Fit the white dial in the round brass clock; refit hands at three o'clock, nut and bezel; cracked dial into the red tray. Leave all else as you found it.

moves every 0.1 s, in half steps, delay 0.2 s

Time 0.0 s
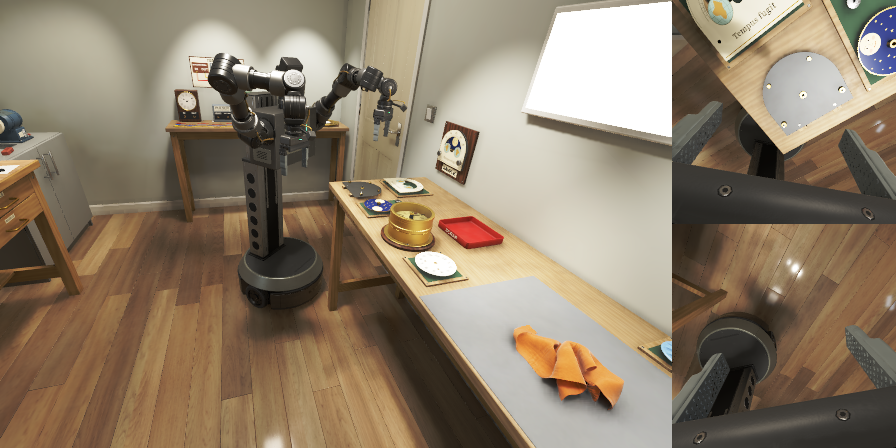C529 R466599522500600500450500413110e405524541 L553586614500600500450500413110e515527667

hold
R500496500 L500496500
R500488500e500490500 L500490500e500490500
R500478500e500478500 L500478500e502478501
R499466502e499464497 L499466502e504464502
R499456502e500456500 L499454502e500456500
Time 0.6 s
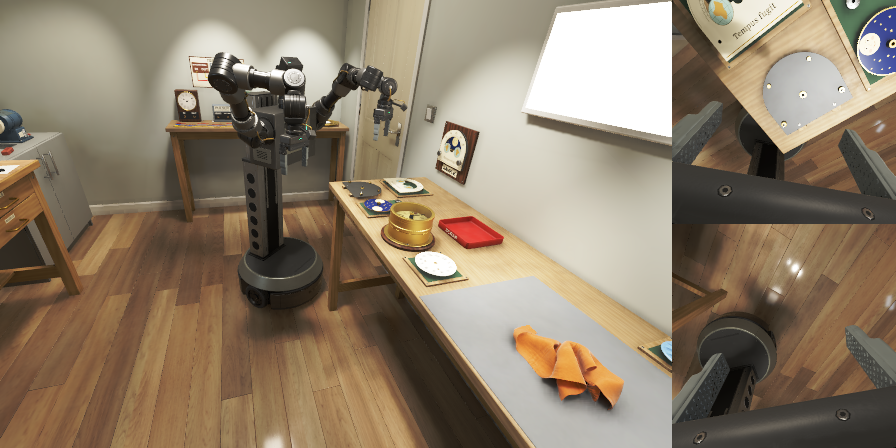C529 R466597522500600500450500413110e405523541 L553584614500600500450500413110e515525667

R500446500e501450503 L500446500e495452497
R500440500e502446505 L500440500e489450495
R500444500e500448504 L500444500e493452496
R499450502e499452502 L502450501e498452499
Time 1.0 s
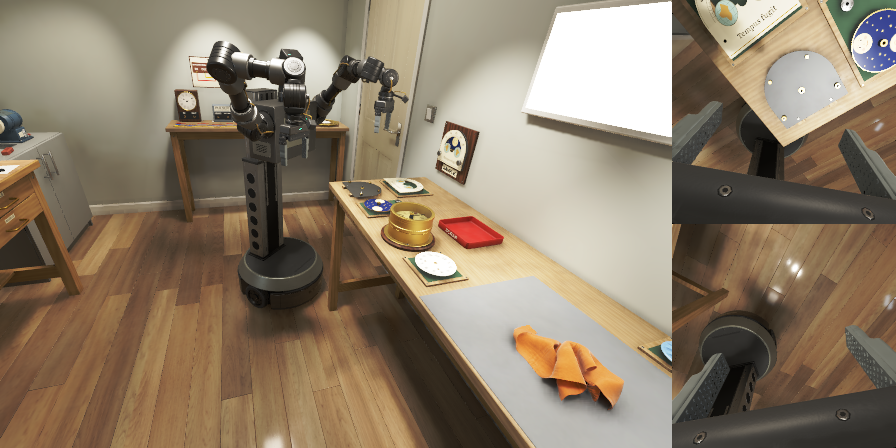C529 R466587522500600500450500413110e405513541 L553574614500600500450500413110e514516666

R499454502e500454500 L500454500e500454500
R500456500e501456498 L500456500e502454501
R500454500e500454500 L500454500e500454500
R500452500e500452500 L499452502e500454500
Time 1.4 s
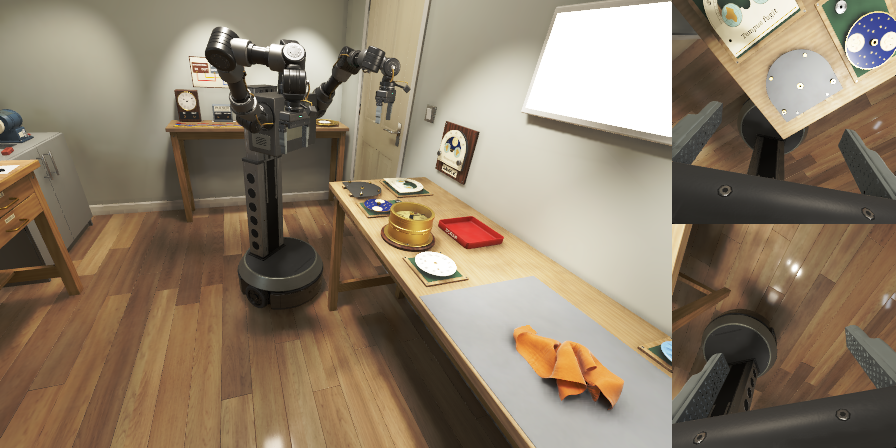C529 R466578522500600500450500413110e405504541 L553565614500600500450500413110e513507666

R500454500e500452500 L499454502e502454501
R499454502e500454500 L499454502e500454500
R499456502e501456498 L500456500e502454501
R502450501e500452500 L500450500e498452499
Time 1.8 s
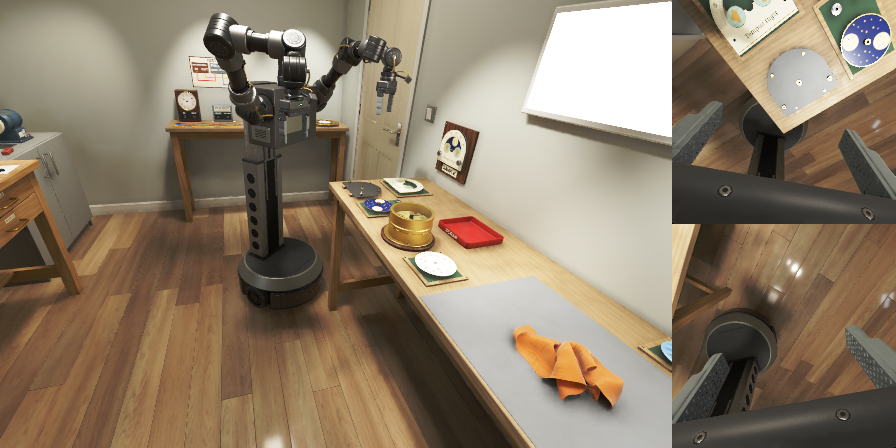C529 R466569522500600500450500413110e405495541 L553556614500600500450500413110e513498666

R500452500e500452500 L500452500e500452500
R500454500e500454500 L500454500e500454500
R499454502e500454500 L500454500e500454500
R500454500e500454500 L500454500e502454501
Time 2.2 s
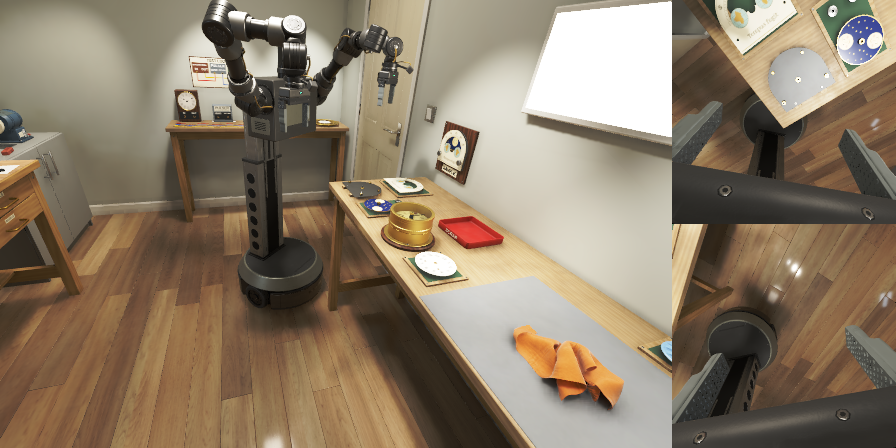C529 R466560522500600500450500413110e405486542 L553547614500600500450500413110e513489666

R500454500e500454500 L500454500e502454501
R500454500e500454500 L499454502e502454501
R499458502e499456497 L499458502e504454502
R499466502e499460493 L500466500e511456505
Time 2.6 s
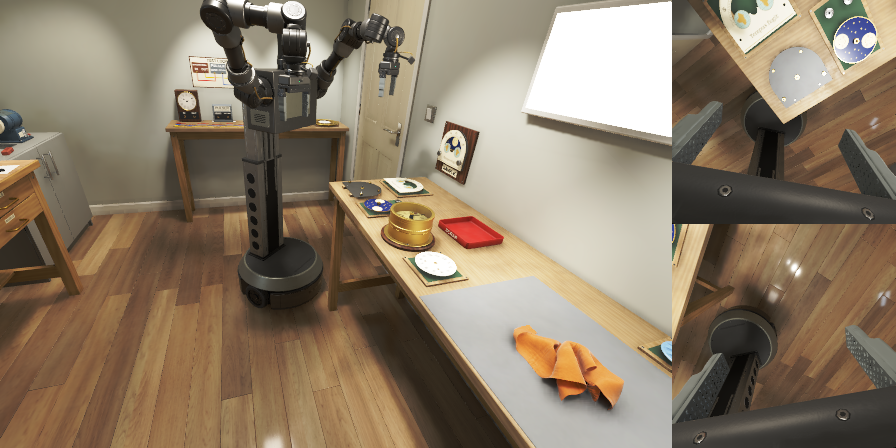C529 R466551522500600500450500413110e405477541 L553538614500600500450500413110e513480666

R500478500e499472493 L502478501e511468505
hold
hold
R502498501
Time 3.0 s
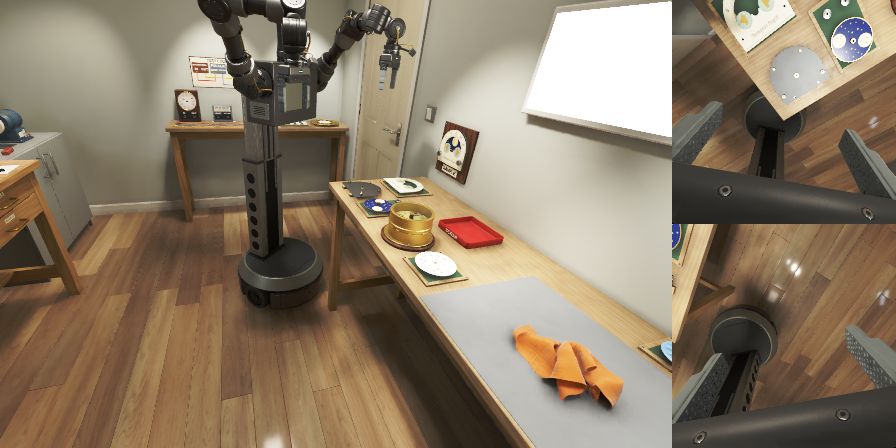C529 R466546522500600500450500413110e405471540 L553533614500600500450500413110e515474667

hold
hold
hold
B500500498
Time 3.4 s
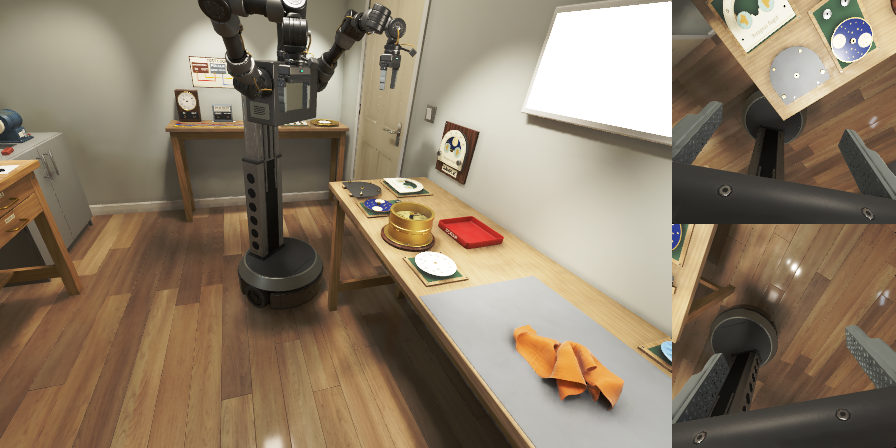C529 R466546522500600500450500413110e405471541 L554533614500600500450500413110e515474667

B500500494
B500500487
B500500479
R496500498 L496498498 B500500472
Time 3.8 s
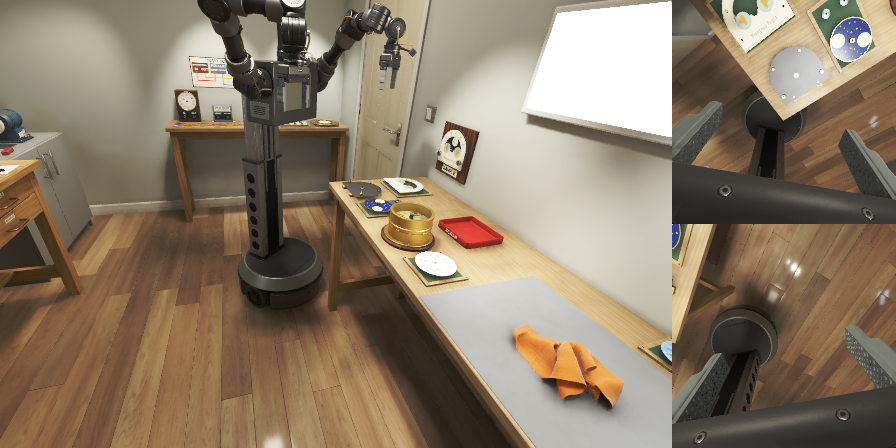C529 R464546522500600500449500414110e403471541 L553533612500600500449500414110e515474665

R494500499 B500500465
L496498498 B500500459
B500500452
B500500447
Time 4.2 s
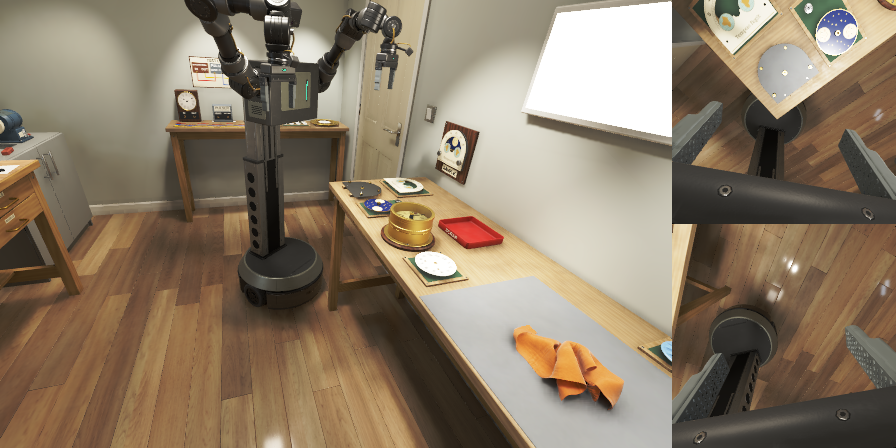C529 R448546519500600500441500419110e390471543 L546533599500600500441500419110e513474656

B500500441
R497498501 L498500499 B500500436
B500500431
B500500427
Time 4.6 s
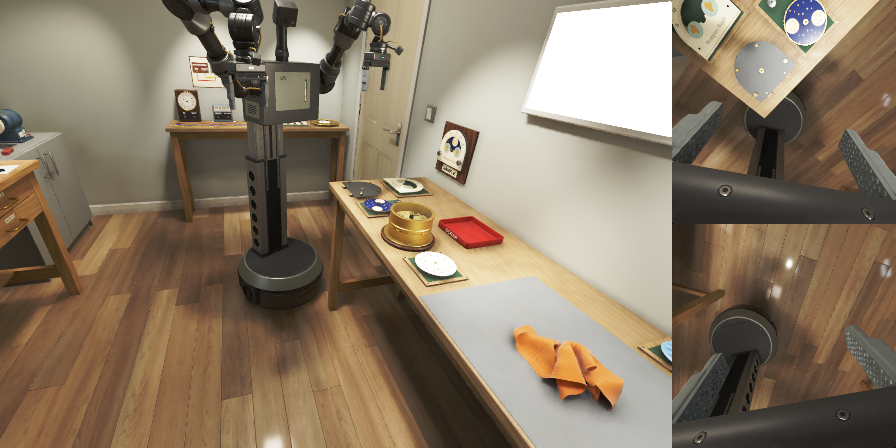C529 R418546517500600500427500432110e369471551 L529533577500600500427500432110e509474642

R497500501 L497498501 B500500423
B500500418
B500500416
B500500415
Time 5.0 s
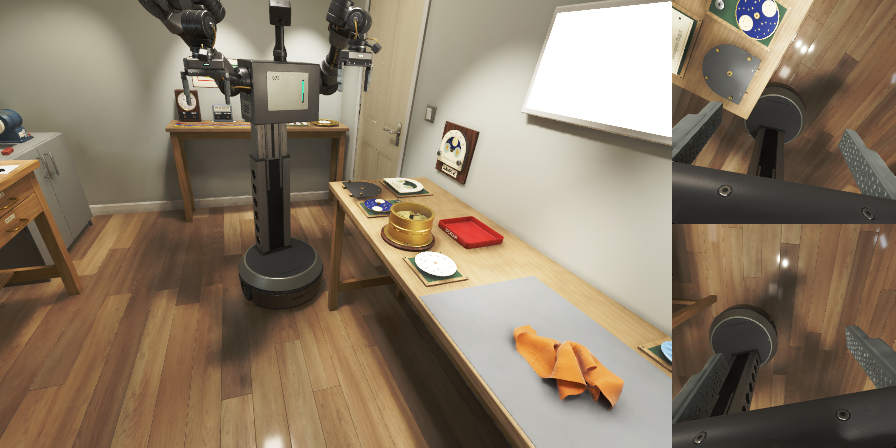C529 R387546521500600500415500447110e343471566 L508533558500600500415500447110e499474624

B500500412
B500500411
R499498502 B500500410
L499498502 B500500410
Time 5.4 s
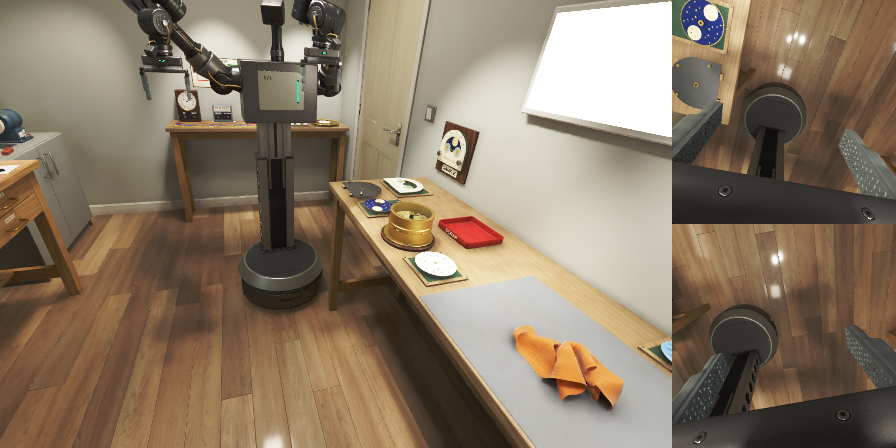C529 R350546534500600500405500470110e318471589 L477533541500600500405500470110e484474606

B500500410
B500500412
B500500415
B500500416
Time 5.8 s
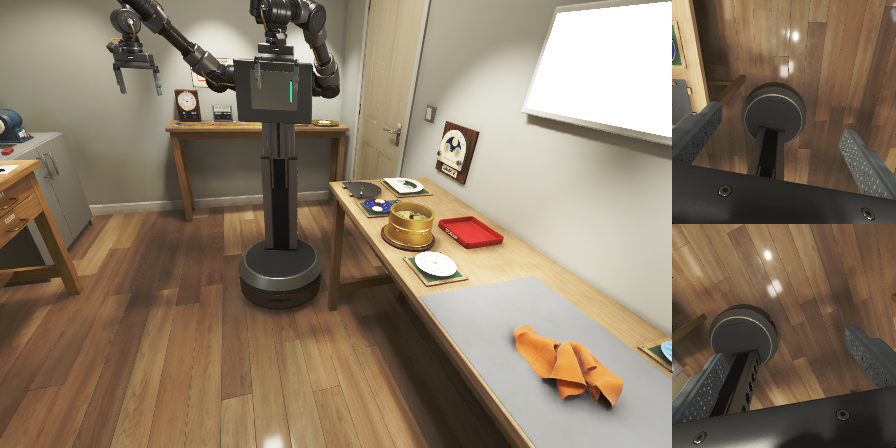C529 R317546557500600500400500495110e300471618 L441533532500600500400500495110e465474593

B500500420
B500500424
B500500428
R503500499 L503500499 B500500431
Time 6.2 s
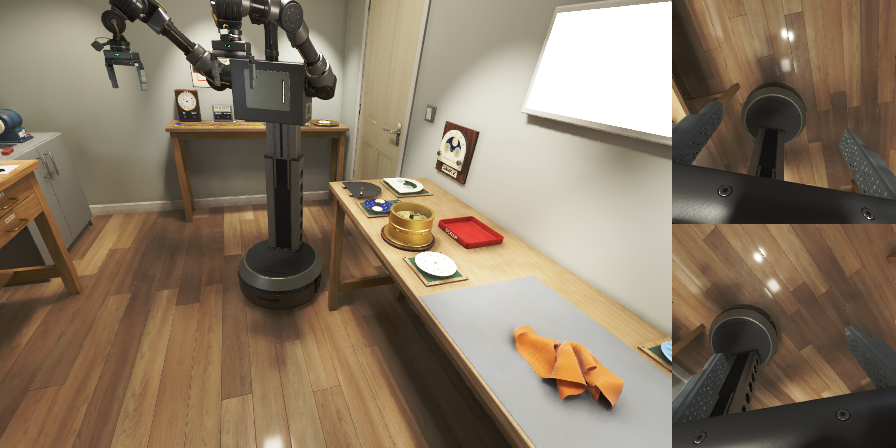C529 R290546589500600500402500521110e290471648 L404533532500600500402500521110e445474586

B500500437
L503500499 B500500442
B500500447
R503498499 B500500454
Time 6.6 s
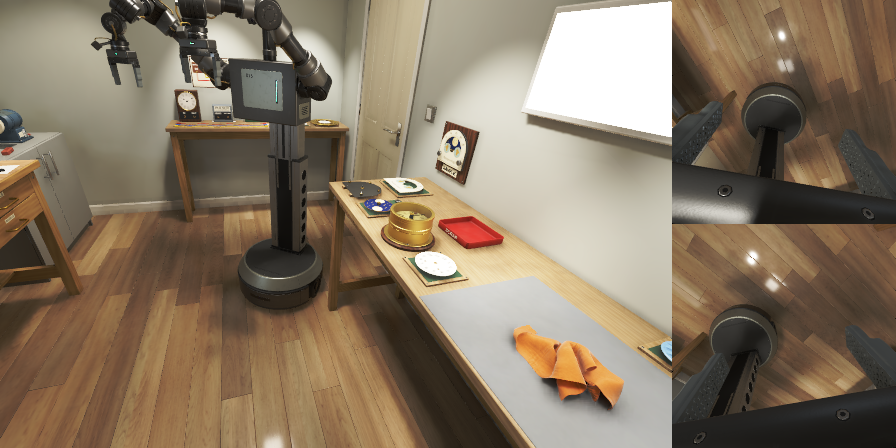C529 R277546614500600500408500538110e288472673 L378533538500600500408500538110e428474583

B500500461
R504498497 B500500466
L504500497 B500500474
R502500496 B500500480
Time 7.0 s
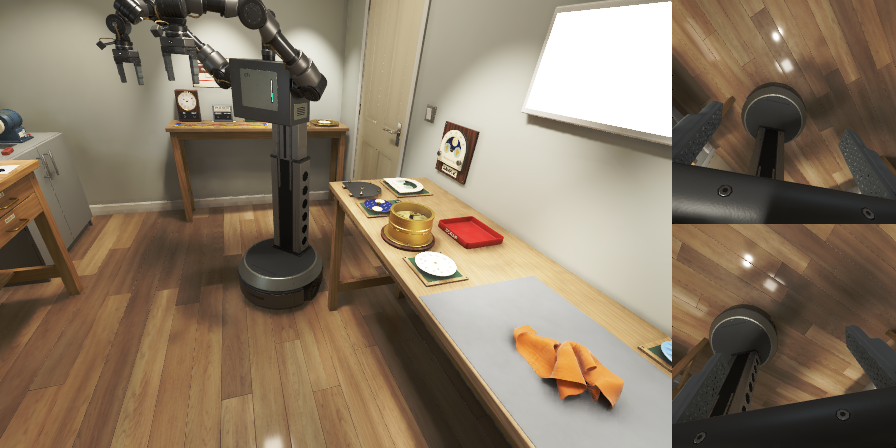C529 R272546629500600500412500547110e288471689 L365533543500600500412500547110e417474583

B500500488
R502500496 L503500499
B502500502
B506500506
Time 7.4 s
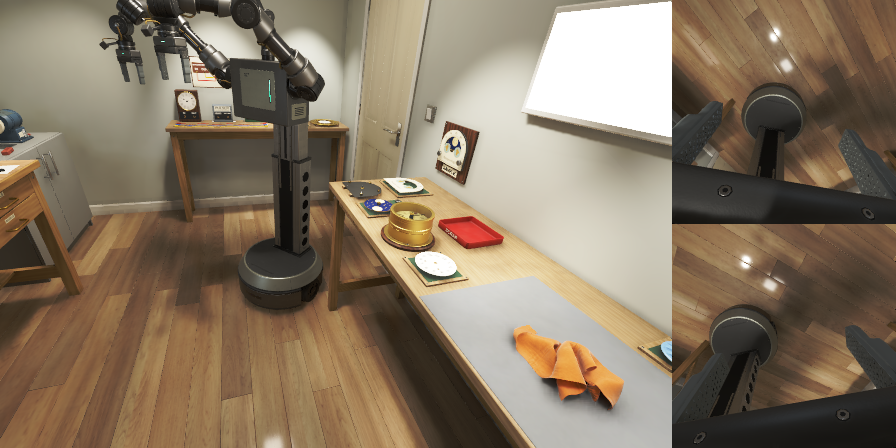C529 R270546635500600500414500551110e289471695 L360533545500600500414500551110e414474583

B512500511
L500502496 B517500515
B521500519
B526500523
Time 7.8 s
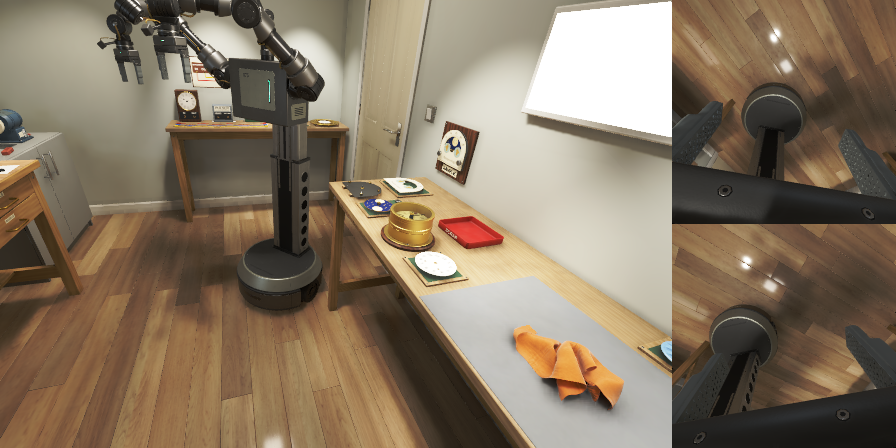C529 R269546627500600500413500548110e287471687 L362532541500600500413500549110e414474579

R500500496 L502502496 B530501527
B535501531
B539501533
L502500496 B544501537
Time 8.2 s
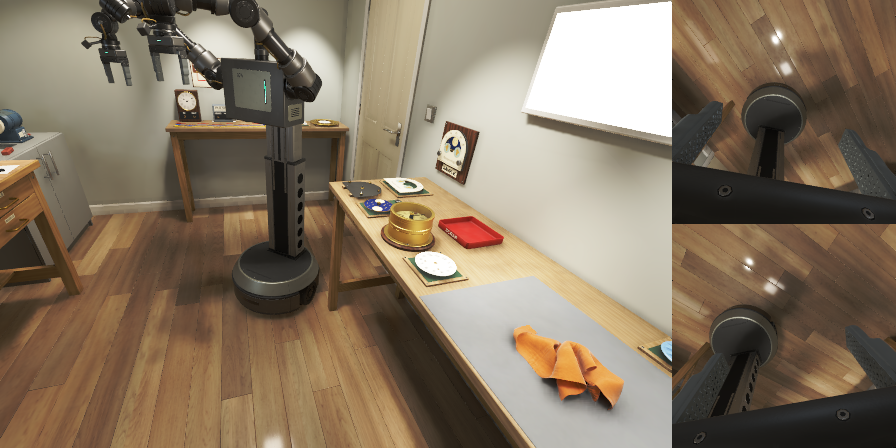C529 R267546605500600500409500542110e280471666 L366533526500600500409500542110e416474568

R500500496 B548502542
B551502545
B555502547
L505502496 B558503549
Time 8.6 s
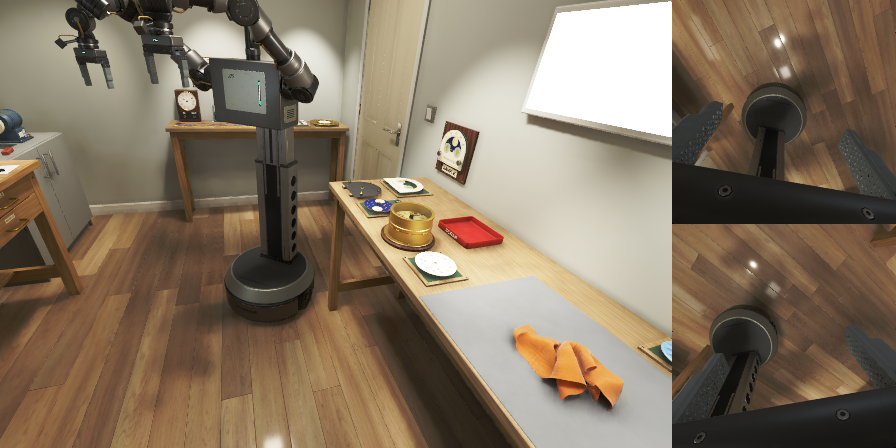C529 R268546565500600500404500530110e274471633 L376533500500600500404500530110e419474551

B562503554
B564503555
B567504557
B570504561
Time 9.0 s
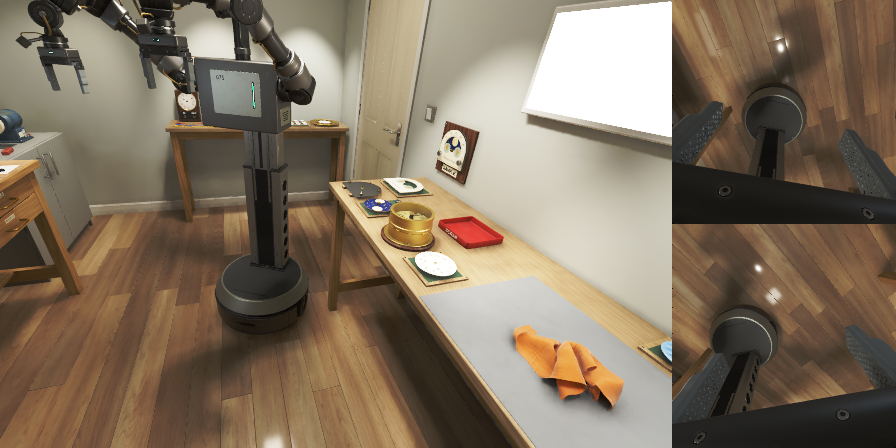C529 R274546526500600500401500517110e270471589 L390533475500600500401500517110e427474529

R505500496 L505502496 B571504560
B574505562
B575505565
B577505565
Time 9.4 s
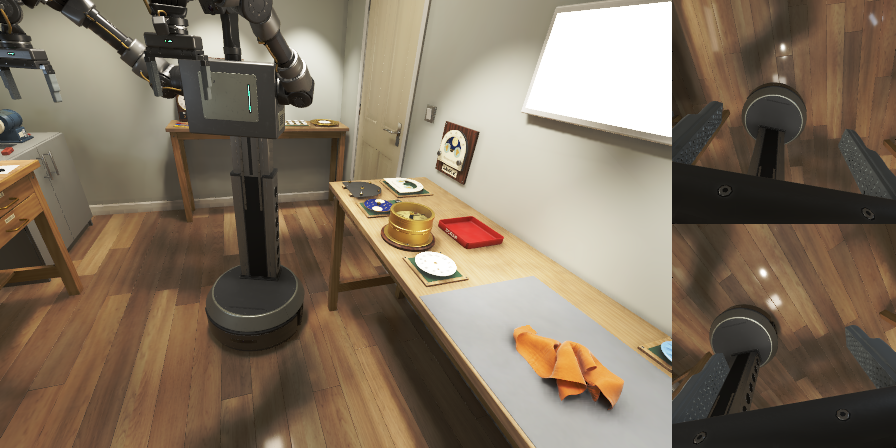C529 R290546475500600500400500499110e276471536 L414533446500600500400500499110e440474506

B577505565
B578505567
B578505566
B579505566
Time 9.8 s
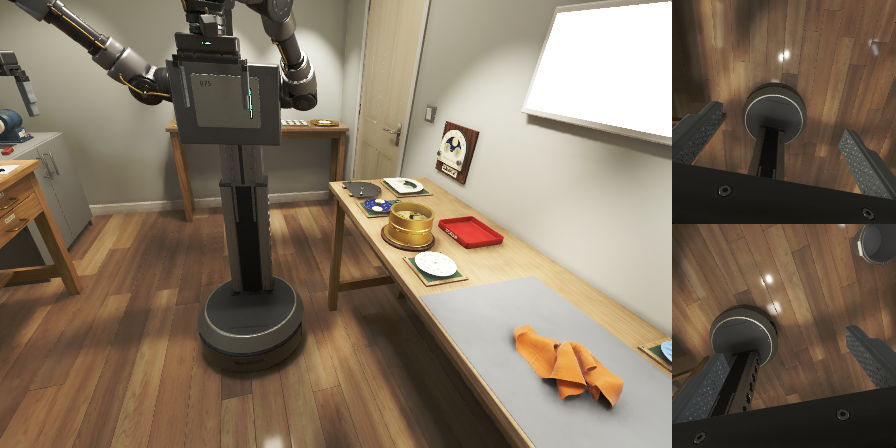C529 R318546424500600500402500479110e292471481 L445533419500600500402500479110e459474483

B578505566
R504498502 B577505566
B576505565
B577506566
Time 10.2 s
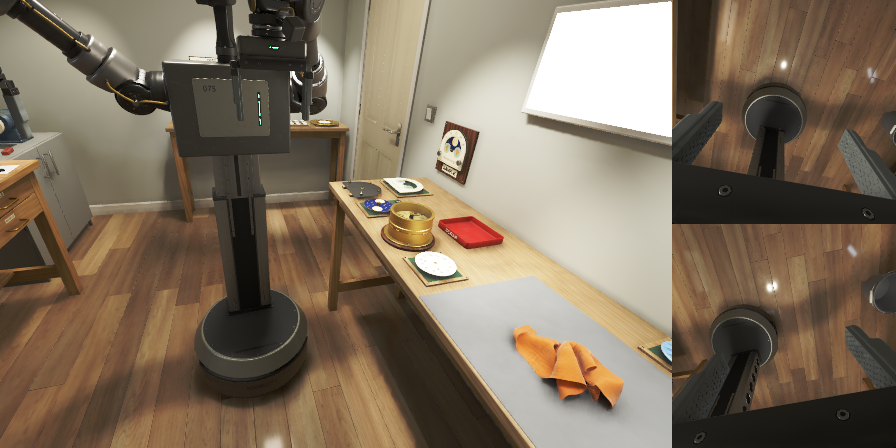C529 R360546374500600500409500459110e318471430 L485533397500600500409500459110e481474465

B575505563
B573505561
B570505558
B568505558
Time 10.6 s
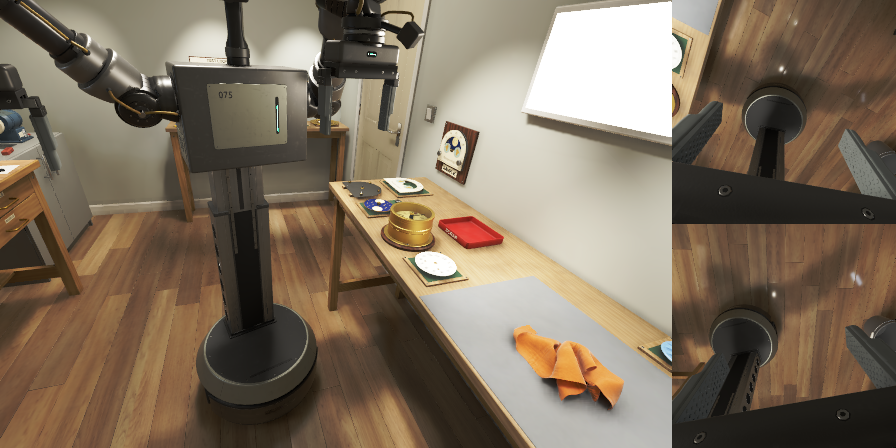C529 R405546339500600500418500442110e353471386 L523533385500600500418500442110e507474451

B565504554
B563504551
B561504549
B557503545
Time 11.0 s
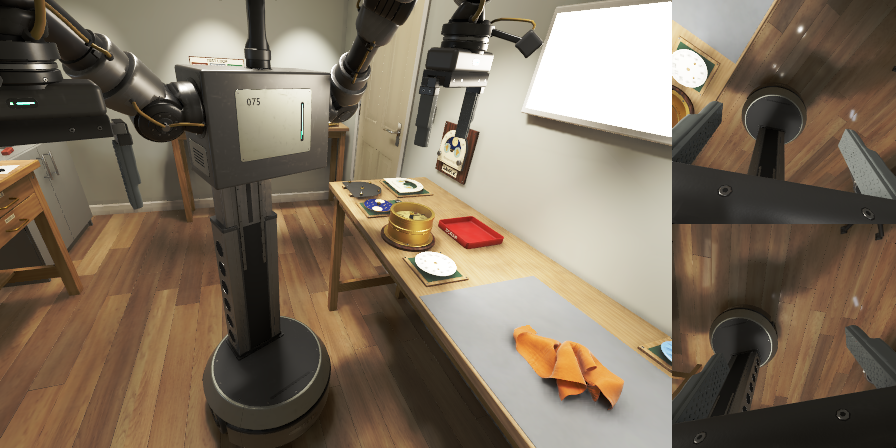C529 R443546319500600500428500431110e390471354 L553533382500600500428500431110e531474444

B553503541
R496498503 B549502538
B545502534
B541502531
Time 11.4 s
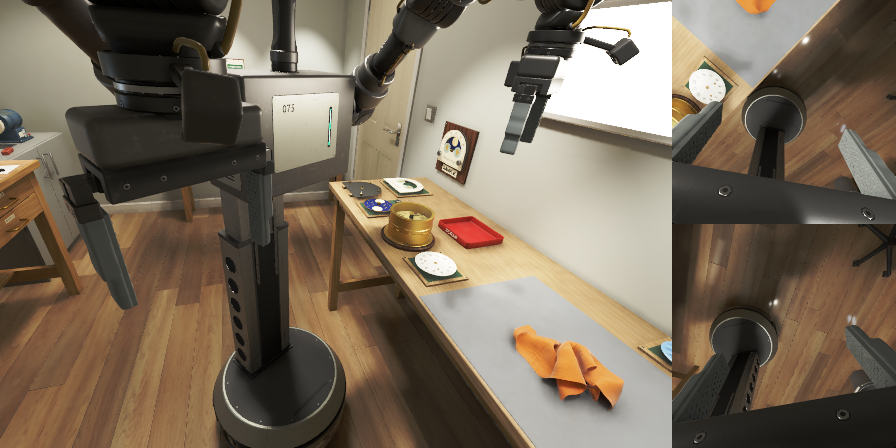C529 R482547304500600500438500422110e424471332 L582533382500600500438500422110e551474440

B537501528
L497500501 B533501523
B529501519
L496498500 B524501517
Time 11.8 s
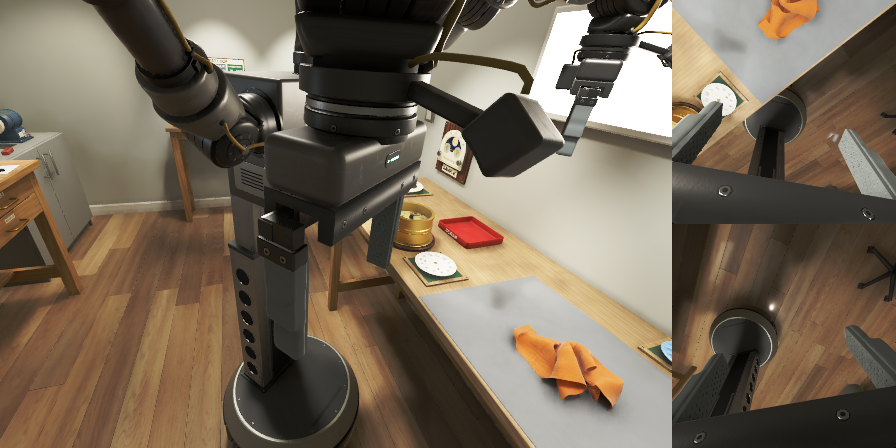C529 R509546298500600500445500416110e449471320 L602533384500600500445500416110e566474440

R495498502 L497498501 B518500511
B514500509
B509500507
hold
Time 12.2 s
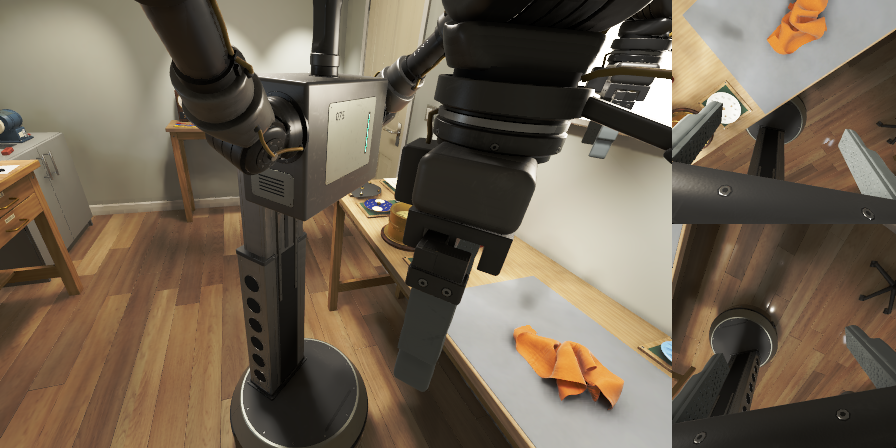C529 R523546295500600500449500414110e462471314 L612533385500600500449500414110e573474439

hold
hold
hold
hold
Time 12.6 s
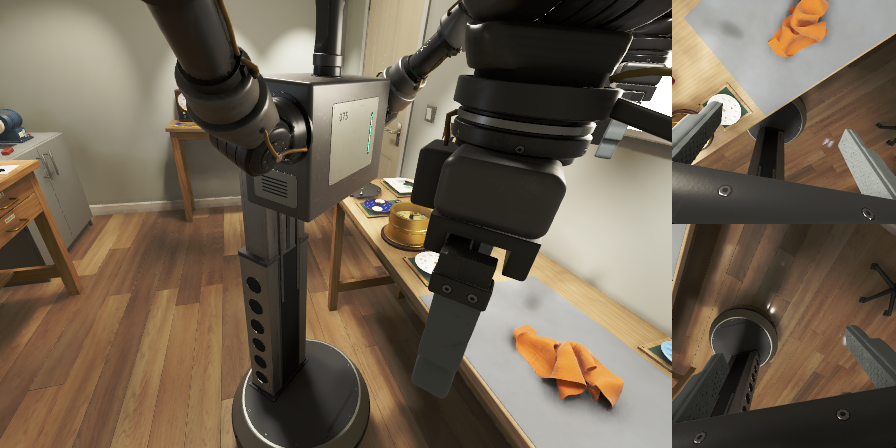C529 R523546295500600500449500414110e463471314 L612533385500600500449500414110e574474439

hold
hold
hold
hold
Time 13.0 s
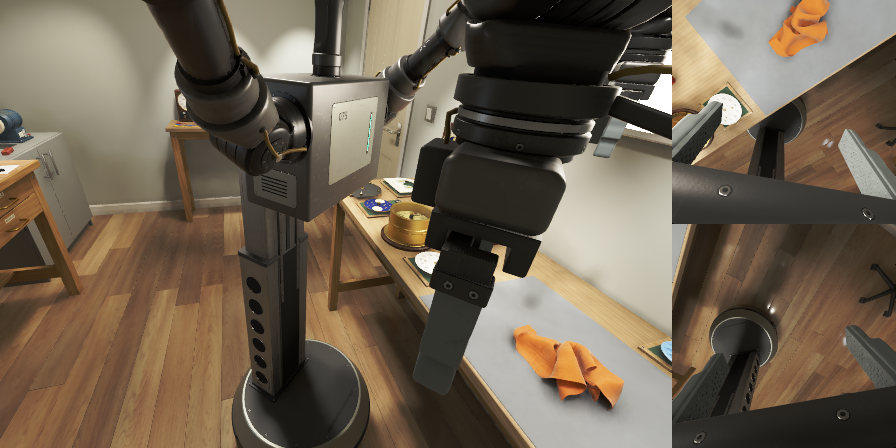C529 R524546295500600500450500414110e464471314 L613533386500600500450500414110e574474439

hold
B499500503
B498500511
B497500523
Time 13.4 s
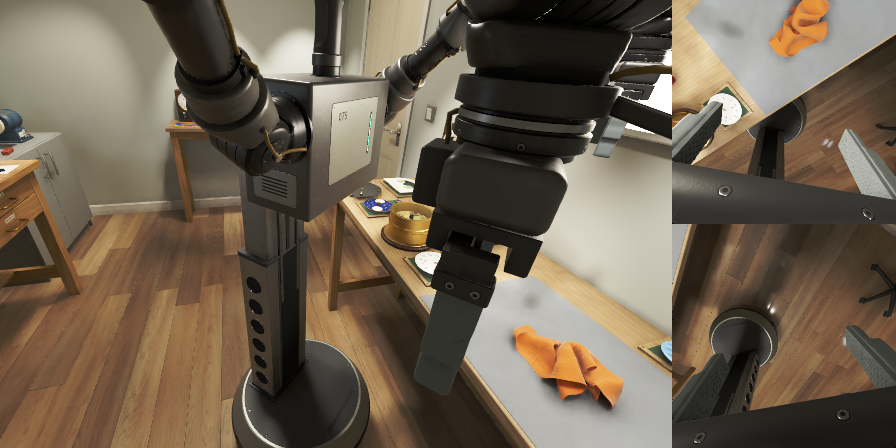C529 R524546295500600500450500413110e464471314 L612533386500600500450500413110e574474439

R503498504 B495500535
L504500506 B493500545
B491500555
B491499563
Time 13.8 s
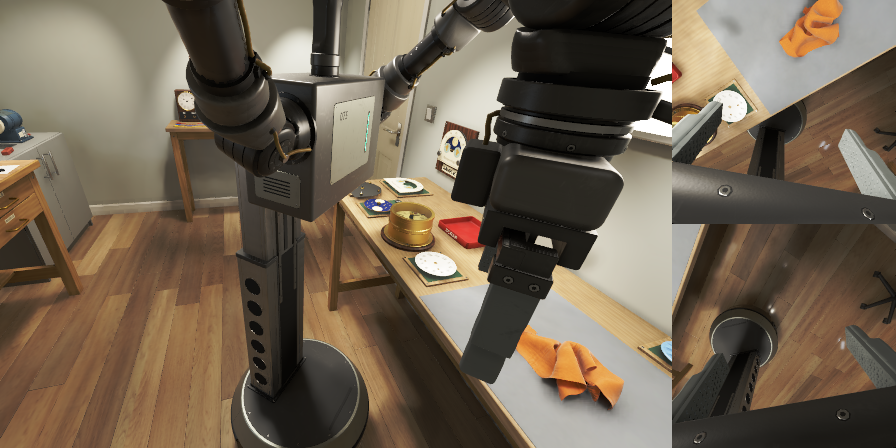C529 R536546300500600500458500409110e474471314 L616533398500600500458500409110e573474448

R501500503 L500498504 B489499570
R502500501 B488499576
B487499581
B487499585
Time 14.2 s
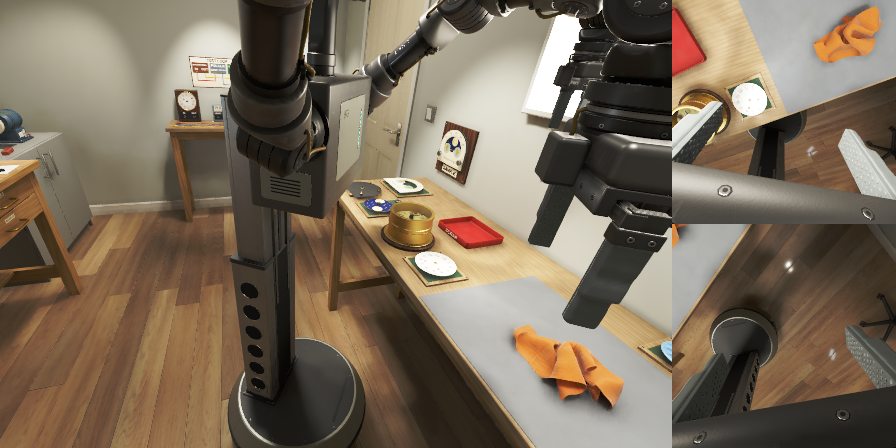C529 R559546315500600500475500403110e496471316 L619533427500600500475500403110e567474467

R500498504 L498500504 B487499587
B487499586
B487499586
R498500499 B487499582
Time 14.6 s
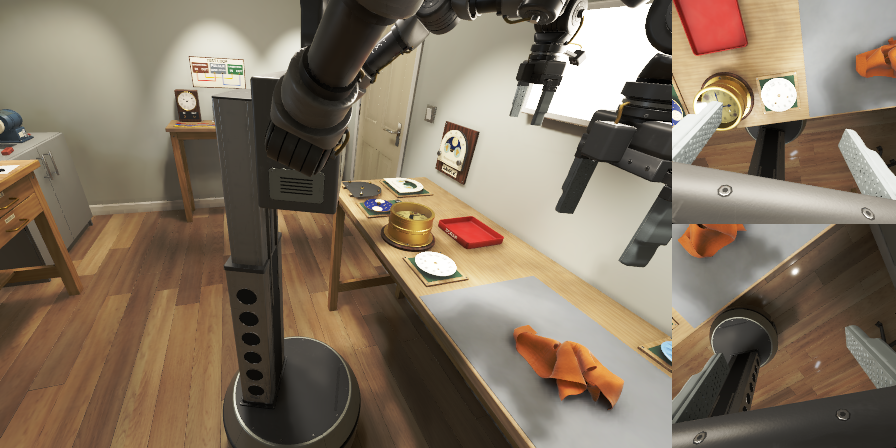C529 R584546339500600500499500400110e522471326 L615533462500600500499500400110e556473490

B488499578
B489499569
L499500497 B490499563
R499500497 B491499553
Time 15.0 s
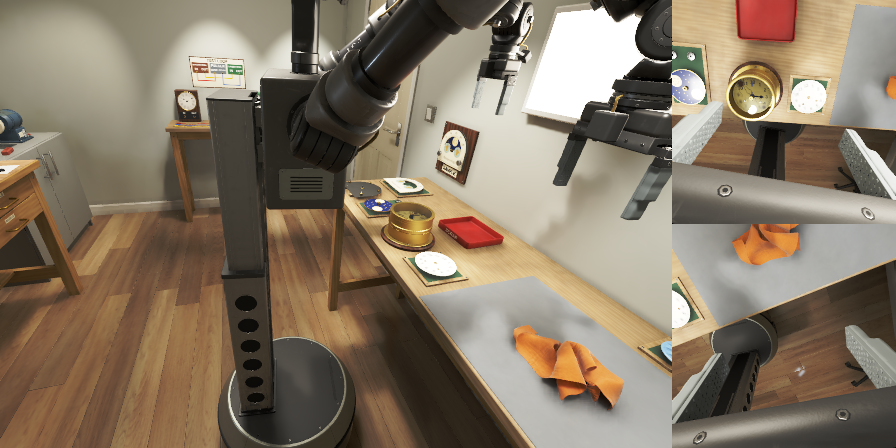C529 R601546366500600500521500402110e544471339 L604533493500600500521500402110e540473507

B493500544
L500500496 B494500534
R499500497 B496500522
R500500496 L502500496 B498500511
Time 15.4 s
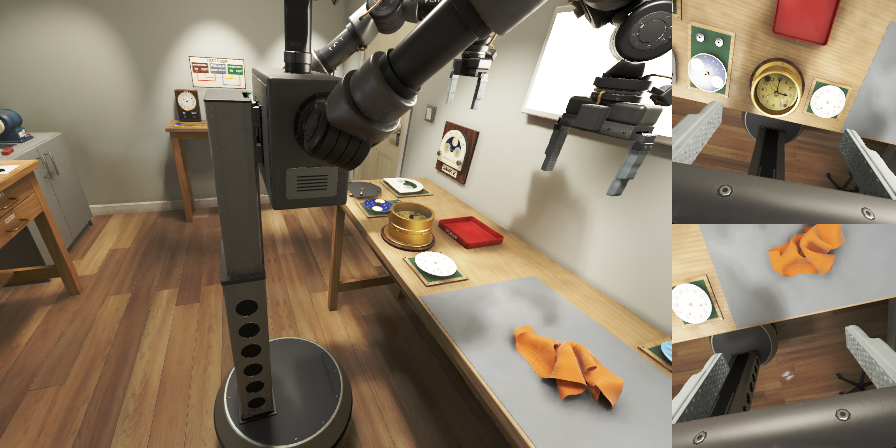C529 R608546385500600500535500406110e555471349 L594533511500600500535500406110e529474515

R498500495 L502498496
hold
hold
L500500500
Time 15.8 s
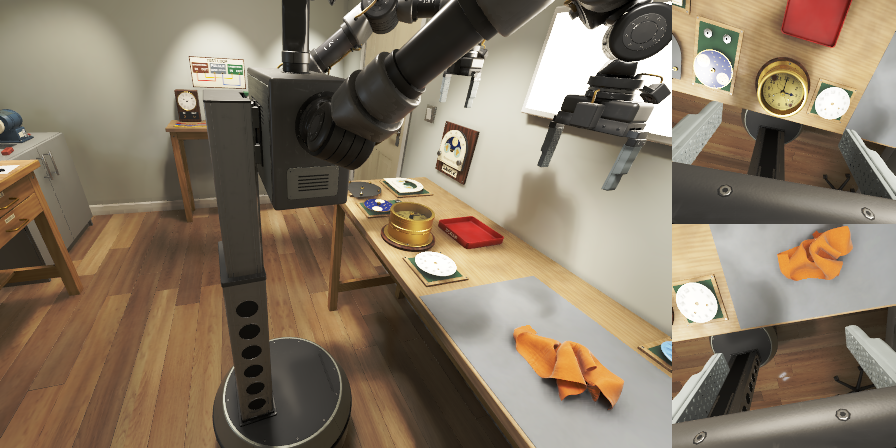C529 R608546386500600500536500407110e556471351 L593533512500600500536500407110e528474515

hold
hold
hold
hold
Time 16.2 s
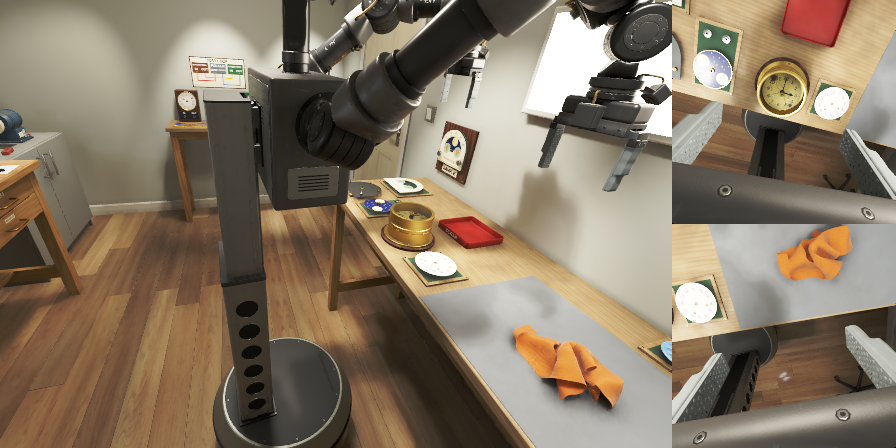C529 R608546386500600500536500407110e556471351 L593533512500600500536500407110e528474515

B502500499
B511500497
B526500492
B542499487
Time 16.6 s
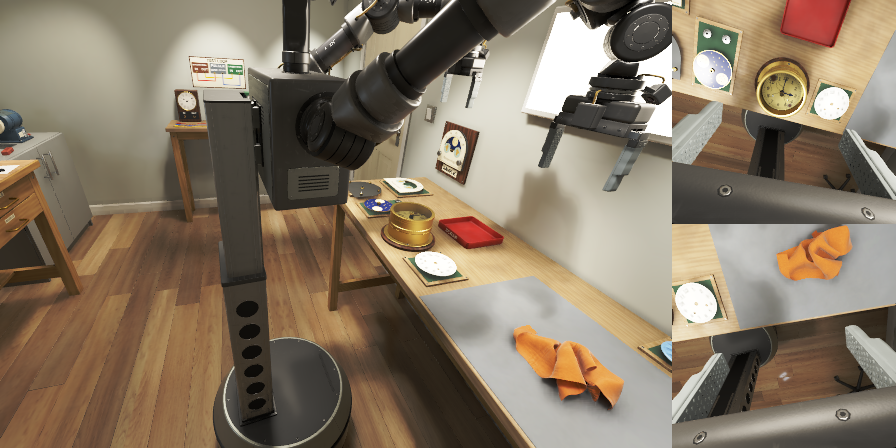C529 R609546386500600500536500407110e557471351 L594533511500600500536500407110e529474516

B553499482
B556499483
B553499485
B543499487
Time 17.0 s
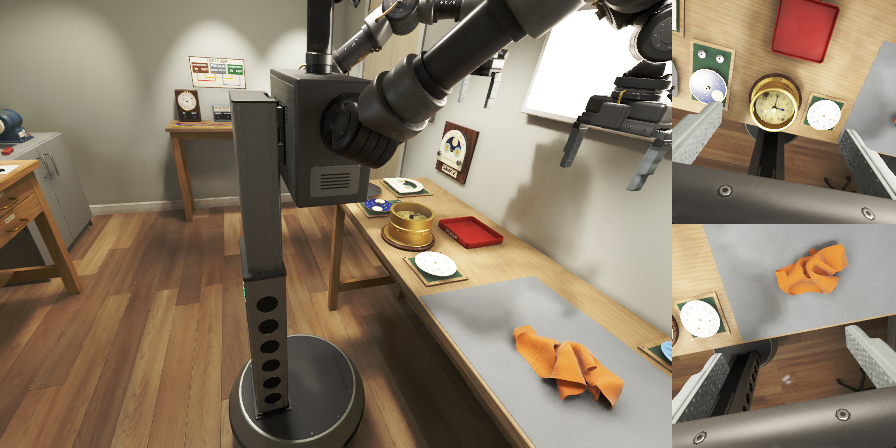C529 R629547387500600500531500405110e572471354 L620534514500600500531500405110e550474520

B528500492
B513500497
hold
hold
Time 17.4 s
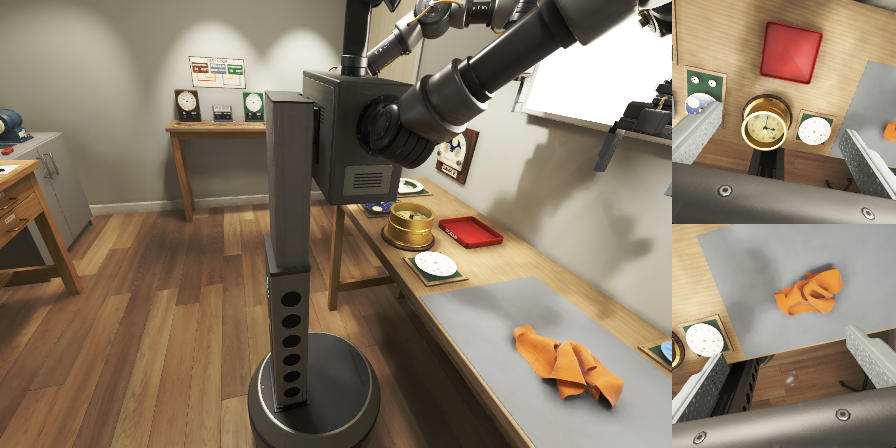C529 R637547387500600500529500404110e581471356 L631533514500600500529500404110e565474522

hold
hold
hold
hold
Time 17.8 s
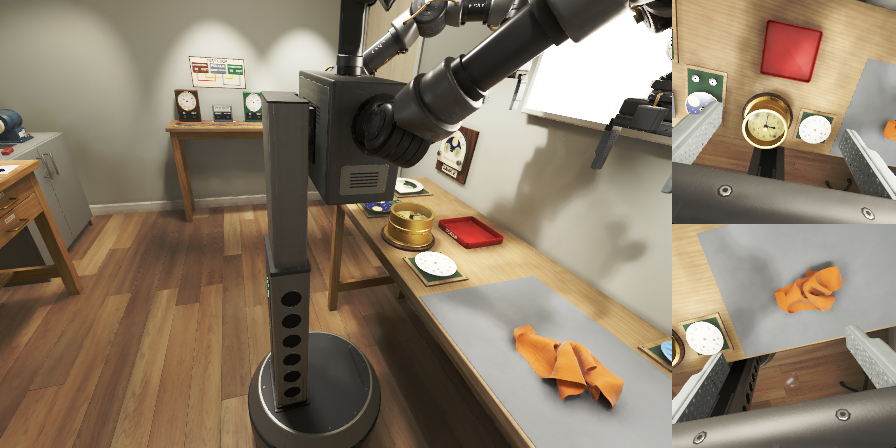C529 R635546387500600500529500404110e581471355 L629533513500600500529500404110e564474522

hold
hold
hold
hold
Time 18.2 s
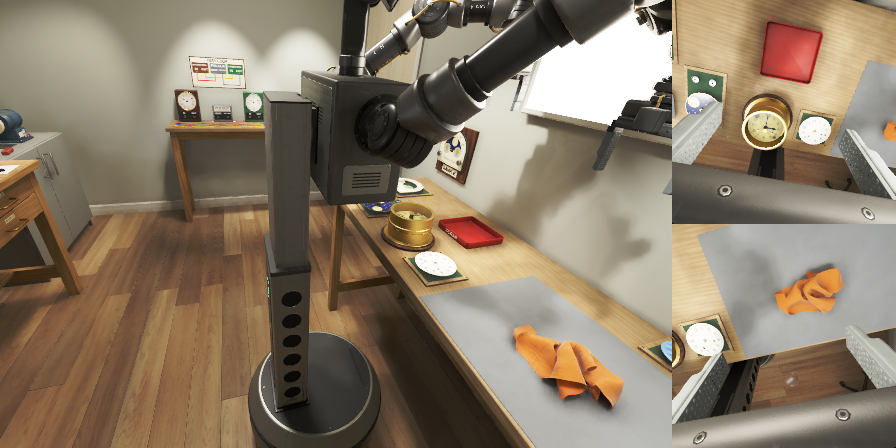C529 R635546387500600500529500404110e581471356 L629533514500600500529500404110e564474522

hold
R501500498
R497496492501502498500
R497494485502504496500
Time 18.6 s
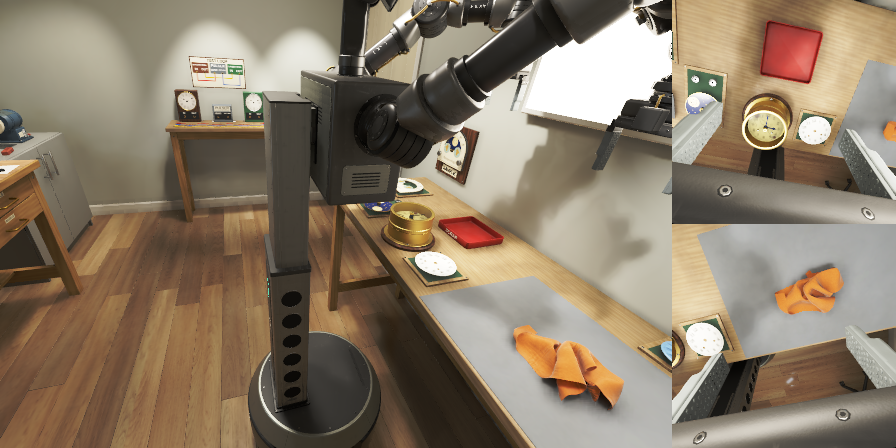C529 R636546387500600500529500404110e581471356 L630533514500600500529500404110e564474522

R494492477502506496500
R494492468503508495500
R493490461503510495500e469502468
R492490453505512494500e463504463
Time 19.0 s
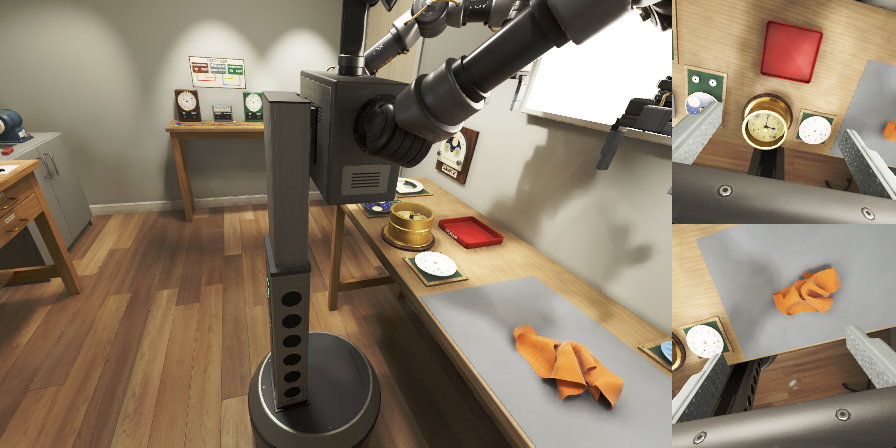C529 R635545383503600501526501403110e578472352 L629533514500600500529500404110e564474522

R488490449506512492500e458508459
R483494444507512490500e454518450
R483498442509514491500e452522449
R482502439511514492500e452530444
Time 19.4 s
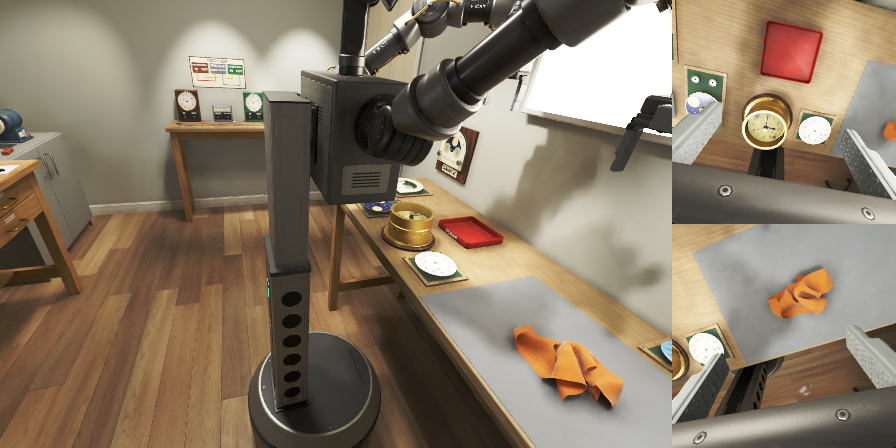C529 R633543372509599506517504402110e570474344 L629533514500600500529500404110e564474522

R481508441513514491500e450538441
R481518445514512489500e450550436
R482528455518510491500e454562436
R488538467521506490500e462578433
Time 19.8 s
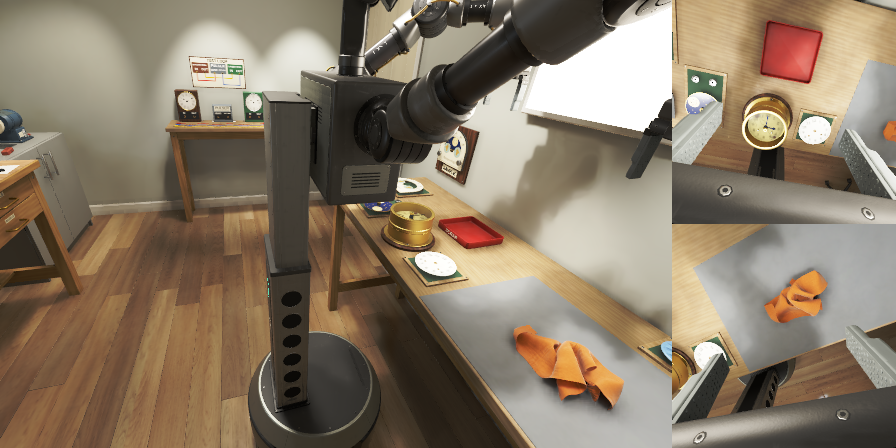C529 R630545362515598513510511401110e560481332 L629533514500600500529500404110e564474522

R495548484526502489500e470592435
R506558505529496488500
R517562529532488485500
R527564557533482483500
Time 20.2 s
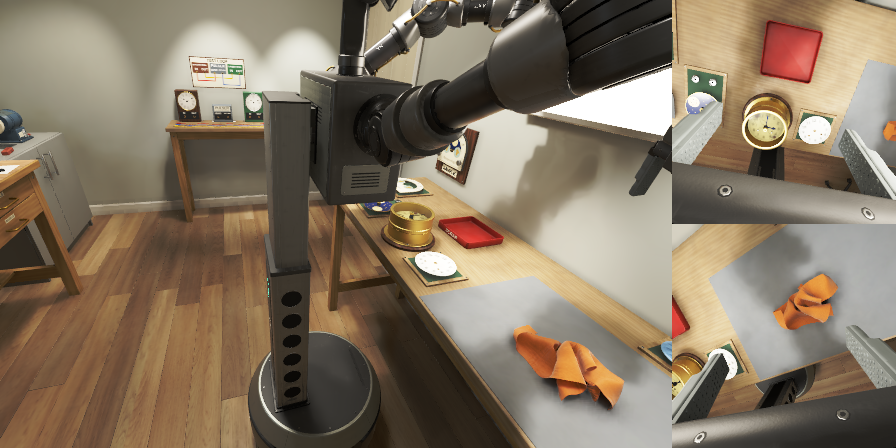C529 R628553358522593529509527404110e554498319 L629533513500600500529500404110e564474522

R537558586535476480500
R541550613535472480500e554636492
R543538636533468479500e573634510
R536530658531464482500e591626528
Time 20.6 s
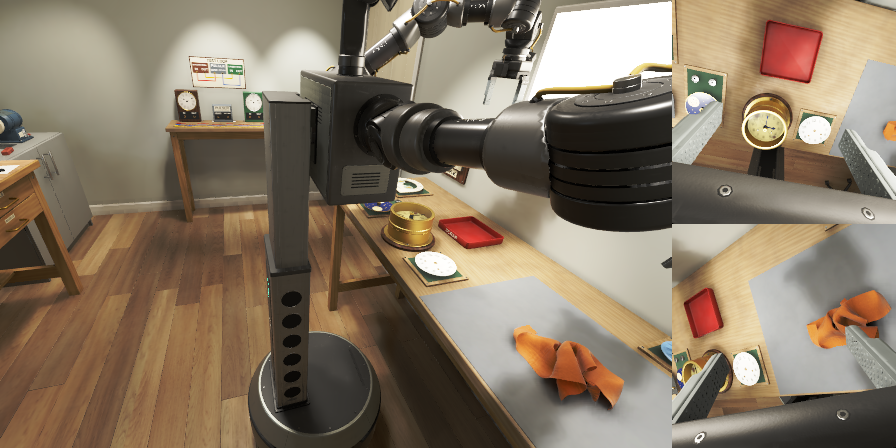C529 R635565372527581553527546415110e560524314 L629533513500600500529500404110e564474522

R525522675528460485500e602602547
R512516692524454488500e614584567
R492512700519452489500e617566582
R469510702513448493500e619546597
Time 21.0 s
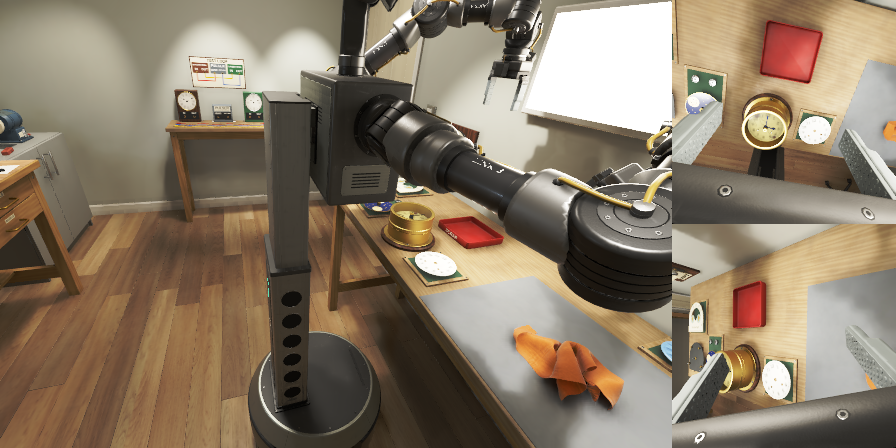C529 R640570405518566573553556436110e580546322 L629533513500600500529500404110e564474522

R449508701505444494500e617522609
R432508690499442493500e614498619
R418506678494442490500e606476626
R408508658487444486500e596456632
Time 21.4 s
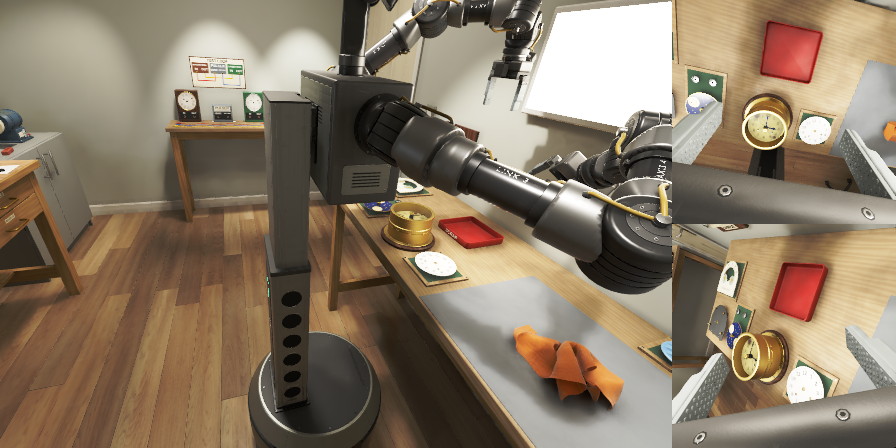C529 R632572443493562578574556463110e603551343 L629533514500600500529500404110e564474522

R404508635482446482500e584442635
R405514611479448480500e566428630
R412518590475450478500e553416630
R421524567472454475500e536410628
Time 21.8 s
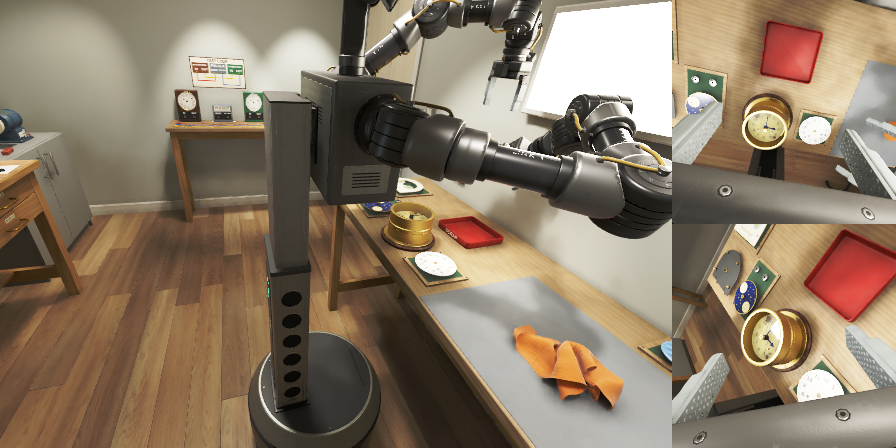C529 R614574471473572564589544487110e619541368 L629533514500600500529500404110e564474521

R433528549471458474500e521404621
R444530530469464473500e508404612
R459528515469468473500e496406604
R470528505470472471500e488410593
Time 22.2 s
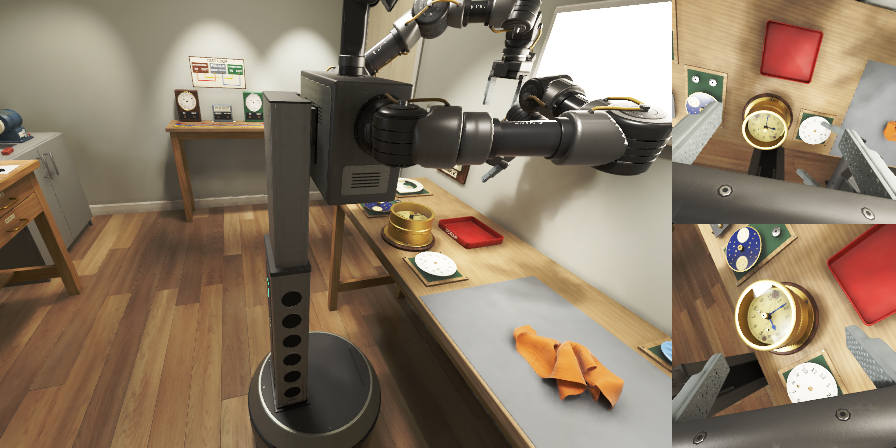C529 R601579482471587541596528507110e624523392 L629533514500600500529500404110e564474521

R482526495472476472500e481420585
R492522489472480475500e477426576
R500518487476482477500e473434567
R505514485480486478500e471440557
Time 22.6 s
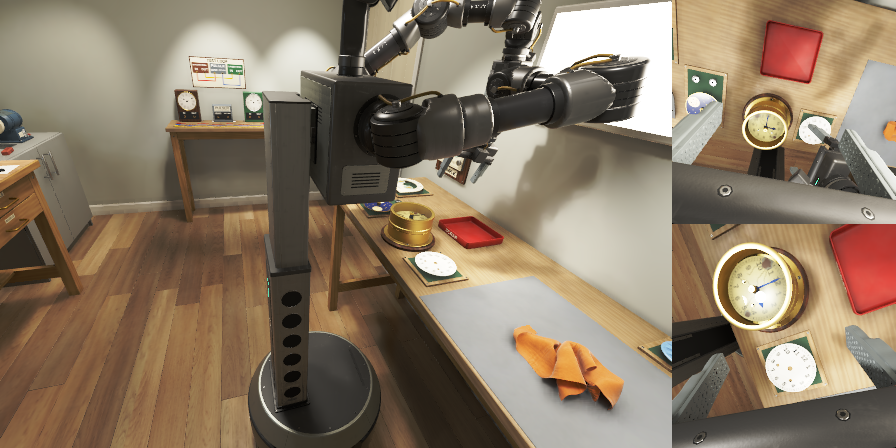C529 R597585482483597519597513520110e621507409 L629533514500600500529500404110e564474521

R508512484480488481500e473450549
R508508484483490485500e476462542
R509504487487492486500e481472533
R507502490491496491500e485476521
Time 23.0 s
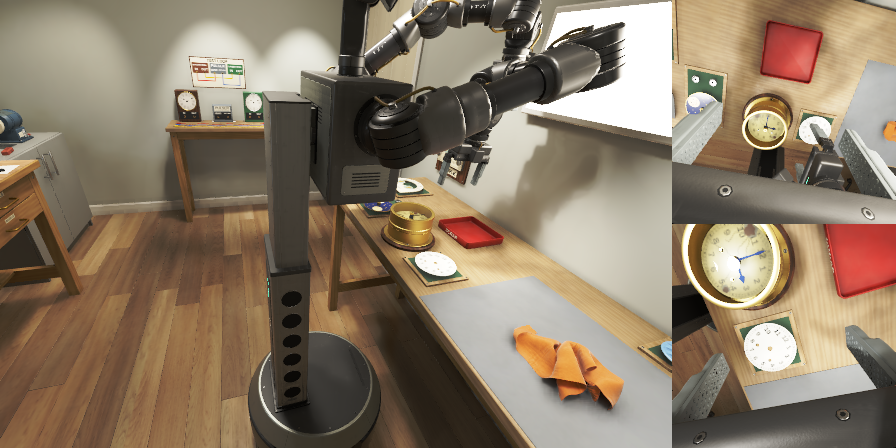C529 R598587478496600503596503528110e616497419 L629533514500600500529500404110e564474521

R505500494495498493500e491486513
Re496494507
hold
R500500500
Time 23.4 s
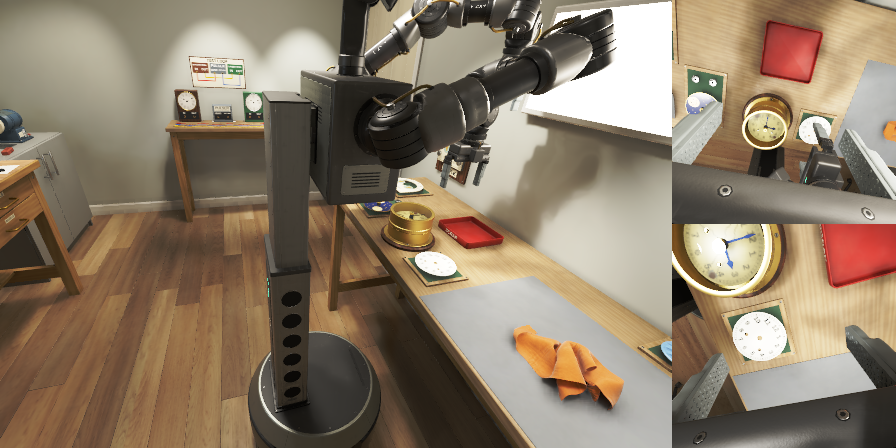C529 R599587477500600500596500529110e614494422 L629533514500600500529500404110e565474522

hold
hold
R495508513500500500460 L493510505500506500470e492490525
R490516529499500502460 L483524511500512500500e486484554
R483532556499500502460 L468546524500524500500e482484592
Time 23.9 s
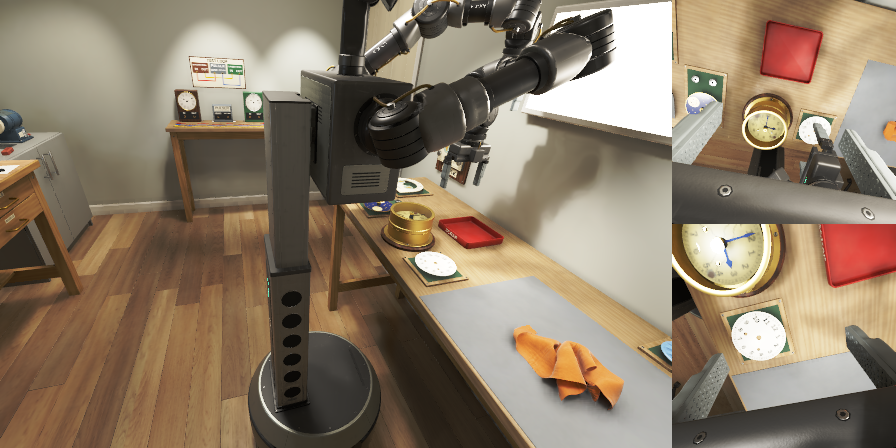C529 R599588478500600500596500529105e614494423 L629533514500600500529500404110e564474523

R476544578500500500460 L456562534500534500500e483492613
R473554587500500500460 L448574541498542499500e484502620
R475560584500500500460 L443578541498544499500e485512613
R480562566500500500460 L442582538500544500500e489524605
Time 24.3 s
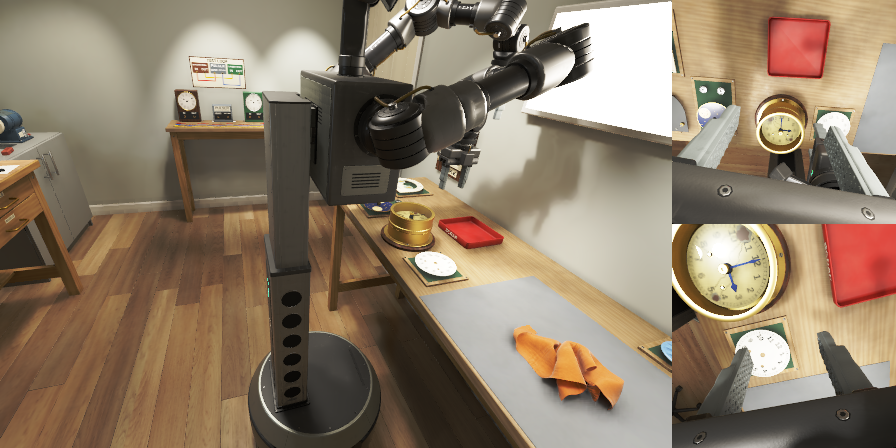C529 R595595491499600500596501529047e612501437 L622544519500600500508500400080e561472542

R486562545501500498467 L442582535500544500500
R492562525 L443582536499544502500
R496560512 L443580536499544502500
R498548504 L444582539500544500500
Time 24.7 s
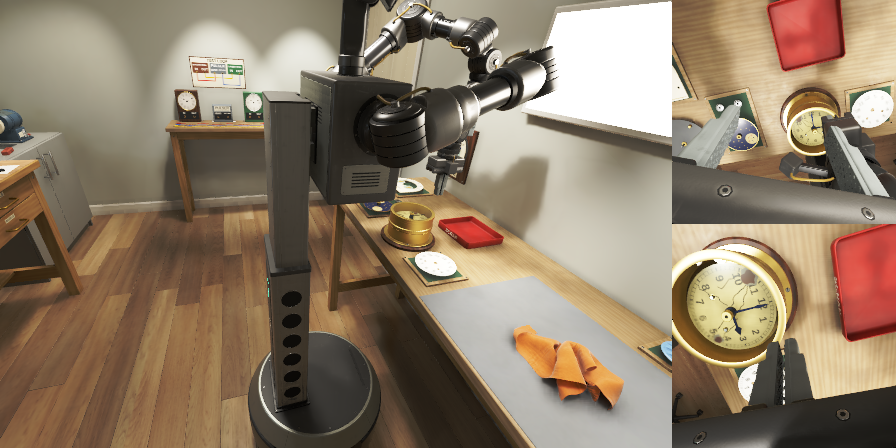C529 R592608501500600499596500529000e610510449 L611560527501600500479500402080e559477562

R499534502 L443582541500546500500e488528559
R498516499 L442582540500544500500
L442580538502544501500
L442582538500544500500
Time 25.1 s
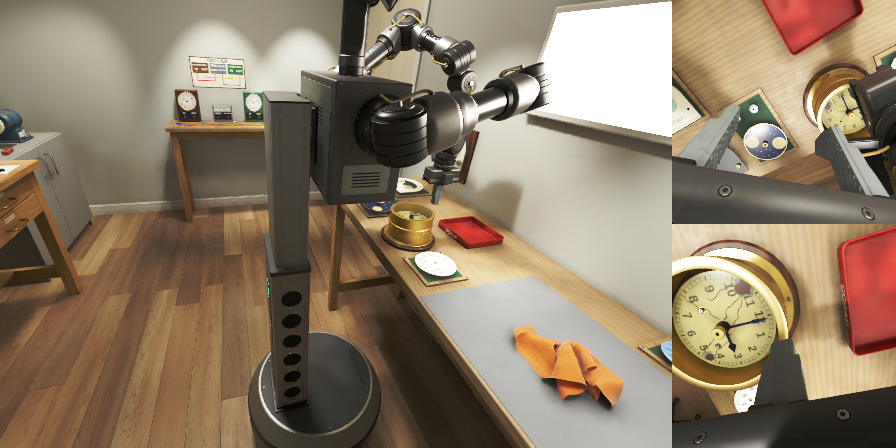C529 R592615501500600500596500529000e611516451 L599578535501600500448500415080e557482574

L442582538500546500500
L444582539499546502500
L443582541502544501500
L443582541500544500500e490576560
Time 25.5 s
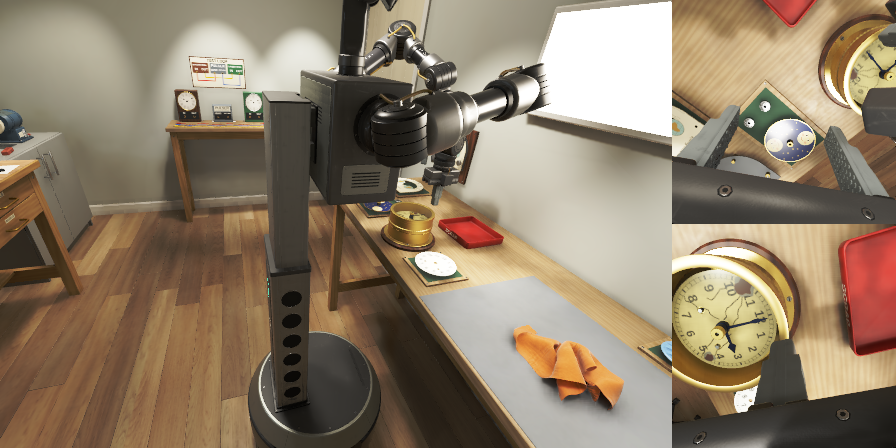C529 R592615501500600500596500529000e611516451 L589592542500600500427500432080e555491584

L442582538500544500500e488586563
R500500500 L444580539500542500500e484594562
L448574536500540500500e481580551
L460556526500530500500e482558536
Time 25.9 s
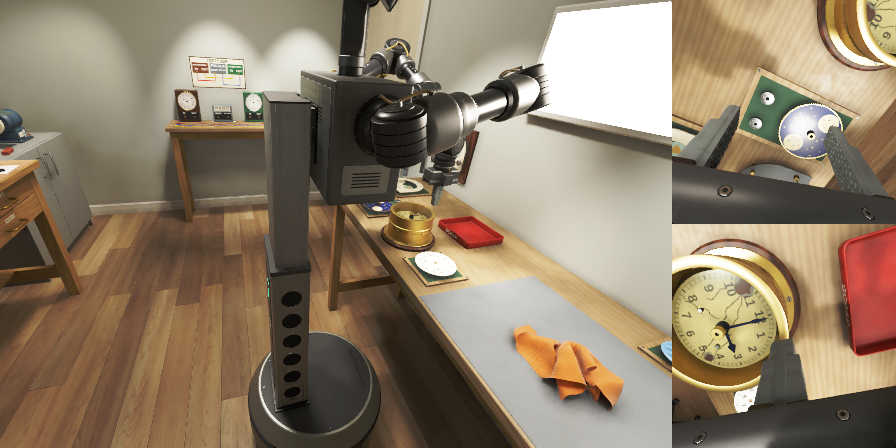C529 R592615501500600500596500529000e611516451 L578608549500600500410500456080e553506595

L473538518500522500500e485538524
L487518507
L495506502502504501500
L500500500
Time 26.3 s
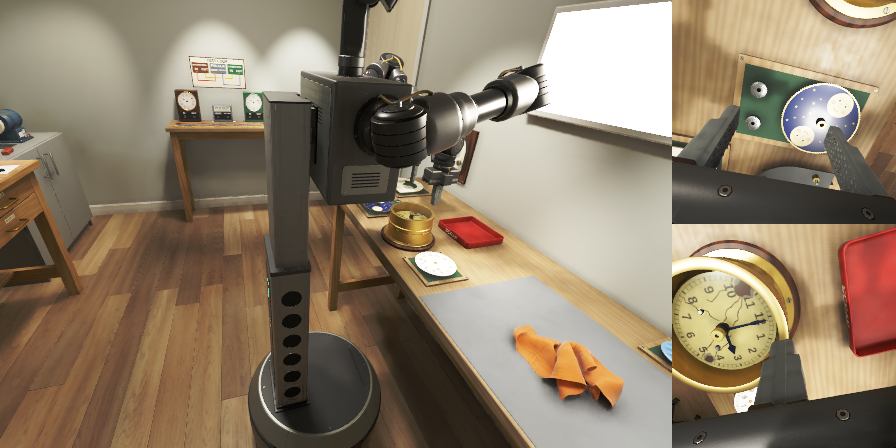C529 R592615501500600500596500529000e611516451 L572617554500600500404500471080e550515601

hold
hold
R500504500
R499508502
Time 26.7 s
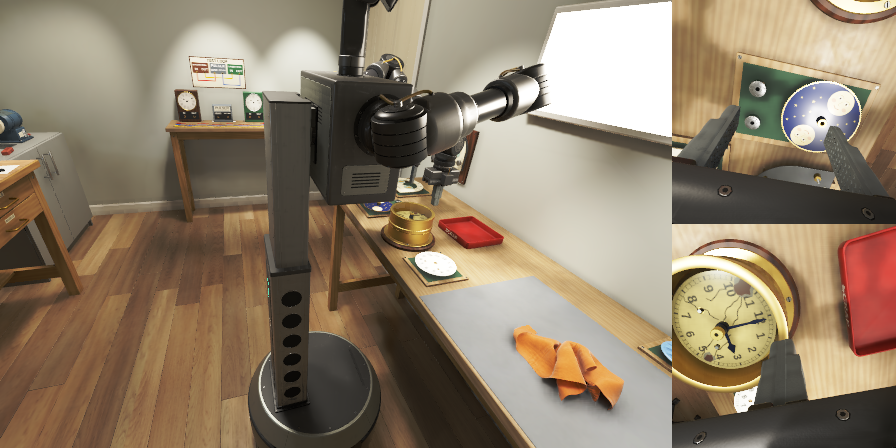C529 R592615501500600500596500529000e611516451 L572617554500600500404500471080e551515600

R499518502
R501524503
R501528503
R500528504
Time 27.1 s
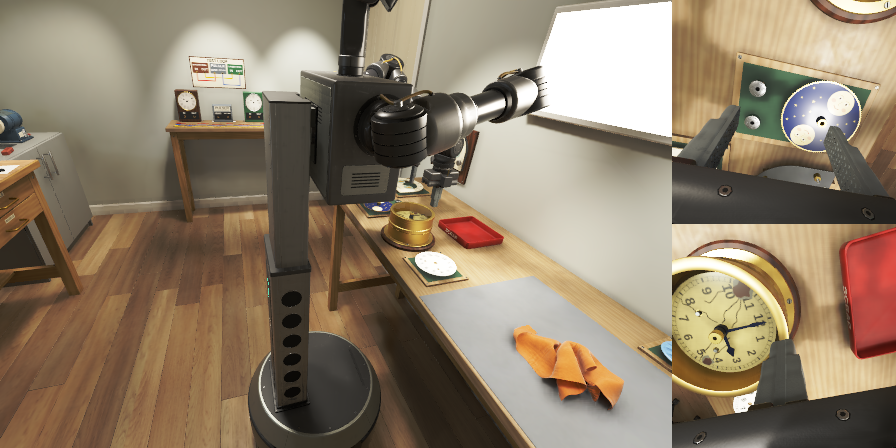C529 R592618502500600500596500529000e611519452 L572617554500600500404500471080e551515600

R499522502502500501500
R499514502
R500508500
hold
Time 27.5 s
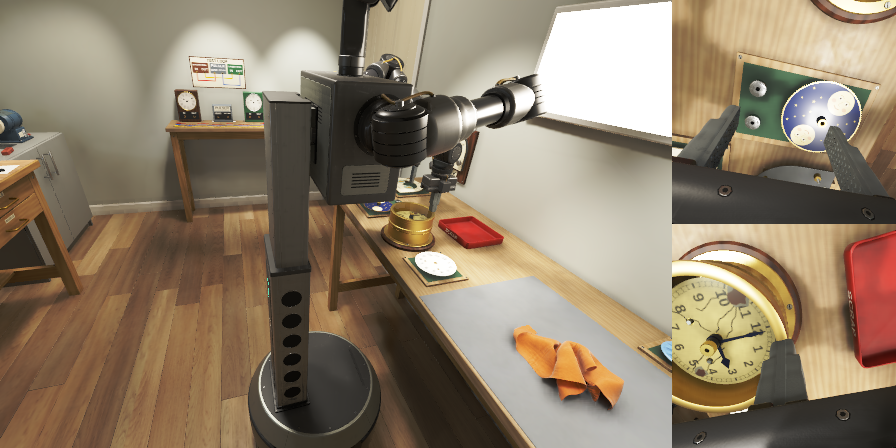C529 R592622502500600500596500529000e611522452 L572616554500600501404500471080e551515600

hold
R500508504
R498508521
R492510543
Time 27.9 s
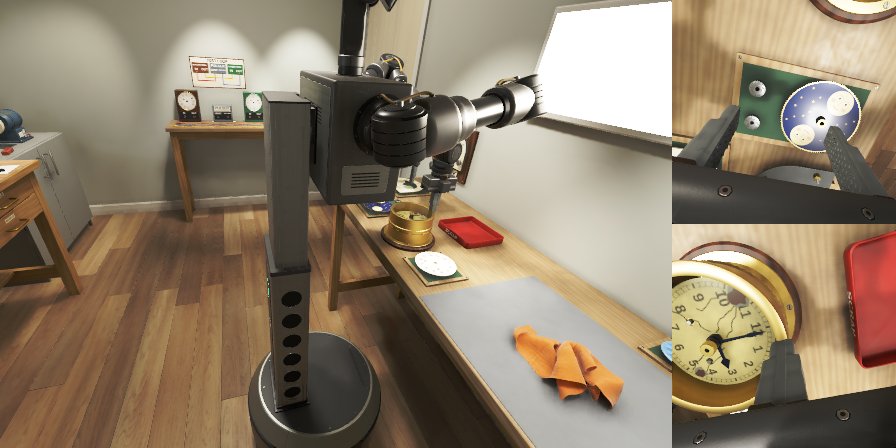C529 R592622502500600500596500529000e611522453 L572617554500600501404500471080e551515600

R473510570
R451510583
R423510575
R404510552
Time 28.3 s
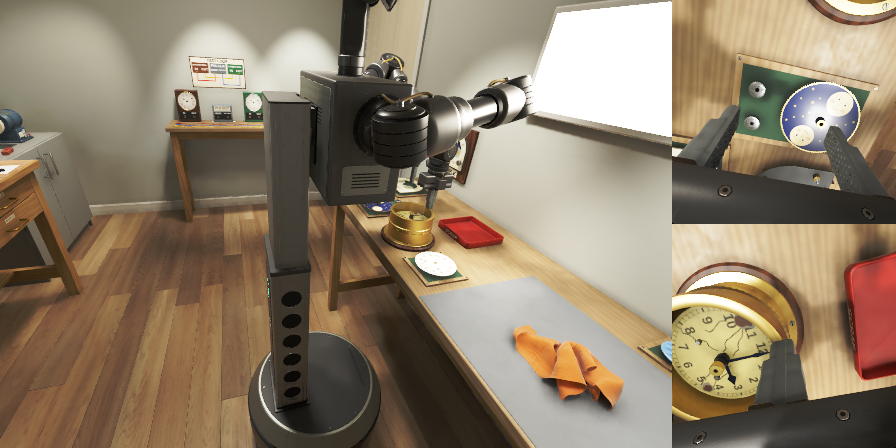C529 R586622515500600500596500529000e605523462 L572617553500600501404500471080e551515600

R393510520
R394510493
R401510465
R411510446
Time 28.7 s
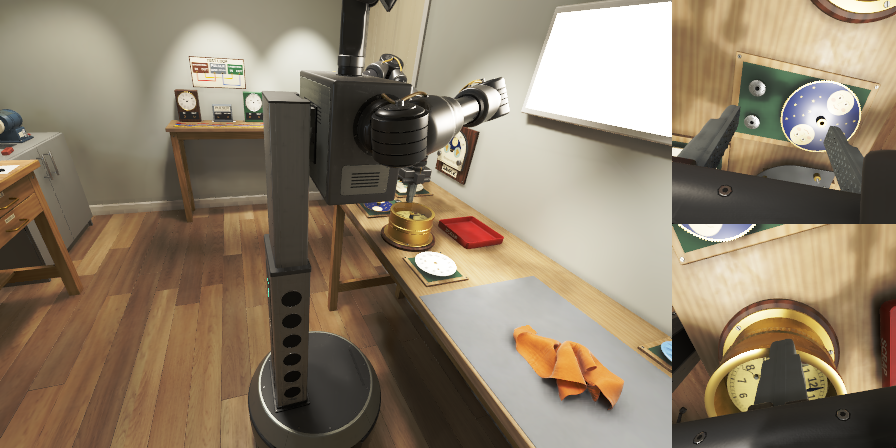C529 R569622518500600500596500529000e597526471 L572616554500600501404500471080e551515600

R429510423
R448510408
R475510395
R501510393
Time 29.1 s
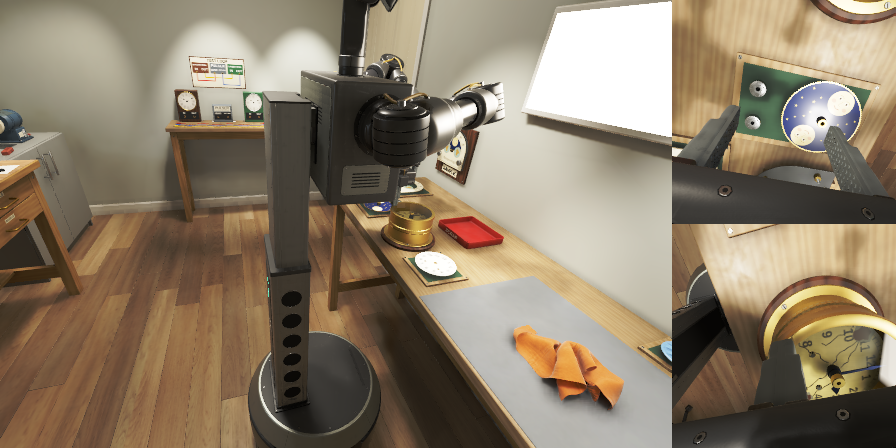C529 R556621505500600500596499530000e598528470 L572617554500600500404500471080e551515600

R532510397
R556510407
R578510427
R592510448
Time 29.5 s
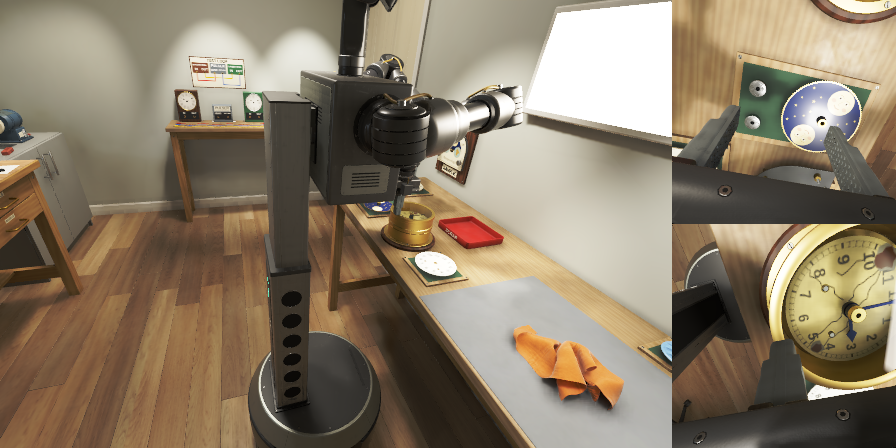C529 R562621486500600501596500530000e608528458 L572617554500600500404500471080e551515600

R600510475
R603510501 L501500498
R602510529
R590510553
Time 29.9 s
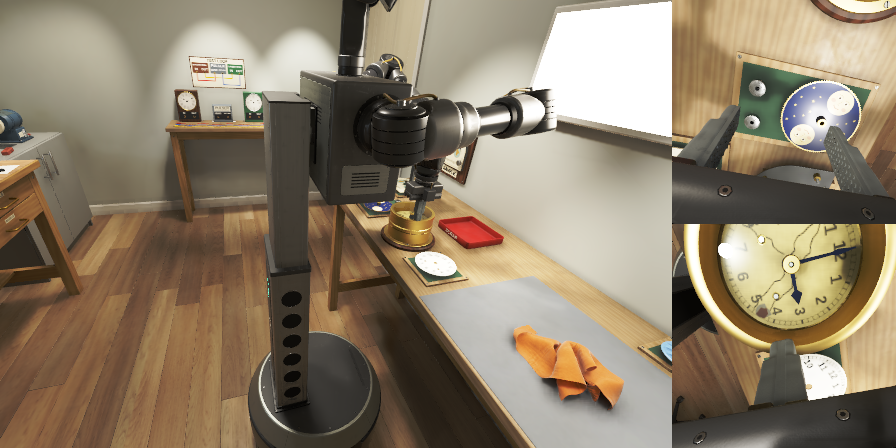C529 R578621483500600501596500530000e617527443 L572616554500600500404500471080e550515600

R571512577
R547512593
R517512603
R491512605
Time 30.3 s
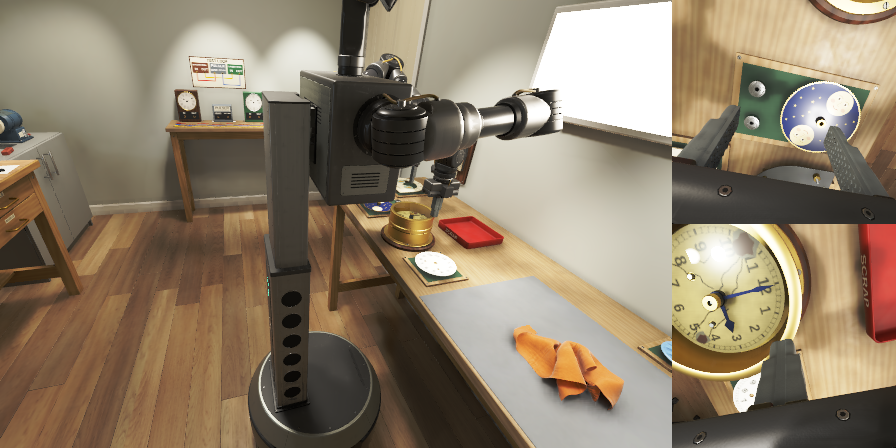C529 R593621498499600500596501529000e616528445 L572616553500600501404500471080e551515600

R461512599
R435512588
R411512565
R397512539
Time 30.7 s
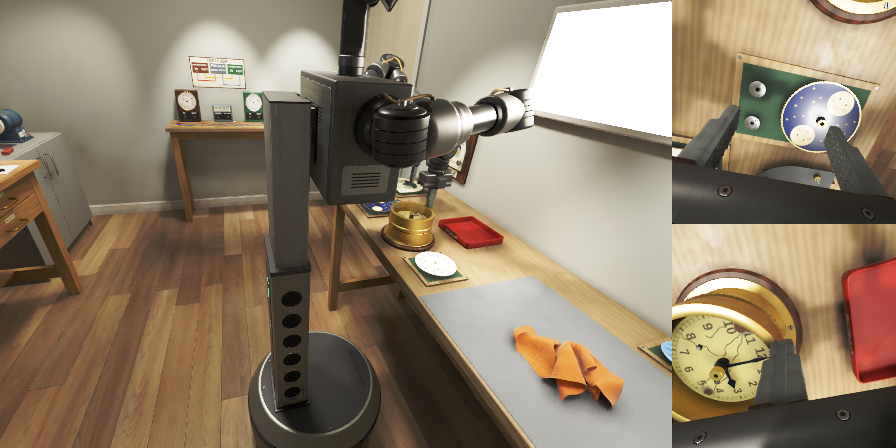C529 R587621514500600500596500529000e606529461 L572617554500600501404500471080e551515600

R390512509
R394512484
R400510458
R416510437
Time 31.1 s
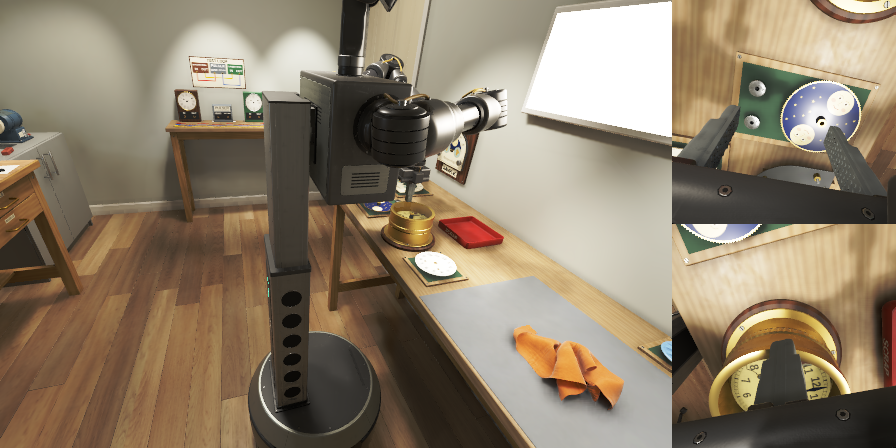C529 R566621517500600500596500529000e598531470 L572616553500600501404500471080e551515600

R435510417
R456510406
R482510394
R509510395
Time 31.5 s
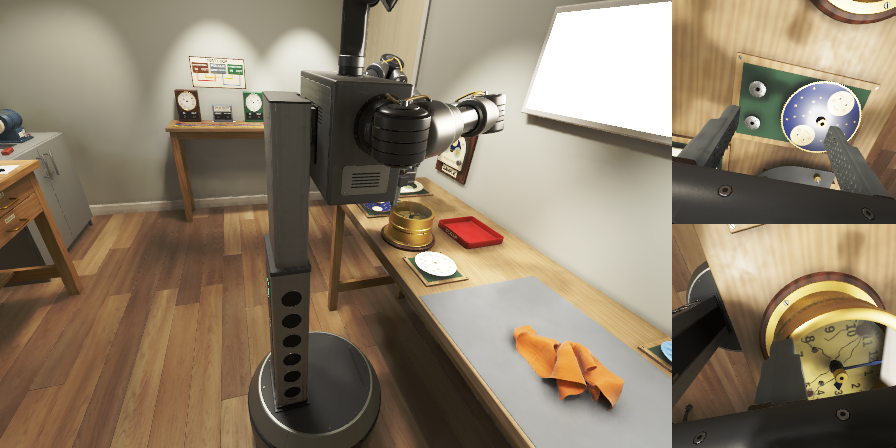C529 R555621502501600501596499530000e600533469 L572617554500600500404500471080e551515600

R538510400
R562510415
R582510436
R592510461
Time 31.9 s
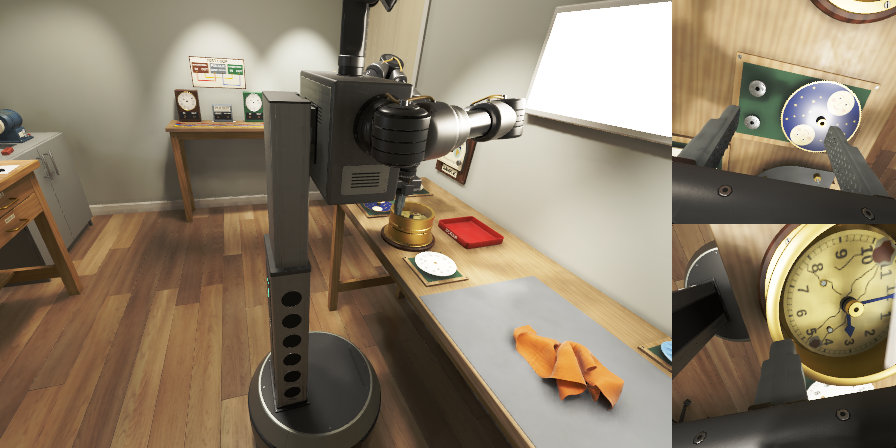C529 R563621485500600501595500530000e610534456 L572617554500600500404500471080e551515600

R590508486
R574510504
R548508511
hold
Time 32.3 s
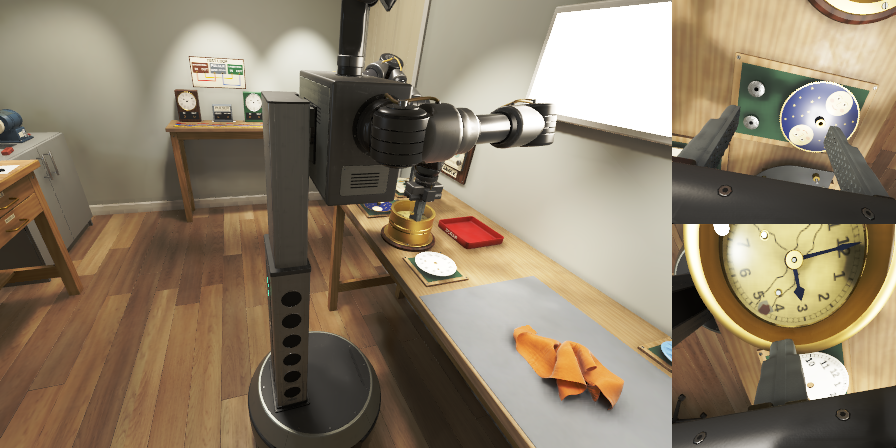C529 R576622481499600501595501530000e618534442 L572616553500600501404500471080e551515600

hold
hold
hold
R505502503501500498540e498488504 L499506488498500499500
R506496501502500496540e499480502 L496512473
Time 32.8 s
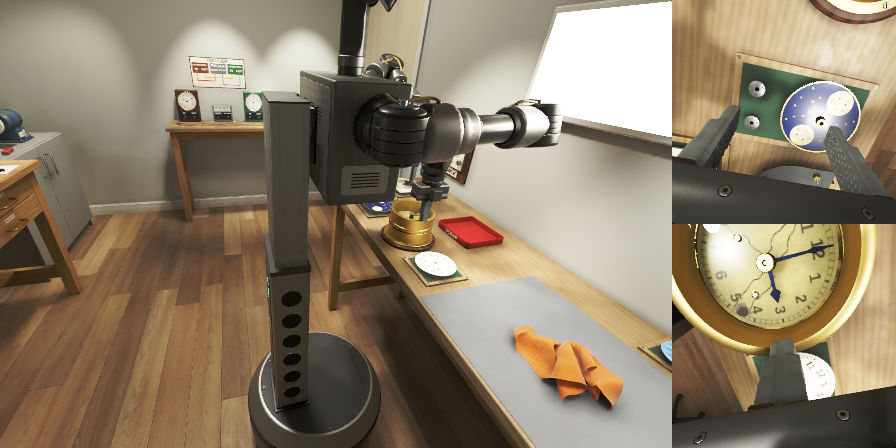C529 R578621482499600500596501529000e618534441 L572616553500600501404500471080e551515600

R507490495504500497540e501470494 L490524450496500498500
R505488485504500500540e504468484 L484532429496500500500
R510494476506500501540e506468474 L480536411496500500500
R510508471505500503540e508480471 L480538407496500500500
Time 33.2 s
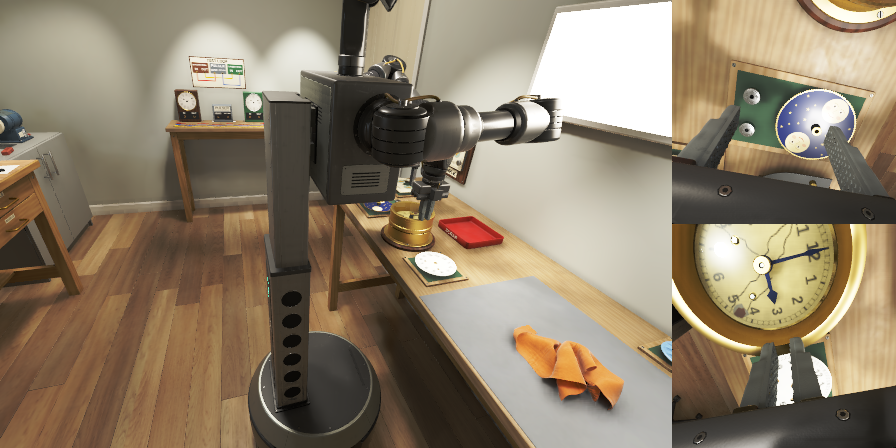C529 R579620482500600501596499530028e618529440 L571620547501600499404500471080e557518596

R507528477505502503531e511506474 L484540413496500498500
R504542488 L487540424496500498500
R501554498 L492536442496500498500
R500556504 L497534458
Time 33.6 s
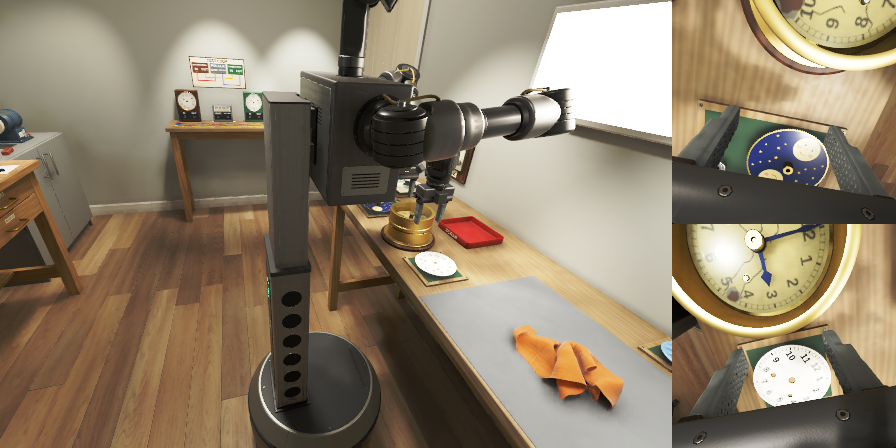C529 R581623478499600505596499529080e620528436 L567627530501600497404500471080e570526583

R498544504 L502524474
R497530505 L504516484
R496514507 L503508486
R495506515 L505504482
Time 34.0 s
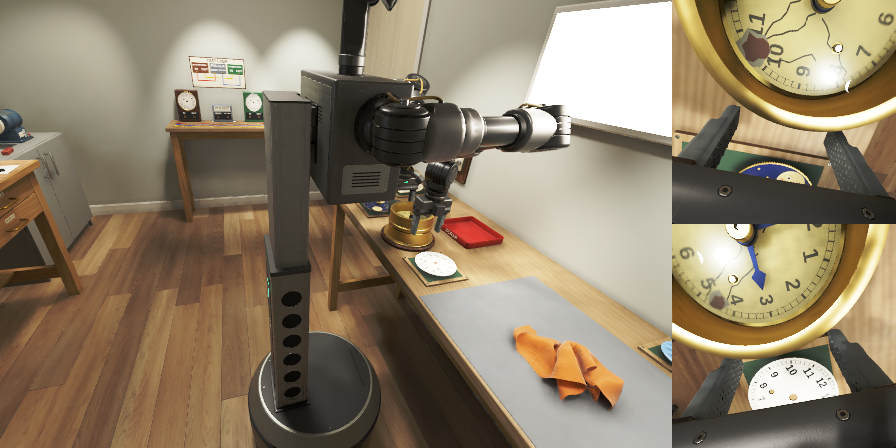C529 R581632478499600505596500529080e620537436 L567633523502600495404500470080e574532577

R493500523 L507500477
R491498527 L509500473
R492498525 L506498474
R494496521 L506496479
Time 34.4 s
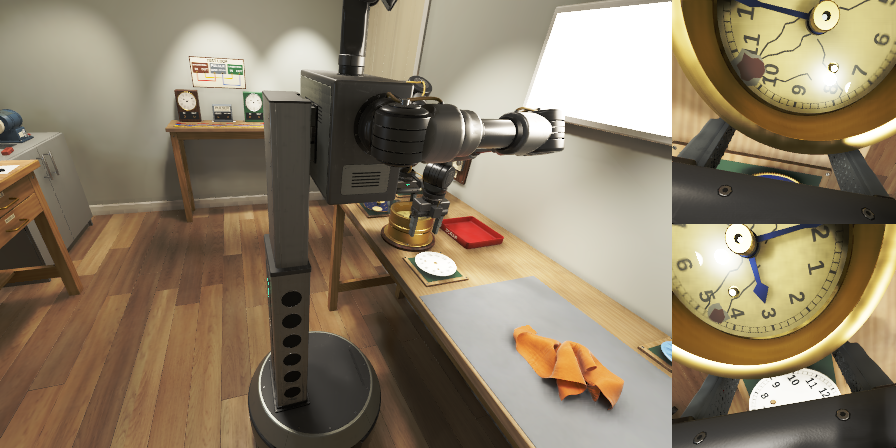C529 R580634481499600505596500529080e619538440 L568633519502600495404500470080e577532573

R495492522 L508492479
hold
R496490521 L508492479
hold
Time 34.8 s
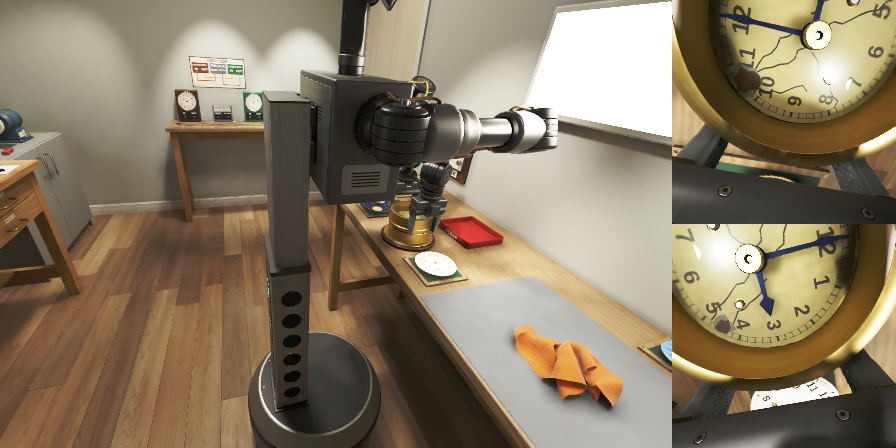C529 R579633482500600502595500530081e618537442 L568633518500600498404500471081e578532570

hold
hold
R494492520 L506492480
R494488520 L506488480
R494476520 L506476480
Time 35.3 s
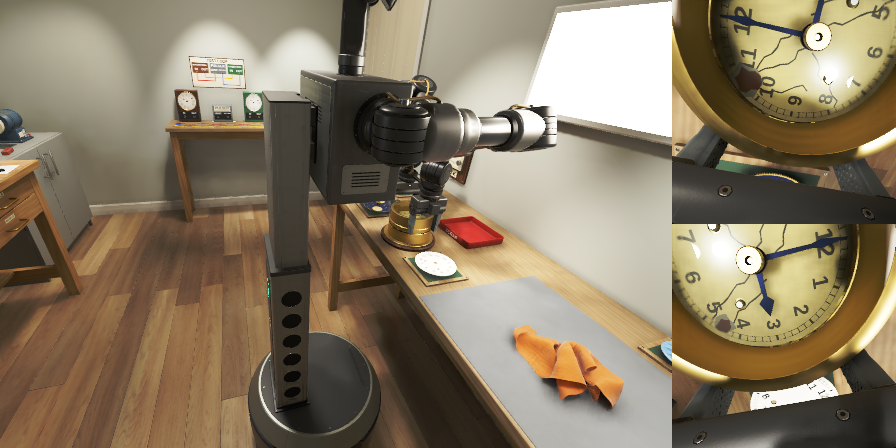C529 R580633482500600501595500531082e618536443 L568633518500600499404500471081e578531570

R494462520 L506462479
R494446520 L506446479e492452503
R496436516e503446486 L510436476e489440503
R507438508 L518438469e491442495
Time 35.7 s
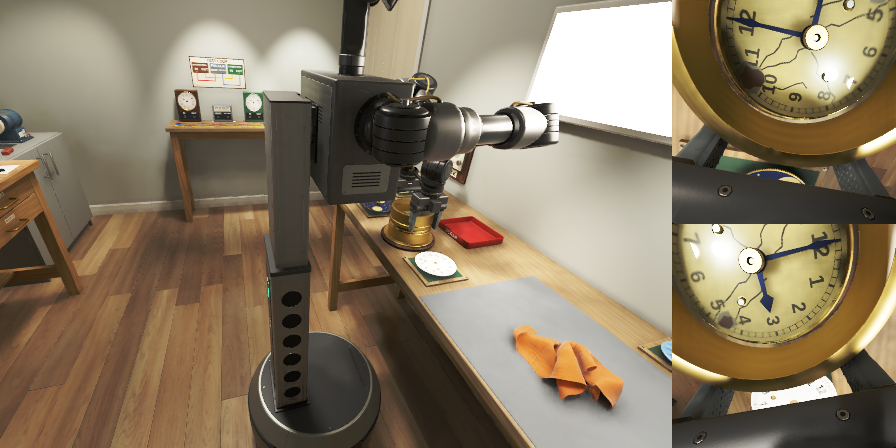C529 R580628482500600501595500531082e618532442 L569628518500600499404500471081e578525570

R521446499 L533446458
R539462484 L551464443
R557476471 L569478432
R569488461 L581488420
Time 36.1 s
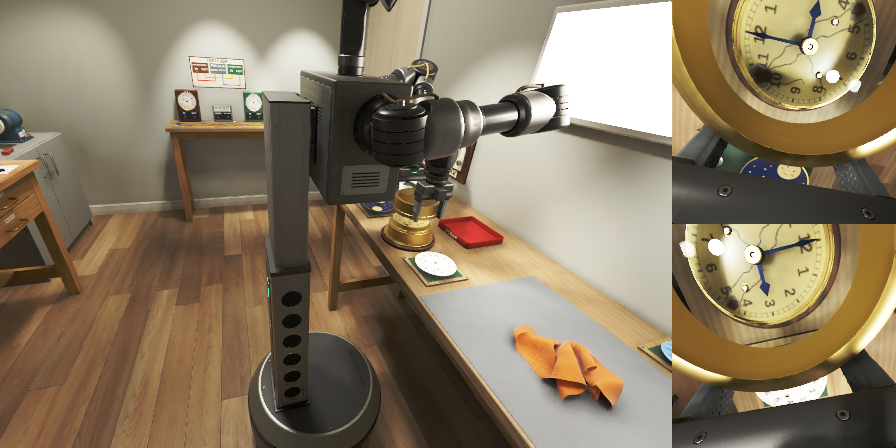C529 R583618480500600501595499531082e619523436 L572618516500600499404500471081e577516567

R576496456 L587496417
R576502456 L588502415
R575508458 L587508417e523516438
R573518459 L587518418e523522433
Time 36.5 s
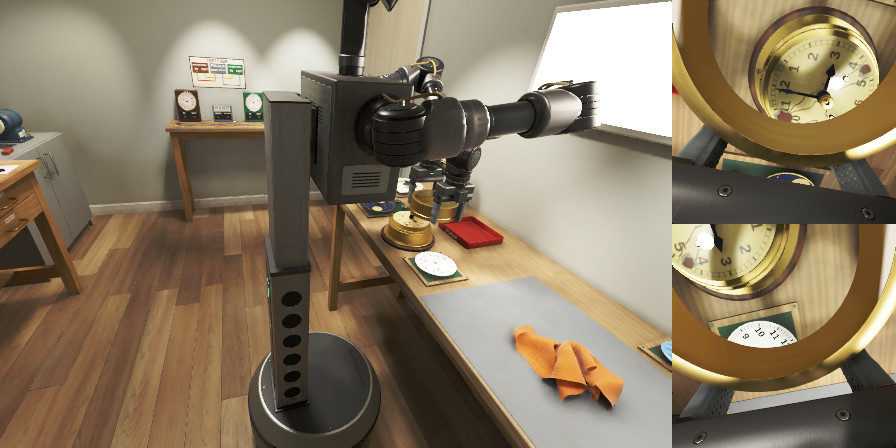C529 R597617469500600502595500531082e624522418 L586617505500600499404499471081e581516556

R572526460 L583526421e521530432
R571536462 L583536421e520540434
R571540462 L581542420e518548429
R568544463 L580544422e515550422
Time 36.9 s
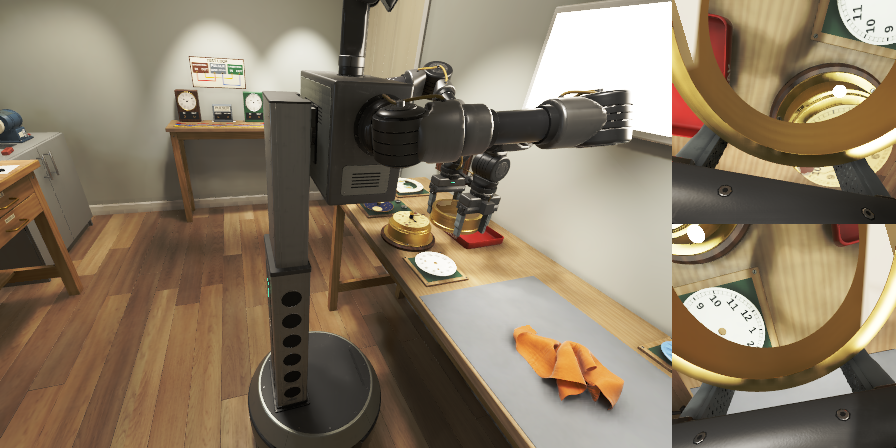C529 R614622456500600502595500530082e626526402 L603622492500600499404499472082e586521543

R568544463 L580544422e511548418
R563546465 L574546425
R557546471e497528462 L569546430
R546550481 L556550439e500570435
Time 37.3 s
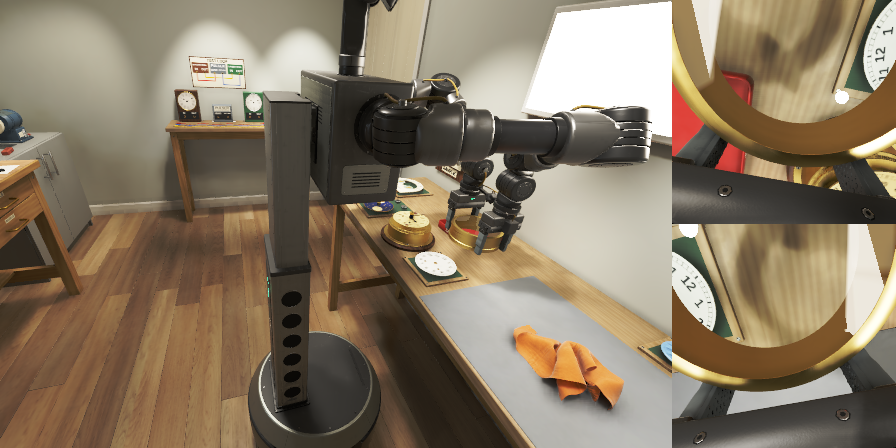C529 R626630446500600502595500530082e625532391 L615630483500600499404499472082e588530527

R533552492 L543554450e494578450
R516554504 L527556464e494578468
R504550513 L516552472
R497540519508502502500 L507540477
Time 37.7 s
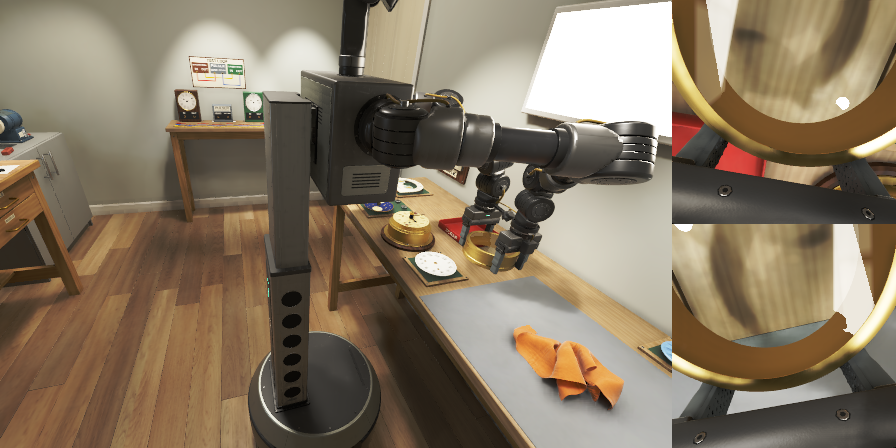C529 R636641439500600502595500530082e625538389 L625641475500600499404499472081e587544516

R494526520 L506528480
R494514521 L504514479
R494506521 L504506479
hold
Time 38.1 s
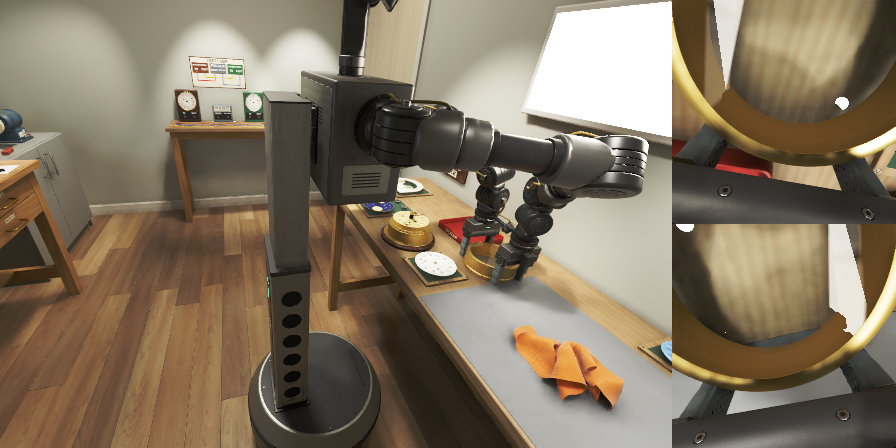C529 R637649438500600502595500530082e625543390 L626649475500600498404500472082e586550513

hold
hold
R497502510508502502508 L500500491492498498509
R501502498 L496500503
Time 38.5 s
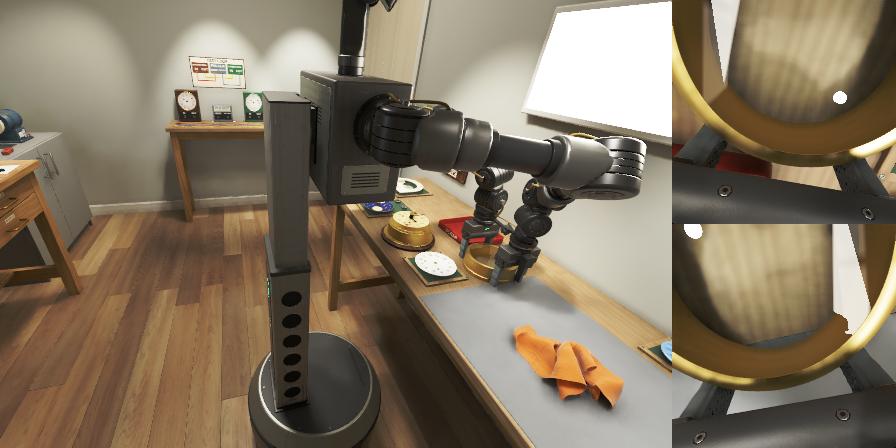C529 R637649439500600502595500530082e625543390 L626649475501600498404500472081e586550514

R504502484 L492500516494498499500
R506500474 L493496528
R505488478 L495484522
R503472490 L497466510
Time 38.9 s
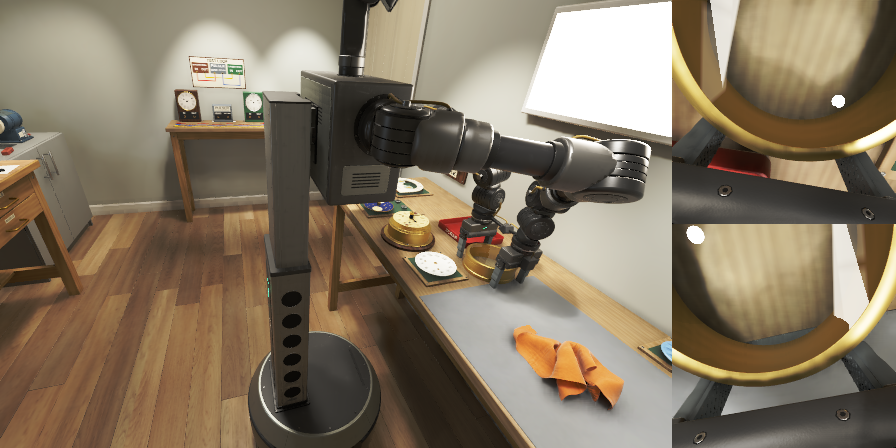C529 R637649436499600505596499529090e624543385 L624649477502600495404500471090e587549520

R501446498 L498440504
R499426502 L496416503
R493416505500502500500e496440494 L491402513e505426534
R486418513500504500460 L481404528502500501479e500424545
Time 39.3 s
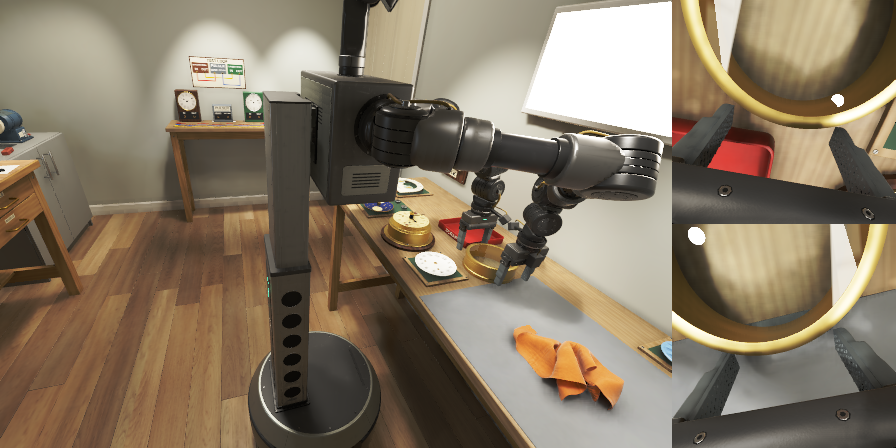C529 R638640435499600505596499529090e624538382 L624639478502600495404500471090e588542525

R472430528497508501460 L465416552504500502500e496428565
R458448543497512501460 L451430574505500503500
R442464560497518501500 L439442593505500503500
R434474572498522499460 L432452602505500503500
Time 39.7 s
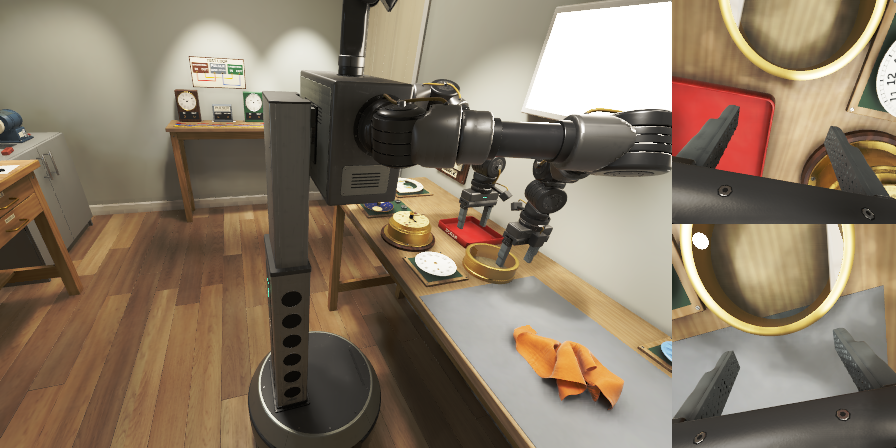C529 R633627439499600505597499525075e624528384 L618622486502600497404501471069e587528536

R427480577498522499470 L428468605
R424482578500522500500e507490582 L428480607504500502500e464476610
R423482575499524502500 L425494608e459484607
R424482578497524501500 L425500608e452490608
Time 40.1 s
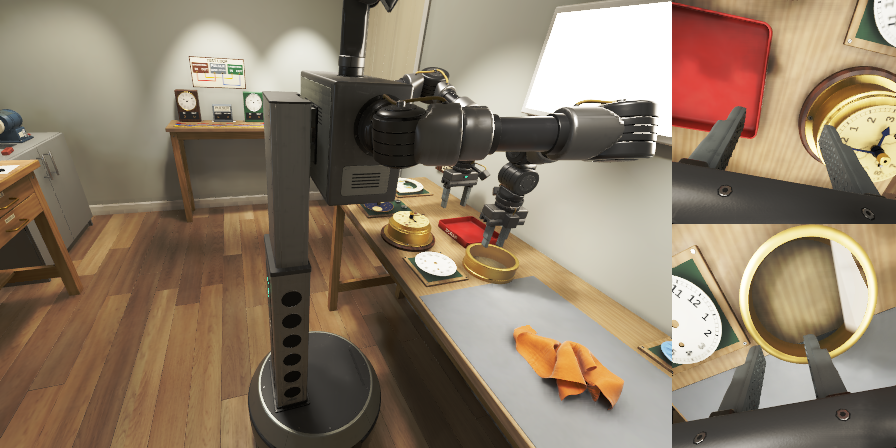C529 R618622455501600504600499508030e625527397 L604615509501600500404501471069e582522558

R422482577497524501500 L424506609e444500610
R423482580497522501500 L425508612e436502609
R422482577499524502500 L425508612e428502605
R422482577499524502500 L424508609e420504605
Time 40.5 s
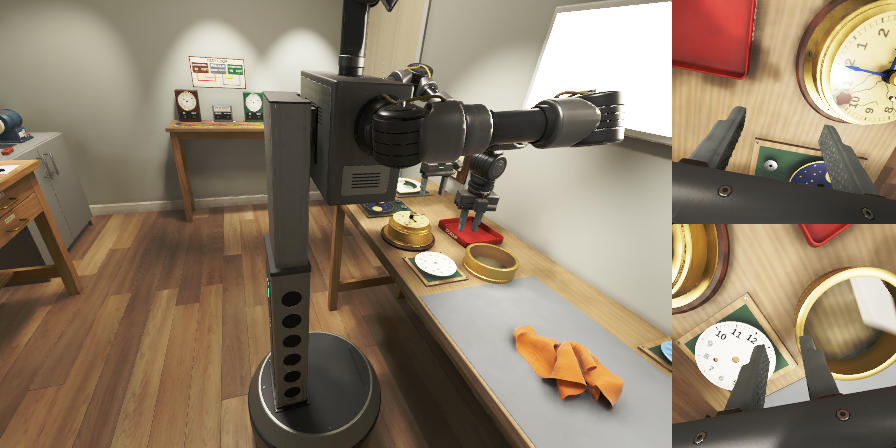C529 R605619469501600502600499494030e625524416 L591615527501600500404501471069e571521579

R423482575498524499500e465470608 L427506604e415506596
R422484577498524499500e458466609 L430508597e413508586
R427486573498522499500e456476599 L447506576e429506565
R431490568499522502500e462496584 L464504553
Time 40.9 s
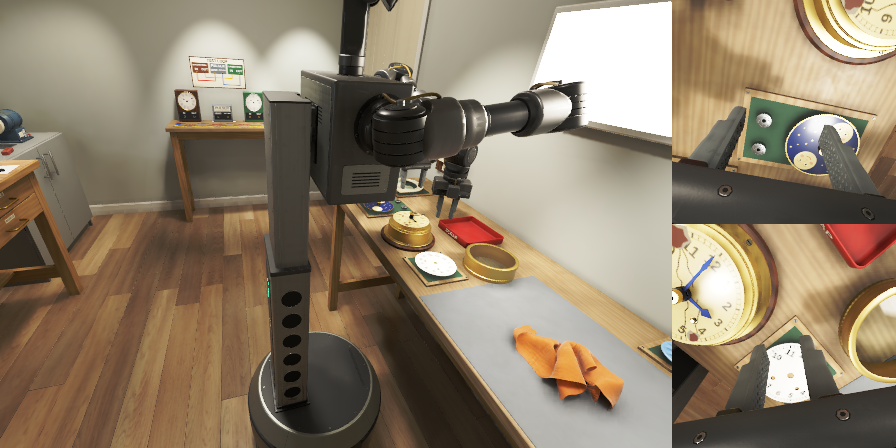C529 R591616483501600501598499479030e619520437 L577617547501600500404501471069e555522598

R444502557499522502500e466508570 L483502525
R454514546499522502500 L495500506
R464522535500520500500
R471526530500518500500
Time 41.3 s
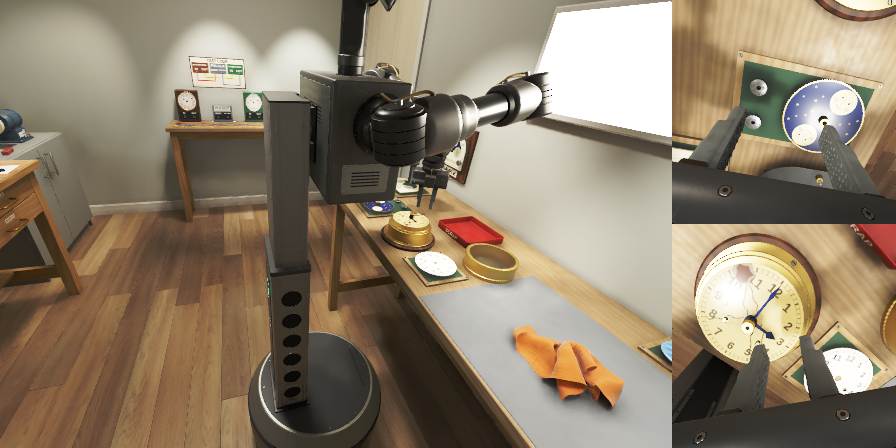C529 R579616495501600499594499465030e611521452 L572618555501600500404501471069e548523604

R479524523502514501500
R488518514502510501500
R495508506
hold
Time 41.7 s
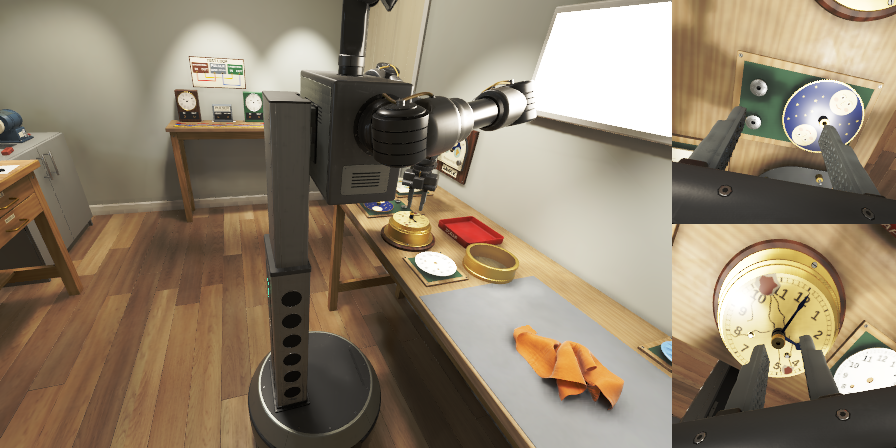C529 R574620500500600500589500455030e609525457 L572617555500600500404500471069e548522604

hold
hold
hold
R498504499
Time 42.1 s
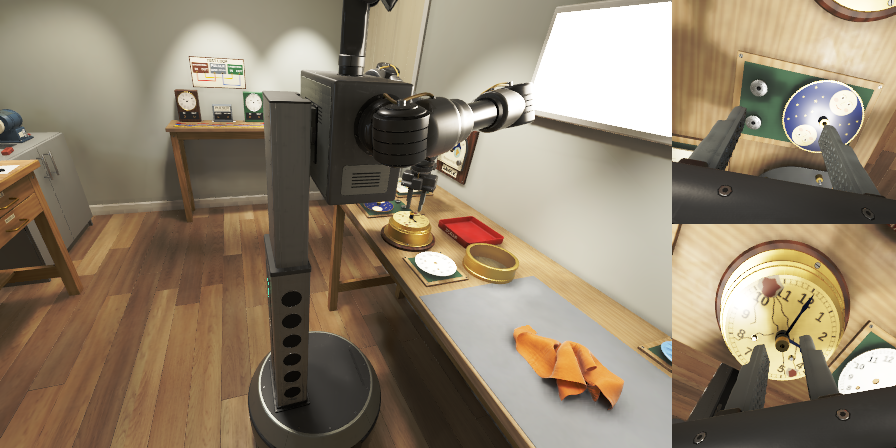C529 R574620500500600500589500455030e608526458 L572617555500600500404500471069e548522604

R499510497
R497516496
R496520498
R496518500
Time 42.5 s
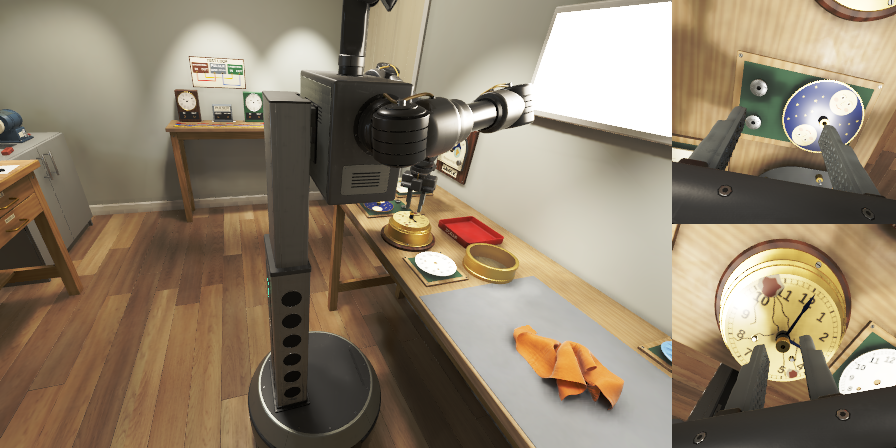C529 R574622500500600500589500455030e608527458 L572617555500600500404500471069e548522604

R498514499500500500470
hold
hold
R500500500
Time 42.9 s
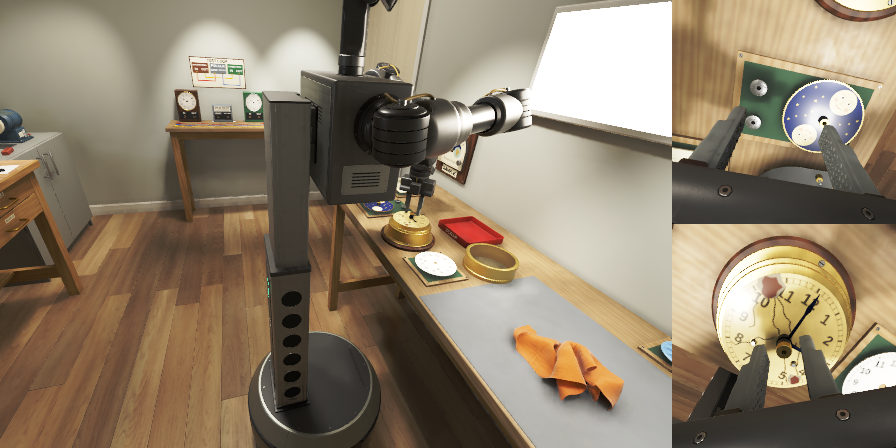C529 R574625500500600500589500455021e608529458 L572617555500600500404500471069e548522604

hold
hold
R500500500500492500500
R500500500500454500500
R500500500500410500500e492480507
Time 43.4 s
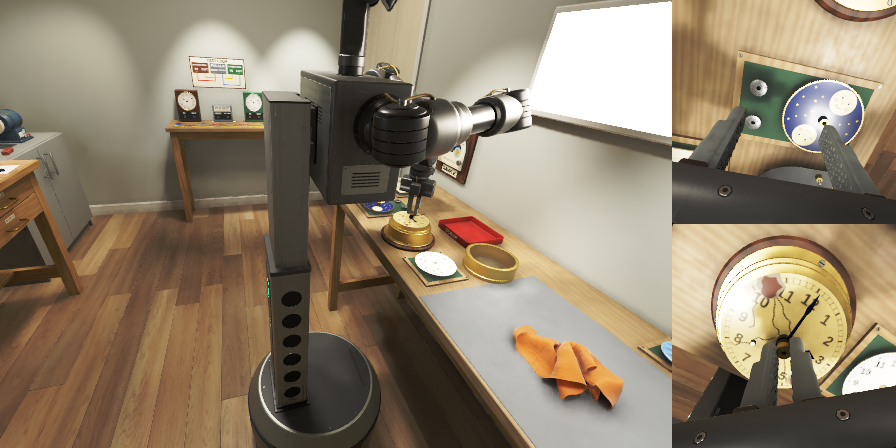C529 R573625500500600500591500458013e608529458 L572617555500600500404500471069e548522604

R500500500500378500500
R500500500500372500500
R500500500500370500500e488476510
R500500500500372500500
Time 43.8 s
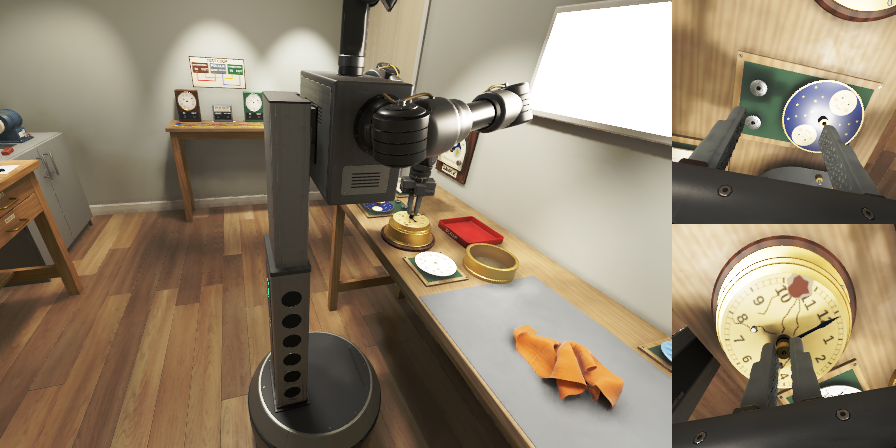C529 R573625500500600500597500523013e607525459 L572617555500600500404500471069e548523604

R500500500500372500500e489474508
R500500500500372500500
R500500500500372500500
R500500500500372500500e496492503
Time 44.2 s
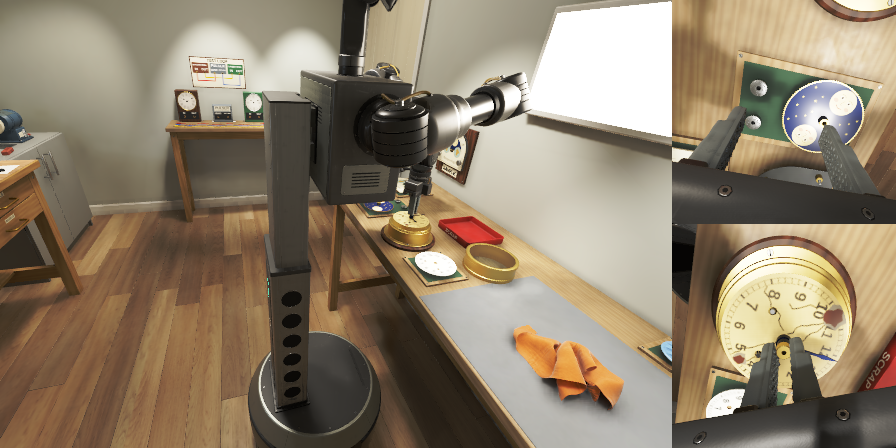C529 R573625500500600500537500593013e605521461 L572618555500600500404500471069e548523604

R500500500500374500500
R500500500500370500500e500502500
R500500500500370500500e500500500
R500500500500370500500
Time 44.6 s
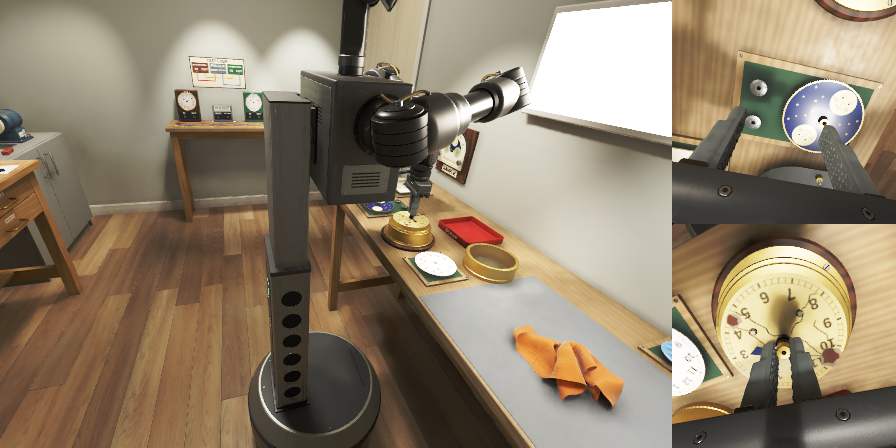C529 R573625500500600500465500594013e604519461 L572617555500600500404500471069e548523604

R500500500500372500500e499504502
R500500500500372500500
R500500500500372500500e500500500
R500500500500372500500e504504497
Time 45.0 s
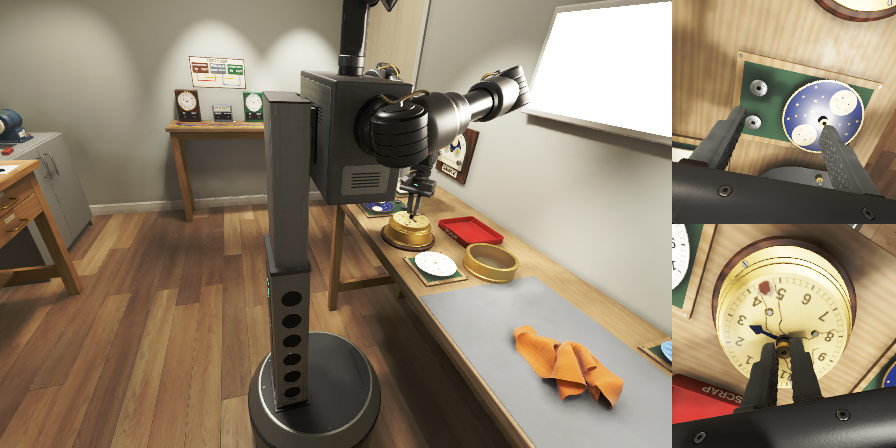C529 R573625500500600500406500535013e604519461 L572617555500600500404500471069e548523604

R500500500500372500500
R500500500500374500500e504504497
R500500500500372500500e500500500
R500500500500372500500
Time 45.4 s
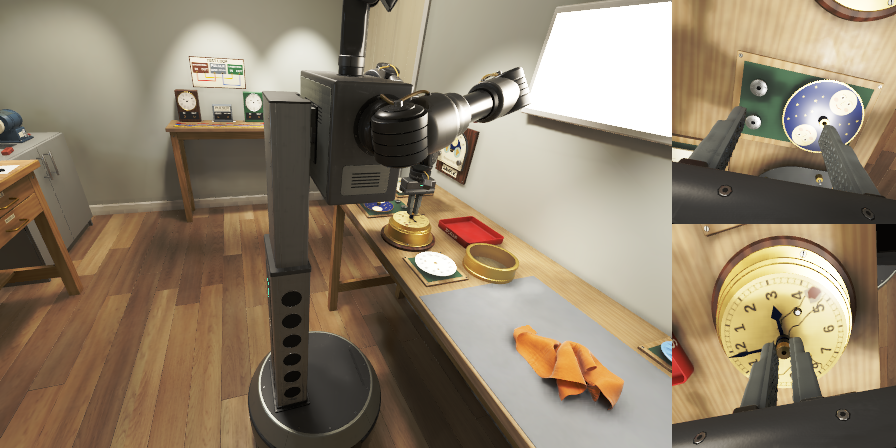C529 R573625500500600500412500453013e604519461 L572617555500600500404500471069e548522604

R500500500500372500500e500500500
R500500500500372500500
R500500500500372500500
R500500500500374500500
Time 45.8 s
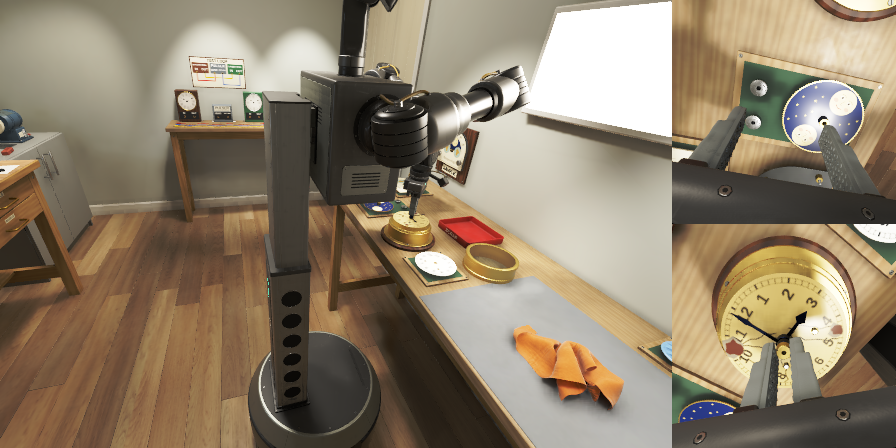C529 R573625500500600500487500401013e604519461 L572617555500600500404500471069e548523604

R500500500500394500500
R500500500498422499500
R500500500500456500500
R500500500500482500500
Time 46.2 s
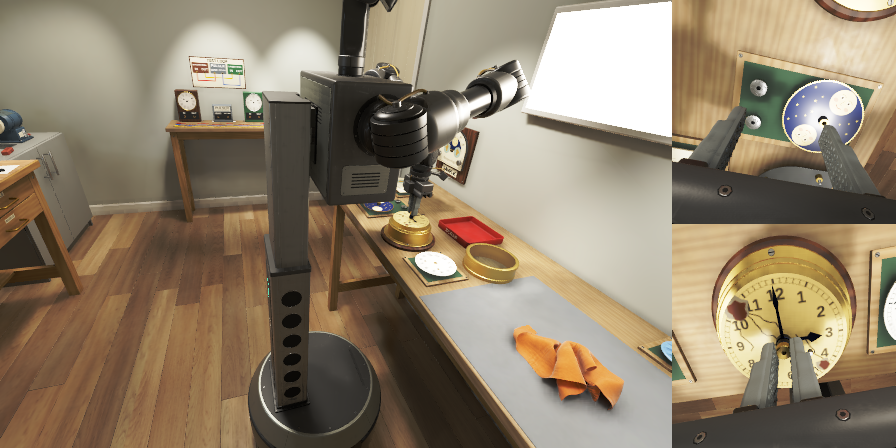C529 R573625500500600500550500413013e602515463 L572617555500600500404500471069e548523604

hold
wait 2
R500500500500500500510
R500500500500500500509
hold
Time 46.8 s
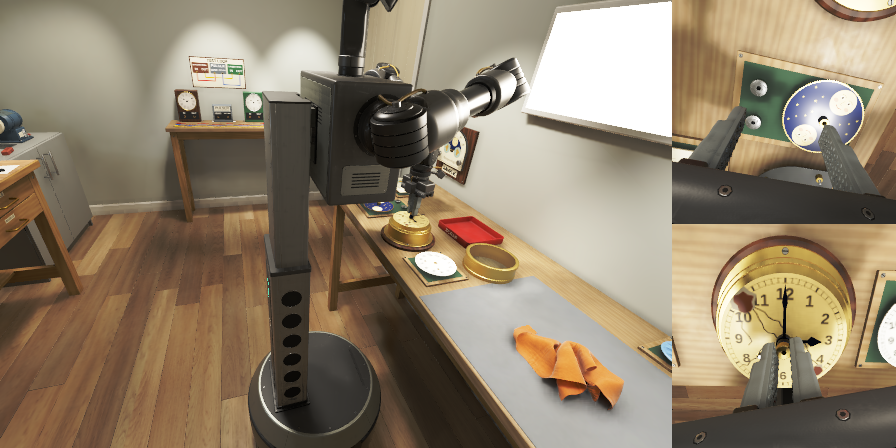C529 R573625500500600500553500415013e602515463 L572617555500600500404500471069e548523604

hold
hold
hold
R501500498500526500500
R501500498500570500500
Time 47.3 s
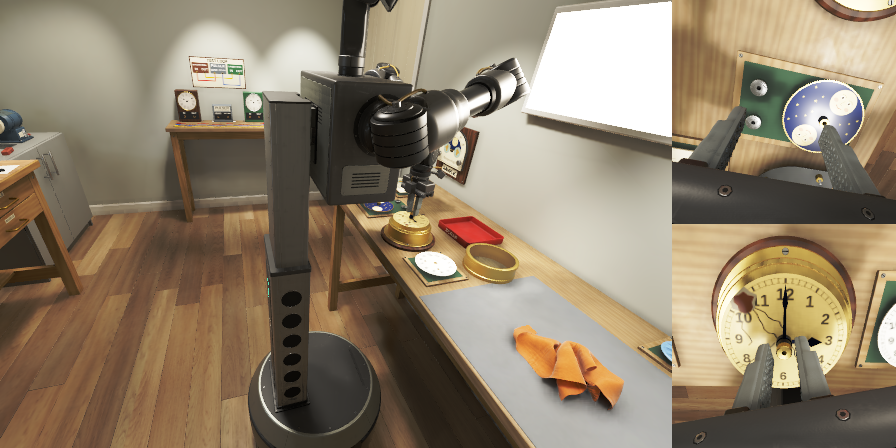C529 R573625500500600500553500415022e602515463 L572617555500600500404500471069e548523604

R500500500500610500500
R500500500500626500500
R500500500500628500500
R501500498500628500500
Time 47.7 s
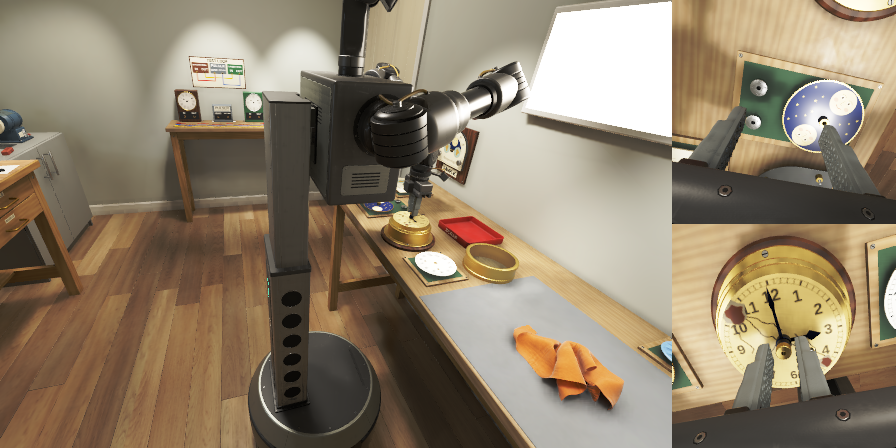C529 R574625500500600500507500400022e604519461 L572617555500600500404500471069e548523604

R498500499500630500500
R498500499501630498500
R498500499500628500500
R500500500500626500500
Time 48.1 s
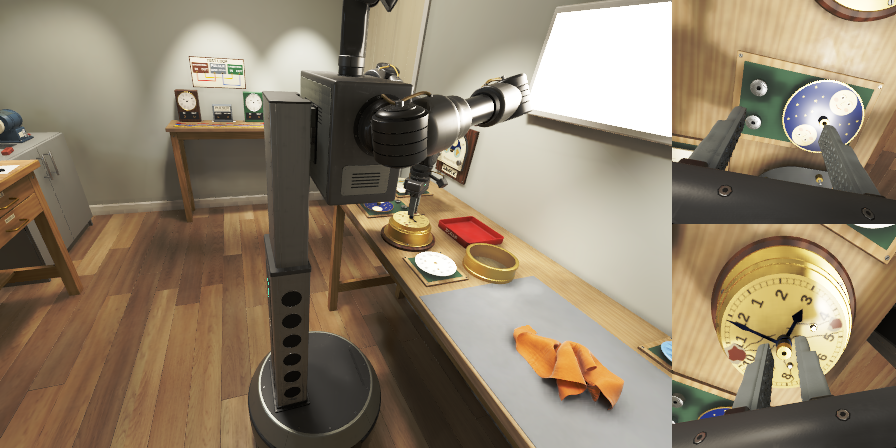C529 R573625500499600500429500429022e607524459 L572617555500600500404500471069e548523604

R500500500500628500500
R500500500500628500500e505522496
R500500500500628500500
R500500500500628500500
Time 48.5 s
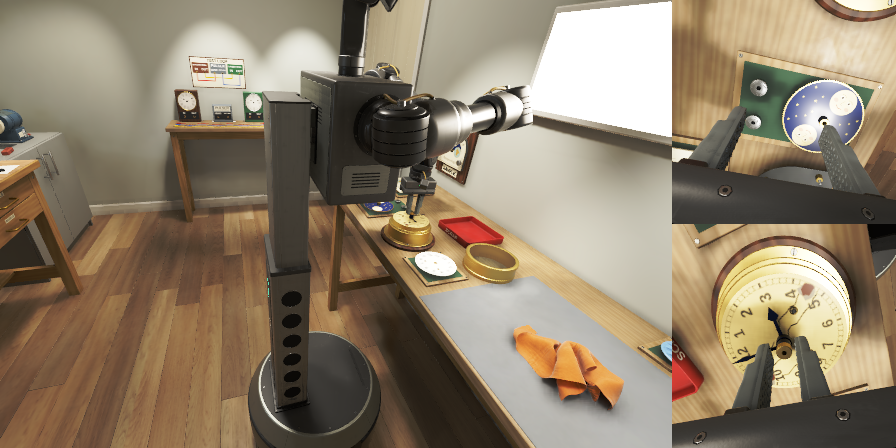C529 R573625500500600500400500506022e609530458 L572617555500600500404500471069e548523604

R500500500498628499500e498500504
R500500500498628499500e498494504
R500500500500628500500
R498500499500628500500e500500500
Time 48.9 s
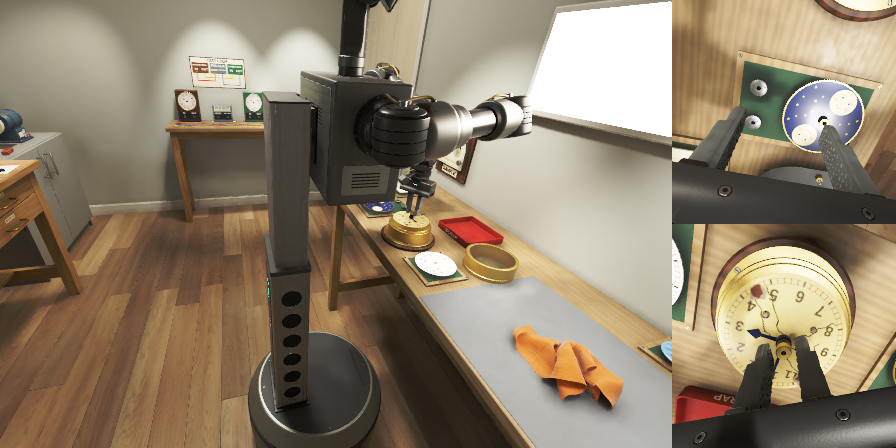C529 R574625500500600500439500579022e609531458 L572617555500600500404500471069e548522604

R501498498500630500500e496492503
R501500498500628500500
R500502500500630500500e496498503
R500500500500628500500e496496503
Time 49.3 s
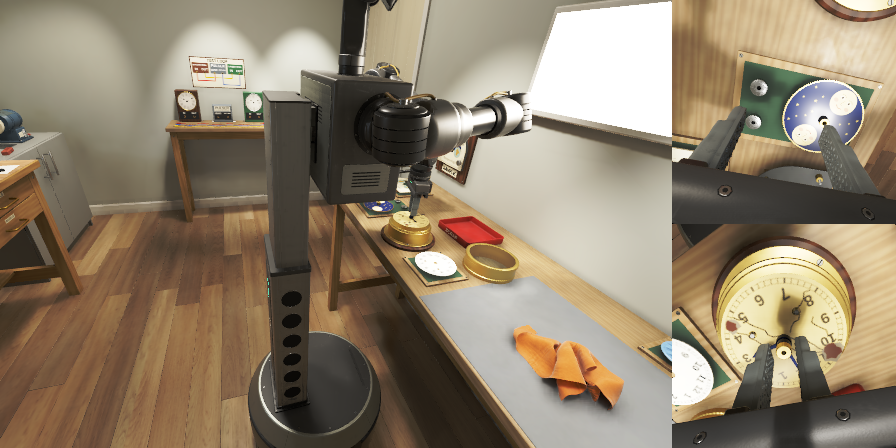C529 R574625500500600500519500598022e609531457 L572617555500600500404500471069e548523604

R500498500500628500500
R498500499500628500500e500502500
R500500500500628500500e499496502
R501500498500628500500
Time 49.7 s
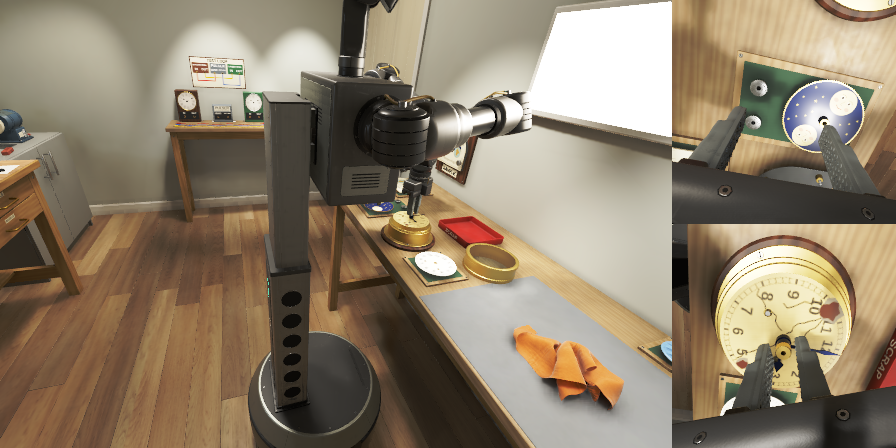C529 R573625500500600500591500540022e609531457 L572617555500600500404500471069e548523604

R498500499500616500500e504512497
R500500500500592500500
R500500500500560500500
R500500500500530500500
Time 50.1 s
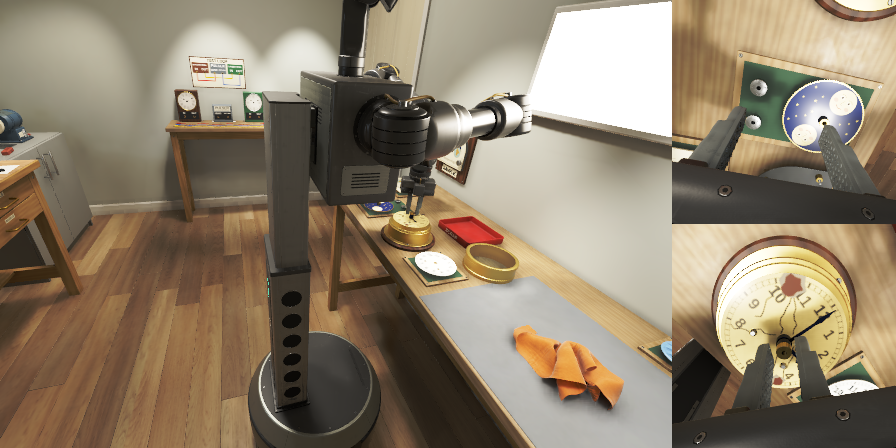C529 R574625500500600500596500473022e609532457 L572617555500600500404500471069e548522604

hold
hold
hold
R498500499500500500478
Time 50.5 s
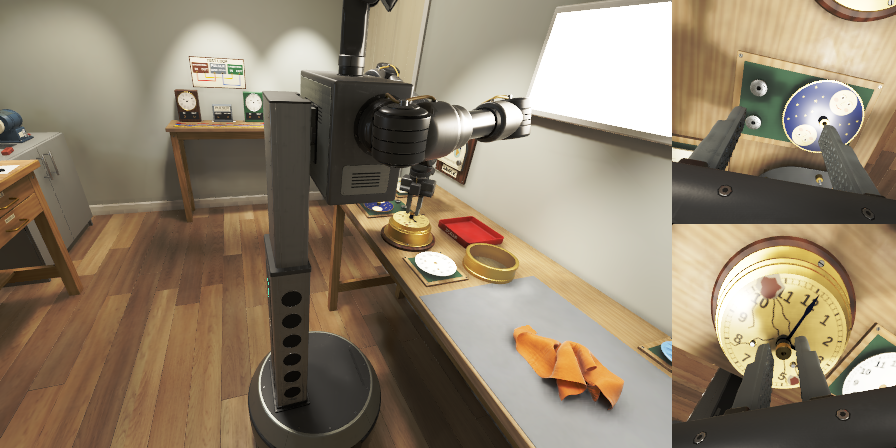C529 R574625500500600500589500454022e609533457 L572617555500600500404500471069e548523604

hold
hold
hold
R500500500500474500500
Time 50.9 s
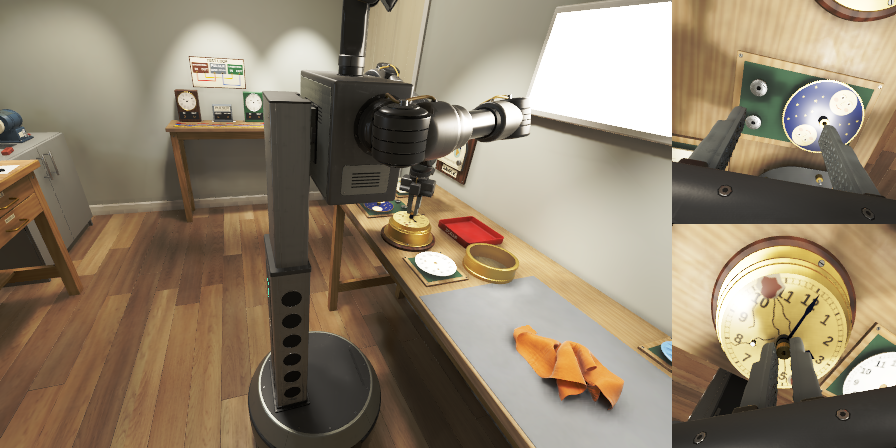C529 R573625500500600500589500454013e609533457 L572617555500600500404500471069e548523604

R500500500500430500500
R500500500500390500500e495480504
R500500500500374500500
R500500500500372500500
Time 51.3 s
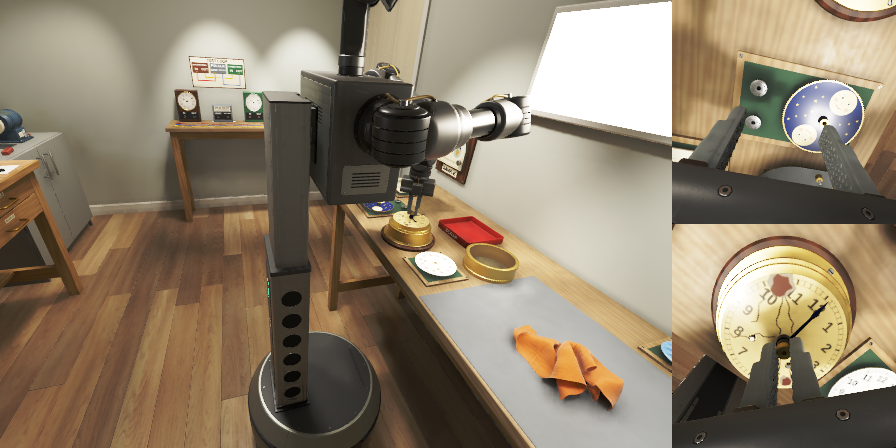C529 R573625500500600500600500491013e609531458 L572617555500600500404500471069e548522604

R500500500500372500500e492472507
R500500500500372500500
R500500500500372500500
R500500500500372500500
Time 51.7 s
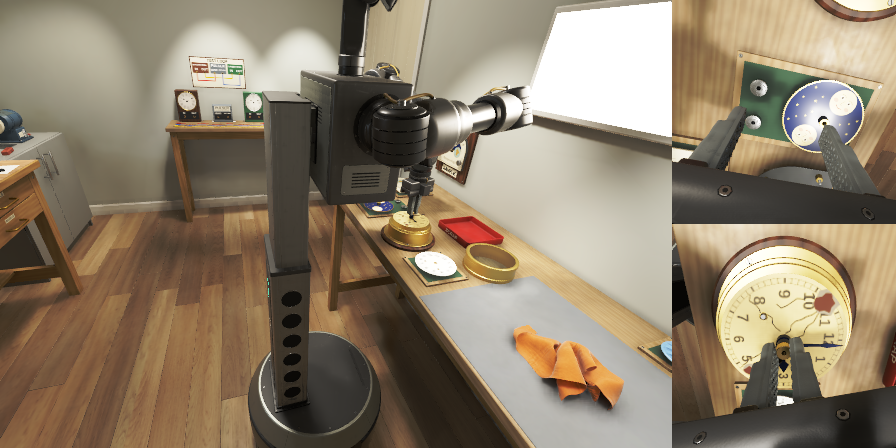C529 R573625500500600500572500569013e608526459 L572617555500600500404500471069e548522604

R500500500500372500500e489470508
R500500500500372500500
R500500500500372500500
R500500500500370500500
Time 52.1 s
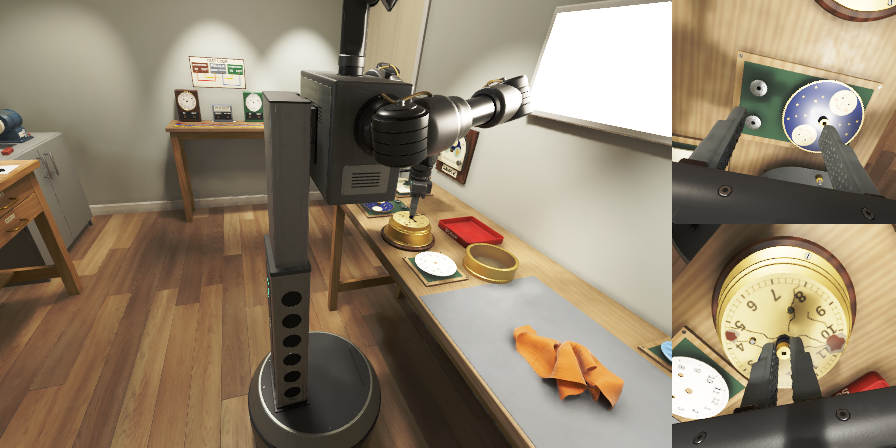C529 R573625500500600500485500599013e606521460 L572617555500600500404500471069e548523604

R500500500500372500500e496492503
R500500500500372500500
R500500500500372500500e499500502
R500500500500370500500e503504499
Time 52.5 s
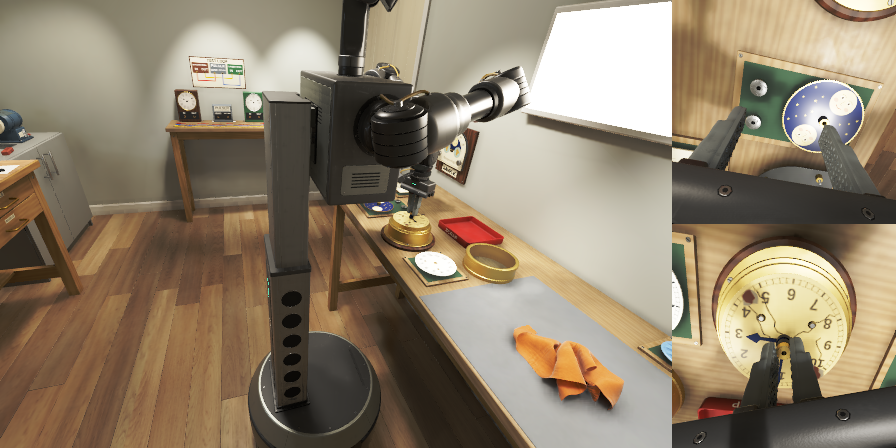C529 R573625500500600500422500563013e604519461 L572617555500600500404500471069e548523604

R500500500500372500500
R500500500500372500500e504504497
R500500500500372500500
R500500500500372500500
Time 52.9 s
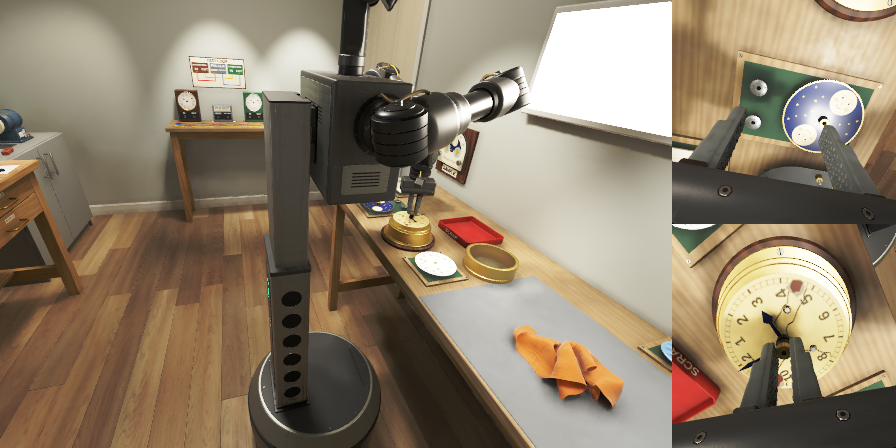C529 R573625500500600500401500483013e604519461 L572617555500600500404500471069e548522604

R500500500499372502500e500502500
R500500500500372500500
R500500500499372502500e504506497
R500500500500372500500e504504497
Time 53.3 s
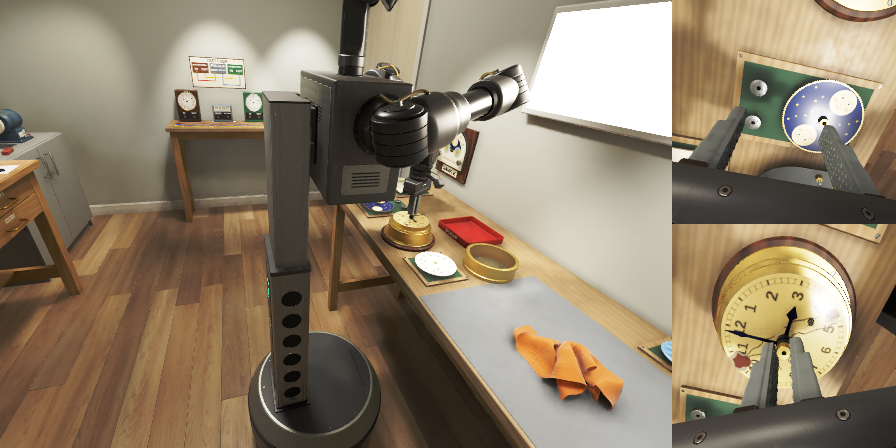C529 R573625500500600500457500410013e604519461 L572617555500600500404500471069e548523604

R500500500500372500500
R500500500500384500500
R500500500500406500500
R500500500500440500510
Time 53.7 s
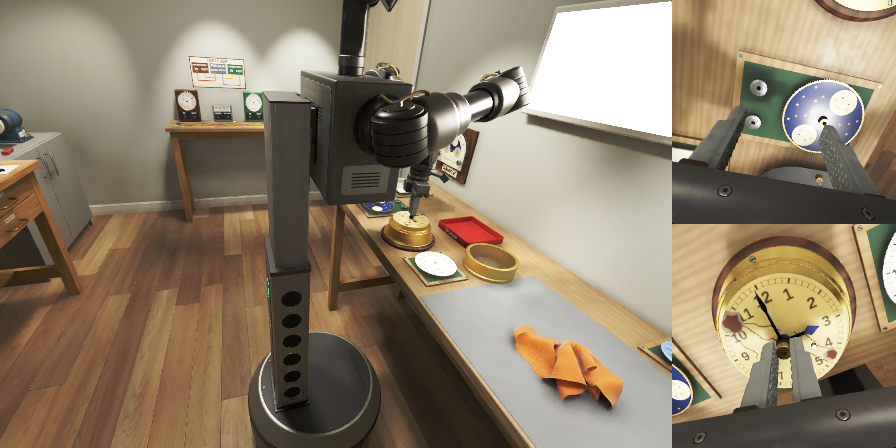C529 R573624500500600500528500404013e604518462 L572617555500600500404500471069e548523604

R500500500500470500509
hold
hold
hold
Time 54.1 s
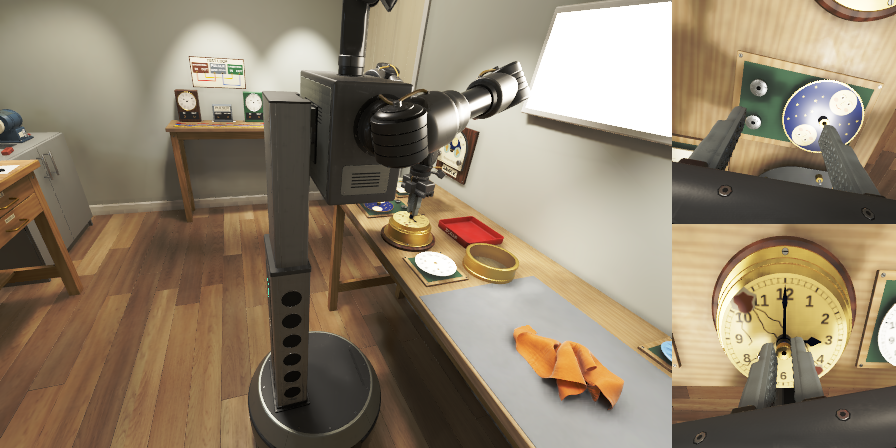C529 R573625500500600500553500415022e603517462 L572617555500600500404500471069e548523604

hold
R498500499500526500500
R500500500500572500500
R501500498500610500500
R501500498500628500500
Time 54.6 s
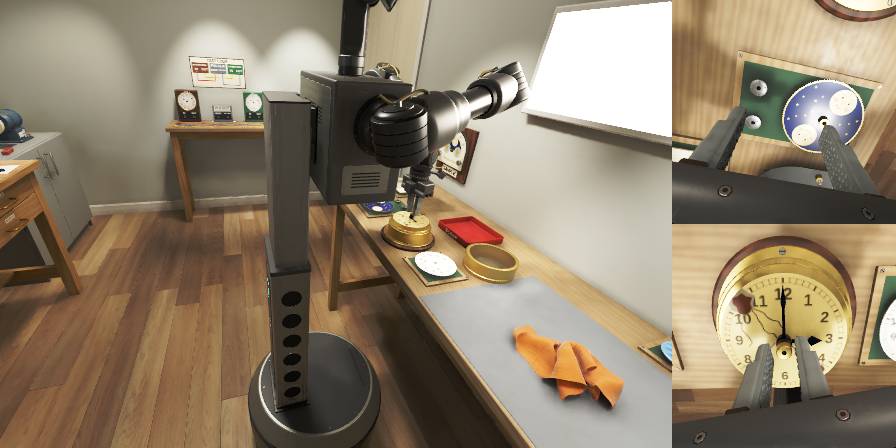C529 R573625500500600500536500407022e604518462 L572617555500600500404500471069e548523604

R501500498500630500500
R500500500500630500500
R500500500500618500500
R498500499500594500500
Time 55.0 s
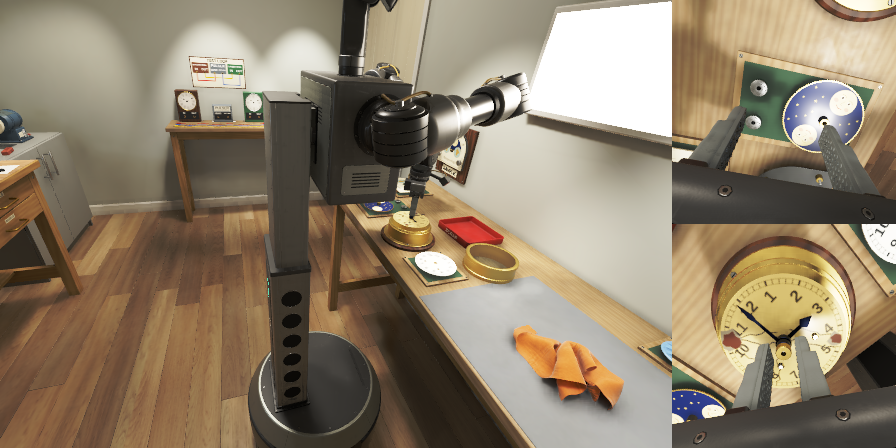C529 R574625500500600500445500416022e606523460 L572617555500600500404500471069e548523604

R498500499500562500500
R500500500500530500500
hold
hold
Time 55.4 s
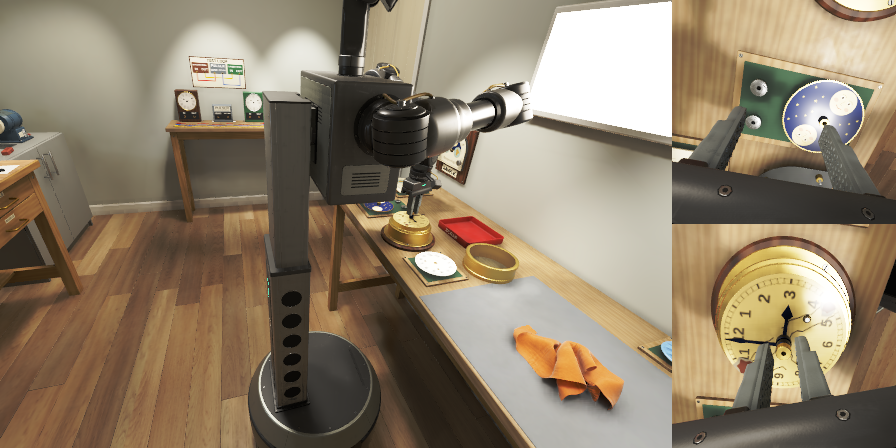C529 R573625500500600500419500442022e608526459 L572617555500600500404500471069e548523604

hold
R498500499500498500478
hold
R500500500500500500500
hold
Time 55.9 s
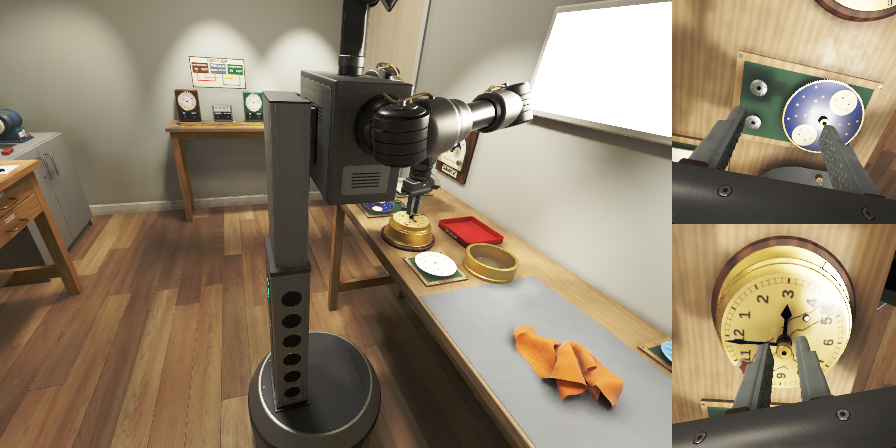C529 R573625500500600500418500442013e608526459 L572617555500600500404500471069e548523604

hold
hold
R500500500500474500500e496486503
R500500500500428500500
R500500500500388500500
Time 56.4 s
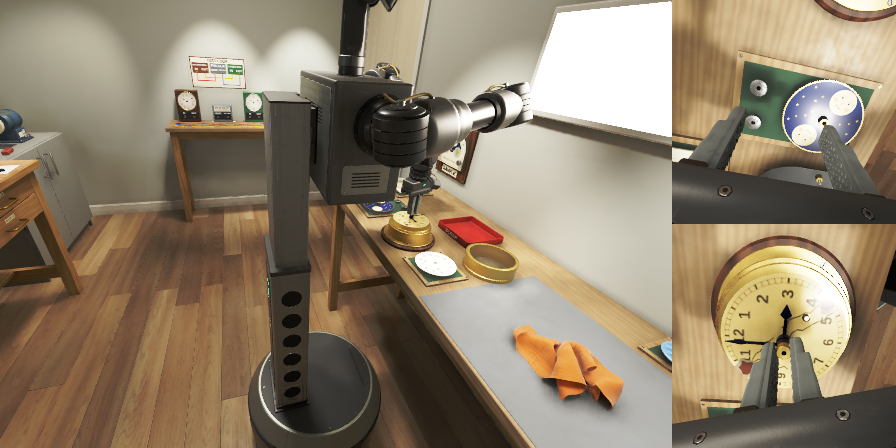C529 R573625500500600500419499442013e607526459 L572617555500600500404500471069e548523604

R500500500500372500500
R500500500500370500500
R500500500500370500500
R500500500500382500500
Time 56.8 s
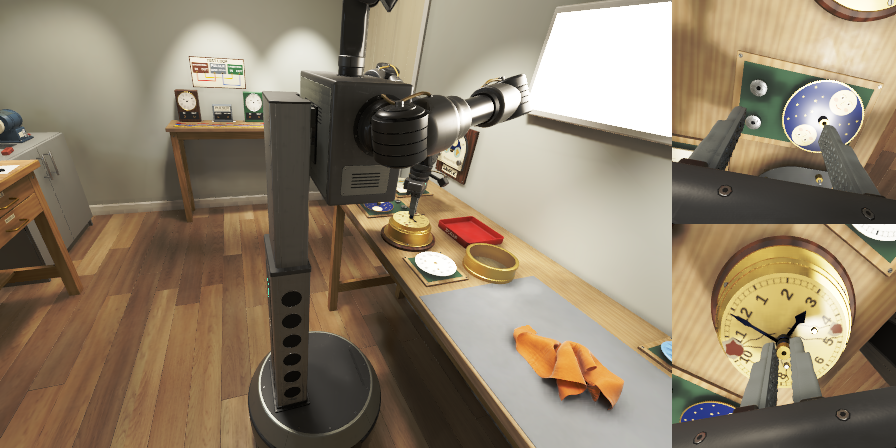C529 R573625500500600499487499401013e605521461 L572617555500600500404500471069e548523604

R500500500500406500500
R501500498500440500500
R501500498500470500500
hold
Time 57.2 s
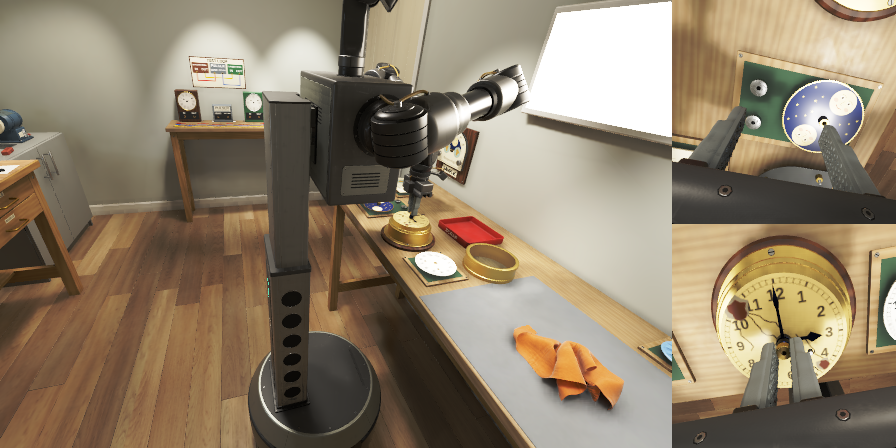C529 R573625500500600500547499411013e603517462 L572617555500600500404500471069e548523604

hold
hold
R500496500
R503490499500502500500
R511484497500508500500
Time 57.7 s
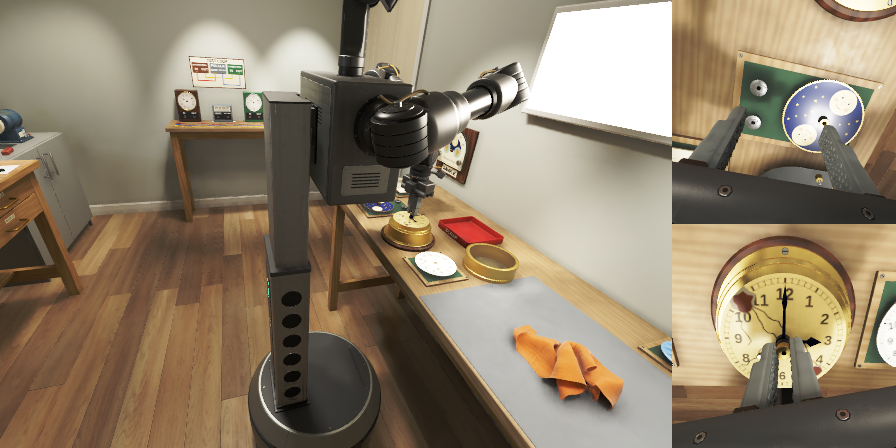C529 R573624500500600500553499415013e603517462 L572617555500600500404500471069e548523604

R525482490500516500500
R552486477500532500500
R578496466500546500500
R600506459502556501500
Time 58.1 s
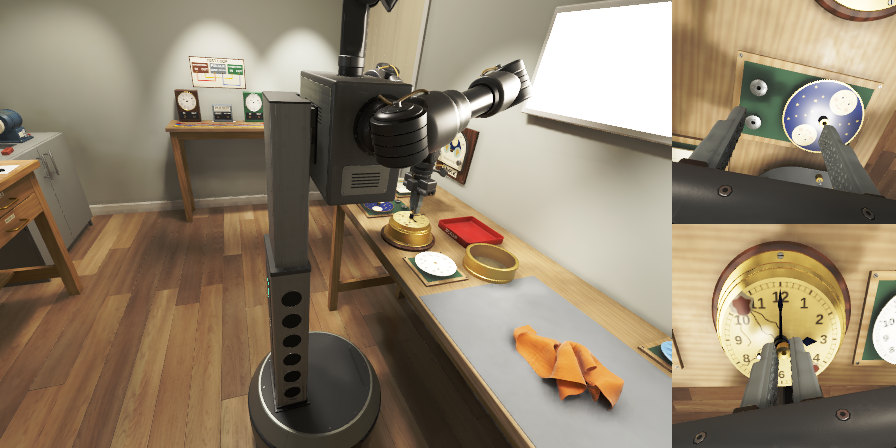C529 R578621498500600500544499410013e606515458 L572617555500600500404500471069e548523604

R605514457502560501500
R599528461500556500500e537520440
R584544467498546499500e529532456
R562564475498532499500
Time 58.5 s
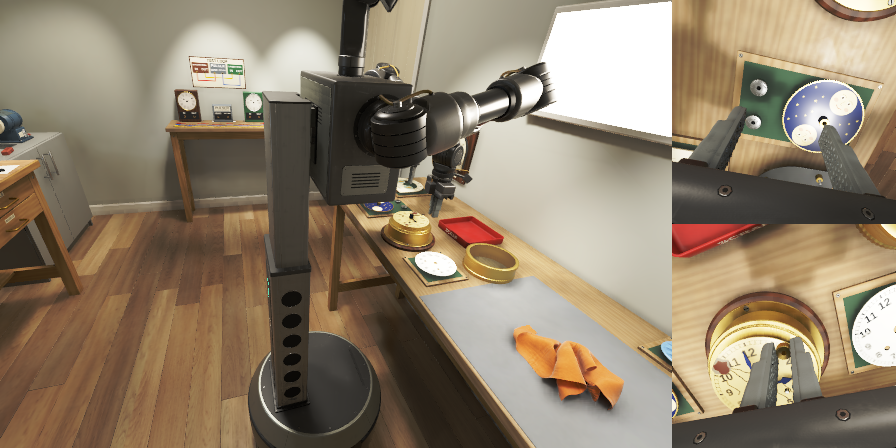C529 R595623491500600500512500401013e615518444 L572617555500600500404500471069e548523604

R545580482501520498500
R528588489
R517586493
R506570496
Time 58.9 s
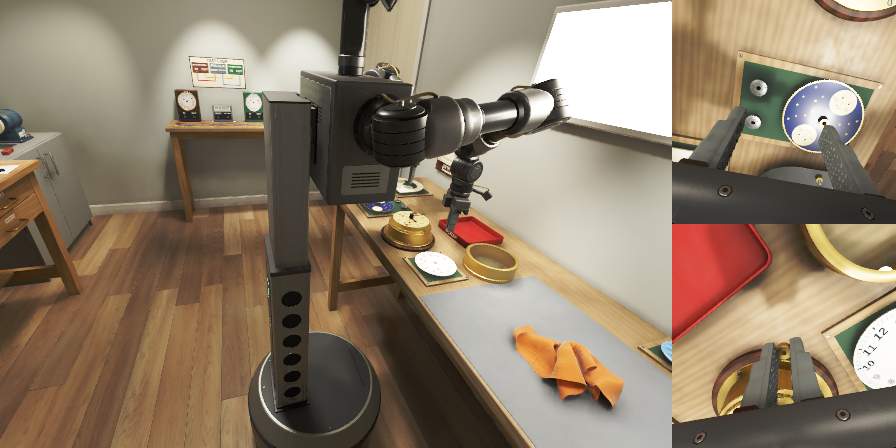C529 R607636487500600500492500400013e618529441 L572617555500600500404500471069e548523604

R502550501
R500528500
R500514500500500500500
hold
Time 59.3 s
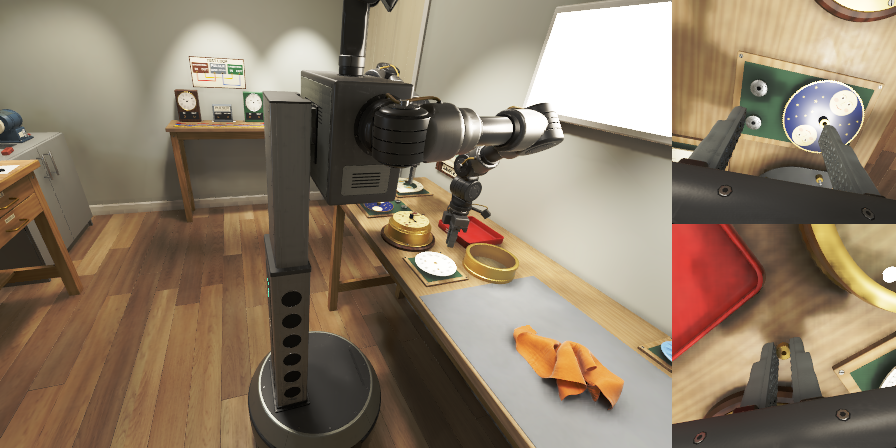C529 R608649486500600500492500400013e618538442 L572617555500600500404500471069e548523604

hold
hold
R500500500500500500517
hold
hold
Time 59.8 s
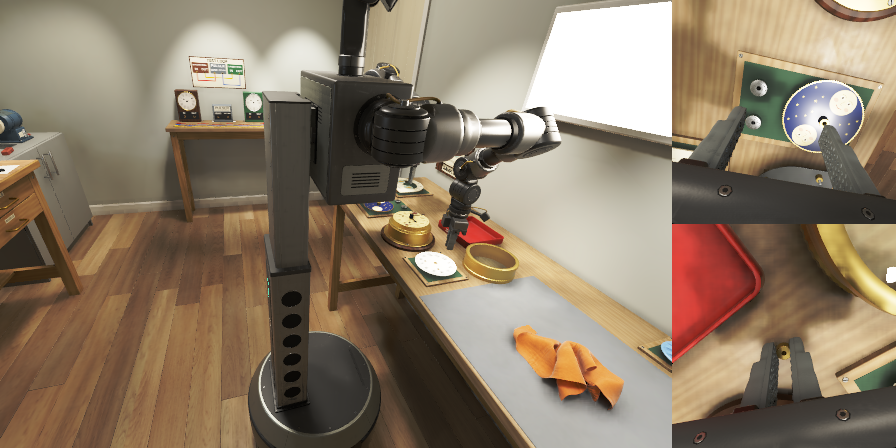C529 R608650486500600500492500400013e618538442 L572617555500600500404500471069e548523604

hold
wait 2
R498496499
R498488499
R497470501500498500500
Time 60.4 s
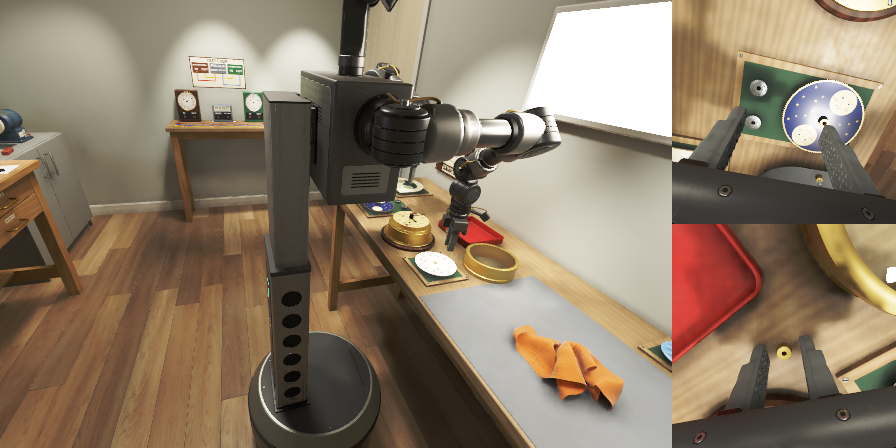C529 R608650486500600500492500400030e618538442 L572617555500600500404500471069e548523604

R494446504500496500500
R491420504500492500500
R487400504500490500500
R478394509500486500500
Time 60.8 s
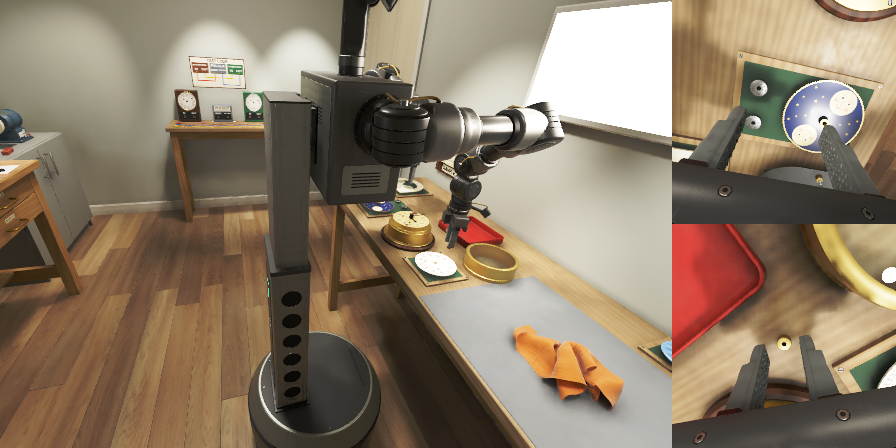C529 R607640487500600500494500400030e618531441 L572617555500600500404500471069e548523604

R467402512500484500500
R446420522500480500500
R422446530497476501500
R399472539497472501500e456470568
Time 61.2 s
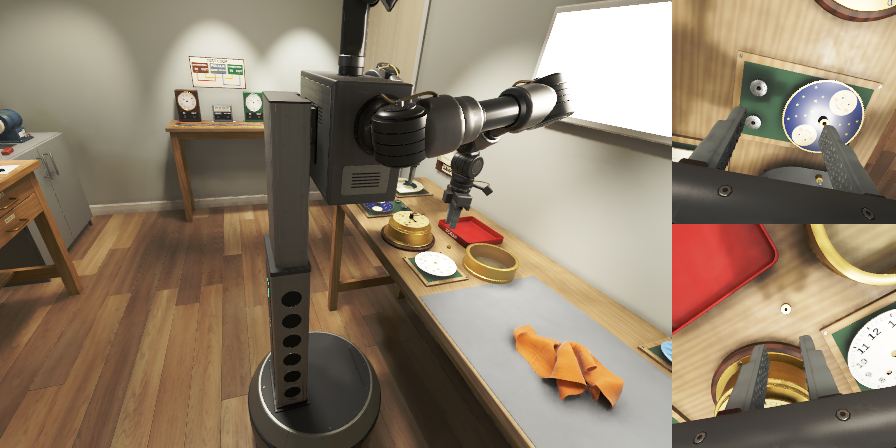C529 R601622489500600501505501400030e616516441 L572617554500600500404500471069e548523604

R385490545499470502500
R393504542500472500500
R412514536500478500500
R442522522500484500500
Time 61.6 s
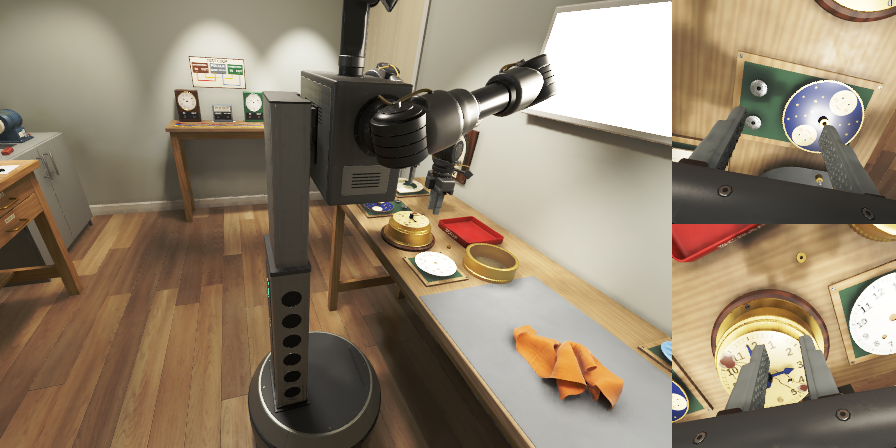C529 R584618496500600500521500402030e607512455 L572618555500600500404500471069e548523604

R471522512
R492516503
hold
hold
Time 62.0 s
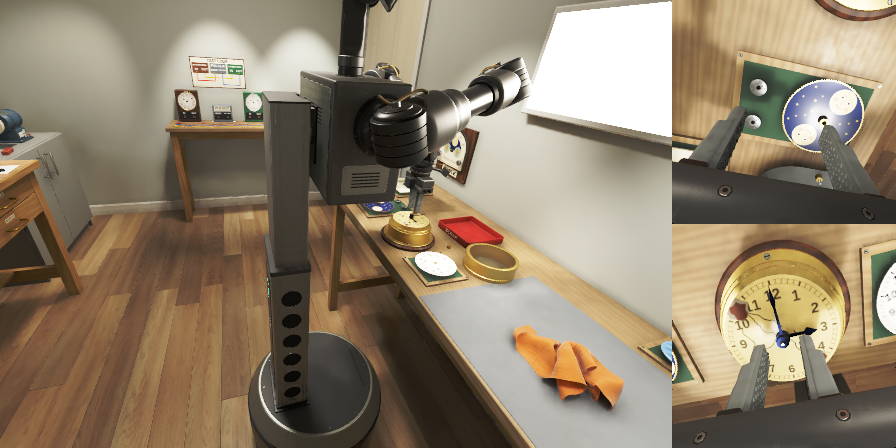C529 R573622500500600499530499405030e603516461 L572617555500600500404500471069e548523604

hold
hold
R500504500
R500510500
R500516500
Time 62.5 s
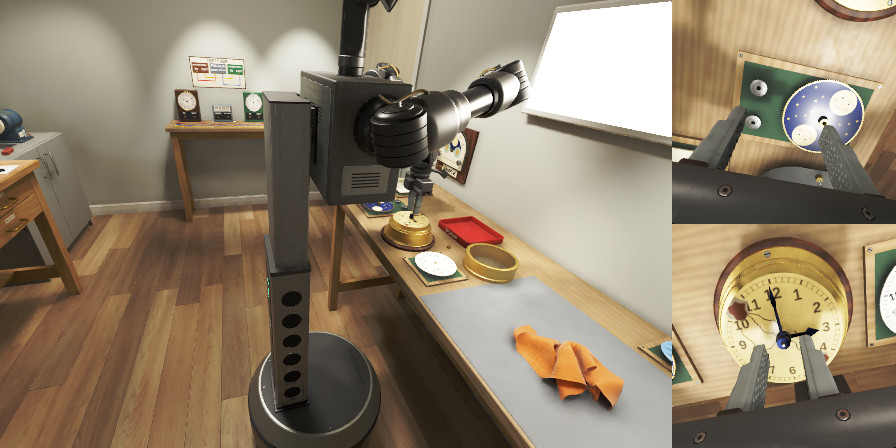C529 R574622500500600500530500405030e604516461 L572617555500600500404500471069e548523604

R500520500
R498520499
R498514499
R500506500
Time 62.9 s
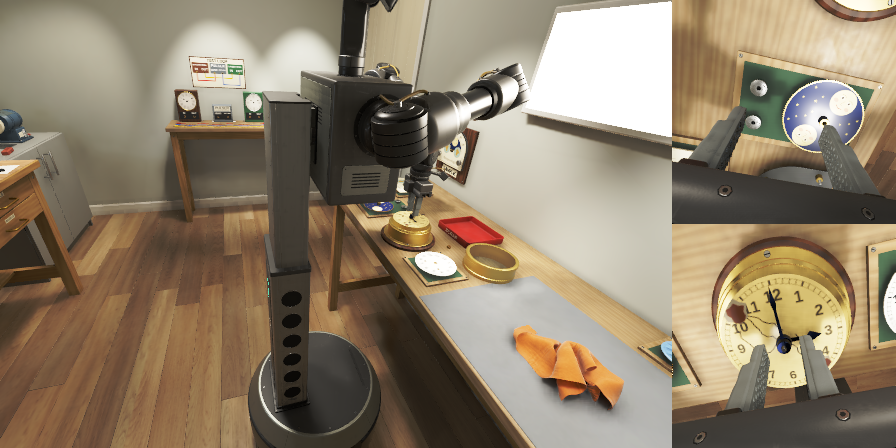C529 R574625500500600500530500405030e604519462 L572617555500600500404500471069e548523604

hold
hold
R500500500502498501470
hold
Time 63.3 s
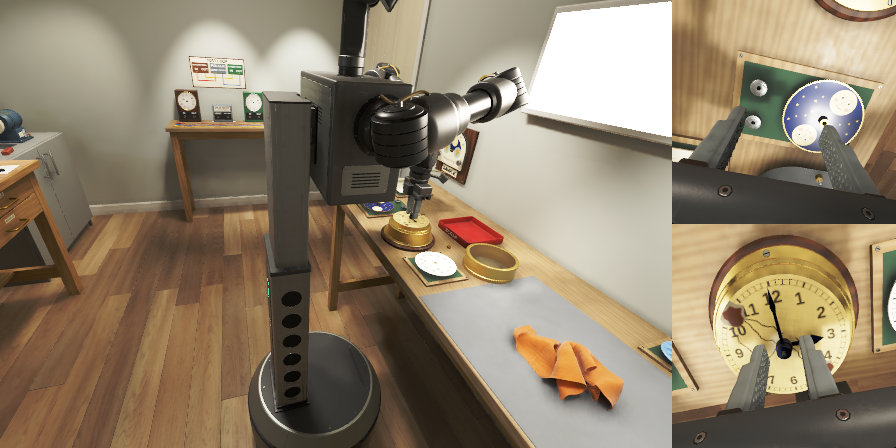C529 R574627500500600500530500405030e604520462 L572617555500600500404500471069e548523604

R500500500500500500500
hold
hold
hold
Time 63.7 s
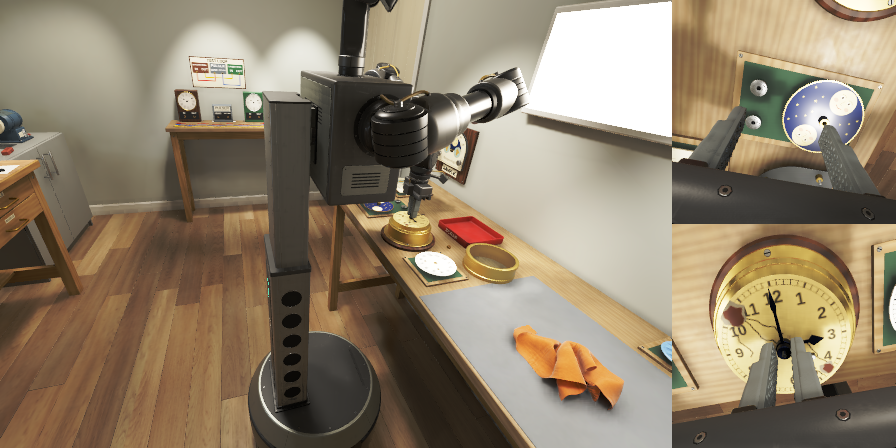C529 R574627500500600500530500405013e604520462 L572617555500600500404500471069e548523604

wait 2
R500496500
R500490500
R503478499
R509468496500504500500
R530470490500510500500
R555478485500518500500
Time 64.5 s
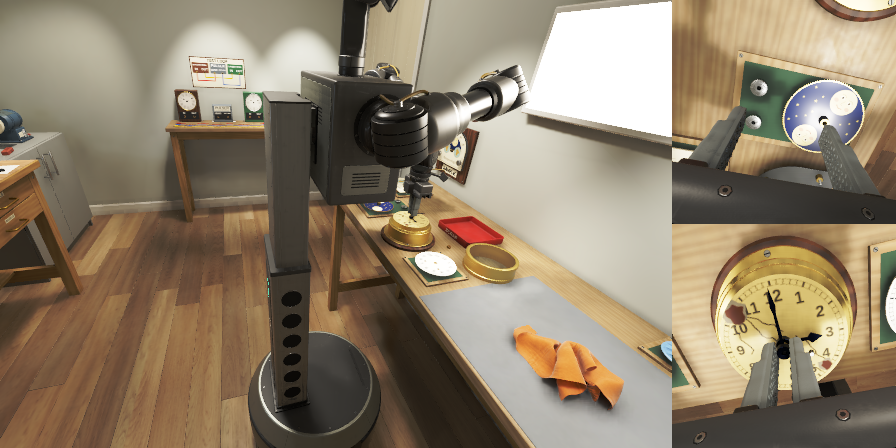C529 R574624500500600500530500405012e604517461 L572617555500600500404500471069e548523604

R584490480500526500500
R603500474500534500500
R613504472500538500500
R616504471500538500500
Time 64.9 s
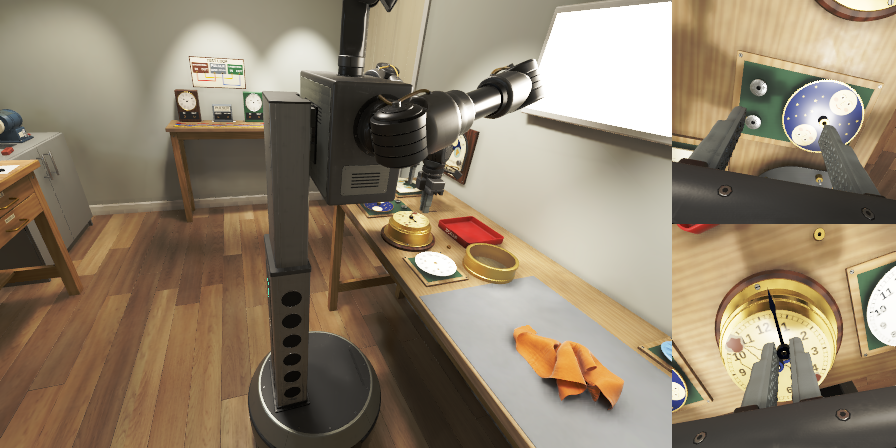C529 R588621496500600500514500401012e610515452 L572617555500600500404500471069e548523604

R616504471501538498500
R614506471501538498500
R613506472500538500500
R613506472500538500500
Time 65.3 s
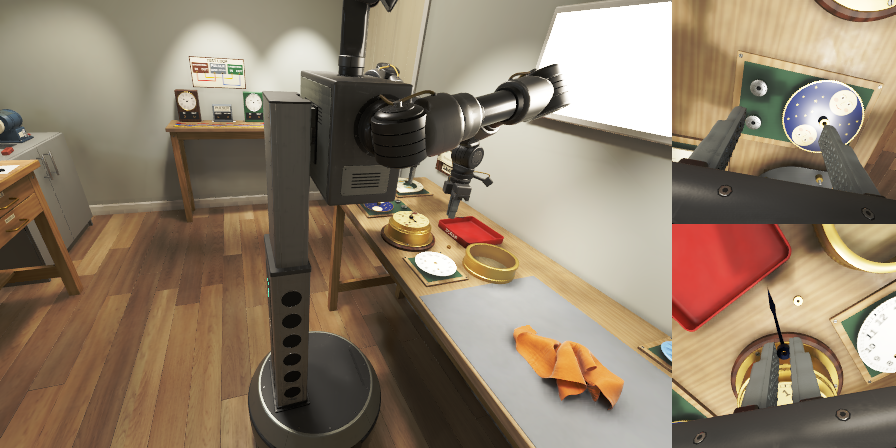C529 R610622491500600500488500401012e617517440 L572617555500600500404500471069e548523604

R613508472500538500500
R608514474501534498500
R597530478499528497500
R584546480499522497500
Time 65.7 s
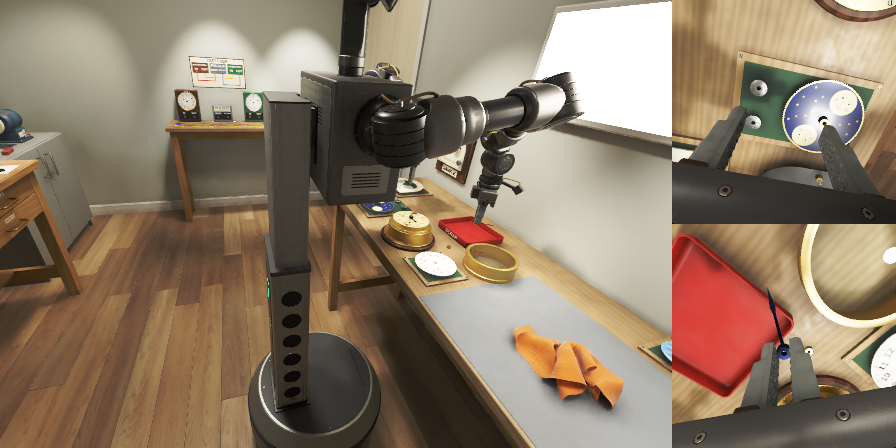C529 R632624486499600500464500407012e620521434 L572617555500600500404500471069e548523604

R566566484500514500500
R551578488500508500500
R536584491
R523580494
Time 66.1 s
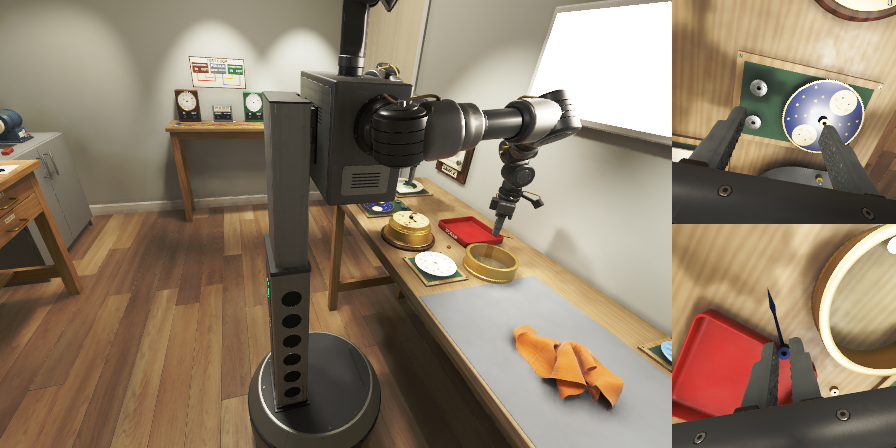C529 R646635482499600500454499411012e620532436 L572617555500600500404500471069e548523604

R512564499
R504546500
R500526500501500498500
R498514499
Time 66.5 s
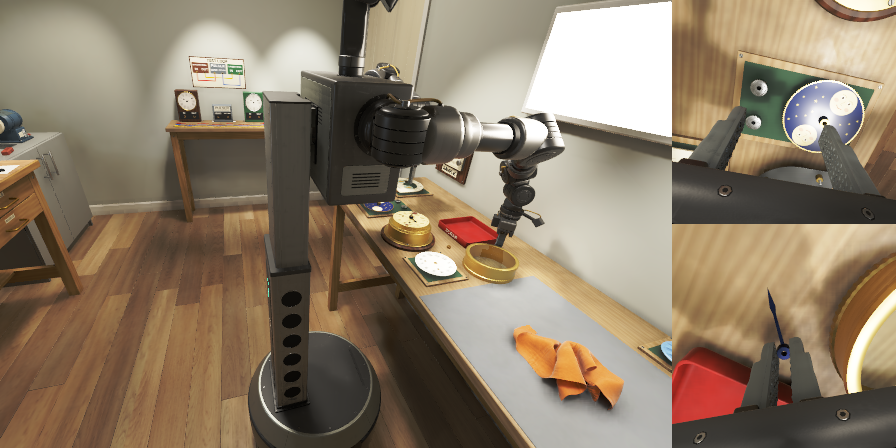C529 R649648482500600500454499411012e619543439 L572617555500600500404500471069e548523604

hold
R500502500
hold
hold
hold
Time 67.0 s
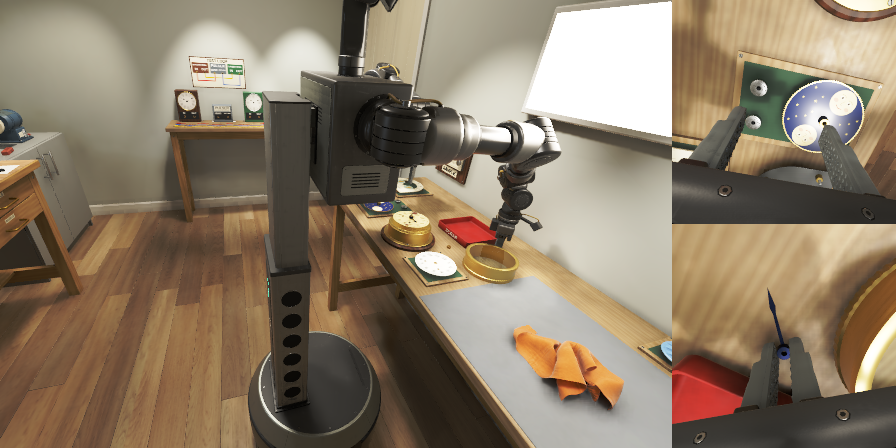C529 R649650481500600500454500411012e619544439 L572617555500600500404500471069e548523604

R500500500500500500518
hold
hold
hold
hold
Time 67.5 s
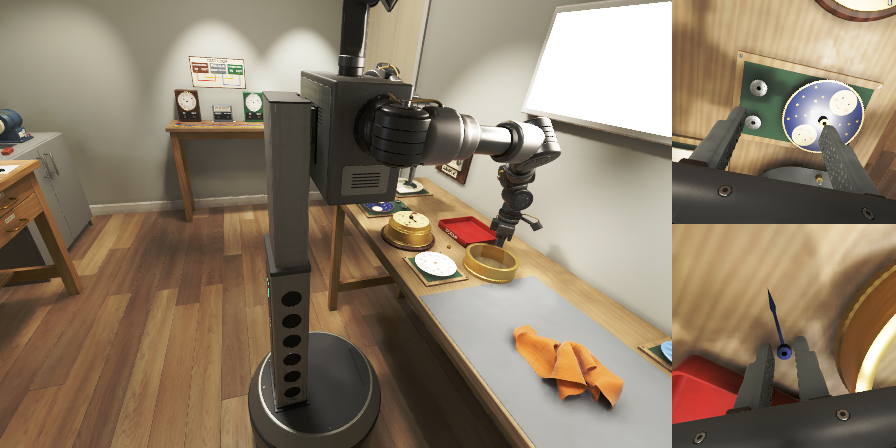C529 R649650481500600500454500411030e619544439 L572617555500600500404500471069e548523604

hold
R498496499
R497490501
R495472502500504500500
R489448503500510500500
R480424503500516500500
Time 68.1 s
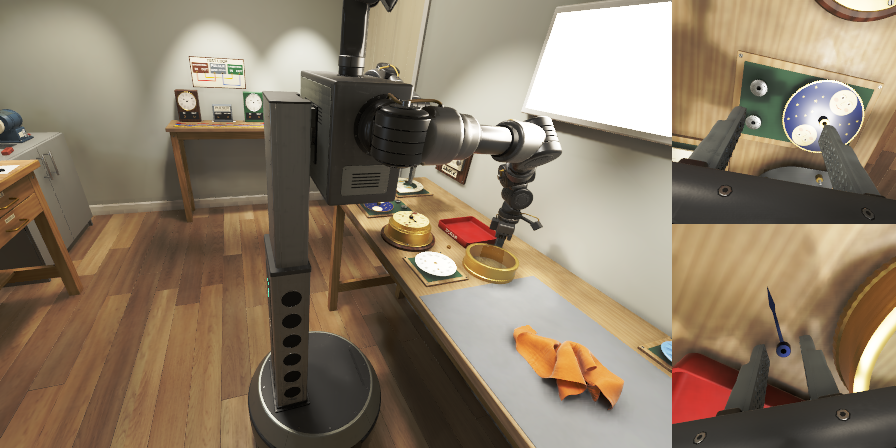C529 R649648482500600500453500412030e619543439 L572617555500600500404500471069e548523604

R470408505500520500500
R462402508500524500500
R452406511500526500500
R436424515499528502500
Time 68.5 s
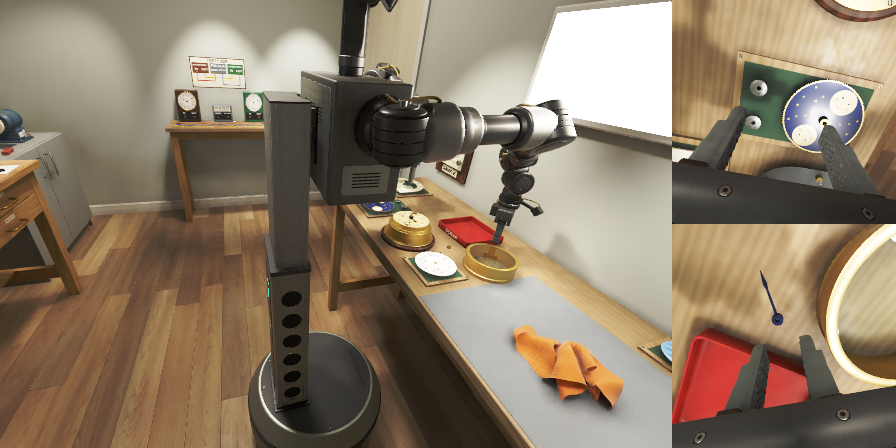C529 R644632483501600500442500418030e621530434 L572617555500600500404500471069e548523604

R418446519499528502500
R398470524499530502500
R384486529500530500500
R375496530500530500500e490498529
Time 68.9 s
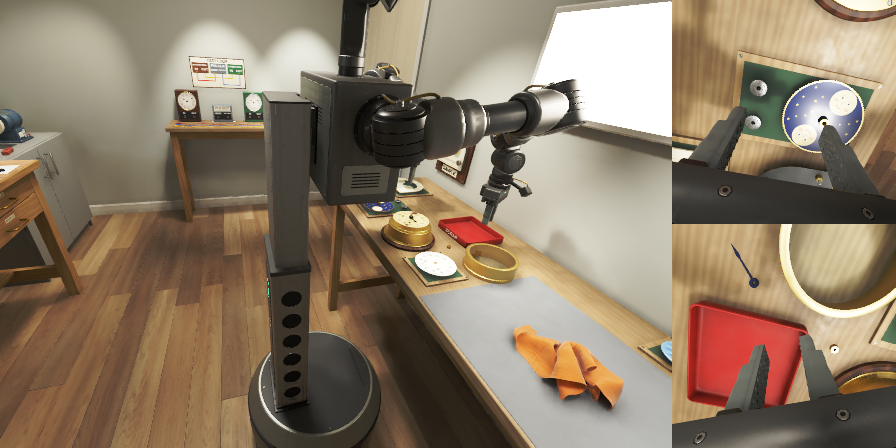C529 R629620486500600500428500431030e620522432 L572617555500600500404500471069e548523604

R369500532500530500500
R367500531499532502500
R369500532499532502500
R372502531502532501500
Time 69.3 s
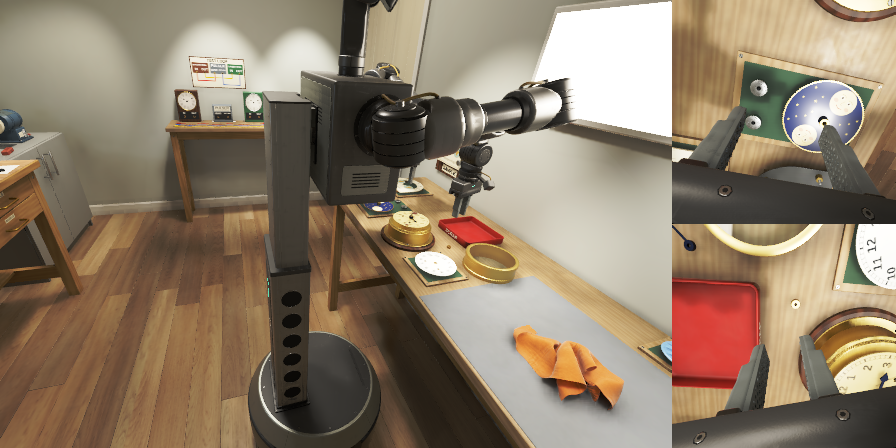C529 R601619493500600500414500449030e618523440 L572617555500600500404500471069e548523604

R375504530502530501500
R388510526500526500500
R411516520499520502500
R444522514499514502500
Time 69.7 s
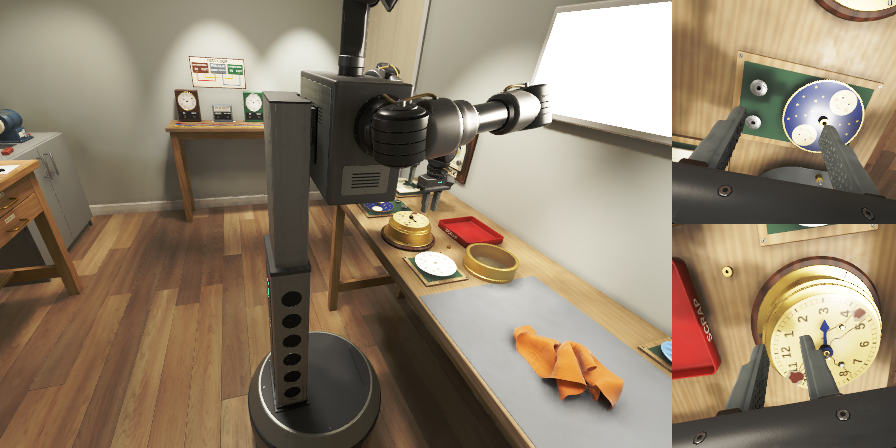C529 R581620498501600500407501464030e612526452 L572617555500600500404500471069e548523604

R474522507
R493516501
hold
hold
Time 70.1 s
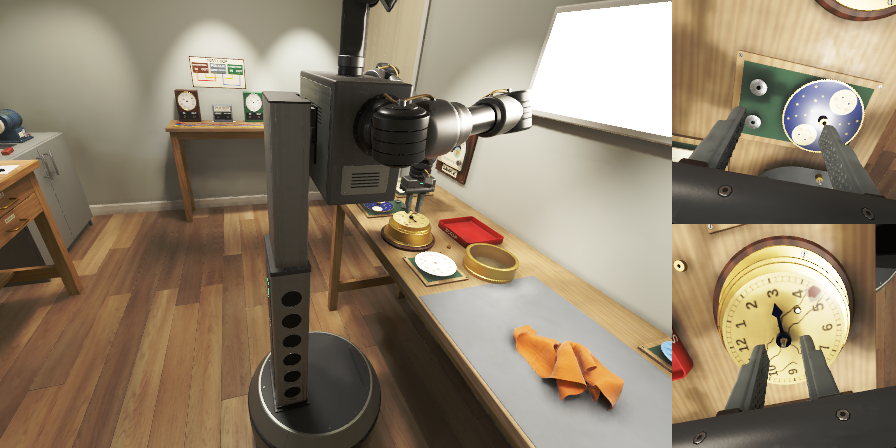C529 R573624500500600500405500470030e609530458 L572617555500600500404500471069e548523604

hold
hold
R502504501
R503508499
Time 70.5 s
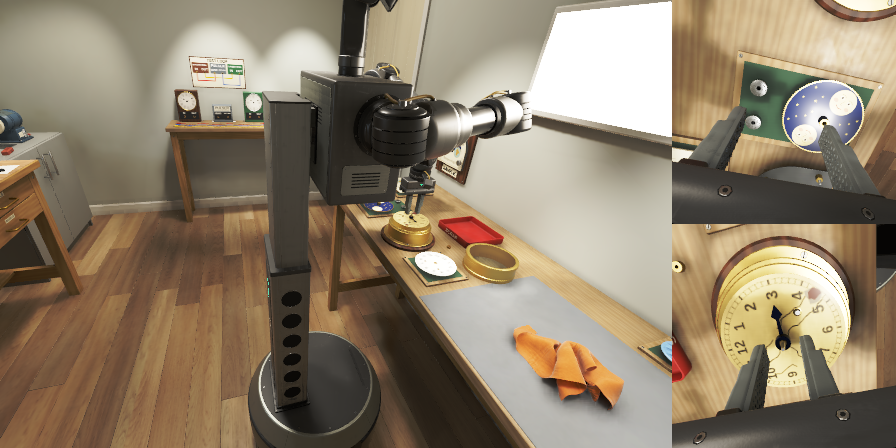C529 R573624500500600500405500470030e609530458 L572617555500600500404500471069e548523604

R501516498
R500520500
R500520500
R500514500
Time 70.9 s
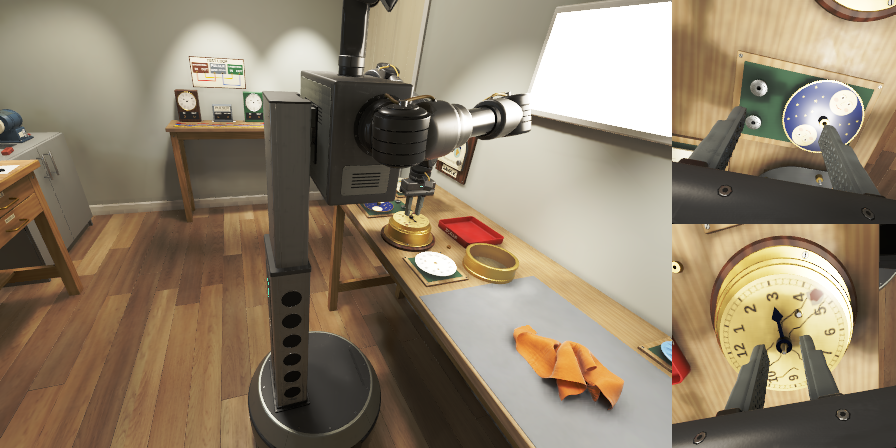C529 R573627500500600500405500470030e609532458 L572617555500600500404500471069e548523604

R498508499
hold
hold
R500500500501500498470
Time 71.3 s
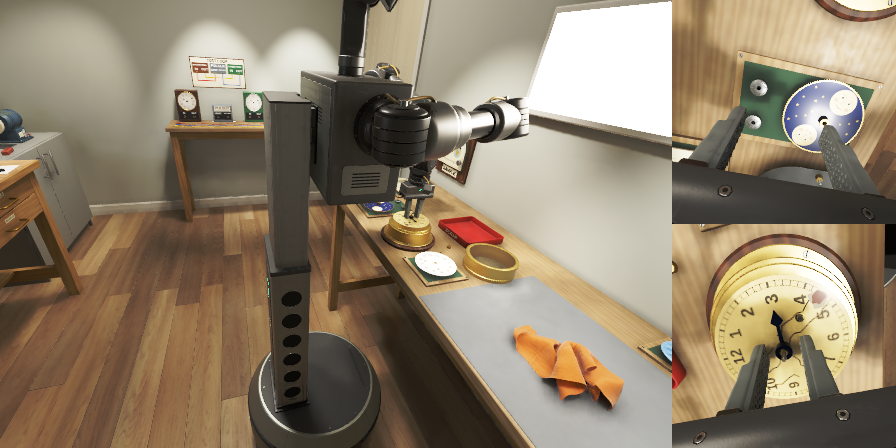C529 R573629500500600500405500470030e609534458 L572617555500600500404500471069e548523604

hold
hold
hold
hold
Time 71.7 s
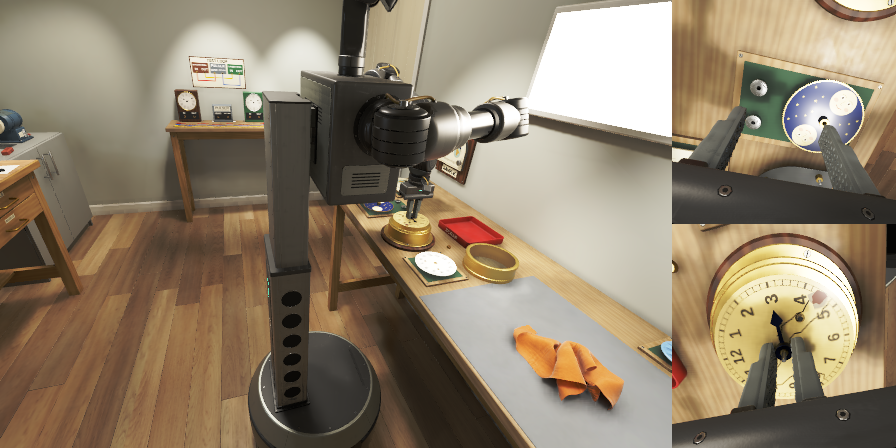C529 R573629500500600500405500470015e609534458 L572617555500600500404500471069e548523604

hold
R500494500
R500488500
R500478500
R501472498
R510468494500504500500
R524468488500508500500
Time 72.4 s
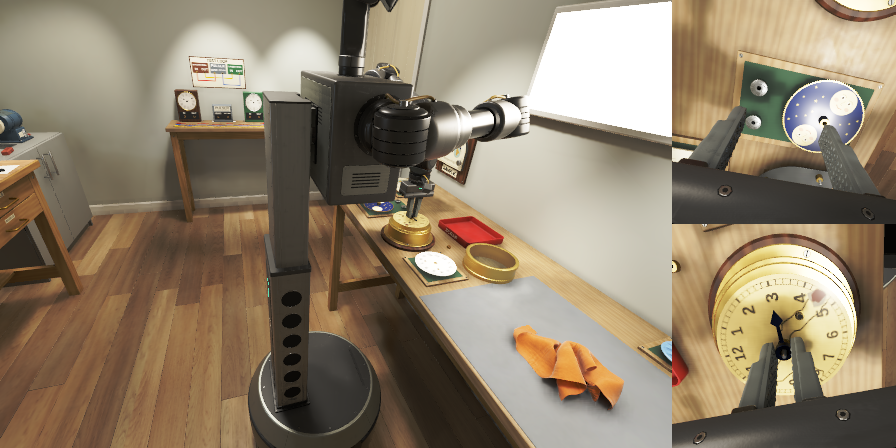C529 R573626500500600500405500470015e609532458 L572617555500600500404500471069e548523604

R551476479499516502500
R575488468499522502500
R595498459500526500500
R605502453500530500500e536490424
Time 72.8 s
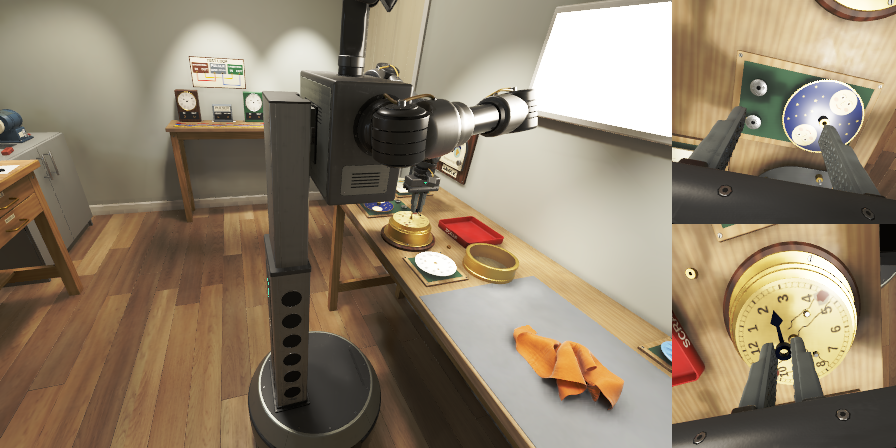C529 R580621497500600500403500476015e613528450 L572617555500600500404500471069e548523604

R610504453500532500500e536494420
R609504454500532500500
R609506454501530498500
R609506454499530497500
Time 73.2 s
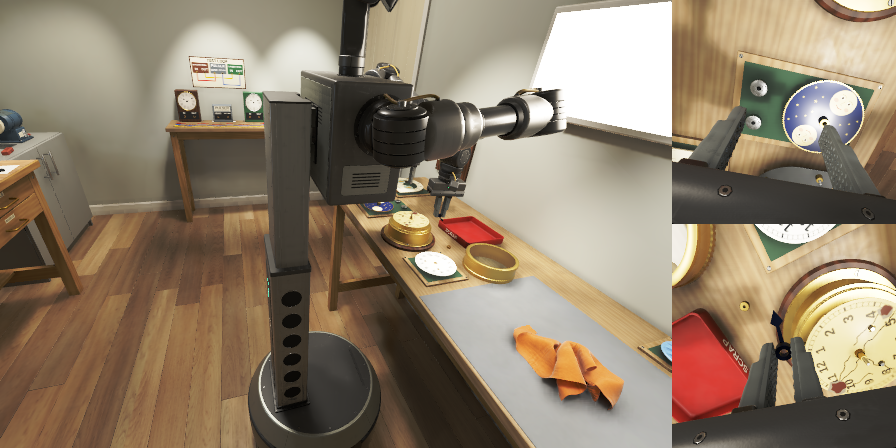C529 R600621489499600500400499496015e620527435 L572617555500600500404500471069e548522604

R609504454499532497500
R609504454500532500500
R609504454500532500500
R609504454500530500500
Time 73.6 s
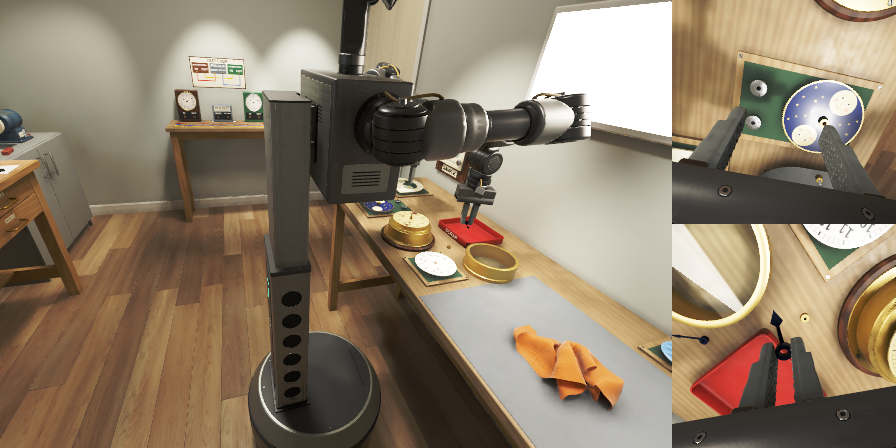C529 R620622480500600500401500517015e624528424 L572618555500600500404500471069e548522604

R603508456501528498500
R600516459501528498500
R590532461499524497500
R578548466498516499500
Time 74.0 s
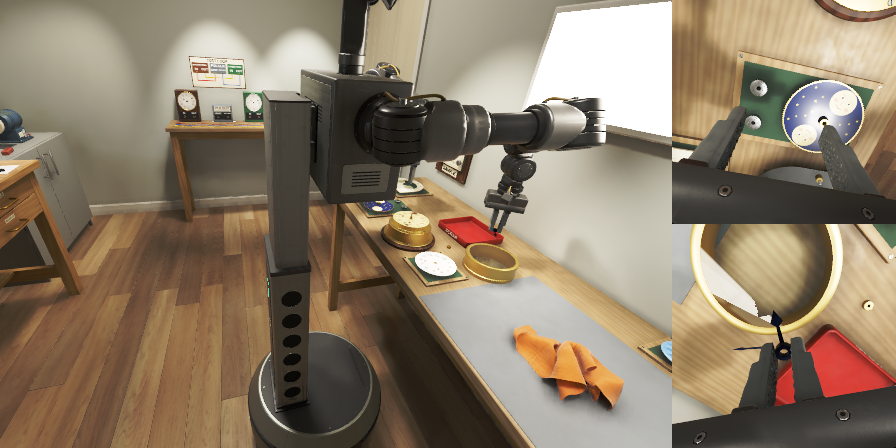C529 R641624471500600500407500536015e625530418 L572617555500600500404500471069e548522604

R563564474500510500500
R550578481
R537582485501502498500
R525576490
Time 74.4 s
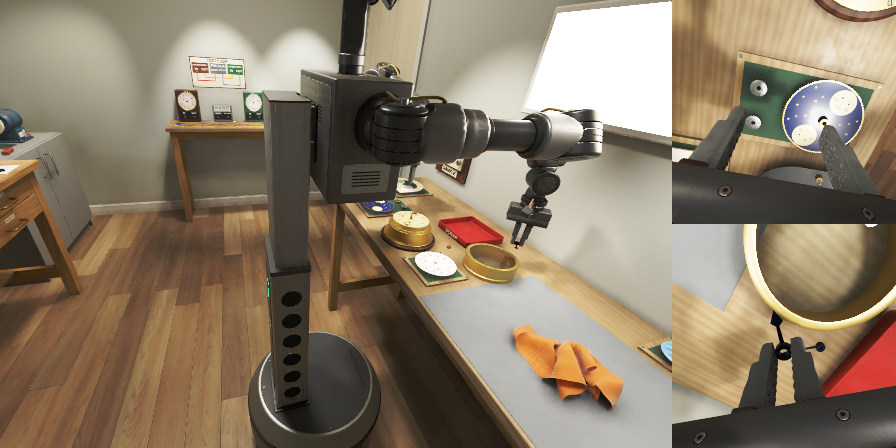C529 R657636464499600500411499546015e625539420 L572617555500600500404500471069e548522604

R513562496
R504546500
R499526502
R498514499
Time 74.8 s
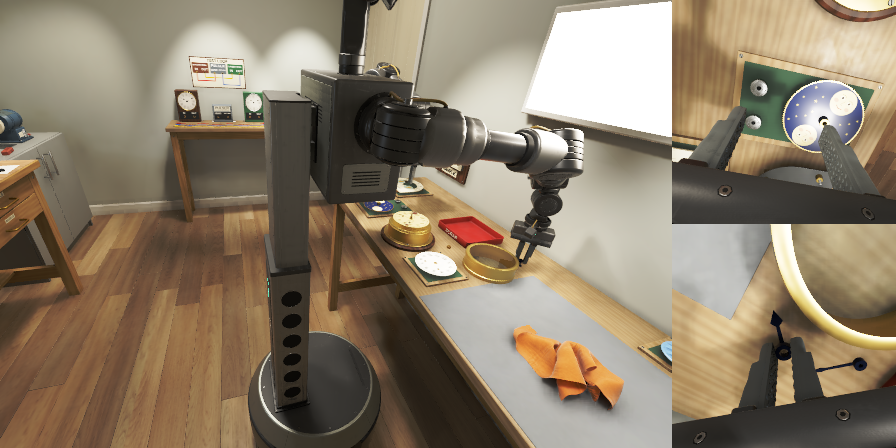C529 R660647463500600500411500546015e623548424 L572617555500600500404500471069e548522604

hold
hold
hold
R500502500500500500516
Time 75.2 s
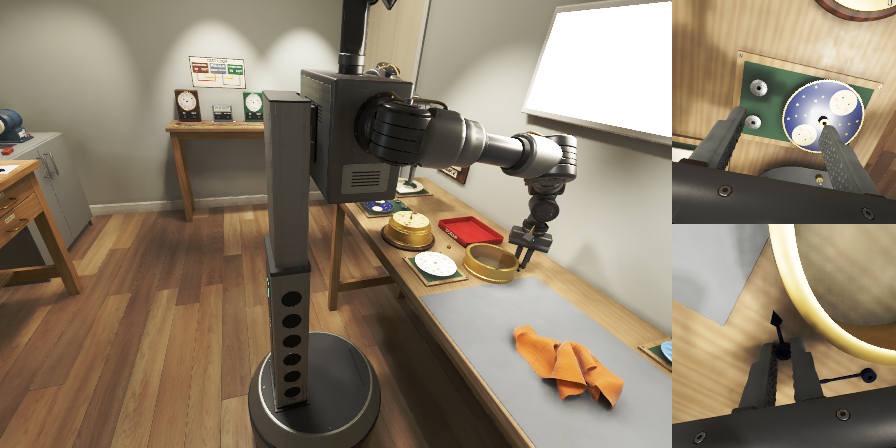C529 R660650463500600500411500546015e623550425 L572617555500600500404500471069e548522604

R500500500
R500494500500502500500
R500482500500508500500
R500456500500524500500
R501432498500546500500
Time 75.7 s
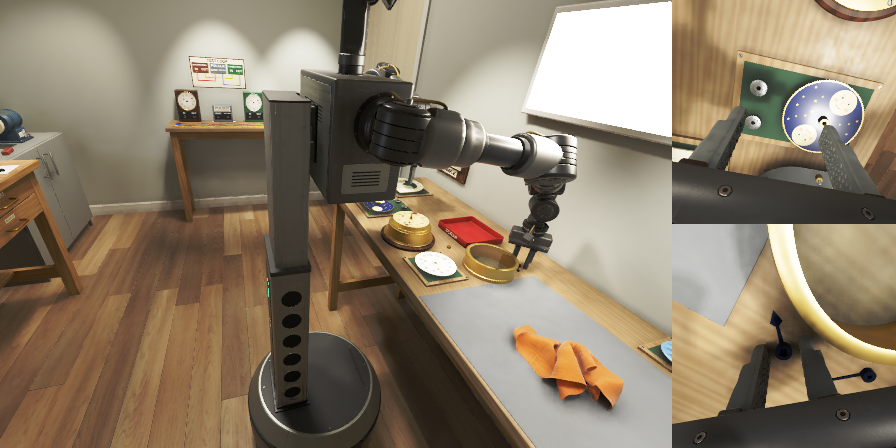C529 R660649463500600500412500548031e623549424 L572618555500600500404500471069e548522604

R498408499500570500500
R493398501500588500539e510442471
R478402504499594502500e506438474
R456418507499594502500e504432475
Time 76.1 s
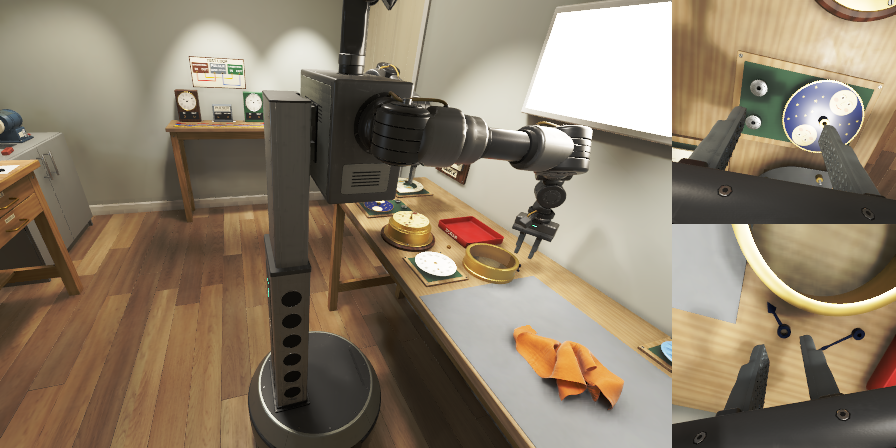C529 R660633463500600500438500579045e625540419 L572617555500600500404500471069e548522604

R424444513498588504500e502442474
R397470517499584506500e500454478 L499500497
R372492518498582508500e500482482 L497502489499500502500
R367490522501580507500e499480488 L497498476497500501500
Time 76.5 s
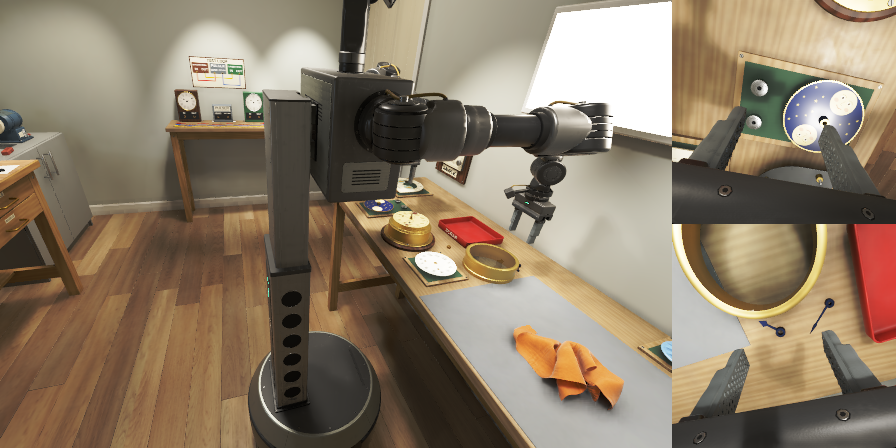C529 R644621466498600500500500600070e625529414 L572618554500600500404500471069e548523604

R362496524501580507500e500496496 L491502451494500499500
R362496524504578506500e500508500 L488504431493500496500
R361496526504578506500e502520505 L485502418491500495500
R361498526505578507500e497502523 L486504412490500497500
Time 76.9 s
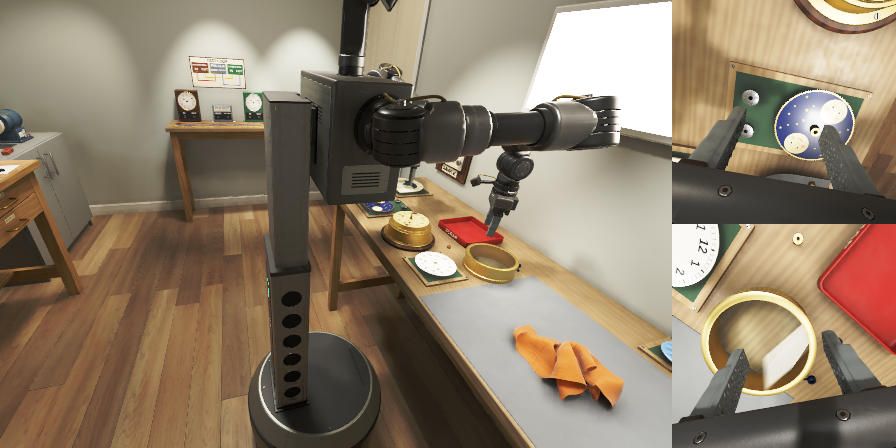C529 R618620470496600503550500587070e625528412 L571618545501600496404500471069e553523601

R364498525505578507500e495498540 L485506411490500497500
R367496527504576506500e491504558 L486508412492500498500
R377506529504568505500e490518567 L489518420492500498500
R396516532504558505500 L495526430494500499500
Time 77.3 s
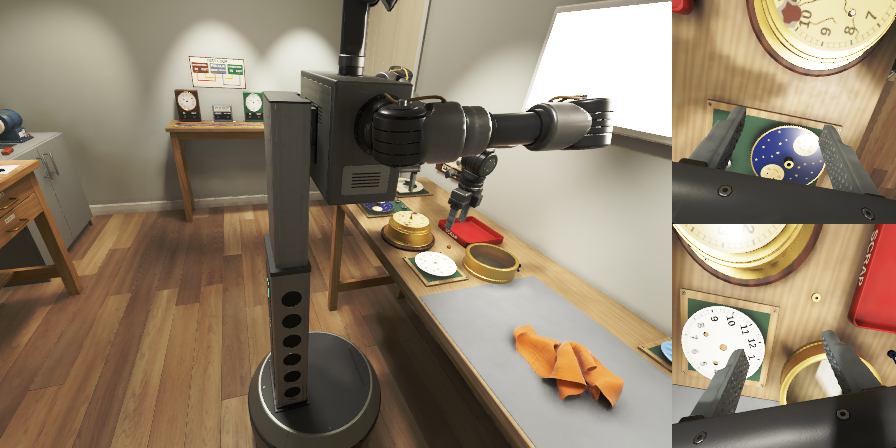C529 R592619475495600509586500552070e625528419 L568619528503600491404500471069e563525591

R429528533503540504500 L503532450
R455542531501522503500 L506540462
R479546523500510500500 L505542478
R493542514 L504538488
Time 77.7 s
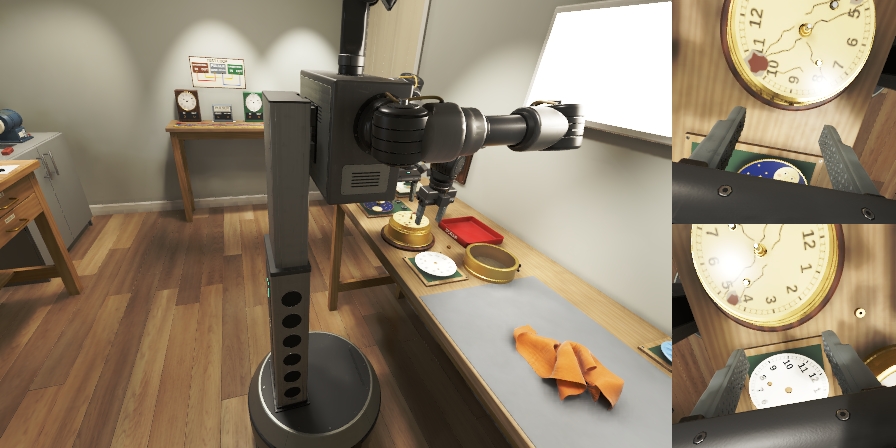C529 R580624481496599511595500531070e622535432 L568625519503599489404500471069e571532582

R498532508 L500530496
R498522504 L501518498
R497510505 L501508494
R495504511 L504502488
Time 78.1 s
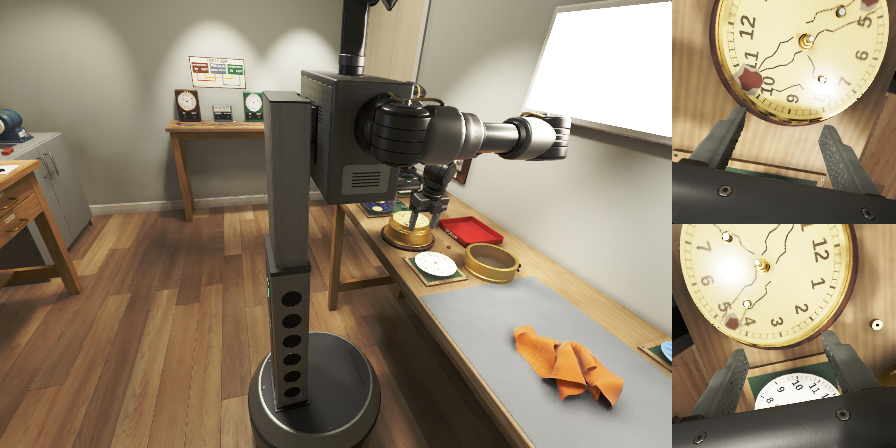C529 R579631483497599511596500529070e621541435 L568631517503599489404500471069e572538580

R494500517 L506500480
R494500521 L506500479
R494498520 L505500478
R493498523 L506500479
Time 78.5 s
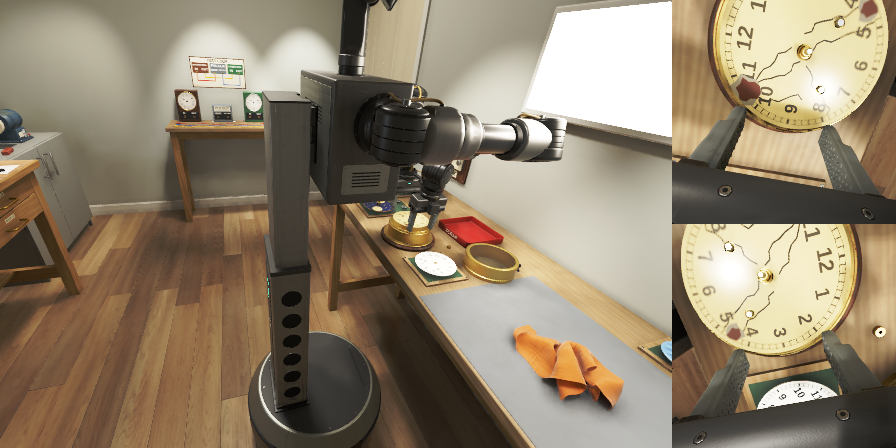C529 R578632485497599511596500529070e620541437 L569631515503599489404500471070e574538578

L507500477
hold
hold
R491496522 L507498477
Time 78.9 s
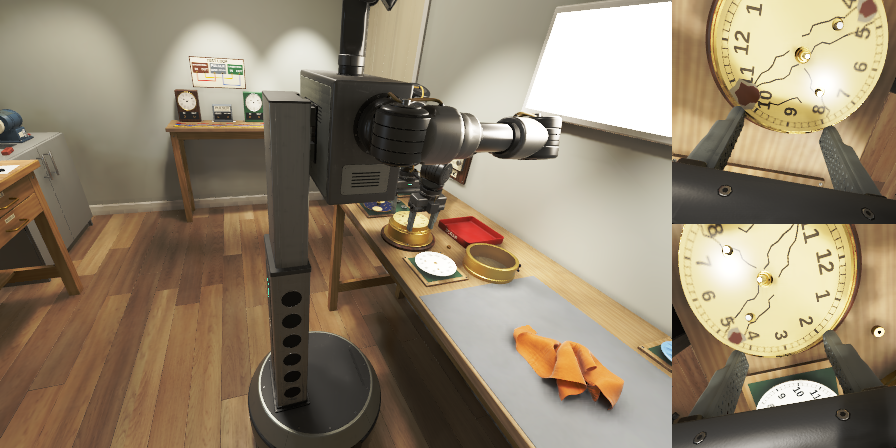C529 R578632485498600508596500529071e619541439 L569631515502600492404500471071e575538575

R491494522 L507494477
R491488522 L506488479
R491478522 L506478479
R493466523 L509468478
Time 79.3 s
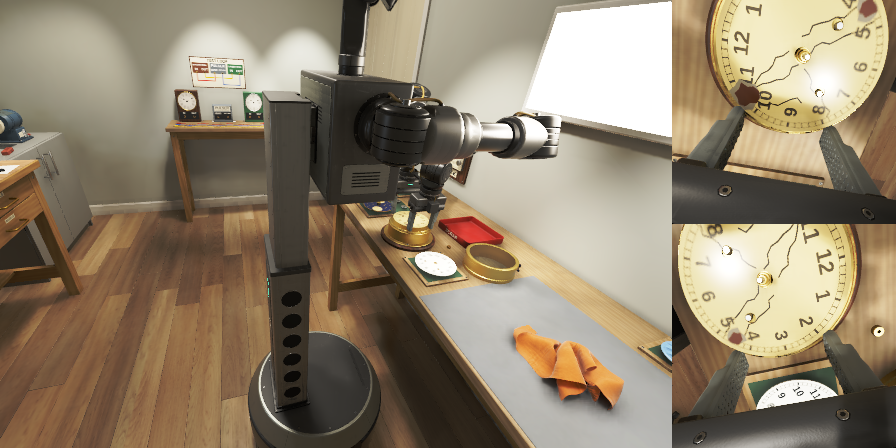C529 R578631485498600508596500529071e619540440 L569631515502600492404500471071e576537575

R495458522 L511460479
R502456523 L517456480e495462504
R511458526 L528456481e493460510
R528466528 L544466484e490470515
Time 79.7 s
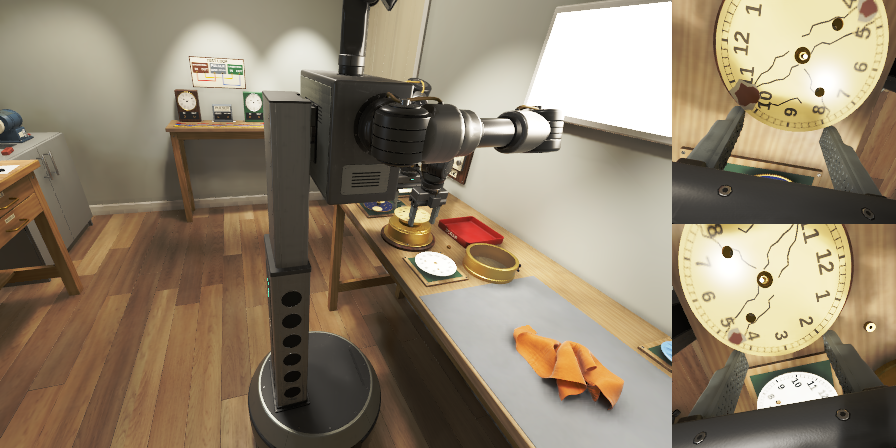C529 R579625485498600508596500529071e619535439 L570625515502600492404500471071e575531575

R544476532 L560476488490498497500e488484514
R561488535509498505500 L576488492e490496515
R573496537 L587496493e494504512
R579500538 L593500494491498495500e498506504
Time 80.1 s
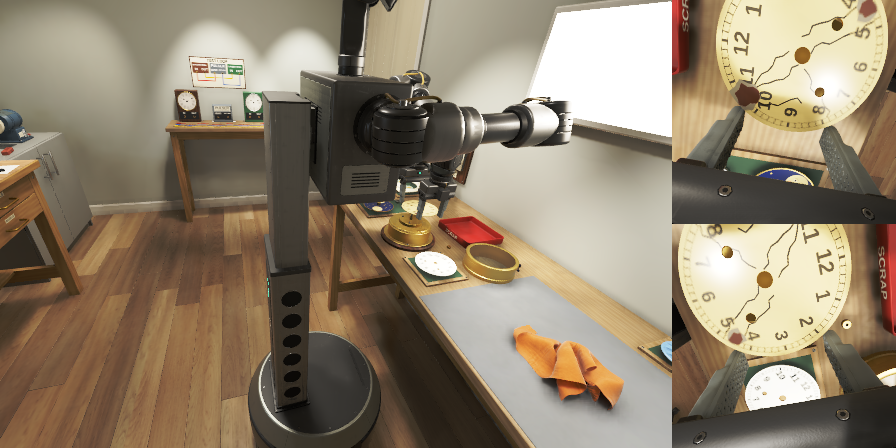C529 R590620487497600508595500530071e621531434 L580620517501600492404499470072e574526577

R580500536 L596502493e503508495
R579500538 L593502494e505508494
R579500538510498503500 L595502495492498494500e507508490
R579502538 L595502495492496494500e511508483
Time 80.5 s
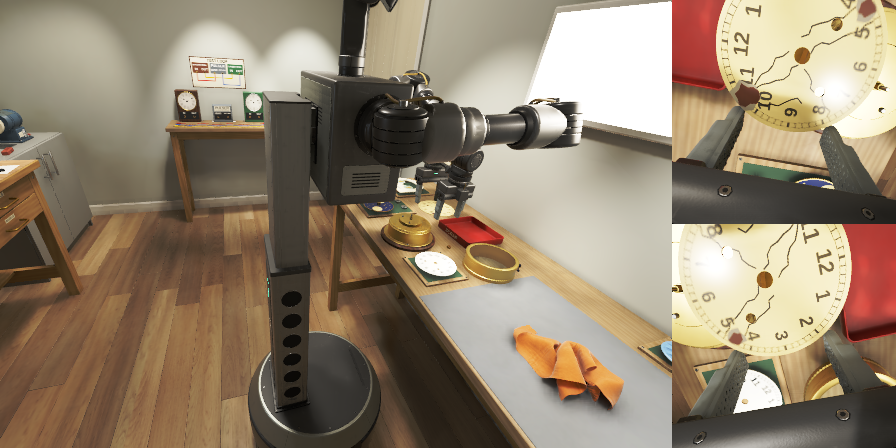C529 R605621490497600508595501530072e622531430 L595621519501600492405499470072e574527577

R578506537 L593506494e514508478
R575506538508500502500 L590508494
R569512537 L586514494
R561522535 L576522492
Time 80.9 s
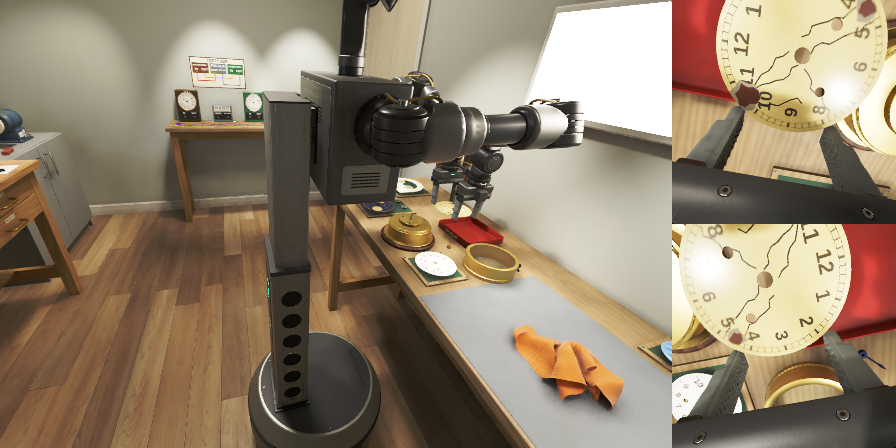C529 R621623493497600508595501532072e622532431 L611623522502600491405499469072e576528573

R552530534508500502500 L568530490494498495500
R543540531 L558540487
R535546529 L550544485
R524546528 L539544484
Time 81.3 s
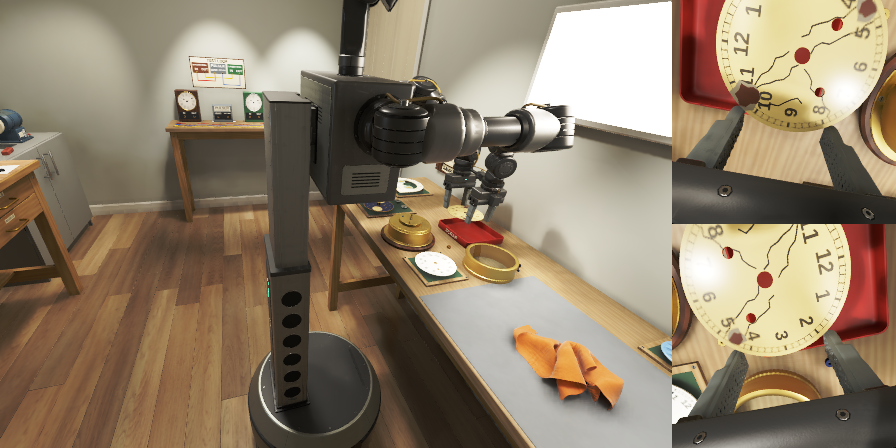C529 R633629496497600508595500532072e621536435 L623629525502600491405499468072e580533567

R514540525 L531540482
R508530524 L523530481
R502520523 L517518480
L513508480
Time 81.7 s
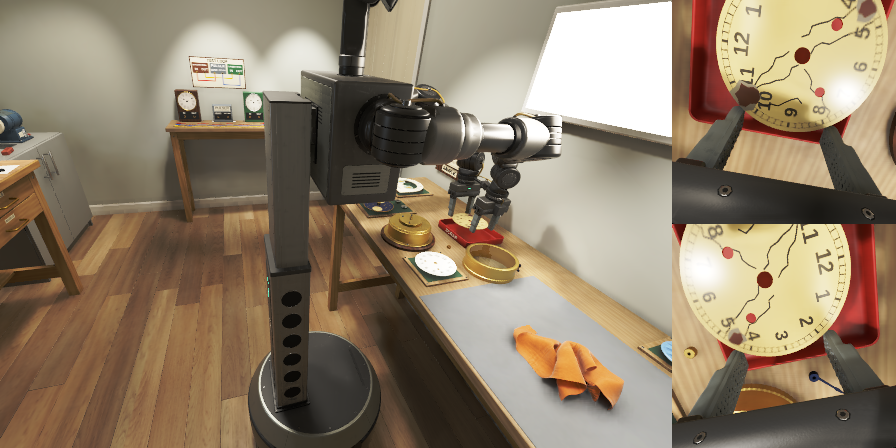C529 R639638497497600508595500532072e619542439 L629638526502600491405500468072e581539562

hold
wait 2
R489502521 L506500479
R491506522507498504500 L506506479
R492516521 L507514477493498496500
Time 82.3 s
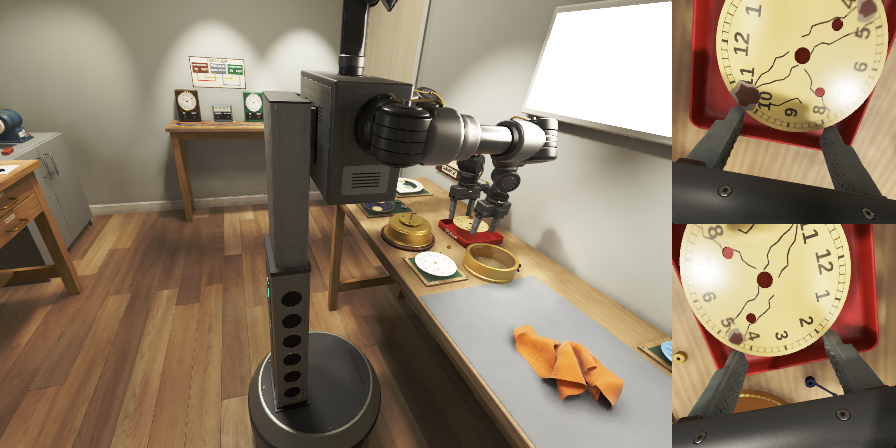C529 R639639497497600509595500532072e619543440 L629639526503600491405500468072e582541562

R492522521e495514509 L507520477
R490528520e495514511 L507528477
R489530521e494522512 L506530479
R489528521 L506528479
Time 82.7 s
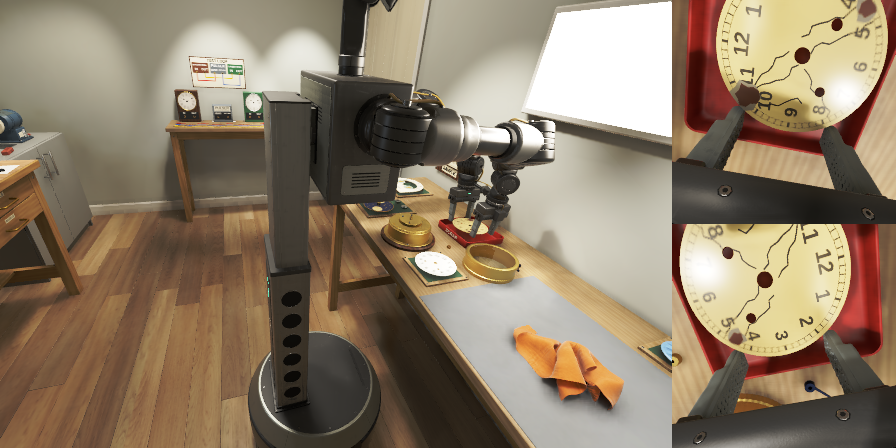C529 R640643497497600509594500533072e618545441 L629643526503600491406500467072e582544561

R489524521 L505522478
R490514520 L506514476495498497500
R490508520 L507506477
hold
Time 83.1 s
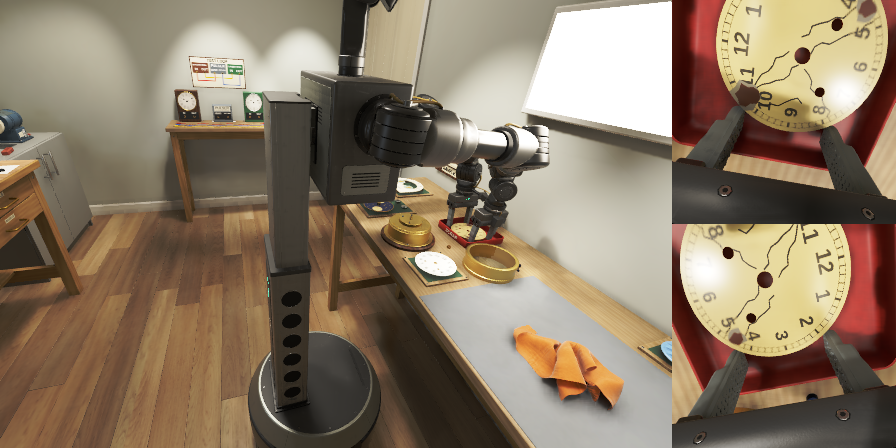C529 R640648497497600509594500533072e617549442 L629648526503600491406500467072e582547560

L506498479
hold
hold
R490496515506500501514 L501496489493500496514
R493496510 L498496499
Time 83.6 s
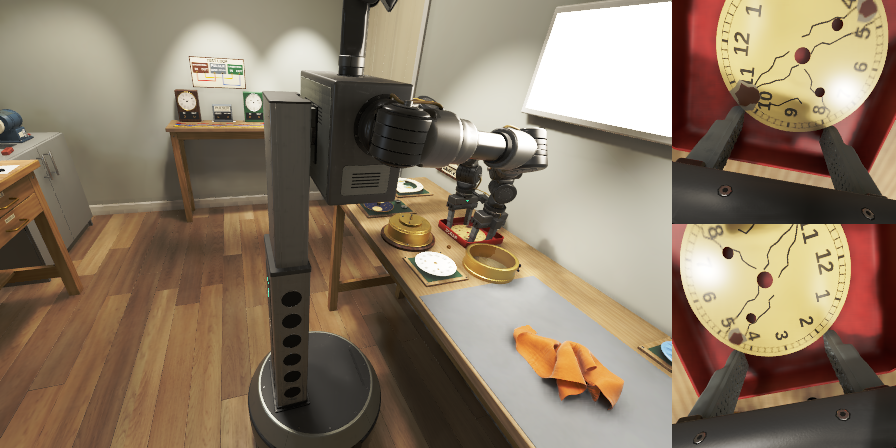C529 R640648496497600509594500533072e617550442 L629649526503600492406500467072e582548559

R495498504 L498496499
R501498494
R502494492 L500494500
R503486495 L500486500
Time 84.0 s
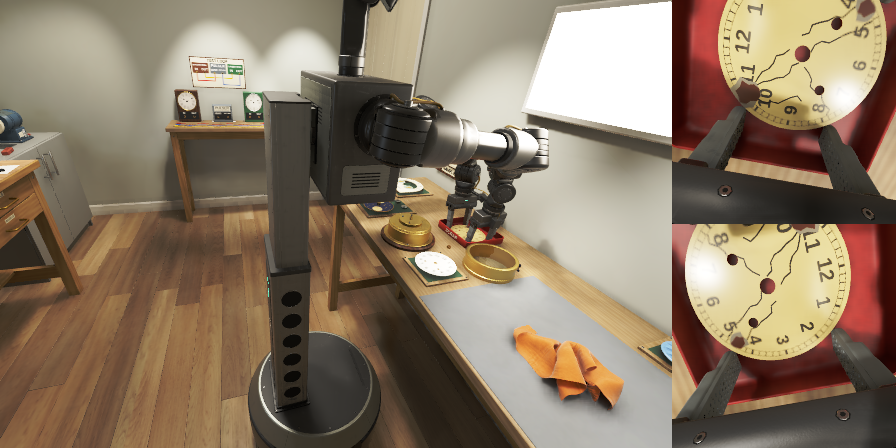C529 R639648497497599511594500533086e618550440 L629648526504599489406500467070e581548562

R501468498 L499466502e500470509
R498446499 L499448502
R496424495 L498426499
R493418487499500502484 L492420489499500502484
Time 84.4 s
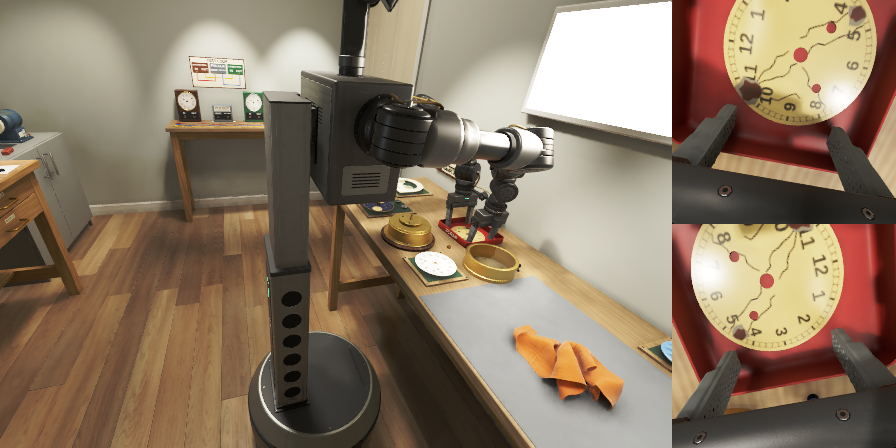C529 R639643496496599511594500533086e619545438 L629643526504599489406500467086e581543563

R486426470 L482424473
R476444450500498500500 L472442454500498500500
R460466424500496500500e527464408 L457464431
R451482403e523472393 L444482411500496500500
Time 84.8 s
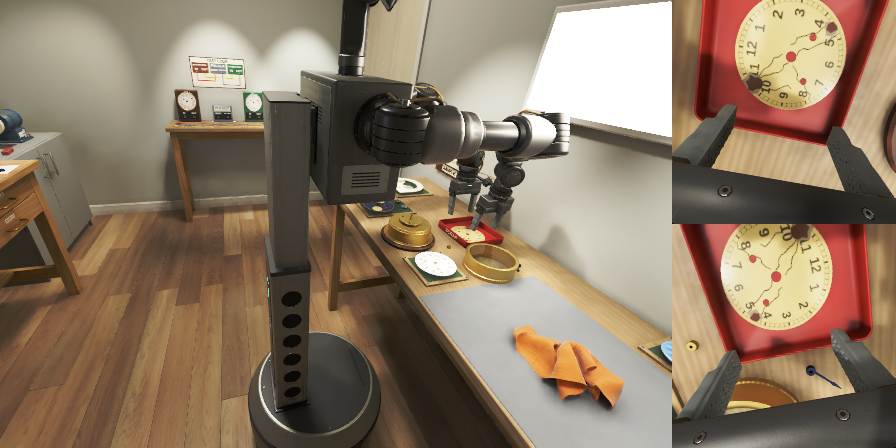C529 R637630493496599511594500533071e622536430 L627630523504599488406500467078e580534565

R443496388499496502500 L434494397e515496463
R441500382 L429500392501496503500
R439500386499496502500 L429500392
R435502390 L427504397499496502500
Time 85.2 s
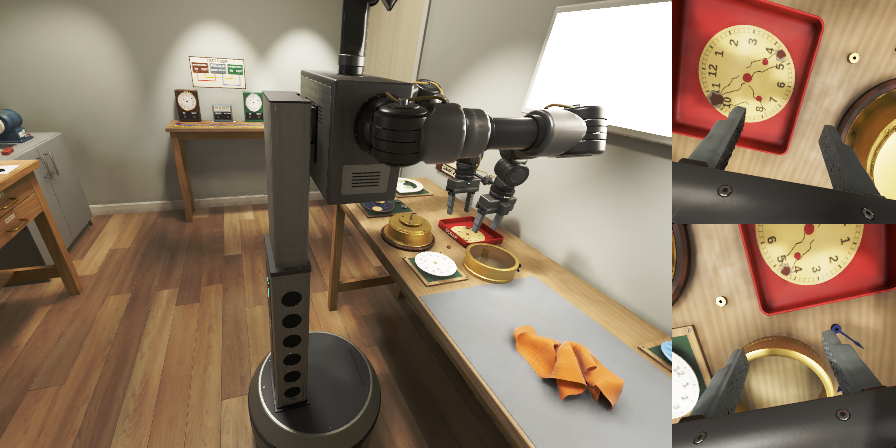C529 R628627475496599511594500535070e626532409 L616627506505599489406500465070e583533559

R428506398 L424506407
R422510406499498502500 L417508413
R414512418e490510432 L410512421500500500500e513514435
R409516427e491514451 L408514429
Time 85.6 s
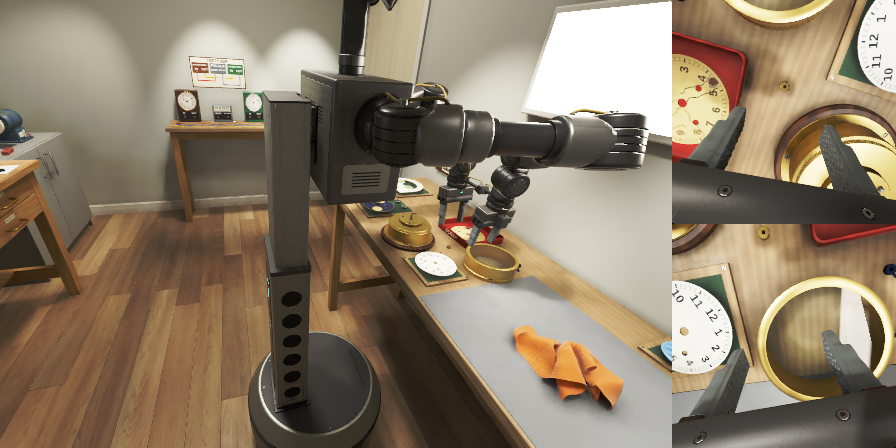C529 R613627452496599511593500537070e625533390 L600628485504599489407500463070e586536548

R411520437e494522463 L412520439
R421524448e495530475 L423524449
R444534465e497538483 L444536465
R465538480e498536495 L469538482
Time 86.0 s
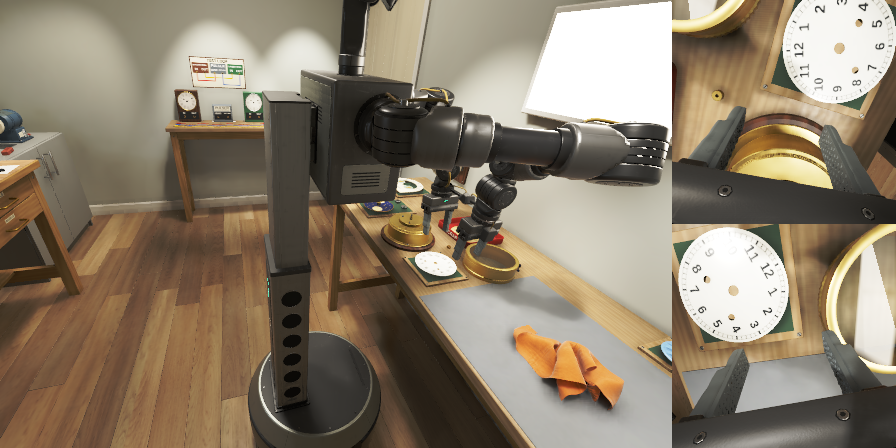C529 R599630440496599511593500537070e624537381 L585630473505599489407500463070e588540536

R487538491 L486536493
R495528497 L496526498
R500514500 L500514500
hold
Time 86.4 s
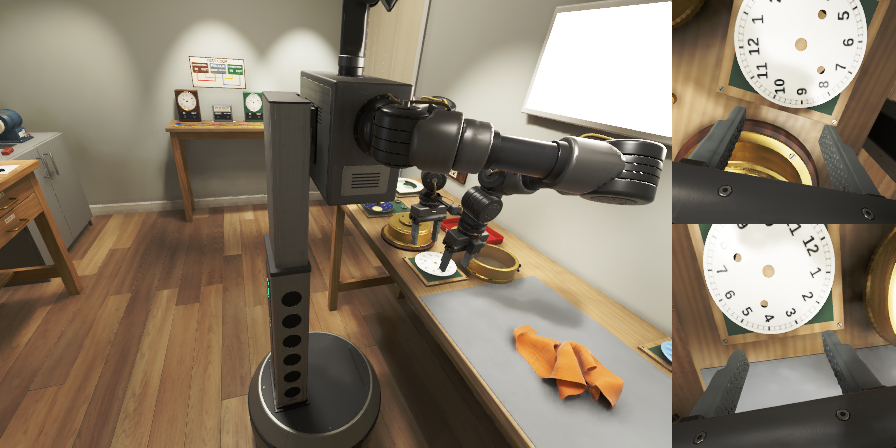C529 R593638436495599511593501537070e623543381 L579638470504599489407500463070e588546532

R500500500
hold
L499500502
R500502500 L500502500
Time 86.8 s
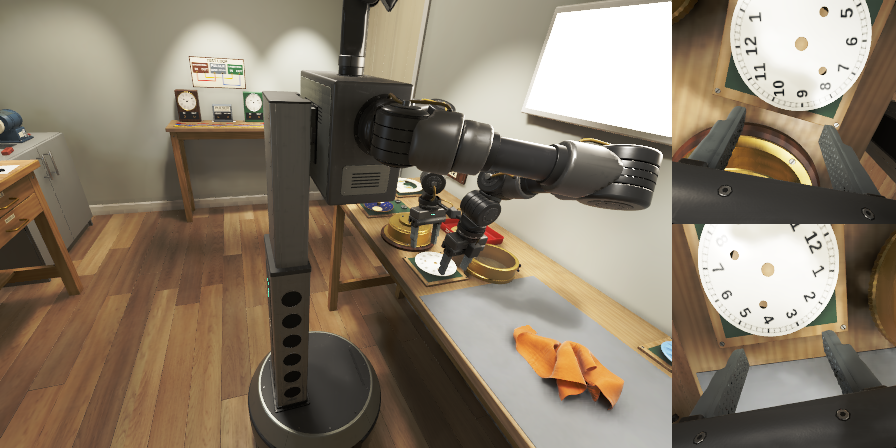C529 R592638436495599511593501537070e623544381 L579638470504599489407500463070e587546532

R500506500 L500506500
R500514500501498498500 L498514499500498500500
R501522498 L498522499
R501528498500498500500 L499528497
R503528499500498500500 L501530498500498500500
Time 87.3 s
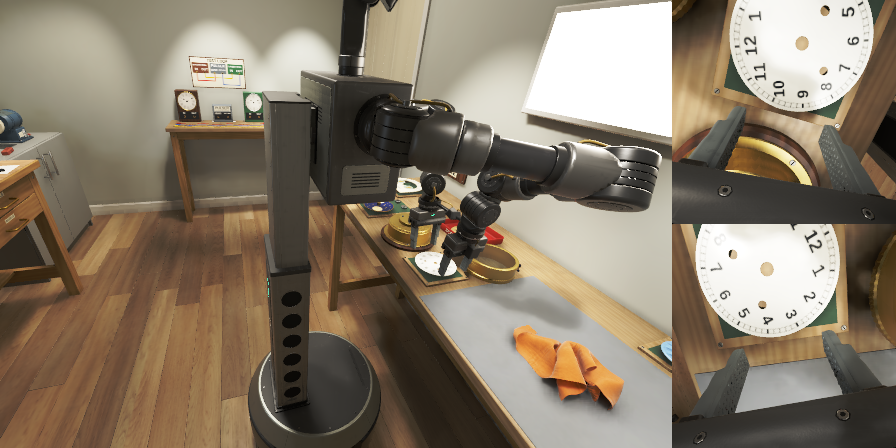C529 R593640436496599511593500538070e623546380 L579640470504599489407500462070e587548532

R502526501 L501526498
R502520501500498500500 L498520499
R499510502 L500510496
R496504507 L502504492
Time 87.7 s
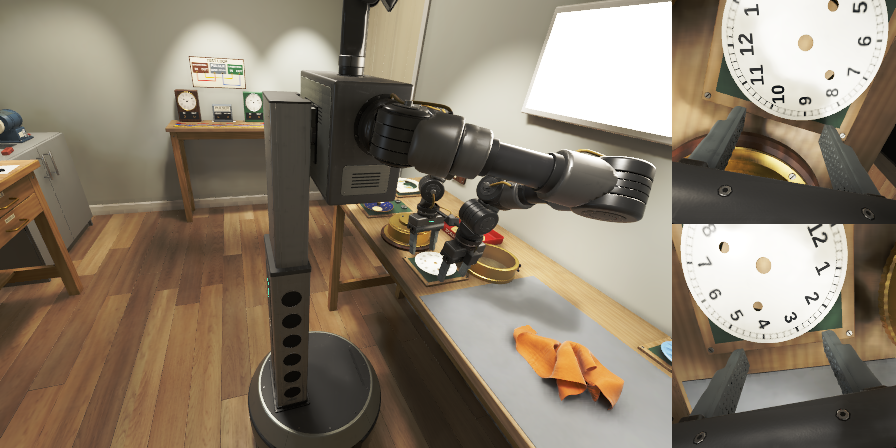C529 R593645436496599511592500539070e622550380 L579645469504599489408500461070e587553531

R493500514 L507500486
R492500521 L507500481
R491500522 L508500479
R492500521 L508500479
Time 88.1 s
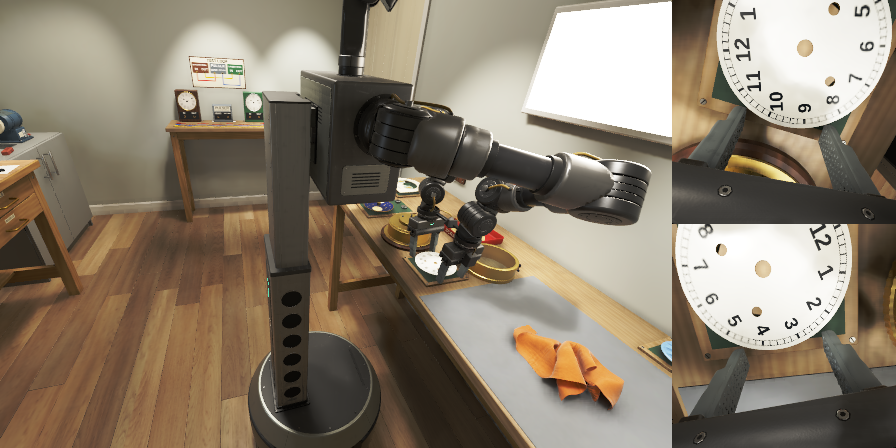C529 R592646438495599511592500539070e623551383 L580646467504599489408500461070e587553529

R491498522 L509498478
hold
R491500522
hold
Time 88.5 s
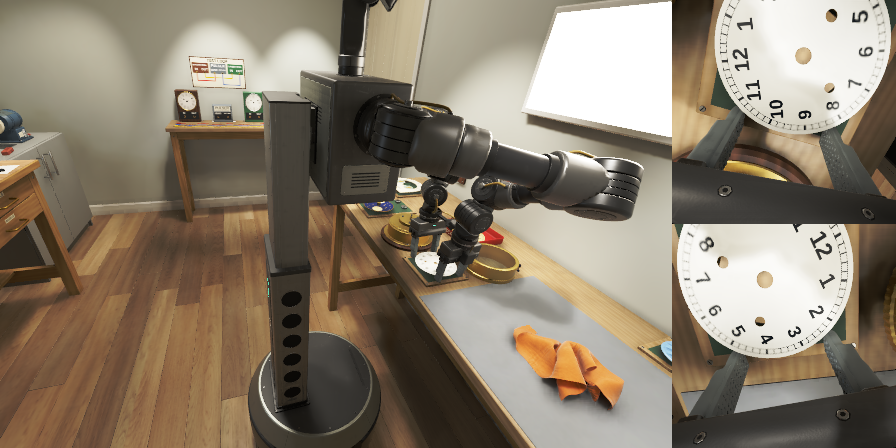C529 R592646438497600508592500539071e623551386 L580647467503600491408499462071e587553527

hold
R489496521 L509496478
R491492522 L508492479
R490482524507500504500 L508482479
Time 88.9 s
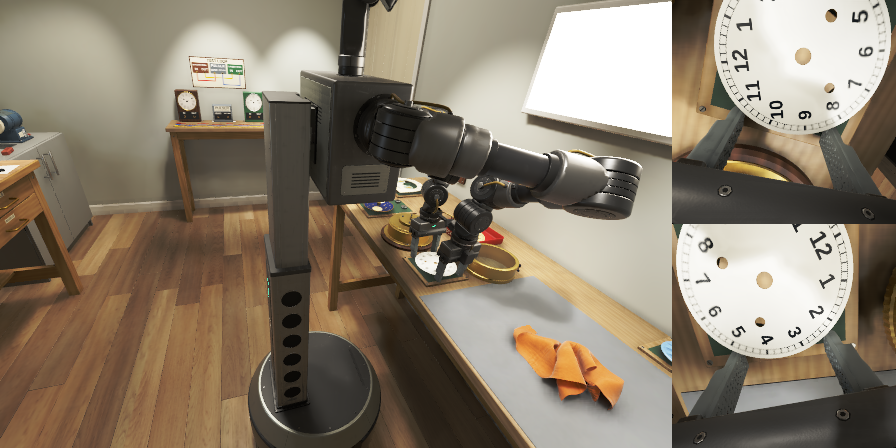C529 R592646438497600508592500539071e623551386 L580647467503600492408499462071e587553527

R487470525 L507468481493500496500
R485454526507502504500e507466508 L505452485493502496500
R484440528507504504500e508450515 L506438488493504496500
R484432532507506504500 L506430492491504495500
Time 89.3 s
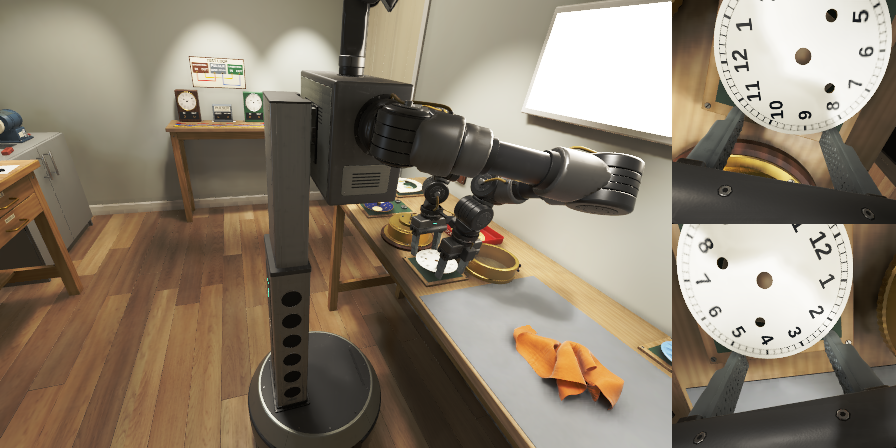C529 R592642439497600508593500538072e624547387 L580642467503600492407500462071e587550528

R484430537507506504500 L506428496491506495500
R482432545507508504500 L505430503493508496500
R479440550507508504500 L503438511492508498500
R474452561507510504500 L501450521492510498500e497456546
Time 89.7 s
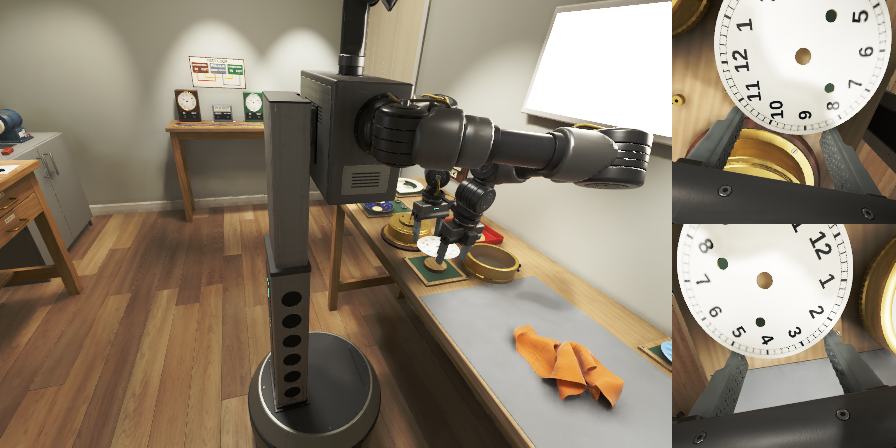C529 R590628442497600508595500532072e625536392 L580628471503600492405500467072e588540532

R472464573508512502500 L497462532492512498500
R468476585508512502500 L495476545492512498500
R466486593508514502500 L492486552492514498500
R465492599508514502500e492492599 L491492558492514498500
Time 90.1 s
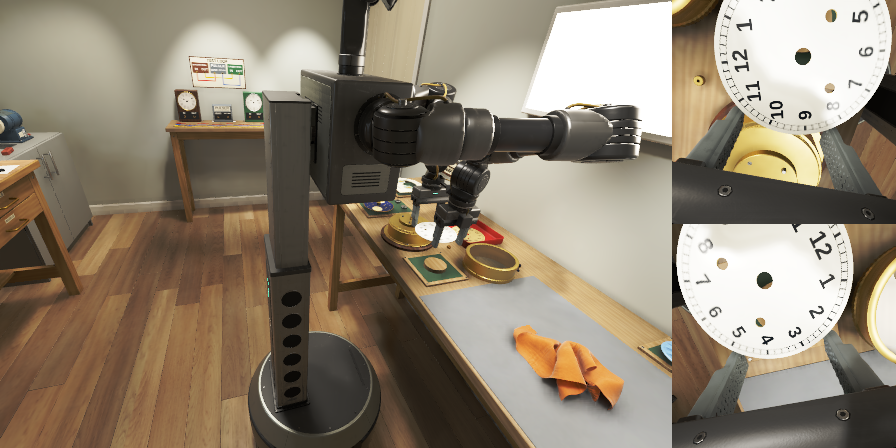C529 R587622450498600508597500526072e626529405 L579623480502600492403500474072e587533541

R464496601508514502500e488496597 L490494560491514500500
R465496603508514502500e481500598 L490496560491514500500
R465496603509516500500e479504595 L488496559491516500500
R466498602511516501500e476500587 L488498559492516498500
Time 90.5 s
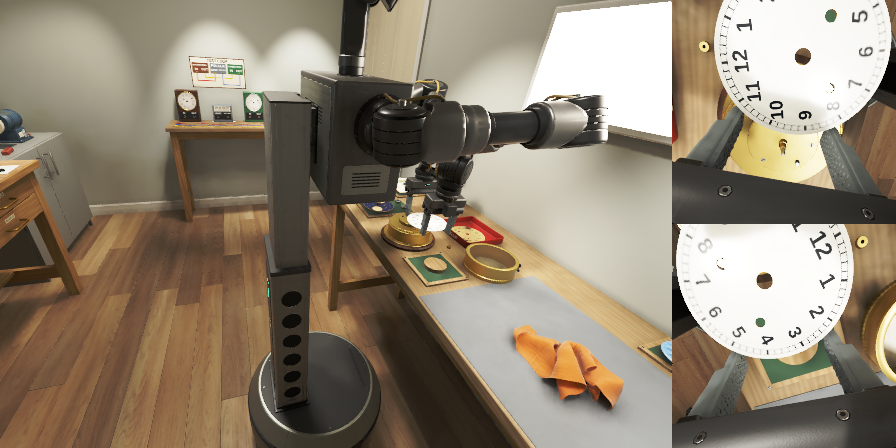C529 R581622465498600508599500516072e624528423 L576622495502600491401500484072e583532557

R468498598511514501500e472502582 L488498554491514500500
R472502587509512500500e477508567 L489502544493512501500
R478506574509510500500e479512554 L491506531493510501500
R483510559509508500500e484516539 L495512513493508501500
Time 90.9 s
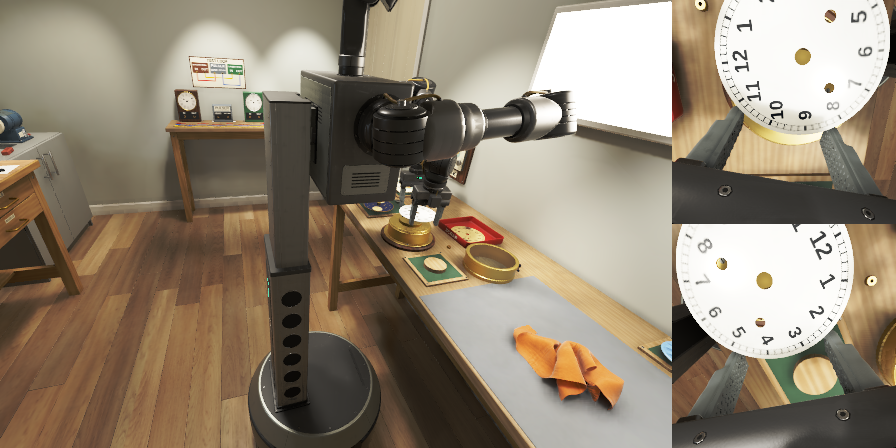C529 R576622479499600508600500506072e619528438 L574622510501600491400500494072e577532572

R489510544 L497512501
R493508532 L497510487493502501500
R495504527510502498500 L498506481
R497502523 L500504478
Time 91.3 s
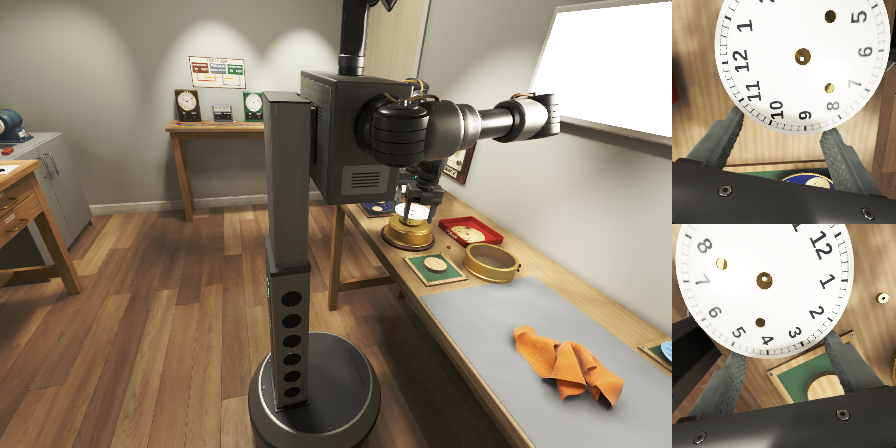C529 R574625485499600508600501503072e617530444 L573625515500600491400500497072e574534578

hold
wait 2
R498500521 L500502478
R498504521 L501506476
R498512521 L501514476
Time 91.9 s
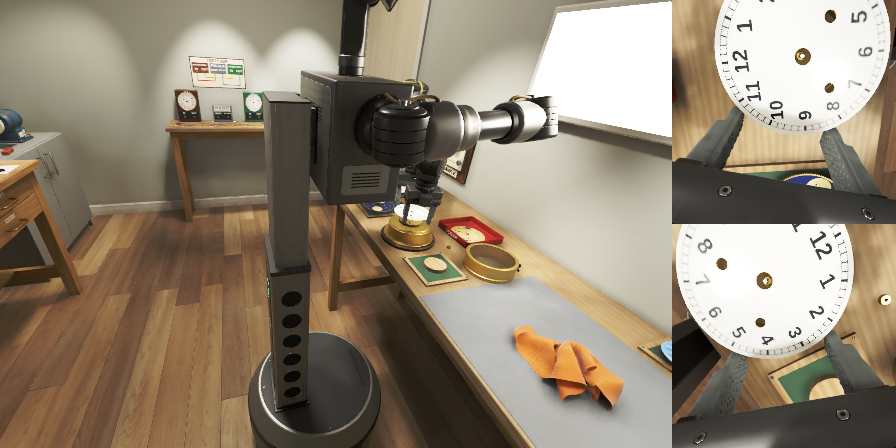C529 R574626485499600509600500502072e617531444 L573625515501600491400500498072e574535578

R498516521507502499500 L500518478493502501500
R497516523 L500518478
R497514523 L500516478
R498512521 L500514478
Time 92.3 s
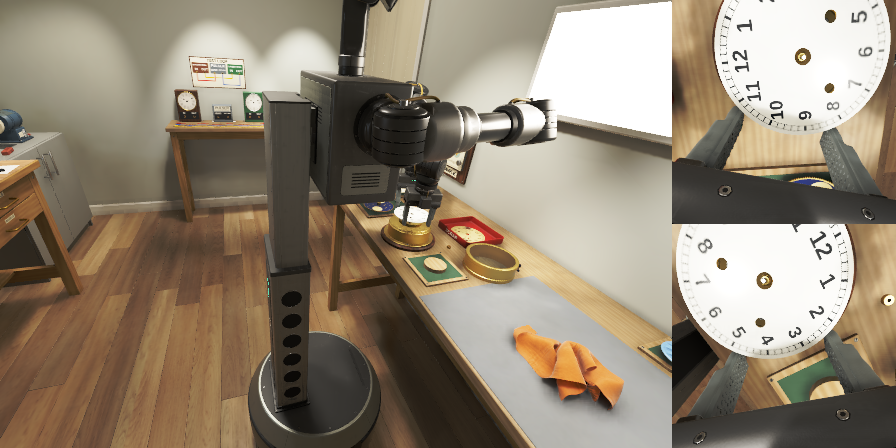C529 R574629485499600508600501502072e617534444 L573629515500600491400500499072e574538577

R498512521 L500514478
R498510521 L500510478
R498506521 L500508478
hold
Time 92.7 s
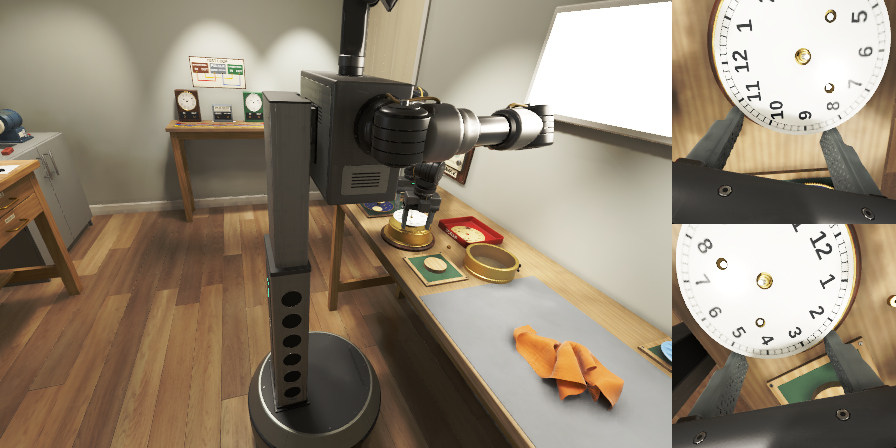C529 R574632485499600508600500502072e617537445 L573632515500600491400500499072e574540577

R498498521
hold
hold
R499498511509500500508 L500498487491500500508
R497498501 L499498497
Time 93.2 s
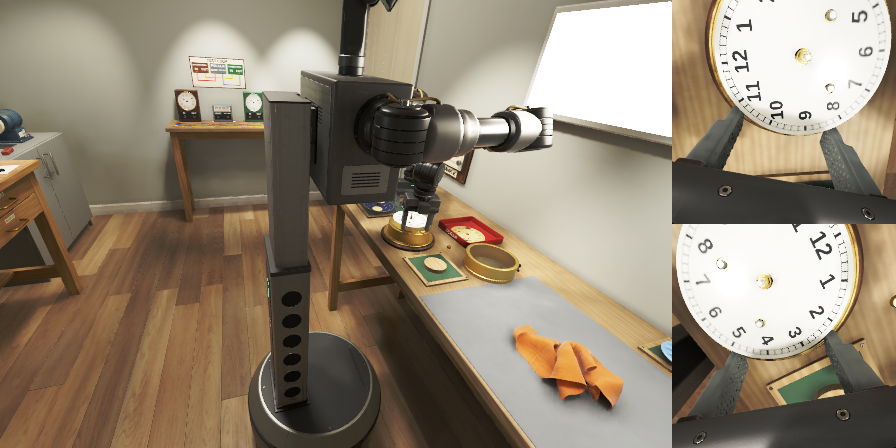C529 R574632485499600509600500501072e617537445 L573632515500600491400500499072e574541577

R498498490 L500498509
R500496478 L497498523
R502488479 L497490523
R504478484 L497480519
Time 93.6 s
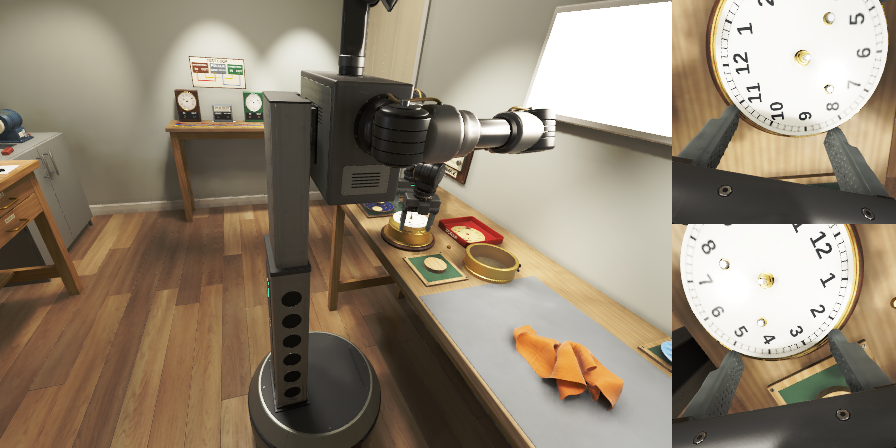C529 R574632484499599512600500501080e618538442 L573632516500599488400500499080e571541582

R511464488500494500500 L495464522500498500500e487462520
R522456484498488499460 L493452537502496501500
R545460482498474499460 L493452557504490500500
R565474482498460499460 L497460572506484501500
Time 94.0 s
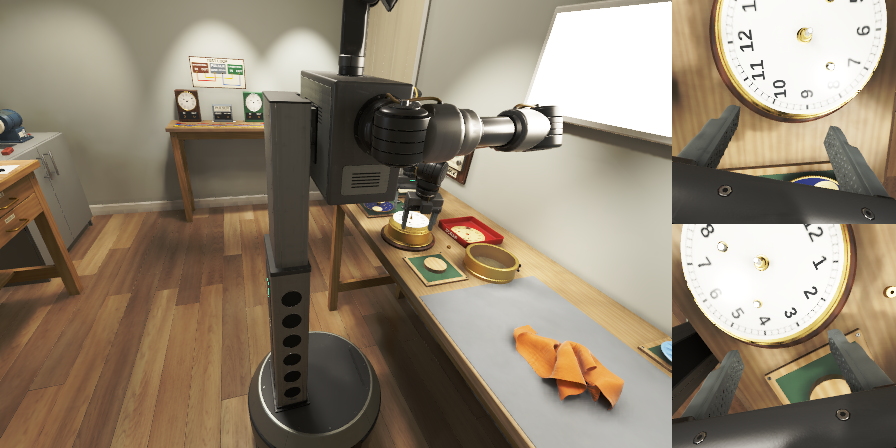C529 R575627481499599512600500504080e620532438 L573628521500599488400500498080e568535586

R589490480496446500462e520480425 L499472589510478503500
R599500478496438500500e515482431 L501478599510476503500
R608504479496432498500 L500484606513474502500
R608504479497432496500 L501486599511476501500
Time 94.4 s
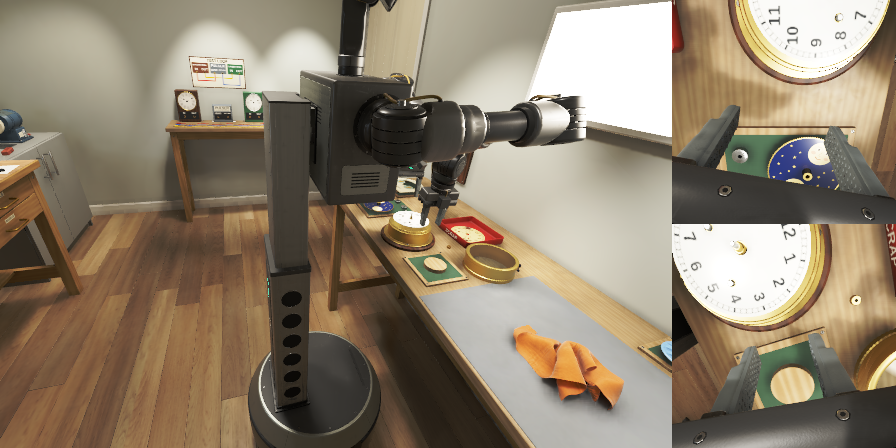C529 R591623476496600509593500536032e623528424 L572620538501600493401500485080e558529597

R608504479496430495500 L499488576510480503500e460480529
R608504477496432495500 L499492551505486503500e475476514
R612504479497430496500 L501496525
R610506478497432496500 L502500510
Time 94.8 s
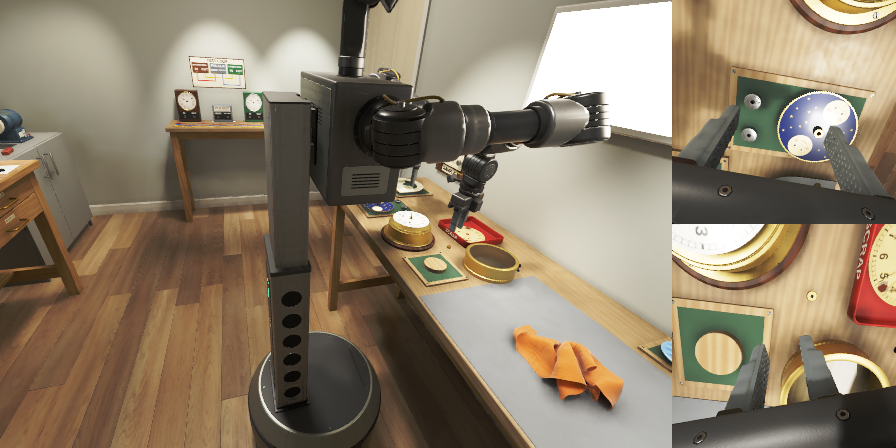C529 R609624473495600505572500570030e625525417 L572618552500600499404500472080e548525604

R609506479498430495500
R609504479498432495500
R608504481500432496500
R608504481501430494500
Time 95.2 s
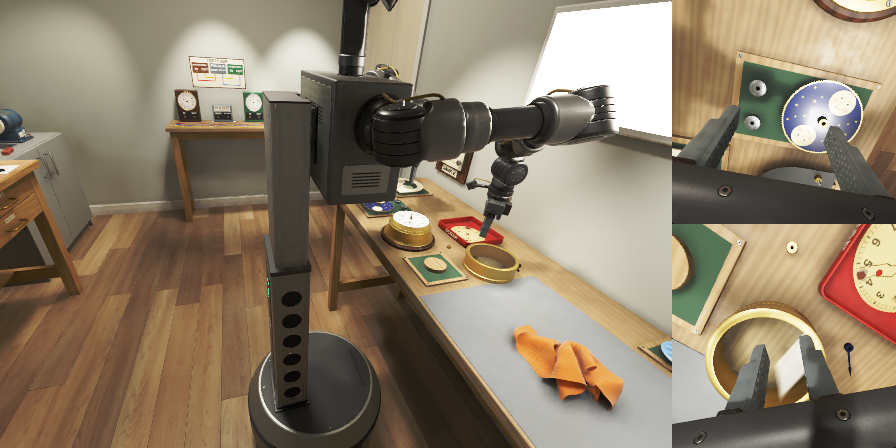C529 R633625468496600501529501596030e624523416 L572618555500600499404500471080e548524605

R601510482501428494500e500516513
R591516484501424494500e502536514
R570530486499416497500e504550513
R552544491501406498500e503554515
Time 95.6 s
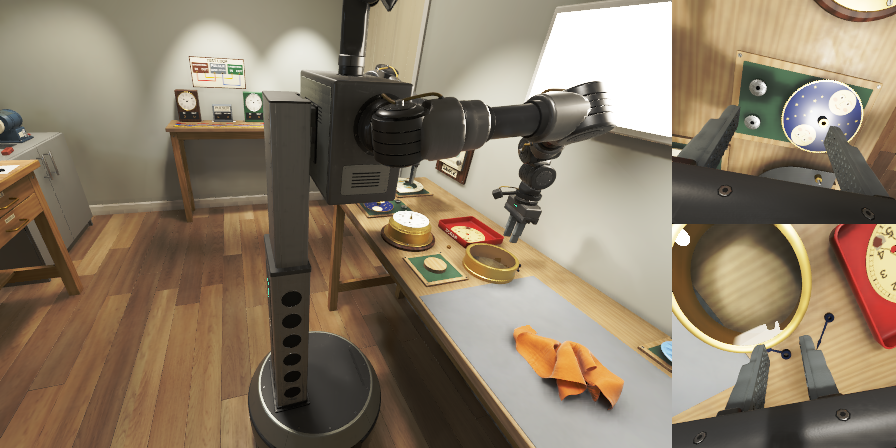C529 R651626465498600500488500599030e624526419 L572618555500600499404500471080e548524605

R530558495501400498500e501554516
R514566498501400498500e497556514
R504560500501418498500e497550510
R500552500501442498500e500544509
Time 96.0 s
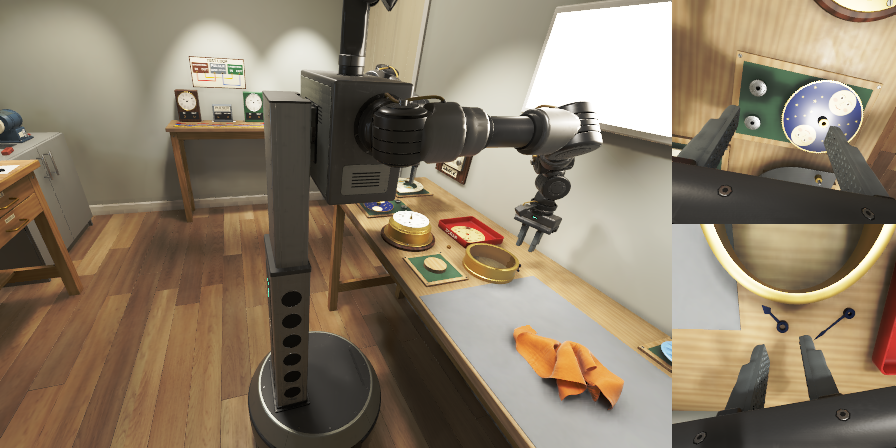C529 R660635463499600500433500574030e624536423 L572618555500600499404500471080e548524604

R500538500501468498500e498534504
R500524500e500522504
R500510500e500512500
R498502499500500500500e501506498
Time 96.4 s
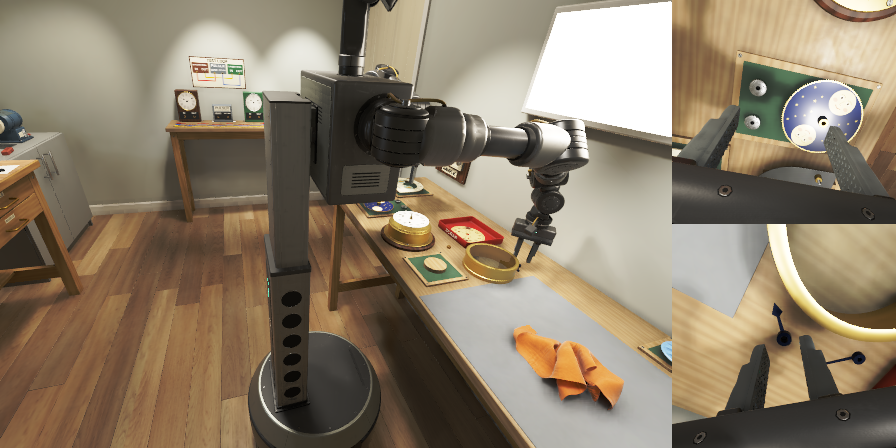C529 R660644463500600500411500546030e624543424 L572617555500600499404500471080e548524605

hold
hold
R500500500
R500502500
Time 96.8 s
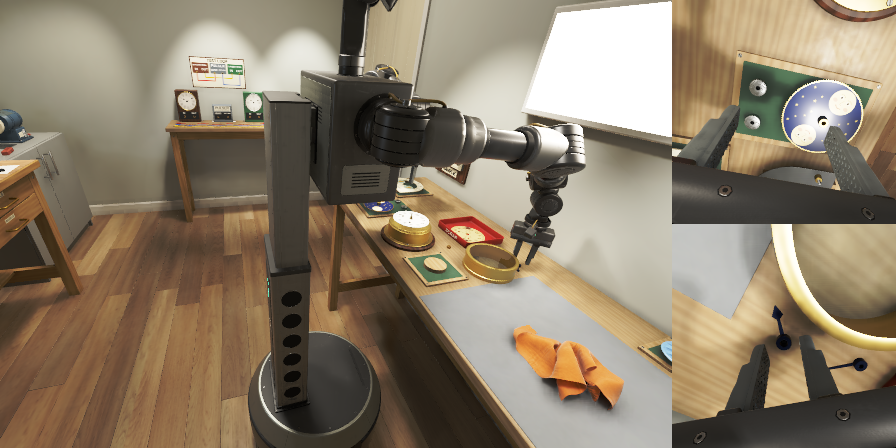C529 R660645463500600500411500546030e624544424 L572617555500600499404500471080e548524605

R500506500
R500512500
R500520500
R500522500500502500500
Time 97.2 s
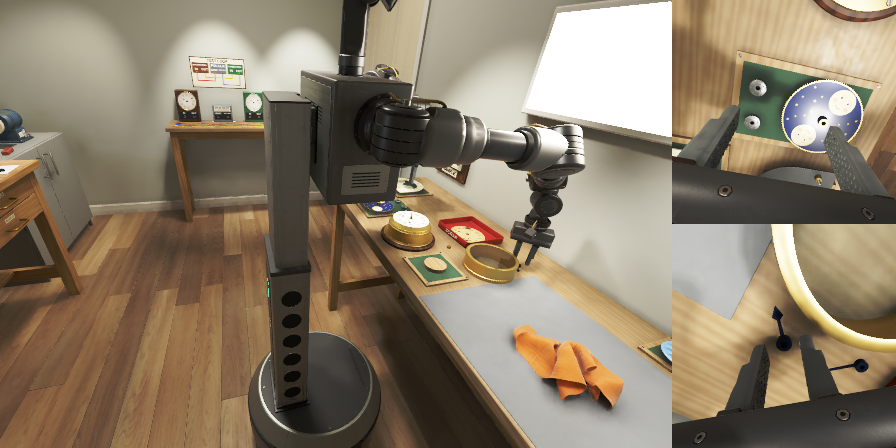C529 R660647463500600500411500546030e623545424 L572618555500600499404500471080e548524604

R500518500
R500510500
hold
hold
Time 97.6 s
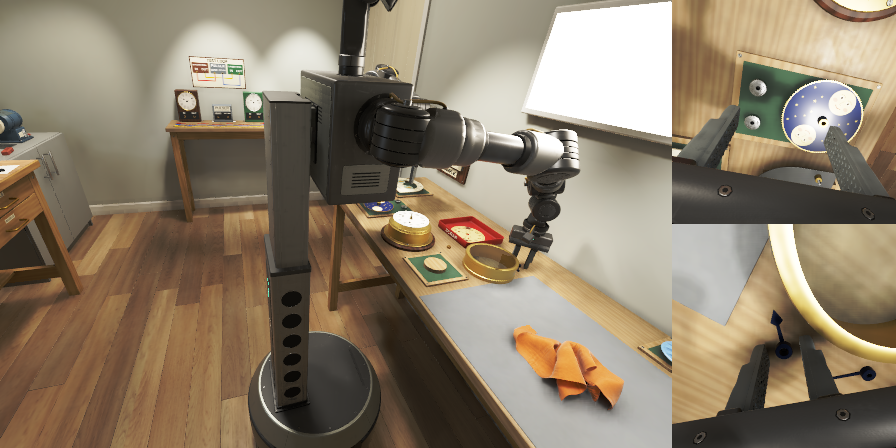C529 R660650463500600500412500547030e623548425 L572618555500600499404500471080e548524604

R500500500500500500470
hold
hold
hold
hold
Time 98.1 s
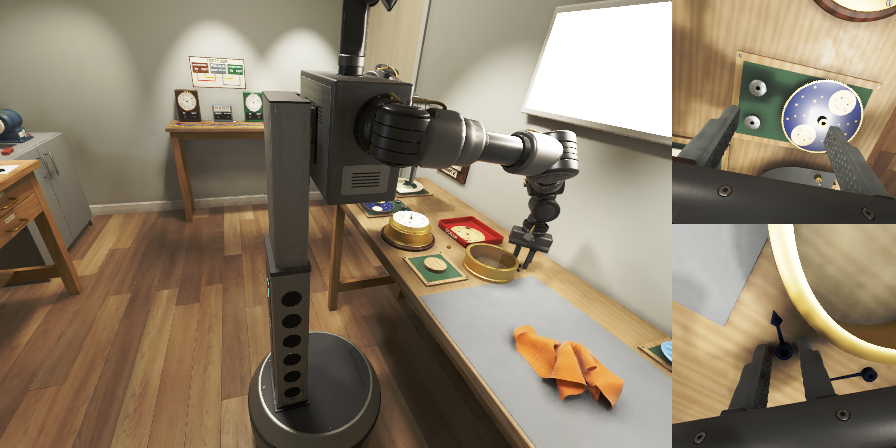C529 R660650463500600500412500547015e623548425 L572617555500600499404500471080e548524604

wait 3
R498492499
R497482501500498500500
R494460504500494500500
R486440506500490500500
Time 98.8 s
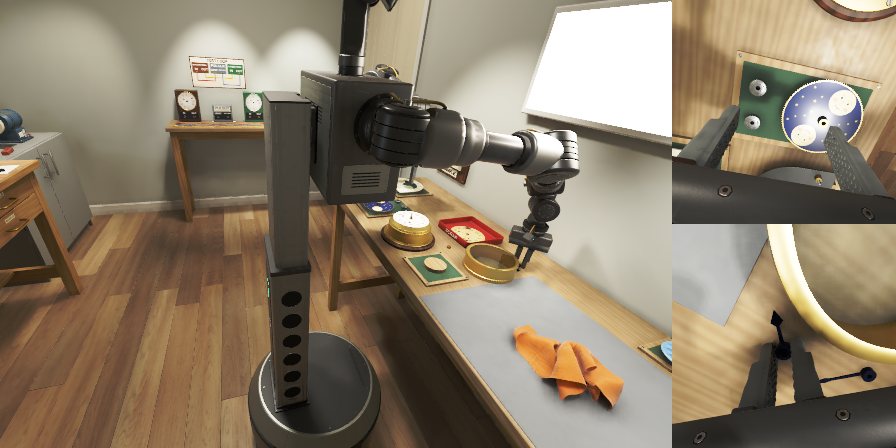C529 R660649463500600500411500546015e623547425 L572618555500600499404500471080e548524604

R478418509500486500500
R469406511500482500500
R466398514499480502500
R461400514499478502500
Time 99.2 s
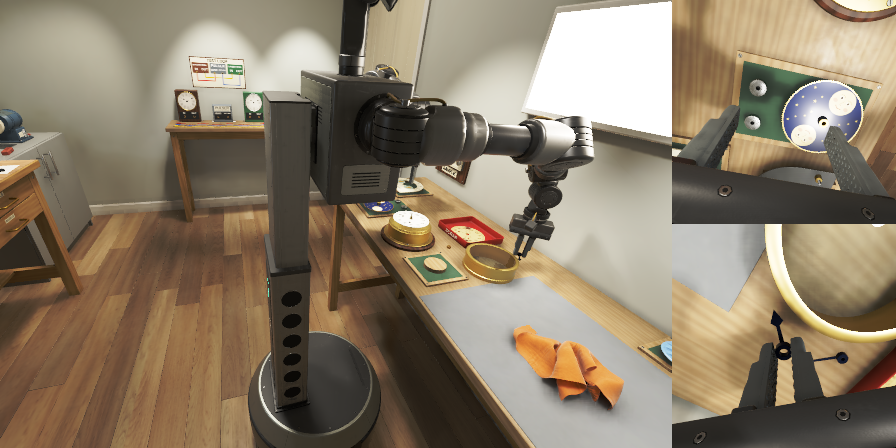C529 R656635465501600500408501539015e625535420 L572618555500600499404500471080e548524605

R452412518499478502500
R440430525500478500500
R420452533499476502500
R405472541499476502500
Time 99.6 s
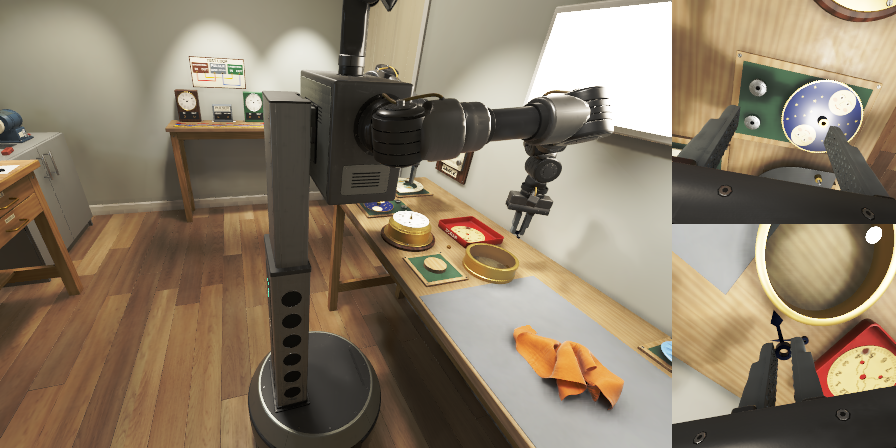C529 R647617469500600500403500525015e624522418 L572618555500600499404500471080e548524605

R391488546499476502500
R385498549500476500500e490488537
R380500551502474501500e487490547
R381500549500476500500
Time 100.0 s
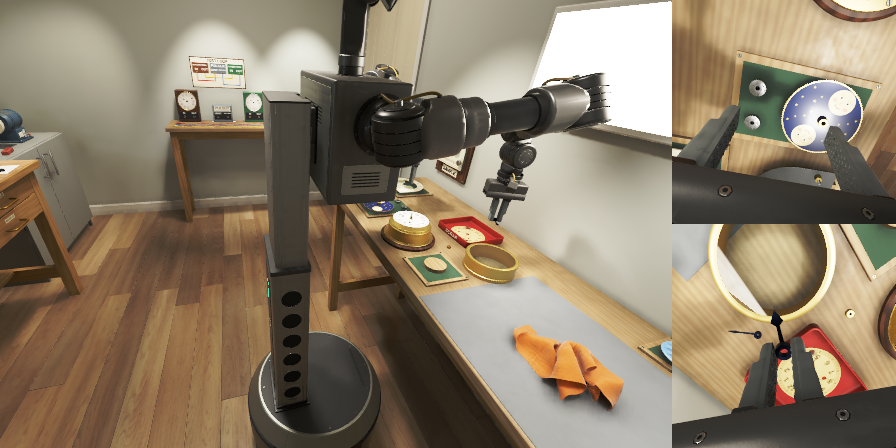C529 R625614478501600500400501507015e622518422 L572618555500600499404500471080e548524604

R381500549499476502500
R380500551499474502500
R380500551501474503500
R380500551502476501500
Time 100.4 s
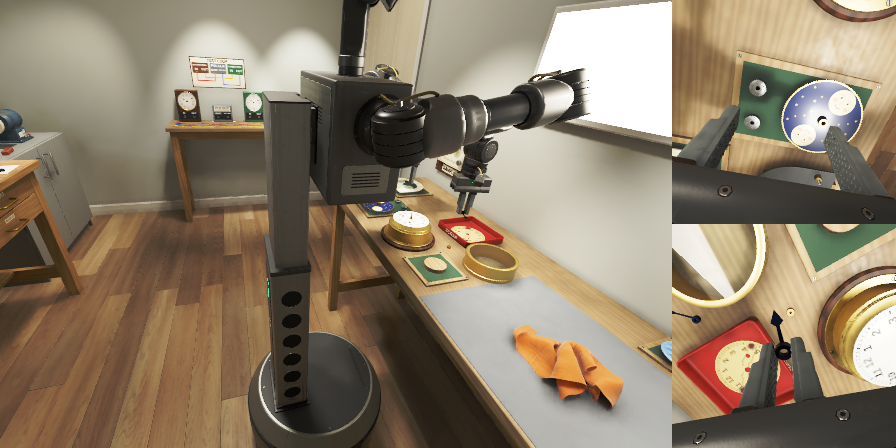C529 R605614487500600500400500492015e619517434 L572617555500600499404500471080e548524604

R381502549500476500500
R389504546500476500500
R411512538500480500500
R434520527499486502500
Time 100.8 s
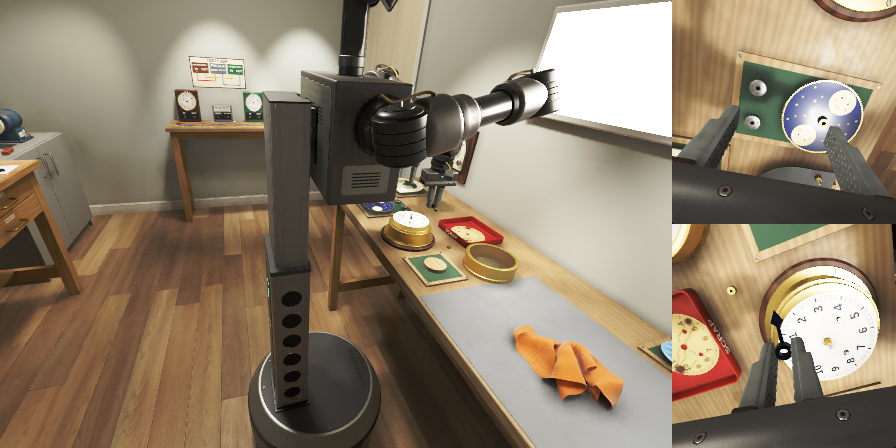C529 R583614496501600500403500476015e612518450 L572617555500600499404500471080e548524604

R466522514
R487518504502498501500
R498510499
hold
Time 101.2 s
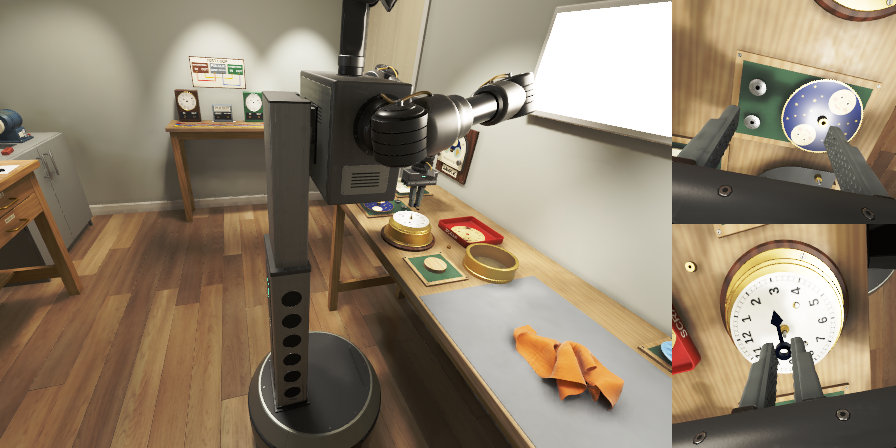C529 R573618500500600500405500470015e607521458 L572618555500600499404500471080e548524604

hold
R500500500
hold
R500504500
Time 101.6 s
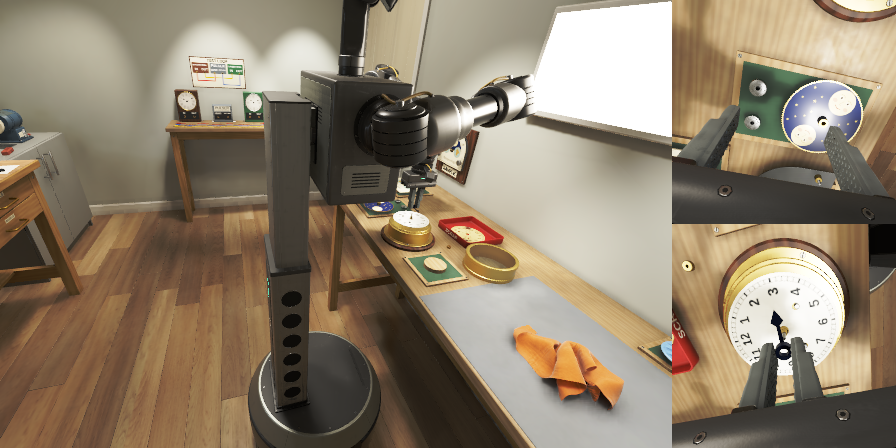C529 R573618500500600500405500470015e608522458 L572617555500600499404500471080e548524605

R500510500
R500518500
R500524500
R500526500500498500500
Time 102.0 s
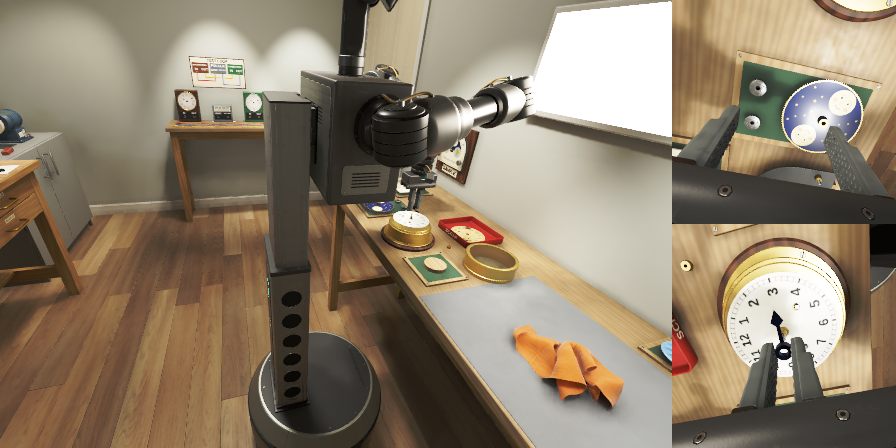C529 R573620500500600500405500470015e608523458 L572617555500600499404500471080e548524605

R498526499e496512507
R498524499e496510507
R500520500e497512505
R500516500
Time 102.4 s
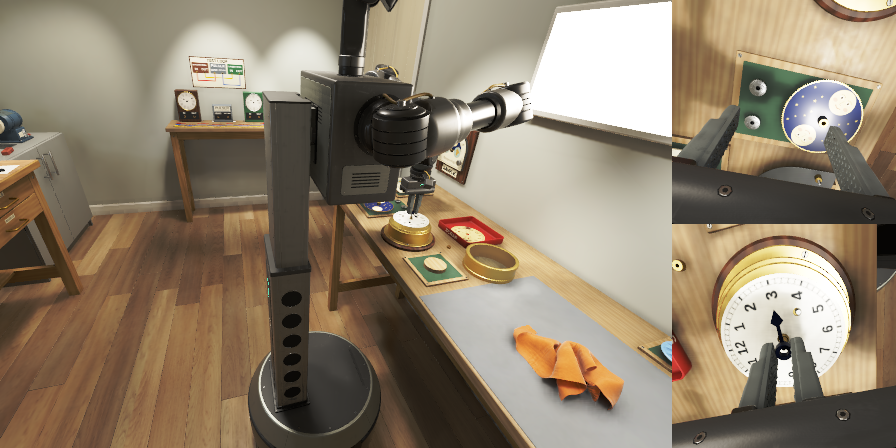C529 R573626500500600500405500469015e607526459 L572617555500600499404500471080e548524605

R500512500
hold
R500502500
hold
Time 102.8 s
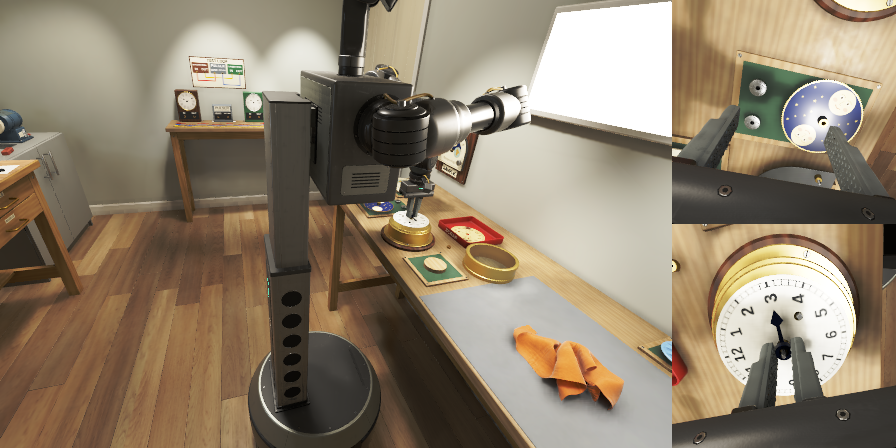C529 R573628500500600500405500469015e607528459 L572617555500600499404500471080e548524605

hold
R500502500
R500504500
R500508500
R500510500
R500508500
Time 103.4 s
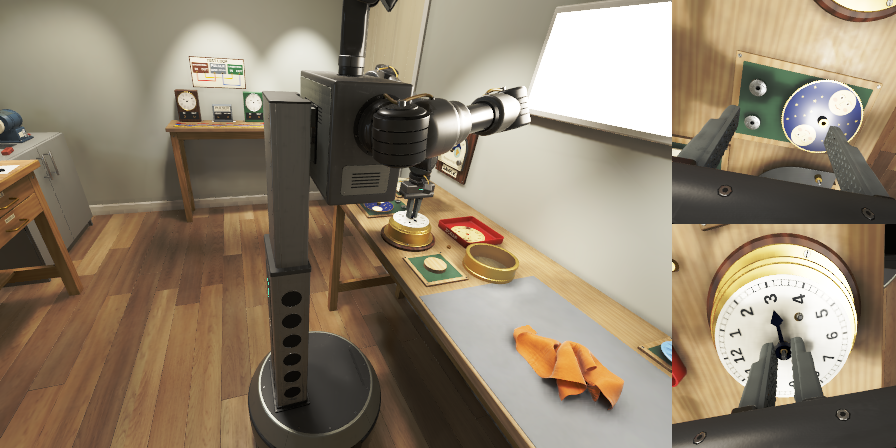C529 R573629500500600500405500469015e607529460 L572617555500600499404500471080e548524605

R500510500
hold
R500510500
hold
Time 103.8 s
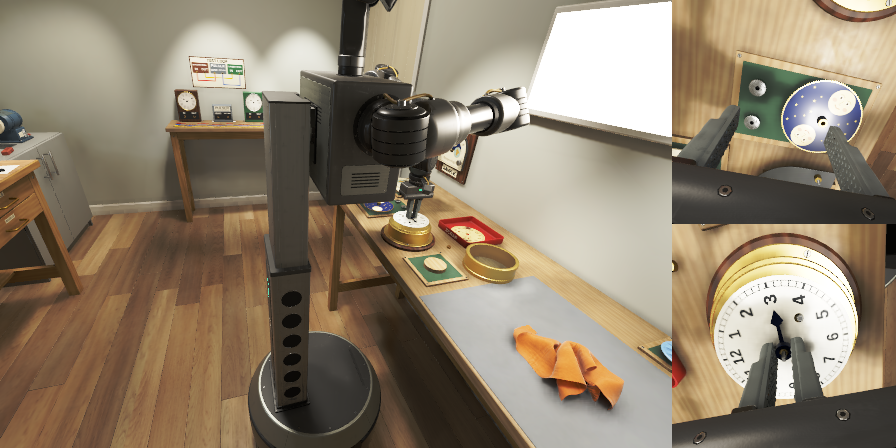C529 R573629500500600500405500469015e607529460 L572617555500600499404500471080e548524605

hold
R500504500
R500500500500500500515
hold
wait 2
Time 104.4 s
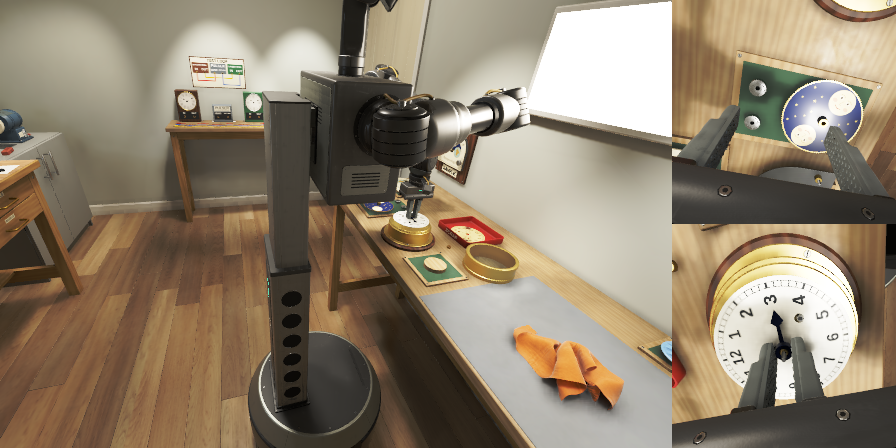C529 R573629500500600500405500469029e607529460 L572618555500600499404500471080e548524605

R498498499
R500492500
R503484499500498500500
R508468497500492500500
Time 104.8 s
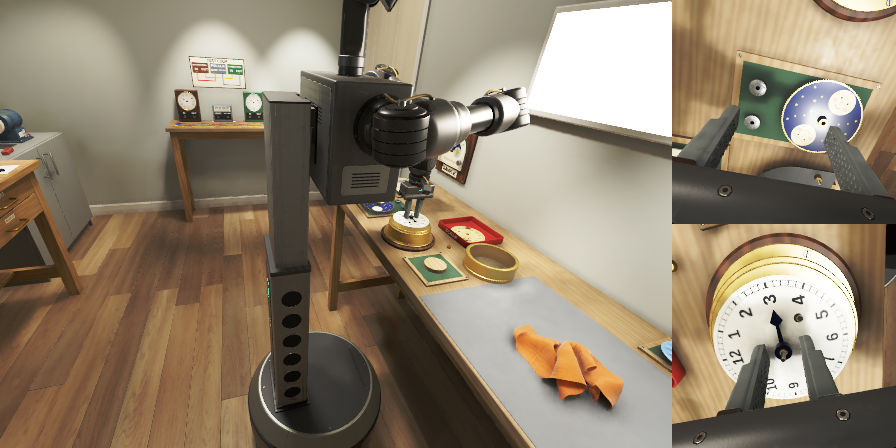C529 R573629500500600500405500469030e607529460 L572617555500600499404500471080e548524605

R519458494500482500500
R545460487500472500500
R575468480500466500500
R603482474500464500500
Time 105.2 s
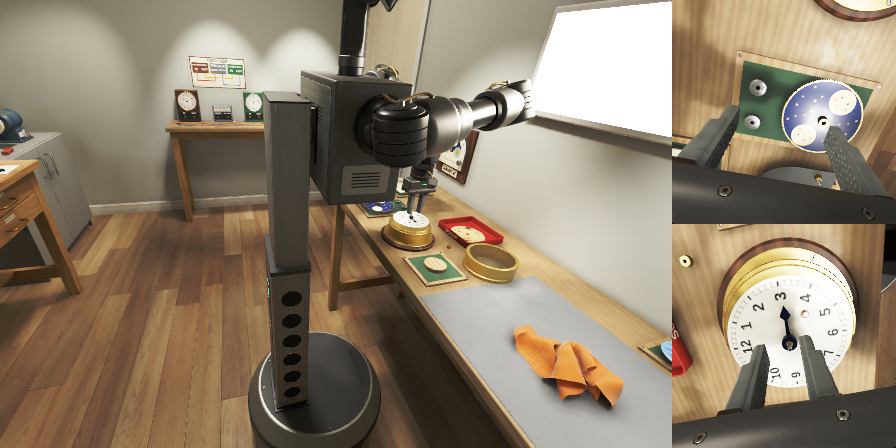C529 R579621499500600500410500457030e609523456 L572617555500600499404500471080e548524605

R618494471500462500500
R625500470500462500500
R624500469500464500500
R623498471500464500500
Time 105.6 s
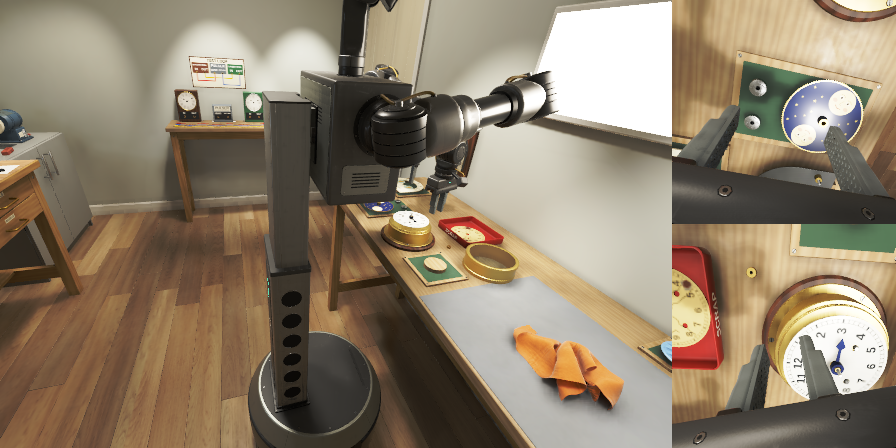C529 R599620494500600500421500438030e615519444 L572618555500600499404500471080e548524605

R623500471500464500500e512486463
R620500471500464500500e508492475
R616504471501466498500e506498483
R603514474501470498500
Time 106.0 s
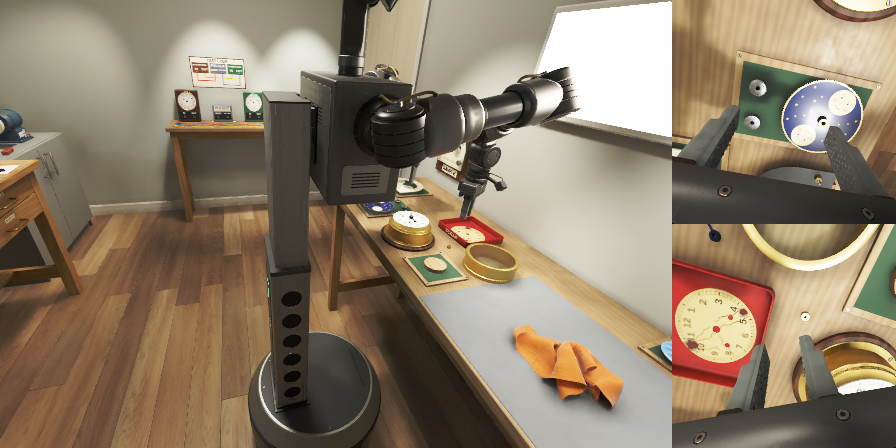C529 R622620488499600500438500421030e618517436 L572617555500600499404500471080e548524605

R591528477501476498500
R570546482498484499500
R556562488498490499500
R541574490
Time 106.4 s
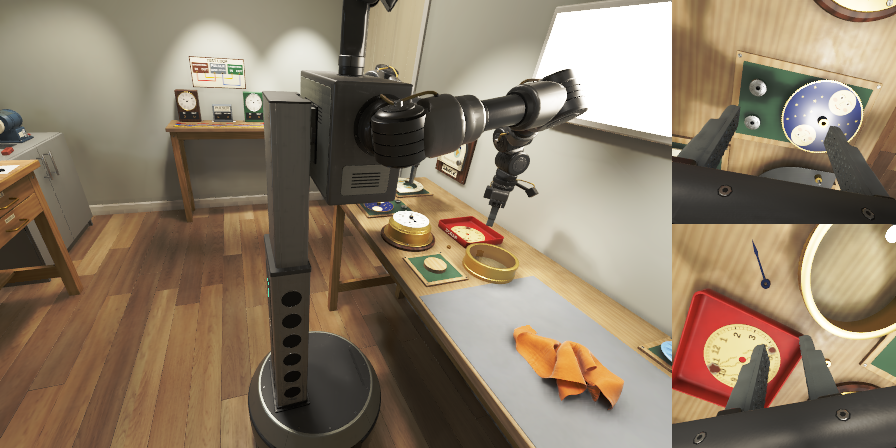C529 R640624484500600500452500412030e619521435 L572617555500600499404500471080e548524605

R535578493
R526574493
R521562495
R513544496501500498500
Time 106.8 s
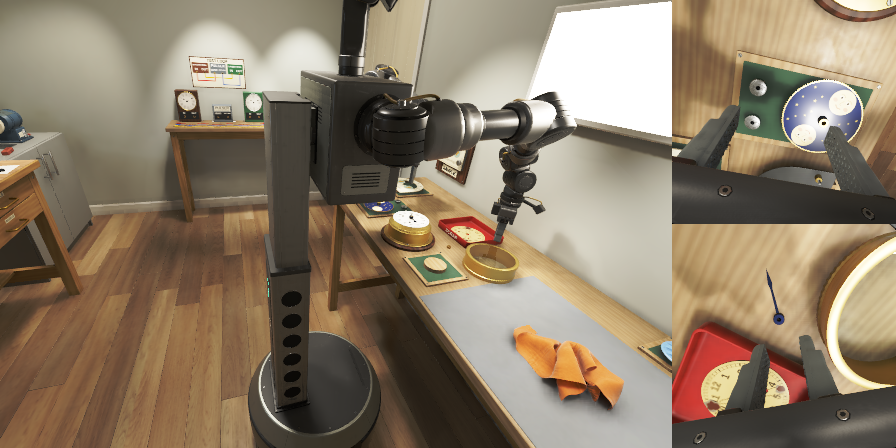C529 R647639482500600499454499411030e619533438 L572618555500600499404500471080e548524605

R505526498
R502512501
hold
hold
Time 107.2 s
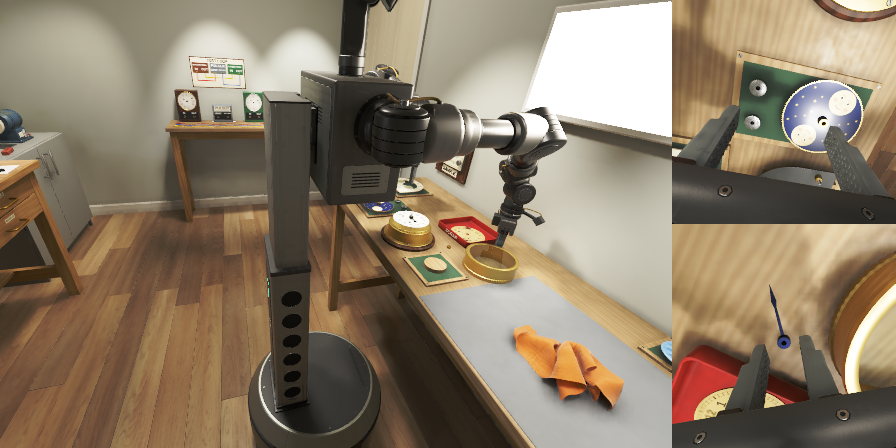C529 R649645481500600500454500411030e619539439 L572617555500600499404500471080e548524605

hold
R498502499
R498508499
R498516499
R500522500
R500520500500498500500
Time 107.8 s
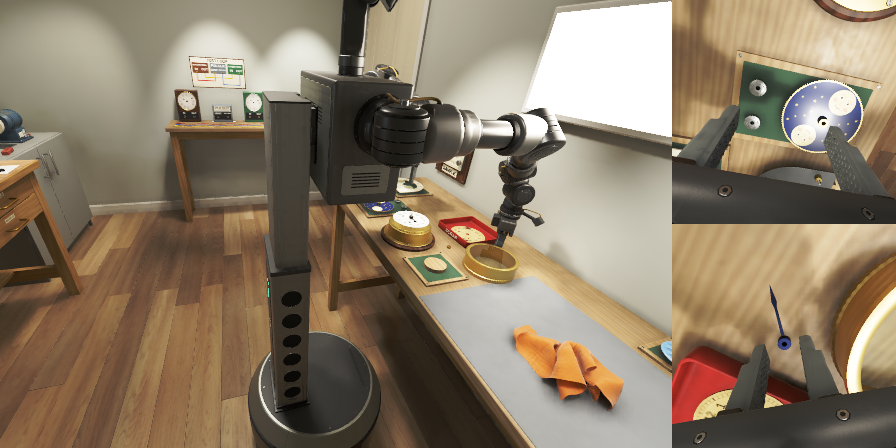C529 R649646482500600500454500411030e619540440 L572617555500600499404500471080e548524605

R500514500
hold
hold
hold
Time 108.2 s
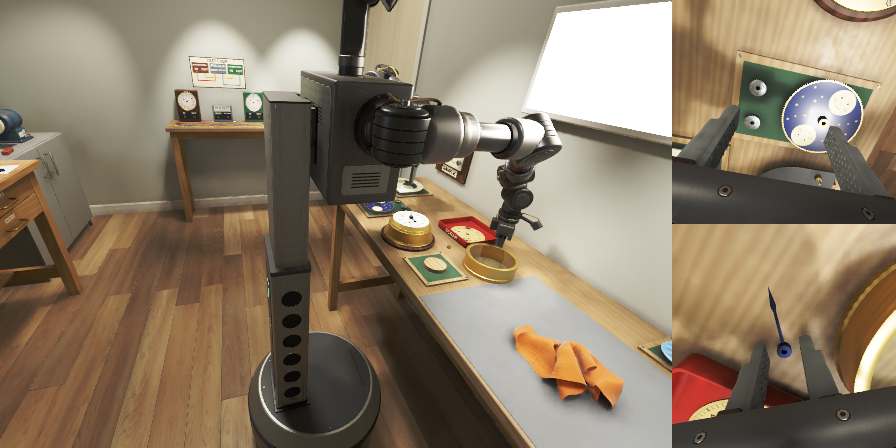C529 R649650482500600500455500411030e618542441 L572618555500600499404500471080e548524605

R500500500500500500470
hold
hold
hold
hold
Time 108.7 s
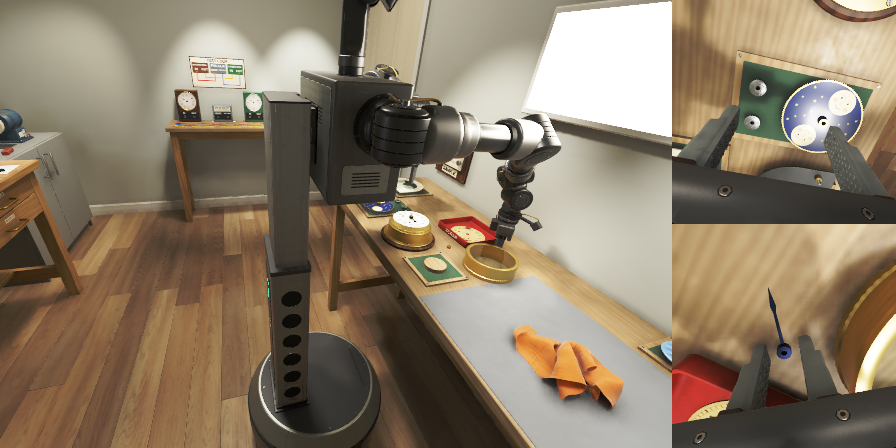C529 R649650482500600500455500411014e618543441 L572618555500600499404500471080e548524605

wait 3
R500492500
R498482499
R495460502500496500500
R487442503500490500500
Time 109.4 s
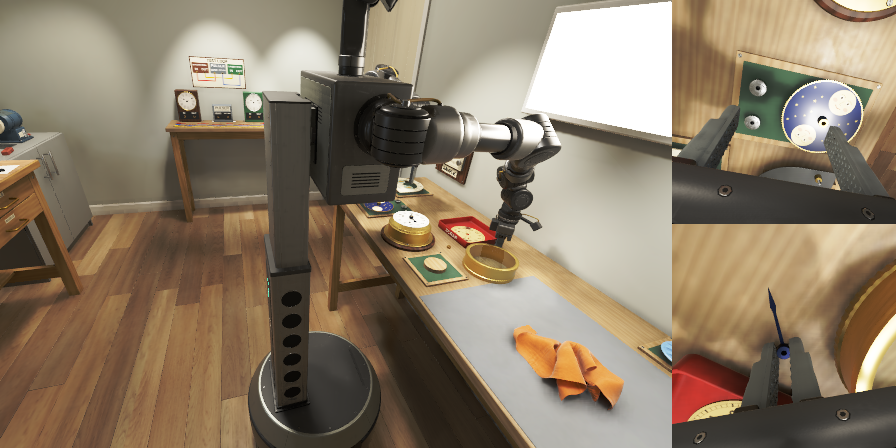C529 R649648482500600500455500411012e619541440 L572618555500600499404500471080e548524605

R482418504500486500500
R473406504500482500500
R470398507499480502500
R465402507499478502500
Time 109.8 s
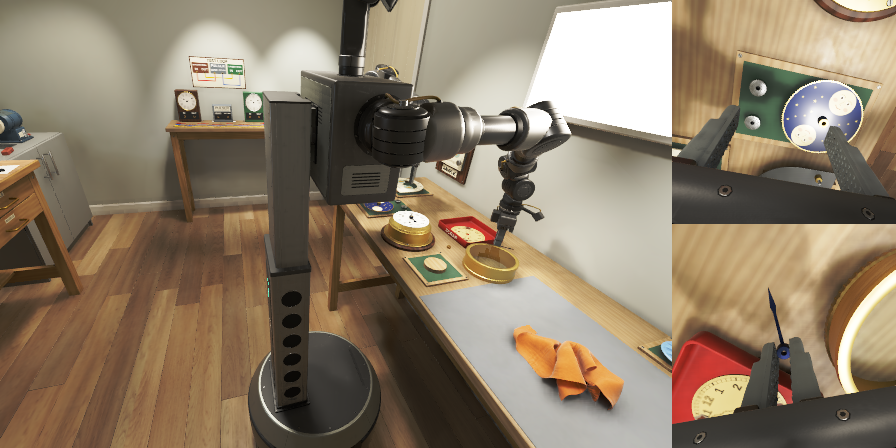C529 R647637482501600500461500408012e619529437 L572618555500600499404500471080e548524605

R457414509499478502500
R444428514500476500500
R423450519500474500500
R403470522499474502500
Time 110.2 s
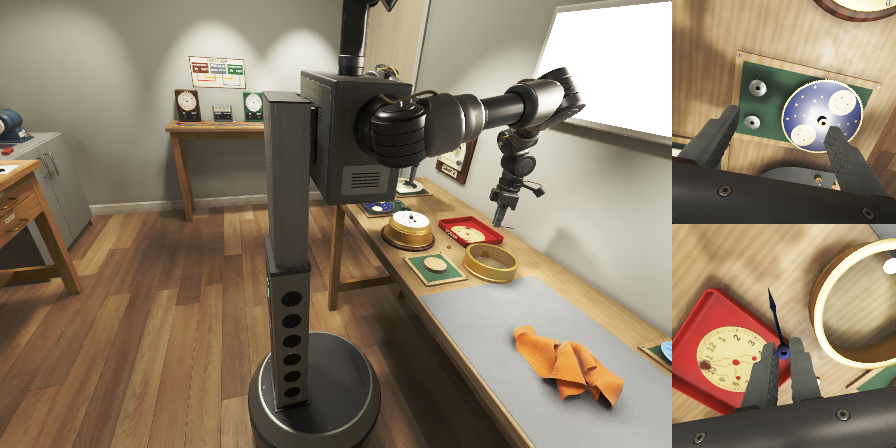C529 R639619484500600500474500403012e618513435 L572618555500600499404500471080e548524605

R387488528499472502500
R380496529499472502500
R377500529500472500500
R375500530502470501500
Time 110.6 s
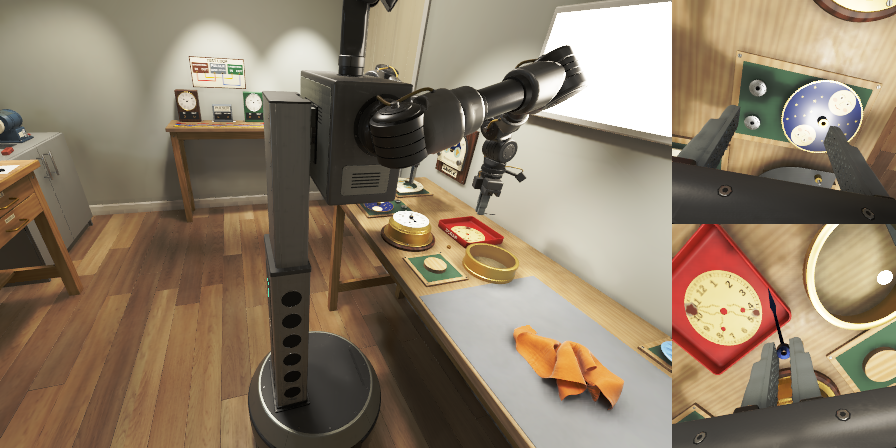C529 R620614489501600500492500400012e614507439 L572617555500600499404500471080e548524605

R379500530502470501500
R380500529499472502500
R378502528499472502500
R385504527500474500500
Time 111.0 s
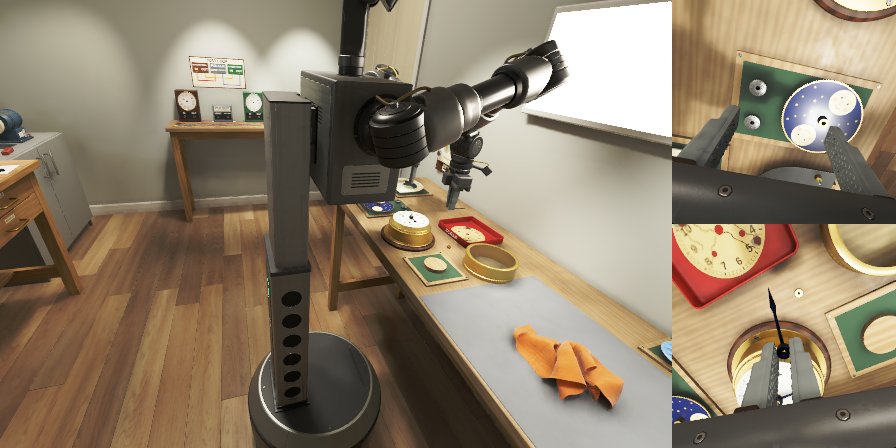C529 R597614494500600500512500401012e609506449 L572617555500600499404500471080e548524604

R405512523500478500500
R433520517500484500500
R464522509
R487518503
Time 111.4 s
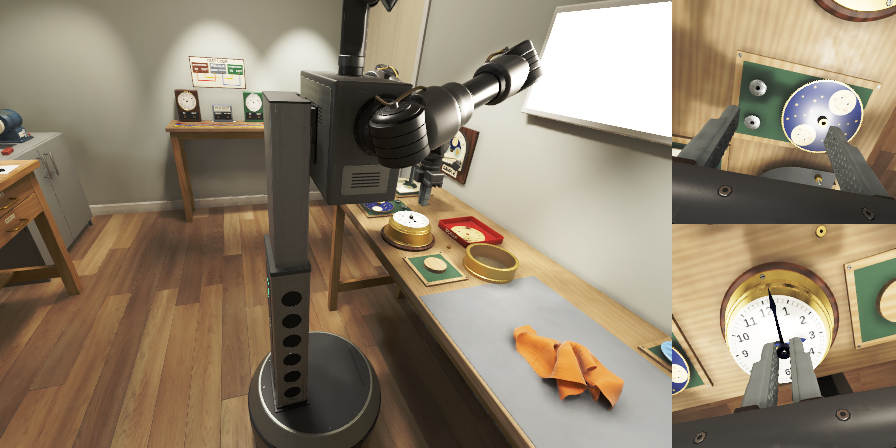C529 R575616500501600500529500404012e602507460 L572617555500600499404500471080e548524604

R499510497
R501504498
R500500500500498500500
hold
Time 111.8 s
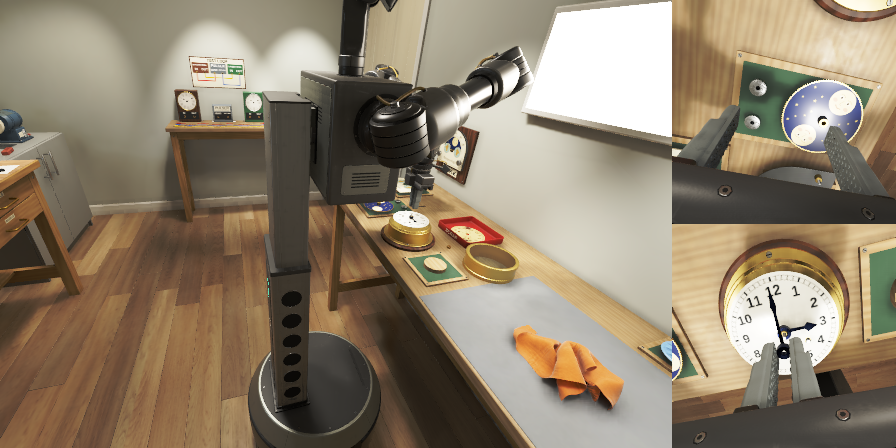C529 R574618500500600500530500405012e601509461 L572618555500600499404500471080e548524604

hold
hold
R501506498
R498512499
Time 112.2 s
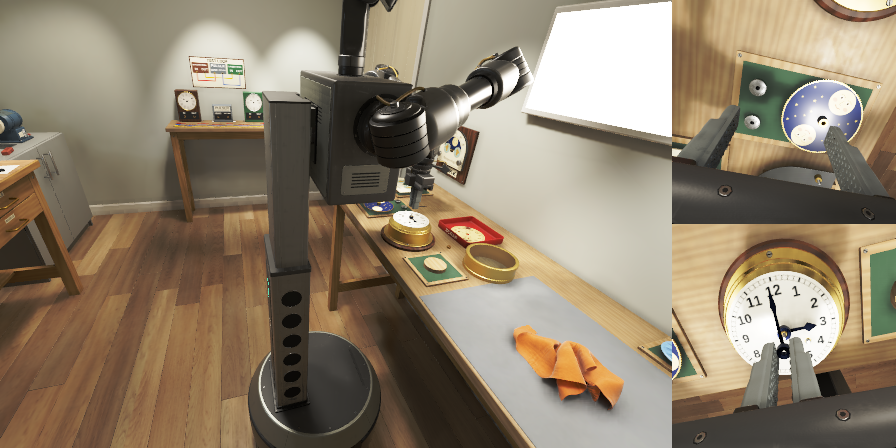C529 R574618500500600500531500405012e601509461 L572618555500600499404500471080e548524605

R498520499
R497524501500498500500
R500524500e511532501
R500520500e512534499
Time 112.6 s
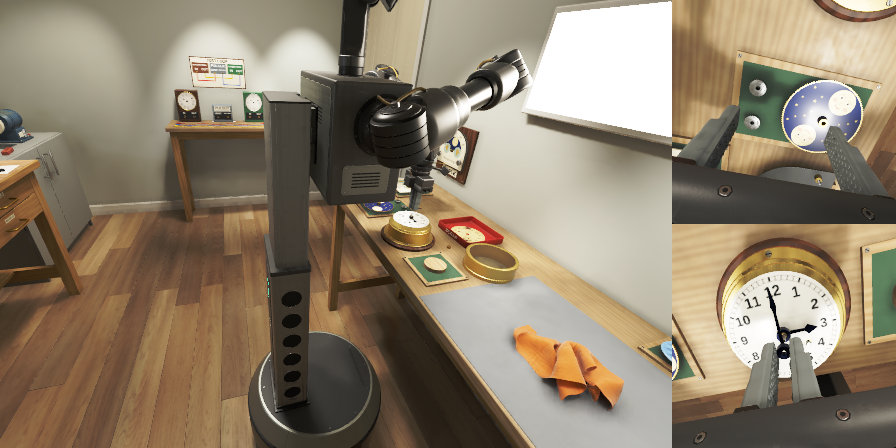C529 R573622500500600500531500405012e601512462 L572617555500600499404500471080e548524605

R501514498e511526497
R501508498
hold
hold
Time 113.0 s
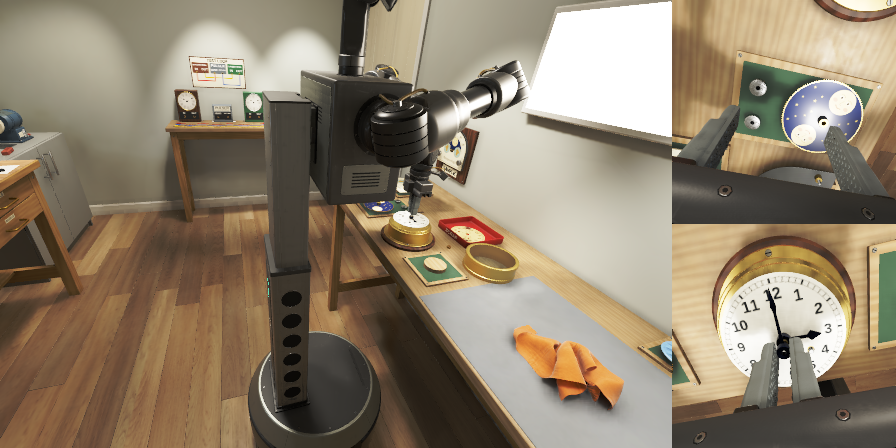C529 R573625500500600500531500405012e603517462 L572618555500600499404500471080e548524605

R500502500
R500506500
R500508500
R500510500
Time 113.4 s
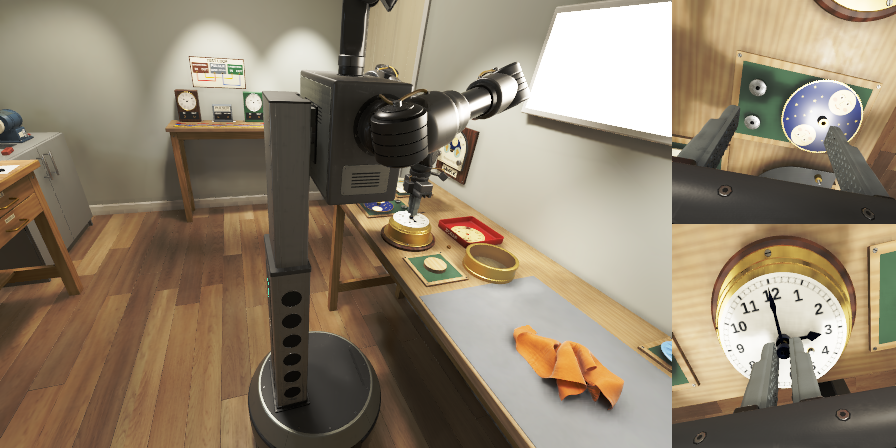C529 R573625500500600500531500405012e603517462 L572617555500600499404500471080e548524605

R498510499
R498510499
R500508500
R500510500
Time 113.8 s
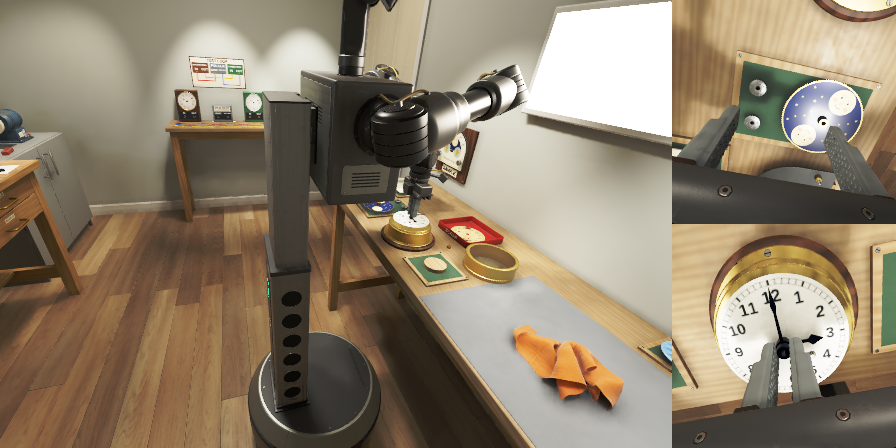C529 R573627500500600500531500405012e603519463 L572617555500600499404500471080e548524605

hold
hold
R500504500
R500500500500500500518
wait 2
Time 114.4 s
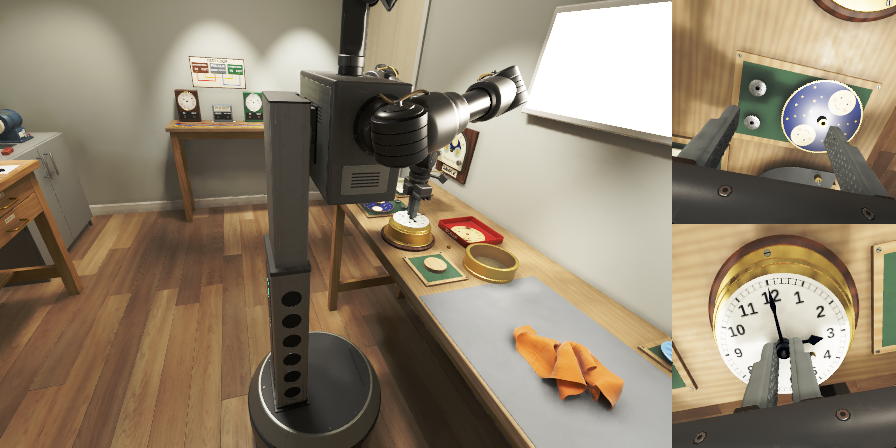C529 R573627500500600500531500405012e603519463 L572618555500600499404500471080e548524604

hold
R498498499
R498492499
R501484498500502500500
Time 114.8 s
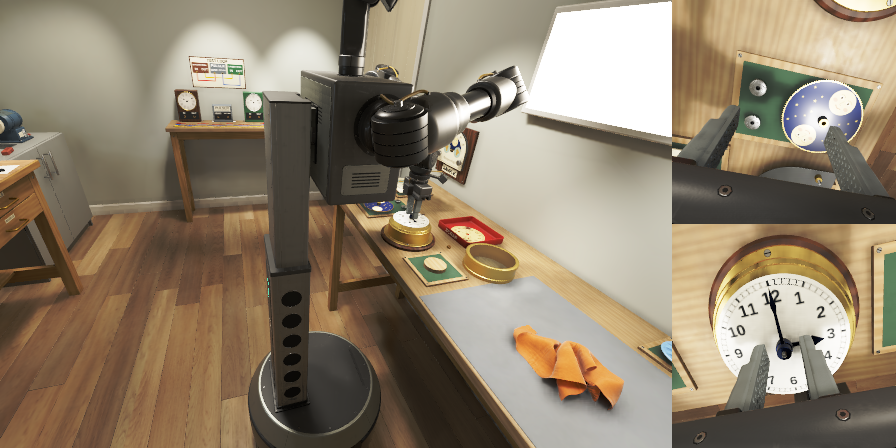C529 R573627500500600500531500405030e603519463 L572617555500600499404500471080e548524605

R511472497500506500500
R522466491500512500500
R551468479500522500500
R577478468500530500500
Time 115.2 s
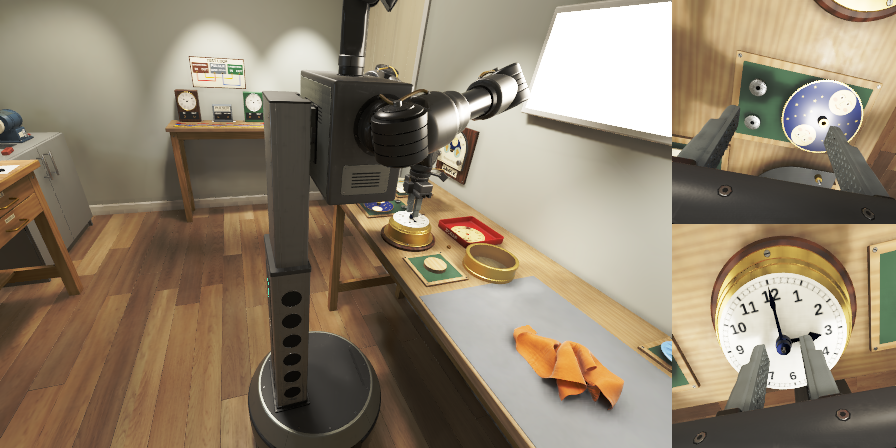C529 R575622499500600500528500404030e604515460 L572618555500600499404500471080e548524605

R600490459499536502500
R605500457499536502500
R596512461500532500500
R580526467500526500500
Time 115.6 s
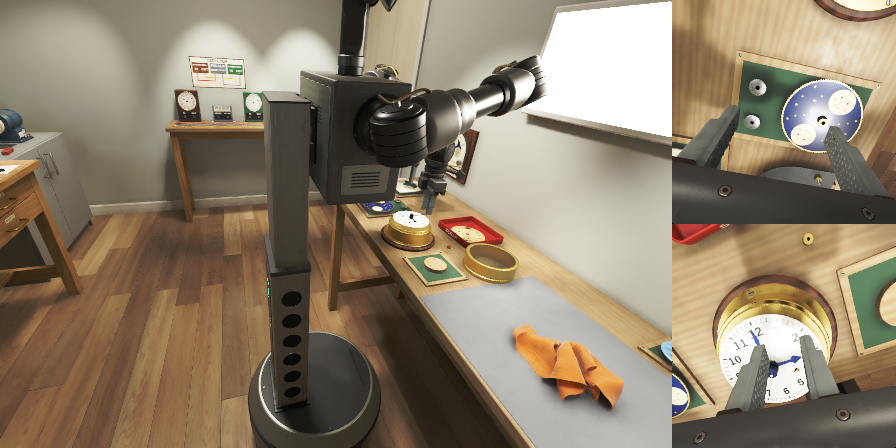C529 R592620493500600500506500400030e612513447 L572617555500600499404500471080e548524605

R559544476501518498500
R545560482501512498500
R529574488
R520578492
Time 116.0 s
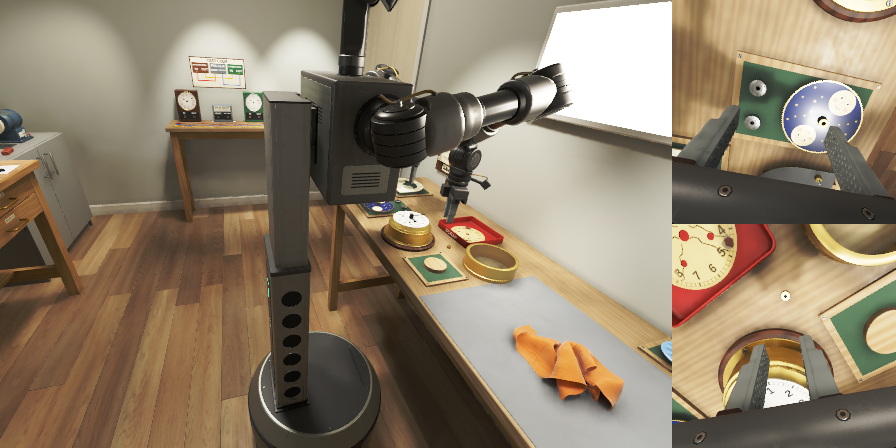C529 R604626488500600500493500400030e617520440 L572617555500600499404500471080e548524605

R513574496
R508564497
R505544498
R504526497500500500500
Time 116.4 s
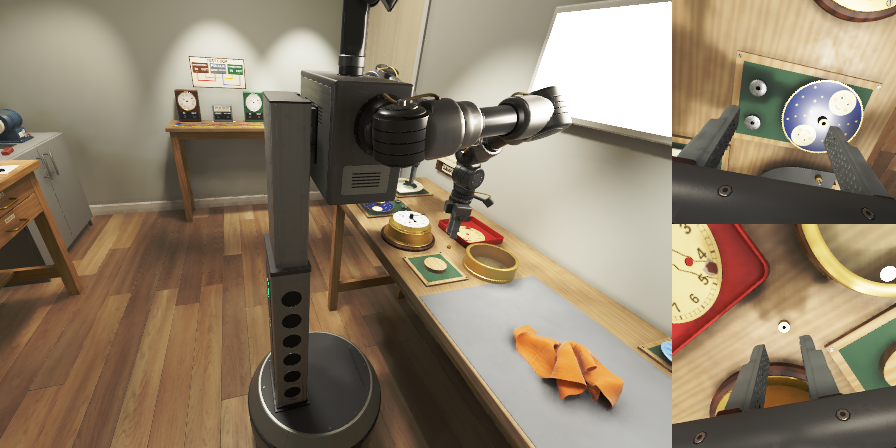C529 R608640486500600500492500400030e618531441 L572618555500600499404500471080e548524605

R501510498
R500504500
hold
hold
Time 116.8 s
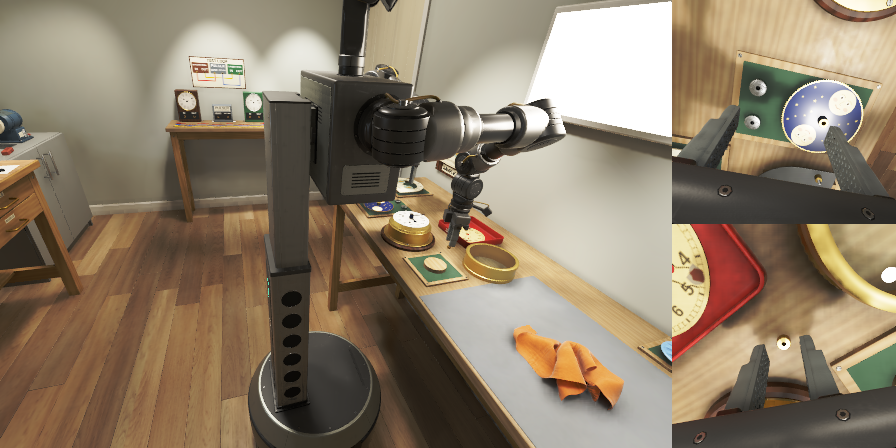C529 R608645486500600500492500400030e618534441 L572617555500600499404500471080e548524605

hold
R500502500
R500508500
R498516499
R498522499
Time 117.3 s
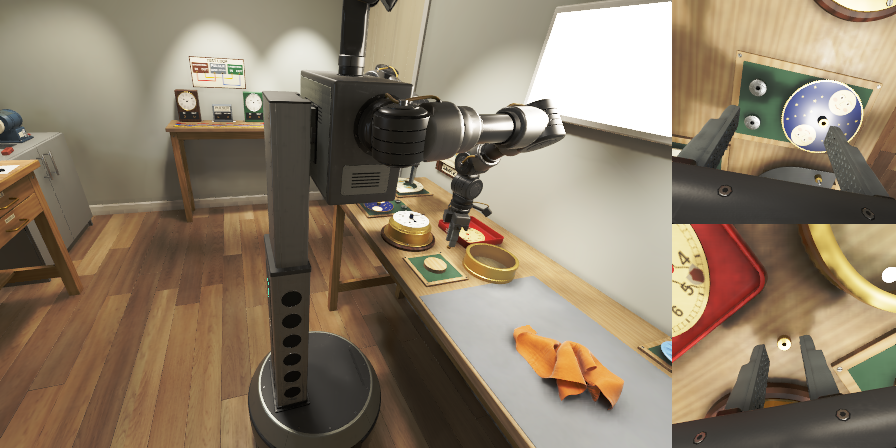C529 R609646486500600500492500400030e618535441 L572617555500600499404500471080e548524605

R498520499
R500514500
hold
hold
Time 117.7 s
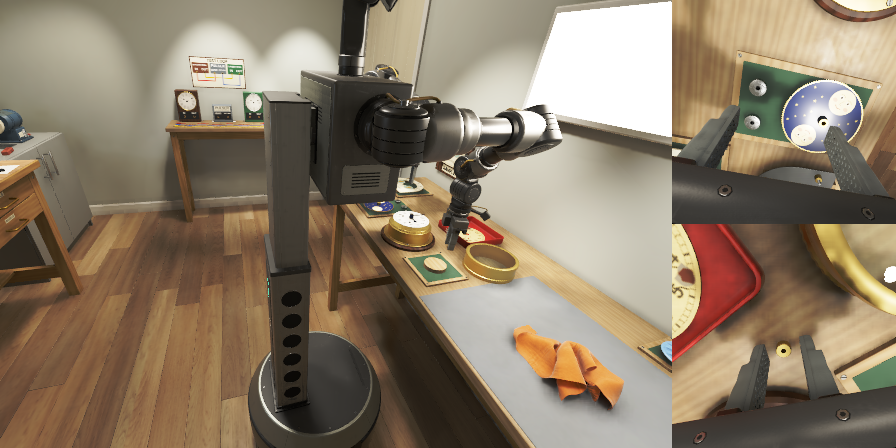C529 R608649486500600500492500400030e618537442 L572618555500600499404500471080e548524605

hold
R500500500500500500470
hold
hold
hold
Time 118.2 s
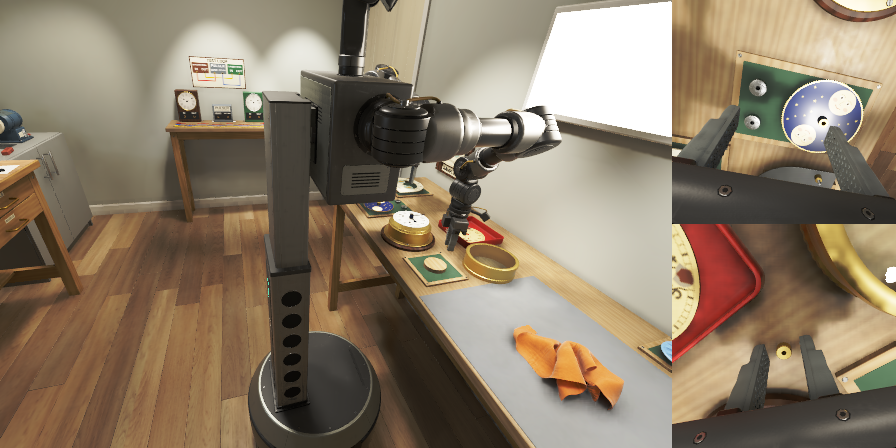C529 R608649486500600500492500400018e618538442 L572618555500600499404500471080e548524605

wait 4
R500494500
R498482499
R497460501500496500500
R495440502500492500500e498444499
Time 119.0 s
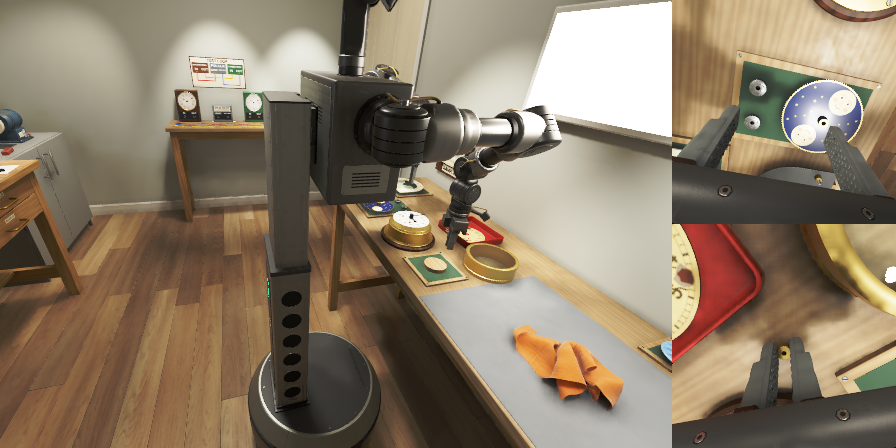C529 R608648486500600500492500400013e618537442 L572618555500600499404500471080e548524605

R491418504500488500500
R487404504500484500500
R484398505500482500500
R478400507500480500500
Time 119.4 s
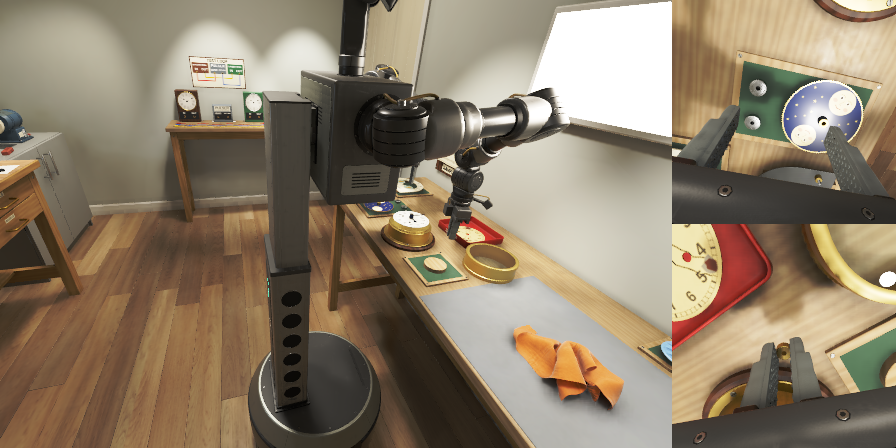C529 R607634487500600500499500400013e617524441 L572618555500600499404500471080e548524605

R467412512499478502500
R452430518499472502500
R429454529497464501500
R409476537500458500500
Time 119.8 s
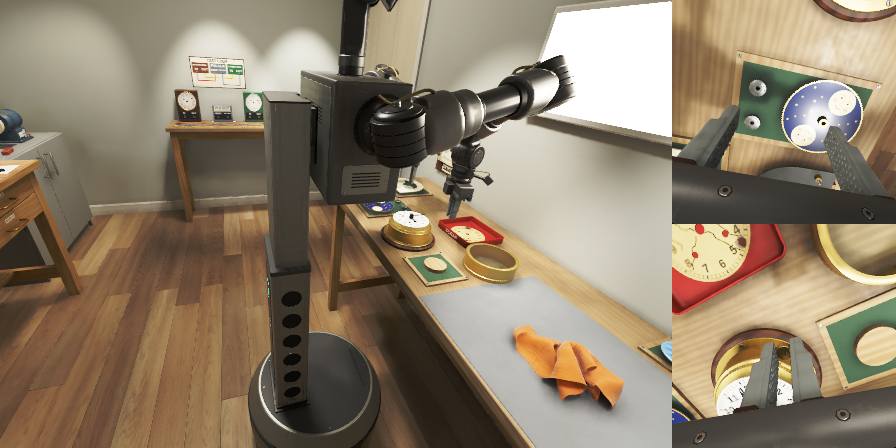C529 R601617489500600500514500401013e614510441 L572617555500600499404500471080e548524605

R393492542500454500500
R392502544500456500500
R410512535500464500500
R435520525500472500500
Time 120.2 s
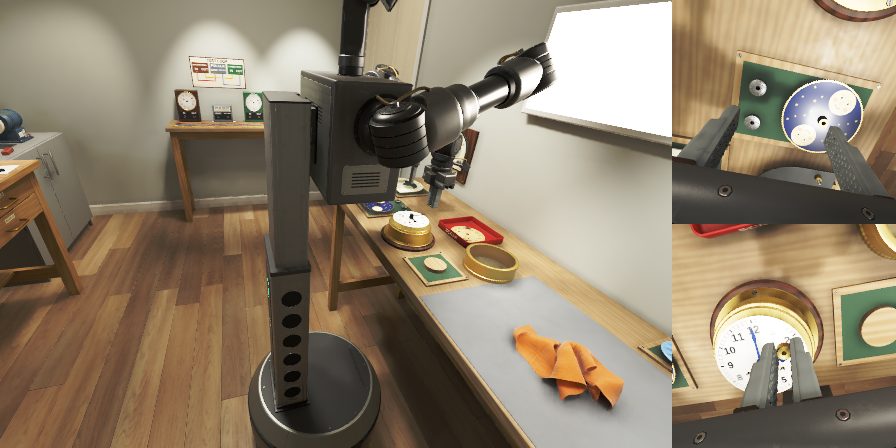C529 R582614496500600500542500409013e606507453 L572618555500600499404500471080e548524604

R467522512
R487518504
R498510499
R500504500502500501500
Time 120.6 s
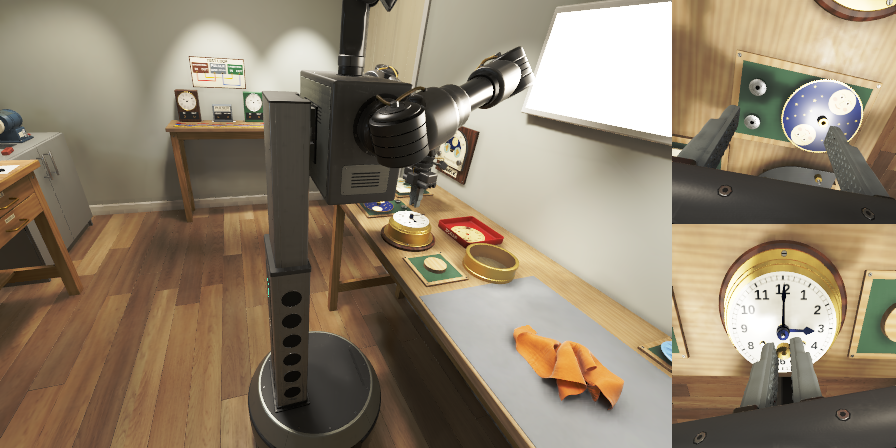C529 R573618500500600500553500415013e602510461 L572618555500600499404500471080e548524604

hold
hold
hold
R500506500
R500512500
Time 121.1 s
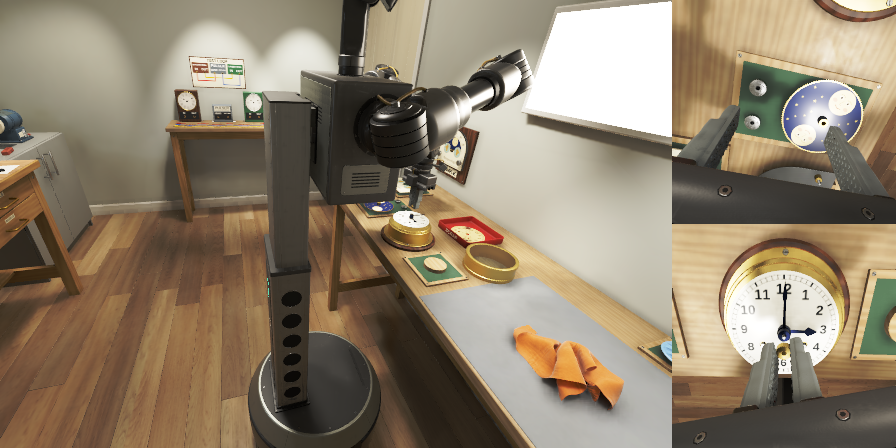C529 R573618500500600500553500415013e602511461 L572617555500600499404500471080e548524605

R500520500
R500524500
R500522500
R500518500
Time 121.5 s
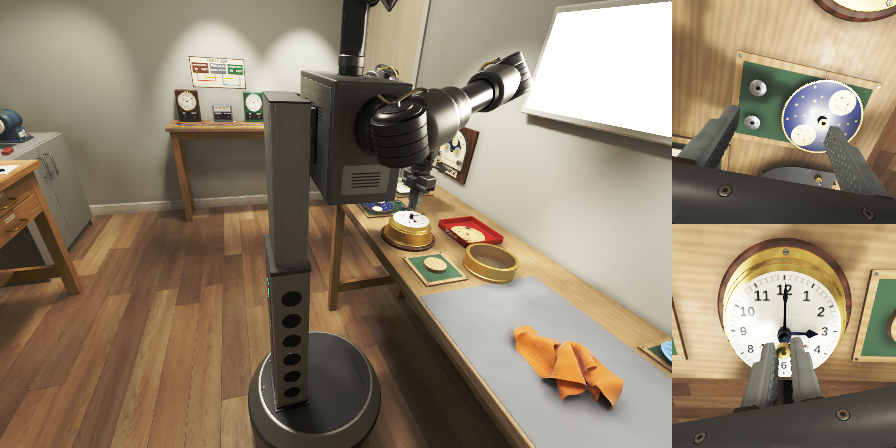C529 R573621500500600500553500415013e603513461 L572617555500600499404500471080e548524605

R501512498
R499510497
Re495498504
hold
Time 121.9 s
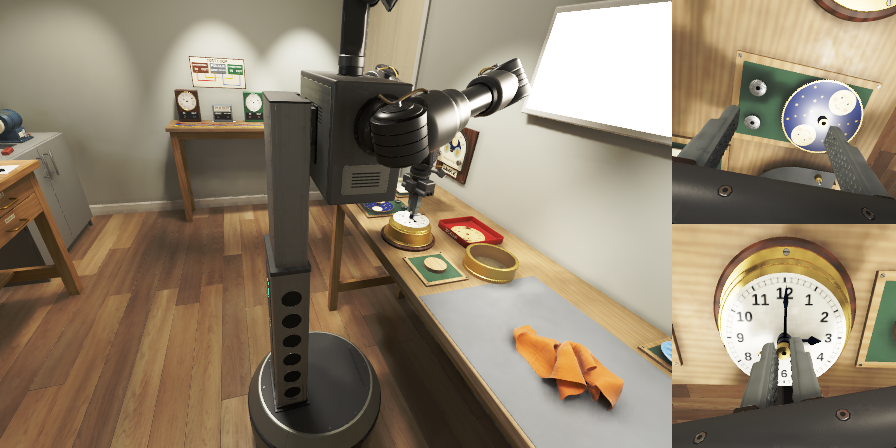C529 R574624500500600500553500415013e603516462 L572617555500600499404500471080e548524605

hold
hold
R500500500500546500500
R500502500500592500500
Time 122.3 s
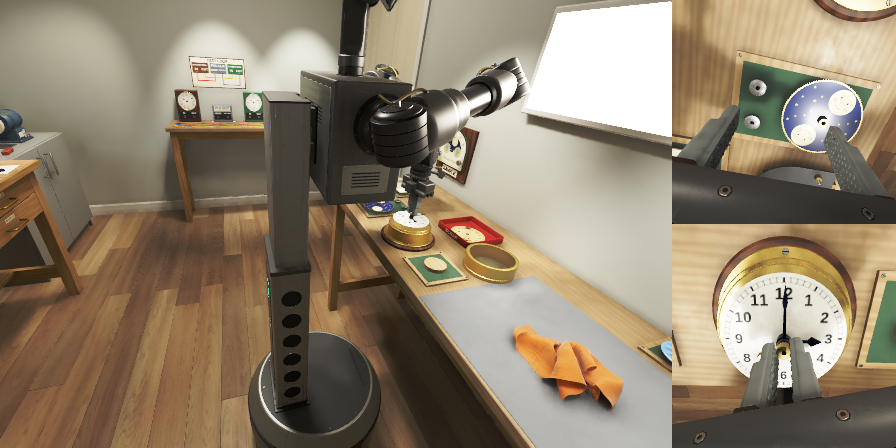C529 R574624500500600500553500415013e602515462 L572618555500600499404500471080e548524605

R500502500500622500500
R500502500500626500500
R500502500500626500500
R500502500500628500500
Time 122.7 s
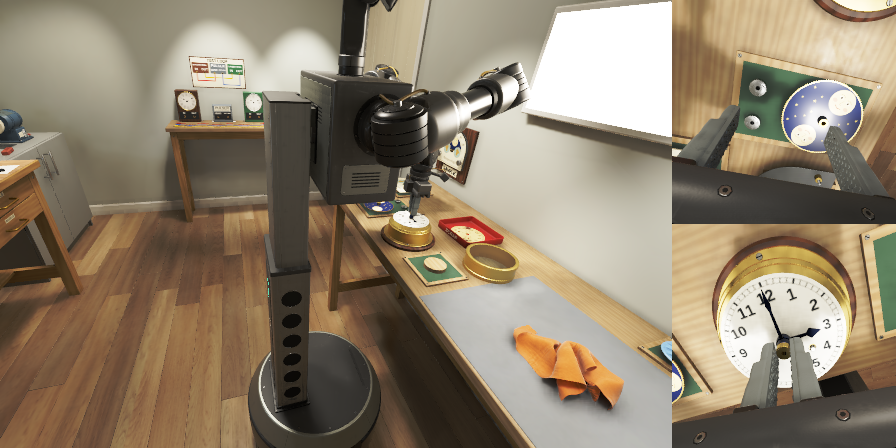C529 R574624500500600500498500400013e605519461 L572617555500600499404500471080e548524605

R500500500500626500500
R500500500500626500500e507520495
R500500500500626500500
R500502500500626500500
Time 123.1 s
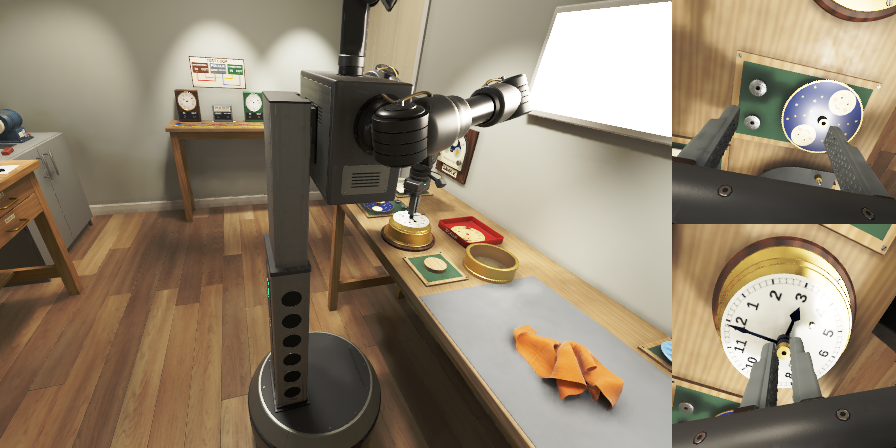C529 R574624500500600500424500435013e607524460 L572618555500600499404500471080e548524605

R500500500500628500500
R500500500500628500500
R500500500500628500500
R500500500501626498500
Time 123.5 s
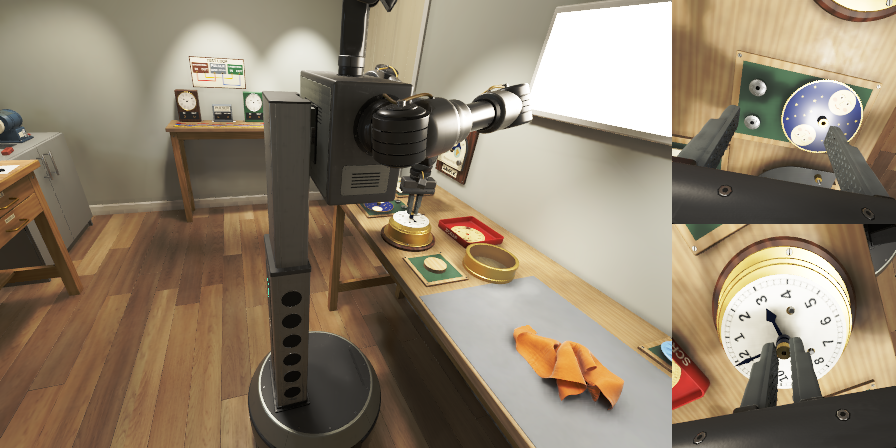C529 R573624500500600500401500513013e608529458 L572617555500600499404500471080e548524605

R500500500501626498500e500498500
R500500500500626500500e500494500
R500500500500628500500
R500502500500628500500e500500500
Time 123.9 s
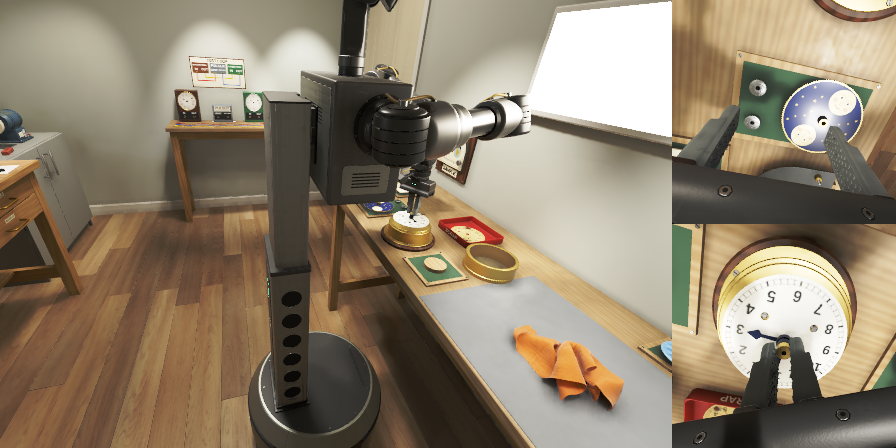C529 R573624500500600500443500582013e609530458 L572618555500600499404500471080e548524605

R500500500500626500500e500494500
R500500500500624500500
R500500500500626500500e496500503
R500502500500626500500e495492504
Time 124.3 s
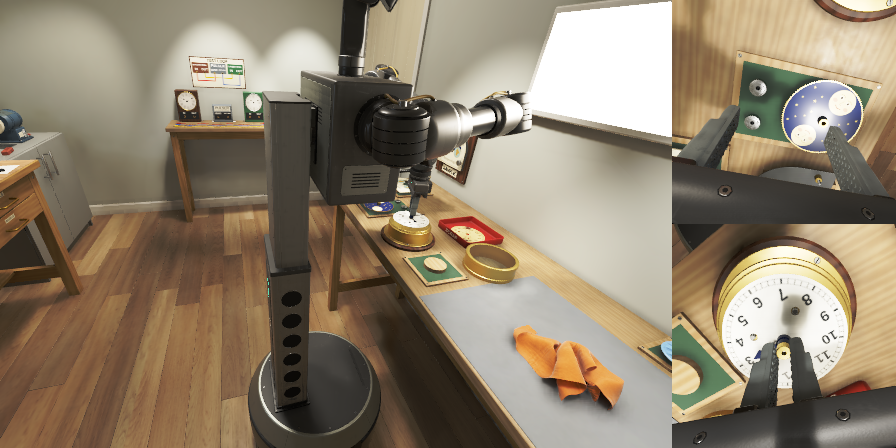C529 R573624500500600500533500594013e609531458 L572618555500600499404500471080e548524605

R500500500500628500500
R500500500500628500500e501510498
R500500500500626500500e500498500
R500500500500622500500
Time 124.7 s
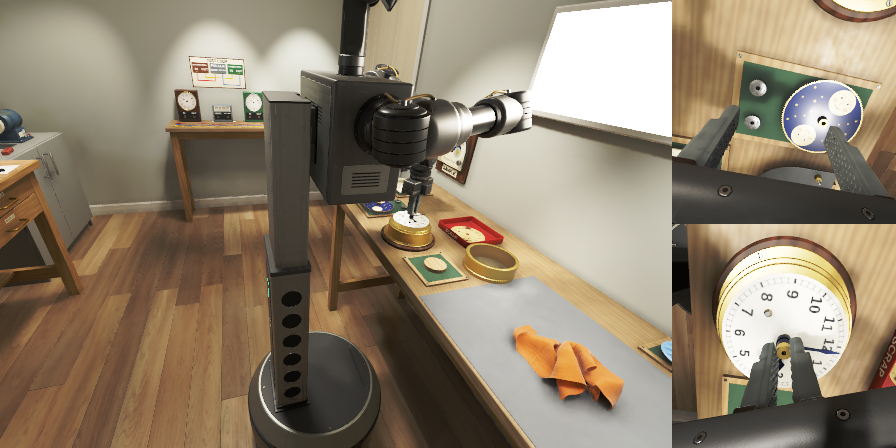C529 R573624500500600500588500547013e609531457 L572618555500600499404500471080e548524604

R500500500500602500500
R500500500500576500500e501512498
R500500500500544500500
hold
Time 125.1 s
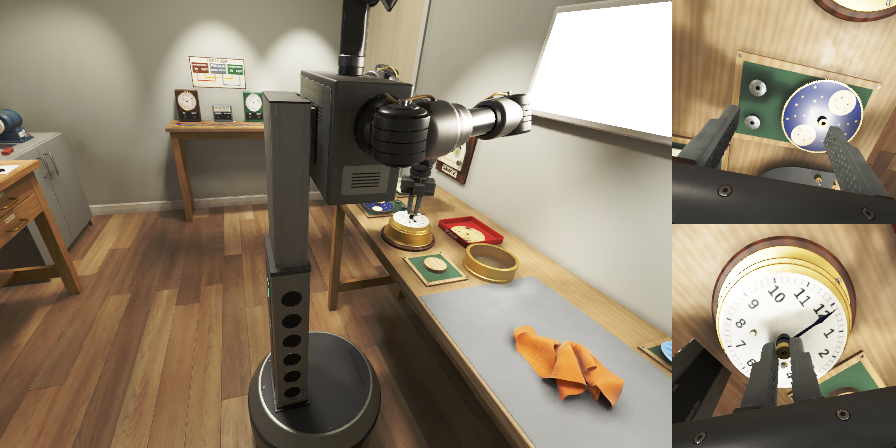C529 R573625500500600500597500475013e609532457 L572618555500600499404500471080e548524605

hold
hold
R500500500500500500510
R500500500500500500509
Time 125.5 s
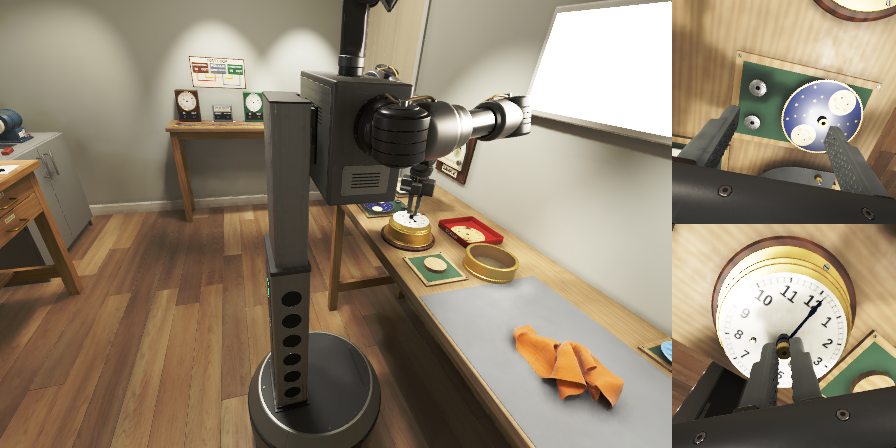C529 R574625500500600500593500463013e609532457 L572617555500600499404500471080e548524605

hold
hold
R498500499500474500500
R499500497500430500500
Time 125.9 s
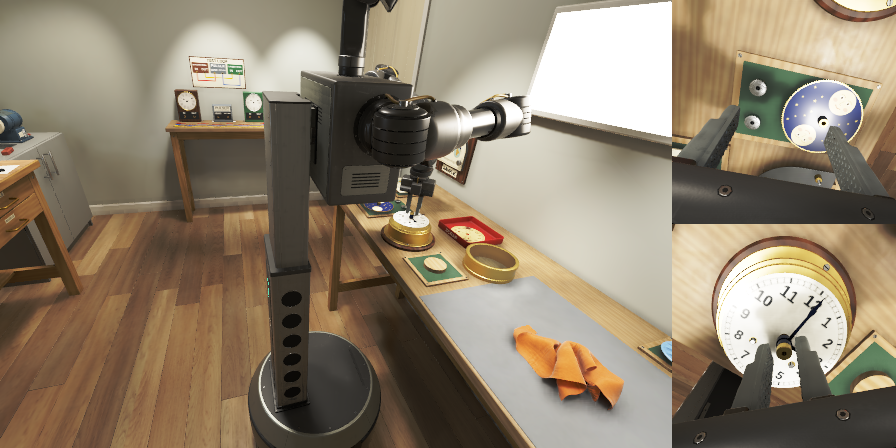C529 R574625500500600500593500462022e609532457 L572618555500600499404500471080e548524605

R501500498500392500500e495476504
R500500500500378500500
R500500500500374500500
R498500499500372500500
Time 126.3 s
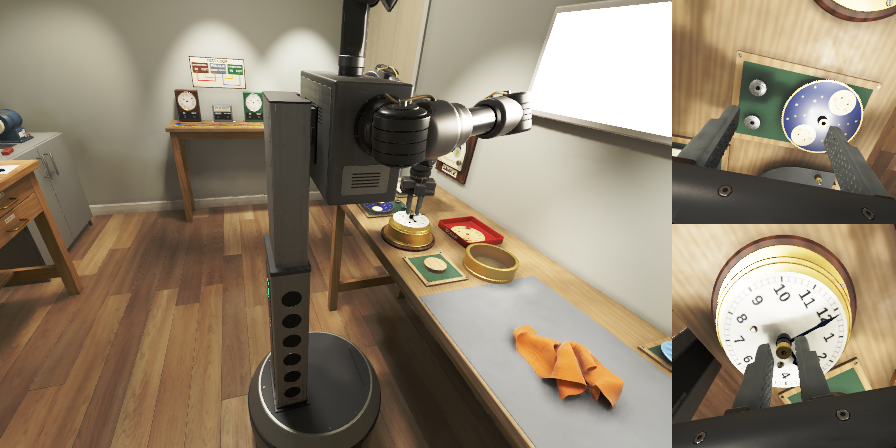C529 R574625500500600500595500530022e608529458 L572617555500600499404500471080e548524605

R500498500500372500500e493470505
R500498500500372500500
R500498500500374500500
R500500500500374500500
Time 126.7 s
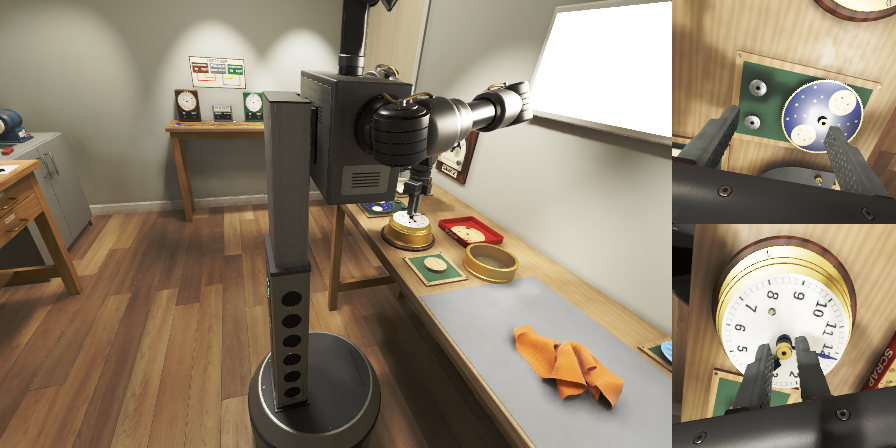C529 R574625500500600500550500587022e607524460 L572618555500600499404500471080e548524604

R500500500500374500500e489474508
R501500498500374500500
R500498500500374500500e493488505
R500500500500374500500
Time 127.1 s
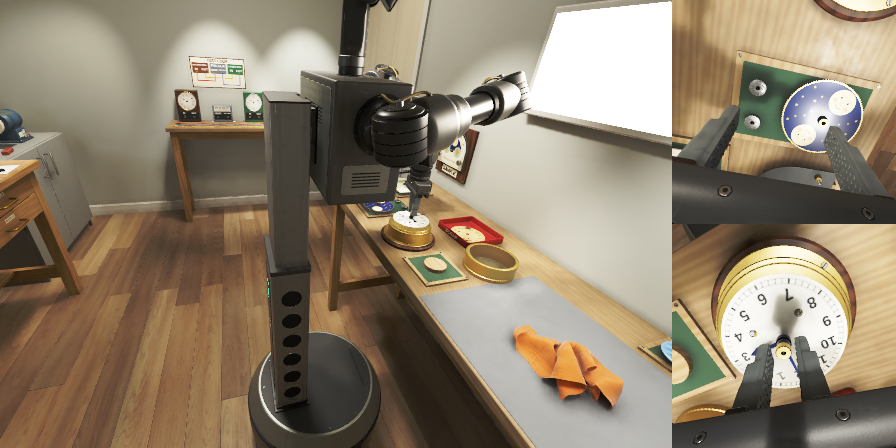C529 R574625500500600500469500595022e605520461 L572617555500600499404500471080e548524605

R500500500500374500500
R501500498500372500500e500500500
R501498498500374500500
R498500499499372502500e500500500
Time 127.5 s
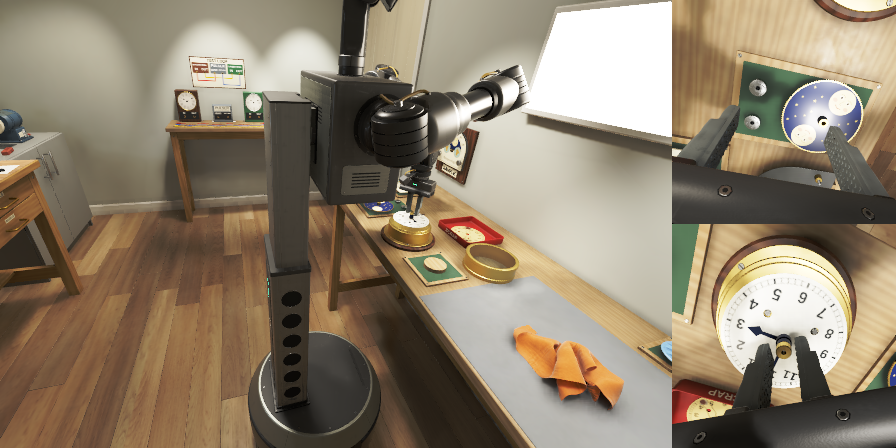C529 R574625500500600500409500541022e604518462 L572617555500600499404500471080e548524605

R500500500500374500500e504506497
R500500500500374500500
R500498500500374500500e500502500
R500498500500374500500e500500500
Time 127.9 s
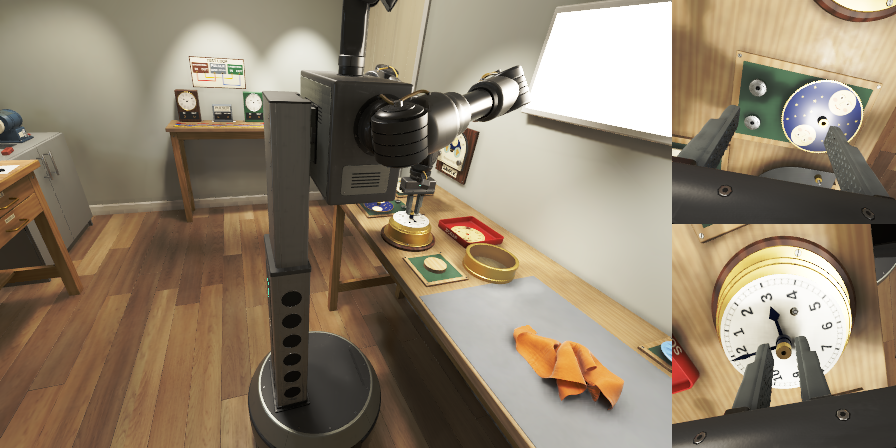C529 R573625500500600500409500459022e605519461 L572618555500600499404500471080e548524605

R498500499500376500500
R500500500500374500500e504504497
R500500500500372500500
R500500500499374502500
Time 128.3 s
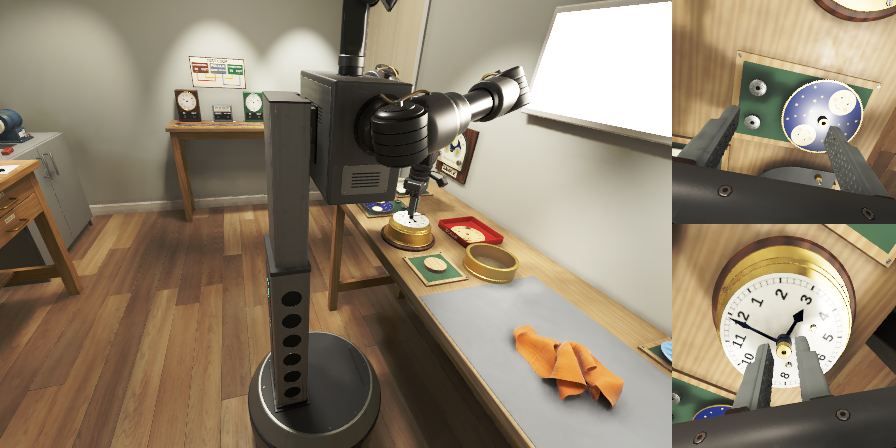C529 R573624500500600500479500402022e604519461 L572617555500600499404500471080e548524605

R500498500500386500500
R500498500500408500500
R500500500500440500500
R501500498500470500500
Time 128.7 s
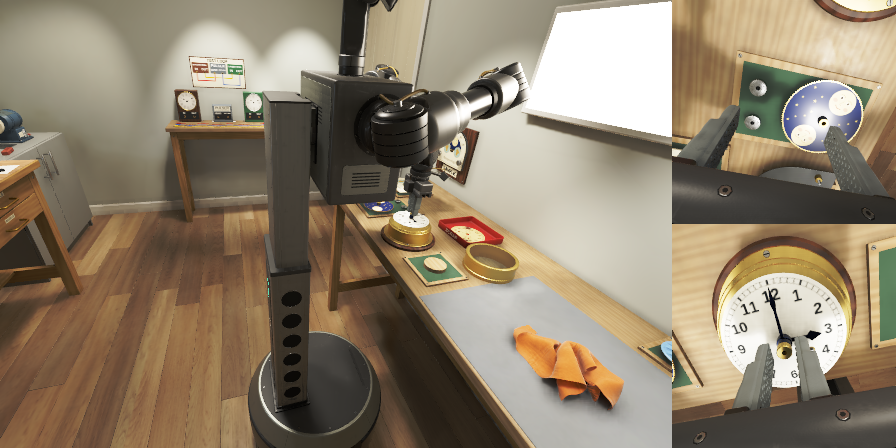C529 R573624500500600500542500409022e603516462 L572618555500600499404500471080e548524605

R501500498
hold
hold
R498500499500500500478
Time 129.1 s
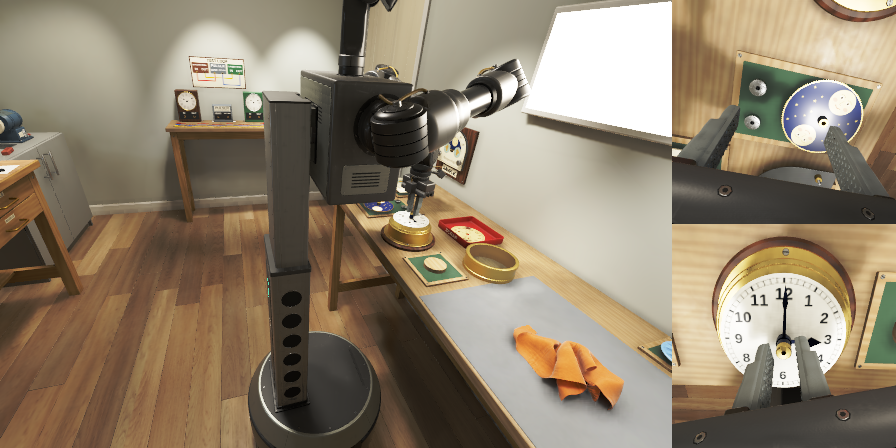C529 R574624500500600500553500416022e603515462 L572618555500600499404500471080e548524605

hold
hold
hold
R500500500500508500500
R500500500500548500500
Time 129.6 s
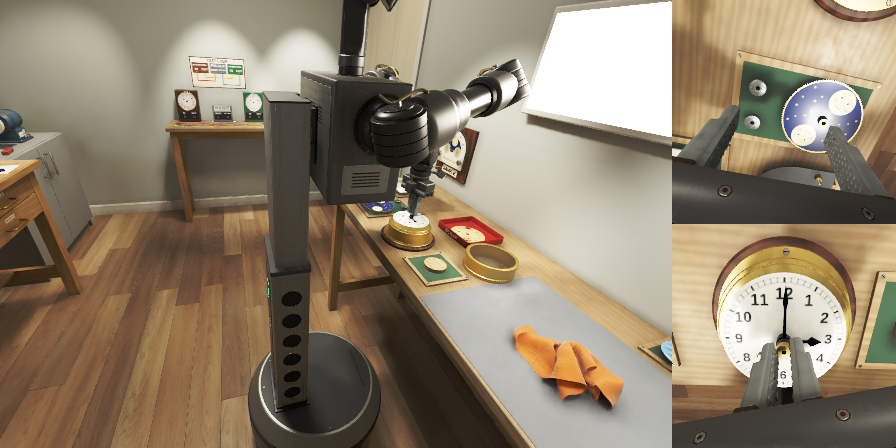C529 R574624500500600500554500416013e603515462 L572618555500600499404500471080e548524605

R500500500500590500500
R500500500500618500500
R500500500500626500500
R500500500502628501500
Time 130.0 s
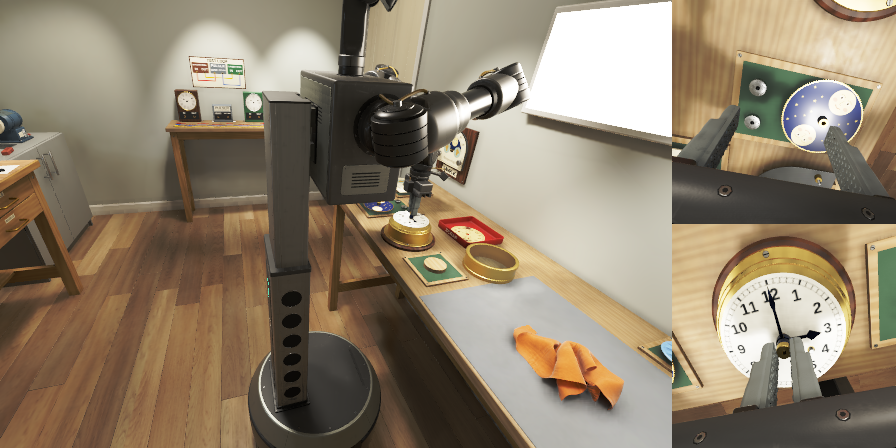C529 R574624500500600500509500400013e604518461 L572618555500600499404500471080e548524605

R500500500502626501500
R500500500500626500500
R500500500500628500500
R500500500501628498500
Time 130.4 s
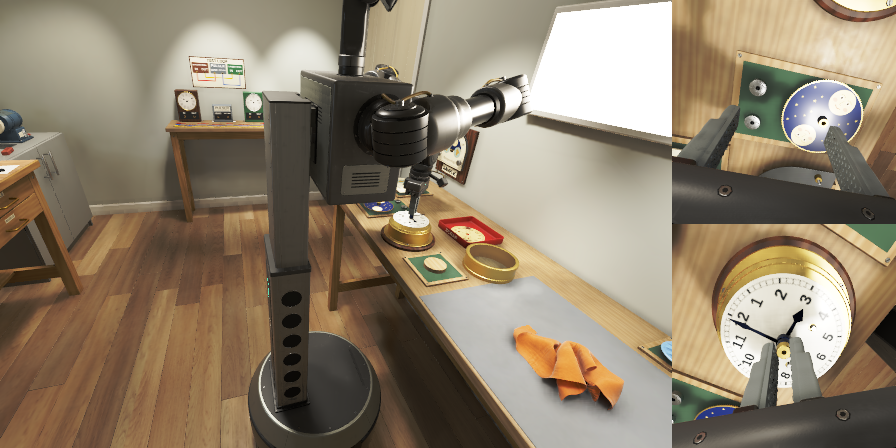C529 R574624500500600500431500427013e607524459 L572617555500600499404500471080e548524605

R500500500501626498500
R500500500500624500500
R500500500500626500500e505518496
R500500500500628500500
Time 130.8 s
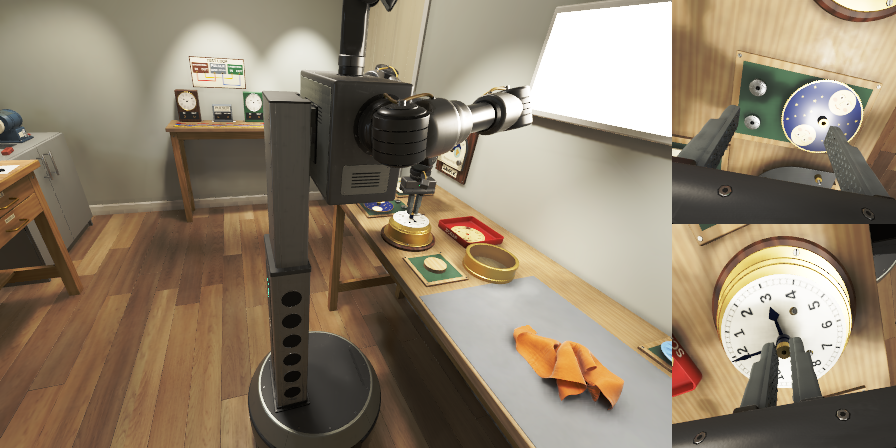C529 R573624500500600500400500502013e609529458 L572617555500600499404500471080e548524605

R500500500500626500500e496498503
R500500500500626500500
R500500500500626500500e500500500
R500500500500626500500e500498500
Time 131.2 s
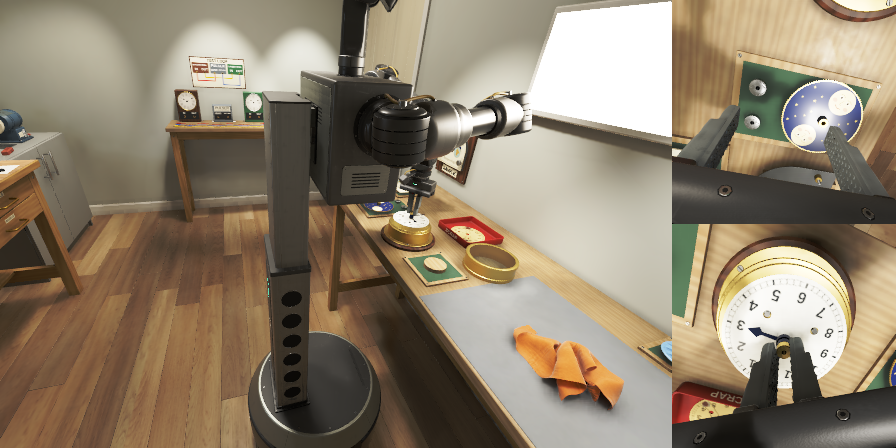C529 R573624500500600500444500583013e609530457 L572617555500600499404500471080e548524605

R500500500498626499500e495490506
R500500500498626499500
R500500500498626499500e499502502
R500500500500626500500e500498500
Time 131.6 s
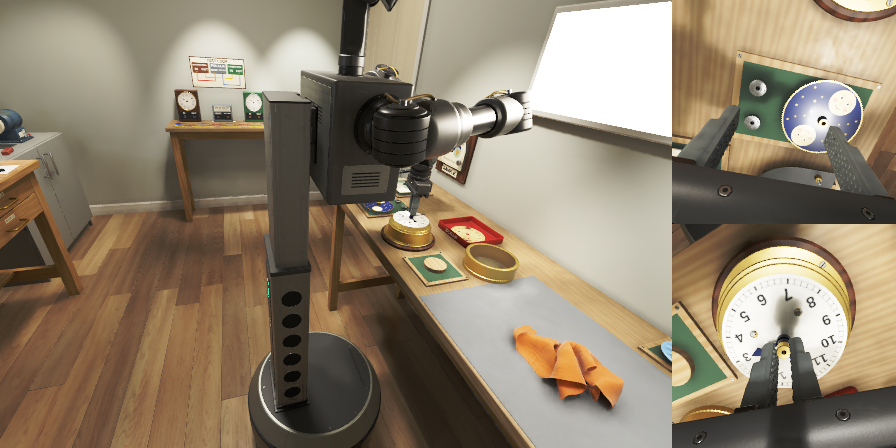C529 R573624500500600500524500597013e609531458 L572618555500600499404500471080e548524605

R500500500500626500500
R500500500500626500500e500504500
R500500500500626500500e500494500
R500500500500626500500
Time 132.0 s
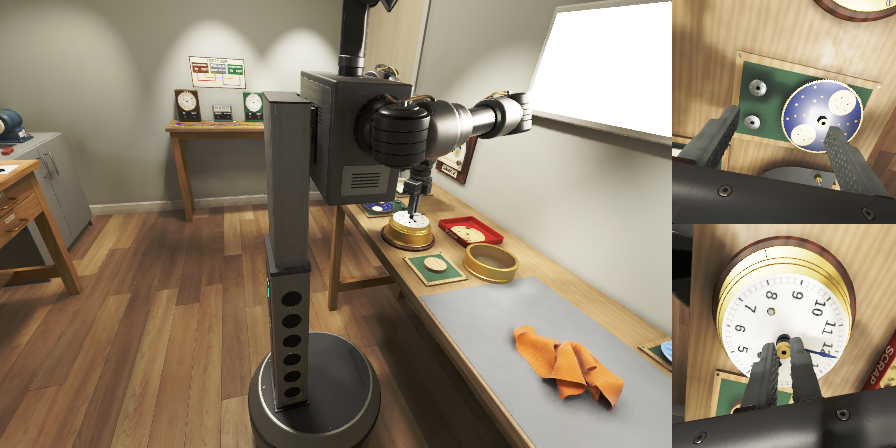C529 R573624500500600500588500548013e609531458 L572617555500600499404500471080e548524605

R500500500500622500500e505512496
R500500500500604500500 L500498500
R500500500500580500510
R500500500500544500509
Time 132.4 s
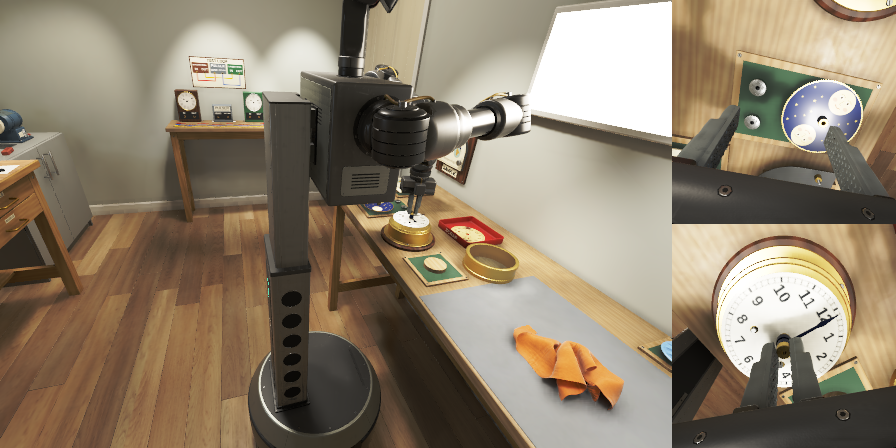C529 R573624500500600500597500475013e609532457 L572617555500600499404500471080e547524605

hold
hold
R500500500500492500500
R500500500500458500500
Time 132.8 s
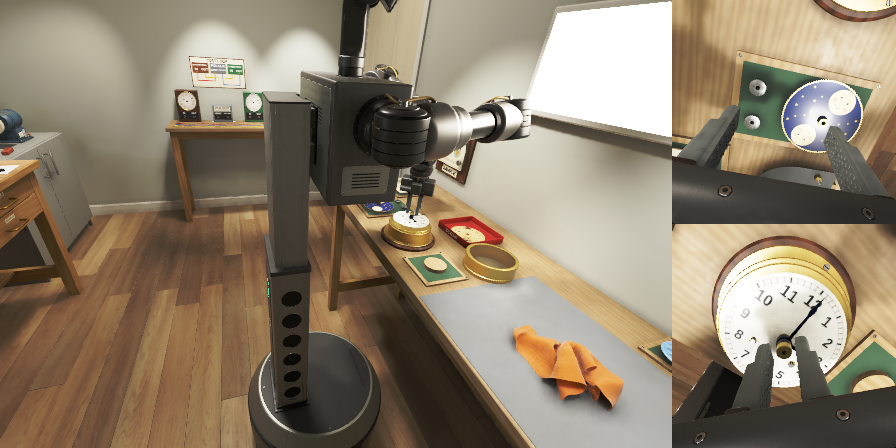C529 R574624500500600500593500463022e609534457 L572617555500600499404500471080e547524605

R498500499500420500500e495480506
R498500499500394500500
R501500498500386500500
R501500498500386500500
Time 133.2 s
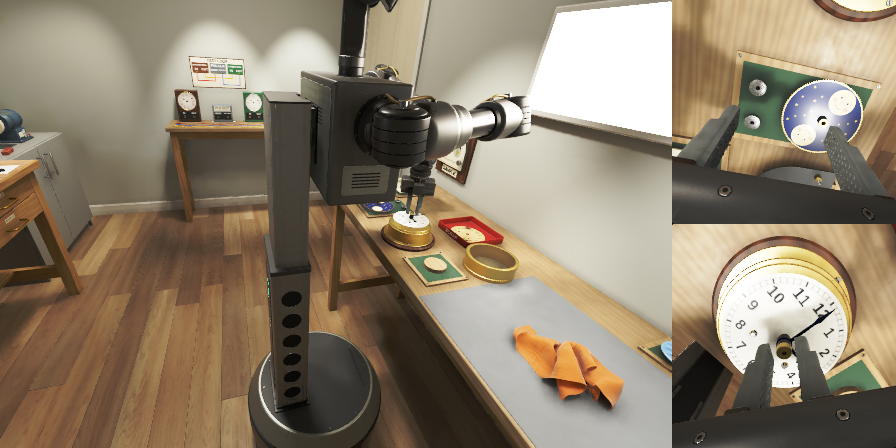C529 R573624500500600500600500505022e609531458 L572617555500600499404500471080e548524605

R501500498500386500500e492474507
R500500500500386500500
R500498500500386500500
R498498499500386500500
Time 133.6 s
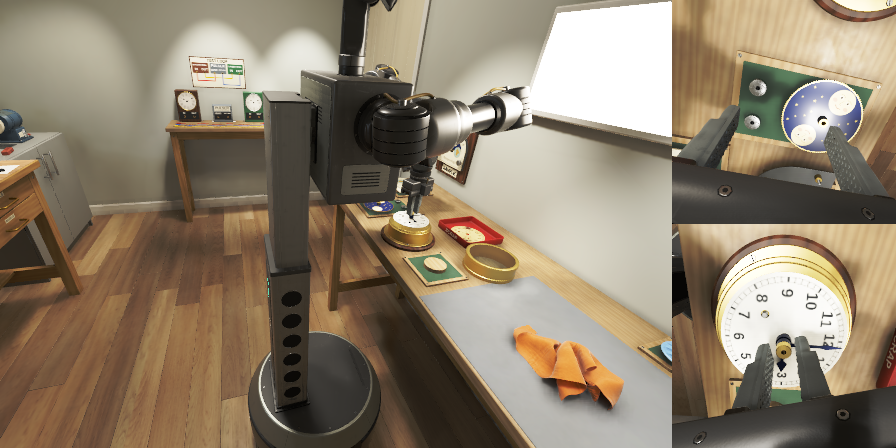C529 R574625500500600500562500578022e608527459 L572617555500600499404500471080e548524605

R500498500500390500500
R500500500500406500500e493480505
R500500500500432500500
R501500498500462500500
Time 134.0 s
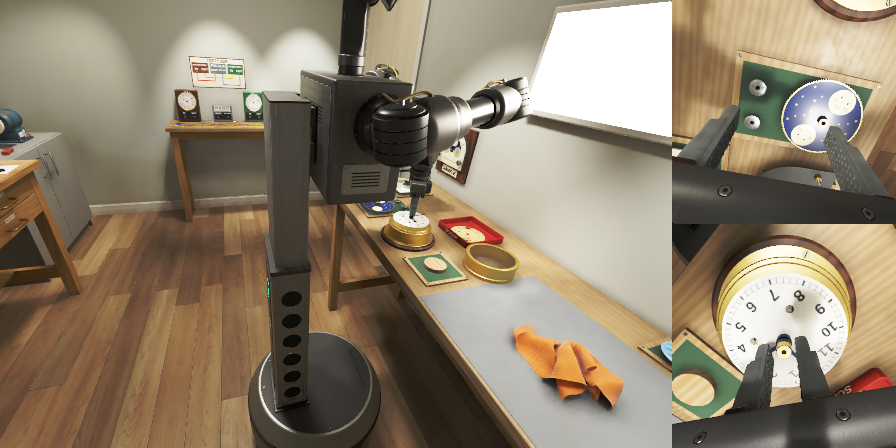C529 R574624500500600500505500600022e606523460 L572617555500600499404500471080e548524605

R498500499
hold
R500500500500500500500
R500500500
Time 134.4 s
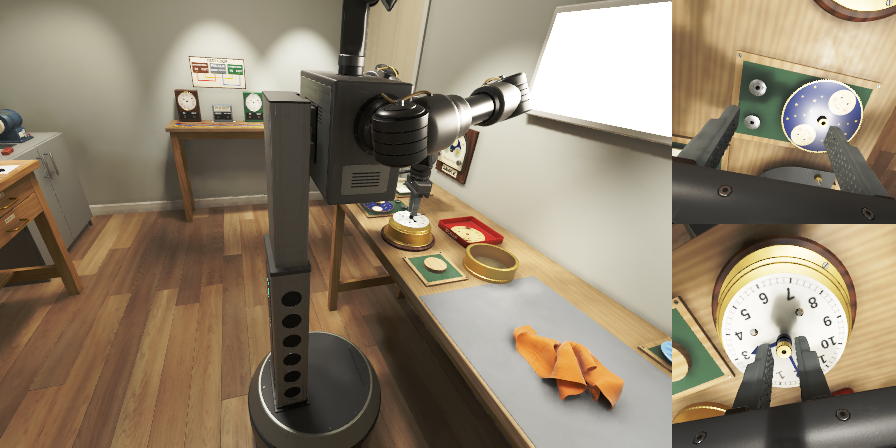C529 R574624500500600500488500599022e606522460 L572617555500600499404500471080e548524605

hold
R500500500500500500478
hold
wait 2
R500500500500522500500
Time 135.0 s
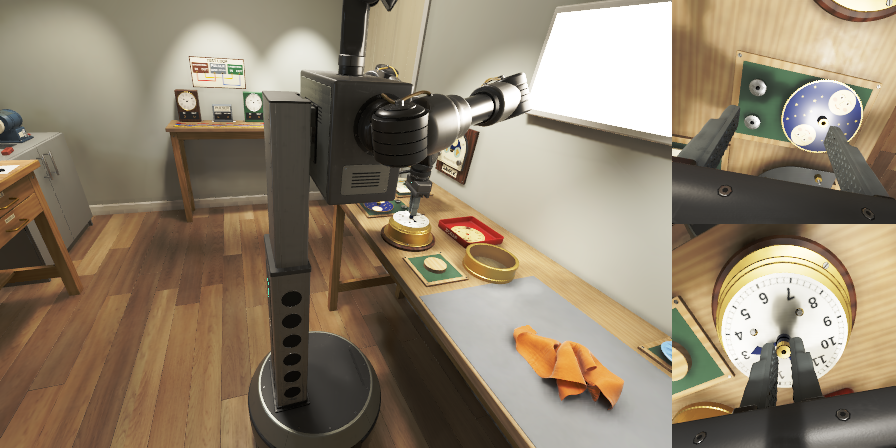C529 R574625500500600500488500599013e606522460 L572617555500600499404500471080e548524605

R500500500500560500500
R500500500500594500500e507516495
R500500500500608500500
R500500500500610500500
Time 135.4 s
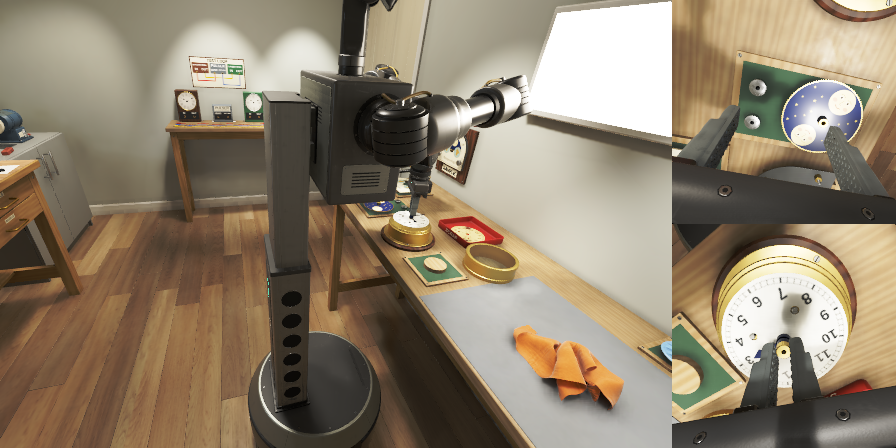C529 R574625500500600500530500596013e607524460 L572617555500600499404500471080e548524605

R500500500500608500500
R500500500500608500500e505518496
R500500500501610498500
R500500500501600498500
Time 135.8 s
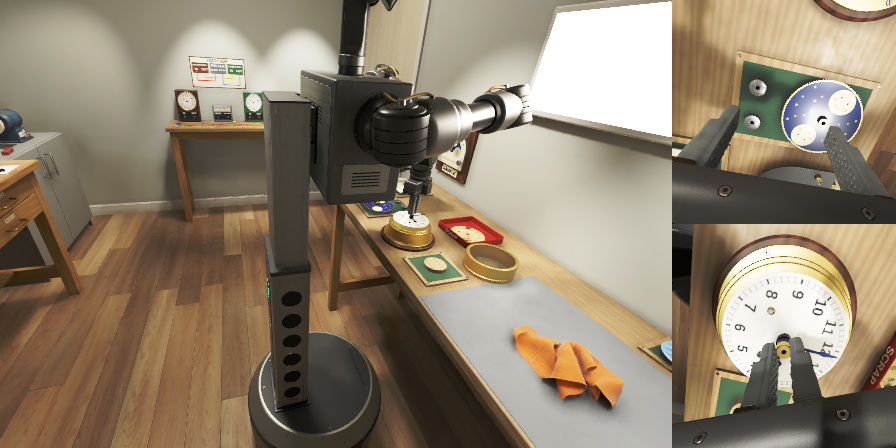C529 R574625500500600499585501552013e608528458 L572617555500600499404500471080e548524605

R500500500500580500500
R500500500500552500500
R500500500500526500500
hold
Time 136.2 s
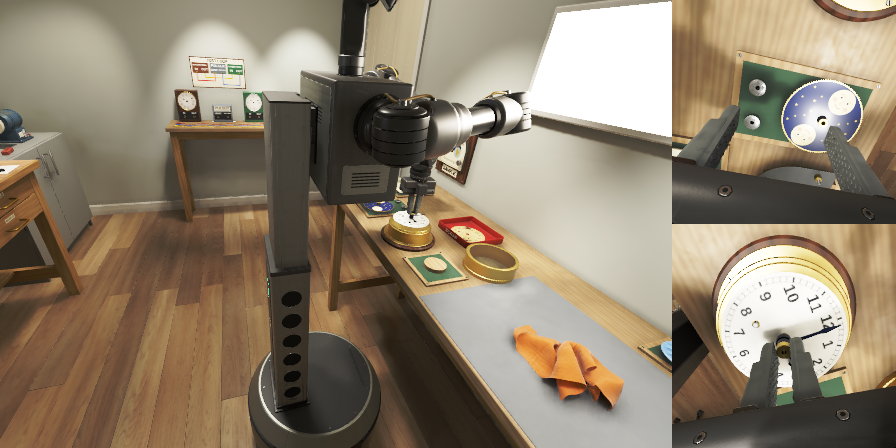C529 R573625500500600500600500507013e609531458 L572617555500600499404500471080e548524605

hold
R500500500500500500517
hold
hold
hold
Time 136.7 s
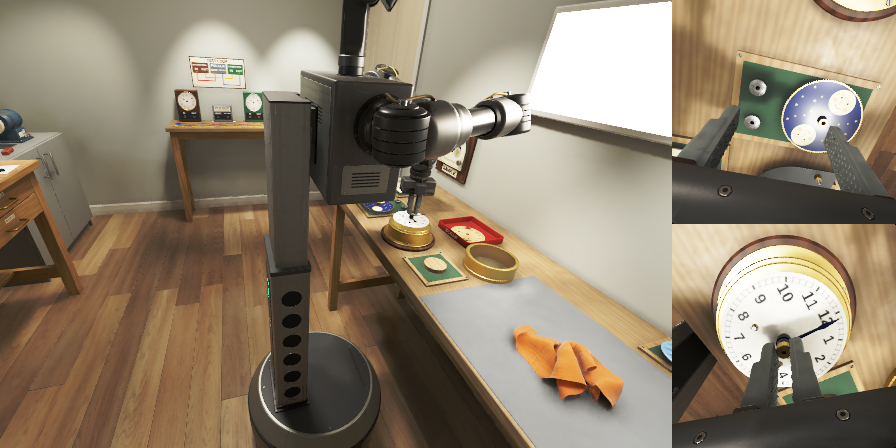C529 R573625500500600500600500506015e609531458 L572617555500600499404500471080e548524605

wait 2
R500498500
R500492500
R501486498
R505476494
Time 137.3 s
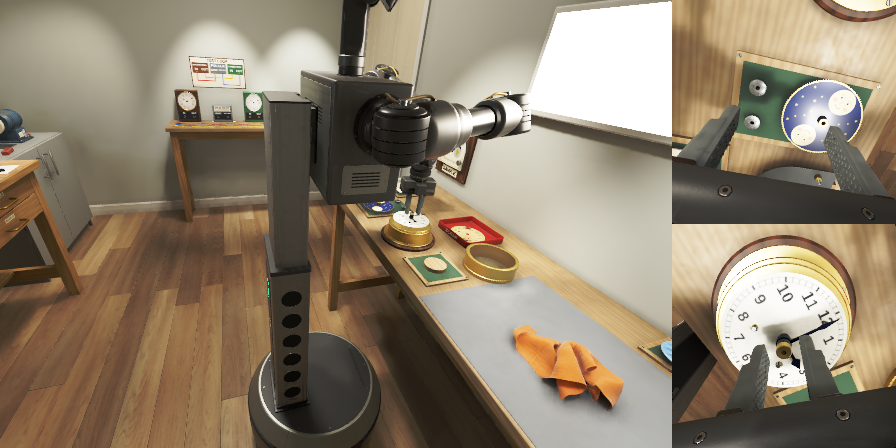C529 R574624500500600500600500506030e609531458 L572617555500600499404500471080e548524605

R512472486502498501540e506458483 L502500496
R530474468502496501540 L510500485
R548482450502494501540 L521500468
R567492431502492501540 L540500440
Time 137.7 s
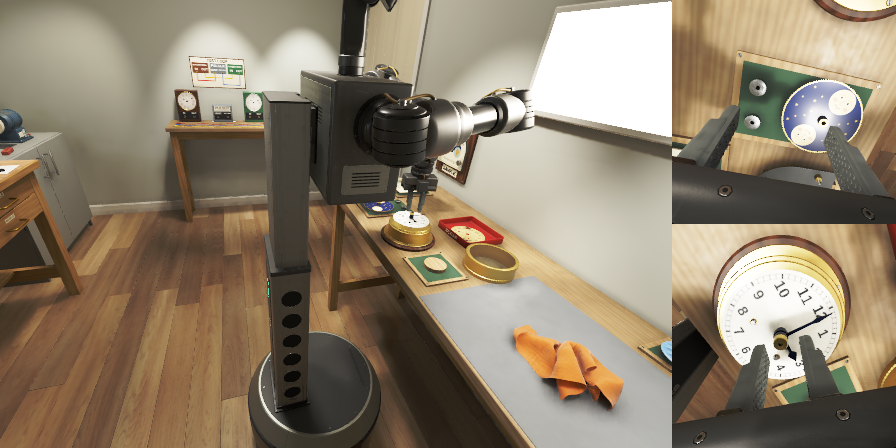C529 R575620499500600500600500506030e610525454 L572618554500600499404500471080e549524604

R577498420502488501540 L559500416
R584500415503488499540 L571502397498500499500e588498415
R581502416503488499535 L575502392e585498404
R580500417502488501500 L574502390496500498500e579500399
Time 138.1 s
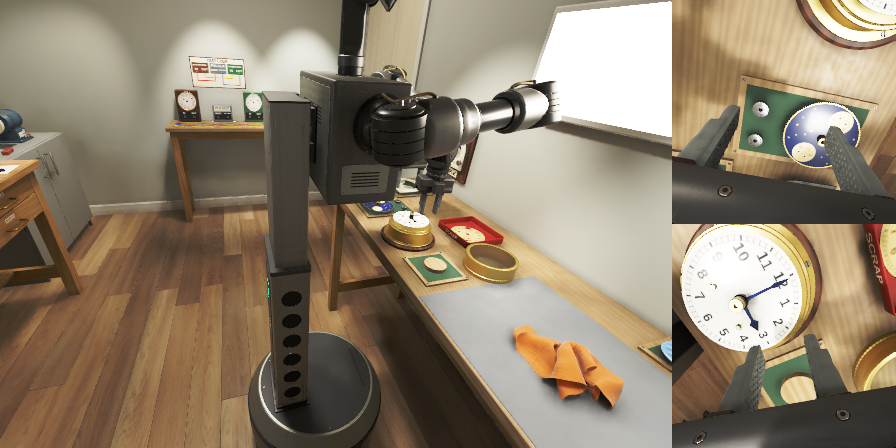C529 R588618486500600501599500512052e619523436 L580618543500600499404499471080e562524592

R579502417502488501500 L574502390
R582498418502488501500 L573500391496500498500
R580502417503490499500e510494393 L574502390
R578506421503490499500 L572502393496500498500
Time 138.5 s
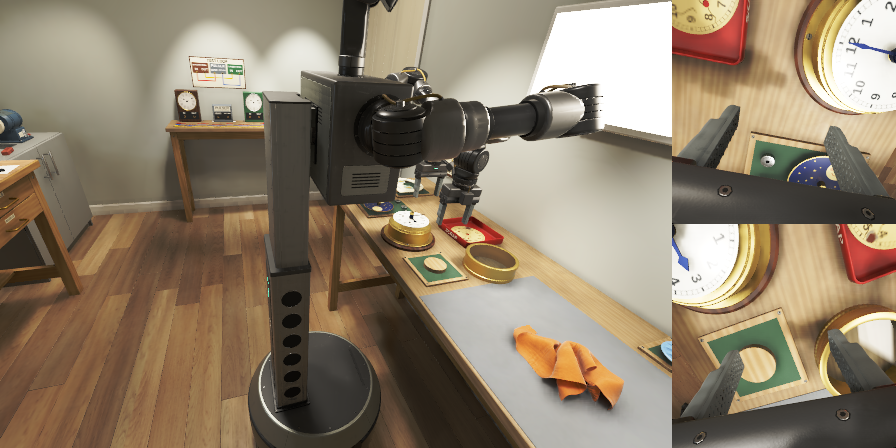C529 R603618470499600503598500520080e625523414 L595618522500600498404499471080e576525572

R573510423502490501500 L572502395
R569518427500492500500 L568508402
R567526431500494500500 L562516408
R565536434 L556530421499500497500e520522407
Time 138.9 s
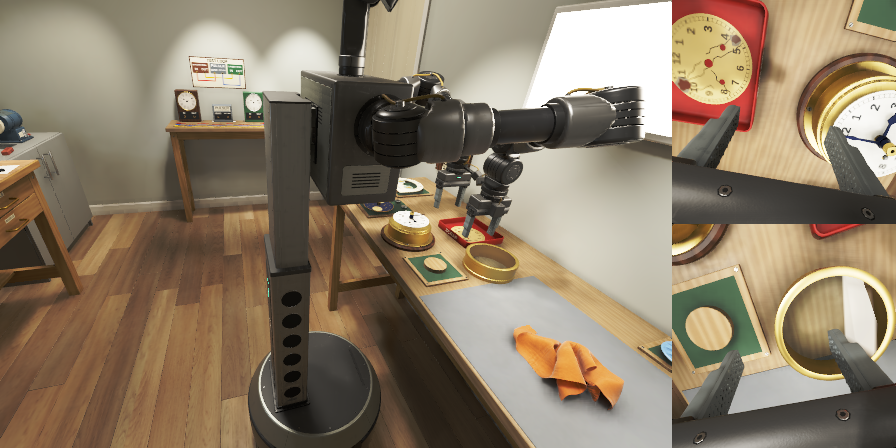C529 R618620455498600505596500527080e625523395 L609619501501600496404499471080e585527552

R563540438 L549544431e516530416
R559544442 L542554440e511540420
R551544448 L534556450498500499500e507542429
R539536459 L525546464e500534446
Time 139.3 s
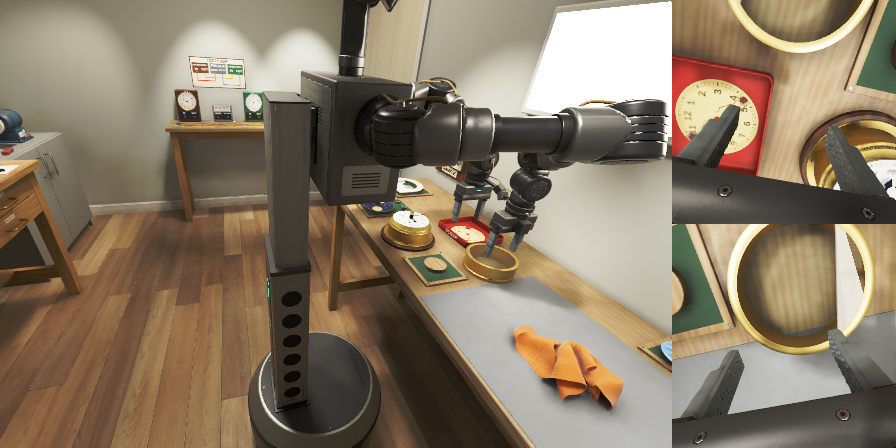C529 R630627442498600505596501529080e624528385 L619625485501600496404500471080e588533534

R525524472 L518530478e502526465
R511510488 L508516488
R504502497
hold
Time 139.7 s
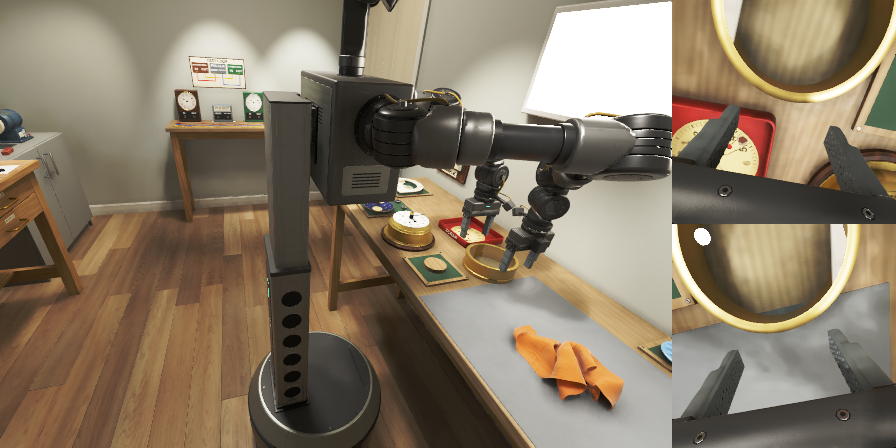C529 R638633434498600505596500529080e623532381 L624633479501600495404499471080e588539526

hold
hold
R499508502 L500508500
R499520502 L500520500
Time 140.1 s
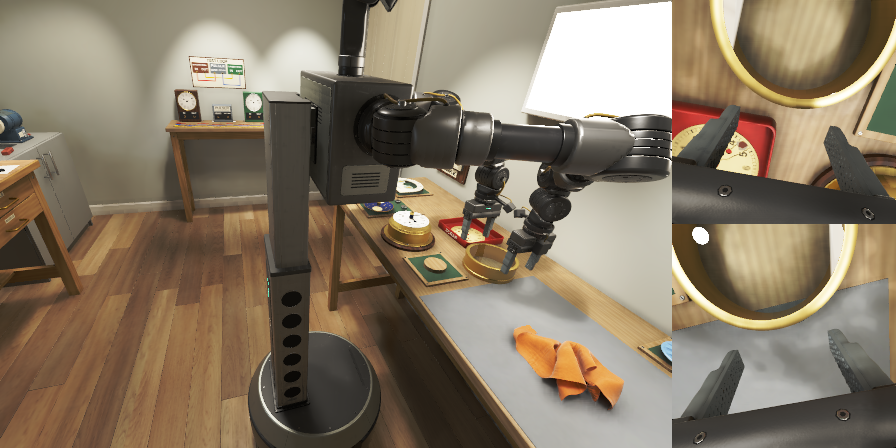C529 R638633434498600505596500529080e623532381 L624633478501600495404500471080e588539525

R498536504 L500536500
R498550504e503530515 L501548498
R497556505e504534518 L502556496
R499556506e503536517 L500556496
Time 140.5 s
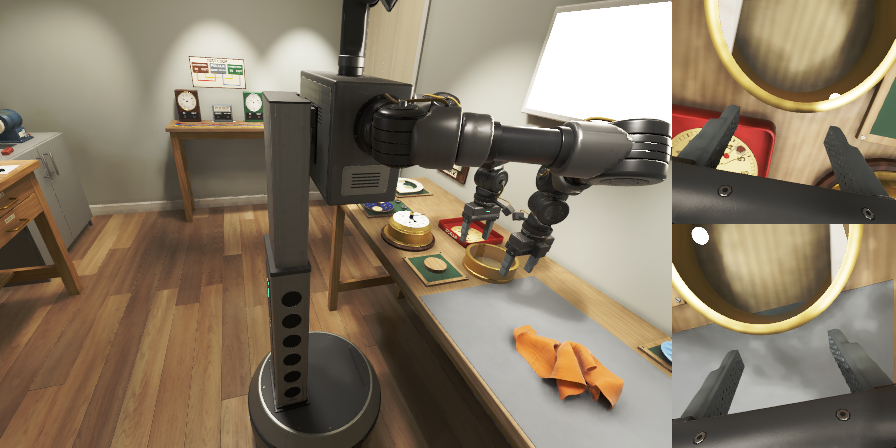C529 R638638435498600505596500529080e624536383 L624638478501600495404500471080e588543524

R498544504e500528509 L499546497
R498530504 L499530497
R496516507 L501516494
R495506513 L504506488
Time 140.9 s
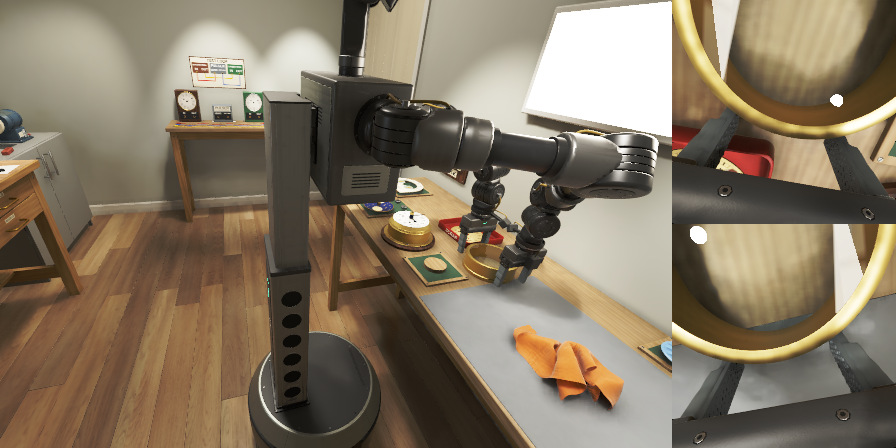C529 R637648435498600505596500529080e624541386 L624648478501600495404499471080e587550521

R494500520 L506500483
R493500523 L506500479
R493500523 L506498479
R494498521502498501500 L506498480
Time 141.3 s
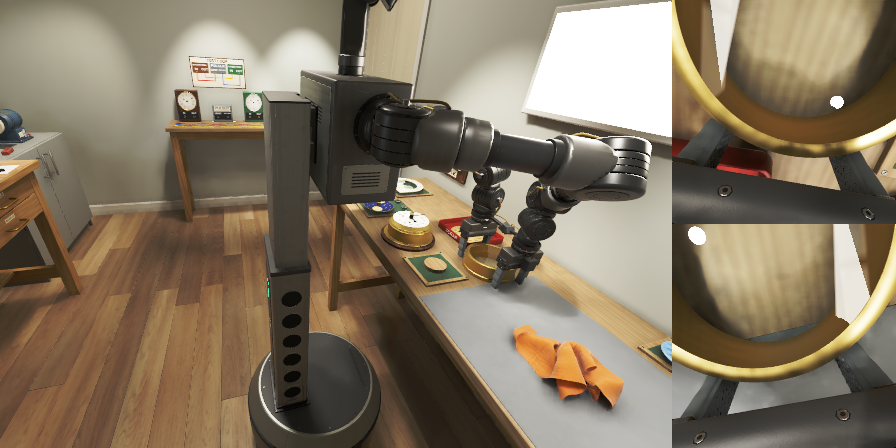C529 R637649438499600504596500529080e625542388 L625649475501600495404500471080e586551517

R494500521
hold
hold
R494496521 L506496480
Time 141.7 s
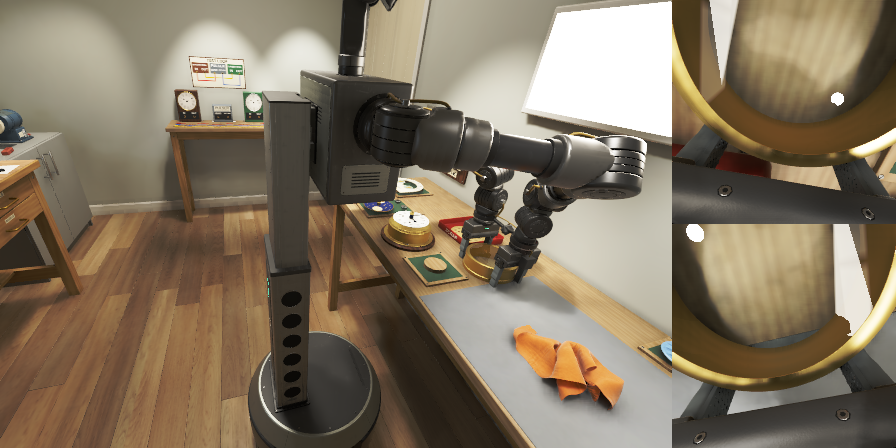C529 R636649438499600502596500528081e625542390 L625649475500600497404499471081e586551514

R494492521 L506492480
R491480522 L503480481
R488466523 L499466484
R485446526 L496448487
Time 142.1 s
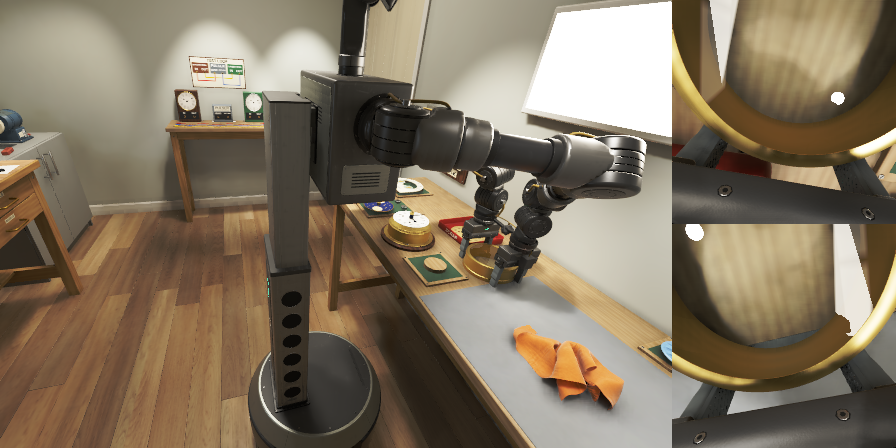C529 R637649438499600502596500528081e625542390 L626649475500600498404499471081e586550514

R481434528 L492434489
R474426534 L488426494
R469426538e499450502 L480426499e507442548
R458432546 L470434507
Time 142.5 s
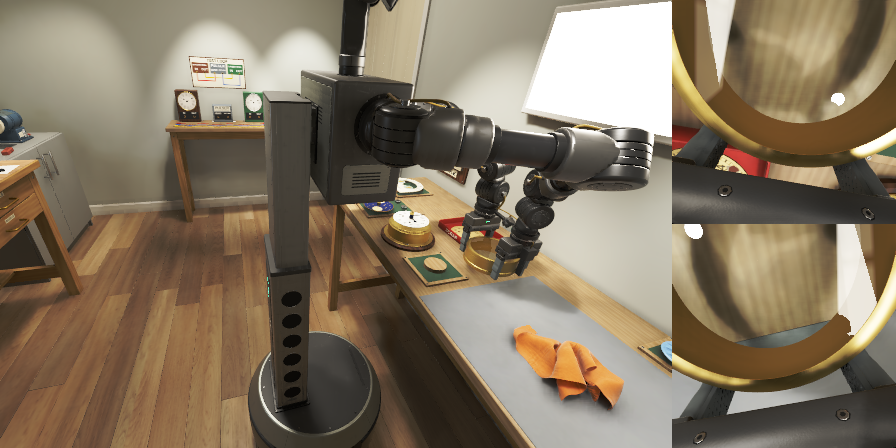C529 R635640440499600502596500528082e625535389 L624640476500600498404500471081e588543520

R448440554 L459440515
R437450562 L448450523
R429456569 L440456530
R422460573 L434462532
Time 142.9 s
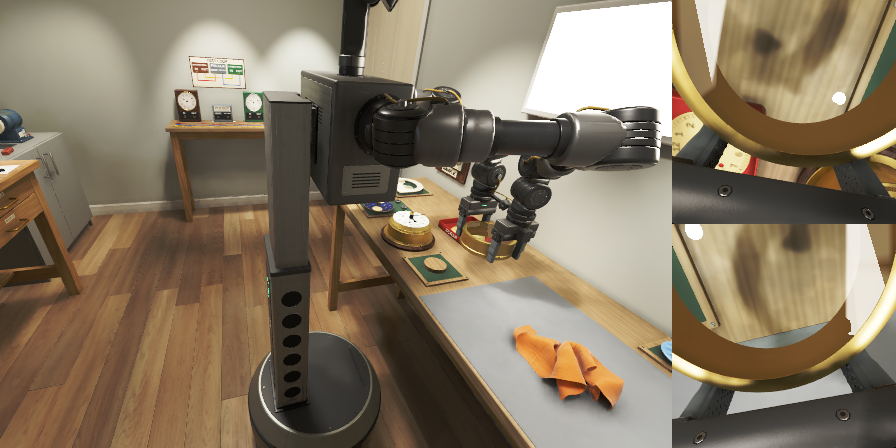C529 R628628445499600502596500528082e625528392 L617628481501600498404500471081e588534532

R419462575 L431462534
R417464574e499478560 L428466535
R419468575e497478568 L430468536e481474573
R419472575 L430474536e480462562
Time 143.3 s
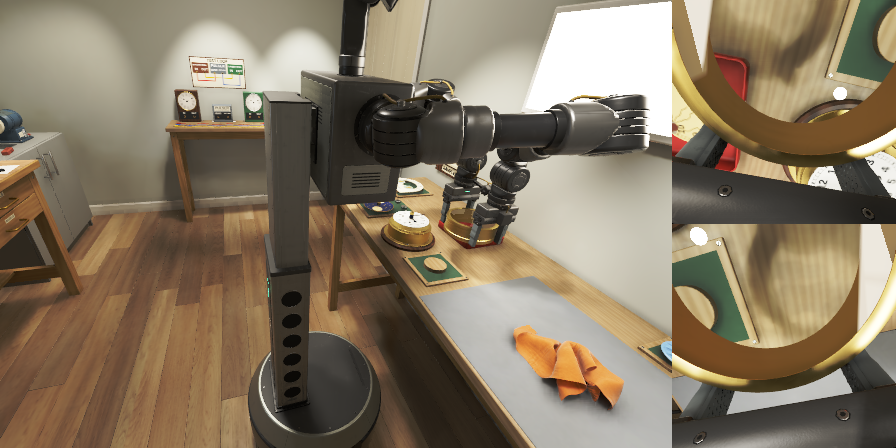C529 R613621456499600501596501528082e625524403 L602621492501600498404501471082e586530547

R416478576 L429478538e478462556
R416484576 L427484537e477474558
R415488578 L426488539
R415492578 L426492539
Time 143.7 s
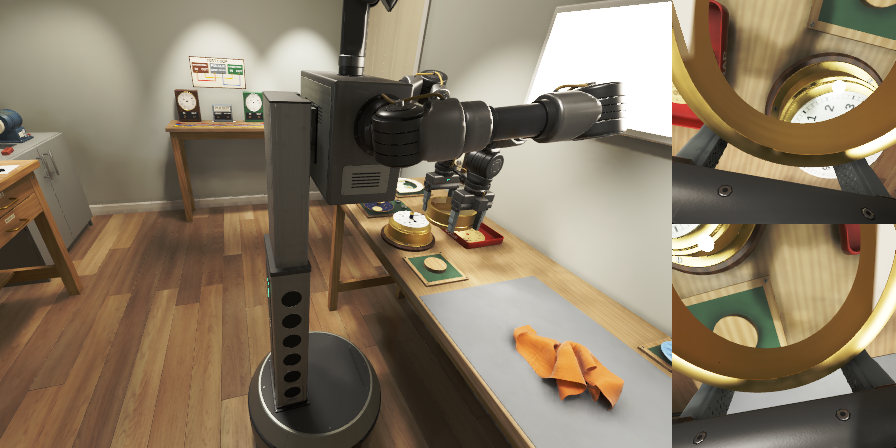C529 R601618465499600501596501528082e624521418 L590618501501600498404501471082e582523559

R417496574 L430496536
R426500570 L437502531
R435506561 L448508523
R452516550 L463516510
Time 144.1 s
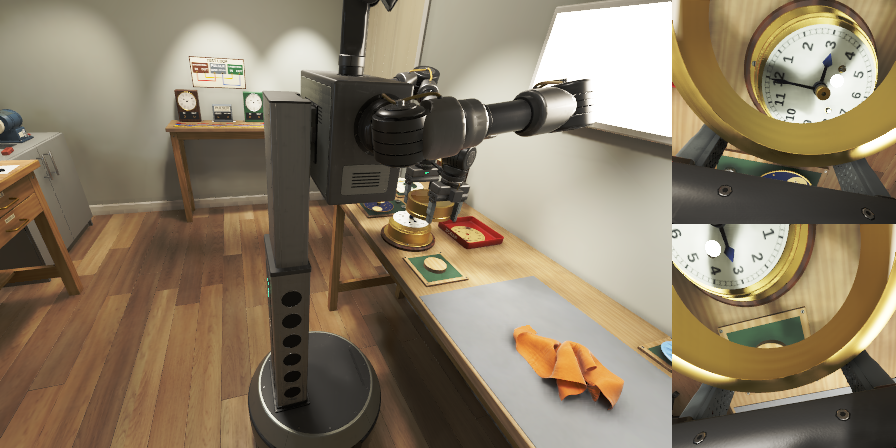C529 R587617476499600501596501529082e620522434 L576617512501600498404501470082e578523569

R465524538 L478526500
R478530529 L491532491
R486532522 L498534486
R492528521 L503530481
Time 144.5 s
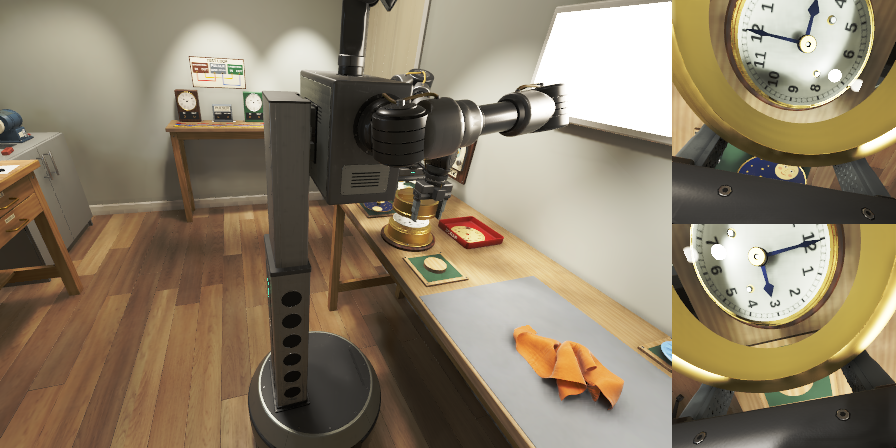C529 R579622482499600501596501529082e618527442 L568621518501600498404500470082e576528573

R493522519 L504524479
R493514519 L504516479
R493508519 L506508480
L506502480
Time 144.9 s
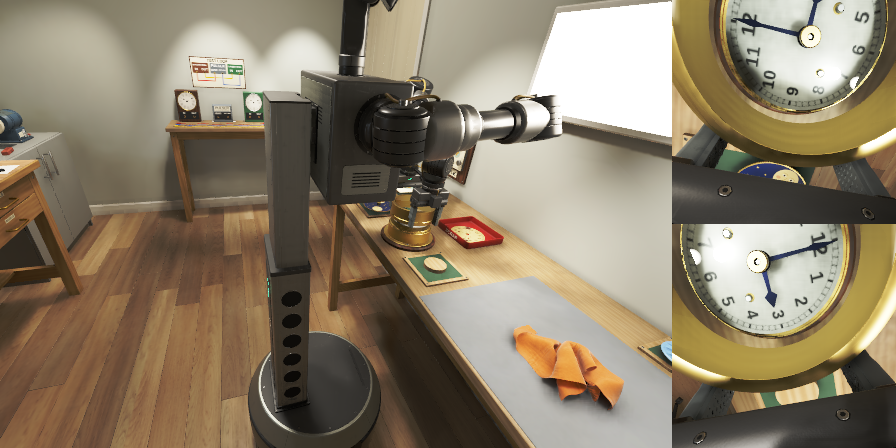C529 R579628482498600501596501529082e618532442 L568627518501600498404500470082e576533573

hold
hold
R493498519 L504500479
R491502518 L504504479e500504500
R491508518 L504510479
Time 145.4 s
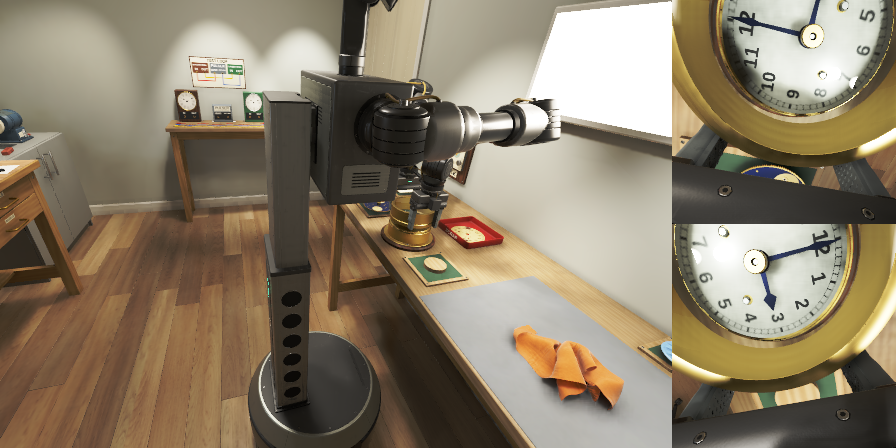C529 R579629482499600501596501529082e618533442 L568629518501600498404500470082e576534573

R493512519 L504512479
R493512519e498508504 L504514479
R493510519 L506512480
R493506519 L506508480
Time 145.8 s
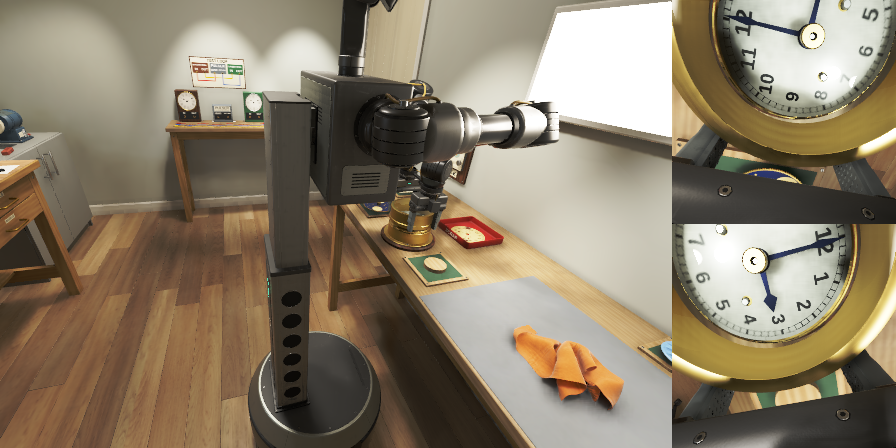C529 R579632482499600501596501529082e618535443 L568632518501600498405500470082e577536573

R493504519 L506506480
R493500519
hold
hold
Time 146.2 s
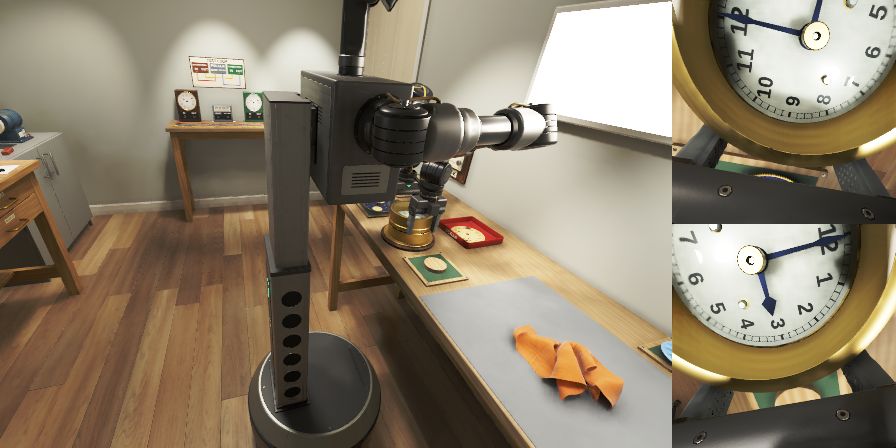C529 R579634482499600501596501529082e617536443 L568633518501600498404500471082e577538573

R495496506509498500508 L499496493492500498508
R499496493 L495496504
R504496479 L491498518
R506496471503500499460 L486498531
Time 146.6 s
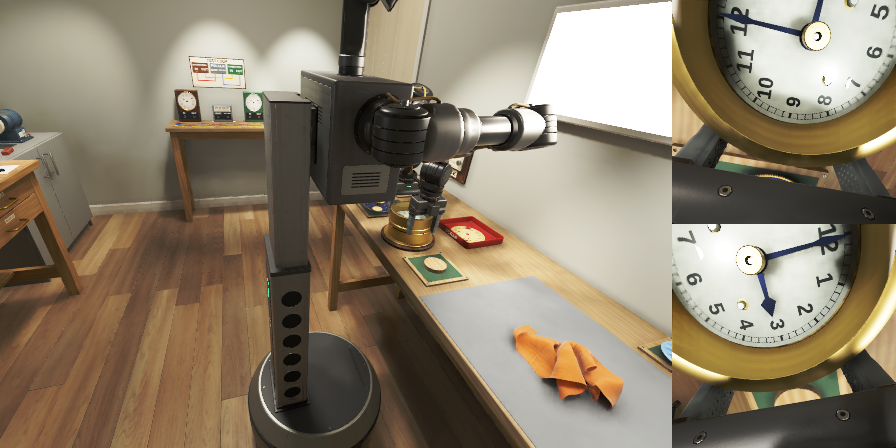C529 R579634482499600503596500529082e618536442 L568633517501600497404500471090e576538574

R505490478500500500460 L490490529
R504482488500500500460 L494476521
R503466495498500499460 L498458526
R502454496496500498460 L498442539
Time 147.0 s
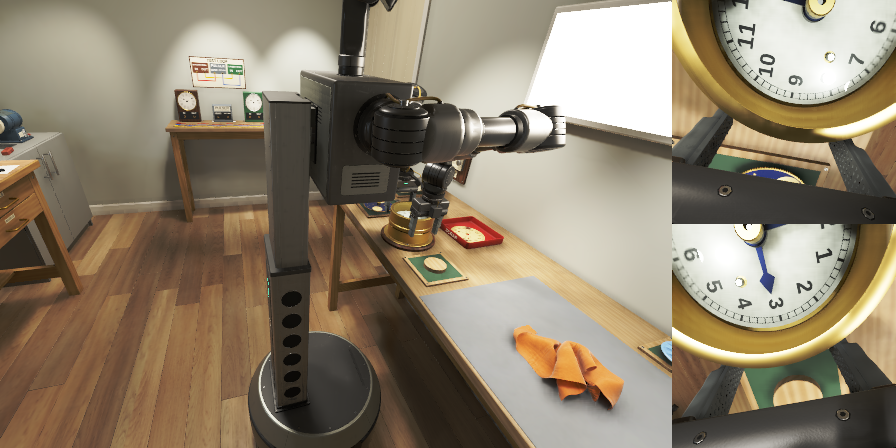C529 R580632478499600504596500529065e620534437 L566632523502600495404500471090e572537581

R499448497494500499460 L501432559502500501500
R499448502494500499471 L507428575504500502500e437424562
R497458505 L514430588504500502500e423428568
R498468513496500498500 L519432595505500503500
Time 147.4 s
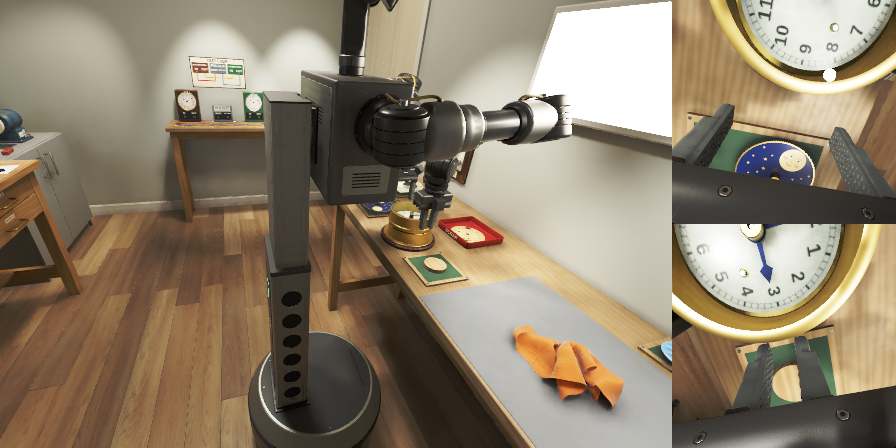C529 R580624477499600502596500529007e619526438 L566621531501600496404500471090e563525591

R497484519 L520436593
R496494525 L519440586504500500500
R495500522 L515454568504500500500
R496500516 L509468547e464468513
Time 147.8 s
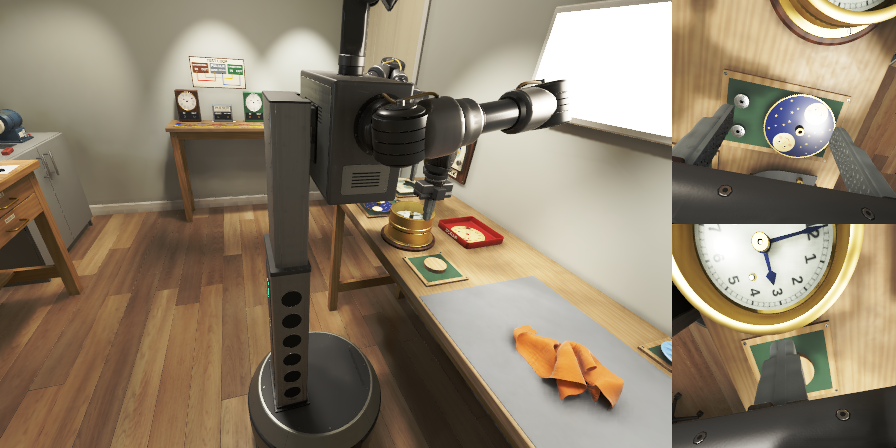C529 R579618480500600500596500529000e617522441 L570607551500600498404500471090e547515603

R499502506 L506484523e483476503
hold
R501506498
R500512500
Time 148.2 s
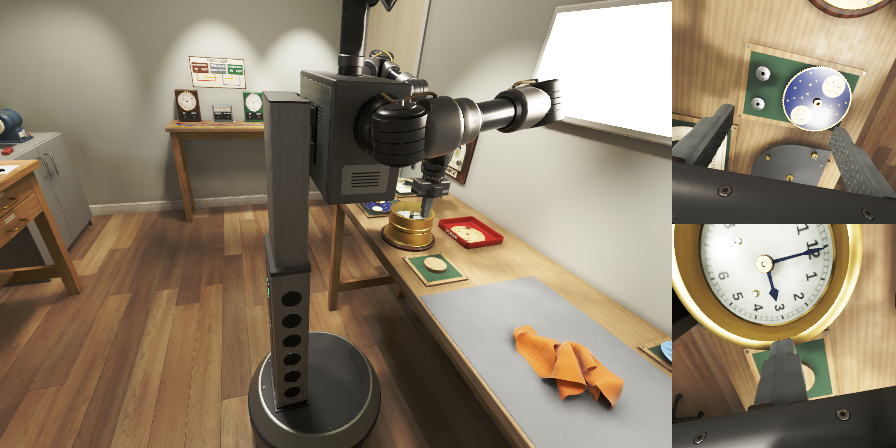C529 R579619483500600500596500529000e616523443 L571602557500600500404500471090e542510605

R499516502
R499514502
R500508500
hold
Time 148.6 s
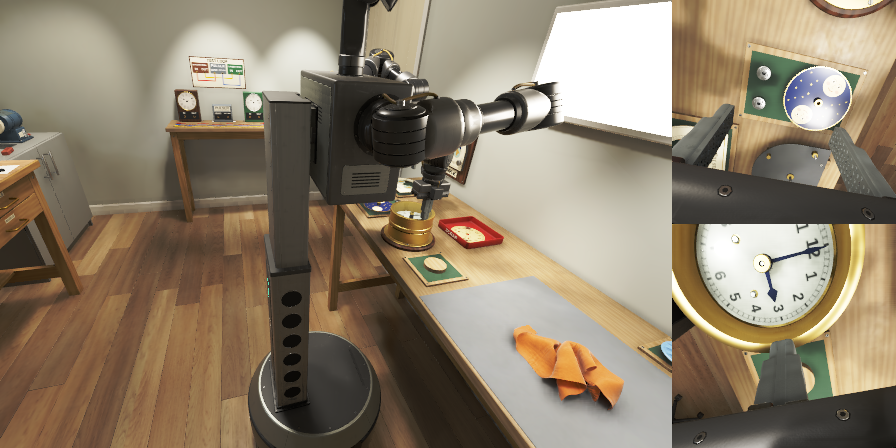C529 R579621483500600500596500529000e616525444 L571602557500600500404500471090e542510605

hold
hold
R489506495
R470508489
R441508492
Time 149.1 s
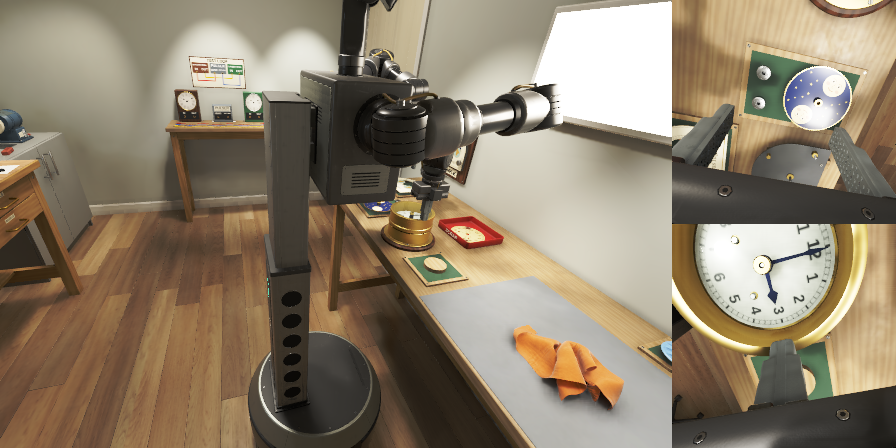C529 R579621483500600500596500529000e616525444 L571602557500600500404500471090e542510605

R414508501
R405508523
R409508550
R426510575
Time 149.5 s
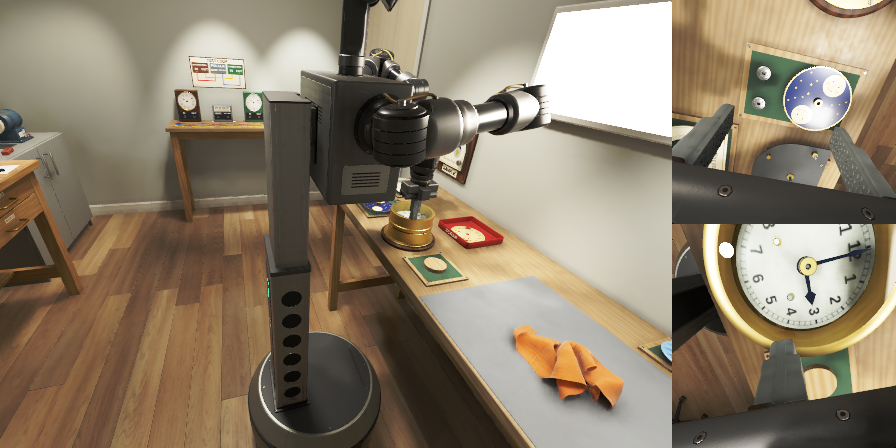C529 R565621484500600501596499529000e611526454 L571602557500600500404500471090e542510605

R446510592
R476510600
R504508607
R533508602
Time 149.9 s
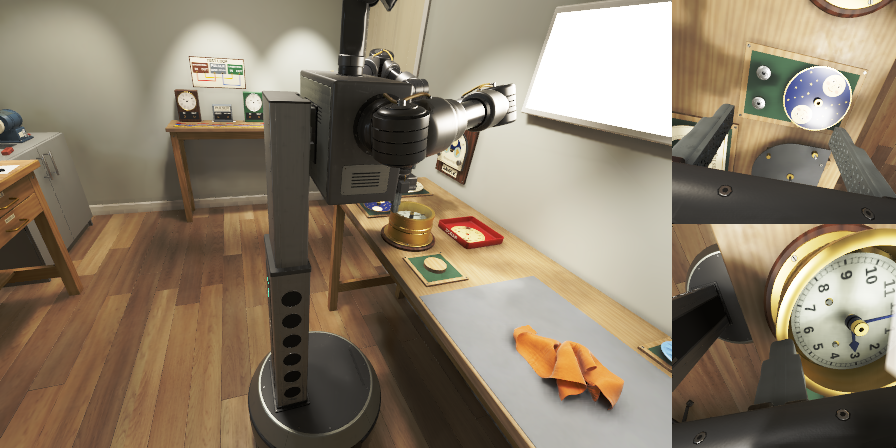C529 R555621500500600500596500529000e600528468 L571602557500600500404500471090e542510605

R560510589
R580510568
R596510545
R606510516
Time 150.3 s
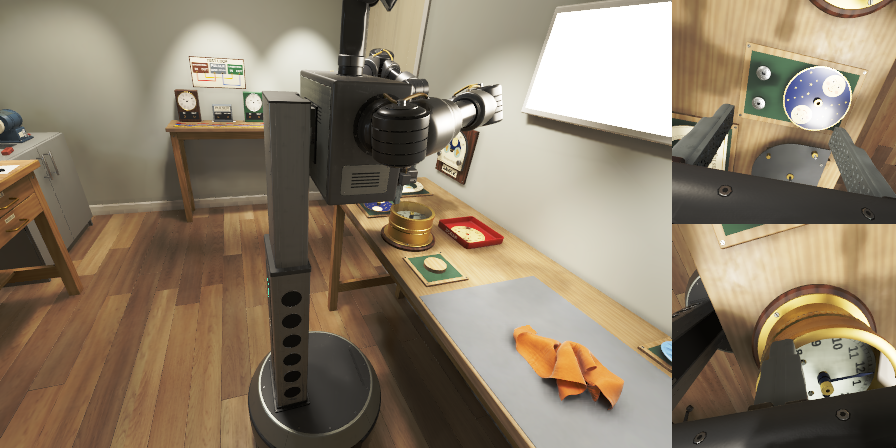C529 R564621516500600499596500529000e597529471 L571602557500600500404500471090e542510605

R611510489
R604510459
R588510433
R567510413
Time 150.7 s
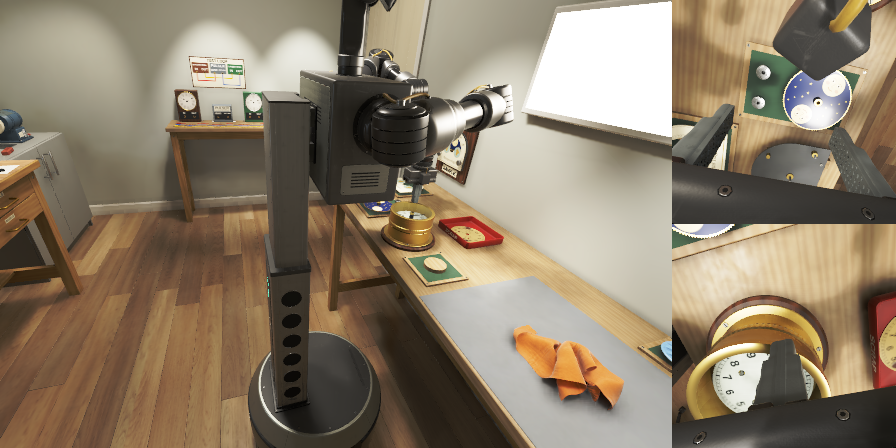C529 R584621516500600500596500529000e604528464 L571602557500600500404500471090e542510605

R543510398
R514510393
R488510391
R461510401
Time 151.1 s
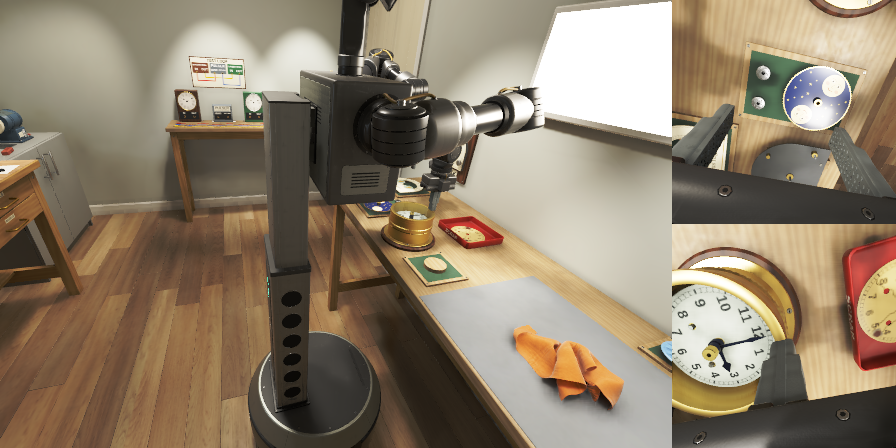C529 R592621499500600500596500529000e615528448 L571602557500600500404500471090e542510605

R436510414
R416510435
R402510459
R395510489
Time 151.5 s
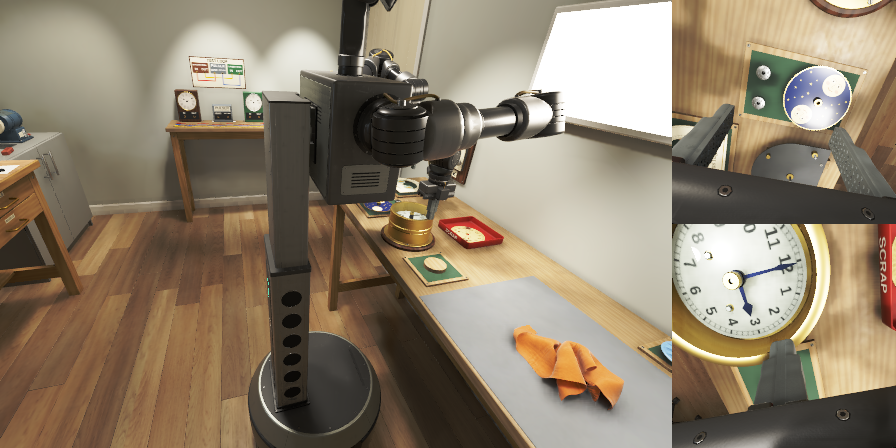C529 R579621483500600501596499529000e618529441 L571602557500600500404500471090e542510605

R393510517
R405510546
R418510568
R442510587
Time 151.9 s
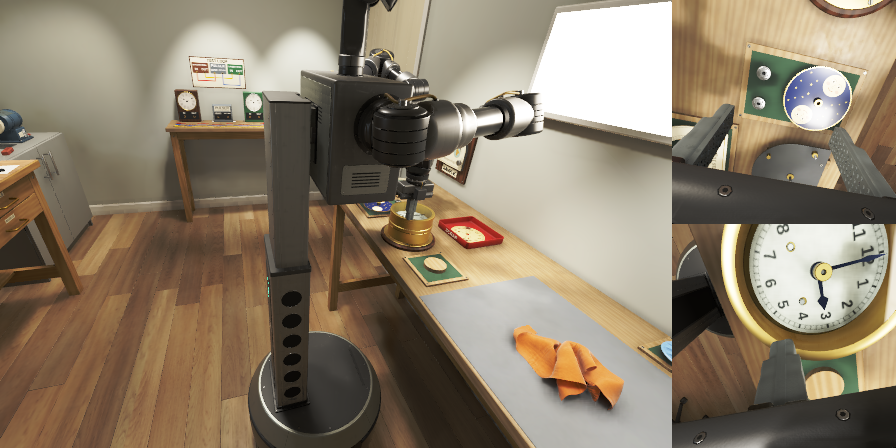C529 R560621487501600501596499529000e610530456 L571602557500600500404500471090e542510605

R469510601
R496510606
R523508604
R550508591
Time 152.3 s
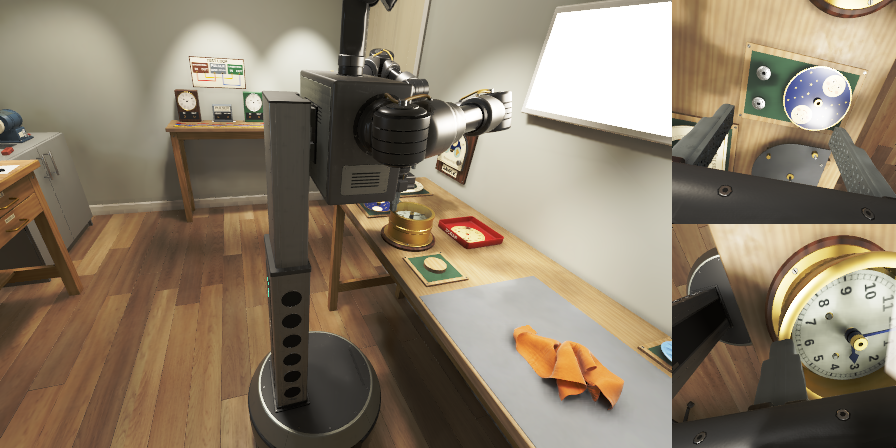C529 R556622504501600500596500529000e599531469 L571602557500600500404500471090e542510605

R574510576
R592510554
R604508529
R610510496
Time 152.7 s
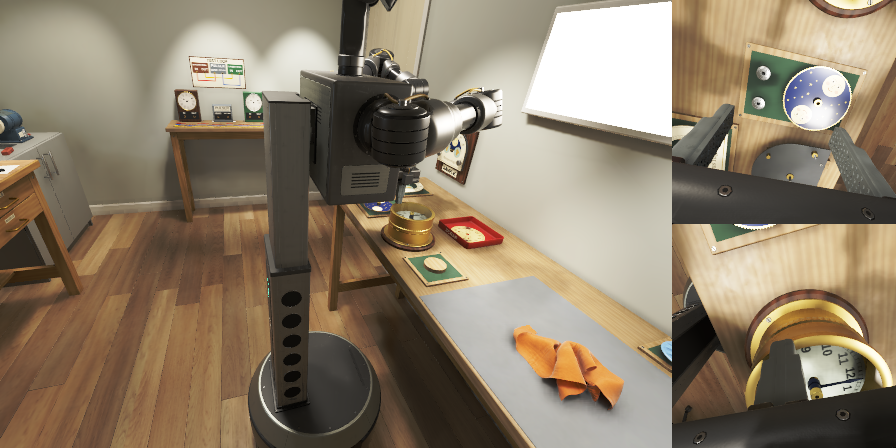C529 R568622518500600500596500529000e598531471 L571602557500600500404500471090e542510605

R604510463
R585510444
R560510441
R538510452
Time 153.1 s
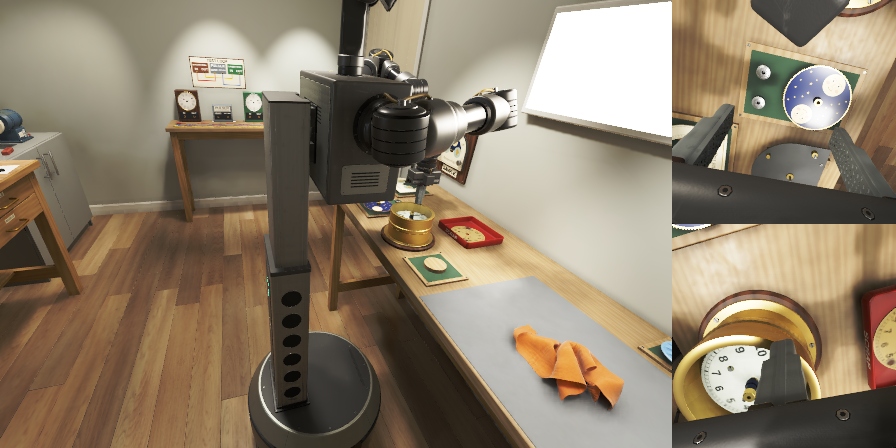C529 R585622514500600500596500529000e606530461 L571602557500600500404500471090e542510605

R522510466
hold
hold
hold
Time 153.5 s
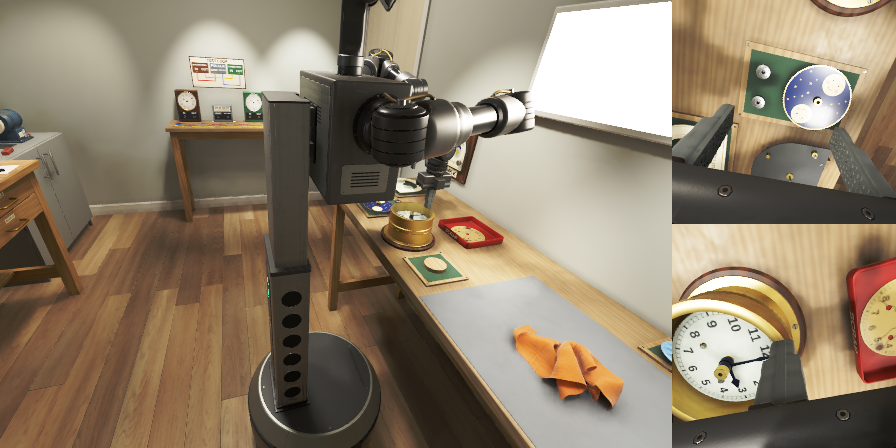C529 R589622509500600501596500529000e610530456 L571602557500600500404500471090e542510605

R507502490
R507492490
R506472488e501466494
R498452486500500500540e497440492
R495442470500500500540e506438476
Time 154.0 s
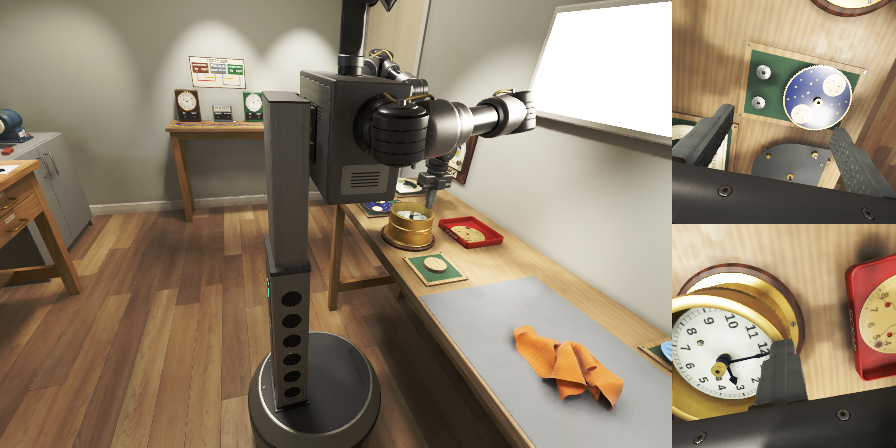C529 R590621508500600500596500529000e610528455 L571602557500600500404500471090e542510605

R491444455499500502540e513448462
R491448435499500502540e518444446
R493452418498500499540e515432440
R490452405498500499540e518440430
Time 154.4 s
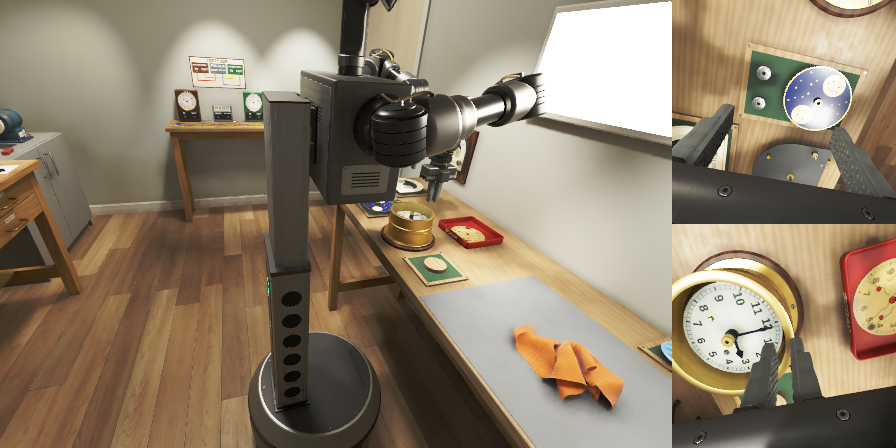C529 R589610502500600500596500529028e612516448 L571602557500600500404500471090e542510605

R487452402498500499531e519450424
R488454404e518456421
R488458413e513460426
R493468431499500502500e507466438
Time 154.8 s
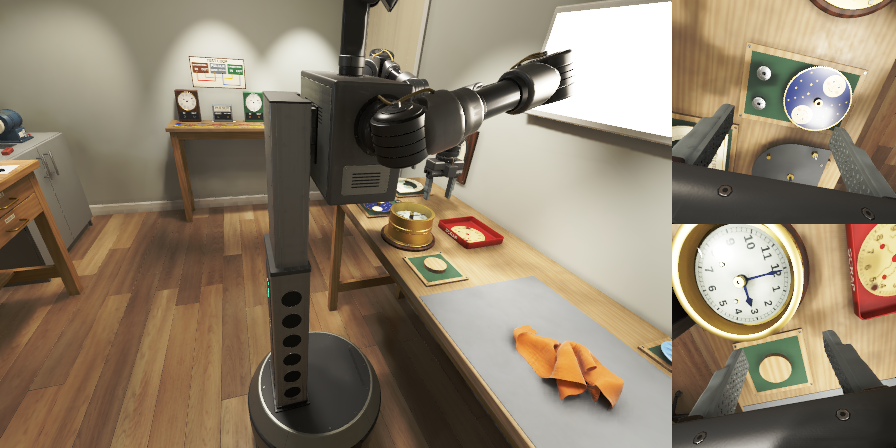C529 R587601484501600500596499529080e615506435 L571602557500600500404500471090e542510605

R495478453e503480459
R497488476
hold
hold
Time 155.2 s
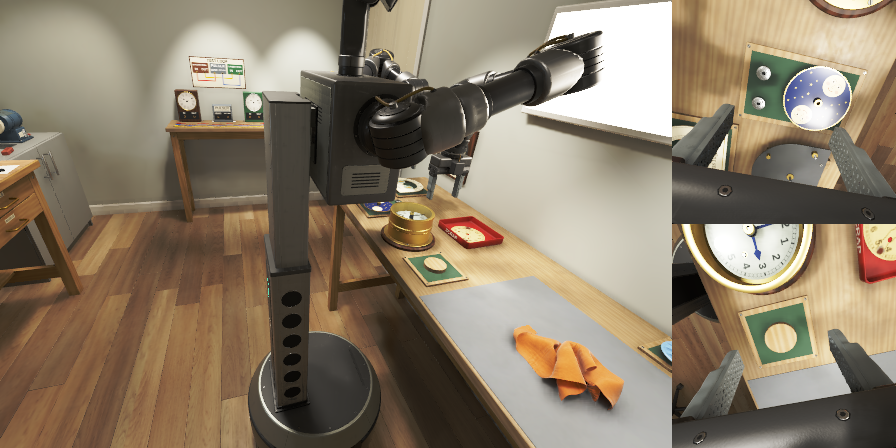C529 R586595472500600500596500529080e616501425 L571602557500600500404500471090e542510605

hold
hold
hold
hold
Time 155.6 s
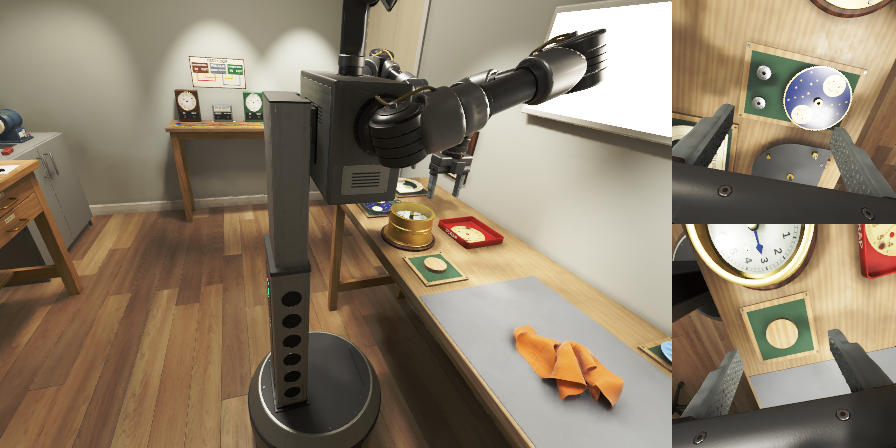C529 R586595472500600499596500529080e616501425 L571602557500600500404500471090e542510605

hold
hold
hold
hold
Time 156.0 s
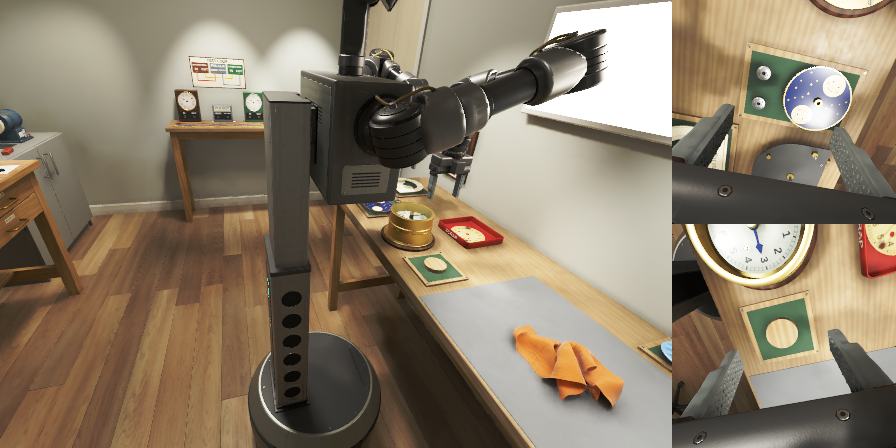C529 R586595471500600499596500529080e616501425 L571602557500600500404500471090e542510605

hold
hold
hold
hold
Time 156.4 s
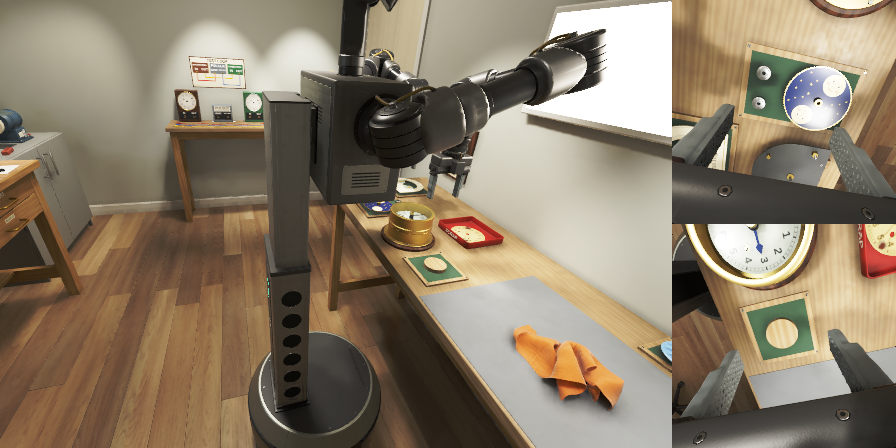C529 R586595471500600499596500529080e616501425 L571602557500600500404500471090e542510605

hold
hold
hold
hold
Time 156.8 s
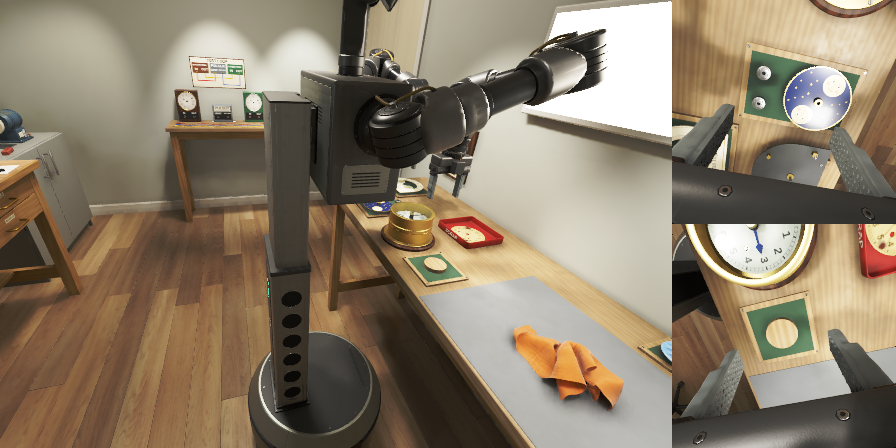C529 R586595471500600499596500529080e616501425 L571602557500600500404500471090e542510605

done
